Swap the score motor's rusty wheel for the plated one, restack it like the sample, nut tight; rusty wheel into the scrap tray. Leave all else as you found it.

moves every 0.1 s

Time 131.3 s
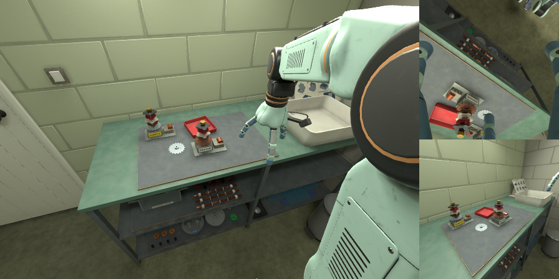C541 R549594355500600501411501455142t500418647i571541647m429541647e544512271

hold
R500496500
R500488501e500489500
R500480501501500500500e501478500
R499478503e501473500
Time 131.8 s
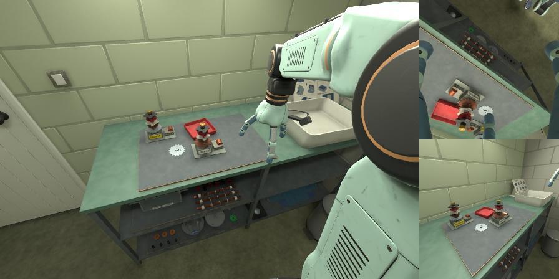C541 R549593356500600502411501455142t500418647i571541647m429541647e544512271

R498483502e501475502
R500489499499500500500e501482502
R501497497
hold
R501500498
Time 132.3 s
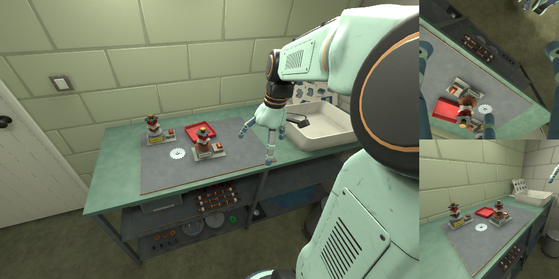C541 R549596356500600501411501455142t500418647i571541647m429541647e544511271

hold
hold
B502500500
B509498500
B522496500
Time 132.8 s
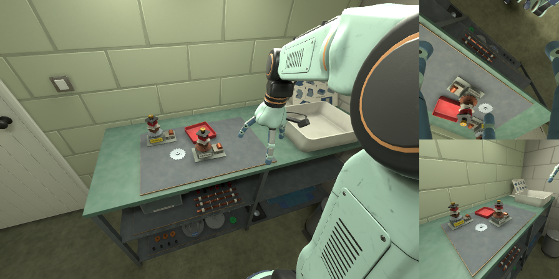C541 R549594356500600502411501455142t500418647i571541647m429541647e544511272

B535494500
B546492500
B554490499
B560489499
B560489500
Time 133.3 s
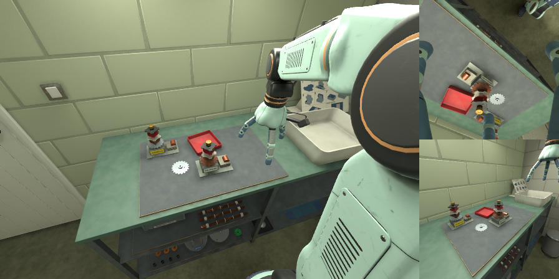C541 R549595356500600501411501455142t500418647i571541647m429541647e544511272

R500500500 B558490500
B552491500
B542492500
R501499497500500500500 B531494500
B519496499
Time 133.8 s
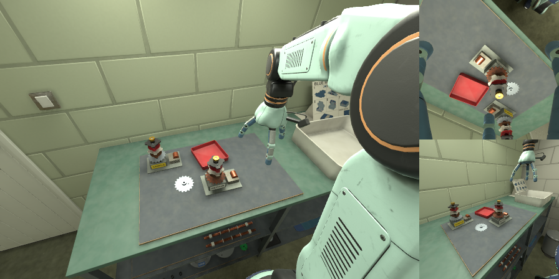C541 R549595356500600501411501455142t500418647i571541647m429541647e545511270

hold
hold
hold
hold
hold
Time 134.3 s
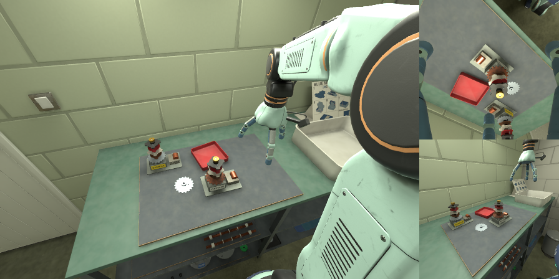C541 R549595356500600501411501455142t500418647i571541647m429541647e544511272

hold
hold
hold
hold
hold
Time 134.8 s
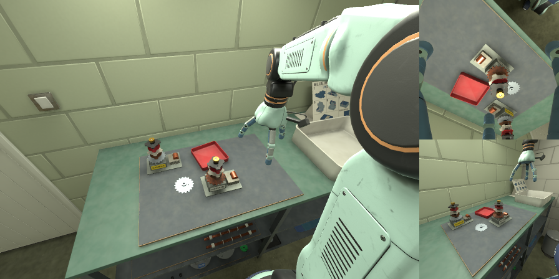C541 R549595356500600501411501455142t500418647i571541647m429541647e544511272

R497501501500508500500t500508500i493496500m507496500
R492503503500517500500t500512500i490494500m510494500
R486505505500530500500t500511500i490494500m510495500
R481506507500543500500t500509499i491495499m509495499
R479506508500549500500t500506500i491495500m509495500
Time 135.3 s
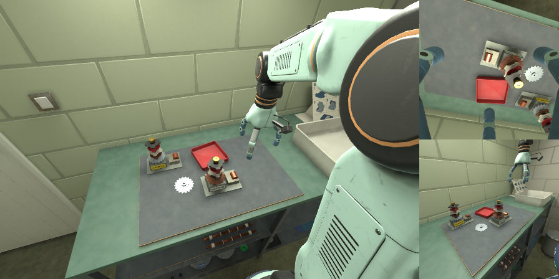C541 R542597359501600501400501507117t500433647i557533647m443533647e544512274

R478507509499551500500t500505500i490495500m509494500
R477507509499552500500t500505500i490494500m510494500
R477508509500552500500t500507500i490494500m510494500
R477508508501552500500t500508500i490494500m510494500
R478507508500552500500t500508500i490494500m510494500
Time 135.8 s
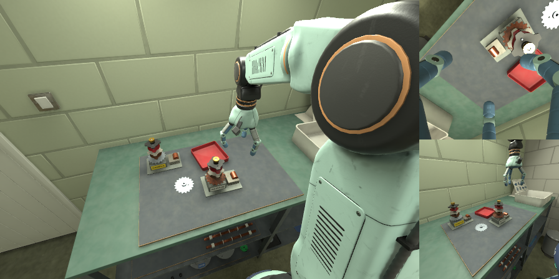C541 R530601363501600500449501586089t500443647i543525647m457525647e541514281

R478507509500553500500t500508500i490494500m510494500
R478507509500552500500t500508500i490494500m510494500
R477507508501552500500t500509500i489494500m511494500
R478508508501552500500t500511500i489494500m511494500
R478507508501551500500t500512500i495497500m505497500
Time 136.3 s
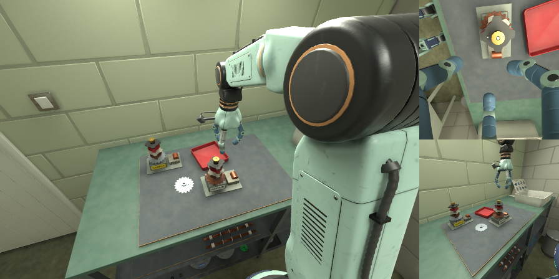C541 R518605368501600500543500590056t500457647i528516647m472516647e538516288

R480507508500547500500t500512500i495497500m505497500
R485505506500536500500t500512500m503498500
R490503503500523500500t500504499i494496498m507496498
R495501501501512501500t500514495i480488491m520488491
Rt500505499i494496498m506497498
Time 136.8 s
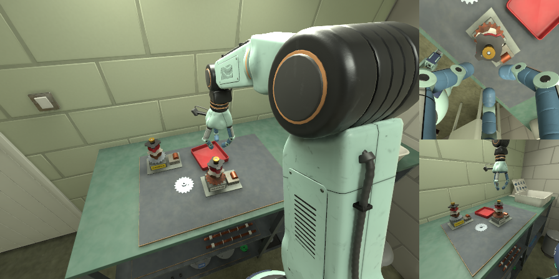C541 R511607370500600500580500559025t500473644i515509643m485508643e535518292

Rt500515495i485492493m515492493
Rt500497503i511507505m489507505
R500500501500501500500m489506504
R500503500500508500500
R500506500500516500500t500497501
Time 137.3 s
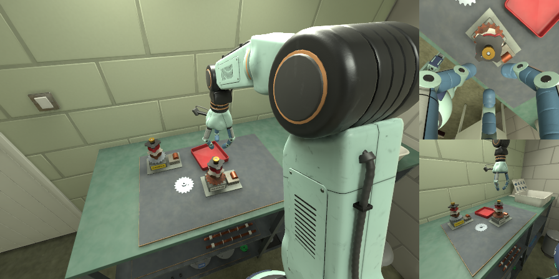C541 R512607370500600500583500555036t500473647i522513647m478513646e535518292

R500511500500530499500i502501500
R500516499500541499500
R500518499500547500500
R500518500500550500500
R501519499500550500500
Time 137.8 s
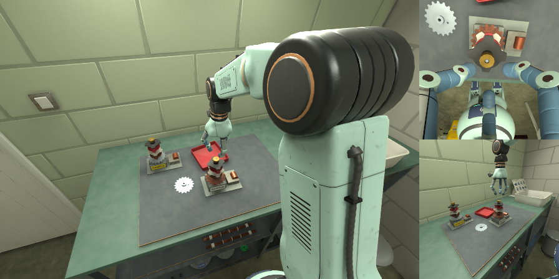C541 R511616370500600500599500483040t500472647i524514647m476514646e534519294

R500519499500549500500
R500518499500548499500
R500516500500546499500
R500512500500535500500
R500509499500524500500
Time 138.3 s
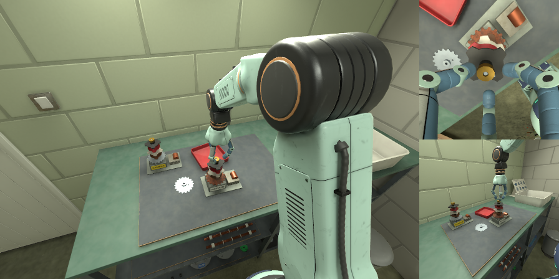C541 R512625370500600500554500416040t500472647i524514647m476514646e533521297

R500504499500512500500
R500501500
hold
hold
R499503501t500504499i496498499m503498499
R498506501t500510496i488493495m512493495
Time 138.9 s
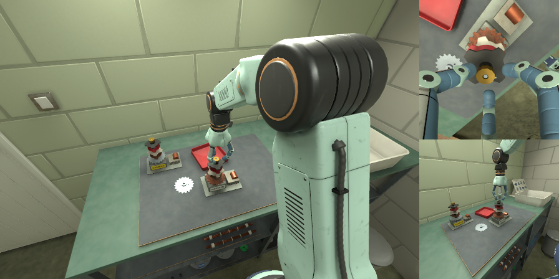C541 R511626370500600500545500411039t500473647i524514646m476513646e533521298

R497507501t500505498i494496498m506497498
R497506501t500498501i502501501m498501501
Rt500494503m494504503
Rm494503503
Rt500499500m498501501
hold
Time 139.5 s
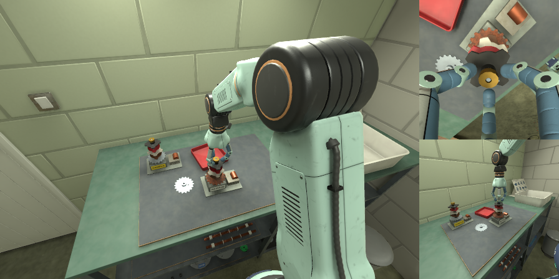C541 R510629370500600500545500411036t500474647i522513646m477513647e532522299

Rt500506500i496498500m505498500
Rt500505500
Rm504498500
Rt500505500i496498500m504497500
Rt500505500i496498500m504497500
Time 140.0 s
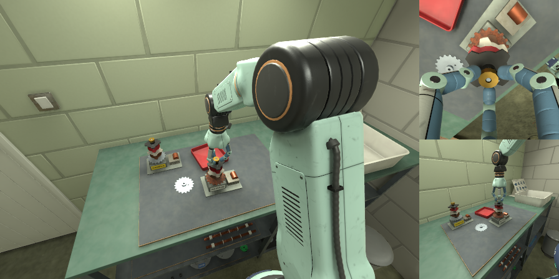C541 R510629371500600500545500411024t500480647i517510646m482510647e532522299

Rt500502500i496498500m504497500
Rt500499499i496498500m500500499
Rt500505498i496497498m506497497
Rt500513495i488493494m514492493
Rt500515494i486492491m517490491
Ri486492492
R500500500500495500500
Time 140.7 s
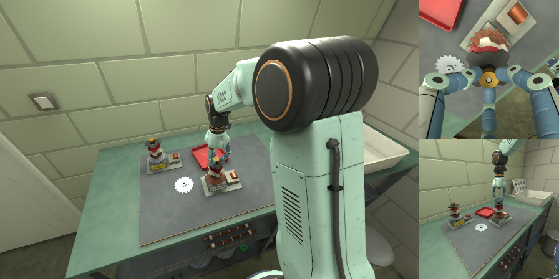C541 R510629370500600500546500411020t500482647i515509646m484509646e532522299

R500500500500489500500m515490492
R500500500500482500500
R500500500500476500500
R500500500500472500500i488489492m516492491
R500500500500471500500t500514493i488487491m519492490
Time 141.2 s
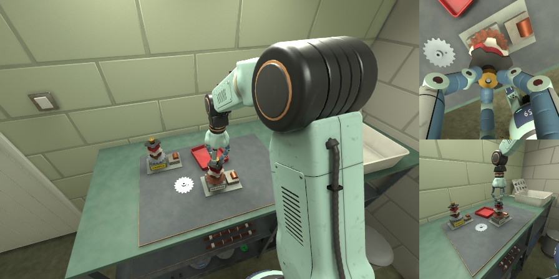C541 R510629371500600500574500433020t500482646i512512646m482506646e532522299

R500500500500475500500t500516492i487484490m523493488
R500500500500481500500t500518491i486482489m525493487
R500500499500488500500
hold
R500500500t500512494i490487492m515493492
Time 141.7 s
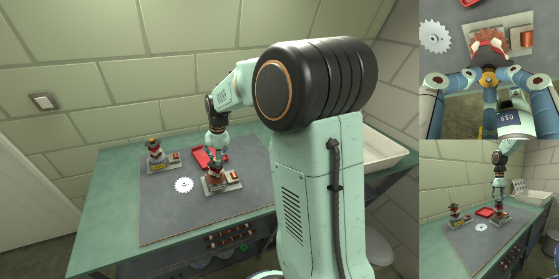C541 R511629370500600500590500457019t500482646i515509646m486510646e532522300

Ri488488492
R500500501500499500500t500512495i489489493m512492494
R500500501500491500500
R500500501500479500500
R500500501500462501500
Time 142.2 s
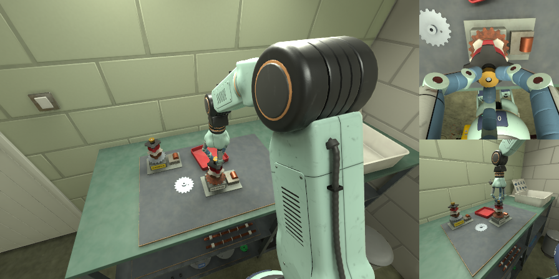C541 R510629370500600500598500479020t500482647i516508646m485509646e532522300

R500500501500449501500t500512495i489490493m512493493
R500500501500443501500t500511495m512494494
R500500501500441500500i490491494m511494494
R499500500500442500500
R499500500500441501500t500510496i491491494m510494495
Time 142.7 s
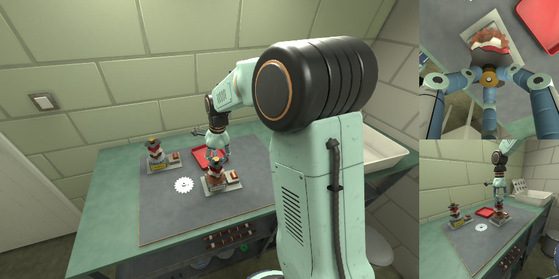C541 R510629371500600500565500576020t500482647i516509646m485509646e532522299

R500500500500441501500
R500500500500441500500
R499500500500441500500
R499500499500441500500
R500500499500442501500
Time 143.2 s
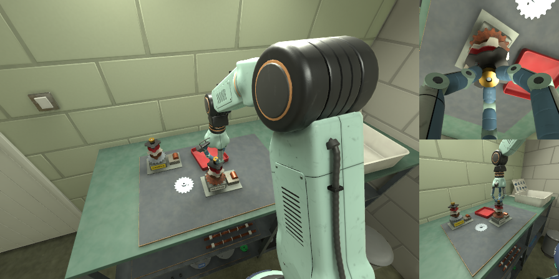C541 R510629371500600501462500592020t500482647i516509646m485509646e532522299

R500500499499441501500
R500500499500441500500
R500500499500441500500
R500500499500441500500
R501500499500442500500
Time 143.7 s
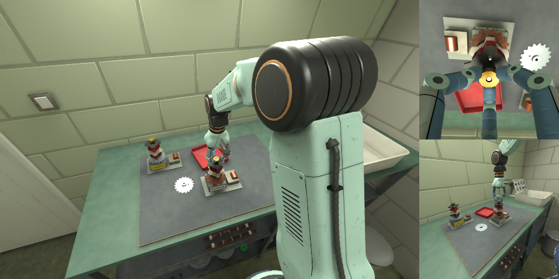C541 R510629371500600500400500507020t500482647i516509646m485509646e532522299

R501500499500441500500
R501500499500441500500
R501500499499441500500m509493495
R501500500499441500500
R501500500500441501500
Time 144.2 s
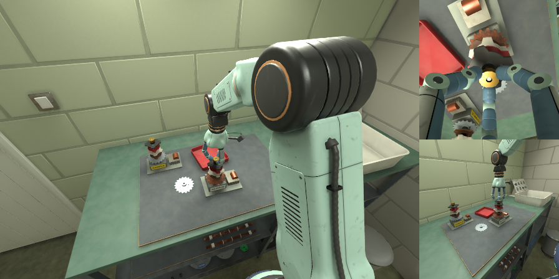C541 R510628371500600500450500414020t500482647i516509646m485509646e532522300

R502500500500443501500
R502500500500453500500
R501500500500464500500
R501500501500480500500
R501500501500493500500
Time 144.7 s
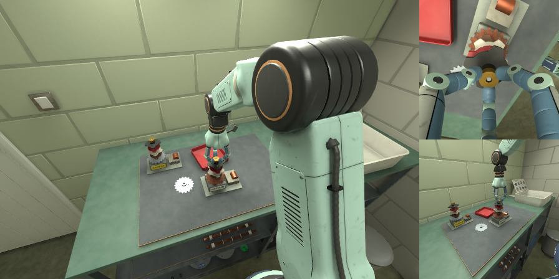C541 R510628371500600500512500401020t500482647i516509646m484509646e532522299

hold
hold
R501500501500502500500t500507497i493493496m507495496
R501500501500506500500t500502499i498498499m503498499
R501500501500513500500t500499500i501501500m499500500
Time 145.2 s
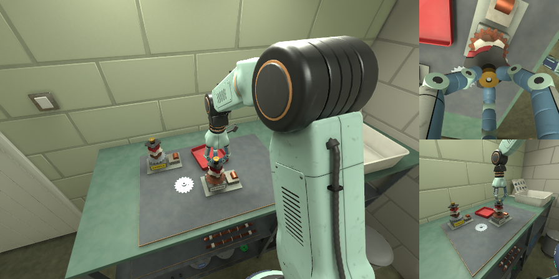C541 R510628371500600500508500400021t500481647i516510646m484510647e532522300

R501500500500522500500t500497500i503501500m497501500
R501500500500537500500t500496500i504502500m496502500
R500500500500550499500
R500500500500556499500t500497500i501501500
R500500500500557499500t500499500i501500500
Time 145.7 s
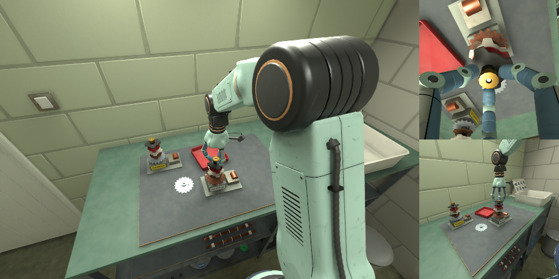C541 R511628370500600500433500426030t500476647i520511646m480512647e532522299

R500500500500556500500
R500500501500556500500
R500500501500557500500
R500500500500556499500
R500500499500556499500
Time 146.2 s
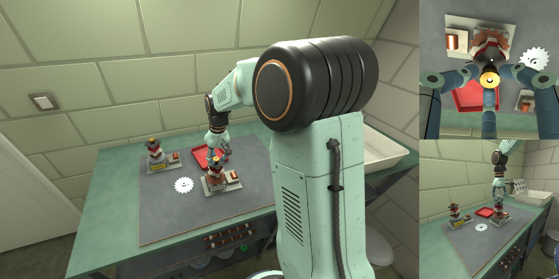C541 R511628371500600500403500523031t500476647i520511646m480512647e532522299

R500500500500556500500i501501501
R500500500500555500500
R500500500500555500500
R500500500500556500500
R500500500500557500500
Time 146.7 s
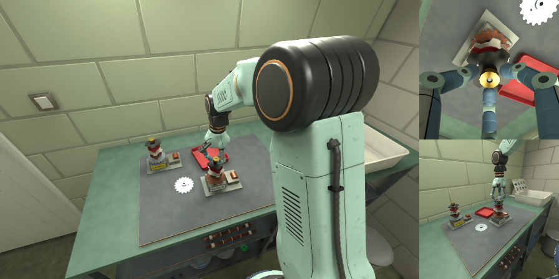C541 R511628371500600500472500596031t500476647i521512647m480512647e532522299

R500500500500556499500
R500500500500556499500
R500500500500557500500
R500500500500556500500
R500500500500556500500
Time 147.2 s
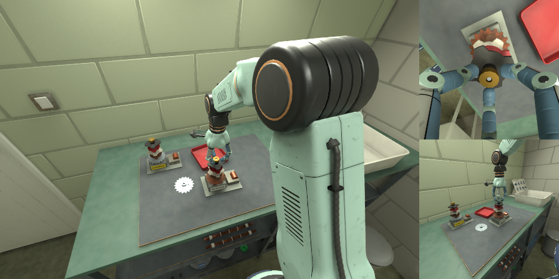C541 R510628371500600500570500572032t500476647i521512647m480512647e532522299

R500500500500556500500
R500500500500556499500
R500500500500555499500
R500500500500556500500
R500500500500557500500
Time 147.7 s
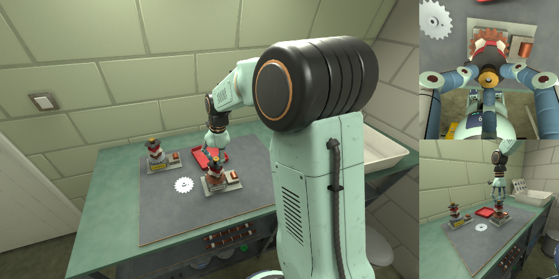C541 R511628371500600500597500475032t500476647i521512647m480512647e532522299

R500500500500556499500
R500500500500554499500
R500500500500546500500
R500500500500535500500
R500500500500520500500
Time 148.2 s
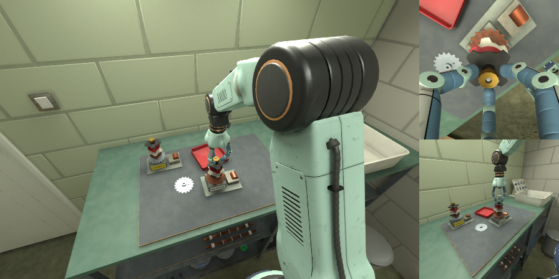C541 R511628371500600500547500412032t500476647i521512647m480512647e532522299

hold
hold
Rt500506500i495497500m505497500
R500500500500497500500
R500500500500493500500t500506500i494497500m505497500
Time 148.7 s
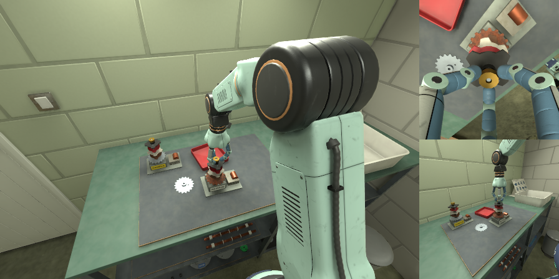C541 R510628371500600500547500412024t500480647i517510647m483510647e532522299

R500500500500489500500t500501499i494497499
R500500500500480500500i494497499m501500499
R500500499500470500500t500505498i496497498m506497498
R500500499500457500500t500509497i493495496m510495495
R500500500500447500500t500510497i492495495
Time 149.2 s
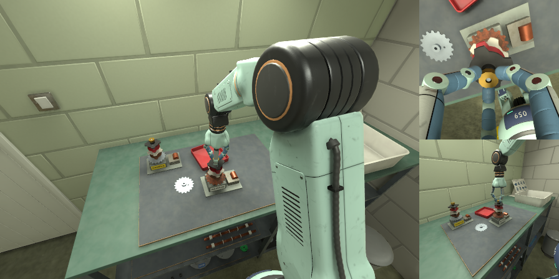C541 R510628371500600500587500451021t500481647i515508647m484509647e532522299

R500500500500441501500i491495495m510495495
R500500499500440501500t500510496i490495495m511494495
R501500499500441500500i489494494m512493494
R501500500500441500500t500511495i488493494
R501500500500440501500
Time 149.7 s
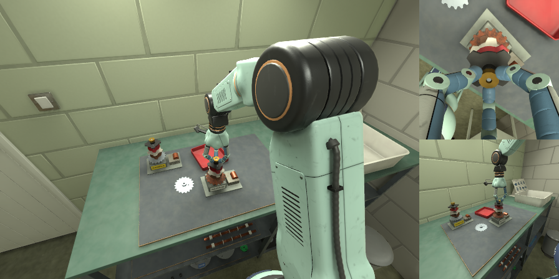C541 R510628371500600500582500557020t500482647i515508647m484509647e532522299

R501500500500441501500i488494494
R501500500500440500500
R501500500500440500500
R501500500500441500500
R501499500500440501500
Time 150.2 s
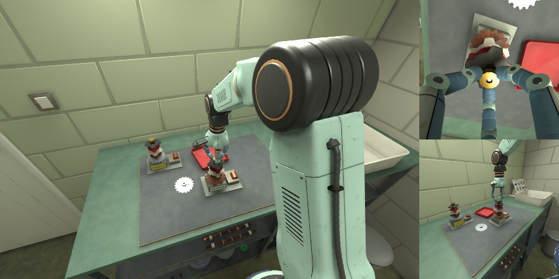C541 R510628371500600500485500599020t500482647i515509647m484509647e532522299

R501499500500441501500
R501500501500441500500
R500500501500440500500
R500500501500440500500
R500500500500441501500
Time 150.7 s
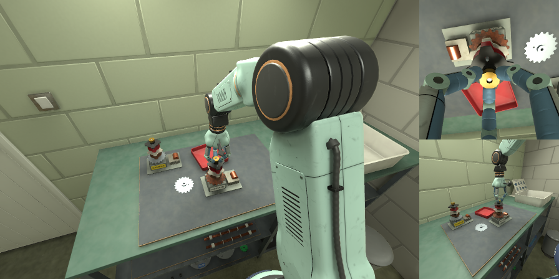C541 R510628371500600500408500540020t500482647i516509647m484509647e532522299

R500499500500441501500
R500500500500440500500
R500500500500441500500
R500499500500441500500
R500500500500441501500
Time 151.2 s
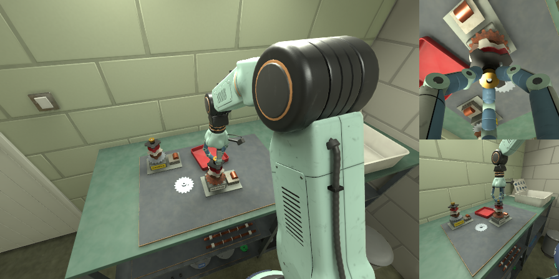C541 R511628371500600500431500428020t500482647i515509647m484509647e532522299

R500500500500440501500
R500499500500442500500
R500500500500453500500
R500500499500465500500
R500500499500480500500
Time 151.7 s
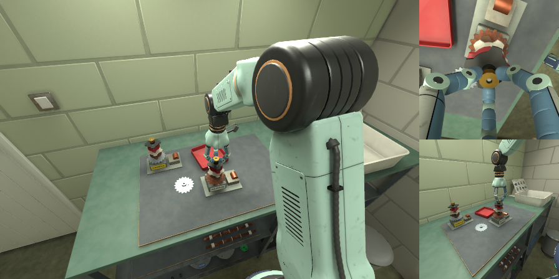C541 R511628371500600500507500400020t500482647i515509647m484509647e532522299

R500500499500493500500
hold
hold
R500500500500502500500t500505498i494496497m506496497
R500500500500505500500t500501500i499500500m501500500
R500500499500513500500t500498500i502501500m498501500
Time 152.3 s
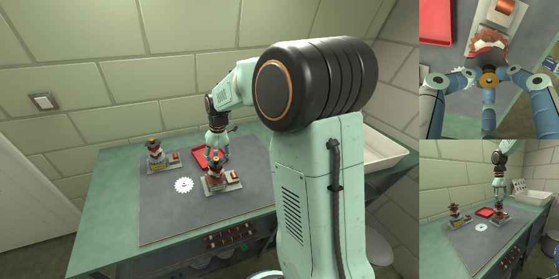C541 R510628371500600500510500400021t500481647i516509647m483509647e532522299

R500500500500522500500t500496500i503502500m496502500
R500500500500536500500t500495499i505503499m495502499
R500500500500549500500i504503499m497502499
R500500500500555500500t500498500m499501500
R500500500500556499500i501501500
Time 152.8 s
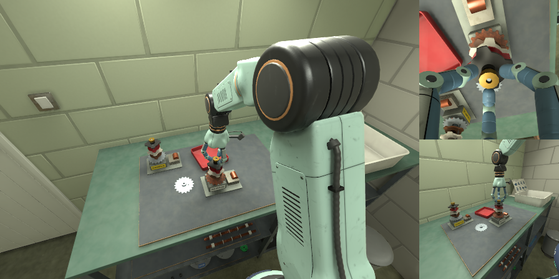C541 R511628371500600500450500413032t500476646i520512646m479512646e532522299

R500500500500557499500
R500500500500556500500
R500500500500556500500
R500500500500555500500
R500500500500556499500
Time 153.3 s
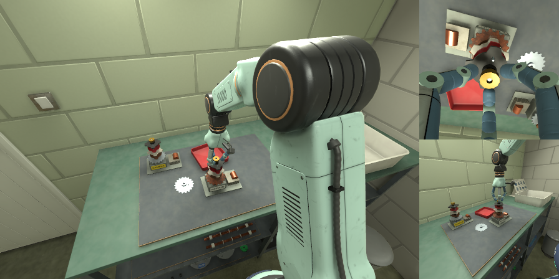C541 R510628371500600500401500512032t500476647i521512646m479512647e532522299

R500500500500556499500
R500500500500556500500
R500500500500556500500
R500500500500555500500
R500500500500556500500
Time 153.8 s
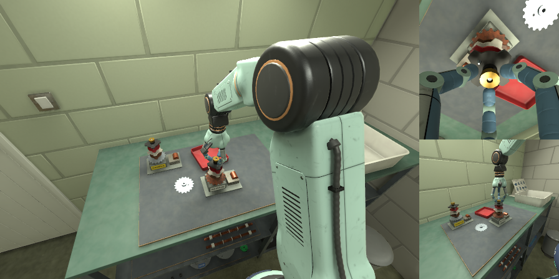C541 R510628371500600500461500592032t500476647i521512646m479512647e532522299

R500500500500557500500
R500500500500557500500
R500500500500556500500
R500500500500556499500
R500500500500555499500
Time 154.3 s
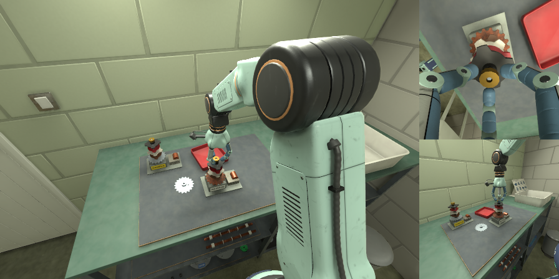C541 R511628371500600500553500585032t500476647i521512646m479512647e532522299

R500500500500557500500
R500500500500556500500
R500500500500556500500
R500500500500556499500
R500500500500556499500
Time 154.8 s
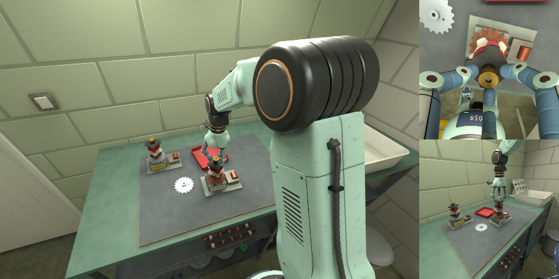C541 R511628371500600500599500485032t500476647i521512646m479512647e532522299

R500500500500556500500
R500500500500554500500
R500500500500547499500
R500500500500535499500
R500500500500520500500
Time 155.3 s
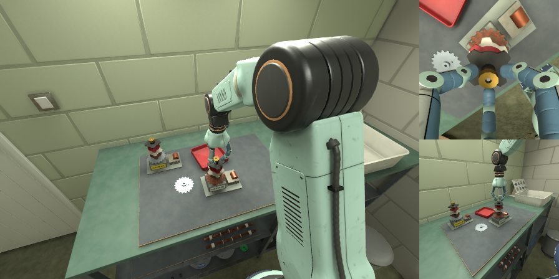C541 R511628371500600500554500416032t500476647i521512646m479512647e532522299

hold
hold
R499500500500499500500t500506500i496498500m505497500
R499500500500497500500
R500500500500494500500t500506500i496498500m505497500
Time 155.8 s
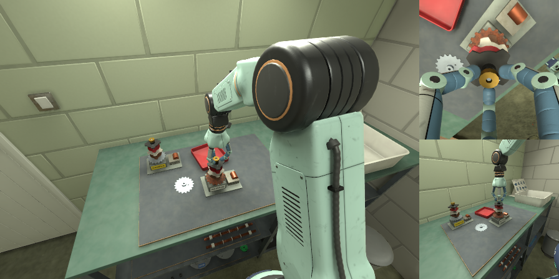C541 R510628371500600500546500411025t500480647i519511646m482510647e532522299

R501500500500489500500t500506500i496497500m505497500
R500500500500480500500t500501499i496497500m501500499
R500500500500470500500t500502499i500499500m503499499
R500500500500457500500t500506497i496497497m507496496
R500500500500446501500t500509497i493495496m511494496
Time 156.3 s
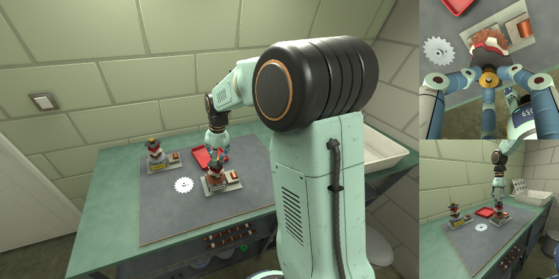C541 R510628371500600500582500442022t500481647i517510647m483509647e532522299

R500500500500442501500t500509496i492495496m511494495
R501500500500441500500t500509496i491494495m512493494
R500500500500441500500t500510496i490494495m512493494
R500499500500441501500
R501499500500440501500
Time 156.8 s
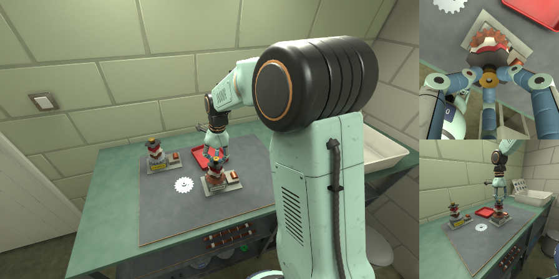C541 R510628371500600500588500547020t500482647i516510646m484509647e532522299

R501500500500441500500
R500500500500441500500
R500499500500440501500
R500499500500440501500
R500500500500440500500
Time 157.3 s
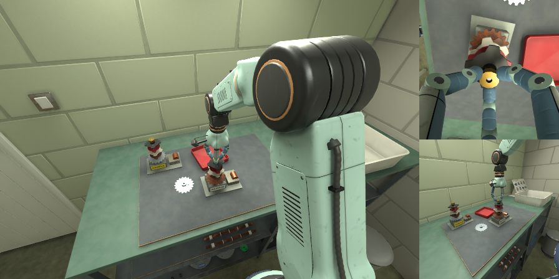C541 R510628371500600500497500600020t500482647i516510646m485509647e532522299

R500500500500440500500
R500499500500441500500
R500499500500441501500
R500500500500440501500
R500500500500440500500
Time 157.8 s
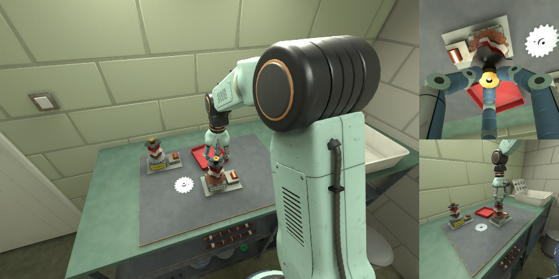C541 R510628371500600500408500540020t500482647i516510646m485509647e532522299

R500499500500441500500t500510495i490493495m511492494
R500499500500441500500
R500500500500441500500
R500500500500441501500
R501499500500441501500
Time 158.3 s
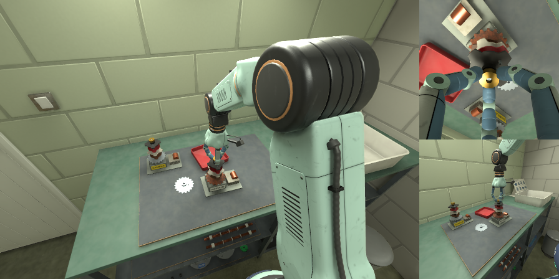C541 R510628371500600500424500435020t500482647i516510646m484509647e532522299

R501499500500441500500
R500499500500442500500
R500499500500452500500
R500500500500465500500
R500500500500481500500
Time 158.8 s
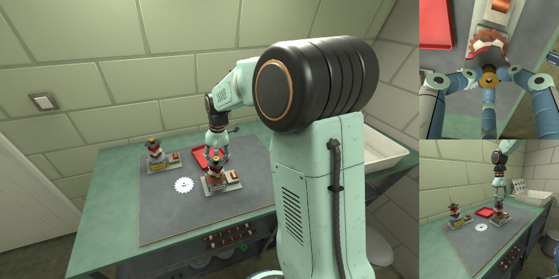C541 R510628371500600500502500400020t500483647i516510646m484509647e532522299

R500499500500493500500
hold
hold
R500500500500503500500t500507497i493494496m509494495
R500500500500506500500t500502499i498498499m503498499
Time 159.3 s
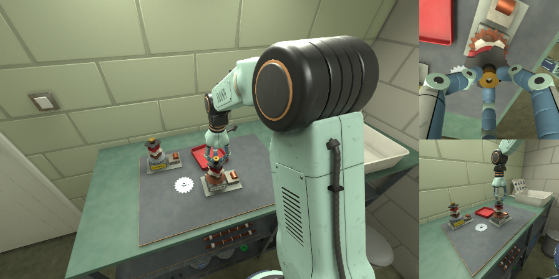C541 R510628371500600500512500401020t500482647i516510646m484509647e532522299

R500499500500512500500t500499500i501501500m499500500
R501500500500521500500t500497500i502502500m497501500
R501500500500536500500t500495500i504503500m495502500
R500500500500550500500t500496500i503502500
R500500500500555499500i501501500
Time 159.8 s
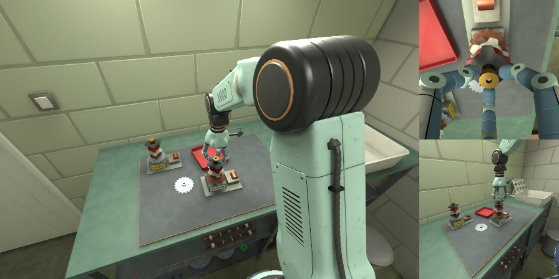C541 R511628371500600500459500409030t500477647i520512646m480511647e533522299

R500500500500556499500
R499500500500556500500i500499500
R500500500500556500500m500500499
R500500500500556499500
R500500500500557499500i501500500
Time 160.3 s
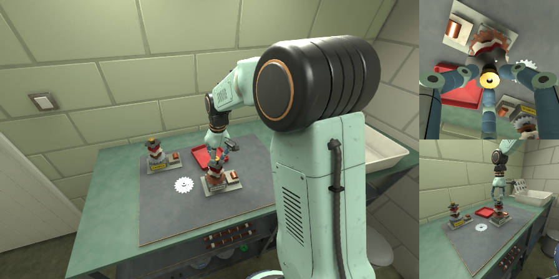C541 R510628371500600500400500490031t500477647i520512646m479512647e532522299

R500500500500557500500
R500500500500556500500
R500500500500556500500
R500500500500555500500
R500500500500556500500
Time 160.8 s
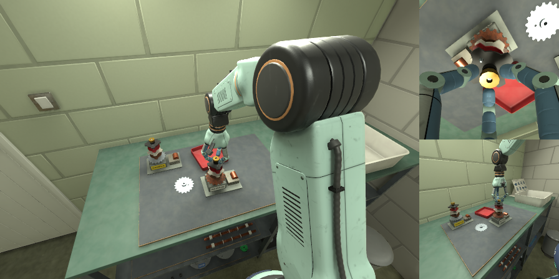C541 R510628371500600500443500582031t500477647i521512646m479512646e532522299

R500500500500557499500
R500500500500556499500
R500500500500556500500
R500500500500557500500
R500500500500556500500
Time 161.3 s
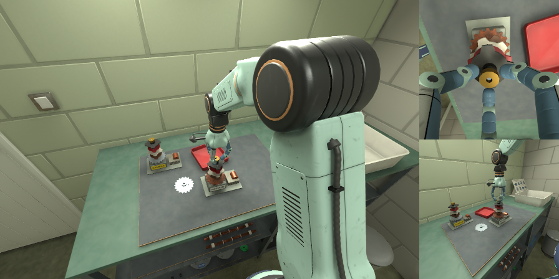C541 R510628371500600500544500590031t500477647i521512646m479512646e532522299

R500500500500556500500
R500500500500556500500
R500500500500556499500
R500500500500556499500
R500500500500556500500
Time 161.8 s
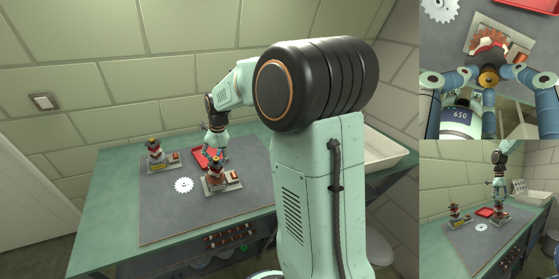C541 R510628371500600500600500506031t500477647i521512646m479512646e532522299

R500500500500556500500
R500500500500556499500
R500500500500555499500
R500500500500546500500
R500500500500535500500
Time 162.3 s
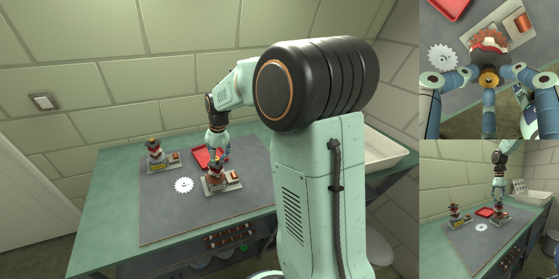C541 R511628371500600500560500420031t500477647i521512646m479512646e533522299

R500500500500520500500
hold
hold
hold
R500500500500499500500t500506499i496498500m504498500
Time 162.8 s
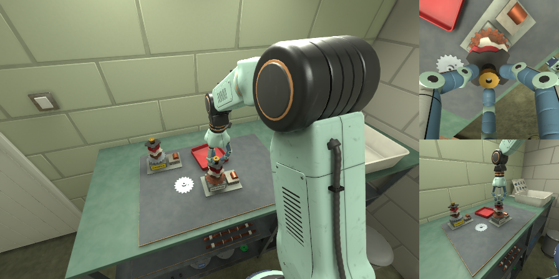C541 R510628371500600500545500411031t500477647i521512646m479512646e533522299

R500500500500497500500
R500500500500494500500t500505500i496498500m504498500
R500500500500489500500t500499500i496498500m504498500
R500500499500480500500t500499500i496498500m500501500
R500500499500470500500i499499500m500501500
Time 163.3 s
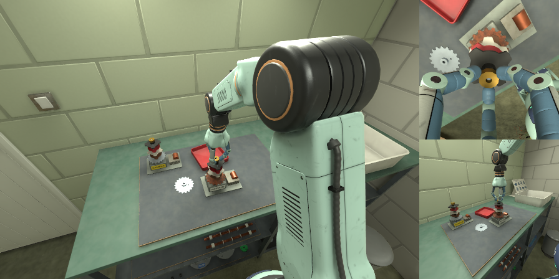C541 R510628371500600500561500420024t500480647i516510647m482510647e532522299

R500500500500457500500t500505499i497497498m505498498
R500500501500446500500t500509497i493495496m509495496
R500500501500442501500t500509496i492494495m510494495
R500500500500441501500t500509496i491493495m509494495
R500499500500441501500t500509496i491492495m510494495
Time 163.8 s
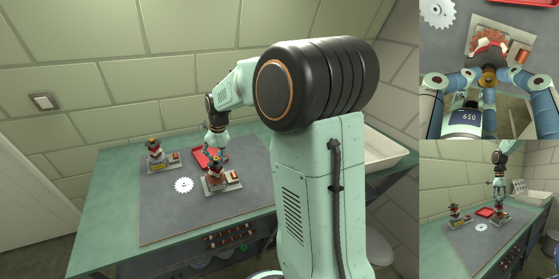C541 R511628371500600500600500505020t500482646i514510646m485509646e532522299

R500499500500441500500
R500499500500441500500m509494496
R500499499500441501500
R500499499500441501500
R500499500500441500500
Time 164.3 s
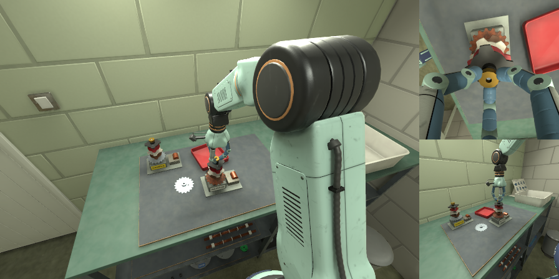C541 R510628371500600500530500596020t500482646i515510646m485509646e532522299

R500499500500440500500
R500499499500440501500
R501499499500440501500
R501499500500440500500
R500499500500441500500
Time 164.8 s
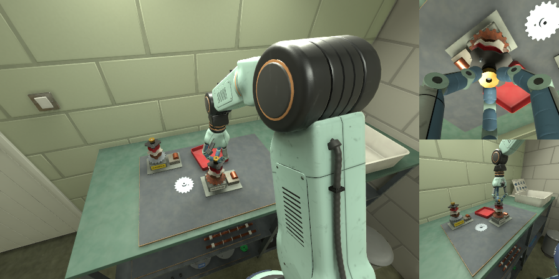C541 R510628371500600500427500568020t500482646i515510646m485510646e533522299

R500499500500440500500
R501500500500441500500
R501499500500441500500i491491494
R501499500500441500500
R501500500500441501500
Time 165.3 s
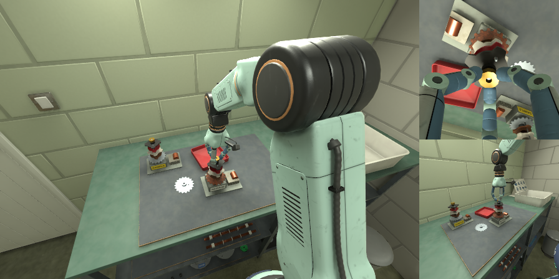C541 R510628371500600500407500464020t500482646i515510646m485510646e533522299

R501499500500440501500
R501499500500441500500
R501499500500441500500
R501498501500443500500
R500498501500452500500i492491495m509494495
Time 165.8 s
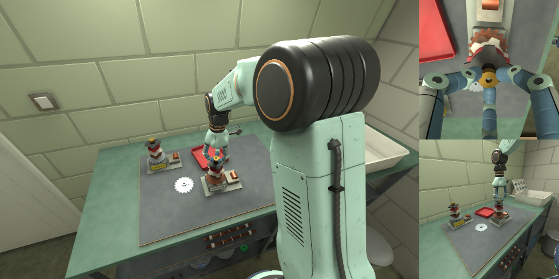C541 R511628371500600500488500401020t500482646i515510646m485510646e533522299

R500497500500464500500
R500497500500480501500
hold
hold
hold
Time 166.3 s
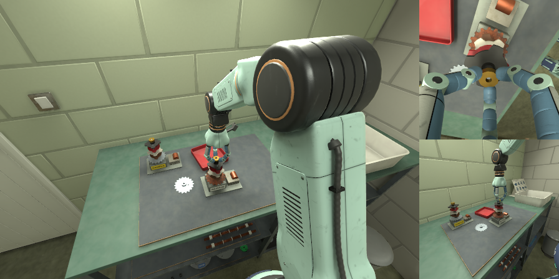C541 R510627370500600500513500401020t500482646i515510646m485510646e533522299

R500497501500502500500t500505498i496496498m505497498
R500497501500505500500t500499500i499500500m500499500
R501498500501512499500t500498500i502501500m498501500
R501498500500522499500t500496500i503502499m496501499
R500500500500536500500t500496500m497501499
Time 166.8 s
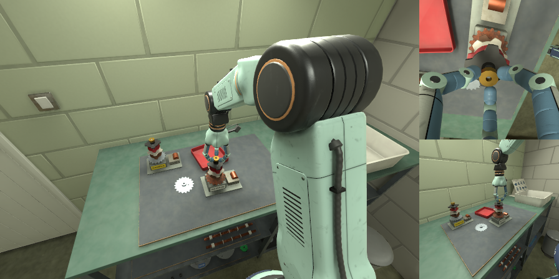C541 R511627371500600500487500401026t500479647i517511646m482512646e533522299

R500501500500549500500
R500501500500555500500i502501500
R500500500500556499500
R500500500499556499500i502500501m499500501
R500500500500557500500
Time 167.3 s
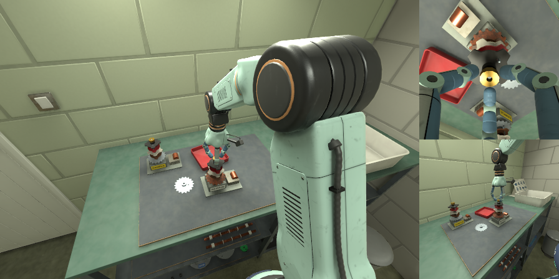C541 R511627371500600500408500460031t500477647i520512646m480512646e533522299

R500501500500556500500
R500500499500556500500
R500500500500555499500
R500500500500556499500
R500501500500556500500
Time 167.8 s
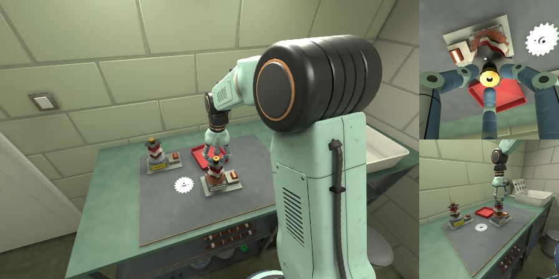C541 R511627371500600500420500560032t500477647i521512647m480512647e533522299

R500500500500556500500
R500500500500557500500
R500500500500556500500
R500500500500556500500
R500500500500556500500
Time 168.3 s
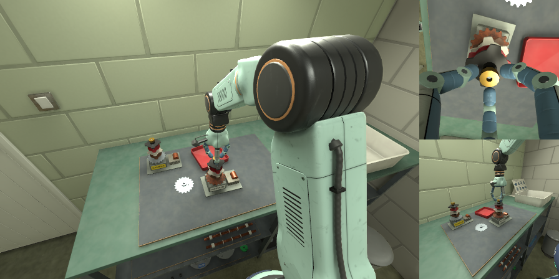C541 R511627371500600500513500599032t500477647i521512647m480512647e533522299

R500500500500557499500
R500500500500556499500
R500501500500555500500
R500501500500556500500
R500500500500556500500
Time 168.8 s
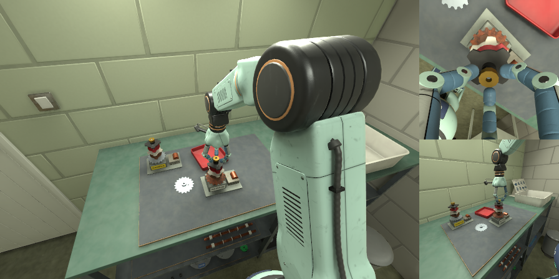C541 R510627371500600500593500537032t500477647i521512647m480512647e532522299

R500500500500556500500
R500500500500556499500
R500500500500556499500
R500500500500556500500
R500500500500554500500
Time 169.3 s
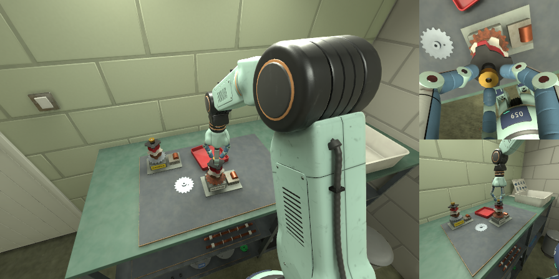C541 R511627371500600500584500446032t500477647i521512647m480512647e533522299

R500500500500547499500
R500500500500535499500
R500500500500519500500
R500500500500507500500
hold
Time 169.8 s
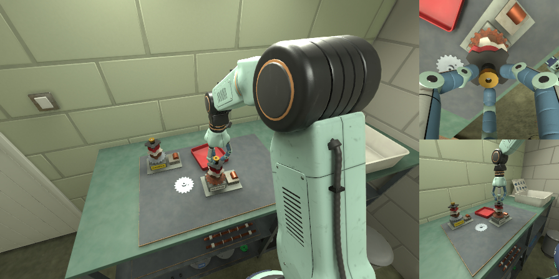C541 R511627371500600500544500410032t500477647i521512647m480512647e532522299

hold
R500500500500498500500t500505500i495497500m505496500
R500500500500497500500
R500500500500494500500t500505500i495497500m505496500
R500500500500489500500t500500499i495497500m501499500
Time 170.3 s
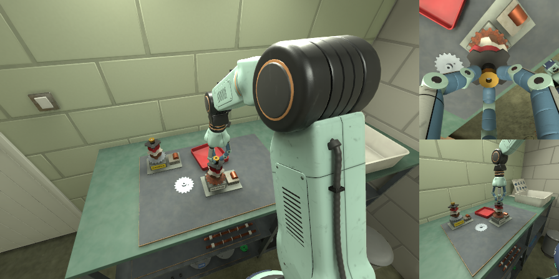C541 R511627371500600500548500413023t500480647i517510647m483510648e532522299

R500500500500480500500i495497500
R500500500500470500500t500503499i497498498m505498498
R500500500500457501500t500508498i494496496m510496496
R500501500500446501500t500509498i493495495m512495495
R500500500500441501500t500508497i491494495m512495495
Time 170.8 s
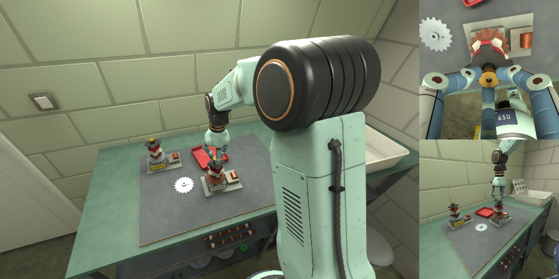C541 R510627371500600500596500472021t500481647i515510647m484508647e533522299

R500500500500440500500t500508497i490493495m513495494
R500500500500441500500t500509496i489492494m513494494
R500500500500441501500
R500500500500441501500
R500500500500441500500
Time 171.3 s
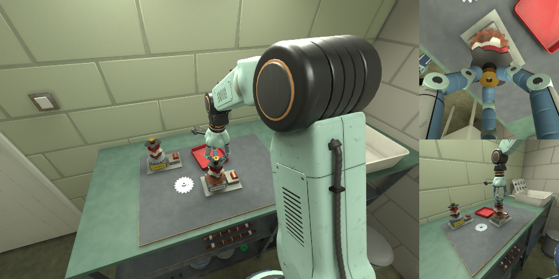C541 R510627371500600500568500574020t500482646i515509647m484508647e533522299

R500500500500441500500
R500500500500441501500
R500500500500440501500
R500500500500440500500
R500500500500440500500
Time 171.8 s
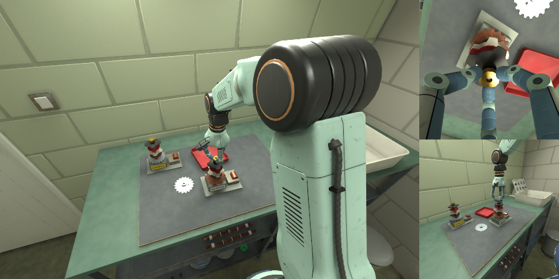C541 R510627371500600500463500593020t500482646i515509647m484508647e533522299

R500500500500440500500
R500500500500441500500
R500500500500441501500
R500500500499441501500i489491494m513495494
R500500500500441500500
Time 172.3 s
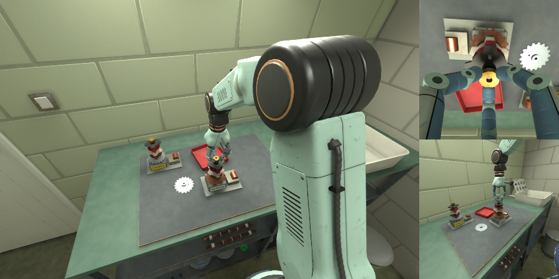C541 R510627371500600500402500520020t500482646i515509647m484508647e533522299

R500500500500440500500
R500500500500441500500
R501500500500441501500
R501500500500441501500
R500499500500440500500
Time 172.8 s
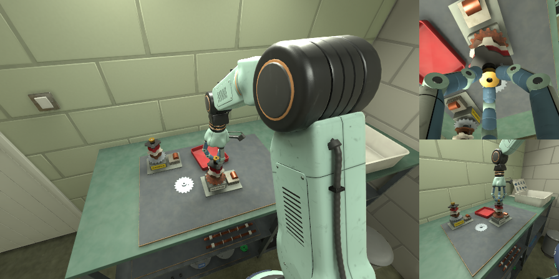C541 R510627371500600500449500414020t500482646i516509647m485509647e533522299

R500499500500443500500
R500498500500453501500
R501498500500465501500i488493494
R501498500500480500500
hold
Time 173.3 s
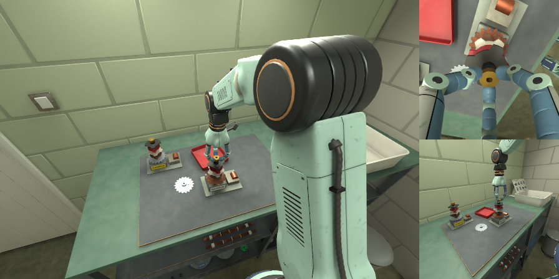C541 R511626371500600500513500401020t500482646i516509647m485509647e533522299

R500500500
Rt500506498i491495496m509496496
Rt500504498i493496496m506497497
R500500500500502500500t500502499i498499499m502499499
R500500500500505500500t500499500i501500500m499500500
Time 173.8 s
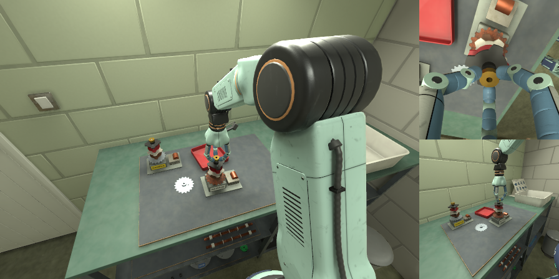C541 R510626371500600500511500401022t500481647i517510647m484510647e533522299

R500500500500512500500t500497500i503501500m498502500
R500500500500521500500t500495500i504502500m496502500
R500500500500535500500
R500500500500546499500t500498500m497502500
R500500500500550499500
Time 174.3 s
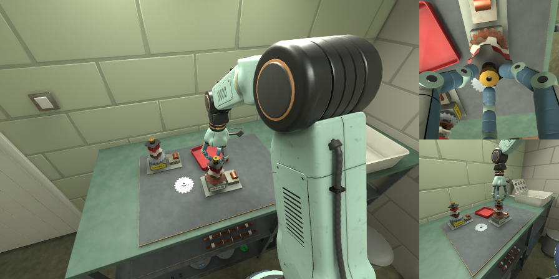C541 R510626371500600500461500408031t500476647i520511647m480512647e533522299

R500501500500552499500
R500501500500552500500
R500501500500551500500m500500499
R500500500500552499500
R500500500500552499500
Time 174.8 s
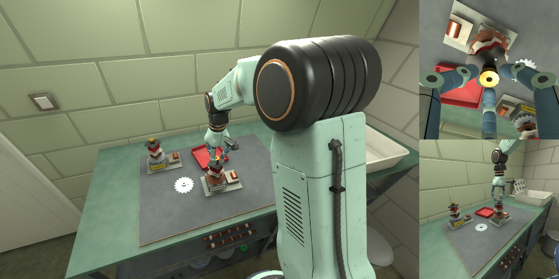C541 R510627371500600500402500480032t500476647i521512647m480512647e532522299

R500500500500551500500
R500501500500551500500
R500501500500553499500
R500500500500551499500
R500500500500544500500
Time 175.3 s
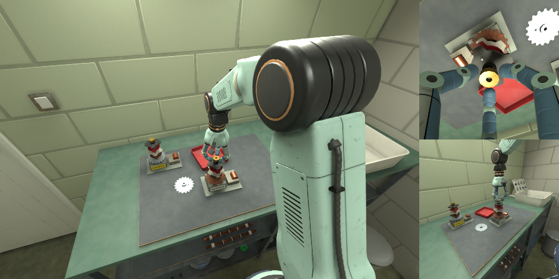C541 R510627371500600500434500575032t500476647i521512647m480512646e532522299

R500500500500534500500
R500501500500520500500
R500500500
hold
hold
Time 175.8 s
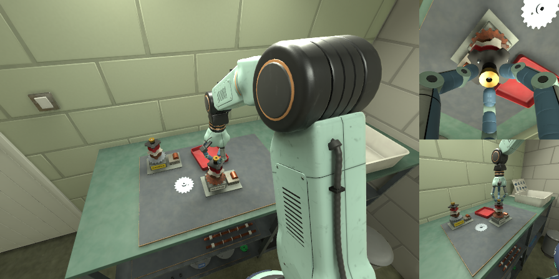C541 R510627371500600500454500589032t500476647i521512647m480512646e533522299

R500500500500499500500t500505500i494497499m503497500
R500500500500497500500
R500500500500493500500t500505500m504498501
R500500500500489500500t500505500i499500500m504498500
R500500500500480500500t500501500m504498500
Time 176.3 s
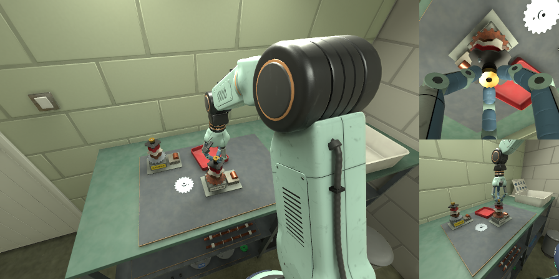C541 R510627371500600500442500582023t500481647i517510647m483510647e533522299

R500500500500470500500t500502499i498499499m502499499
R500501500500458501500t500504498i493496497m505497497
R500501500500448501500t500508496i489493495m509494495
R500500500500443500500t500510496i488492494m511493494
R500500500500442500500
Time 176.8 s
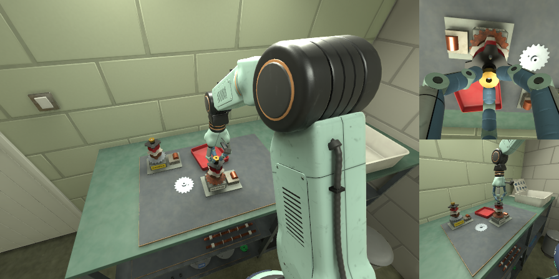C541 R510627371500600500400500506020t500482646i516509646m484509646e533522299

R500500500500441500500
R500499500500442501500
R500499500500442501500
R500500500500442500500
R500500500500442500500
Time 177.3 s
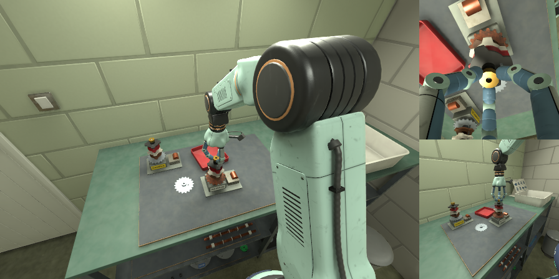C541 R510627371500600500449500414020t500482647i516509646m484509646e532522299

R500499500500443501500
R500498500500452501500
R500498500500464500500
R500498500500480500500
hold
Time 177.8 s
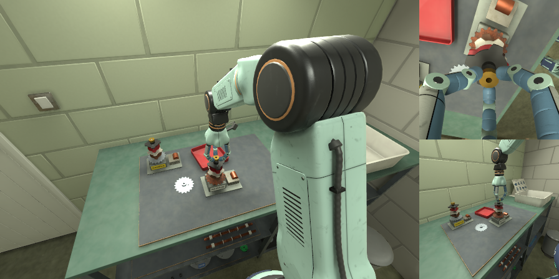C541 R510626371500600500513500401020t500482647i516509646m484509646e533522299

Rt500508496i491494495m509495496
Rt500506497i493495496m507496497
hold
R500496500
R501491500
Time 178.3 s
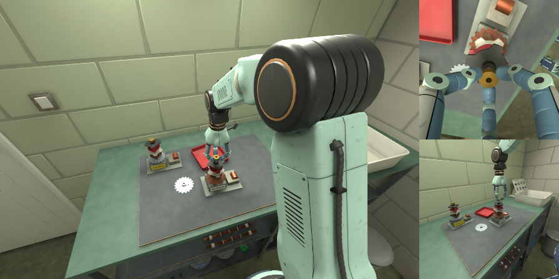C541 R510625371500600500513500401021t500482646i516509646m484509646e533522298

R503487497500505500500
R506485494500510500500
R513488486500517500500
R521494477500523500500
R526503472500530500500
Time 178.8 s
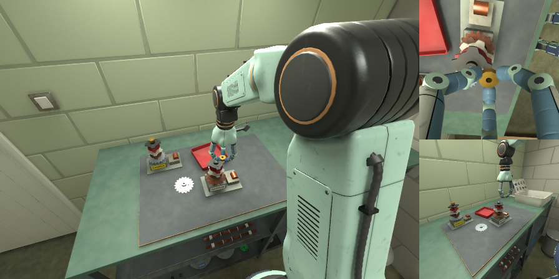C541 R518620363499600500483500402021t500482646i516509646m484509646e536517290

R527512471500536499500t500508497i491494496m509494496
R525522473500540499500t500509496i490493495m510494495
R521531477500542499500i489493495m510493495
R517540481499546499500
R514545485499548500500
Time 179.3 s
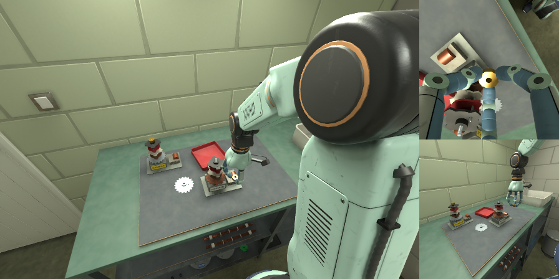C541 R529636350500600500417500444020t500482646i516509646m484509646e539515286

R511548488500548500500m510494495
R508549492500546499500
R504548495500541499500
R502545497500535499500
R502536498500525500500
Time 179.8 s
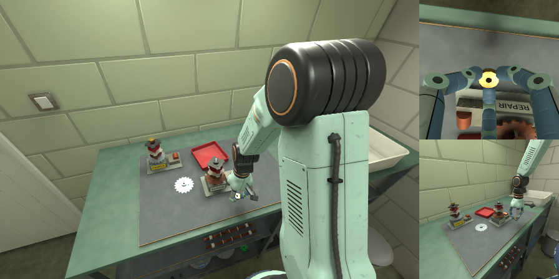C541 R532660347500600500401500512020t500482646i516509646m484509646e537523303

R501525499500515500500
R500516499501508500500
R500511500t500508497i491493496m508495496
R500508500500500500500t500507497i493494496m507496497
R500506500
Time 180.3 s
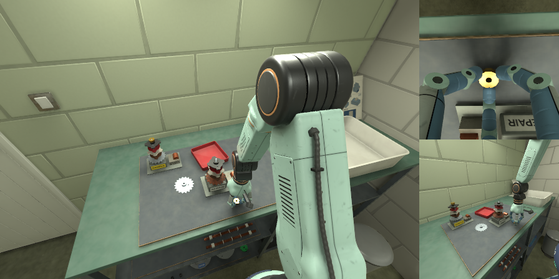C541 R532669347500600500403500526020t500482647i516509647m484509646e536528310

R500504500
Ri492495496
hold
R500499500
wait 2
Rt500503499i496497499m503497499
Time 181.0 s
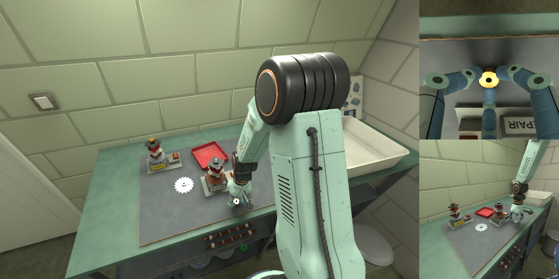C541 R532670347500600500403500526021t500482647i516509646m484509646e536529311

Rt500499500i499500500m501500500
Rt500498500i502501500m498501500
Rt500496500i503502500m497502500
Rt500494499i505503499m495503499
Rt500495500m495503500
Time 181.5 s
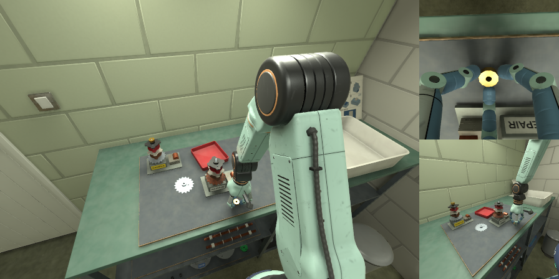C541 R532670347500600500403500526028t500477647i519511647m481511647e536529311

Ri503502500m497502500
hold
R500499500
hold
R500498500
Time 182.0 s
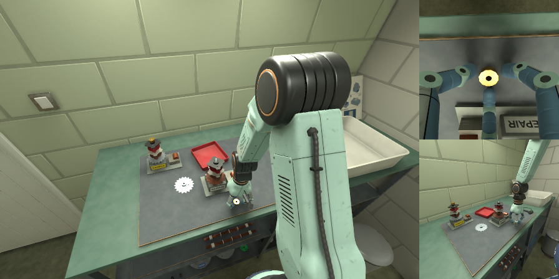C541 R532670347500600500403500526035t500474647i522513647m478513647e536529311

R500496500
R500492500
R500488500
R500480500
R499470501
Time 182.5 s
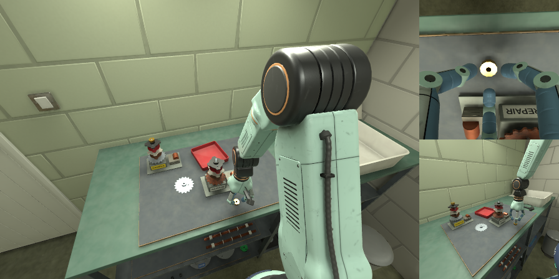C541 R532662347500600500403500526035t500474647i522513647m478513647e537525306

R498460502
R496453504
R494450507
R491451510
R487454515
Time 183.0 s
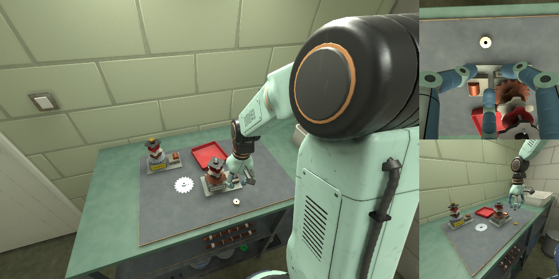C541 R529636350500600500403500526035t500474647i522513647m478513647e539516288

R482459519
R478467524
R473475529
R471486532
R471496531
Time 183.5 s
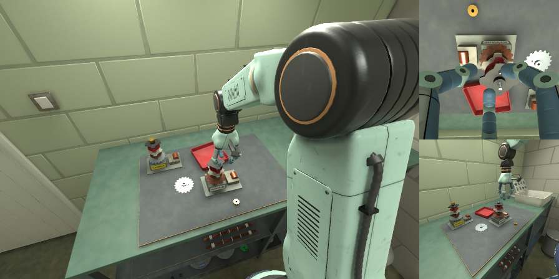C541 R516622365500600500403500526035t500474647i522513647m478513647e536517290

R477502525
R486507515
R494507507
hold
hold
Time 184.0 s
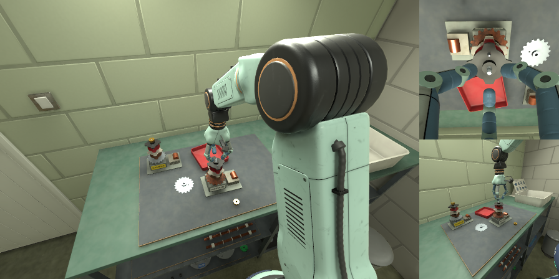C541 R510624371500600500403500526035t500474647i522513647m478513647e533521298

hold
R500504500
R500509500
R499513500
R499515500
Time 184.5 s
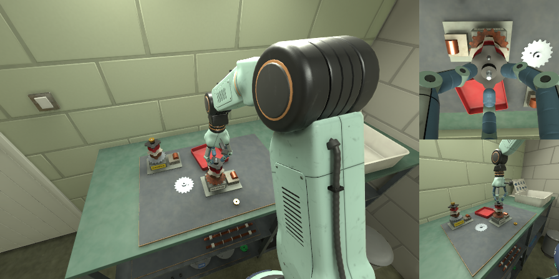C541 R510629371500600500403500526035t500474647i522513647m478513647e532522299

R500513500
R500509500
R500505500
hold
hold
Rt500505500i496497500m504497500
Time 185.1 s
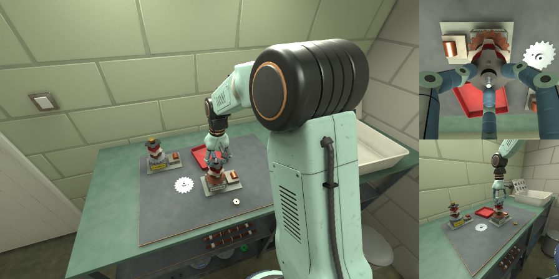C541 R510632371500600500403500526035t500474647i522513647m478513646e532523301

hold
Rt500505500i496497500
Rt500505500i495498500m504498500
Rt500505500i495498500m504498500
Rt500505500i495498500m504498500
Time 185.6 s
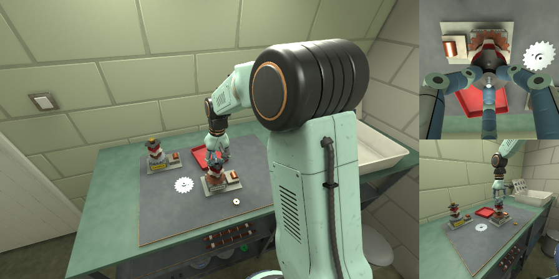C541 R510632371500600500403500526020t500482647i515509647m484509647e532523301

Ri496497500m504498500
Rt500502499i499499499m501499499
Rt500505498i495497497m505497497
Rt500508496i491494495m509494495
Rt500509495i489493494m511493494
Rt500509496
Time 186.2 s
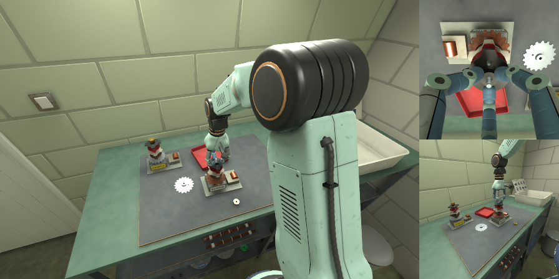C541 R510632371500600500403500526017t500484647i514508646m485509646e532523301

R500498500m510494495
R500492500
R500484500
R500476500
R497474498
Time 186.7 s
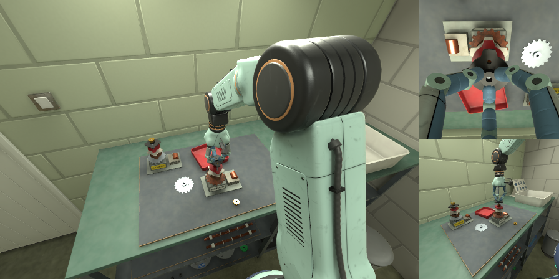C541 R510627371500600500403500526017t500484646i514508646m485509646e533521298

R492476494
R483484487
R472490478
R464497472
R461503470
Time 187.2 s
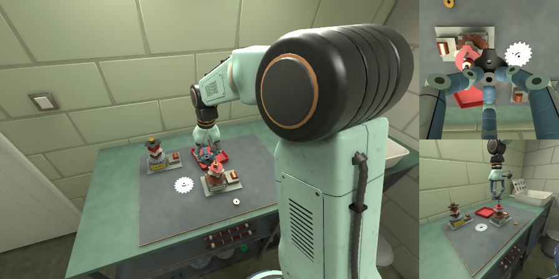C541 R499618362500600500403500526017t500484646i514508646m485509646e531518291

R461509469
R462514470
R464519472
R468525475
R473531479
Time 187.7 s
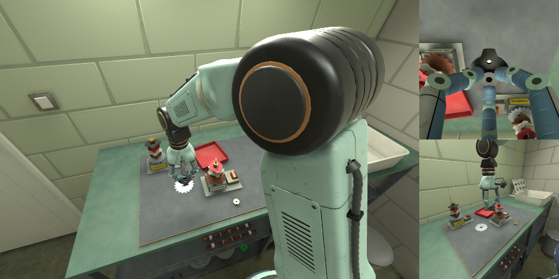C541 R478627346500600500403500526017t500484646i514508646m485509646e524519288

R477537481
R481542484
R485545487500500500500
R489548491
R493548494
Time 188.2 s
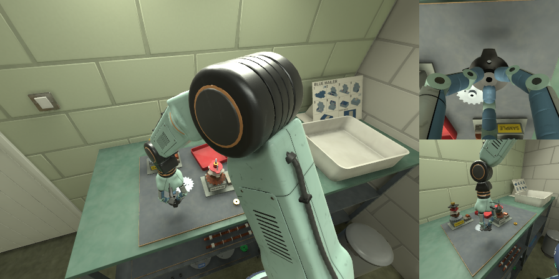C541 R469650338501600500403501526017t500484646i514508646m485509646e512526295

R496545496
R498536498
R499525499
R500516500
R500510500
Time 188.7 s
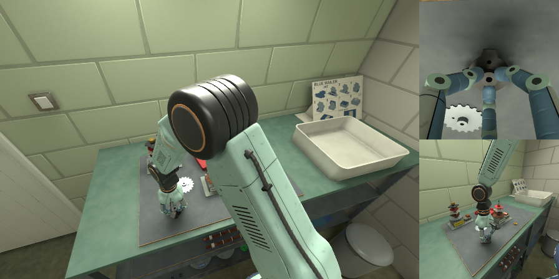C541 R467667337500600500403500526017t500484646i514508646m485509646e504535303

R500508500
R500505500
hold
hold
Rt500506497i492495496m507495496
Rt500502499i497498499m503498499
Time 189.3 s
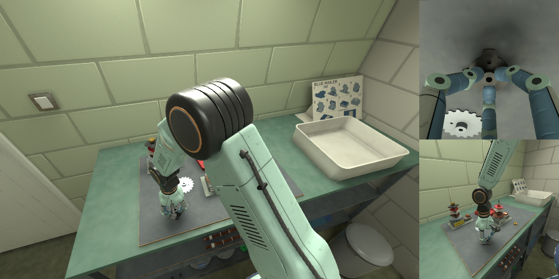C541 R467670337500600500403500526017t500484646i514508646m485509646e503536304

Rt500499500i501501500m499501500
Rt500497500i503502500m497502500
Rt500495500i504503500m496503500
Rt500492500i507504500m493504500
Rt500494500i506503500m495502500
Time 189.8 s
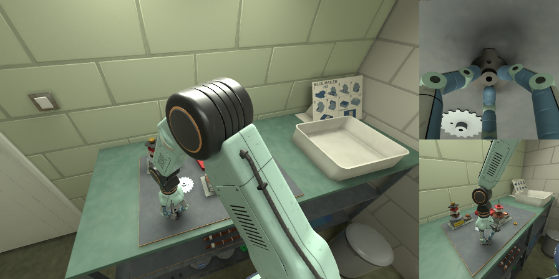C541 R467670337500600500403500526028t500478647i518511646m481511646e503536303

hold
hold
R500499500
hold
R500497500
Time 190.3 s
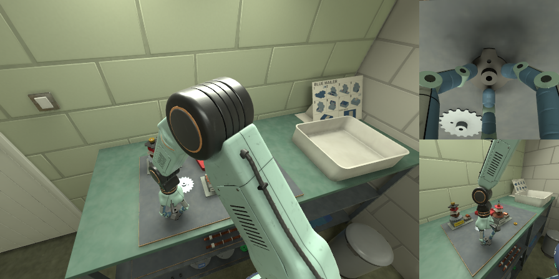C541 R467669337500600500403500526035t500475647i522513646m478512646e503536303

R500494500
R500490500
R500485500
R501474501
R502464502
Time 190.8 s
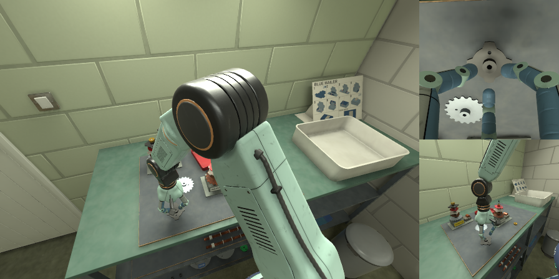C541 R467660338500600500403500526035t500475647i522513646m478512646e507532300

R506456505
R510452508
R515453512
R520458516
R526464521
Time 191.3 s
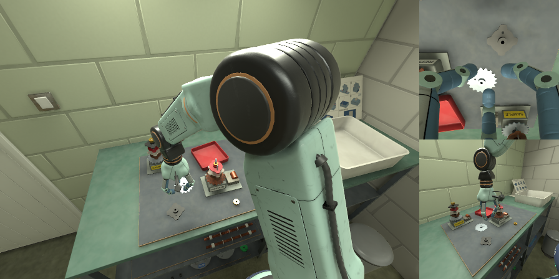C541 R475635344500600500403500526035t500475647i522513646m478512646e519522291

R531470525
R535476529
R538483531
R540489532500500500500
R541494532
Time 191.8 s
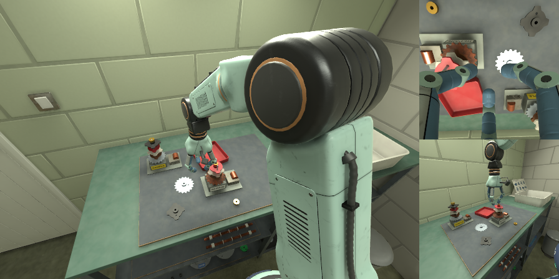C541 R494625358499600500403500526035t500475647i522513646m478512646e529519292

R539497531
R534499527
R524500519
R515500512
R507501505
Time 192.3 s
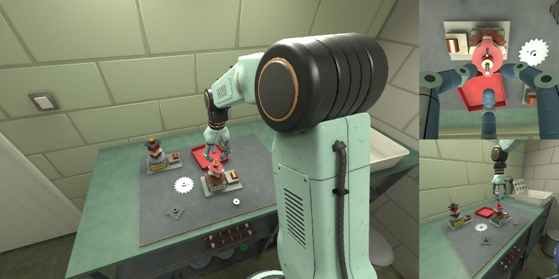C541 R510624371500600500403500526035t500475647i522513646m478512646e533521298

hold
hold
hold
R500506500
R500515500
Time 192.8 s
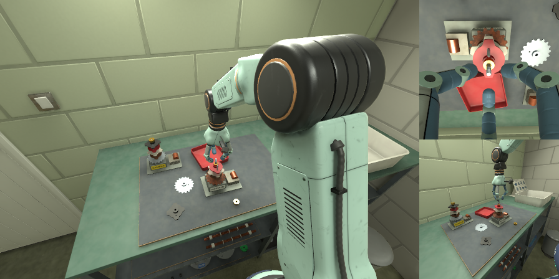C541 R510626371500600500403500526035t500475647i522513646m478512646e533521298

R500524500
R500529499
R500524499
R500515500
R500507500
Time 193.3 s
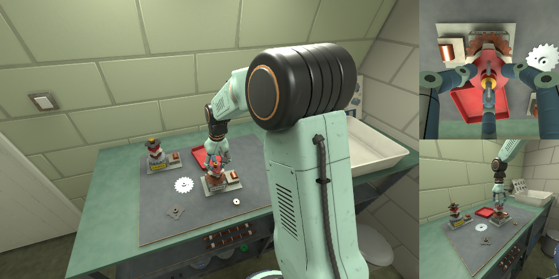C541 R510637370500600500403500526035t500475647i522513646m478512646e531525303

hold
hold
Rt500505500i496498500m503499500
hold
Rt500505500
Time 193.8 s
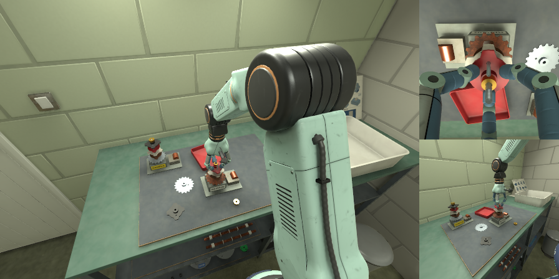C541 R510638370500600500403500526029t500478647i519512646m480512646e531525304

Rt500505500i496498500m503498501
Rt500505500i497498501m503498501
Rt500505500i497498500m503498500
Rt500505500i496497500m504498500
Rt500500499i496497500m504498500
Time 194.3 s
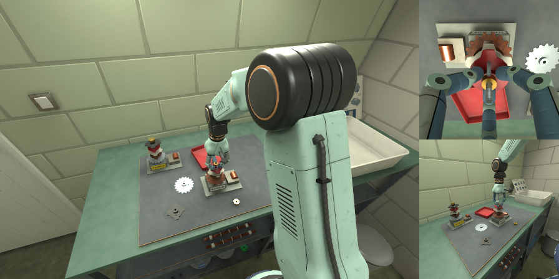C541 R510638371500600500403500526020t500483647i516509647m483510647e531525304

Rt500499500i496497500m499500500
Rt500504498i497498498m503498498
Rt500508497i494497496m507497496
Rt500512495i490495494m512494494
R500498500
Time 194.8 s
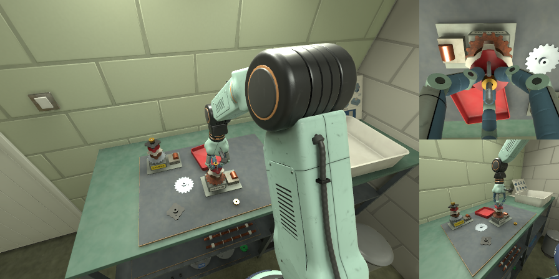C541 R510638370500600500403500526017t500485646i514508646m484509646e531525303

R500494500t500509496i490494495
R500486500m510493495
R499477501
R499472501
R500470500
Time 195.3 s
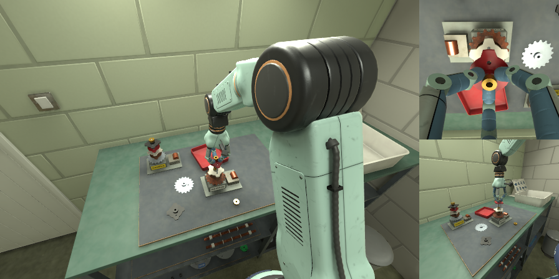C541 R510629371500600500403500526017t500485646i514508646m484509646e532522300

R503472503
R508476508
R517483517
R528492526
R536501532
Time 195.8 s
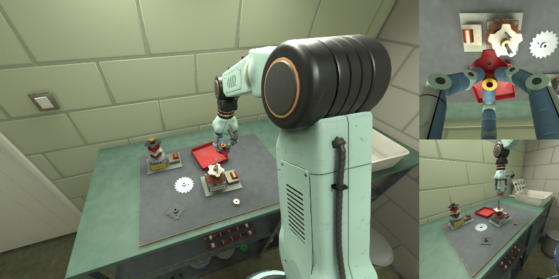C541 R520618379500600500403500526017t500485646i514508646m484509646e535522300

R538508535
R537516534
R535524532
R531531528
R526538523
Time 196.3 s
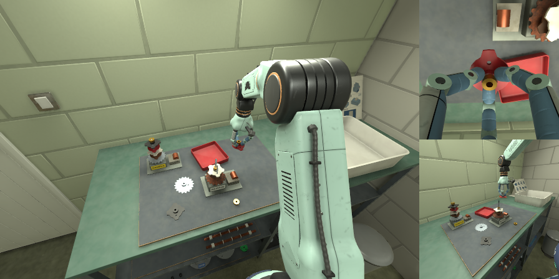C541 R539630396500600499403500526017t500485646i514508646m484509646e541532315

R521544519
R516549515
R511551510
R507553506i490493494m510495495
R504548503
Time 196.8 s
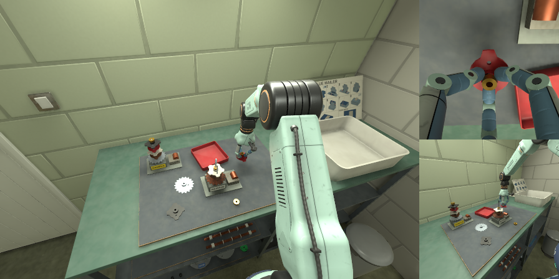C541 R546657402500600499403500526017t500485646i514508646m485509646e544546329

R502539501
R501528500
R500517500
R500511500
R500508500
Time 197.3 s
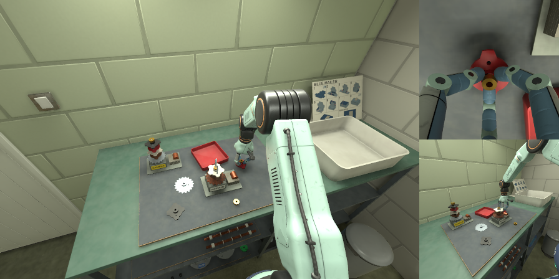C541 R546669403500600500403500526017t500485646i514508646m485509646e545553335

R500505500
hold
hold
Rt500507497i492495496m507495497
Rt500502499i497498499m503498499
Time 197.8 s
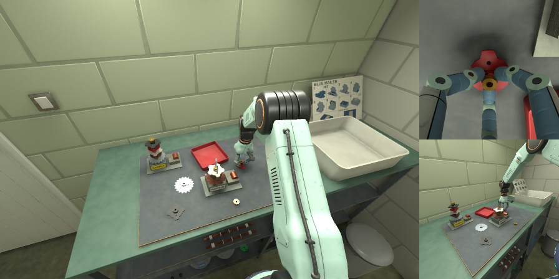C541 R546670403500600500403500526017t500485646i514508646m484509646e545554335

Rt500499500i501501500m499501500
R500499500t500497500i503501500m497502500
Rt500495500i504502500m496503500
R500500500t500491500i507504500m493504500
Rt500493500i505503500m496502500
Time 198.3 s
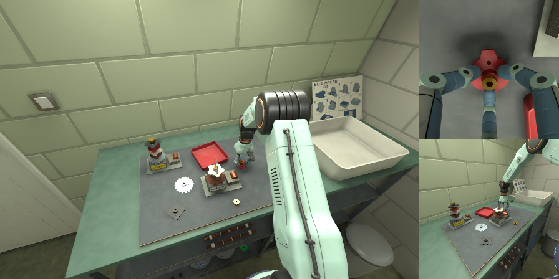C541 R546670403500600500403500526027t500479646i518510646m480512646e544553335

hold
hold
R500499500
R500498500
R500497500
R500495500
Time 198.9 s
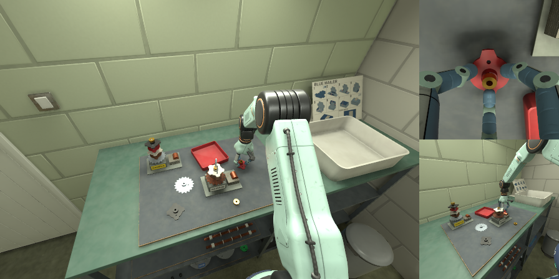C541 R546669403500600500403500526034t500475646i522512646m478513646e545553335

R500490500
R500485500
R500475499
R499465499
R496456497
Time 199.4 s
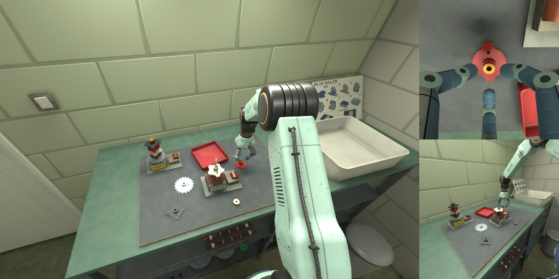C541 R546658402500600500403500526034t500475646i522512646m478513646e544547330

R492452494
R488451490
R484453486
R479459481
R476466478
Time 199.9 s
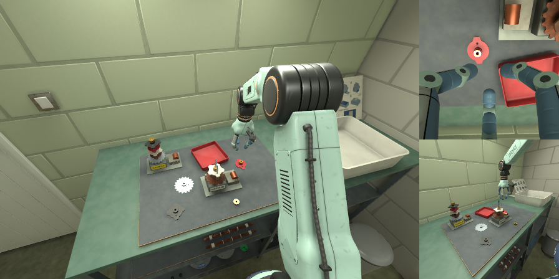C541 R538633396500600500403500526034t500475646i522512646m478513646e541533317

R471472474
R466478470
R464486467
R463491466
R465497468
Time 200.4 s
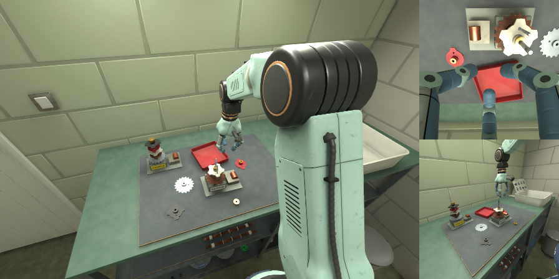C541 R520622379500600501403500526034t500475646i522512646m478513646e536523302

R470502473
R479506481
R489507490
R496505496
hold
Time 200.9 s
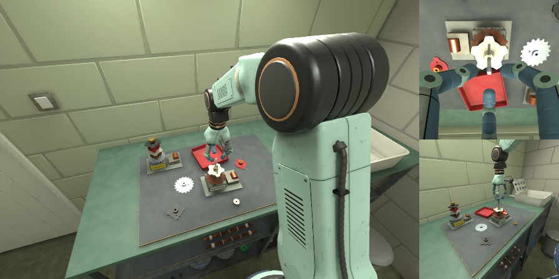C541 R510624370500600500403500526034t500475646i522512646m478513646e533521298

R500500500
hold
R500501500
R500505500
R500512500
R500523500
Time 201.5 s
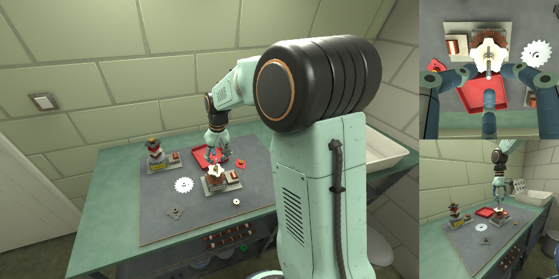C541 R510628370500600500403500526034t500475646i522512646m478513646e532522299

R500531500
R500533501
R500529500
R500521500
R500512500
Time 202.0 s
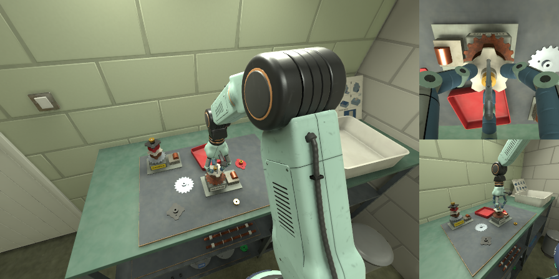C541 R510642370500600500403500526034t500475646i522512646m478513646e530526306

R500506500
hold
hold
Rt500504500i496498500m503498500
hold
Rt500504500
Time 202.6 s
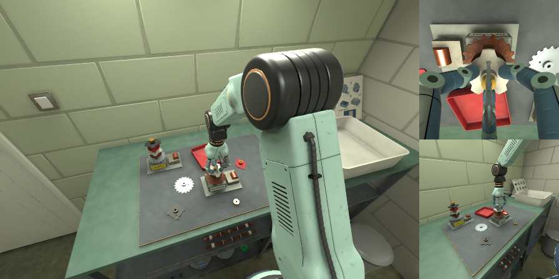C541 R510644371500600500403500526028t500478646i519511646m480512646e530527306

Rt500504500i496498500m503498500
Rt500504500
Rt500504500i496498500m503498500
Rt500504500i496498500m503498500
Rt500504500
Rt500501500i500499500m500500501
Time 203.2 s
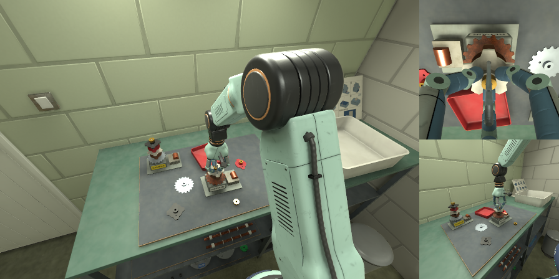C541 R510644371500600500403500526019t500483647i514509647m483510646e530527306

Rt500503498i496497497m504498498
Rt500506496i492495495m508495495
Rt500508496i489494494m511494494
R500498500i490494495m509495495
R500494500
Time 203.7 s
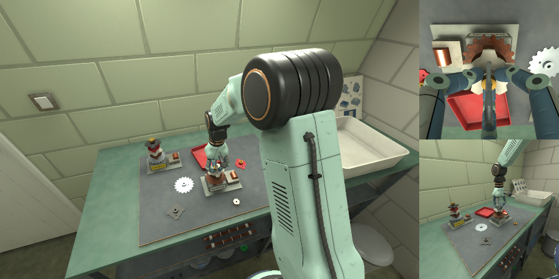C541 R510643371500600500403500526017t500484646i513508646m485509645e530527306

R500487500
R500479500
R500473500
R500469500
R500470500
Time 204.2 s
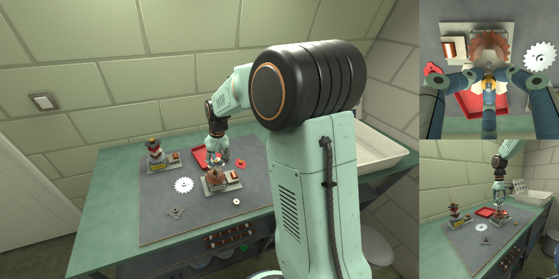C541 R510632370500600500403500526017t500484646i513508646m485509645e532523301

R500470501
R503473501
R510478501
R522485503
R537492505
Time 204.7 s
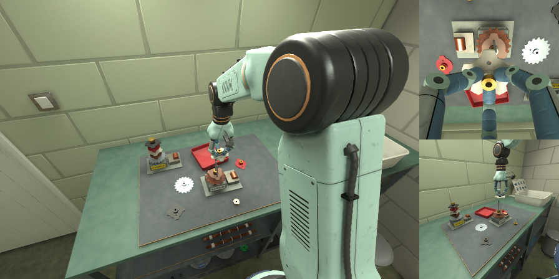C541 R515619371500600500403500526017t500484646i513508646m485509645e535520295

R547500506
R550508506
R548516505
R544524504
R539532504
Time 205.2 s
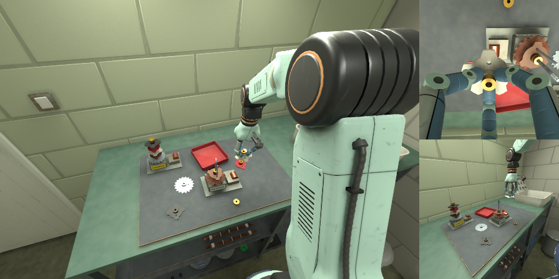C541 R541625374500600500403500526017t500484646i513508646m485509645e543520298

R533539504
R526544503
R520549502
R514551501
R509551501
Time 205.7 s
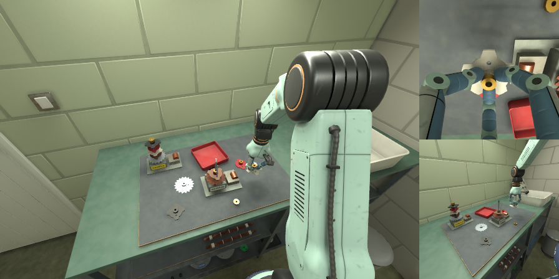C541 R554647375500600499403500526017t500484646i513508646m485509645e548529312

R505546500
R503538499
R501526500
R500516500
R500510500i492493496
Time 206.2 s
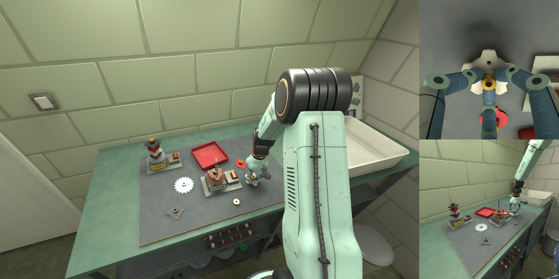C541 R556667375500600500403500526017t500484646i513508646m485509645e549537322

R500508500
R500505499m508494496
R500502500
hold
hold
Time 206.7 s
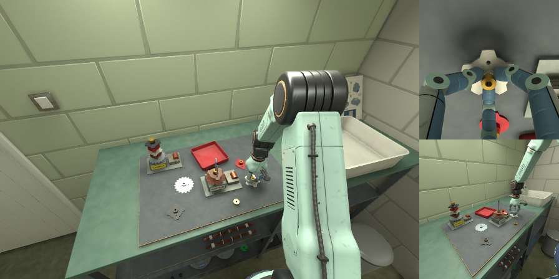C541 R556670375500600500403500526017t500483646i514507646m485508645e549539323

hold
Rt500504498i495497497m504497498
R500499500t500501500i499500500m501500500
Rt500498500i502501500m498501500
Rt500496500i504502500m496502500
Rt500493500i507504500m494503500
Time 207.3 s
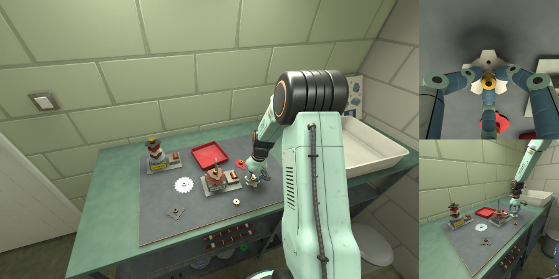C541 R556670375500600500403500526022t500481646i516509646m483510646e549539323

Rt500493500i507504500m495503500
Rm497502501
Rt500498500i502502500
hold
R500499500
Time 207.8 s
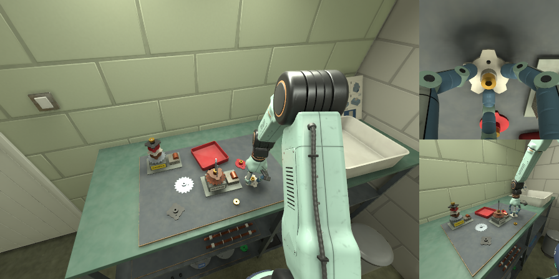C541 R556670375500600500403500526035t500474646i522513646m478512647e549539323

R500498500
R500496500
R500493500
R500488500
R499479500
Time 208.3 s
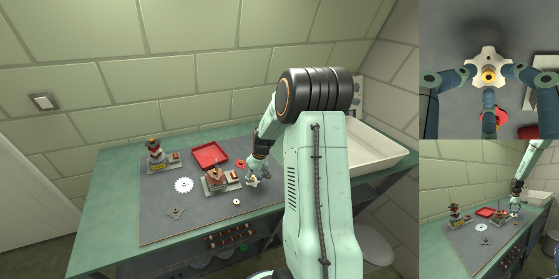C541 R556665375500600500403500526035t500474646i522513646m478512647e549537321

R498467500
R495456499
R490449499
R483449499
R476452498
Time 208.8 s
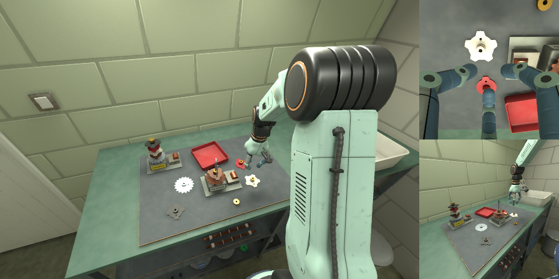C541 R551643375500600500403500526035t500474646i522513646m478512647e546526308

R469459497
R462465496
R455474495
R449482495
R448490495
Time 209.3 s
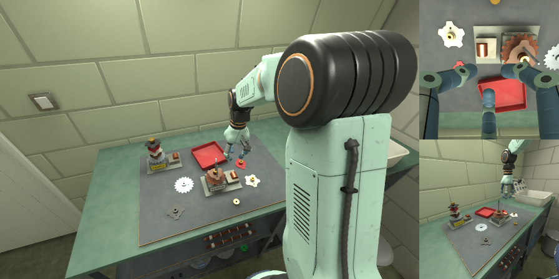C541 R526625372501600500403501526035t500474646i522513646m478512647e539520298

R450496495
R459499496
R473500497
R486501498
R495500499
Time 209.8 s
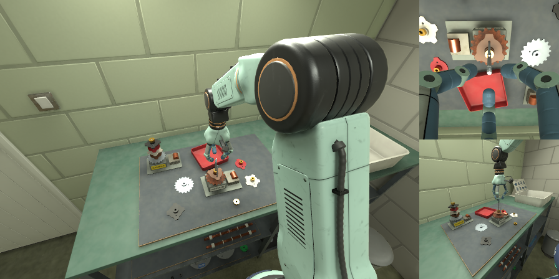C541 R510624371500600500403500526035t500474646i522513646m478512647e533521298

hold
hold
hold
R500505500
R500511500
R500521500
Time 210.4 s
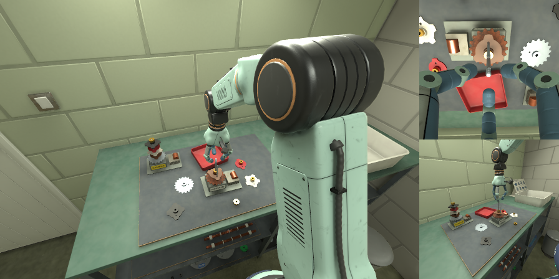C541 R510627371500600500403500526035t500474646i522513646m478512647e532522299

R500529500
R500535500
R500536500
R500533500
R500526500
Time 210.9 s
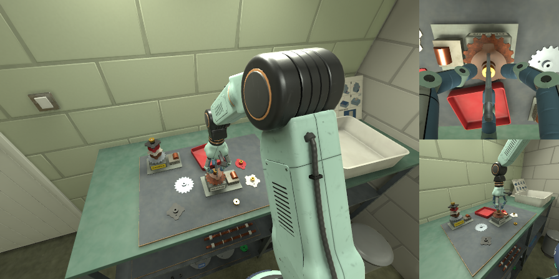C541 R510644371500600500403500526035t500474646i522513646m478512647e530527307

R500518499
R500511500
R500505500
hold
hold
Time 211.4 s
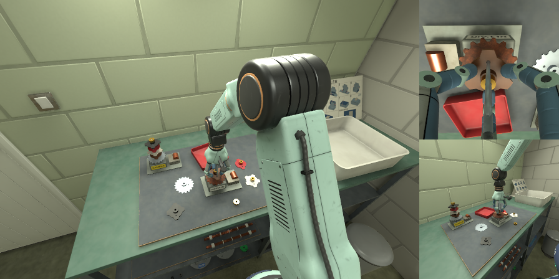C541 R510650371500600500403500526035t500474646i522513646m478512646e529529309

Rt500504500i497498500m504498500
hold
Rt500504500
Rt500504500i497498500m504498500
Rt500504500i497498500
Rt500504501i497498501m503498501
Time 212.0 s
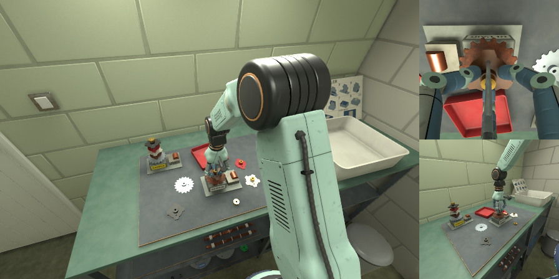C541 R510650371500600500403500526024t500480646i518510646m483510646e529529309

Rt500499500i497498500m503498500
Rt500498500i496498500m499500500
Ri496497500
Ri496498500m499501500
Rt500501500i499499500m502500500
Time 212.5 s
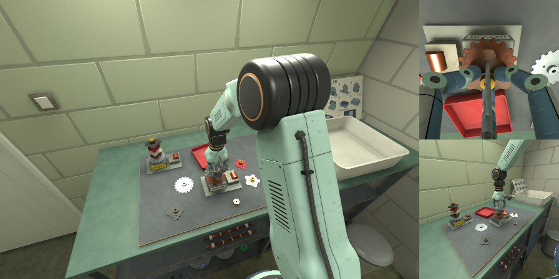C541 R510649371500600500403500526020t500480646i513508647m483509646e529529309

Rt500505498i496497497m507497497
Rt500508497i492495495m511494495
Rt500508497i490494495m511494495
R501497500i491495495
R501492500m509494496
R500482500i491494495
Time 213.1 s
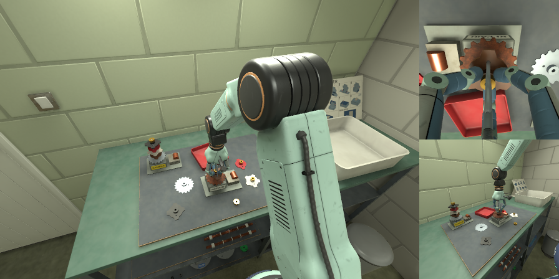C541 R510648371500600500403500526017t500482646i512508646m486509646e529528309

R500471500m509494495
R500464500
R500462500
R500462501
R500463501
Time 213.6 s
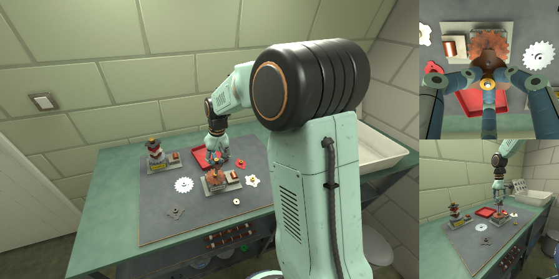C541 R510632371500600500403500526017t500482646i512508646m486508646e532522300

R499468498
R496475493
R491484484
R485492472
R481501465
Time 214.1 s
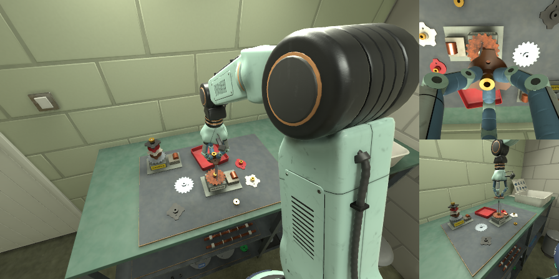C541 R506618363500600500403500526017t500482646i512508646m486508646e533518290

R480510464
R481519466
R484526469
R486534473
R488541478
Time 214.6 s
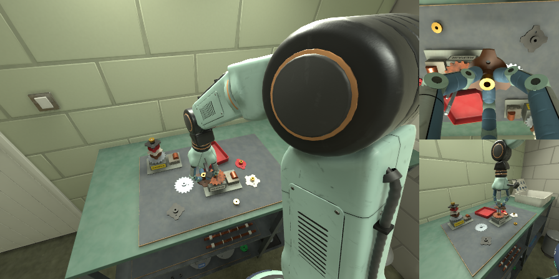C541 R496630346500600500403500526017t500482646i512508646m486508646e531516285

R491546483
R494548488
R496548491i492494496
R498548494
R499543496
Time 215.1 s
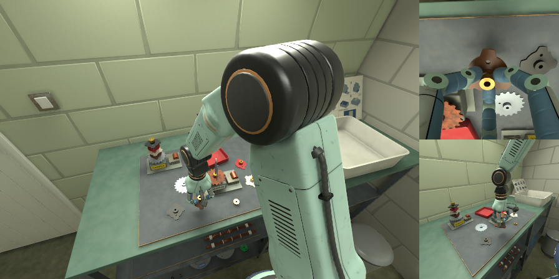C541 R493656340500600500403500526017t500482646i512507646m486508646e521524297

R500535498
R500524499
R500516500
R500510500
R500507500
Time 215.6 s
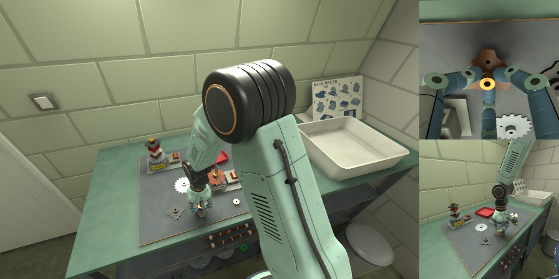C541 R493669339500600500403500526017t500482646i512507646m486508646e516530305

R500505500
hold
hold
hold
Rt500504498i496497498m504497498
Rt500500501i499500500m501500500
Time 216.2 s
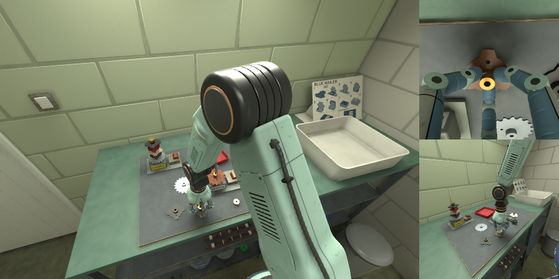C541 R493670339500600500403500526017t500481646i513507646m485508646e516531306

R500499500t500498500i502501500m498501500
Rt500496500i504502500m497502500
Rt500489500i512507500m491505500
Rt500478500i522512500m480512500
Rt500473500i527515500m474515500
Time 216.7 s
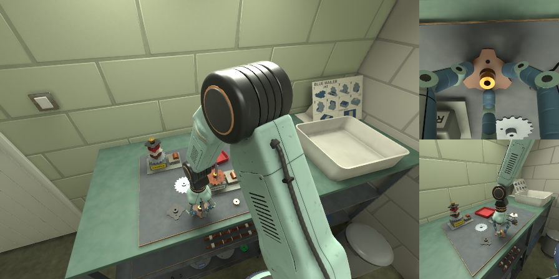C541 R493670339500600500403500526040t500470647i523513646m477513646e516531306

Rm480512500
hold
hold
hold
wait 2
R500499500
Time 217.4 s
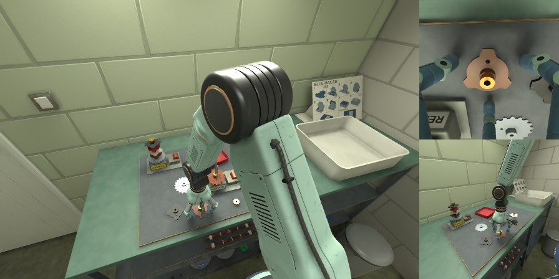C541 R493670339500600500403500526084t500450646i543525646m457525646e516531306

R500497500
R500495500
R500492500
R500489500
R500486500500504500500
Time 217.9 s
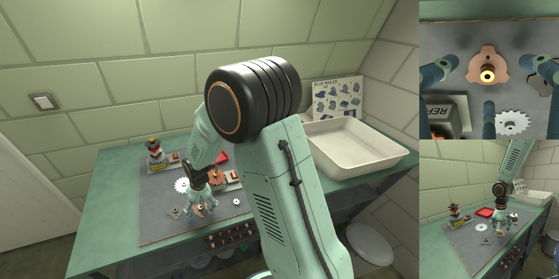C541 R493666339500600500404500527084t500450646i543525646m457525646e517529303

R500483500500511501500
R500477502501522502500
R501470503502534502500
R502465504503542503500
R503466505503546503500
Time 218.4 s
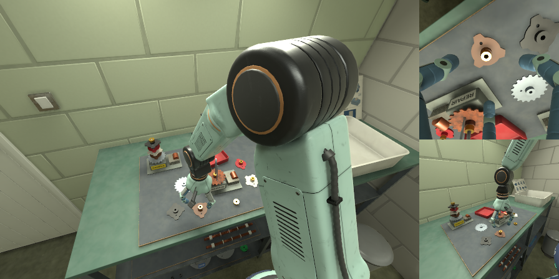C541 R493650341496600505433494574084t500450646i543525646m457525646e524521294

R503469507504548503500
R503471509505548502500
R504473511505547501500
R505475515505547500500
R506477519505548499500
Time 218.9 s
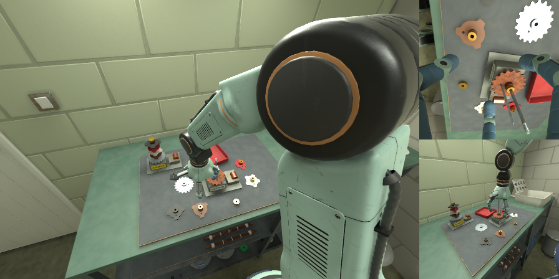C541 R496636346501599515507485599084t500450646i543525646m457525646e530516284

R507481522504548498500
R508485525504548497500
R509489529505547496500
R510493531504545496500
R511497532503541496500
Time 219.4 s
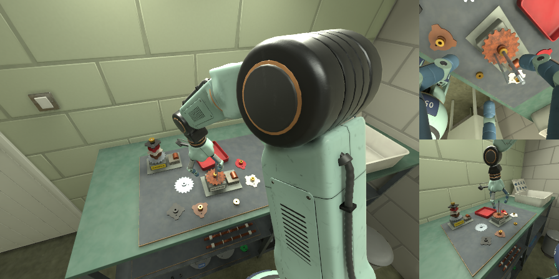C541 R501629360519597513580477556084t500450646i544525646m457525646e527519291

R510500527502532497500
R507500519502520498500
R504500510501510498500
R501500503
R500500501500501500500
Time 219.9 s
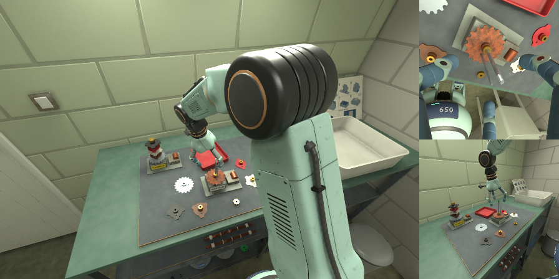C541 R505628369526596507593473525084t500450646i544525646m457525646e524524300

R500500500
hold
Rt500508500i506504500m494503500
hold
Rt500507500i506504500m494503500
Rt500505500i506504500m494504500
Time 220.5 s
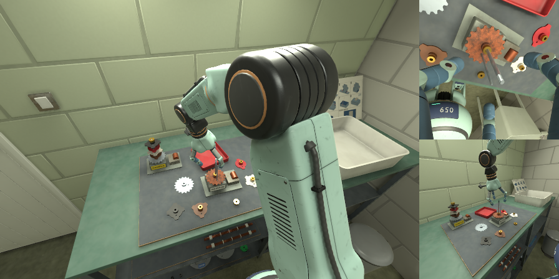C541 R505628369526596507593473525087t500457647i549528646m452528646e524524300

Ri505503500m495503500
Ri504502500m495503500
Ri504502500m496502500
Rm497502500
Ri503502500m497502500
Ri502501500
Ri502501500m498501500
Ri502501500m498501500
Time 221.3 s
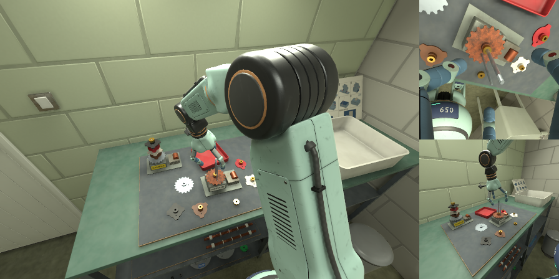C541 R505628369526596507593473525099t500460647i557533647m443533647e524524300

hold
R500503500
R500507500
R500515500
R500525500
R500533500
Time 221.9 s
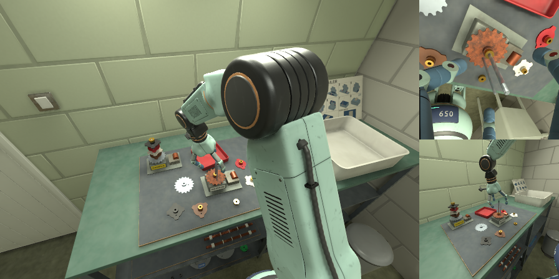C541 R504635369526596507593473525100t500460647i558533647m442534647e522526302

R500537500
R500539500
R500537500
R500533499
R500526499
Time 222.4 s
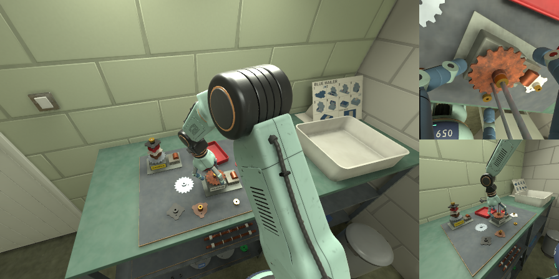C541 R504655369526596506593473525100t500460647i558533647m442534647e518534311

R500519500
R500513500
R500508500
R500504500
hold
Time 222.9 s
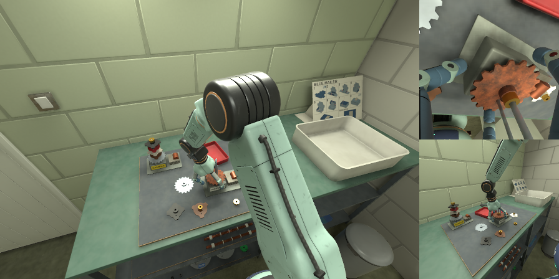C541 R504662369526596507593473525100t500460647i558533647m442534647e516537314

hold
Ri491495500m509494500
Ri483490501m517490501
Ri483490501m517490501
Ri484491499m515492499
Ri482492499m518492499
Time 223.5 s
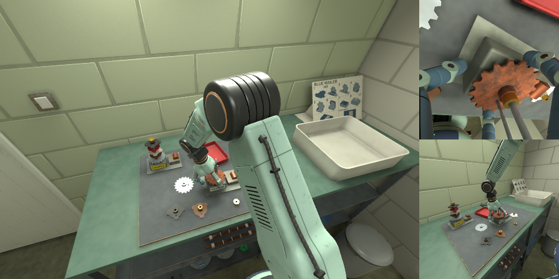C541 R504662369526596507593473525085t500460647i549527647m451527647e516537314

hold
Ri483495499m517494499
hold
Rm516496499
Ri484496499
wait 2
R499494500
R499490500
R499487500
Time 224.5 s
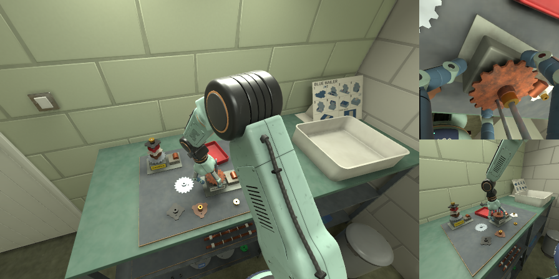C541 R505660369526596506593473525082t500460647i548524647m452524647e516537313

R499486500
R499489500
R499491499
hold
hold
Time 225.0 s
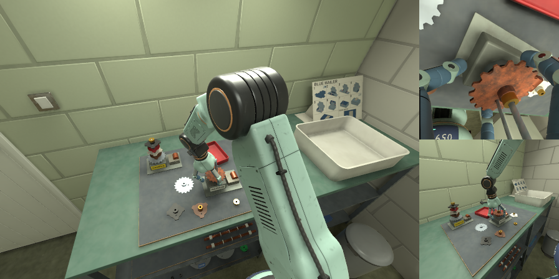C541 R505657369526596507593474525082t500460647i548524647m452524647e517535311

R499493500
R499487500
R499481499
R499477499
R499476500
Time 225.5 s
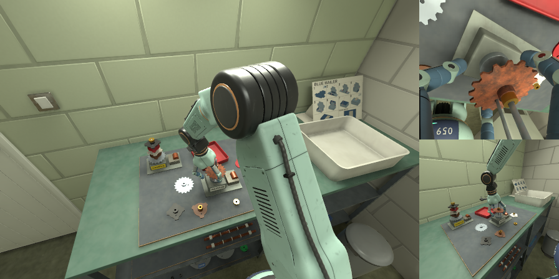C541 R505650369525597506593474525082t500460647i548524647m452524647e519532309

R499476500
R499475500
R498476499
R498479499
R499484500
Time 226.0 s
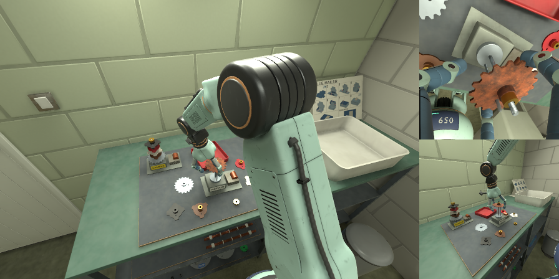C541 R505639369525597506593474525082t500460647i548524647m452524647e521528304

R499489500
hold
hold
hold
R499495500
R499492500
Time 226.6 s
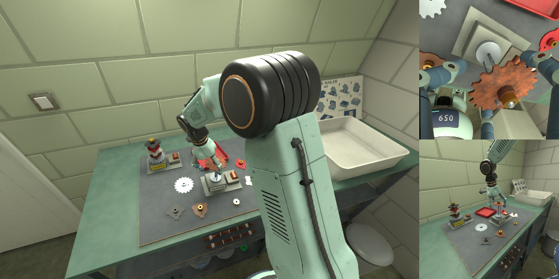C541 R505637369525597506593474525082t500460647i548523647m451523647e522527303

R499490499
R498489499
R498490500
R499493500501499499500
R499495499501497499500
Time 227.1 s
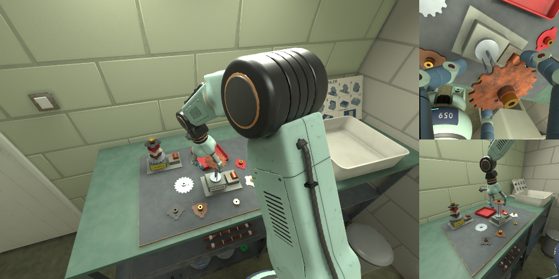C541 R505634369525596507593474526082t500460647i547523647m451523647e523526302

R499496498500495499500
R499497498500490499500
R500498497500486499500
R501498496500484500500
R501498496500483500500
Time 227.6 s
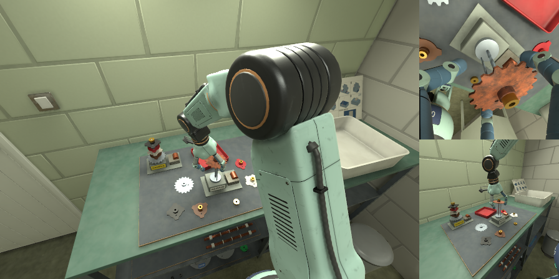C541 R505634368523597512586474543082t500460647i547524647m452523647e524524299

R501499496501484499500
R501500497501487499500
R500500498500493500500
hold
R500500500500499499500
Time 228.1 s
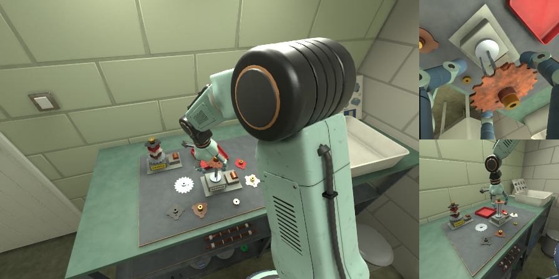C541 R505634367521596516577474558081t500460647i546524647m452523647e525522296

hold
R499499499
Ri510506500m490506500
Ri516509498m485508498
Ri517510497m483510497
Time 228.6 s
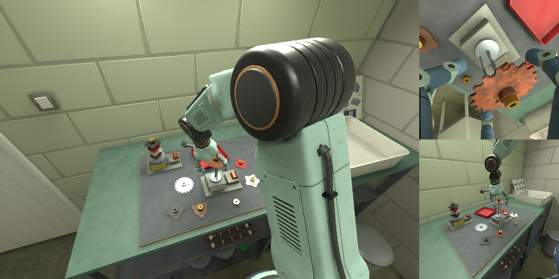C541 R505634367522596517576473558095t500460647i556529647m442529647e525522296

R501504500i514509498m487508498
Ri503503500m499504500
Ri497500501m505501501
Ri494499501m507499501
hold
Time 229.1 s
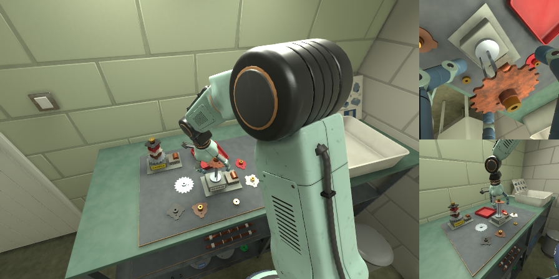C541 R506635367522596516576473558103t500460647i561534646m439534646e525522297

hold
Rm501500500
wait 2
R500496500498500503500
R500492501496500505500
R501488501494500507500
R501486501493501509500
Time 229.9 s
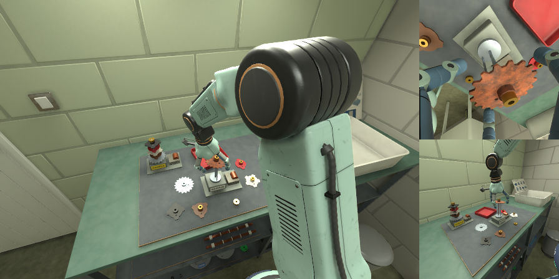C541 R506632367515598511578481560101t500460647i559534646m441533646e527522296

R501485501493500510500
R501485502493500510500
R505487505494500508500
R510490508496500505500
R511493508
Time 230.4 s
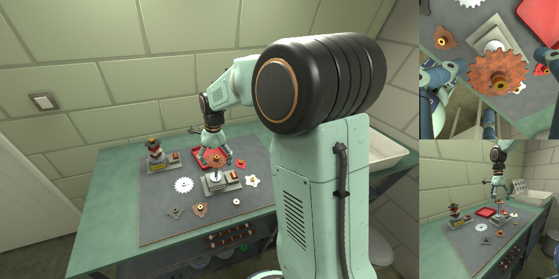C541 R508625369500600500580500561101t500460647i559534646m441533646e532521297

R510495508
hold
hold
R500500500
hold
Rt500511500i491495500m508496500
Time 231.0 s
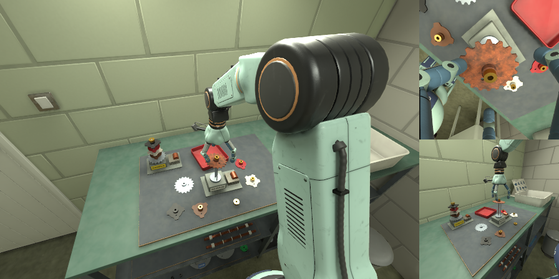C541 R510624371500600500580500561101t500460647i559534646m441533646e533521298

Rt500513500i483490501m517490501
Ri483490501m517490501
Ri485491501m516491501
Ri487492500m514492500
Ri487493500m513493500
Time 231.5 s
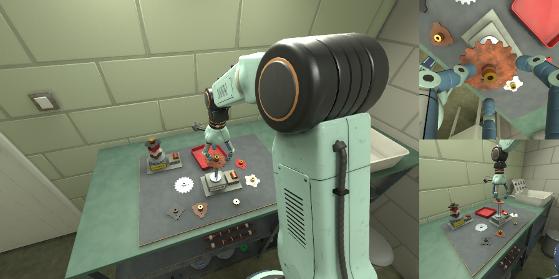C541 R510624371500600500580500561063t500473647i540523647m460523648e533521298

Ri487493499m513493499
Ri489494499m511494499
Rm507496499
hold
hold
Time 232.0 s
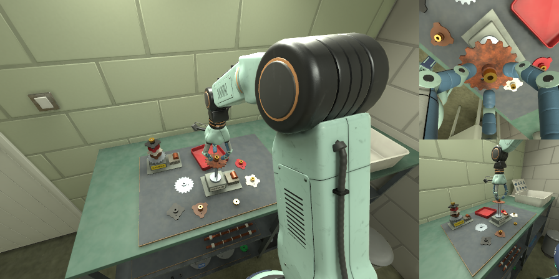C541 R510624371500600500580500561038t500473647i524514647m476514647e533521298

Ri499499500
hold
Rt500503500i497498500m503498500
R501502500498500503500t500507498i492495497m509495497
R502504501497500507500t500503500i497499500m503498500
R503504501497500508500t500510497i488493495m512493495
R502504501497500507500t500499501i502501501m498501501
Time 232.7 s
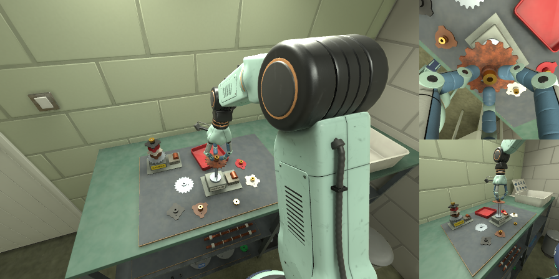C541 R511625371492600496579508560025t500479646i517510645m483510645e534522299

R501502500498500505500
R500501500
hold
Rt500499500i501501501
Rt500505500i497498501m503498501
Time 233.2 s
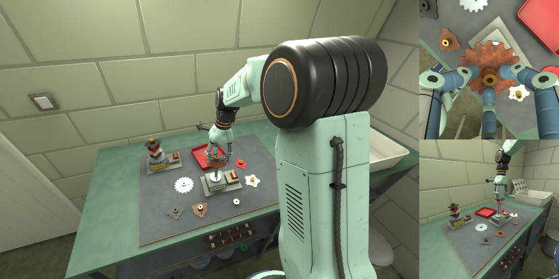C541 R511626371488599495579513560030t500477647i520512646m480511646e535522300

Rt500505500
Rt500505500i496497500m504498500
Rt500505500i495497500m505497500
Rt500505500i495497500m505497500
Rt500505500i495497500m505497500
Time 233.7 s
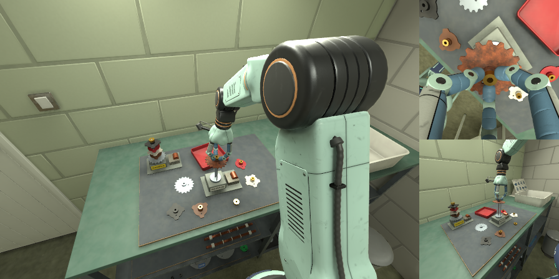C541 R511626371488599495579513560016t500485647i514508647m486508647e535522300

Rt500501500i497499500m501499500
Rt500503498i495497497m505497497
Rt500506496i491495494m509495494
Rt500509496i488493493m513493493
Ri489494494m512494494
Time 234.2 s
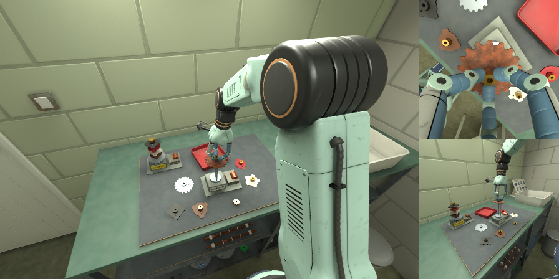C541 R511626371488599495579513560013t500486646i513507646m487507646e535522300

R500498500m511494494
R500496500t500508496
R500493500
R499491500
R495486500
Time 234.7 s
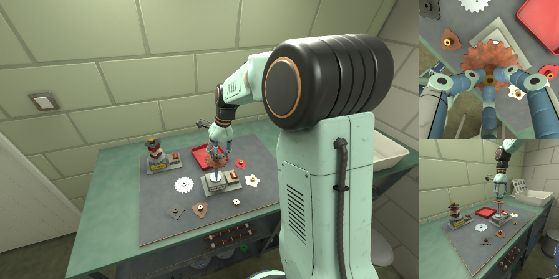C541 R511623371488599495579513560013t500486646i513507646m487507646e535521299

R488484500500500499500
R475488499500500498500
R463496499501500498500
R456504499501500498500
R455511499501500498500
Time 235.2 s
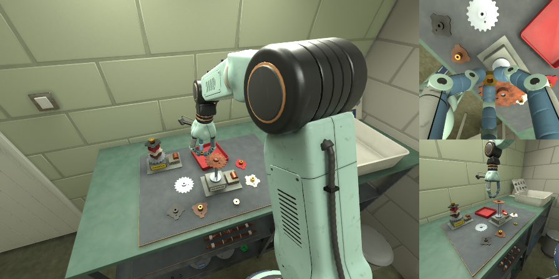C541 R493620371491600496579509560013t500486646i513507646m487507646e530522299

R458519499501500498500
R464527499501500497500
R470535499502500497500
R475541499502500498500
R482545499501500498500
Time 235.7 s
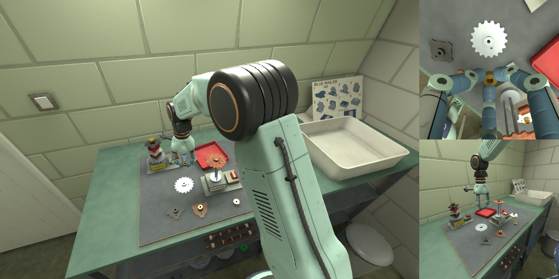C541 R476638370497600498580504561013t500486646i513507646m487507646e518531307

R487547499501500498500
R492544499502500498500
R496539499
R499528500
R500518500
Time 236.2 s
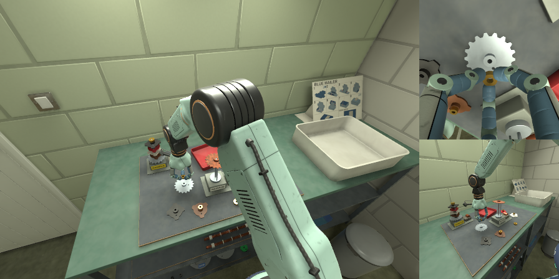C541 R473658370500600500580501561013t500486646i513507646m487507646e510540314

R500508500
hold
hold
R500504500
R500510500
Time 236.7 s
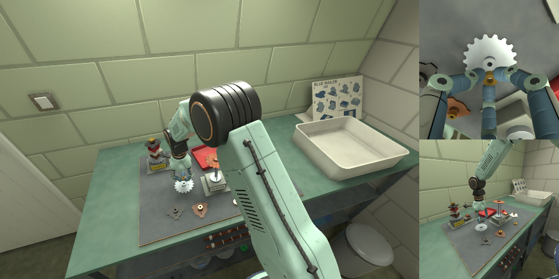C541 R473661370499600500580501561013t500486646i513507646m487507646e510542315

R499516500500500499500
R498519500
R499517500
R500510500
R501505499
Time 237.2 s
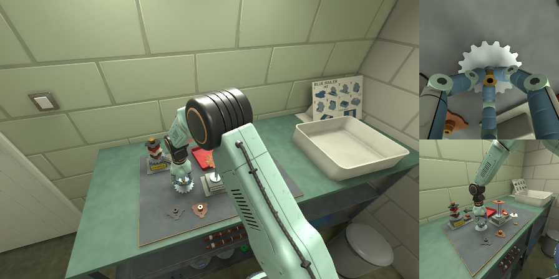C541 R472668370500600500580500561013t500486646i513507646m487507646e507546318

hold
Ri488495494
hold
Rt500506497i491496496m508495496
Rt500502499i497498499m503498499
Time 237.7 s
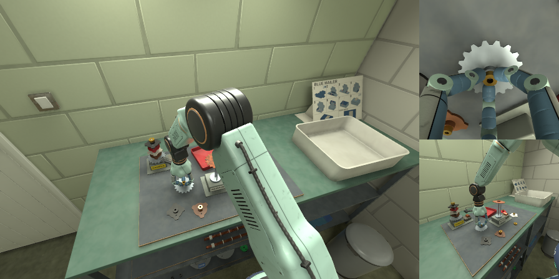C541 R472668370500600500580500561013t500486646i513507647m487507647e507546318

Rt500499500i501500500m499501500
Rt500497500i503501500m498502500
Rt500495500i505502500m496503500
Rt500482499i515509499m486509499
Rt500473500i523514499m477513499
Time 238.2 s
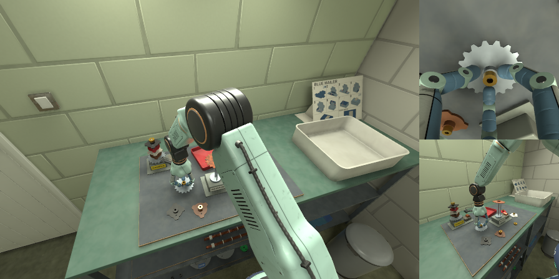C541 R472668370500600500580500561026t500479646i519510647m482511647e507546318

R500499500t500466500i530518500m470517500
Rt500471500i526515500m473515500
Rt500482500i517510500
hold
Rm497502500
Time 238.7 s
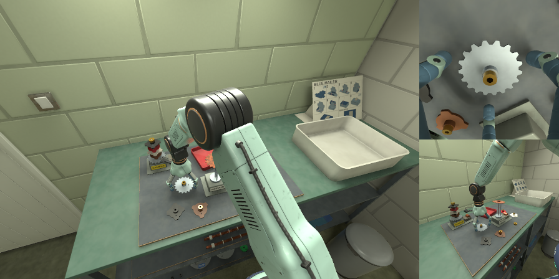C541 R472668370500600500580500561103t500440647i552530647m448530647e507546318

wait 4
R500499500
R500497500
R500494500
R500490500
R500485500
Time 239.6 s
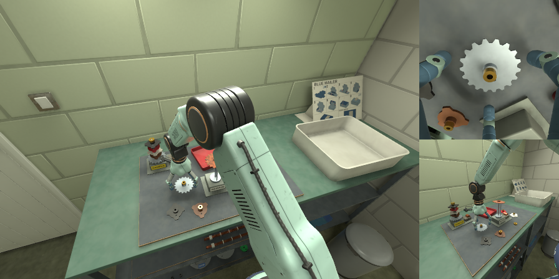C541 R472665370500600500580500561104t500440647i552530647m448530647e508545317

R500475500500499500500
R501464501
R503455500500498500500
R506450500500496500500
R510448501500496500500
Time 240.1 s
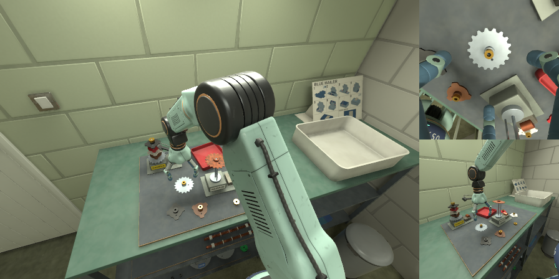C541 R473648370500600500578500563104t500440647i552530647m448530647e513535309

R514450501500496500500
R520454501499496500500
R526460501499496500500
R533471501500497500500
R538481501500497499500
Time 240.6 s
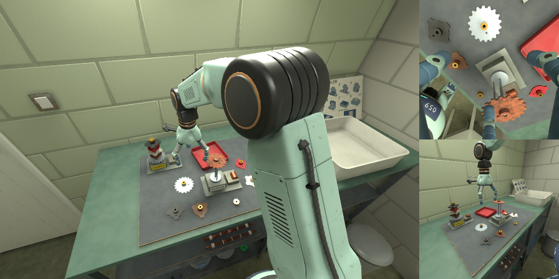C541 R484623370499600500573500569104t500440647i552530647m448530647e524525300

R544490501500496499500
R547497502500496500500
R541503501
R531507501499499499500
R517511501500499499500
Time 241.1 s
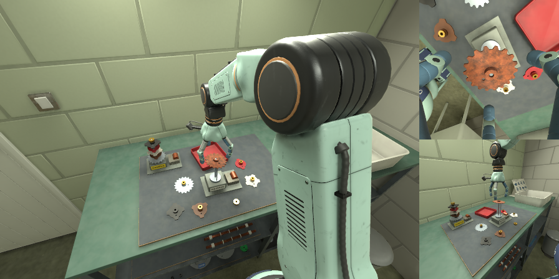C541 R507620371499600500569500572104t500440647i552530647m448530647e532521297

R507512500500499499500
R502508499
hold
hold
hold
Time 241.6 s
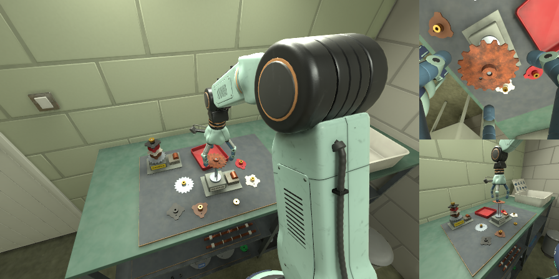C541 R510624371500600500568500573104t500440647i552530647m448530647e533521298

R500505500
R500511500
R500518500
R500523500
R501520500
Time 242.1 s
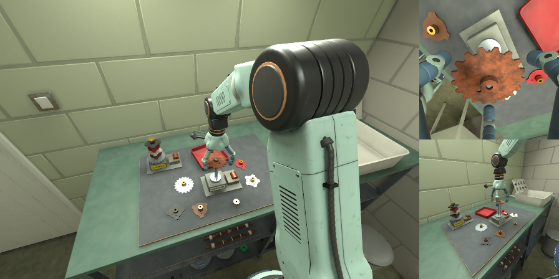C541 R510632371500600500568500573104t500440647i552530647m448530647e532523301

R501513500
R500507499
hold
R500500500
hold
Rt500508500i495497500m505497500
Rt500514500i490494500m510494500
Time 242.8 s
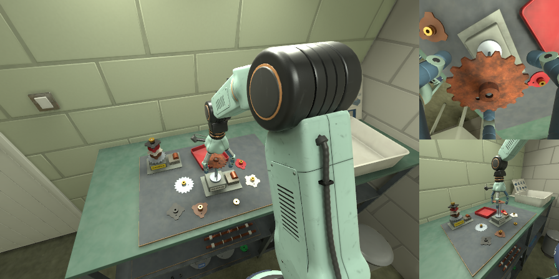C541 R510635371500600500568500573102t500442647i551529647m449530647e531524302

Ri490494500m510494500
Rt500507500i490494500m510494500
Ri496498500m504498500
Rt500490500i496498500m504498500
Rt500503499i495498499m505498499
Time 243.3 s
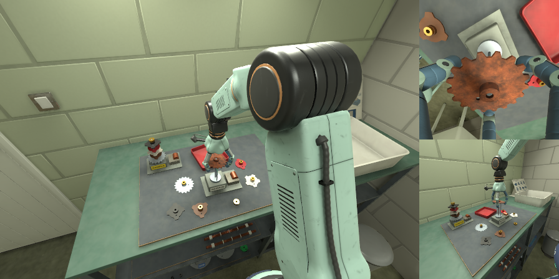C541 R510635371500600500568500573078t500451647i540523647m460523647e531524302

Rt500517497i481489495m520489495
Rt500534491i466480486m534480486
Rt500536488i462478480m540477479
R500497501t500526492i473483488m526484488
R500492500t500502501i483494496m516495496
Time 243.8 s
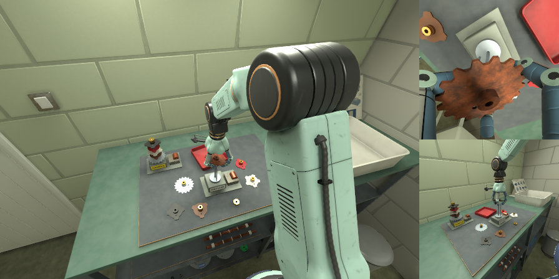C541 R511636371500600500568500573035t500479639i527511641m474510641e531524303

R499488499t500481508i493507502m506507502
R500488499t500480507i503510504m496510504
R500488500t500500502i499500502m498504504
R500487501t500507500i500498501m497500503
R500487500t500507500i500496501m498498502
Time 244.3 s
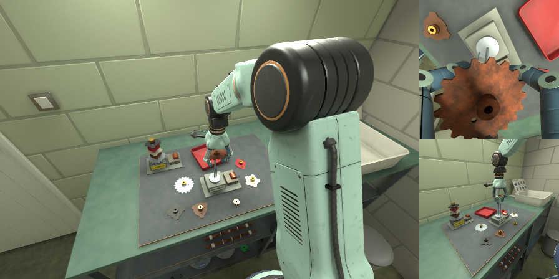C541 R510630371500600500568500573042t500467645i522516644m479516644e532522300

R500487500t500501500i501499501
R500487501t500498501i502501501m498501501
R499485505500499500500t500497501i501502501
R497484512500498500500i502501501m498501501
R495487526500497500500
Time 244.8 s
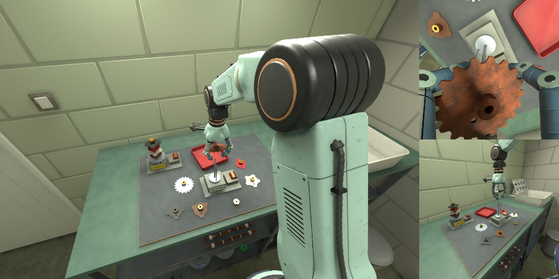C541 R510622373500600500567500574044t500468646i525516646m475515646e533522299

R492493539500497500500
R491501546500496500500i501500500m499500500
R490505549500494500500t500499500
R490510550500494500500
R491515548501494501500
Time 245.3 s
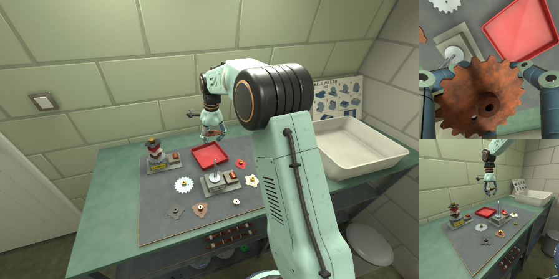C541 R505622397501600499560500580047t500467646i527516646m474516646e528536318

R492521544501494501500m499500500
R493527538501494500500
R493534531501494500500
R494539524501495500500
R497540516501496500500
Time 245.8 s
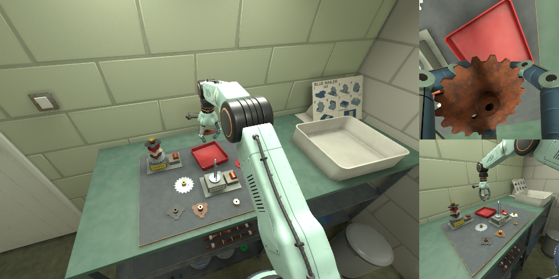C541 R502638417500600499551500586048t500467646i527516646m473516646e524559335

R498538509501497501500
R499527504501498501500
R500517501
R500507500500499500500
R500502500
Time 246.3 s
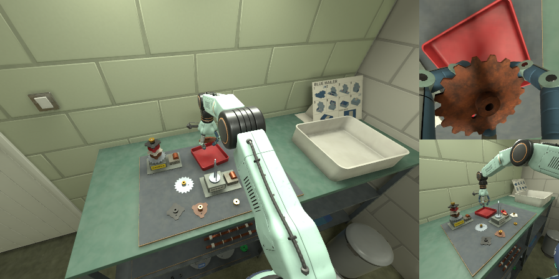C541 R501651419500600500548500588048t500467646i527516646m472516646e523567339

hold
R500499500501500500500
hold
hold
R501504497500498500500
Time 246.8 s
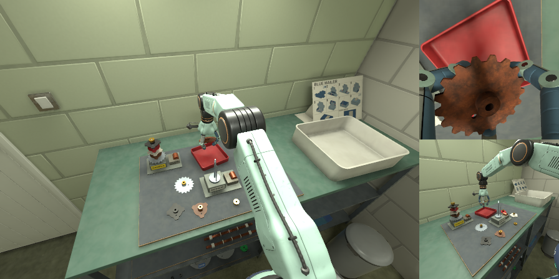C541 R501652420500600500548500588048t500467646i527516646m472516646e523567339

R502509495500495500500
R504514491500491500500t500499500i501501500m499501500
R505519488500488500500t500496500i503502500m497502500
R504522490500490500500t500494500i505503500m495503500
R503522494500494500500t500487500i513507500m488507500
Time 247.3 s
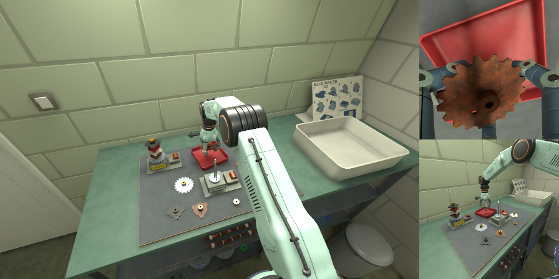C541 R503660415500600500533500594055t500463646i530518647m470518647e524565338

R501521498t500487500i513507500m487507500
R500520500t500489499i512506499m489506499
R500516500t500493499i508504499m493504499
R500510500t500501499i499499499m502499499
Rt500519498i476486496m523487496
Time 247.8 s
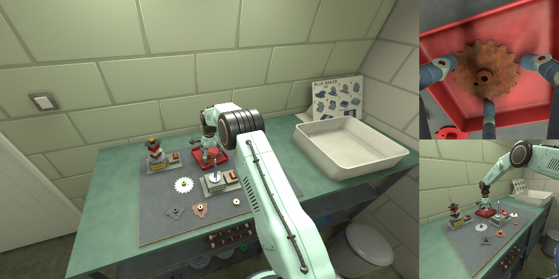C541 R503670415500600500531500595086t500449646i544525646m456525646e523569340

Rt500534493i459477486m540477486
Rt500539487i455474477m544474477
Rt500532490i462478483m537479483
Rt500528492i466480486m533481486
Rt500521495i474485492m525485492
Rt500507500i491495499m508495499
Rt500498501i504502501m496502501
Rt500496501i506503501m494503501
Rt500495500i507504500m493504500
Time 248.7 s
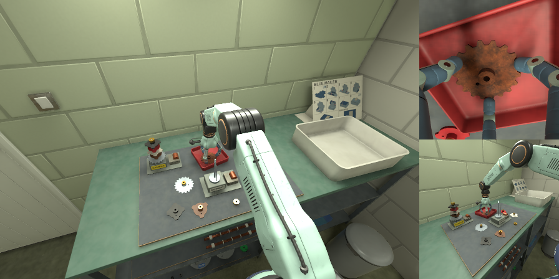C541 R503670415500600501531499595074t500454647i538522647m462522646e523568340

Rm493504500
Rt500497500m498501500
Rt500498500i502501500
R500501500
Ri499500500m501499500
Ri498499500
hold
Rm501499500
Rt500493500i505503500m495503500
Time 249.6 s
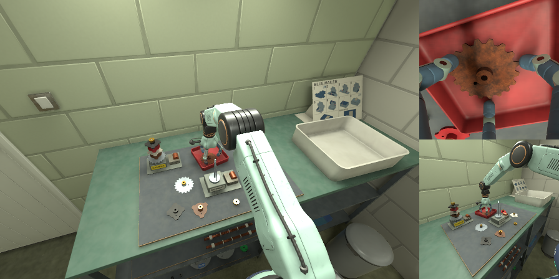C541 R503670415500600500532500595084t500449646i543525646m457525646e523569340

Rt500491500i507504500m493504500
Rt500491500i508504500m492504500
Rt500494500i506503500m494503500
Ri504502500
Rt500499500
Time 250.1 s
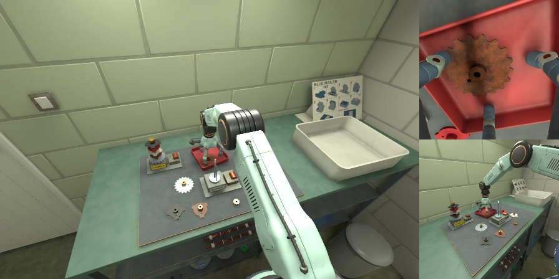C541 R503670415500600500532500595102t500440646i551529646m449529647e523569340

Ri501501500
Rt500501500
Rt500502500i499500500m501500500
R500500500t500507500i495498500m505498500
R500496500t500512500i490494500m510494500
R500490500t500511500i489494500m511494500
R500484500t500507500i490494500m510494500
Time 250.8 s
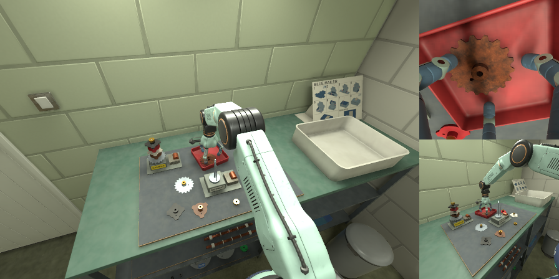C541 R503668414500600500532500595085t500450646i544525646m456525647e523568339

R499480499t500504500i490494500m510494500
R495481493500499500500t500508500i490494500m510494500
R489486484499498500500t500511500i490494500m510494500
R480489472500497500500t500512500i490494500m510494500
R474492462500496500500t500512500i490494500m510494500
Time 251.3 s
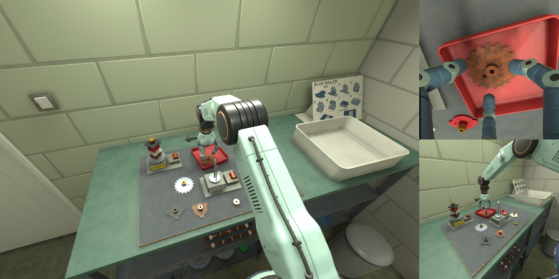C541 R498659407500600500529500596055t500462646i530517647m471517647e521558333

R471494456500495500500t500512500i496497500m504497500
R469497455499495500500t500505500i496497500m504497500
R469498455499495500500t500505500i497498500
R469499455500495500500t500502500i495497499m505497499
R471500456500496500500i498499500m502500500
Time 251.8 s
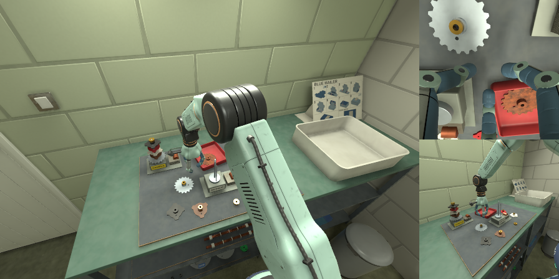C541 R481658383500600501520499598036t500474646i522513647m477512647e514544320

R475501462499497500500t500504499i495497498m506497498
R482503473499498500500t500501500i501501500m499501500
R489504485
R495503494499499500500
hold
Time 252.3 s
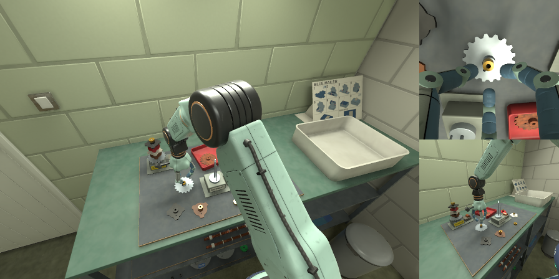C541 R473659371500600500516500599033t500475646i521512646m479512646e509541315

Rt500499500
hold
R500501500
R500506500
R500512500
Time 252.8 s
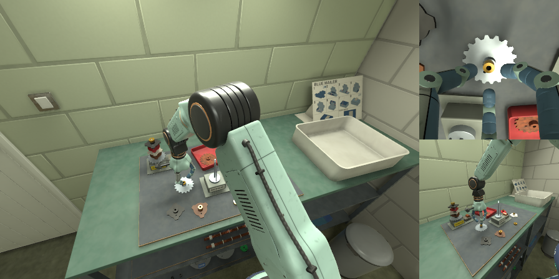C541 R472661370500600500516500599035t500474646i522513646m478513646e509542315

R501520500
R501525499
R500521499
R500513500
R500506500
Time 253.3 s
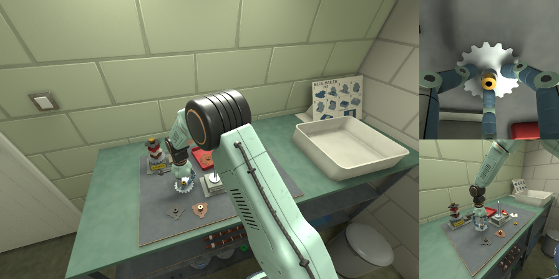C541 R473670370500600500516500599035t500474646i522513646m478513646e507547319

hold
Ri500500501
Rm500500501
Rt500504501i497498501m503498501
Rt500504500i496498500m504498500
Rt500505500i496498500m505498500
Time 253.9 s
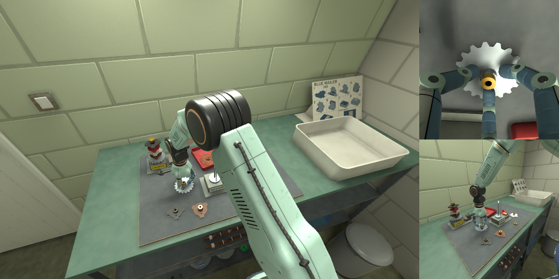C541 R473670370500600500516500599029t500478647i519511647m480511647e507547319

Rt500506500i495498500m505497500
Ri496498500
Rt500505500i496498500m504497500
Rt500500499i496497500m504497500
Rt500501500i500499500m501500500
Rt500505498i496497498m505498498
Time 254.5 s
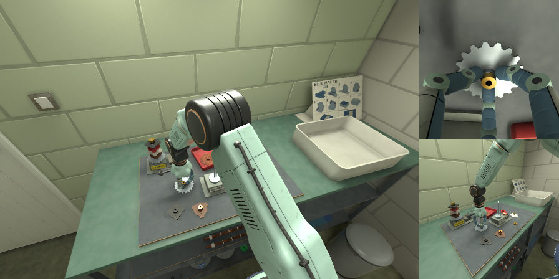C541 R473670370500600500516500599019t500482647i515508647m485508647e507547319

Rt500509497i492496496m508496496
R500501500t500511495i489494494m511494494
R500498500t500509496
R500494500
R500489500
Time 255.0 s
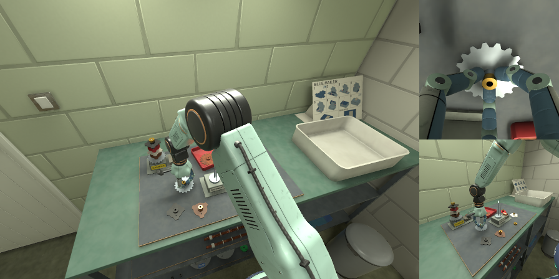C541 R473669370500600500516500599017t500484646i515508646m486509646e507547318

R500484500500501500500
R500477500500503500500
R501472500500506500500
R502462501500510500500
R504453500500514500500
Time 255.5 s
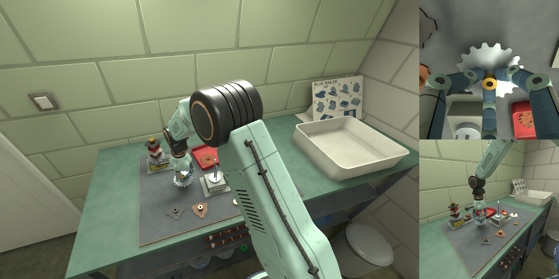C541 R473656370500600500525500597017t500484646i515508646m486509646e511540314

R508449500500517500500i489496495m510493494
R512450500500518500500
R516451501500519500500
R521454501500520499500
R527460501499520499500
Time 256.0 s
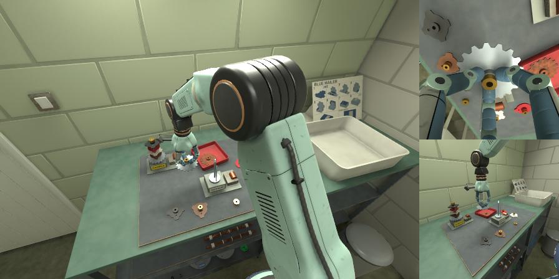C541 R481629370500600501556500583017t500484646i514509646m485508646e520528303

R532467501499518500500
R538476501500517500500
R543483501500516499500
R543492501500514499500
R540501501500513500500
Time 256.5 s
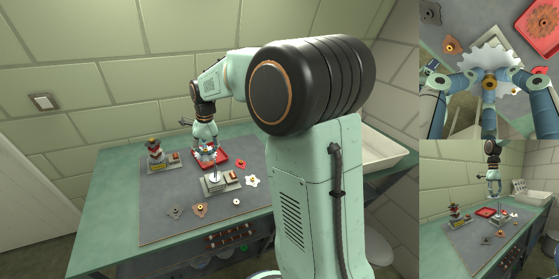C541 R502617371500600500579500561017t500484646i514509646m485508646e531521297

R529509500500510500500
R516514500500506499500
R506511500
R502506500
R500502500500500500500i491494495m511494494
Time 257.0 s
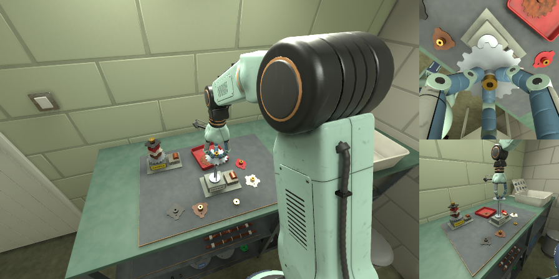C541 R510622371500600500585500552017t500484646i514509646m485508646e533521297

hold
hold
R499501500500499500500
R498502499500498500500
R497503498499497500500
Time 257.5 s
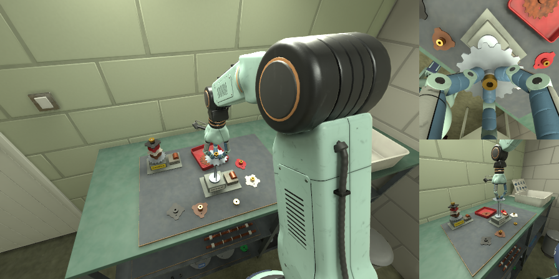C541 R510623370500600500585500553017t500484646i514508646m486508646e533521297

R497504498499496500500
R498506499
R499507500
R500507500
R500508500
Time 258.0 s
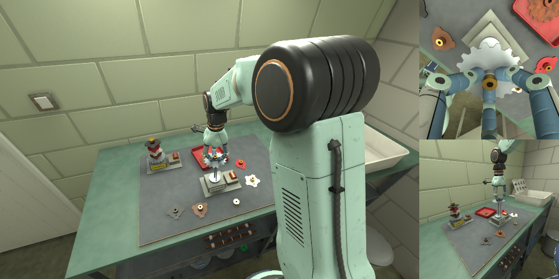C541 R509627370500600499583501556017t500484646i514508646m486508646e532522299

R500508500
R500506500
R500503500i490496495
hold
hold
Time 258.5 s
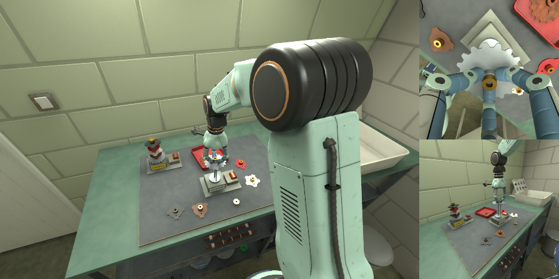C541 R509629370500600499583501556017t500484646i514508646m485508646e532523300

hold
R500500500t500504499i495498498m506497498
Rt500499500i500499500m501500500
R500499500t500498500i502501500m498501500
Rt500496500i503502500m496502500
Rt500489500i509506500m491505500
Rt500478500i519511500m481511500
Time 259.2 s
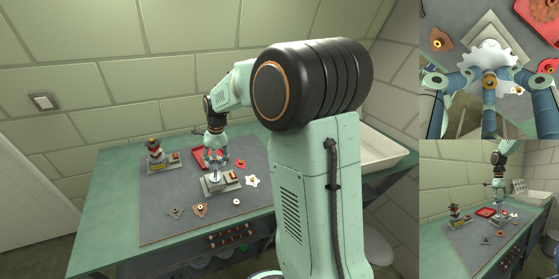C541 R509629370500600499583501556026t500479647i518511646m481511646e532522300

Rm484509500
hold
hold
hold
hold
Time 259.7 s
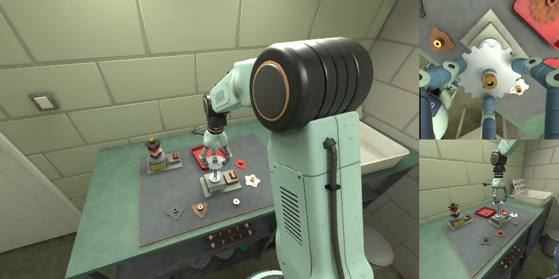C541 R509629370500600499583501556064t500460647i535520646m466520647e532522300

R500499500
R501497500
R501493500501500500500
R500491499501498500500
R498493497501494499500
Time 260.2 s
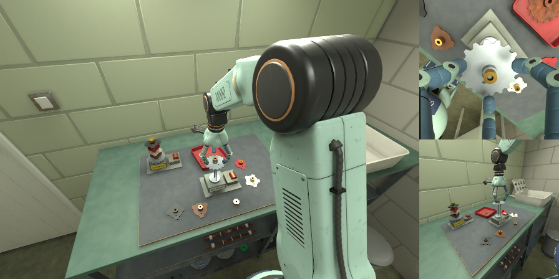C541 R509627370500600500582500557064t500460647i535520646m466520647e532522298

R493496494502494497500
R487499490504496495500
R486502489506498493500
R491506492507499491500
R496508496507500491500
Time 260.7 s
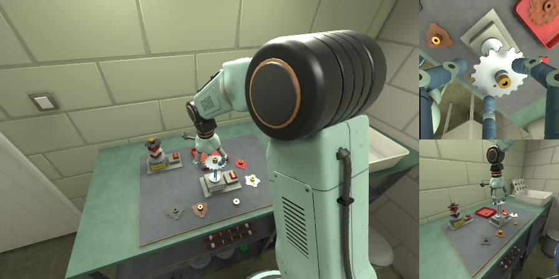C541 R504627366512599510577484562064t500460647i535520646m466520647e529520294

R498508499506500492500
R499505500504500495500
R500502500502500498500
hold
R500500500
hold
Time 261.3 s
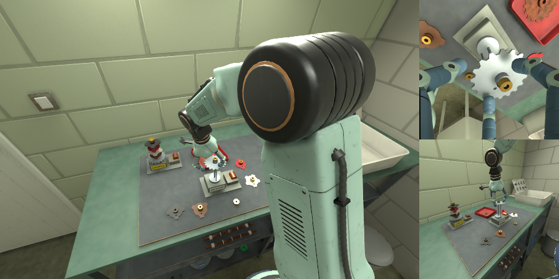C541 R504629366519597515576476561064t500460647i535520646m466520647e527520294

Rt500501500i510505501m490506501
hold
Ri510506501m490506501
Ri510506500m490506500
Ri510506499m490506499
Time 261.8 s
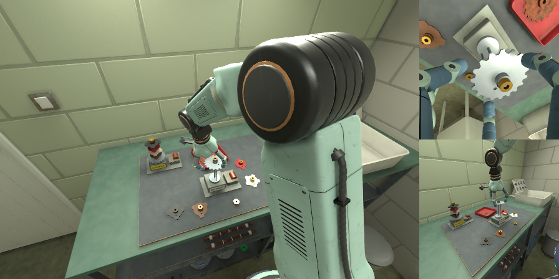C541 R504629366518597515576476561083t500461647i548528647m453527648e527520294

Ri510506499m490506499
Ri508505499m491505499
hold
Ri503502500
Ri502501500
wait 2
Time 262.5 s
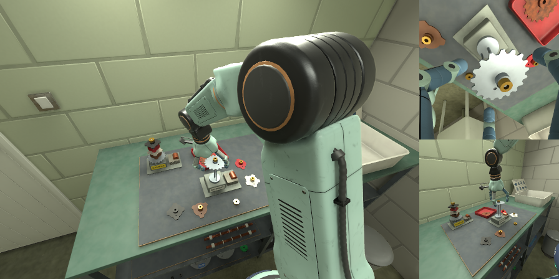C541 R504629366518597515576476561099t500461647i558534647m442533647e527520294

R500503500498500500500
R500506500497499499500
R500510499495499498500
R500512498494498498500
R500511499495498499500
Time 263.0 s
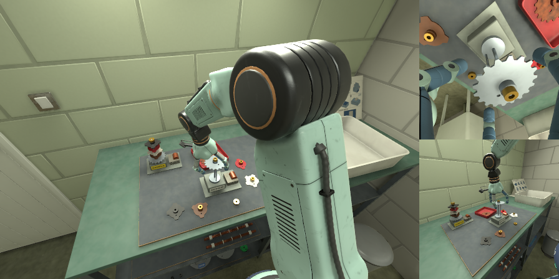C541 R504634365520598508574479564099t500461647i558534647m442533647e525523297

R500508500496499499500
hold
R500501500
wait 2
Ri492495501m508496501
hold
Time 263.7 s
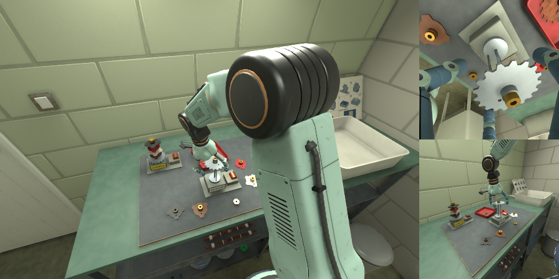C541 R504635365521598505574481565099t500461647i558534647m442533647e524524300

Rm507496501
Ri495497500m505497500
Ri495497499
Ri494497500m504498499
Ri493497500m504498499
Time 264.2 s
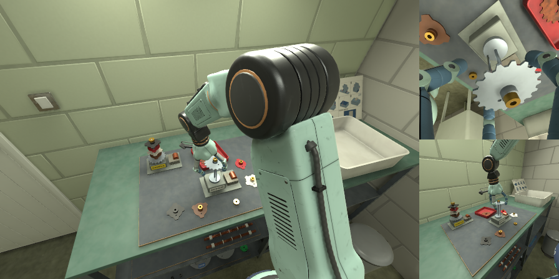C541 R504635365521598505574481565087t500461647i551528647m450529647e524524300

Ri491497500m505498499
Ri489498500m506497500
Ri488498500m508496500
Ri488499500m510496500
hold
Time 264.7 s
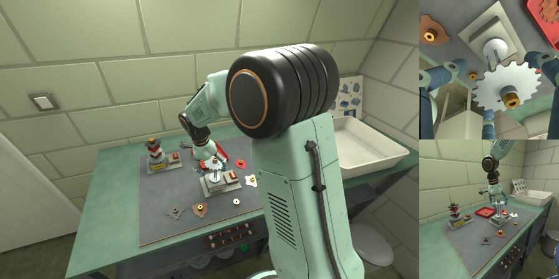C541 R504635365521598505573481565086t500461647i549528647m451527647e524524300

R500499499501501500500
R500499500504504501500
R499499502507508502500
R498499503507514501500i496497499m504501500
R498499505506520500500m506502500
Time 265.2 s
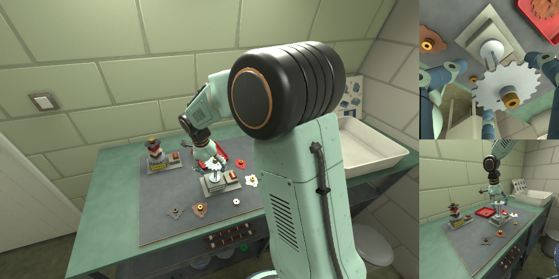C541 R504635366520597510581478554085t500461647i549528647m451526647e524523299

R497499506503523500500i495496500m508503500
R497499505501521500500i491497500m510503500
R499500503500513500500i489498500m512501500
Ri487501500m512499500
hold
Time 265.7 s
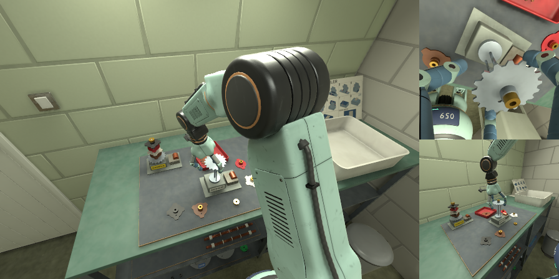C541 R503635368522597506593477528085t500461647i549526646m452530647e523525301

hold
R499500501500502499500
R499501501500504499500i496500500m502496500
R500503501500503500500i495500500
R500504500i493500500
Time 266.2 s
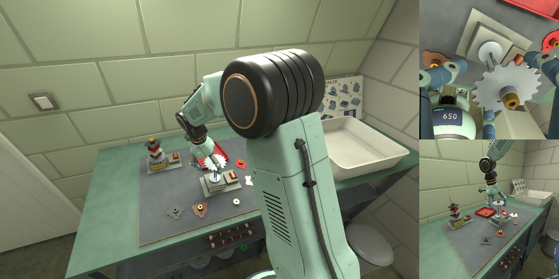C541 R503636368523597505594476524086t500461647i549527646m450528647e522526302

Ri491500500m503498500
Ri490499500
Ri490498500m503498500
hold
R500501499
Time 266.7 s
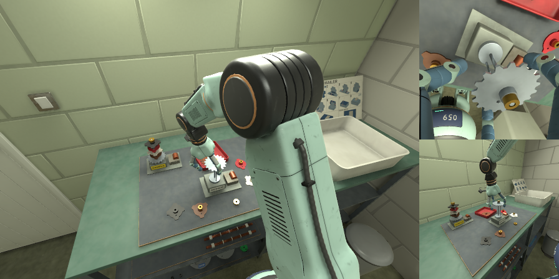C541 R503637368523597506594477524086t500461647i547528647m448527646e522526302

R500506499
R500512499
R500517499
R500521499
R500523499
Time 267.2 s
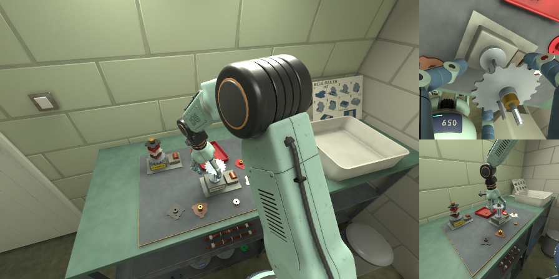C541 R503644369523597505594477524086t500461647i547528647m448527646e521529306

R501523499
R500523499501501500500
R500523499
R500521498
R501519498
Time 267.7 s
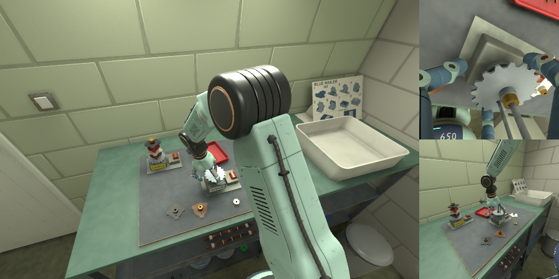C541 R503656369523597506594476524085t500461647i547528647m448527646e518534311

R500516499
R500512499i499499500m503498500
R500506499i499498500
Ri498498500m502497500
Ri495498500
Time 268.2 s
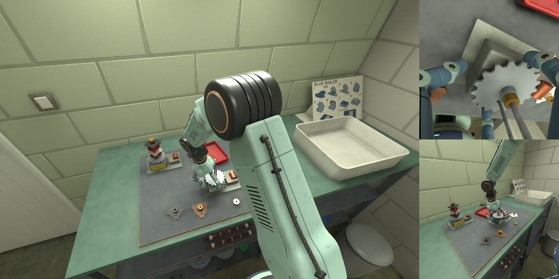C541 R503661369523597506594476524086t500461647i549527647m449526646e516537314

Ri493499500
Ri505504500m494504500
Ri509506499m491506499
Ri510506499m491507499
Ri508505499
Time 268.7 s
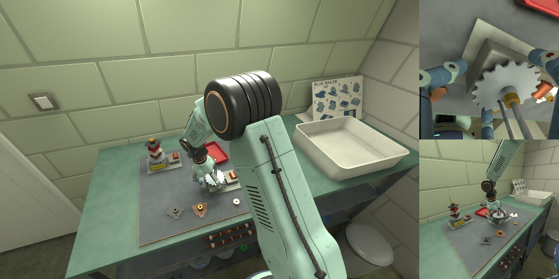C541 R503661368523597506594476523096t500461647i556531646m442530646e516537314

Ri504503500m499503500
Ri501501501m501502501
Ri499500501m502501501
Rm502501501
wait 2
R500494500
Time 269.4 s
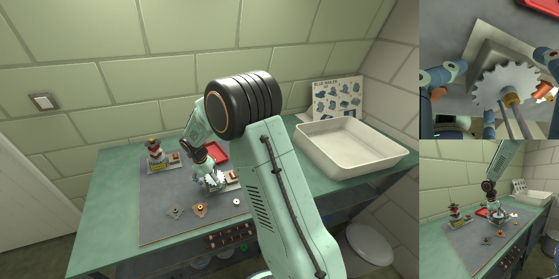C541 R503661369523597506594476523100t500461647i559533647m442534647e516537313

R500484500
R500470500
R500458500
R500450500
R500447500499500502500
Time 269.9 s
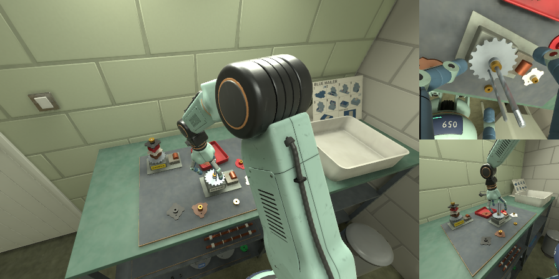C541 R503640368522597506594477523100t500461647i559533647m442534647e521528305

R501450501498500506500
R501455501497500509500
R501469501497500508500
R500481501498500506500
R500491500
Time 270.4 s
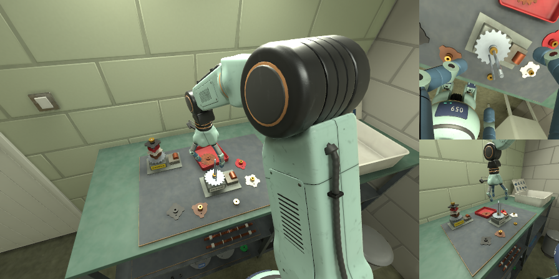C541 R503622368510600503597490524100t500461647i559533647m442534647e528521297

hold
hold
hold
R499500496500496501500t500512500i490495500m510494500
R497500489500489501500
R494501479499477501500t500511500i490495500m510494500
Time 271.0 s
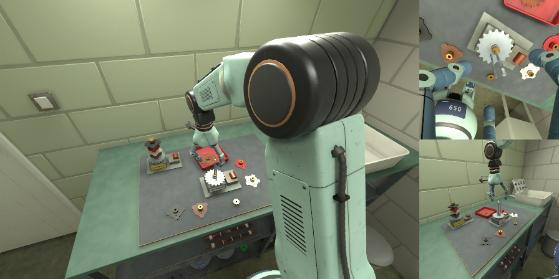C541 R502622366509600503594491531084t500469647i552530647m449530647e529520294

R491501471499466501500i490494500m510494500
R490505468499457501500i490494500m510494500
R490509468499452502500i490494500m510494500
R491514472498451502500i490494500m510494500
R493518476498449501500i490494500m511494500
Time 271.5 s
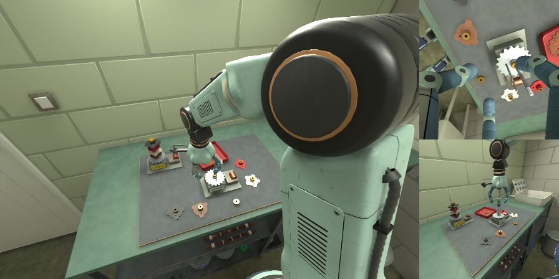C541 R497626350503600506543493590060t500474647i538522647m462522647e531516284

R494523480497449501500i489494500m511494500
R495525484497449500500i489494500m511494500
R496528487498449500500t500501499i498499499m502499499
R497529489498450500500t500505498i496497498m505497498
R498531492498449500500t500499500i495497500m504498500
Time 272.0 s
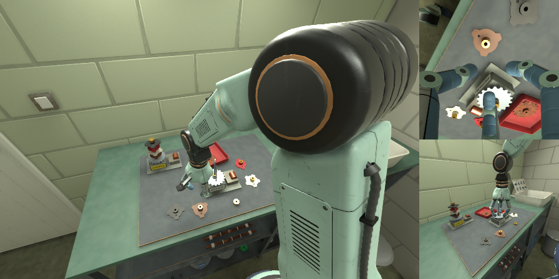C541 R494640342499600503451497587042t500475646i528516646m473515646e528518288

R498533494498450499500t500502499i495497499m505497499
R499534496499455499500t500505498i491495497m509495497
R499532498499461500500t500510496i487493494m513493494
R500524499500473500500t500499500i499500500m501500500
R500515499500484500500t500493503i504503503m495503503
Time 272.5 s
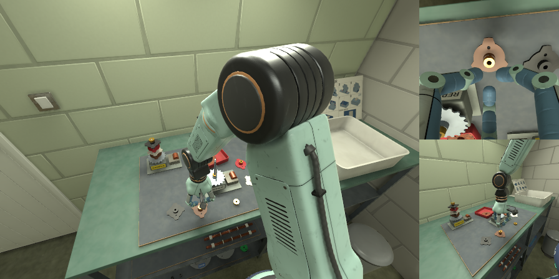C541 R493656340500600500405500532020t500482643i516509642m485509642e521524298

R500507499500493500500i507504504
R500502500500498500500
hold
hold
R500505500500501500500
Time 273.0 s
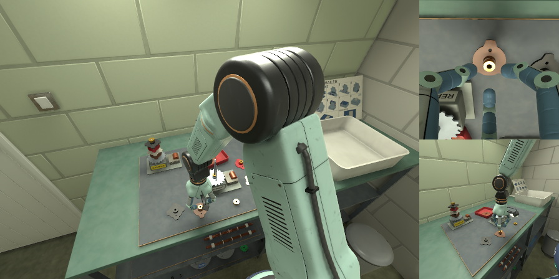C541 R493659339500600500403500522035t500474647i522513646m478513646e520525299

R500512500500502500500
R500520499500503500500
R500523499500504500500
R500520499
R500512500
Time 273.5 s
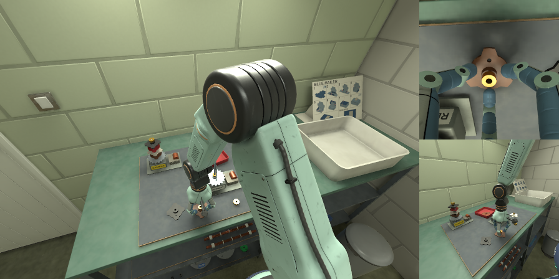C541 R493669339500600500404500527035t500474647i522513646m478513646e517530305

R500506500
hold
hold
Rt500505500i496498500m503498500
hold
Rt500505500i496498500m503498500
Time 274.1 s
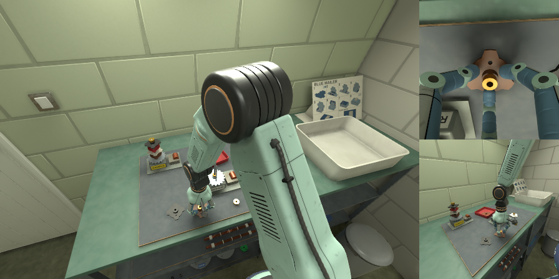C541 R493670339500600500404500527029t500478647i519512646m480512646e516531306

Rt500505500i496498500m504498500
Rt500505500i496498500m503498500
Rt500505500i496497500m504498500
Rt500505500i499499500m504497500
Rt500505500i501500500m499500500
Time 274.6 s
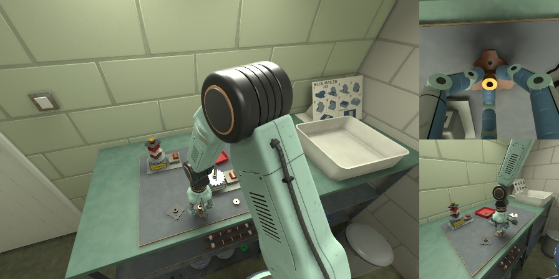C541 R493670339500600500404500527019t500485647i517509647m484509647e516531306

Rt500503500
Rt500503498i494497498m505497498
Rt500504497i489494495m510495496
hold
Rm508497497
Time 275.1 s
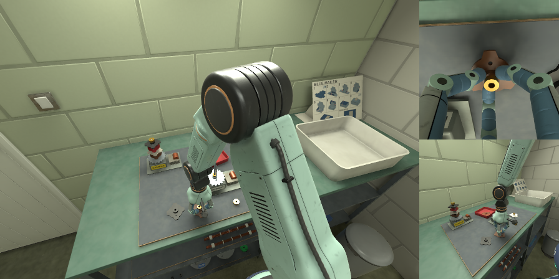C541 R493670339500600500404500527017t500486646i516509646m484508646e516531306

R500498500t500505498
R500495500
R500492500
R500488500
R500478501
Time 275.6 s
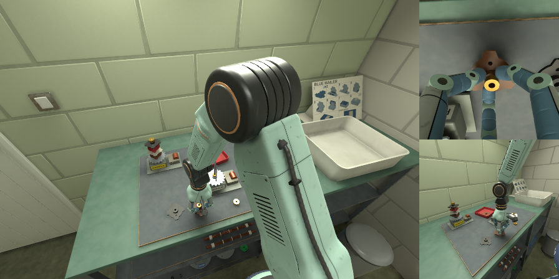C541 R493667339500600500404500527017t500487646i516509646m484509646e517529304

R500468501
R501459502
R502452504500499500500
R503450507i490495495m509497496
R505451509500499499500t500506497i489494495m511496495
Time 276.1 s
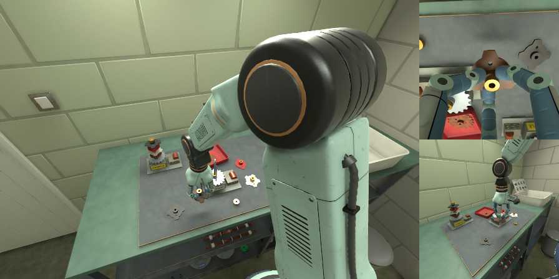C541 R494644341499600500404499526017t500487646i516509646m484509646e527519290

R506453514t500507497i487494494m512496495
R508455518500499500500m511496495
R511460523499498500500
R514468527i488494495
R516476533500499500500
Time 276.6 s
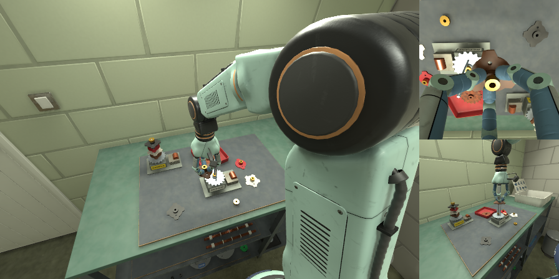C541 R501620353500600500403500524016t500487646i516508647m485509646e533516285

R518484535
R519493535
R517502533
R512511524500499500500t501506497i487494494
R507515513
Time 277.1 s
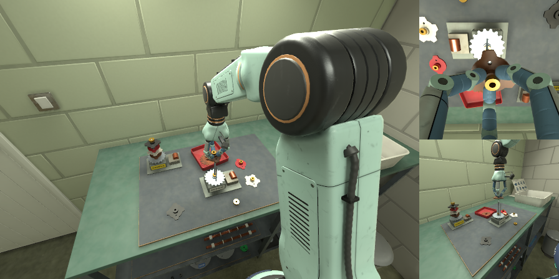C541 R509620369499600499403500523016t500487646i516508647m485509646e533520294

R503511505
R501506501
R500502499501500499500
hold
hold
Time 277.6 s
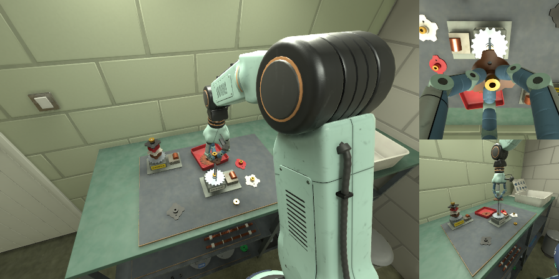C541 R510622370500600500403500523016t500487646i516508647m485509646e533520296

hold
R500501500500503501500
R501502500499505501500
R501504500499508501500
R501505500499509502500
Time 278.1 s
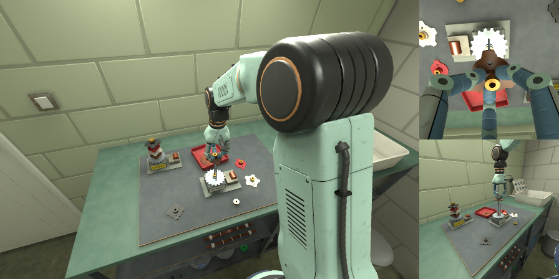C541 R510623370499600499405499531016t500487646i516508647m485509646e533521297

R501507500499506501500
R501509500
R500511500t501506497i486495493
R500511499
R500510499
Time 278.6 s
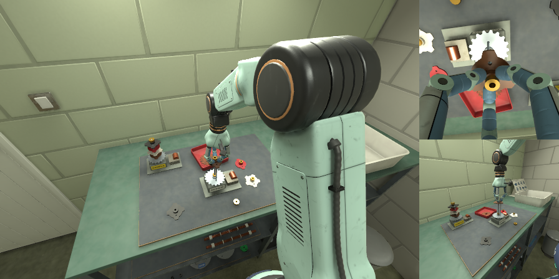C541 R510629370498600498406499535016t500487646i516509647m485509646e533522299

R500509500
hold
hold
R500500500
hold
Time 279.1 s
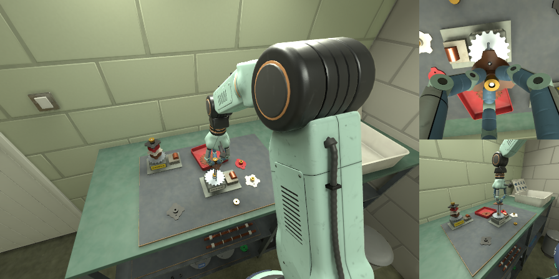C541 R510631370498600498406499534016t500487646i516509646m485509646e532523300

R500501500
R500507500
R500514500
R500522500
R500528500
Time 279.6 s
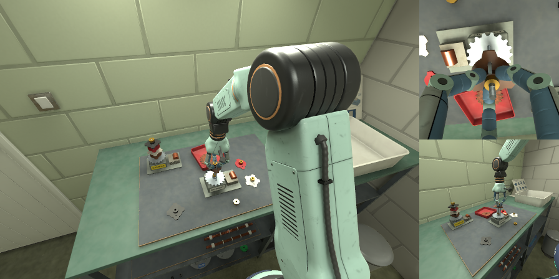C541 R510636370498600498406499534016t500487646i516509646m485509646e532524303

R500530500
R500527499
R500520499
R500513500
R500506500
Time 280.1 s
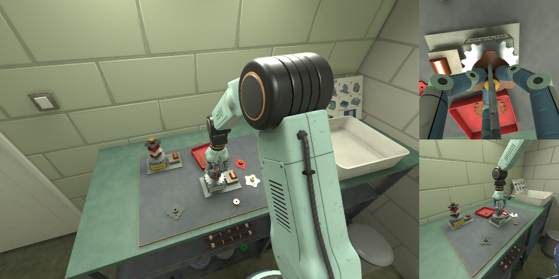C541 R510649370498600498406499534016t500487646i516509646m485509646e530529309

hold
hold
Rt501504498i490495495m508497496
Rt500501500i497498499m503499499
R500499500t500499500i501501500m499501500
Rt500497500i503502500m497502500
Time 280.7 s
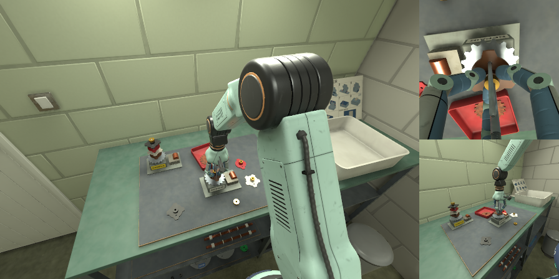C541 R510649370498600498406499534018t500486646i517509647m484509646e530529309

Rt500495500i504503500m496503500
Rt500489500i507505500m492505500
Ri504503500m495503500
Rm497501500
hold
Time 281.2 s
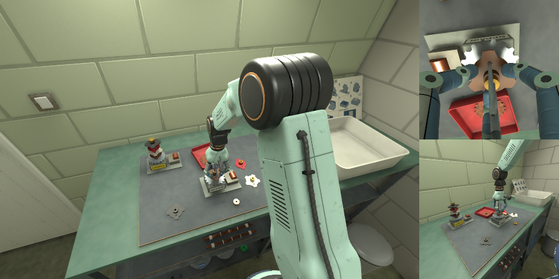C541 R510649370498600498406499534035t500476646i523513647m477513646e530529309

hold
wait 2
R500498500
R500495500
R500490500
R500481500
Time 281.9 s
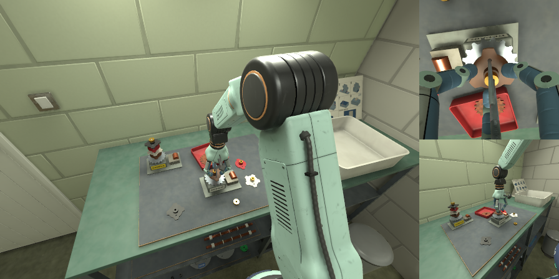C541 R510647370498600498406499534036t500474646i523513647m477513646e530528308

R500472500
R500465500
R500462500
R500464500
R501468501
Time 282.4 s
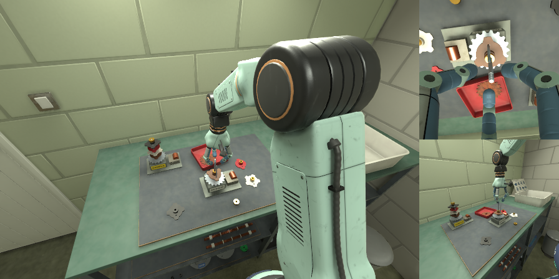C541 R510627370498600499406499535036t500474646i523513647m477513646e533522299

R506474502
R515479502500499500500
R529488504
R542495506500498500500
R548504507500498500500
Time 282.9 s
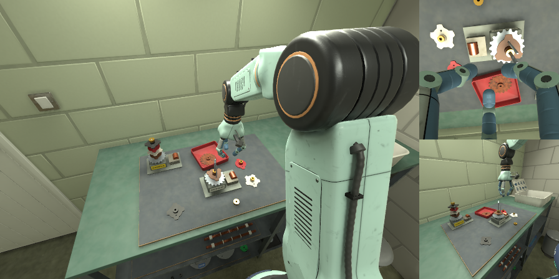C541 R525620372498600499405498532036t500474646i523513647m477513646e538519296

R550510507500498499500
R548517506500497499500
R544523505501497499500
R537530505501498499500
R531537504501498499500
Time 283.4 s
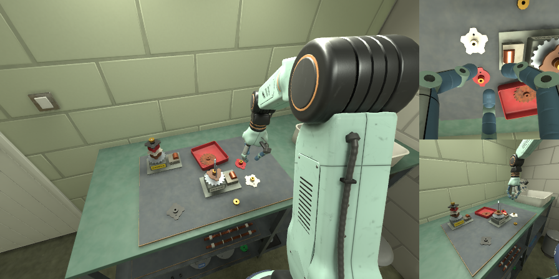C541 R548632375498600499404499528036t500474646i523513647m477513646e545522302

R524544503501498499500
R518547502501498499500
R511546501500498499500
R506542500500498499500
R503531500501499499500
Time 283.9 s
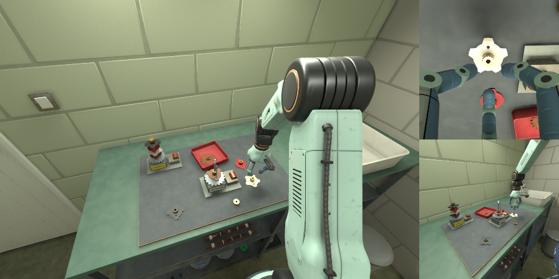C541 R556656375500600499403500524036t500474646i523513647m477513646e549531315

R501519500
R500508499
hold
hold
hold
R500506500
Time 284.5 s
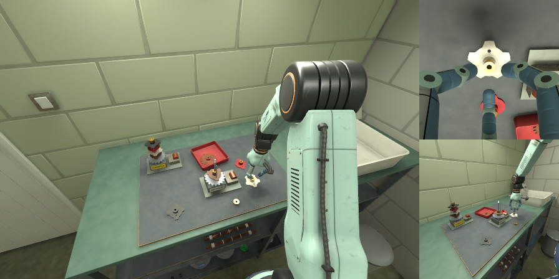C541 R556659375500600500403500524036t500474646i523513647m477513646e549533317

R500512500
R500520500
R500524500500501500500
R499520500
R499512500
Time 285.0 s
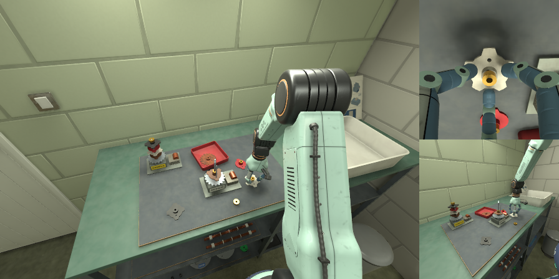C541 R556669375500600500403500525036t500474646i523513647m477513646e549538323

R500505500
hold
hold
Rt500504500i496497500m504498500
hold
Rt500504500i496497500
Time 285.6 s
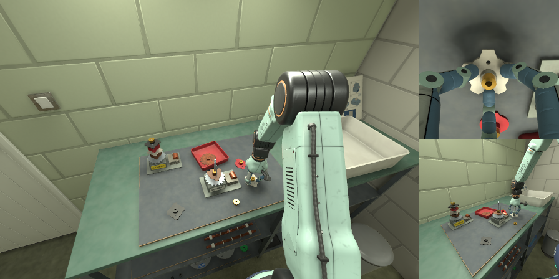C541 R556670375500600500403500525030t500477646i520512647m480512646e549539323

Rt500504500i496498500m504498500
Rt500504500i496498500m504498500
Rt500504500i496498500
R500501500t500504500i496498500m504498500
Rt500499500i496497500m501499500
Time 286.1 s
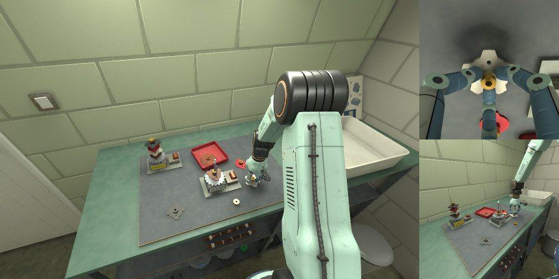C541 R556670376500600500403500525020t500482647i515509647m484510647e549539323

Rt500499500i496497500m499500500
Rt500503498i497498498m503498498
R500501500t500508497i494497496m508496496
Rt500511496i491496495m512493495
R500500500t500507498i494497497m508495497
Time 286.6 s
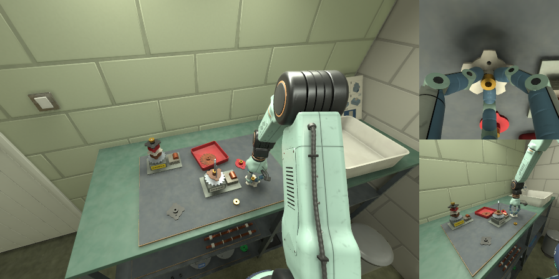C541 R556670375500600500403500525017t500483646i513508646m485509646e549539323

R500498500i495496497m507495497
R500496500
R500492500i494495497
R500487500
R499477500t500507497m507494496
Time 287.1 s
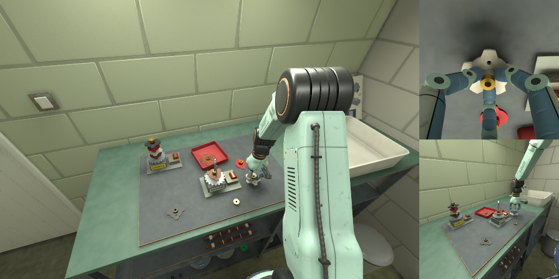C541 R556667375500600500403500525017t500483647i513508646m485509646e549537321

R498465500
R496455499
R493449499m508494496
R488447499t500508496i493494496m509494495
R483448499t500509496i492494495m510493495
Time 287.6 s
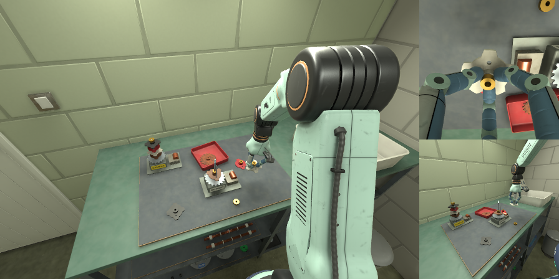C541 R552639375500600501403500525017t500483646i513508646m485509646e547526308

R477452498
R472457497499499500500
R466464496
R460470495
R455479494
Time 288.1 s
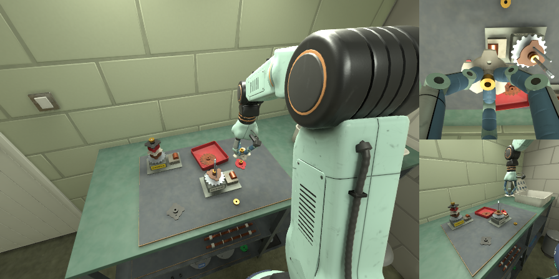C541 R534619373501600500403501525017t500483646i513508646m485509646e541519296

R450486494
R449495494
R454502495
R467510496
R481515497
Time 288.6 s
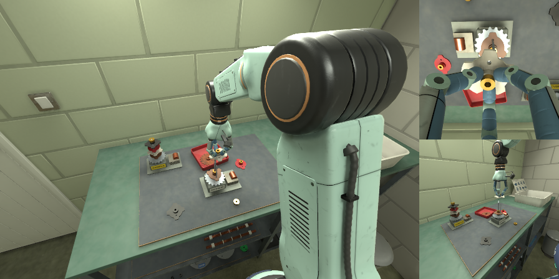C541 R511619370501600500403501525017t500483646i513508646m485509646e534520295

R492513499
R498506500
R500502500
Ri493494496m509492495
hold
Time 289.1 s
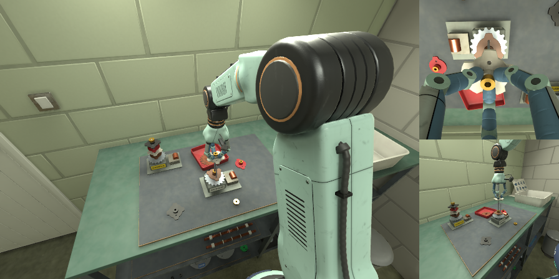C541 R509622370500600500403500525017t500483646i513507646m485509646e533521297

hold
R500502499501496498500
R499505498501494496500
R498508498501496497500
R499510499
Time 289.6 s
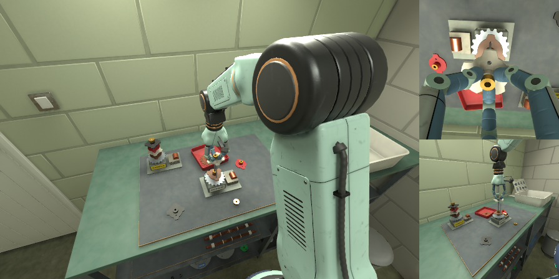C541 R509625369504600501402503519017t500483646i513507646m485508646e532521297

R500511500
R500511500
R500510500
R500509499
hold
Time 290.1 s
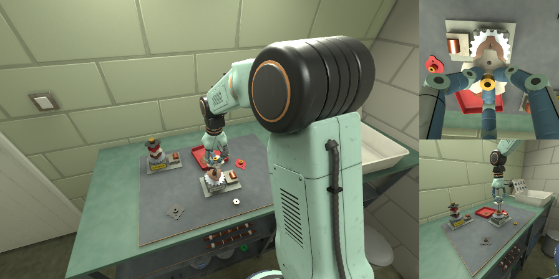C541 R509629370504600502402503519016t500483646i513507646m485508646e531522299

Ri494493497
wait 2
R500502500
R500499500
R500499499500497500500
R500500499500495500500
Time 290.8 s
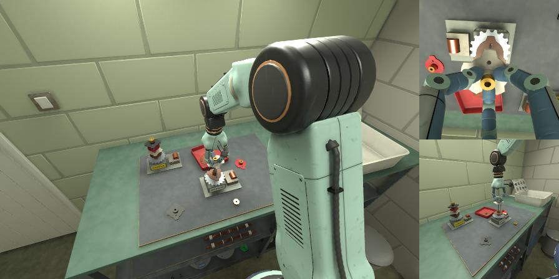C541 R509629369504600501402503517017t500483647i513507646m485508646e531522298

R500502500
R500505500
hold
hold
hold
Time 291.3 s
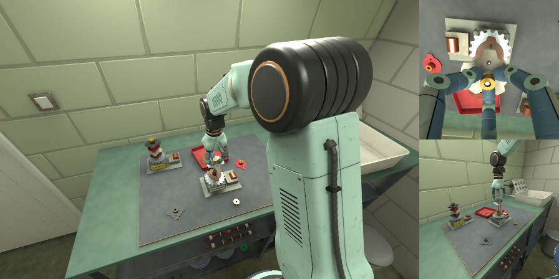C541 R509630369504600501401503515017t500483647i513507646m485508646e531522299

hold
hold
R501504499
R501509499
R500517500500501500500t499511495i494494496
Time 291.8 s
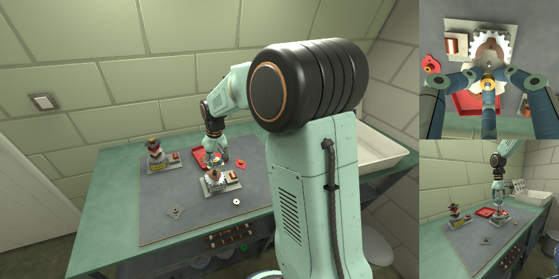C541 R509633369504600501401503515017t500483647i513507646m485508646e531523300

R500522499
R500521499500501500500t499510495
R501518499
R501514499500501500500
R500509499
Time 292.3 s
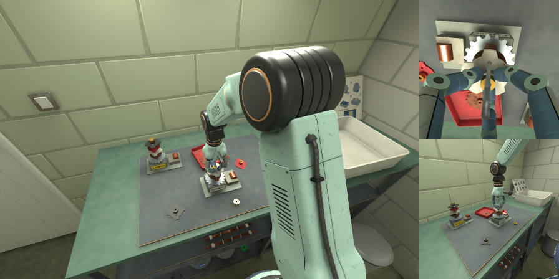C541 R509642369504600501401503517017t500483646i513507646m485509646e529526304

R500505499
hold
hold
Rt499507497i496495498m507494497
Rt500502499i499498499m502498499
Rt500499500i501501500m499500500
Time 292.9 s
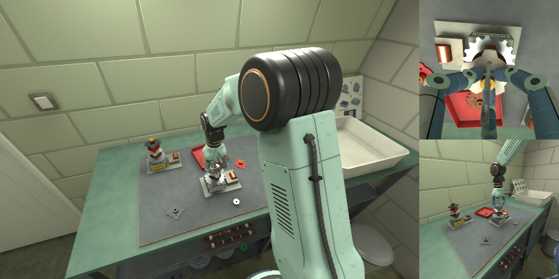C541 R509643369504600501401503517017t500483646i513507646m485509646e529526305

Rt500497500i503502500m497501500
Rt500495500i505502500m496502500
Rt500492500i509504500m493504500
Rt500494500i507504500
Rm497502500
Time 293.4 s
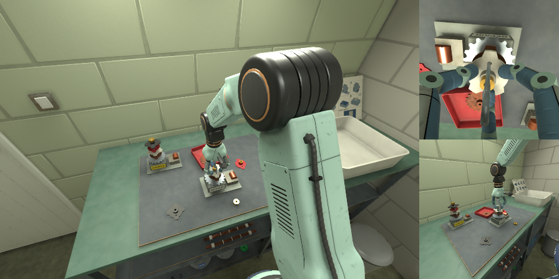C541 R509643369504600501401503517033t500475646i520511646m478512647e529526305

hold
R500499501m501500500
R500498500
R500494500
R500488500
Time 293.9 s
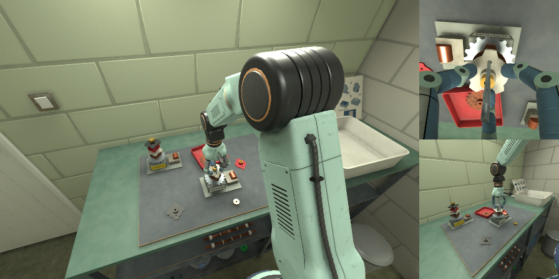C541 R509643369504600501401503517036t500474646i522513646m477513647e529526304

R500477500
R500468500
R500464500
R501465501
R505472505
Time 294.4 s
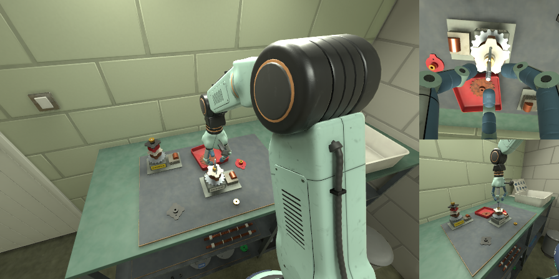C541 R509626369504600502401503517036t500474646i522513646m477513647e532521297

R512479512
R523488522499501500500
R533496531499502501500
R538503536
R539509537500502501500
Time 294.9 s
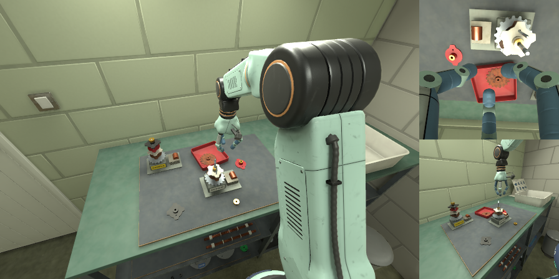C541 R521620380503600500402502518036t500474646i522513646m478513647e536524304

R537516534
R535522532501502500500
R531530528501502500500
R526536524500502500500
R520543519500502501500
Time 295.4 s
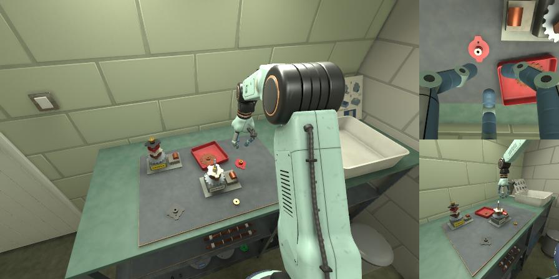C541 R541633398501600499402501522036t500474646i522513646m478513647e542535320

R515548514501502501500
R510548509
R505544505501501500500
R502532502
R501519500
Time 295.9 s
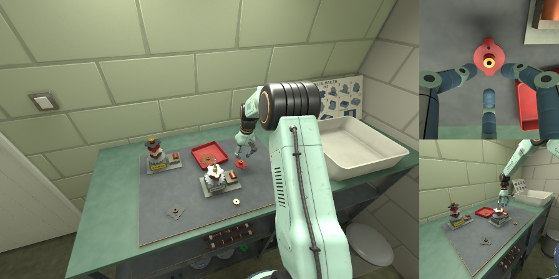C541 R546657403500600500403500524036t500474646i522513646m478513647e545547331

R501509499
R500503499
hold
hold
R500505500
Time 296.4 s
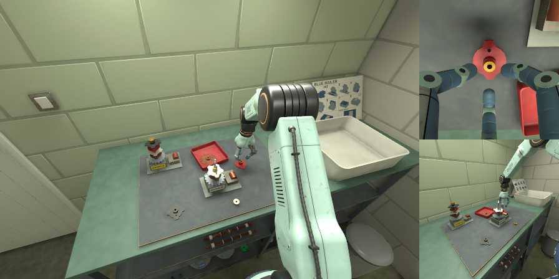C541 R546659403500600500403500524036t500474646i522513646m478513647e545548331

R500512500500499500500
R499520499500498500500
R499524499500497500500
R499519499
R500512500
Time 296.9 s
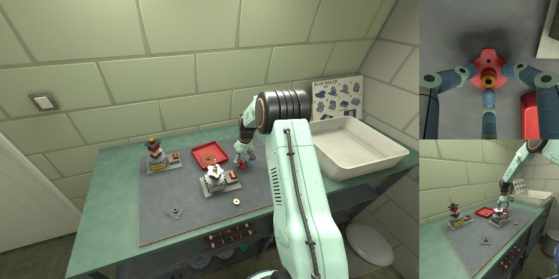C541 R546669403500600500402500521036t500474646i522513646m478513647e544553335

R500506500
hold
hold
Rt500504500i496498500m504498500
hold
Rt500504500
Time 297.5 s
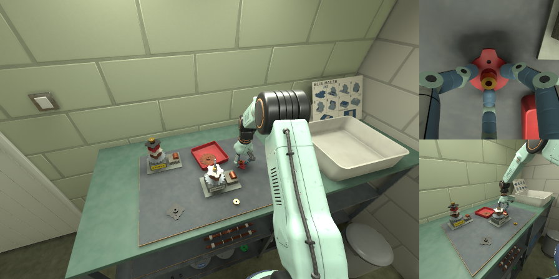C541 R546670403500600501402500521030t500477646i520512646m480512646e544553335

Rt500504500i496498500m504498500
Rt500504500i496498500m503498500
Rt500504500i496498500m503498500
Rt500504500i496498500m503498500
Rt500504500i496498500m503498500
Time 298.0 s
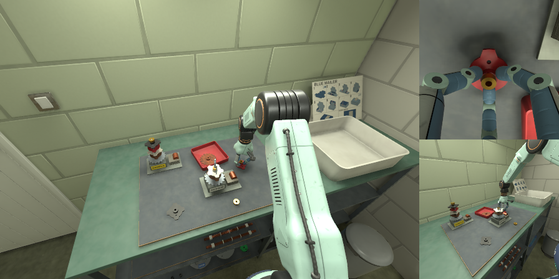C541 R546670403500600500402500521020t500482646i515509646m484509646e544553335

Rt500499500i496497500m499500500
Rt500502498i497498498m503498498
Rt500506497i493496496m508496496
Rt500510496i491495494m512494494
R500500500t500509497m511494495
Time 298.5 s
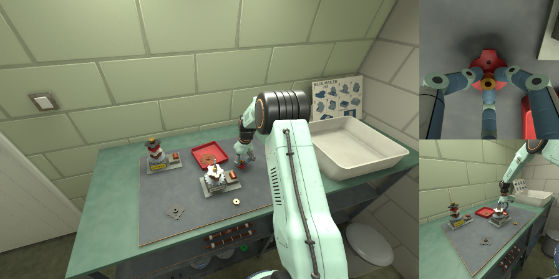C541 R546670403500600500402500521017t500483646i513508646m485509646e544554335

R500497500i491494495m510494495
R500494500t500507497
R500490500
R500482500
R499470500
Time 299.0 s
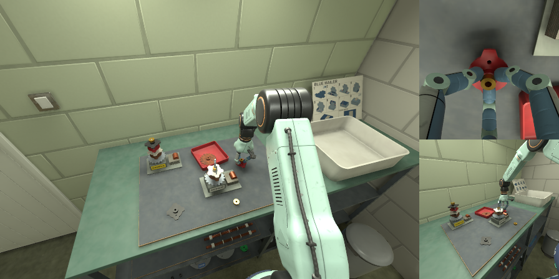C541 R546665403500600500402500521017t500483646i513508646m486509646e544551333

R498459498
R496450496
R492446493499501500500
R488446490
R484451486
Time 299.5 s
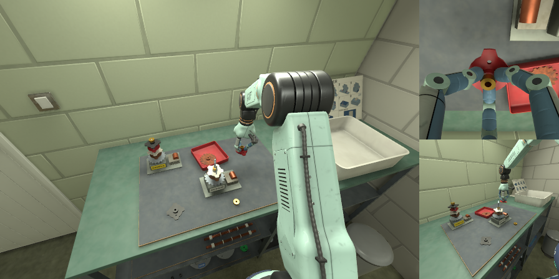C541 R543642400500600500402500522017t500483646i513508646m486509646e543538322

R480456482500501500500
R476461478
R471468474
R466475469
R462482465499501500500
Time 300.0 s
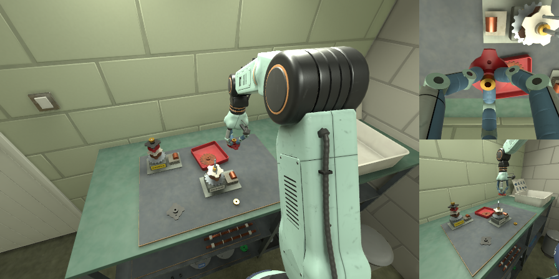C541 R528619387500600501403500523017t500483646i513508646m486509646e538525306

R462490464
R462498465i492494496m509494496
R469506472
R479513481
R490514491
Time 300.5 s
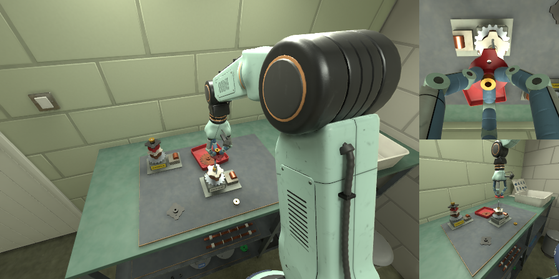C541 R510620371501600500403500524017t500483646i514508646m486508646e533520296

R496509497
R500504499
hold
hold
hold
R500503501
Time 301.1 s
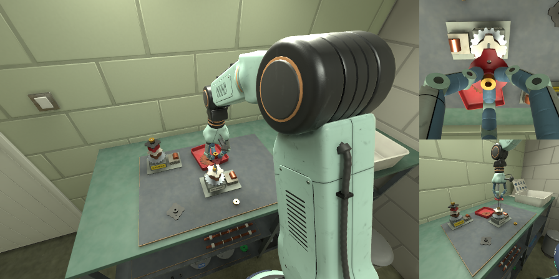C541 R509622370500600500403500524017t500483646i514508646m486508646e533520296

R499507501499499499500
R499509500
R500510500
R500511500
R500511500
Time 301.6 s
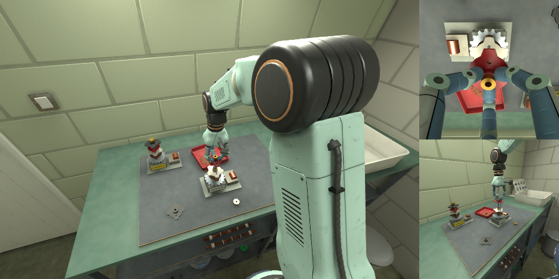C541 R509626370501600499403501523017t500483646i514508646m486508646e532522299

R500510499
R500509499
hold
hold
R500502500
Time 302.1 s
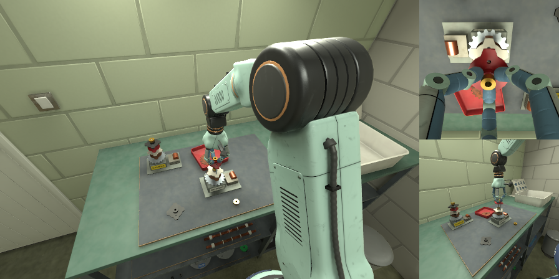C541 R509629370501600500403501523017t500483646i514508646m486508646e531522300

R500500500
R500499500500497500500
R500500499500495500500
R500503499
R500505500
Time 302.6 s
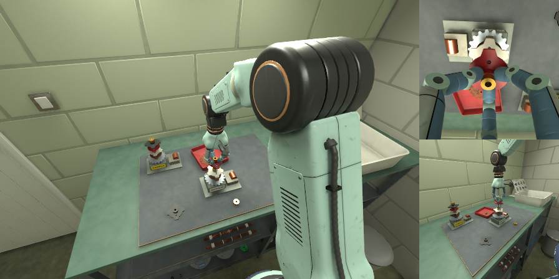C541 R509629370501600500402501519017t500483646i513508646m486508646e532522300

R500506500
Ri492494496m508493496
hold
hold
R500502500
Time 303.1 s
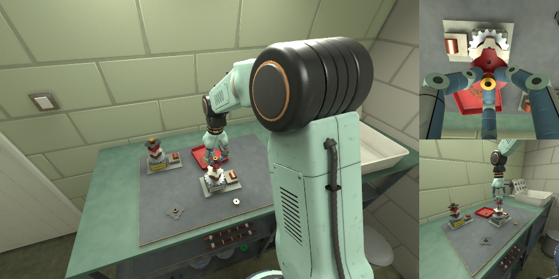C541 R509629370501600500402501519017t500483646i514508646m486508645e531522300

R500500500
R500499500499505500500
R500500500500509500500t500509496
R500503500500506500500
R500505499
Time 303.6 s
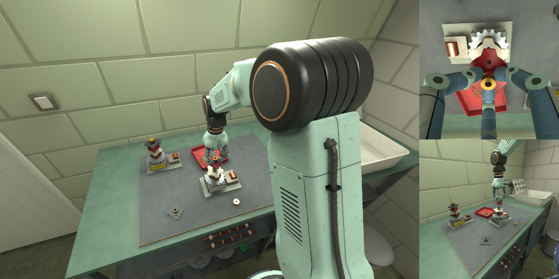C541 R509629370501600499404501527017t500483646i513508646m485508646e531522300

R500506500
hold
hold
R500502500
R500500500
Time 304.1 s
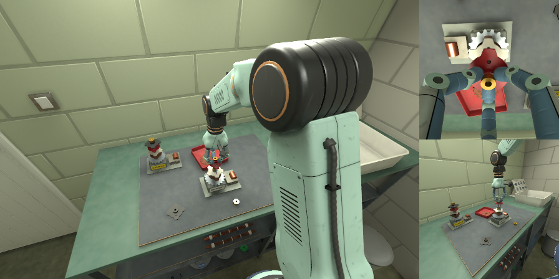C541 R509629370501600499404501527016t500483646i513508646m486507646e531522300

R500499500500493500500
R500500499500487500500
R500503499500490500500
R500505500
R500506500
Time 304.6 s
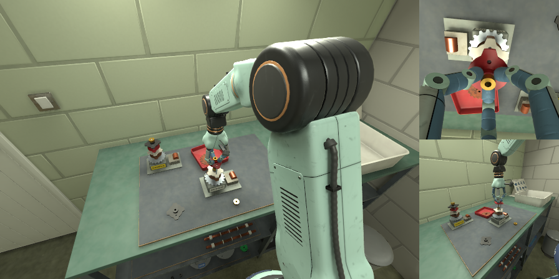C541 R509629370501600500401501514017t500483646i513508646m485507646e531522300

Ri493493496m509495496
hold
hold
R500502500
R500500500499502500500
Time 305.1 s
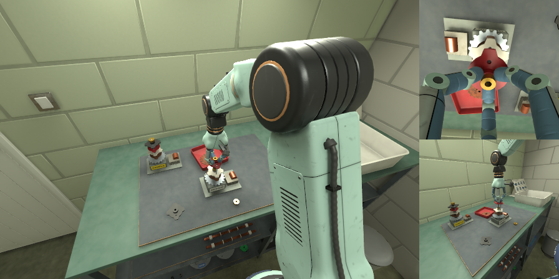C541 R509629370501600500401501514016t500483646i513508646m485507646e532522300

R500499500499510500500
R500499500500517500500
R500501500500512500500
R500503500500505500500
R500504500
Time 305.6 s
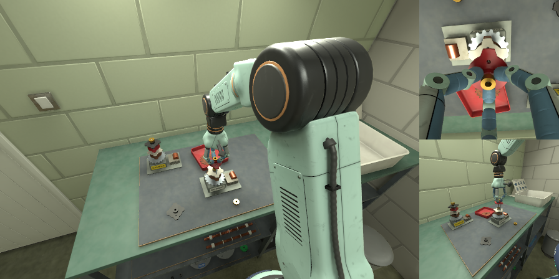C541 R509629370501600499405501531017t500483646i514507646m486508646e532522300

R500506499
hold
hold
R500503500
R500501500
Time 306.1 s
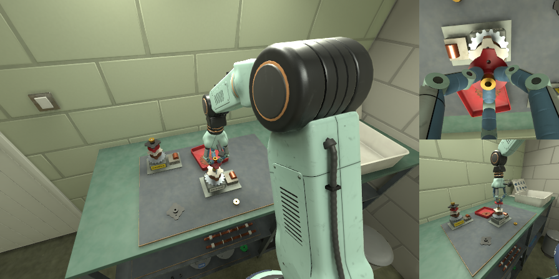C541 R509629370501600499405501532017t500483646i514507646m486508646e531522300

R500499500
R500497500
R500496500
hold
hold
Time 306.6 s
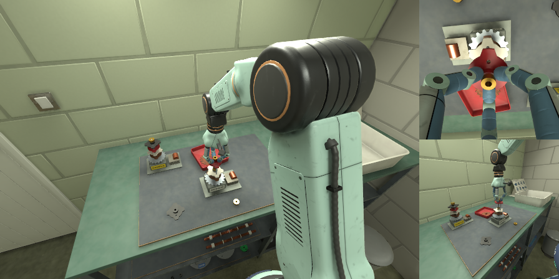C541 R509628370501600499405501532017t500483646i514507646m486508646e532522299

hold
R500501500500494500500
R500501500500490501500
R500501500500493501500
hold
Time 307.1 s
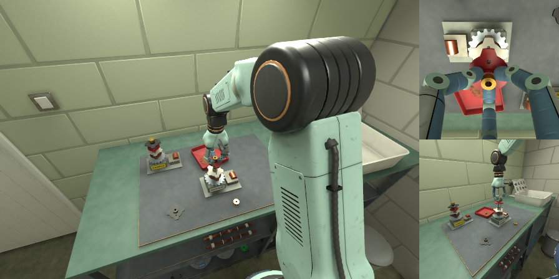C541 R509628370500600499402500522017t500483646i514507646m486508646e532522299

Ri491494495m508493495
hold
hold
R500502500
R500503500
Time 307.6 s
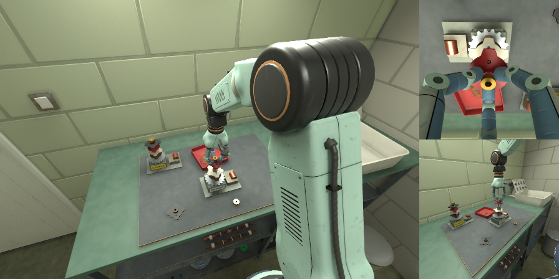C541 R509629370500600499403500522017t500483646i514508646m485508646e532522300

R500503500
R500503500
hold
R500501500
hold
hold
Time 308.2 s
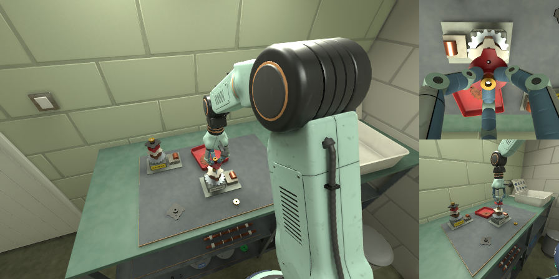C541 R509630370500600499403500522017t500483646i514508646m485508646e532523300

R500504500
R500509500
R500513500
R500515499
R500513499
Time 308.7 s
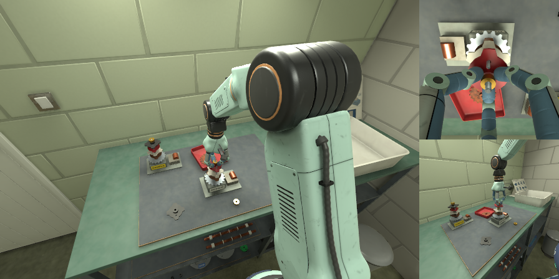C541 R509635370500600499403500522017t500483646i514508646m485508646e531524302

R500509499
R500504500
R500501500
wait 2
Rt500504498i496497498m504497498
Rt500499500i499500500m501500500
Rt500498500i502501500m498501500
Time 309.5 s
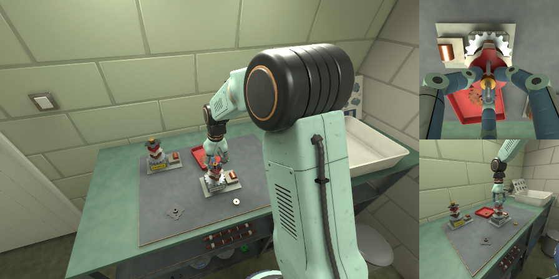C541 R509638370500600499403500522017t500482646i514508646m485508646e530525303

Rt500496500i504502500m496502500
Rt500493500i508504500m493504500
Ri507504500m494504500
hold
hold
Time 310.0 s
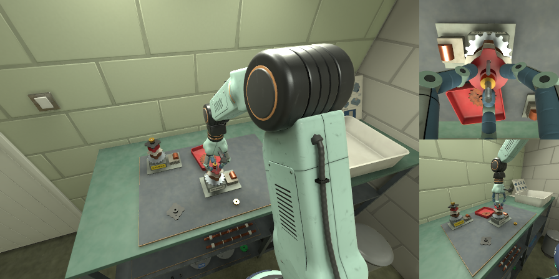C541 R509638370500600499403500522033t500475646i521512646m479512646e530525303

R500499500
hold
R500497500
R500494500
R500489500
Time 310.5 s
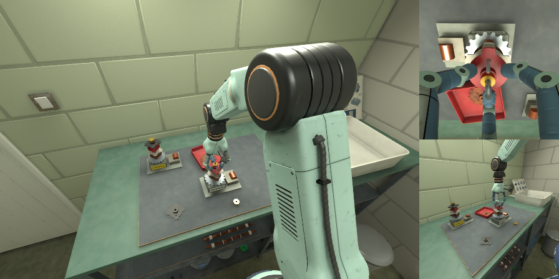C541 R509637370500600499403500522035t500474646i522513646m477513646e531524303

R500482500
R500477500
R500474500
R497474498
R491478493
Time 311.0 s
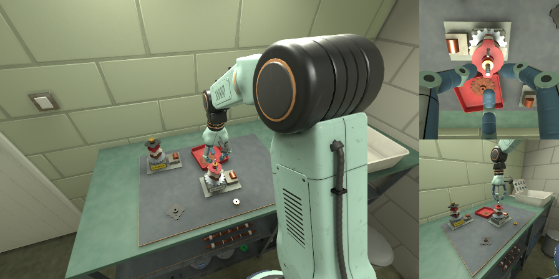C541 R509624369500600499403500522035t500474646i522513646m477513646e532521297

R480484485
R468491476
R460499469
R456505466500501500500
R457511467
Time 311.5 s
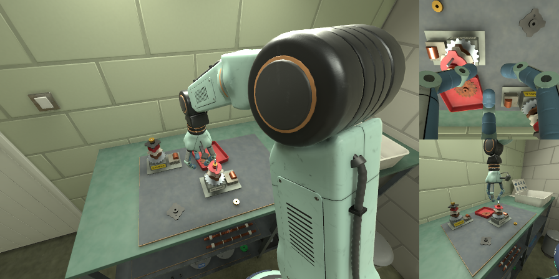C541 R494620358500600500403501523036t500474646i522513646m477513646e529518290

R459518469500501500500
R462525471
R467532475500501501500
R473539479
R479546483
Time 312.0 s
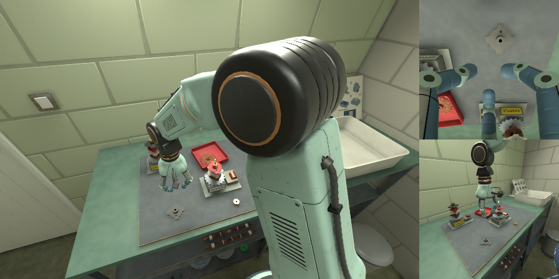C541 R471636342501600500403501524036t500474646i522513646m477513646e518522291

R486548488500501501500
R491548493
R496539497
R499526499500500500500
R500514499
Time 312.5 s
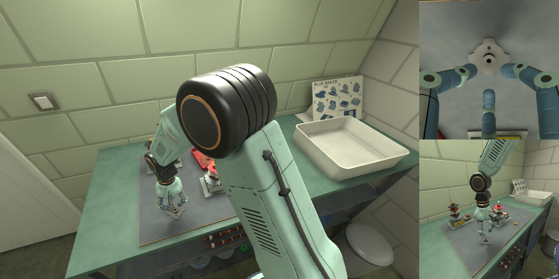C541 R467658338500600500403500525036t500474646i522513646m477513646e508530299

R500505499
R500501500
hold
hold
R500506500
R501512499
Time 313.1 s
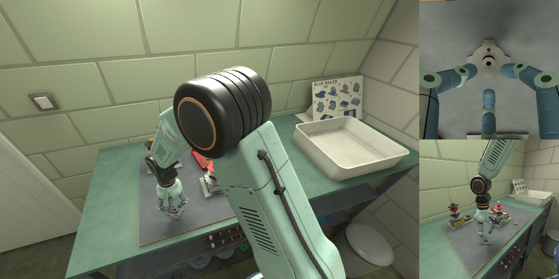C541 R467660338500600500403500525036t500474646i522513646m477513646e507531300

R501519499500501500500
R501524499
R501520499
R500513499
R500506500
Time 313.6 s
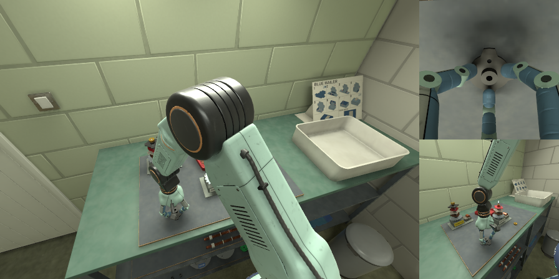C541 R467670337500600500403500526036t500474646i522513646m477513646e503536303

hold
hold
Ri501500501m500500501
Rt500504501i497498501m503499501
hold
Rt500505500i496498500m504498500
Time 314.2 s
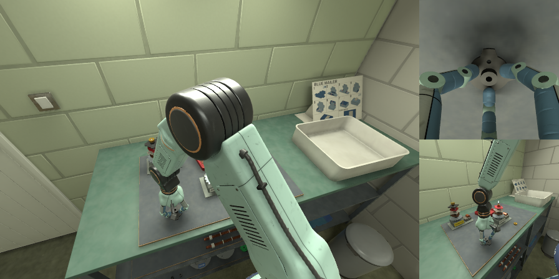C541 R467670338500600500403500526030t500477647i520511647m480512647e503536304

Rt500506500i495497500m505497500
Rt500506500i495497500
Rt500505500i499500500m504498500
Rt500501500i501501500m504498500
Rt500501499i499499499m501499499
Rt500504498i494496498m504497498
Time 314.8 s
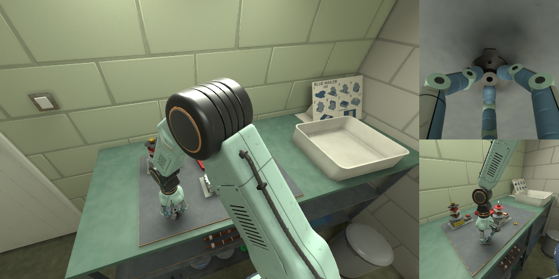C541 R467670338500600500403500526020t500483647i517510646m484509646e503536304

Rt500508497i489494496m508495496
Rt500510496i489494495m510494495
R500499500t500509496m510494495
R500496500i490494495
R500492500
R500487500
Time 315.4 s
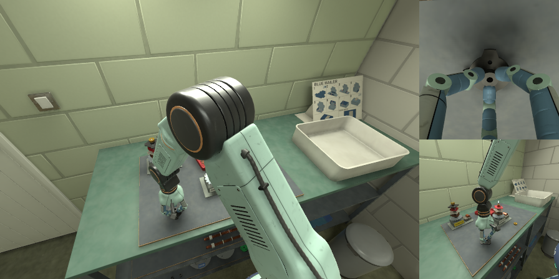C541 R467668337500600500404500526017t500485646i515509646m485509646e504536303

R500478500
R501468501
R503458502
R505452504
R508450507
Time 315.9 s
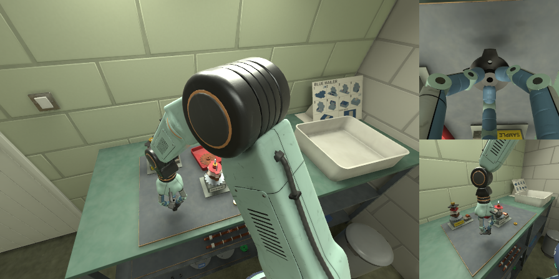C541 R468650338500600500403500526017t500485646i515509646m485509646e512526295

R512452510
R516455514
R520459516
R524465519
R528470522i490493495m509493495
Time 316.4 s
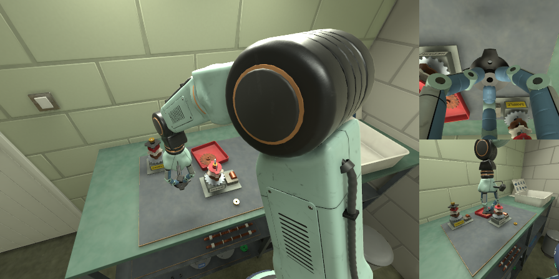C541 R478626346500600500404500526017t500485646i515509646m485509646e524519288

R531476526500499500500
R535481528
R538487530
R538493530
R537499529
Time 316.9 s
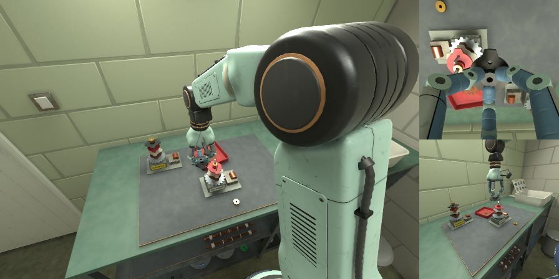C541 R496617359499600500403499525017t500485646i514509646m485508646e531518290

R534504527
R525511519
R515515511
R506512504
R501506501i491492494
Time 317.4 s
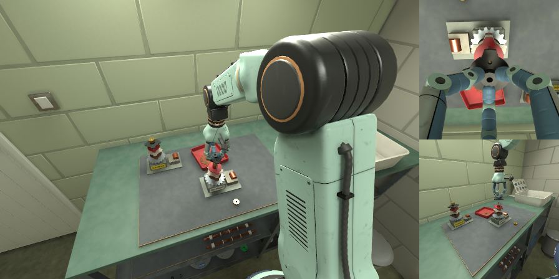C541 R509622370500600500403500525017t500485646i514509646m485508646e533520296

hold
hold
hold
R500503500500498499500
R500506501499496498500
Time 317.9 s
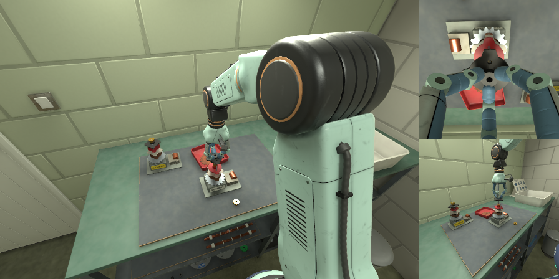C541 R509623370501600500403501524017t500484646i515508646m485508646e533521297

R500508501499497499500
R500509500
R500509499
R500509500
R500510500
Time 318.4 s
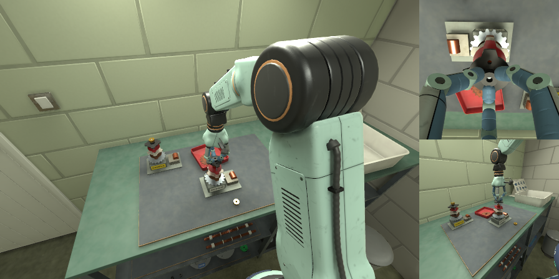C541 R509627370501600499402502522017t500484646i515508646m485508646e532522299

R500510500
R500509500
R500507500
R500504500
hold
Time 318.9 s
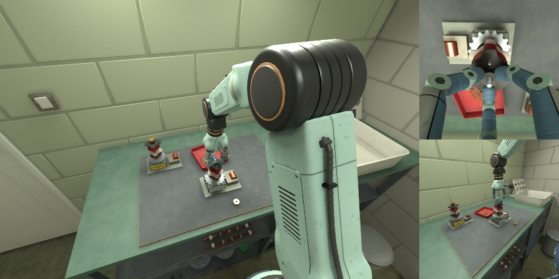C541 R509632370501600499402502522017t500484646i515508646m485508646e531523301

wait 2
Rt500504499i495496498m504497498
Rt500501500i499500500m501500500
Rt500498500i502501500m498501500
Rt500496499i504502500m496502500
Rt500491500i507504500m493504500
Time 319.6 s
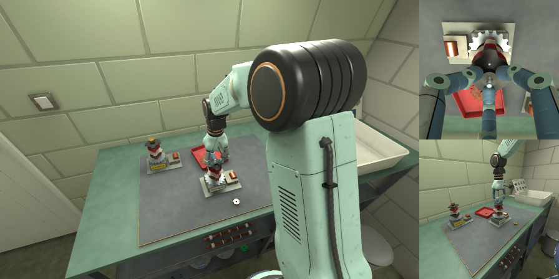C541 R509632370501600499402502522021t500482647i517509646m483509646e531523301

Rt500492500i507504500
Ri504503500
hold
R500499500
hold
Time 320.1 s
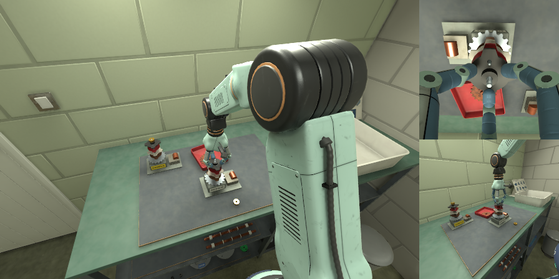C541 R509632370501600499402502522036t500474647i522513646m477513646e531523301

R500496500
R500492500
R500487500
R500483500
R502481498500498500500
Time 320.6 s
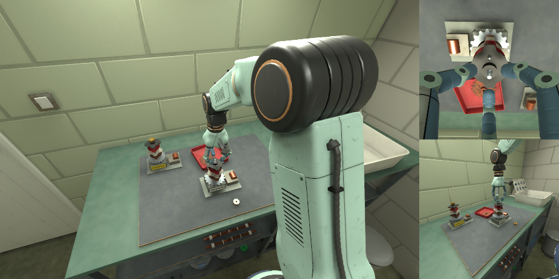C541 R509627370501600499402502522036t500474647i522513646m477513646e532522298

R506480495500495500500
R513484487500491500500
R523492477500486500500
R529503470500481501500
R531513468500478501500
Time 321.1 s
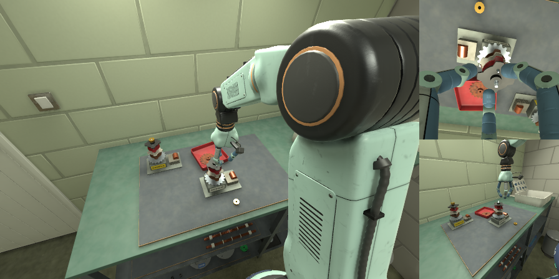C541 R518621361501600500400501501036t500474647i522513646m477513646e537516288

R529524470500475500500
R525534475500474500500
R519543481499473500500
R514550486499473500500
R509551490500475500500
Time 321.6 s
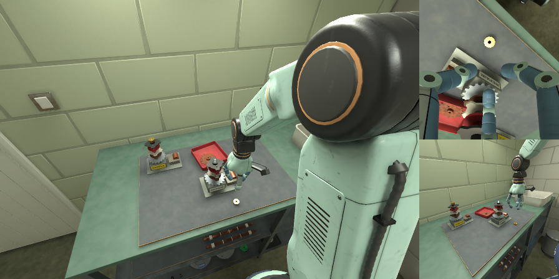C541 R531641348500600500412500453036t500474647i522513646m477513646e539516289

R506548494500478500500
R503539497500484500500
R501527499500491500500
R500514499501496500500
R500505499
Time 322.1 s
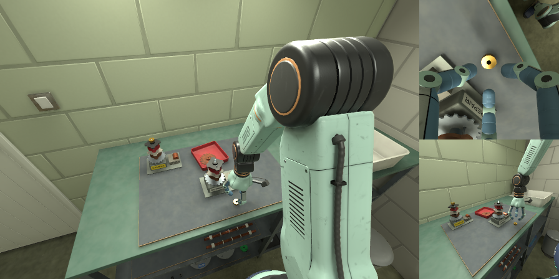C541 R532659346500600500426500432036t500474647i522513646m477513646e538523301

hold
R500500500500500500500
hold
R500503500t500498500i502501500m499501500
R501508500
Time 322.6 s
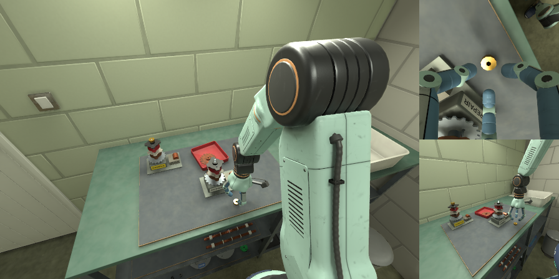C541 R532660347500600500427500432037t500474647i523513646m477513646e538523302

R502515500
R502521499
R501522499
R500517499
R500510500
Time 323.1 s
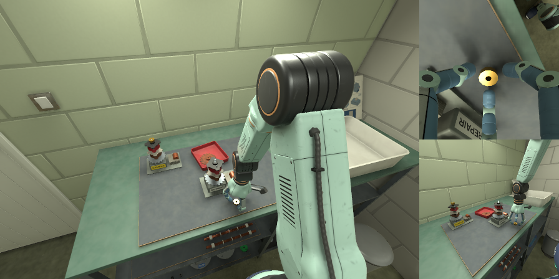C541 R533669346500600500427500432039t500472647i524514646m476514646e537528310

R500504500
hold
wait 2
Rt500505500i497498500m504498500
hold
Rt500505500i497498500m504498500
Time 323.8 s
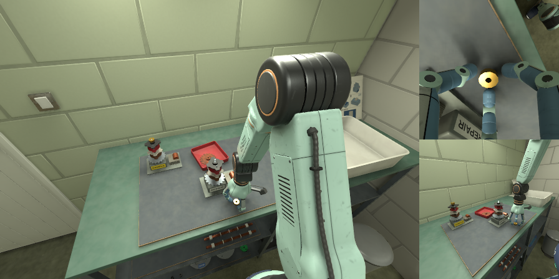C541 R533670346500600500427500432034t500476647i522513646m479513646e536529311

Rt500505500i496498500m504498500
Rt500505500m504498500
Rt500505500i496498500m504498500
Rt500505500i496498500m504497500
Rt500499500m500499500
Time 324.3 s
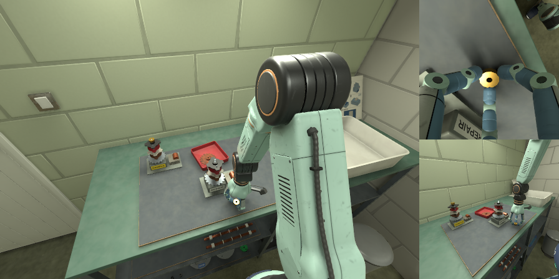C541 R533670346500600500427500432023t500482647i518510646m483511647e536529311

Rt500499500i496498501
Rt500503499i499499500m503497499
Rt500508497i496497497m508495496
Rt500509497i493496496m510494496
R500499500i493496496
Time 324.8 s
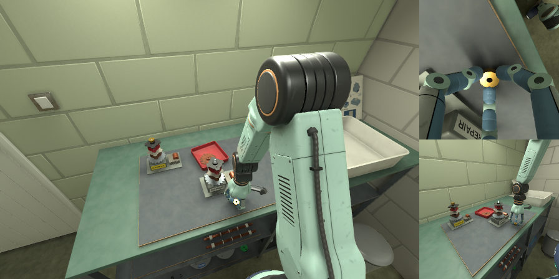C541 R533670346500600500427500432021t500483647i516509646m484510647e536529311

R500497500
R500494500
R500490500i493497497
R500485500500498500500
R500479500500495500500
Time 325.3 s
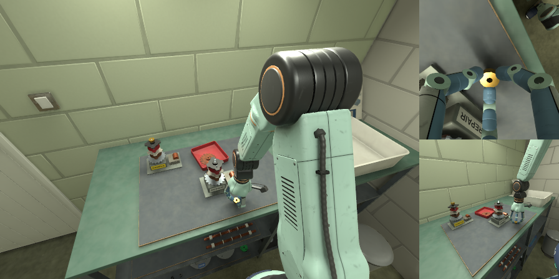C541 R533667346500600500427500432020t500483647i516509646m484510647e537526307

R499469501500491500500
R498460502500487500500
R496453504500483500500
R494451506499480500500t500507497i492497497m510493495
R492452509499478500500t500508496i491496496m511493494
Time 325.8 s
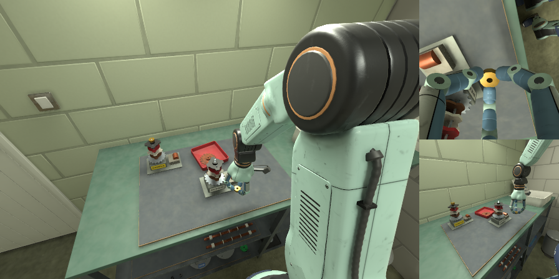C541 R531644348500600500448500414020t500483647i516509646m484510647e539517290

R489453512500477500500t500509496i490495495m512492493
R484456516500477500500
R481463519499478500500m512492494
R477471523499480501500
R473479527500481501500
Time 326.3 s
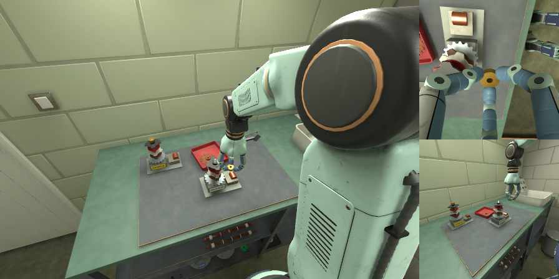C541 R524623355501600500484500401020t500483647i515509646m484510647e539515285

R472489528500483500500
R472498527500486500500
R477506522500489501500
R486513514500492501500i490496496
R494514506501495500500t500507497i492497497m511493495
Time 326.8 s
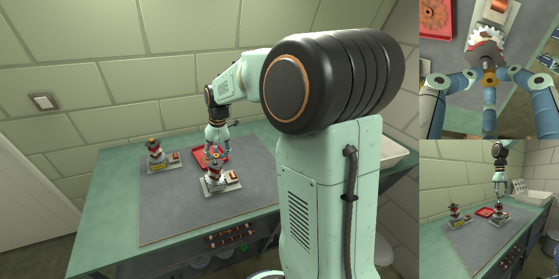C541 R510621369500600499512499401020t500483646i515509646m484510647e533520296

R498509502501498500500t500506498i493499498m509494496
R500504500i493498497
hold
Rt500506497m510494495
hold
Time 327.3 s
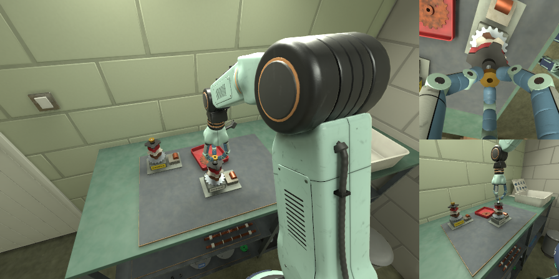C541 R509624370500600500514500401020t500483647i515510646m484511647e533521297

hold
R501502500
R501503501
R501505501
R500506500
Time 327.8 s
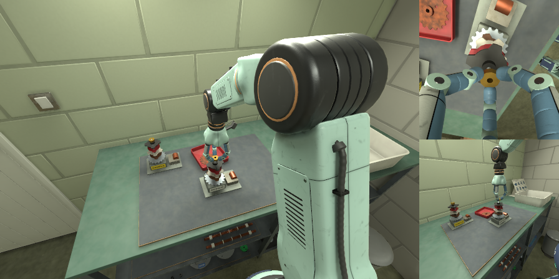C541 R510625370500600500514500401020t500483646i516510646m484511647e532521298

R500507499
R500508500t500506498i492497497m510493495
Rt500507497i490496496m511492494
Ri489495495m512491494
hold
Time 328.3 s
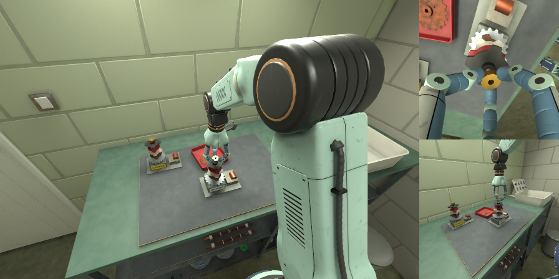C541 R510626370500600500514500401020t500485645i516510646m484512646e532521298

hold
R499502500i490496496
R499499500
R500496500
R500494500
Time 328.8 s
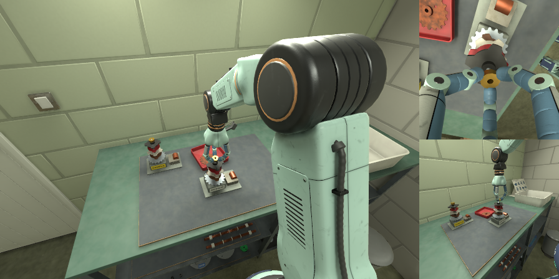C541 R510626370500600500514500401020t500484646i515510646m484511646e533521298

R500495500t501505498i493498497m510494495
hold
hold
R500501501497504500500
R500502502495507500500
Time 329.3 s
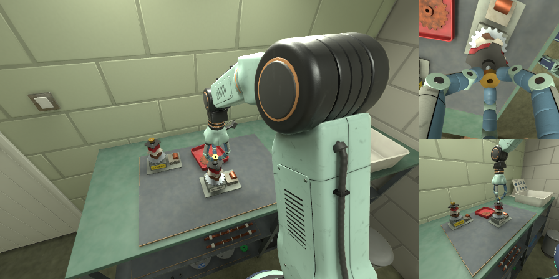C541 R510624370500600500513500401020t500483646i516510646m484511646e533521298

R500502503494509500500
R499501502494509500500
R500501501
R500500500499502500500
R500500500
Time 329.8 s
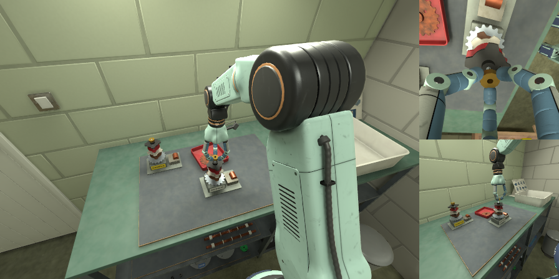C541 R510625370500600491500491400020t500483646i516510646m484511646e532524302

hold
R500501500
R500502500
R500504500
R500506500
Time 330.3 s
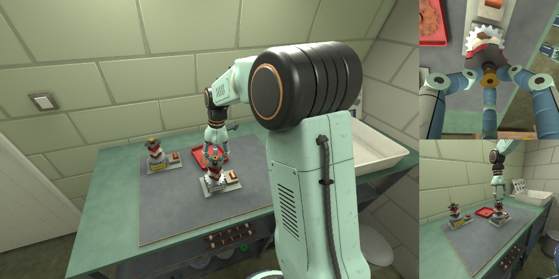C541 R510626370500600491500491400020t500483646i516510646m484511646e532524303

R500506500
hold
hold
R500500500500507500500
R500500500500517499500t501505498i494498498m509495496
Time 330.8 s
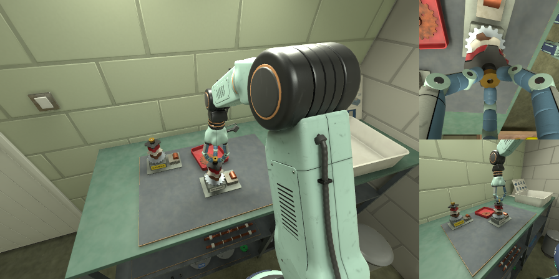C541 R510627370499600491496491401020t500483646i516510646m484511646e532524303

R501501500500528499500
R501501499500538500500t501504498i494499498m508495496
R502501499500546500500t501504499m507494497
R501501499500552500500i493498497m508494496
R501501499500554499500t501505498i492498497m509494496
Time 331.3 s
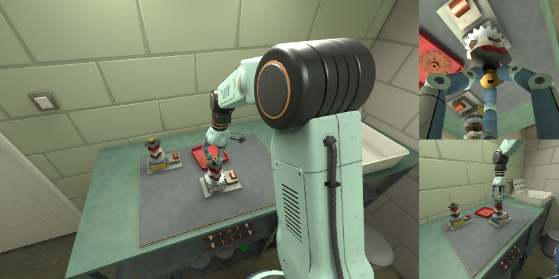C541 R510627370493600494423491437021t500483647i516510646m484511646e533523301

R501501498500555499500t501506498m510493496
R500501498500556500500t501506498
R500501498500556500500t501505498
R500501498499555500500t501505497
R499501499499554499500
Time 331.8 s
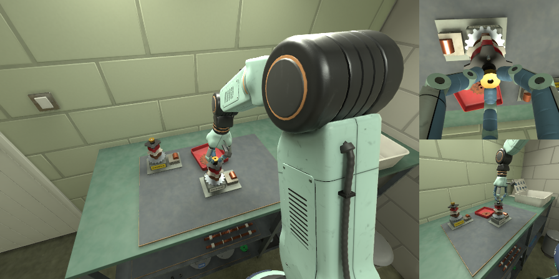C541 R510627370491600503407490536020t500484646i516510646m484511647e535520297

R499501499500555499500
R499501499500555499500t501505498i493499498m509493495
R499501499500555500500
R498501499500555500500
R498501499500554499500
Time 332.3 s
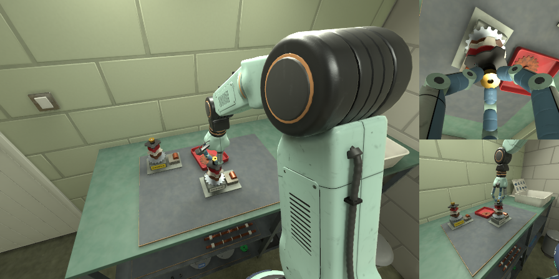C541 R509627369498600509483490598021t500484646i516510646m484511646e534519294

R498501500500555499500t501505498i491498496
R498501501500555500500t501505498i492499497
R499501501500556500500
R499501501499555500500
R499501502499555499500
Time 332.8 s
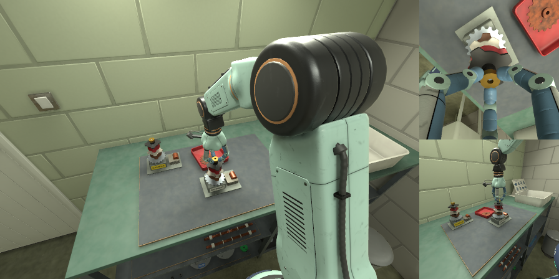C541 R509628370507600506576491565020t500483646i516510646m484511646e531521296

R499501502500555499500
R499501501500556499500
R500501502500556500500
R500501502500555500500
R501501502500555499500
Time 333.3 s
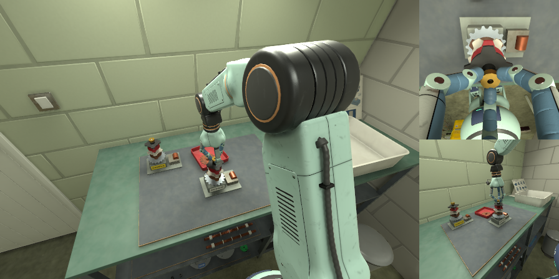C541 R509628370509600497594491468021t500483646i516511646m484511646e530523301

R501501502500554499500
R501501501500546500500
R501501501500535500500
R500500500500520500500
hold
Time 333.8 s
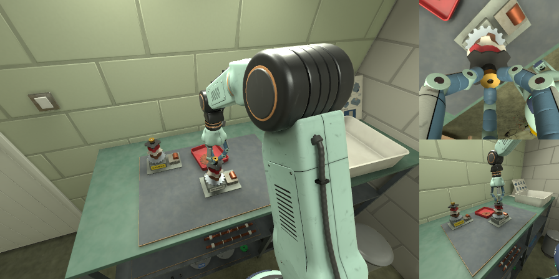C541 R509628370505600492556491418021t500484646i516511646m484511646e530525303

hold
R500501500500499500500t500503499i496499499m507496497
R500501500500497500500t500501499i499500499m502499499
R500501500500491500500t500499500i501501500m499500500
R500501500500482500500t500497500i503502500m497502500
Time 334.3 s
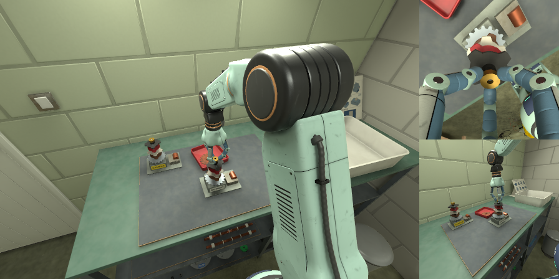C541 R509628371505600492561491421022t500483646i516511646m483511647e530525303

R500500500501466501500t500495500i504503500m496503500
R500500499501452501500t500492500i505502500m495503500
R500500499500446501500t500494500i503501501m495502500
R500500499500445501500t500497500i502500501m499499500
R500500500500445502500
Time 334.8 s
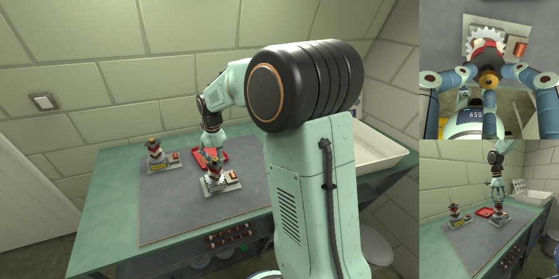C541 R509628370508600499600492494036t500475646i521513647m477514647e530523300

R500500499500445502500
R501500499500445501500
R501500500500445501500
R500499500499445501500
R500500500499445501500
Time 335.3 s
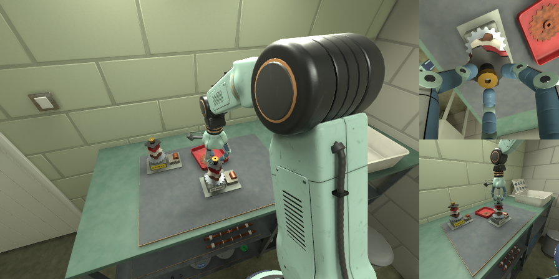C541 R509628370503600505547494588035t500475646i522513647m478513647e532521297

R500500500499445501500
R501500500499445501500
R501500500499444500500
R500500500499445500500
R500500500499445500500
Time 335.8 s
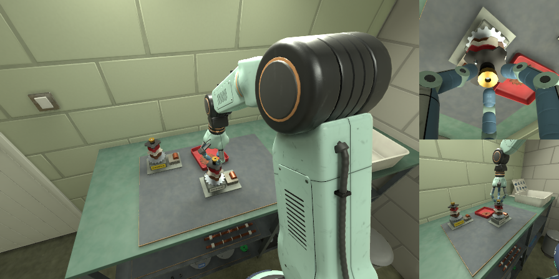C541 R509628370498600504449496586035t500475646i522513647m478513647e533521297

R500500500499444500500
R500500500499444500500
R500500500500444500500
R500500500500444499500
R500500500500444499500
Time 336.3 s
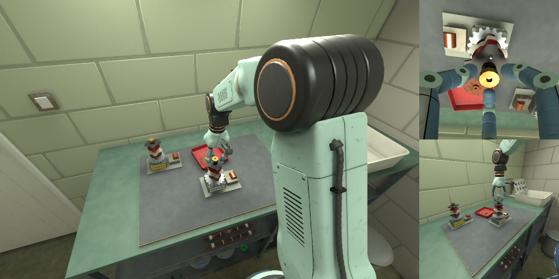C541 R509628370497600500400497508035t500475646i522513647m478513647e533522299

R500500500500446500500
R500500500500446500500
R500500499501445500500
R500500499501444500500
R500500500501445500500
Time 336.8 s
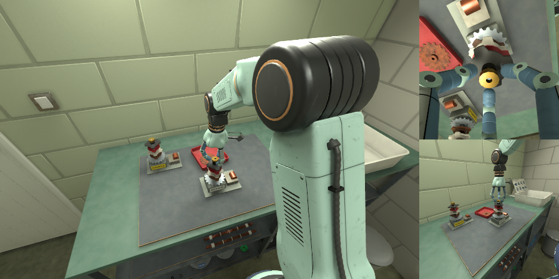C541 R509628370499600499451499413035t500475646i522513647m478513647e532522299

R500500500501447500500
R500500500501455500500
R500500500501465500500
R500500500500481500500
R500500500500493500500
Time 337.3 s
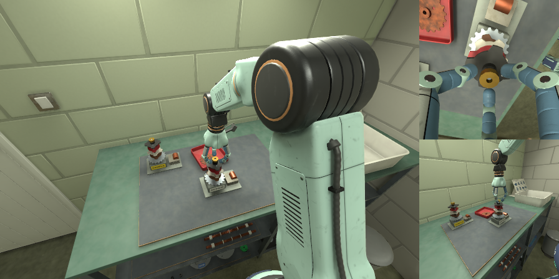C541 R509628370500600500511500401035t500475646i522513647m478513647e532522299

hold
hold
R500499500500509500500t500505500i495497500m504497500
R500500500500518500500
R500500500500528500500i495497500m504497500
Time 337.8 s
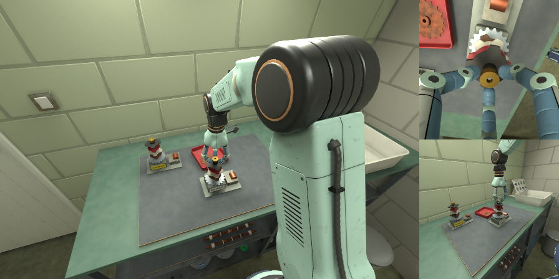C541 R509628370500600500494500400026t500479646i518511647m481511647e532522299

R500500500500538500500t500505500i495497500m505498500
R500500500500548499500i498498500m505498500
R500500500500554499500t500505500i499500499m502499500
R500501500500557499500t500501499i495498498m503497498
R500501500500558500500t500505497i490496495m507495496
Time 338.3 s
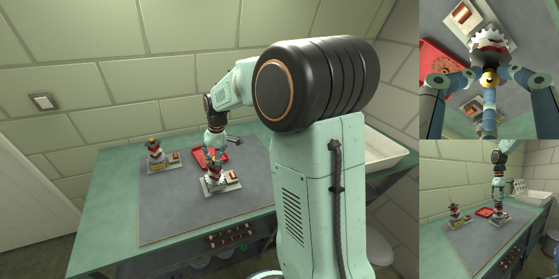C541 R509628370500600500421500439022t500482647i518510647m484510647e532522299

R500501500500558500500t500505497i489495495m508494496
R500500500500557500500
R500500500500558499500i491495496
R500500500500558499500
R500500500500558500500
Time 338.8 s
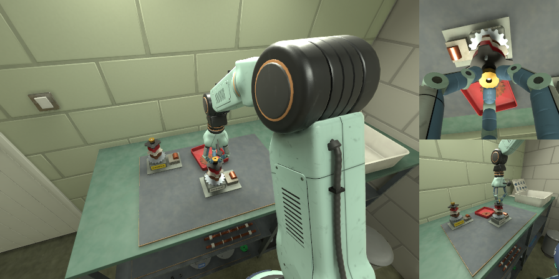C541 R509628370500600500414500551021t500482646i516509647m484510646e532522299

R500500500500558500500
R501500500500558500500
R500500500500558500500
R500500500500558500500
R500500500500558500500
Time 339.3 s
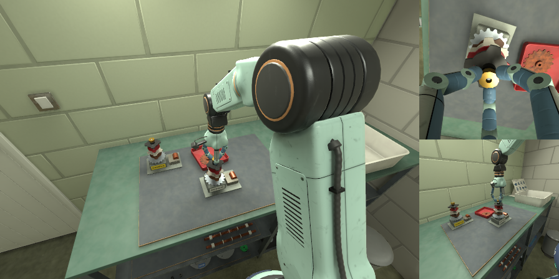C541 R509628370500600500506500600021t500482646i516509647m484509647e532522299

R500500500500557499500
R500501500499558499500
R500501500500557500500
R500500500500558500500
R500500500500558500500t500506498i491497497
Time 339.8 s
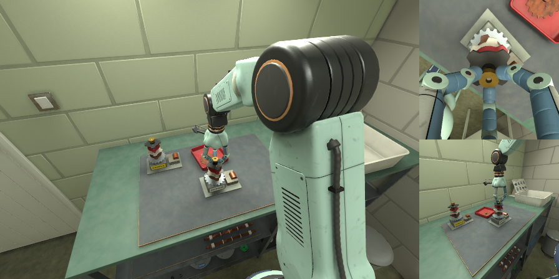C541 R509628370500600500586500551021t500482646i516509647m484509647e532522299

R500501500500558499500
R500501500500559499500
R500501500500558499500
R500501500500558500500
R500501500500556500500
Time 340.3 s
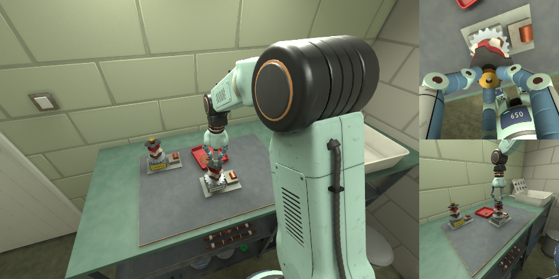C541 R509628370500600500585500447021t500482646i516509647m484509647e532522299

R500501500500547499500
R500501500500536499500i492495496m507494496
R500501500500519500500
R500501500500507500500
hold
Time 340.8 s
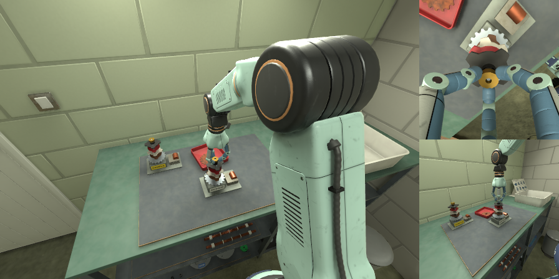C541 R509628370500600500545500411021t500482646i516509647m484509646e532522299

hold
R500501500500498500500t500505498i494497498m505496497
R500501500500496500500t500502499i498499499m502499499
R500501500500490500500t500499500i501501500m499501500
R500501500500482500500t500497500i503501500m497502500
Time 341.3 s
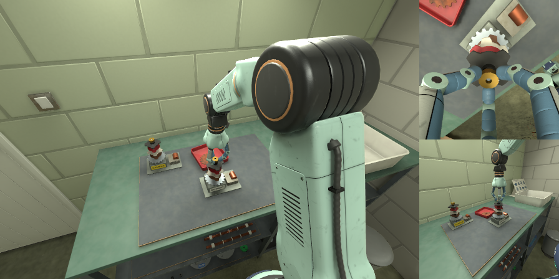C541 R509628370500600500551500414022t500481646i517510647m483509647e532522299

R500501500500466500500t500495500i504502500m496503500
R499500500500450501500t500495500i505502500m496503500
R499499500500444501500i503502500
R500499500500443500500t500499500m499501500
R500500500500444500500
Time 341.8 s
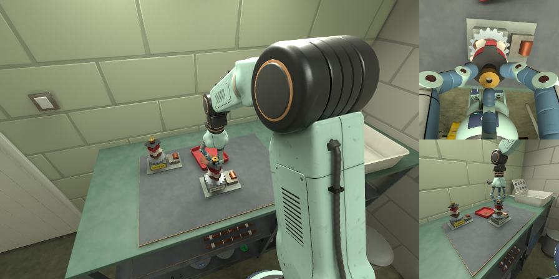C541 R509628370500600500600500494033t500475647i521512647m479512647e532522299

R500500500500444501500
R501500500500444501500
R501500500500443501500
R500500501500443500500
R500500501500444500500
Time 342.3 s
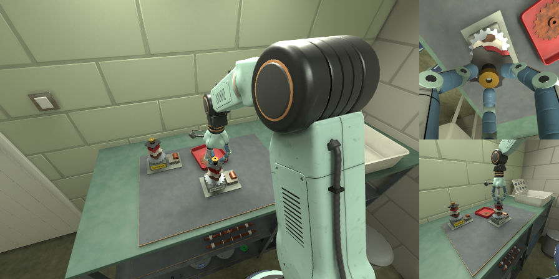C541 R509628370500600500562500579033t500475647i521512647m479512647e532522299

R500500500500444501500
R500500500500444501500
R500500500500443500500
R499500500500442500500
R500500500500443500500
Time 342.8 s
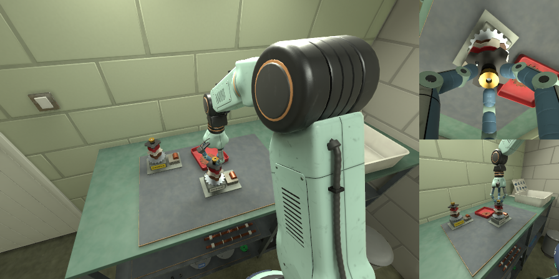C541 R509628370500600500461500592033t500475647i521512647m479512647e532522299

R500500500500444500500
R500500500500443501500
R500500500500444501500
R500500500500443500500
R500500500500443500500
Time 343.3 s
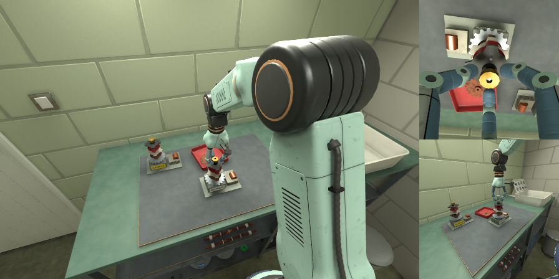C541 R509628370500600500400500500033t500475647i521512647m479512647e532522299

R500500500500443500500
R500500500500444500500
R500499500500444500500
R500499500500443501500
R500500500500443501500
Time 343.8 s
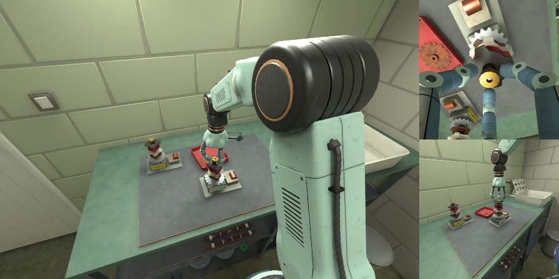C541 R509628370500600500451500413033t500475647i521512647m479512647e532522299

R500500500500445500500
R500500500500453500500
R500500500500465500500
R500500500500481500500
hold
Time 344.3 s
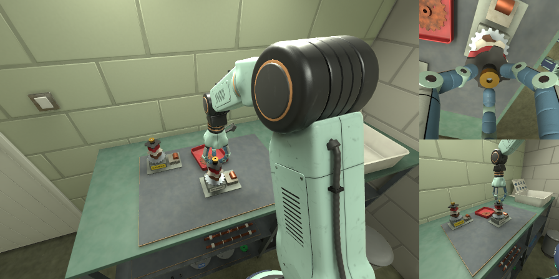C541 R509628370500600500514500401033t500475647i521512647m479512647e532522299

hold
Rt500505500i495497500m504497500
R500500499500502500500
R500500500500506500500t500505500i495497500m504498500
R500500500500512500500t500505500i494497499m504498500
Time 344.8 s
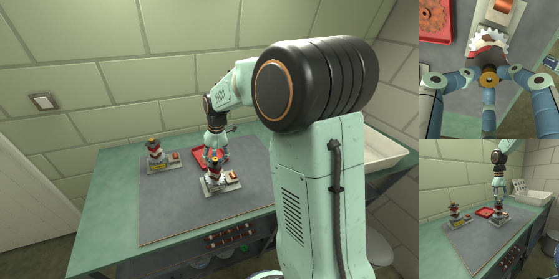C541 R509628370500600500507500400024t500480647i517510647m482510647e532522299

R501500500500521500500t500500499i498499499m504498500
R500500500500530500500t500499500m504497500
R500501500500542500500t500504498i495497498m504498498
R500501500500553500500t500508498i491496496m507496496
R500500500500559499500i490496496m507495496
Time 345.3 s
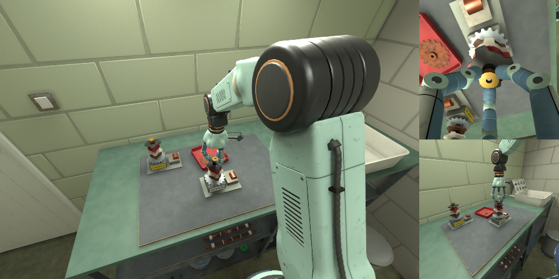C541 R509628370500600500437500422021t500482647i516508647m484510647e532522299

R500500500500559499500
R500500500500559500500i490496496m507494496
R500500500500559500500t500506497
R500500500500559499500i490497496
R500500501500560499500
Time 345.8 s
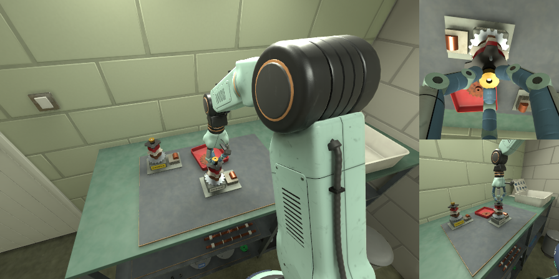C541 R509628370500600500403500523020t500482646i516508647m484510647e532522299

R500500501500559500500
R500500500500559500500
R500500501500559500500
R500500501500560500500m507496497
R500500500500560499500
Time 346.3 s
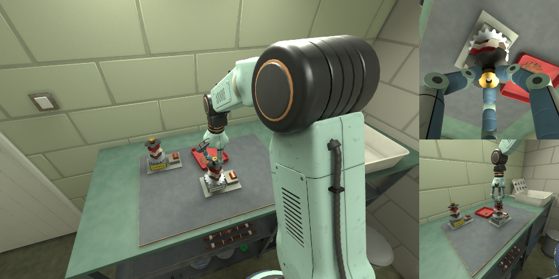C541 R509628370500600500478500597020t500482646i516508647m484510646e532522299

R501500500500558499500
R501500500500559500500
R501500500500560500500
R501500500500560500500
R501500500500559499500
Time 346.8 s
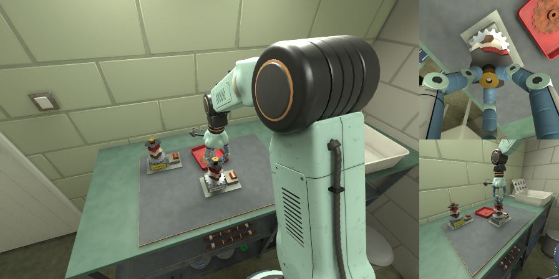C541 R509628370500600500578500563020t500482646i516508647m484510647e532522299

R501500500500559499500
R500500500500559500500
R501500500500560500500i490498496m507495497
R501500499500559499500
R500500499500559499500
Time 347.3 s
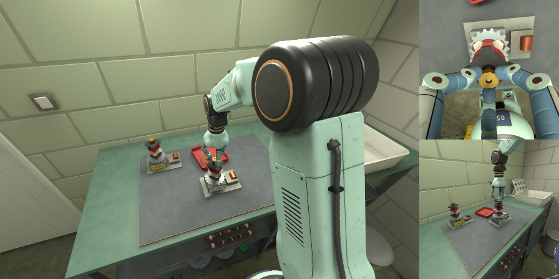C541 R509628370500600500595500469020t500481646i516508647m484510647e532522299

R500500499500558500500
R500500499500549500500
R500500499500536499500
R500500500500520500500
hold
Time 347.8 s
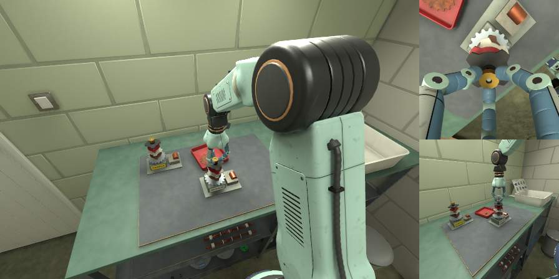C541 R510628370500600500546500411020t500482646i515508647m484510647e532522299

hold
R499500499500499500500t500505498i493498497m505497497
R499500499500497500500t500502499i497499499m502499499
R500500500500490500500t500499500i501501500m499501500
R500500500500482500500t500497500i503502500m497502500
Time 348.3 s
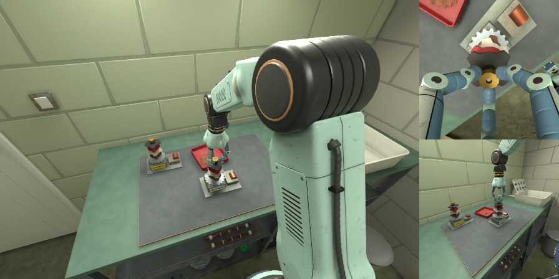C541 R509628370500600500551500414022t500481647i516509647m483510647e532522299

R500500499500466500500t500495500i504502500m496503500
R500500499500451500500t500494500i505503500m496502500
R500500500500444500500t500497500
R500500501500443500500m499500500
R500500501500443501500
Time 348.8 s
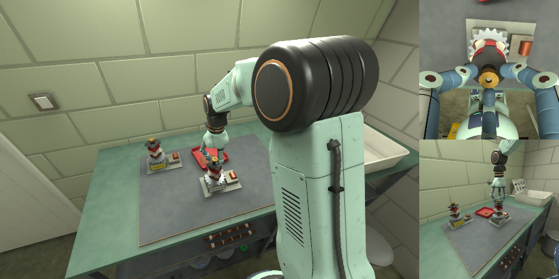C541 R509628370500600500600500494033t500475647i521512647m479512647e532522299

R500500500500443501500
R500500500500444500500
R500500500500444500500
R500500500500444501500
R500500500500444501500
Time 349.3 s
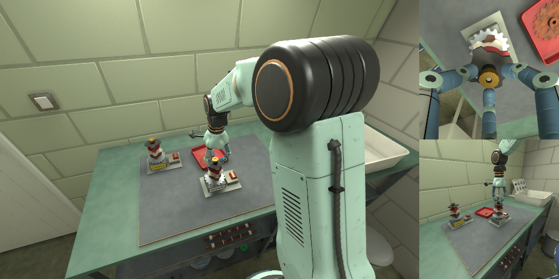C541 R509628370500600500554500584034t500475647i522512647m479512647e532522299

R500500500500443500500
R500500500500443500500
R500500500500443500500
R500500500500443500500
R500500500499443500500
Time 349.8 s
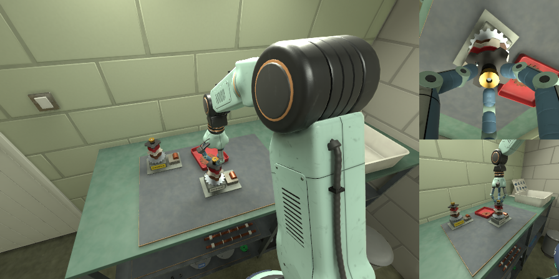C541 R509628370500600500452500588034t500475647i522512647m479512647e532522299

R500500500499443501500
R500500500500444501500
R500500500500444500500
R500500500500443500500
R500500500500444501500
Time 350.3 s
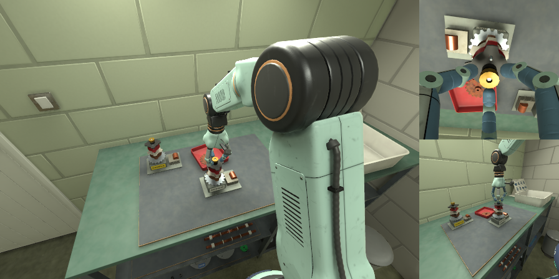C541 R509628370500600500400500500034t500475647i522512647m479512647e532522299

R500500500500443501500
R500500500500443500500
R500500500500444500500
R500500500500444501500
R500500500500443501500
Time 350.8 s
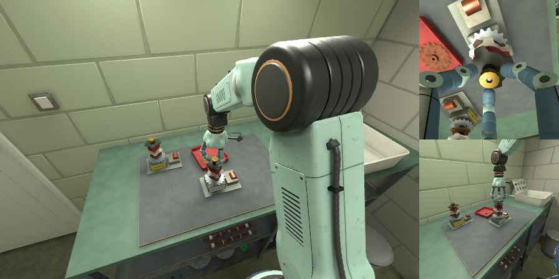C541 R509628370500600500452500412034t500475647i522512647m479512647e532522299

R500500500500445500500
R500500500500454500500
R500500500500465501500
R500500500500481501500
R500500500500493500500
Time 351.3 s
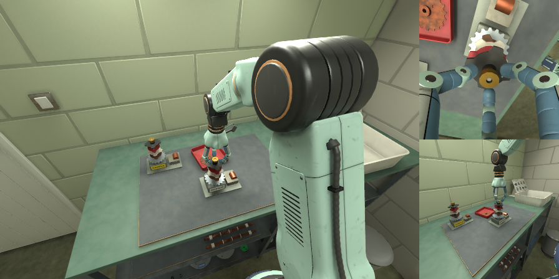C541 R509628370500600500514500401034t500475647i522512647m479512647e532522299

hold
hold
R500500500500502500500t500505500i495497500m505497500
R500500500500503500500
R500500500500506500500t500505500i495497500m505497500
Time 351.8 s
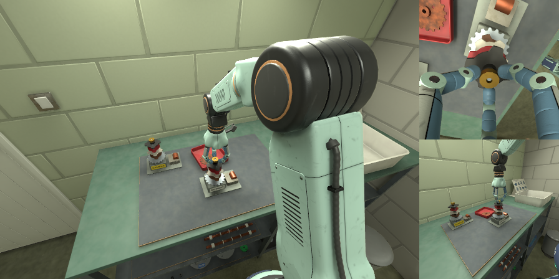C541 R509628370500600500511500401025t500479647i518510647m482510647e532522299

R500500500500511500500t500505500i495497500m505497500
R500500500500520500500t500505500i495497499m501500499
R500500500500530500500t500501499i497499498m503498498
R500500500500543499500t500504497i493497496m507495496
R500500500500554499500
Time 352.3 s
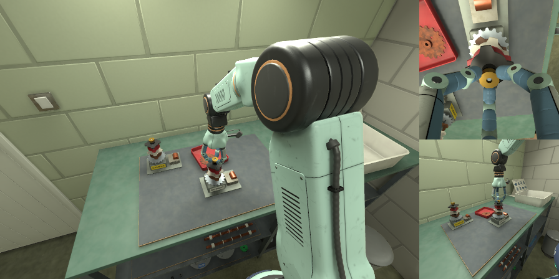C541 R509628370500600500456500410022t500481646i516509647m484510647e532522299

R500500500500558499500i493497497
R501500500500559499500t500505498i492497497m507495497
R500500500500560500500t500506498i492496496m508495496
R500500500500560500500
R500500500500559499500
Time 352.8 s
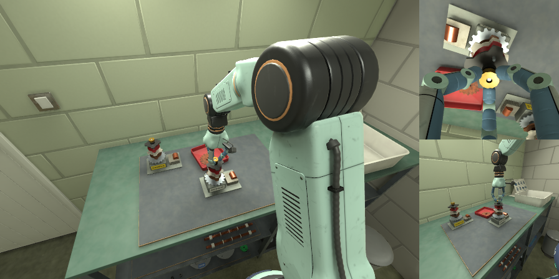C541 R509628370500600500400500500021t500482646i516509646m484509646e532522299

R500500500500560499500
R500500500500560499500
R500500500500560500500
R500500500500558500500
R500499500500559500500
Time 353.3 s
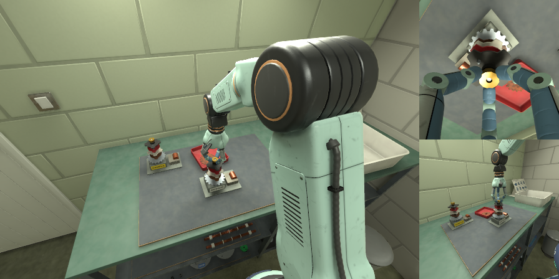C541 R509628370500600500456500590021t500481646i516509646m484509646e532522299

R500500500500560499500
R500500500500559499500
R500500500500559500500
R500500500500560500500
R500500500500559499500
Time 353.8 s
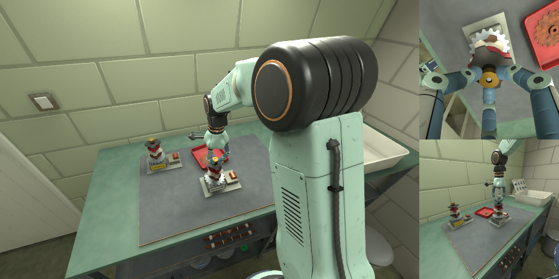C541 R509629370500600500553500585021t500481646i516508646m484509646e532522299

R500500500500559499500
R500500500500559500500
R500500500500559500500
R500500500500559499500i492497497m507495497
R500500500500559499500
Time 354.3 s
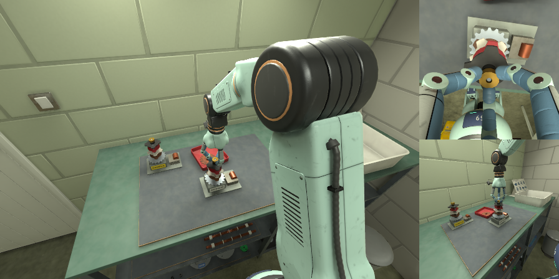C541 R509629370500600500598500480021t500481646i516509646m484509646e532522299

R500500500500559499500
R500500500500558499500
R500500500500548499500
R500500500500535500500
R500500500500520500500
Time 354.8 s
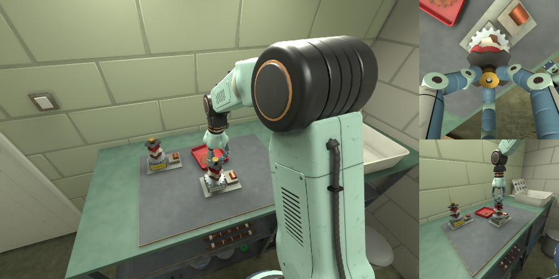C541 R509629370500600500551500414021t500482646i516509647m484509647e532522299

Rt500505498i493497497m506496497
Rt500504498i494498498m505496498
R500500500500500500500
Rt500503498i496499498m504497498
R500500500500499500500t500501499i498499499m502499499
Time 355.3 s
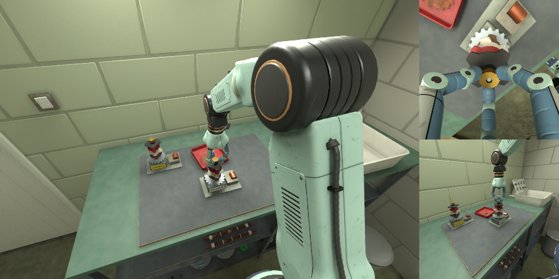C541 R509629370500600500546500411021t500481646i516509647m483509647e532522299

R500500500500497500500t500499500i501500500m499501500
R500500500500491500500t500497500i503501500m497502500
R500500500500482500500t500495500i504502500m496502500
R500500500500466500500t500496500
R500500500500452501500i503502500m498502500
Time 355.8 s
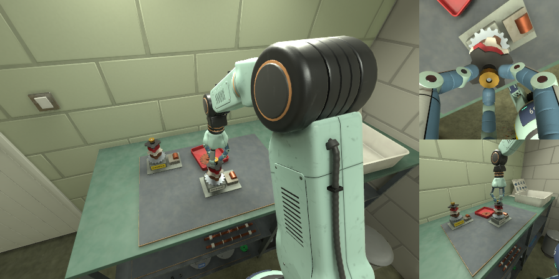C541 R509629370500600500577500436031t500476646i520511647m479511647e532522299

R500500500500445501500
R501500500500444501500i501501500
R500500500500443501500
R500500500500443500500
R500500500501443500500
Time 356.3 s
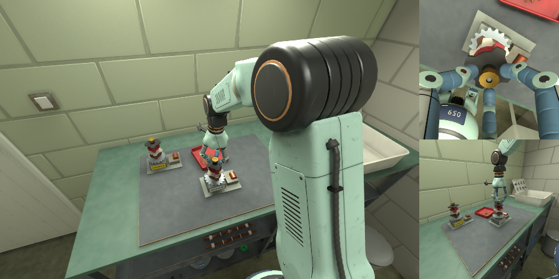C541 R509629370500600500593500536033t500476646i521512647m479512647e532522299

R500500500500443501500
R500500500500444501500
R500500501500444501500
R500500500500444500500
R500500500500443500500
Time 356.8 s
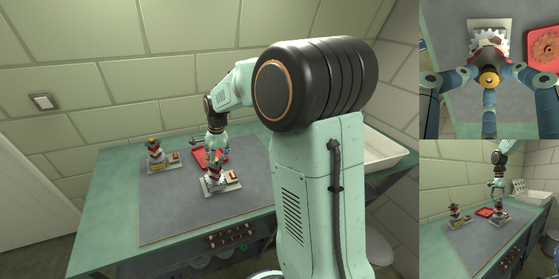C541 R509629370500600500514500599033t500476646i521512647m479512647e532522299

R500500500500443501500
R500500500500443501500
R500500500500443500500
R500500500500443500500
R500500500500443500500
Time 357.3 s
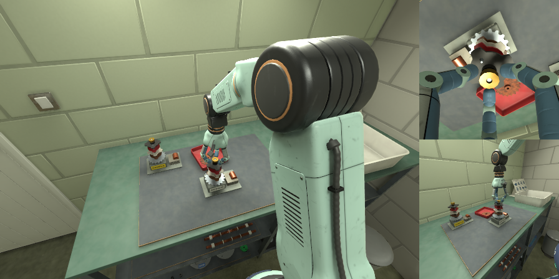C541 R509629370500600500427500568033t500476646i521512647m479512647e532522299

R500500500500444500500
R500500500500444500500
R500500500500443501500
R500500500500444501500
R500500500500444500500
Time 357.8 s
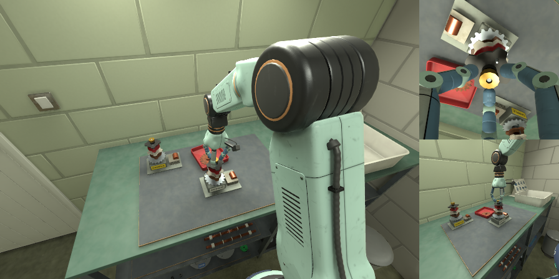C541 R509629370500600500409500459033t500476646i521512647m479512647e532522299

R500500500500444500500
R500500500500444500500
R500500500500443501500
R500500500500444501500
R500500500500453500500
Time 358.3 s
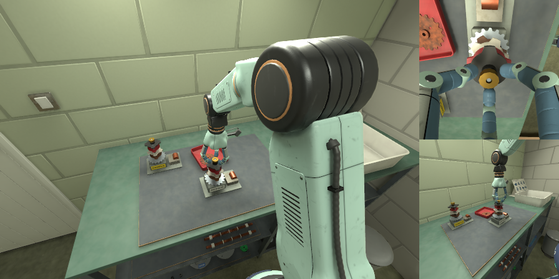C541 R509629370500600500489500401033t500476646i521512647m479512647e532522299

R500500500500464500500
R500500500500480500500
hold
R500500500500499500500
hold
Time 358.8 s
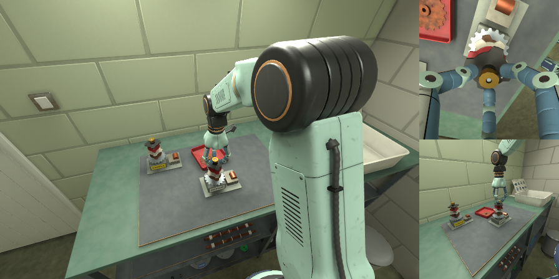C541 R509629370500600500514500401033t500476646i521512647m479512647e532522299

hold
R500500500500501500500t500504501i495498500m505497500
R500500500500503500500
R500500500500507500500t500504500i495497500m505497500
R500500500500511500500t500506500i495497500m505497500
R500500500500520500500t500506500i499499500m505497500
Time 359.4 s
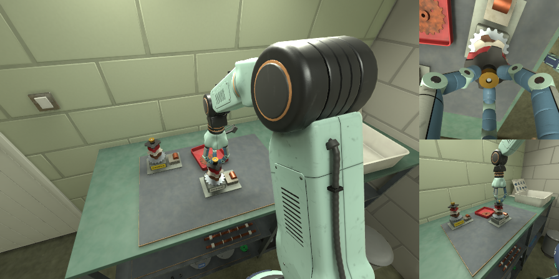C541 R509629370500600500505500400023t500480647i517510647m484510647e532522299

R500500500500530500500t500501500i498499499m502498499
R500500500500541500500t500504497i493497496m506495496
R500500500500549499500t500505496i491496495m507494495
R500500500500552499500t500506497i491496496m508494496
R500500500500554500500m508494496
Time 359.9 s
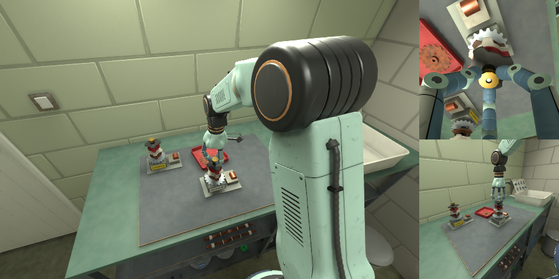C541 R509629370500600500433500426021t500481646i516509646m485509647e532522299

R500499500500554500500m508495496
R500499500500554499500
R500500500500554499500
R500500500500554500500
R501500500500554500500
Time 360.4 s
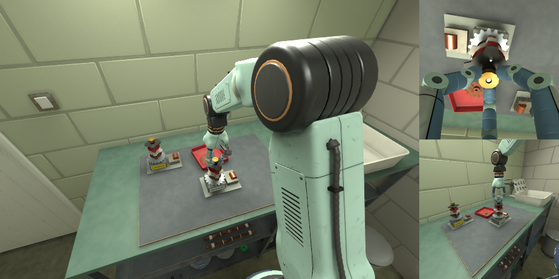C541 R509629370500600500402500519021t500481646i516509646m485510647e532522299

R501500500500553499500
R500499500500554499500
R500500500500555500500
R500500500500554500500
R500499500500552500500
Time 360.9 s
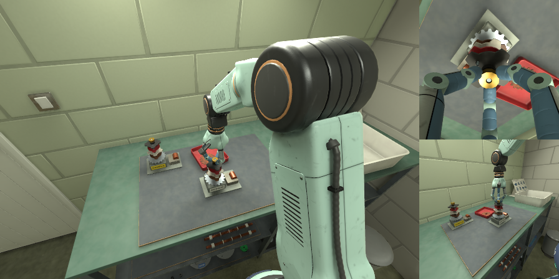C541 R509629370500600500464500593021t500481646i516509647m485510647e532522299

R500500500500545500500
R500500500500535500500
R500499500500520500500
hold
hold
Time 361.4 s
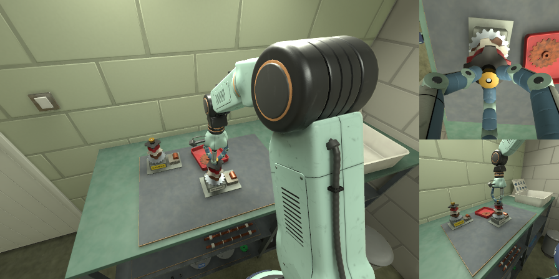C541 R509629370500600500515500599021t500481647i516509647m485510647e532522299

hold
Ri491497497m507493496
hold
hold
R500499499
Rt500505498i493498497m507495497
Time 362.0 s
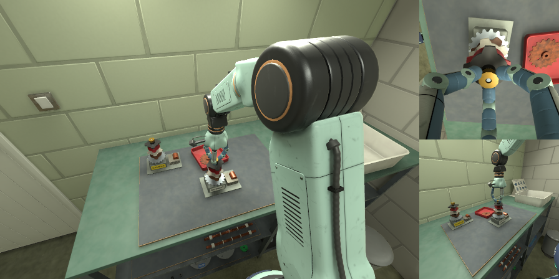C541 R509629370500600500515500599021t500481647i516509647m484509647e532522299

Rt500504498i494498497m506496497
hold
R501499500500507500500
R501499500500520500500
R500499500499534499500
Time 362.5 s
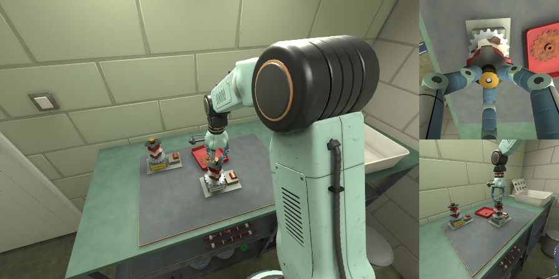C541 R509629370500600500535500594021t500481646i516510647m484509647e532522299

R500499499499544499500
R500499499500549500500
R500499499500550500500t500505498i492497497m507495496
R500499500500551499500t500506498m508494496
R500499500500551499500
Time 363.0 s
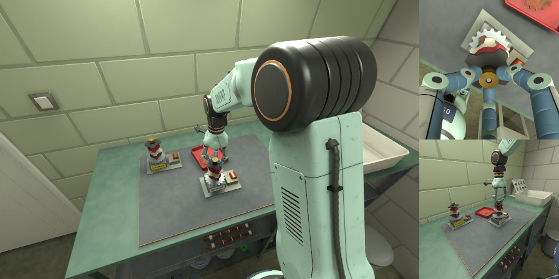C541 R509629370500600500596500529021t500481647i516509647m484509647e532522299

R500499499500552499500
R500499499500552500500i491496496
R500499500500547500500
R500499500500540499500
R500499500500527499500t500505498i492499497m505492497
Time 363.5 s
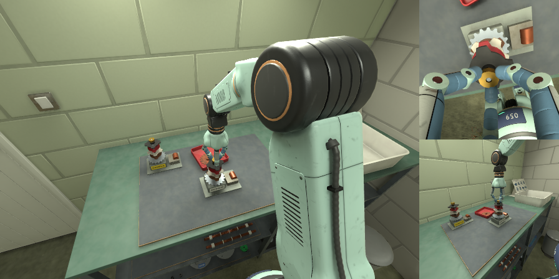C541 R509629370500600500586500448020t500481647i517508647m487512647e532522299

R500499500500513500500i491499496m504491496
Rt500506497m504490496
Rm504489496
Ri491500497
R500499501500503500500t500510495i486497494m508486493
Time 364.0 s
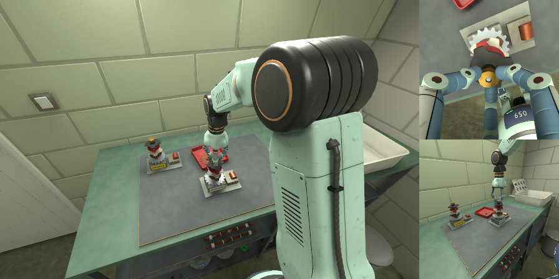C541 R509629370500600500582500443020t500481646i516508646m487511647e532522299

R500499501500508500500t500515493i480493490m514483489
R500499500500515500500m515482489
R499499500500522500500m515482488
R499499500500525499500t500515492
R500499501500525499500t500515493i480494490m512480489
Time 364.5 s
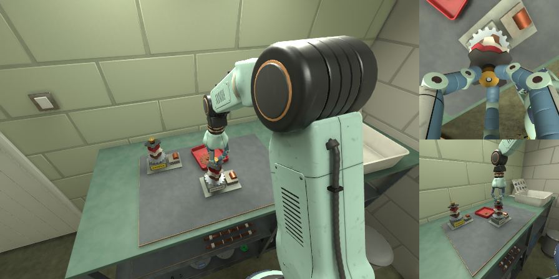C541 R509629370500600500558500419020t500481646i517506646m489513646e532522299

R500499501500520500500
Ri477497489m509477489
R500499500500503500500t501516492i478499489m510476488
hold
Ri480501491m511475488
Rt500508496i491498496m507488494
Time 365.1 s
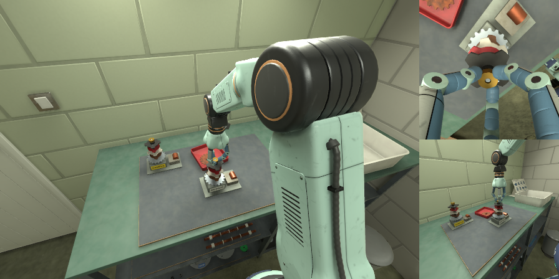C541 R510629370500600500547500412019t500481646i515505646m487513646e532522299

R499499500500499500500t500499500i500499500m501500500
R499499500500494500500t500498500i502501500m498501500
R499499500500487500500t500496500i503503500m496501500
R499500500500478500500t500495500i504505500m493501500
R500500500500467500500i504506500m492499500
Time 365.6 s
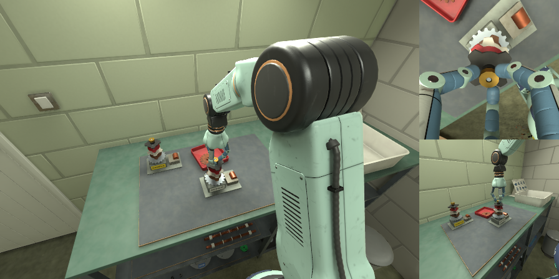C541 R509628370500600500559500419026t500478646i519506646m485515647e532522299

R500500500500460501500t500499500m495498500
R500500500500459501500i501503500
R500500500500461500500m499498500
R500500500500464500500
R500500500500474500500
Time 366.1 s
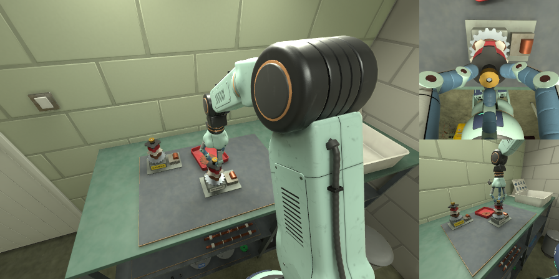C541 R509628370500600500598500478033t500476646i522512646m479513647e532522299

R500500500500488500500
hold
hold
Rt500505500i496498500m504497500
hold
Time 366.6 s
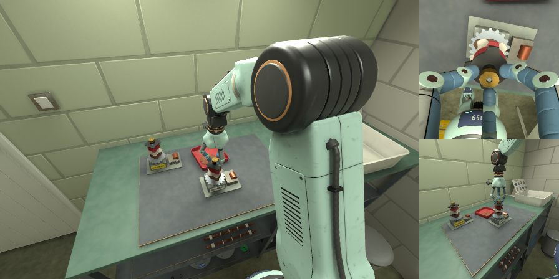C541 R509628370500600500600500495029t500478646i520511646m480511647e532522299

Rm505497500
Rt500505500i496498500m505497500
Rt500499500i496498500m505498500
Rt500499500i496498500m501500499
Rt500504498i496498498m505497497
Rt500511496i489494494m513493493
Rt500513495i487493492m516492492
hold
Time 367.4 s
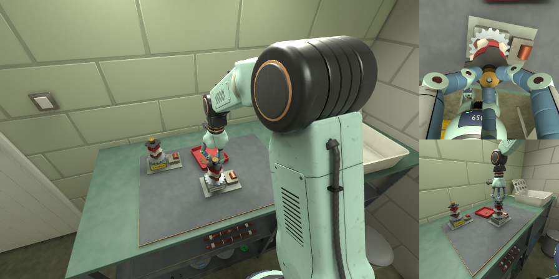C541 R509629370500600500600500495020t500482646i516509646m484509647e532522299

R501500500500501500500
R501500500500506500500t500510496
R501500500500512500500
R501500500500521500500t500512494i485493492m515491491
R500500500500529500500t500514493i482493491m516490490
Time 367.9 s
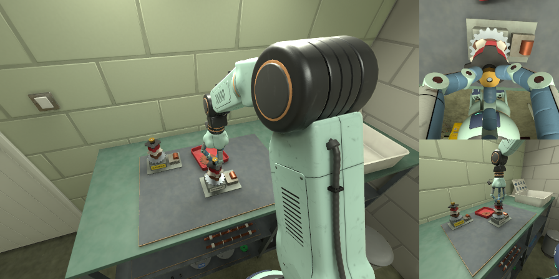C541 R509629370500600500597500477020t500482647i517507646m486510646e532522299

R500500501500535500500t500515492i480493489m517487489
R501499500500536499500i479495490
R501499500500523499500i478498490m515483489
Ri478501491m513481490
Rt500514494i477503491m512479490
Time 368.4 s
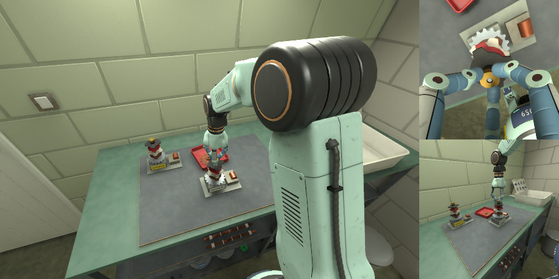C541 R509629370500600500577500436019t500483646i518502645m489514646e532522299

Ri477504491m511478490
Rt500510495i483500493m511486492
Rt500504498i494500498m503494498
Rt500499500i501500500m499501500
Rt500497500i503502500m497501500
Rt500495500i504503500m495502500
R500499500t500482500i514513501m481506500
Rt500475500i518517501m477508500
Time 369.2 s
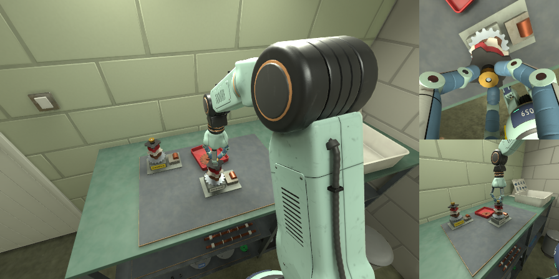C541 R509628370500600500577500436033t500475646i524506646m483516646e532522299

Rt500482500i514515501m481506500
Rm489503500
Ri502504500
hold
hold
R500499500
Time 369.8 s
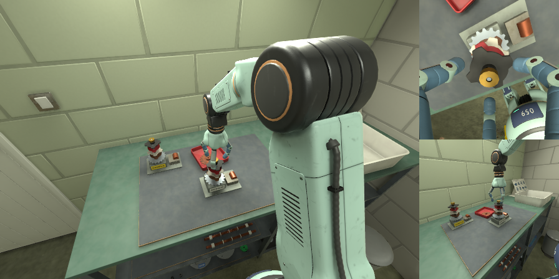C541 R509628370500600500577500436069t500457646i537521646m463522646e532522299

R500496500
R500492500m499499500
R500488500
R500483500
R500476499
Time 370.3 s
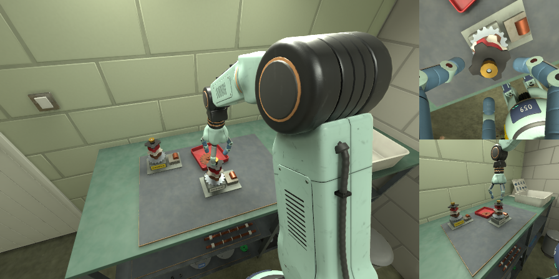C541 R509622370500600500577500436069t500457646i537521646m463521646e533521297

R501471499
R501466497
R502465494
R503471490
R505481487
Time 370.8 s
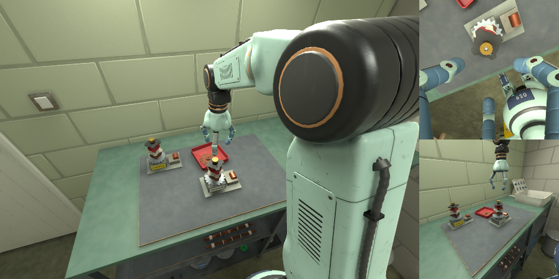C541 R510606367500600500577500436069t500457646i537521646m463521646e535517289

R505491488
R504497490
hold
hold
hold
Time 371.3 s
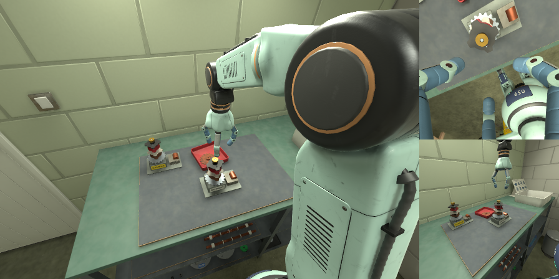C541 R512603363500600500577500436069t500457646i537521646m463521646e537515284

hold
R500500499
R500501499
R500501500
hold
hold
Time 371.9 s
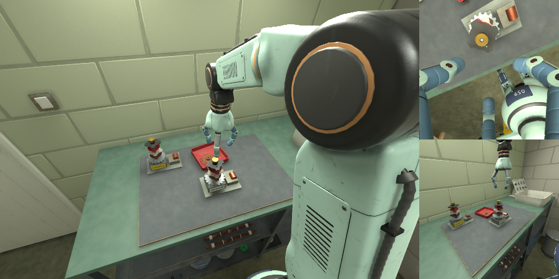C541 R512604363500600500577500436069t500457646i537521646m463521646e537515284

hold
hold
hold
hold
hold
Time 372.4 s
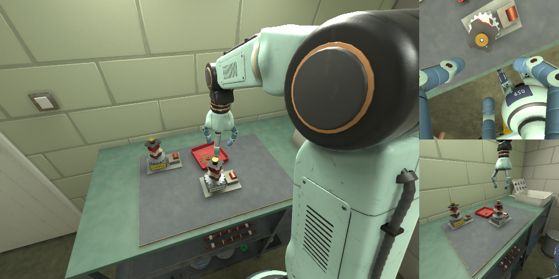C541 R512604363500600500577500436069t500457646i537521646m463521646e537515284

done
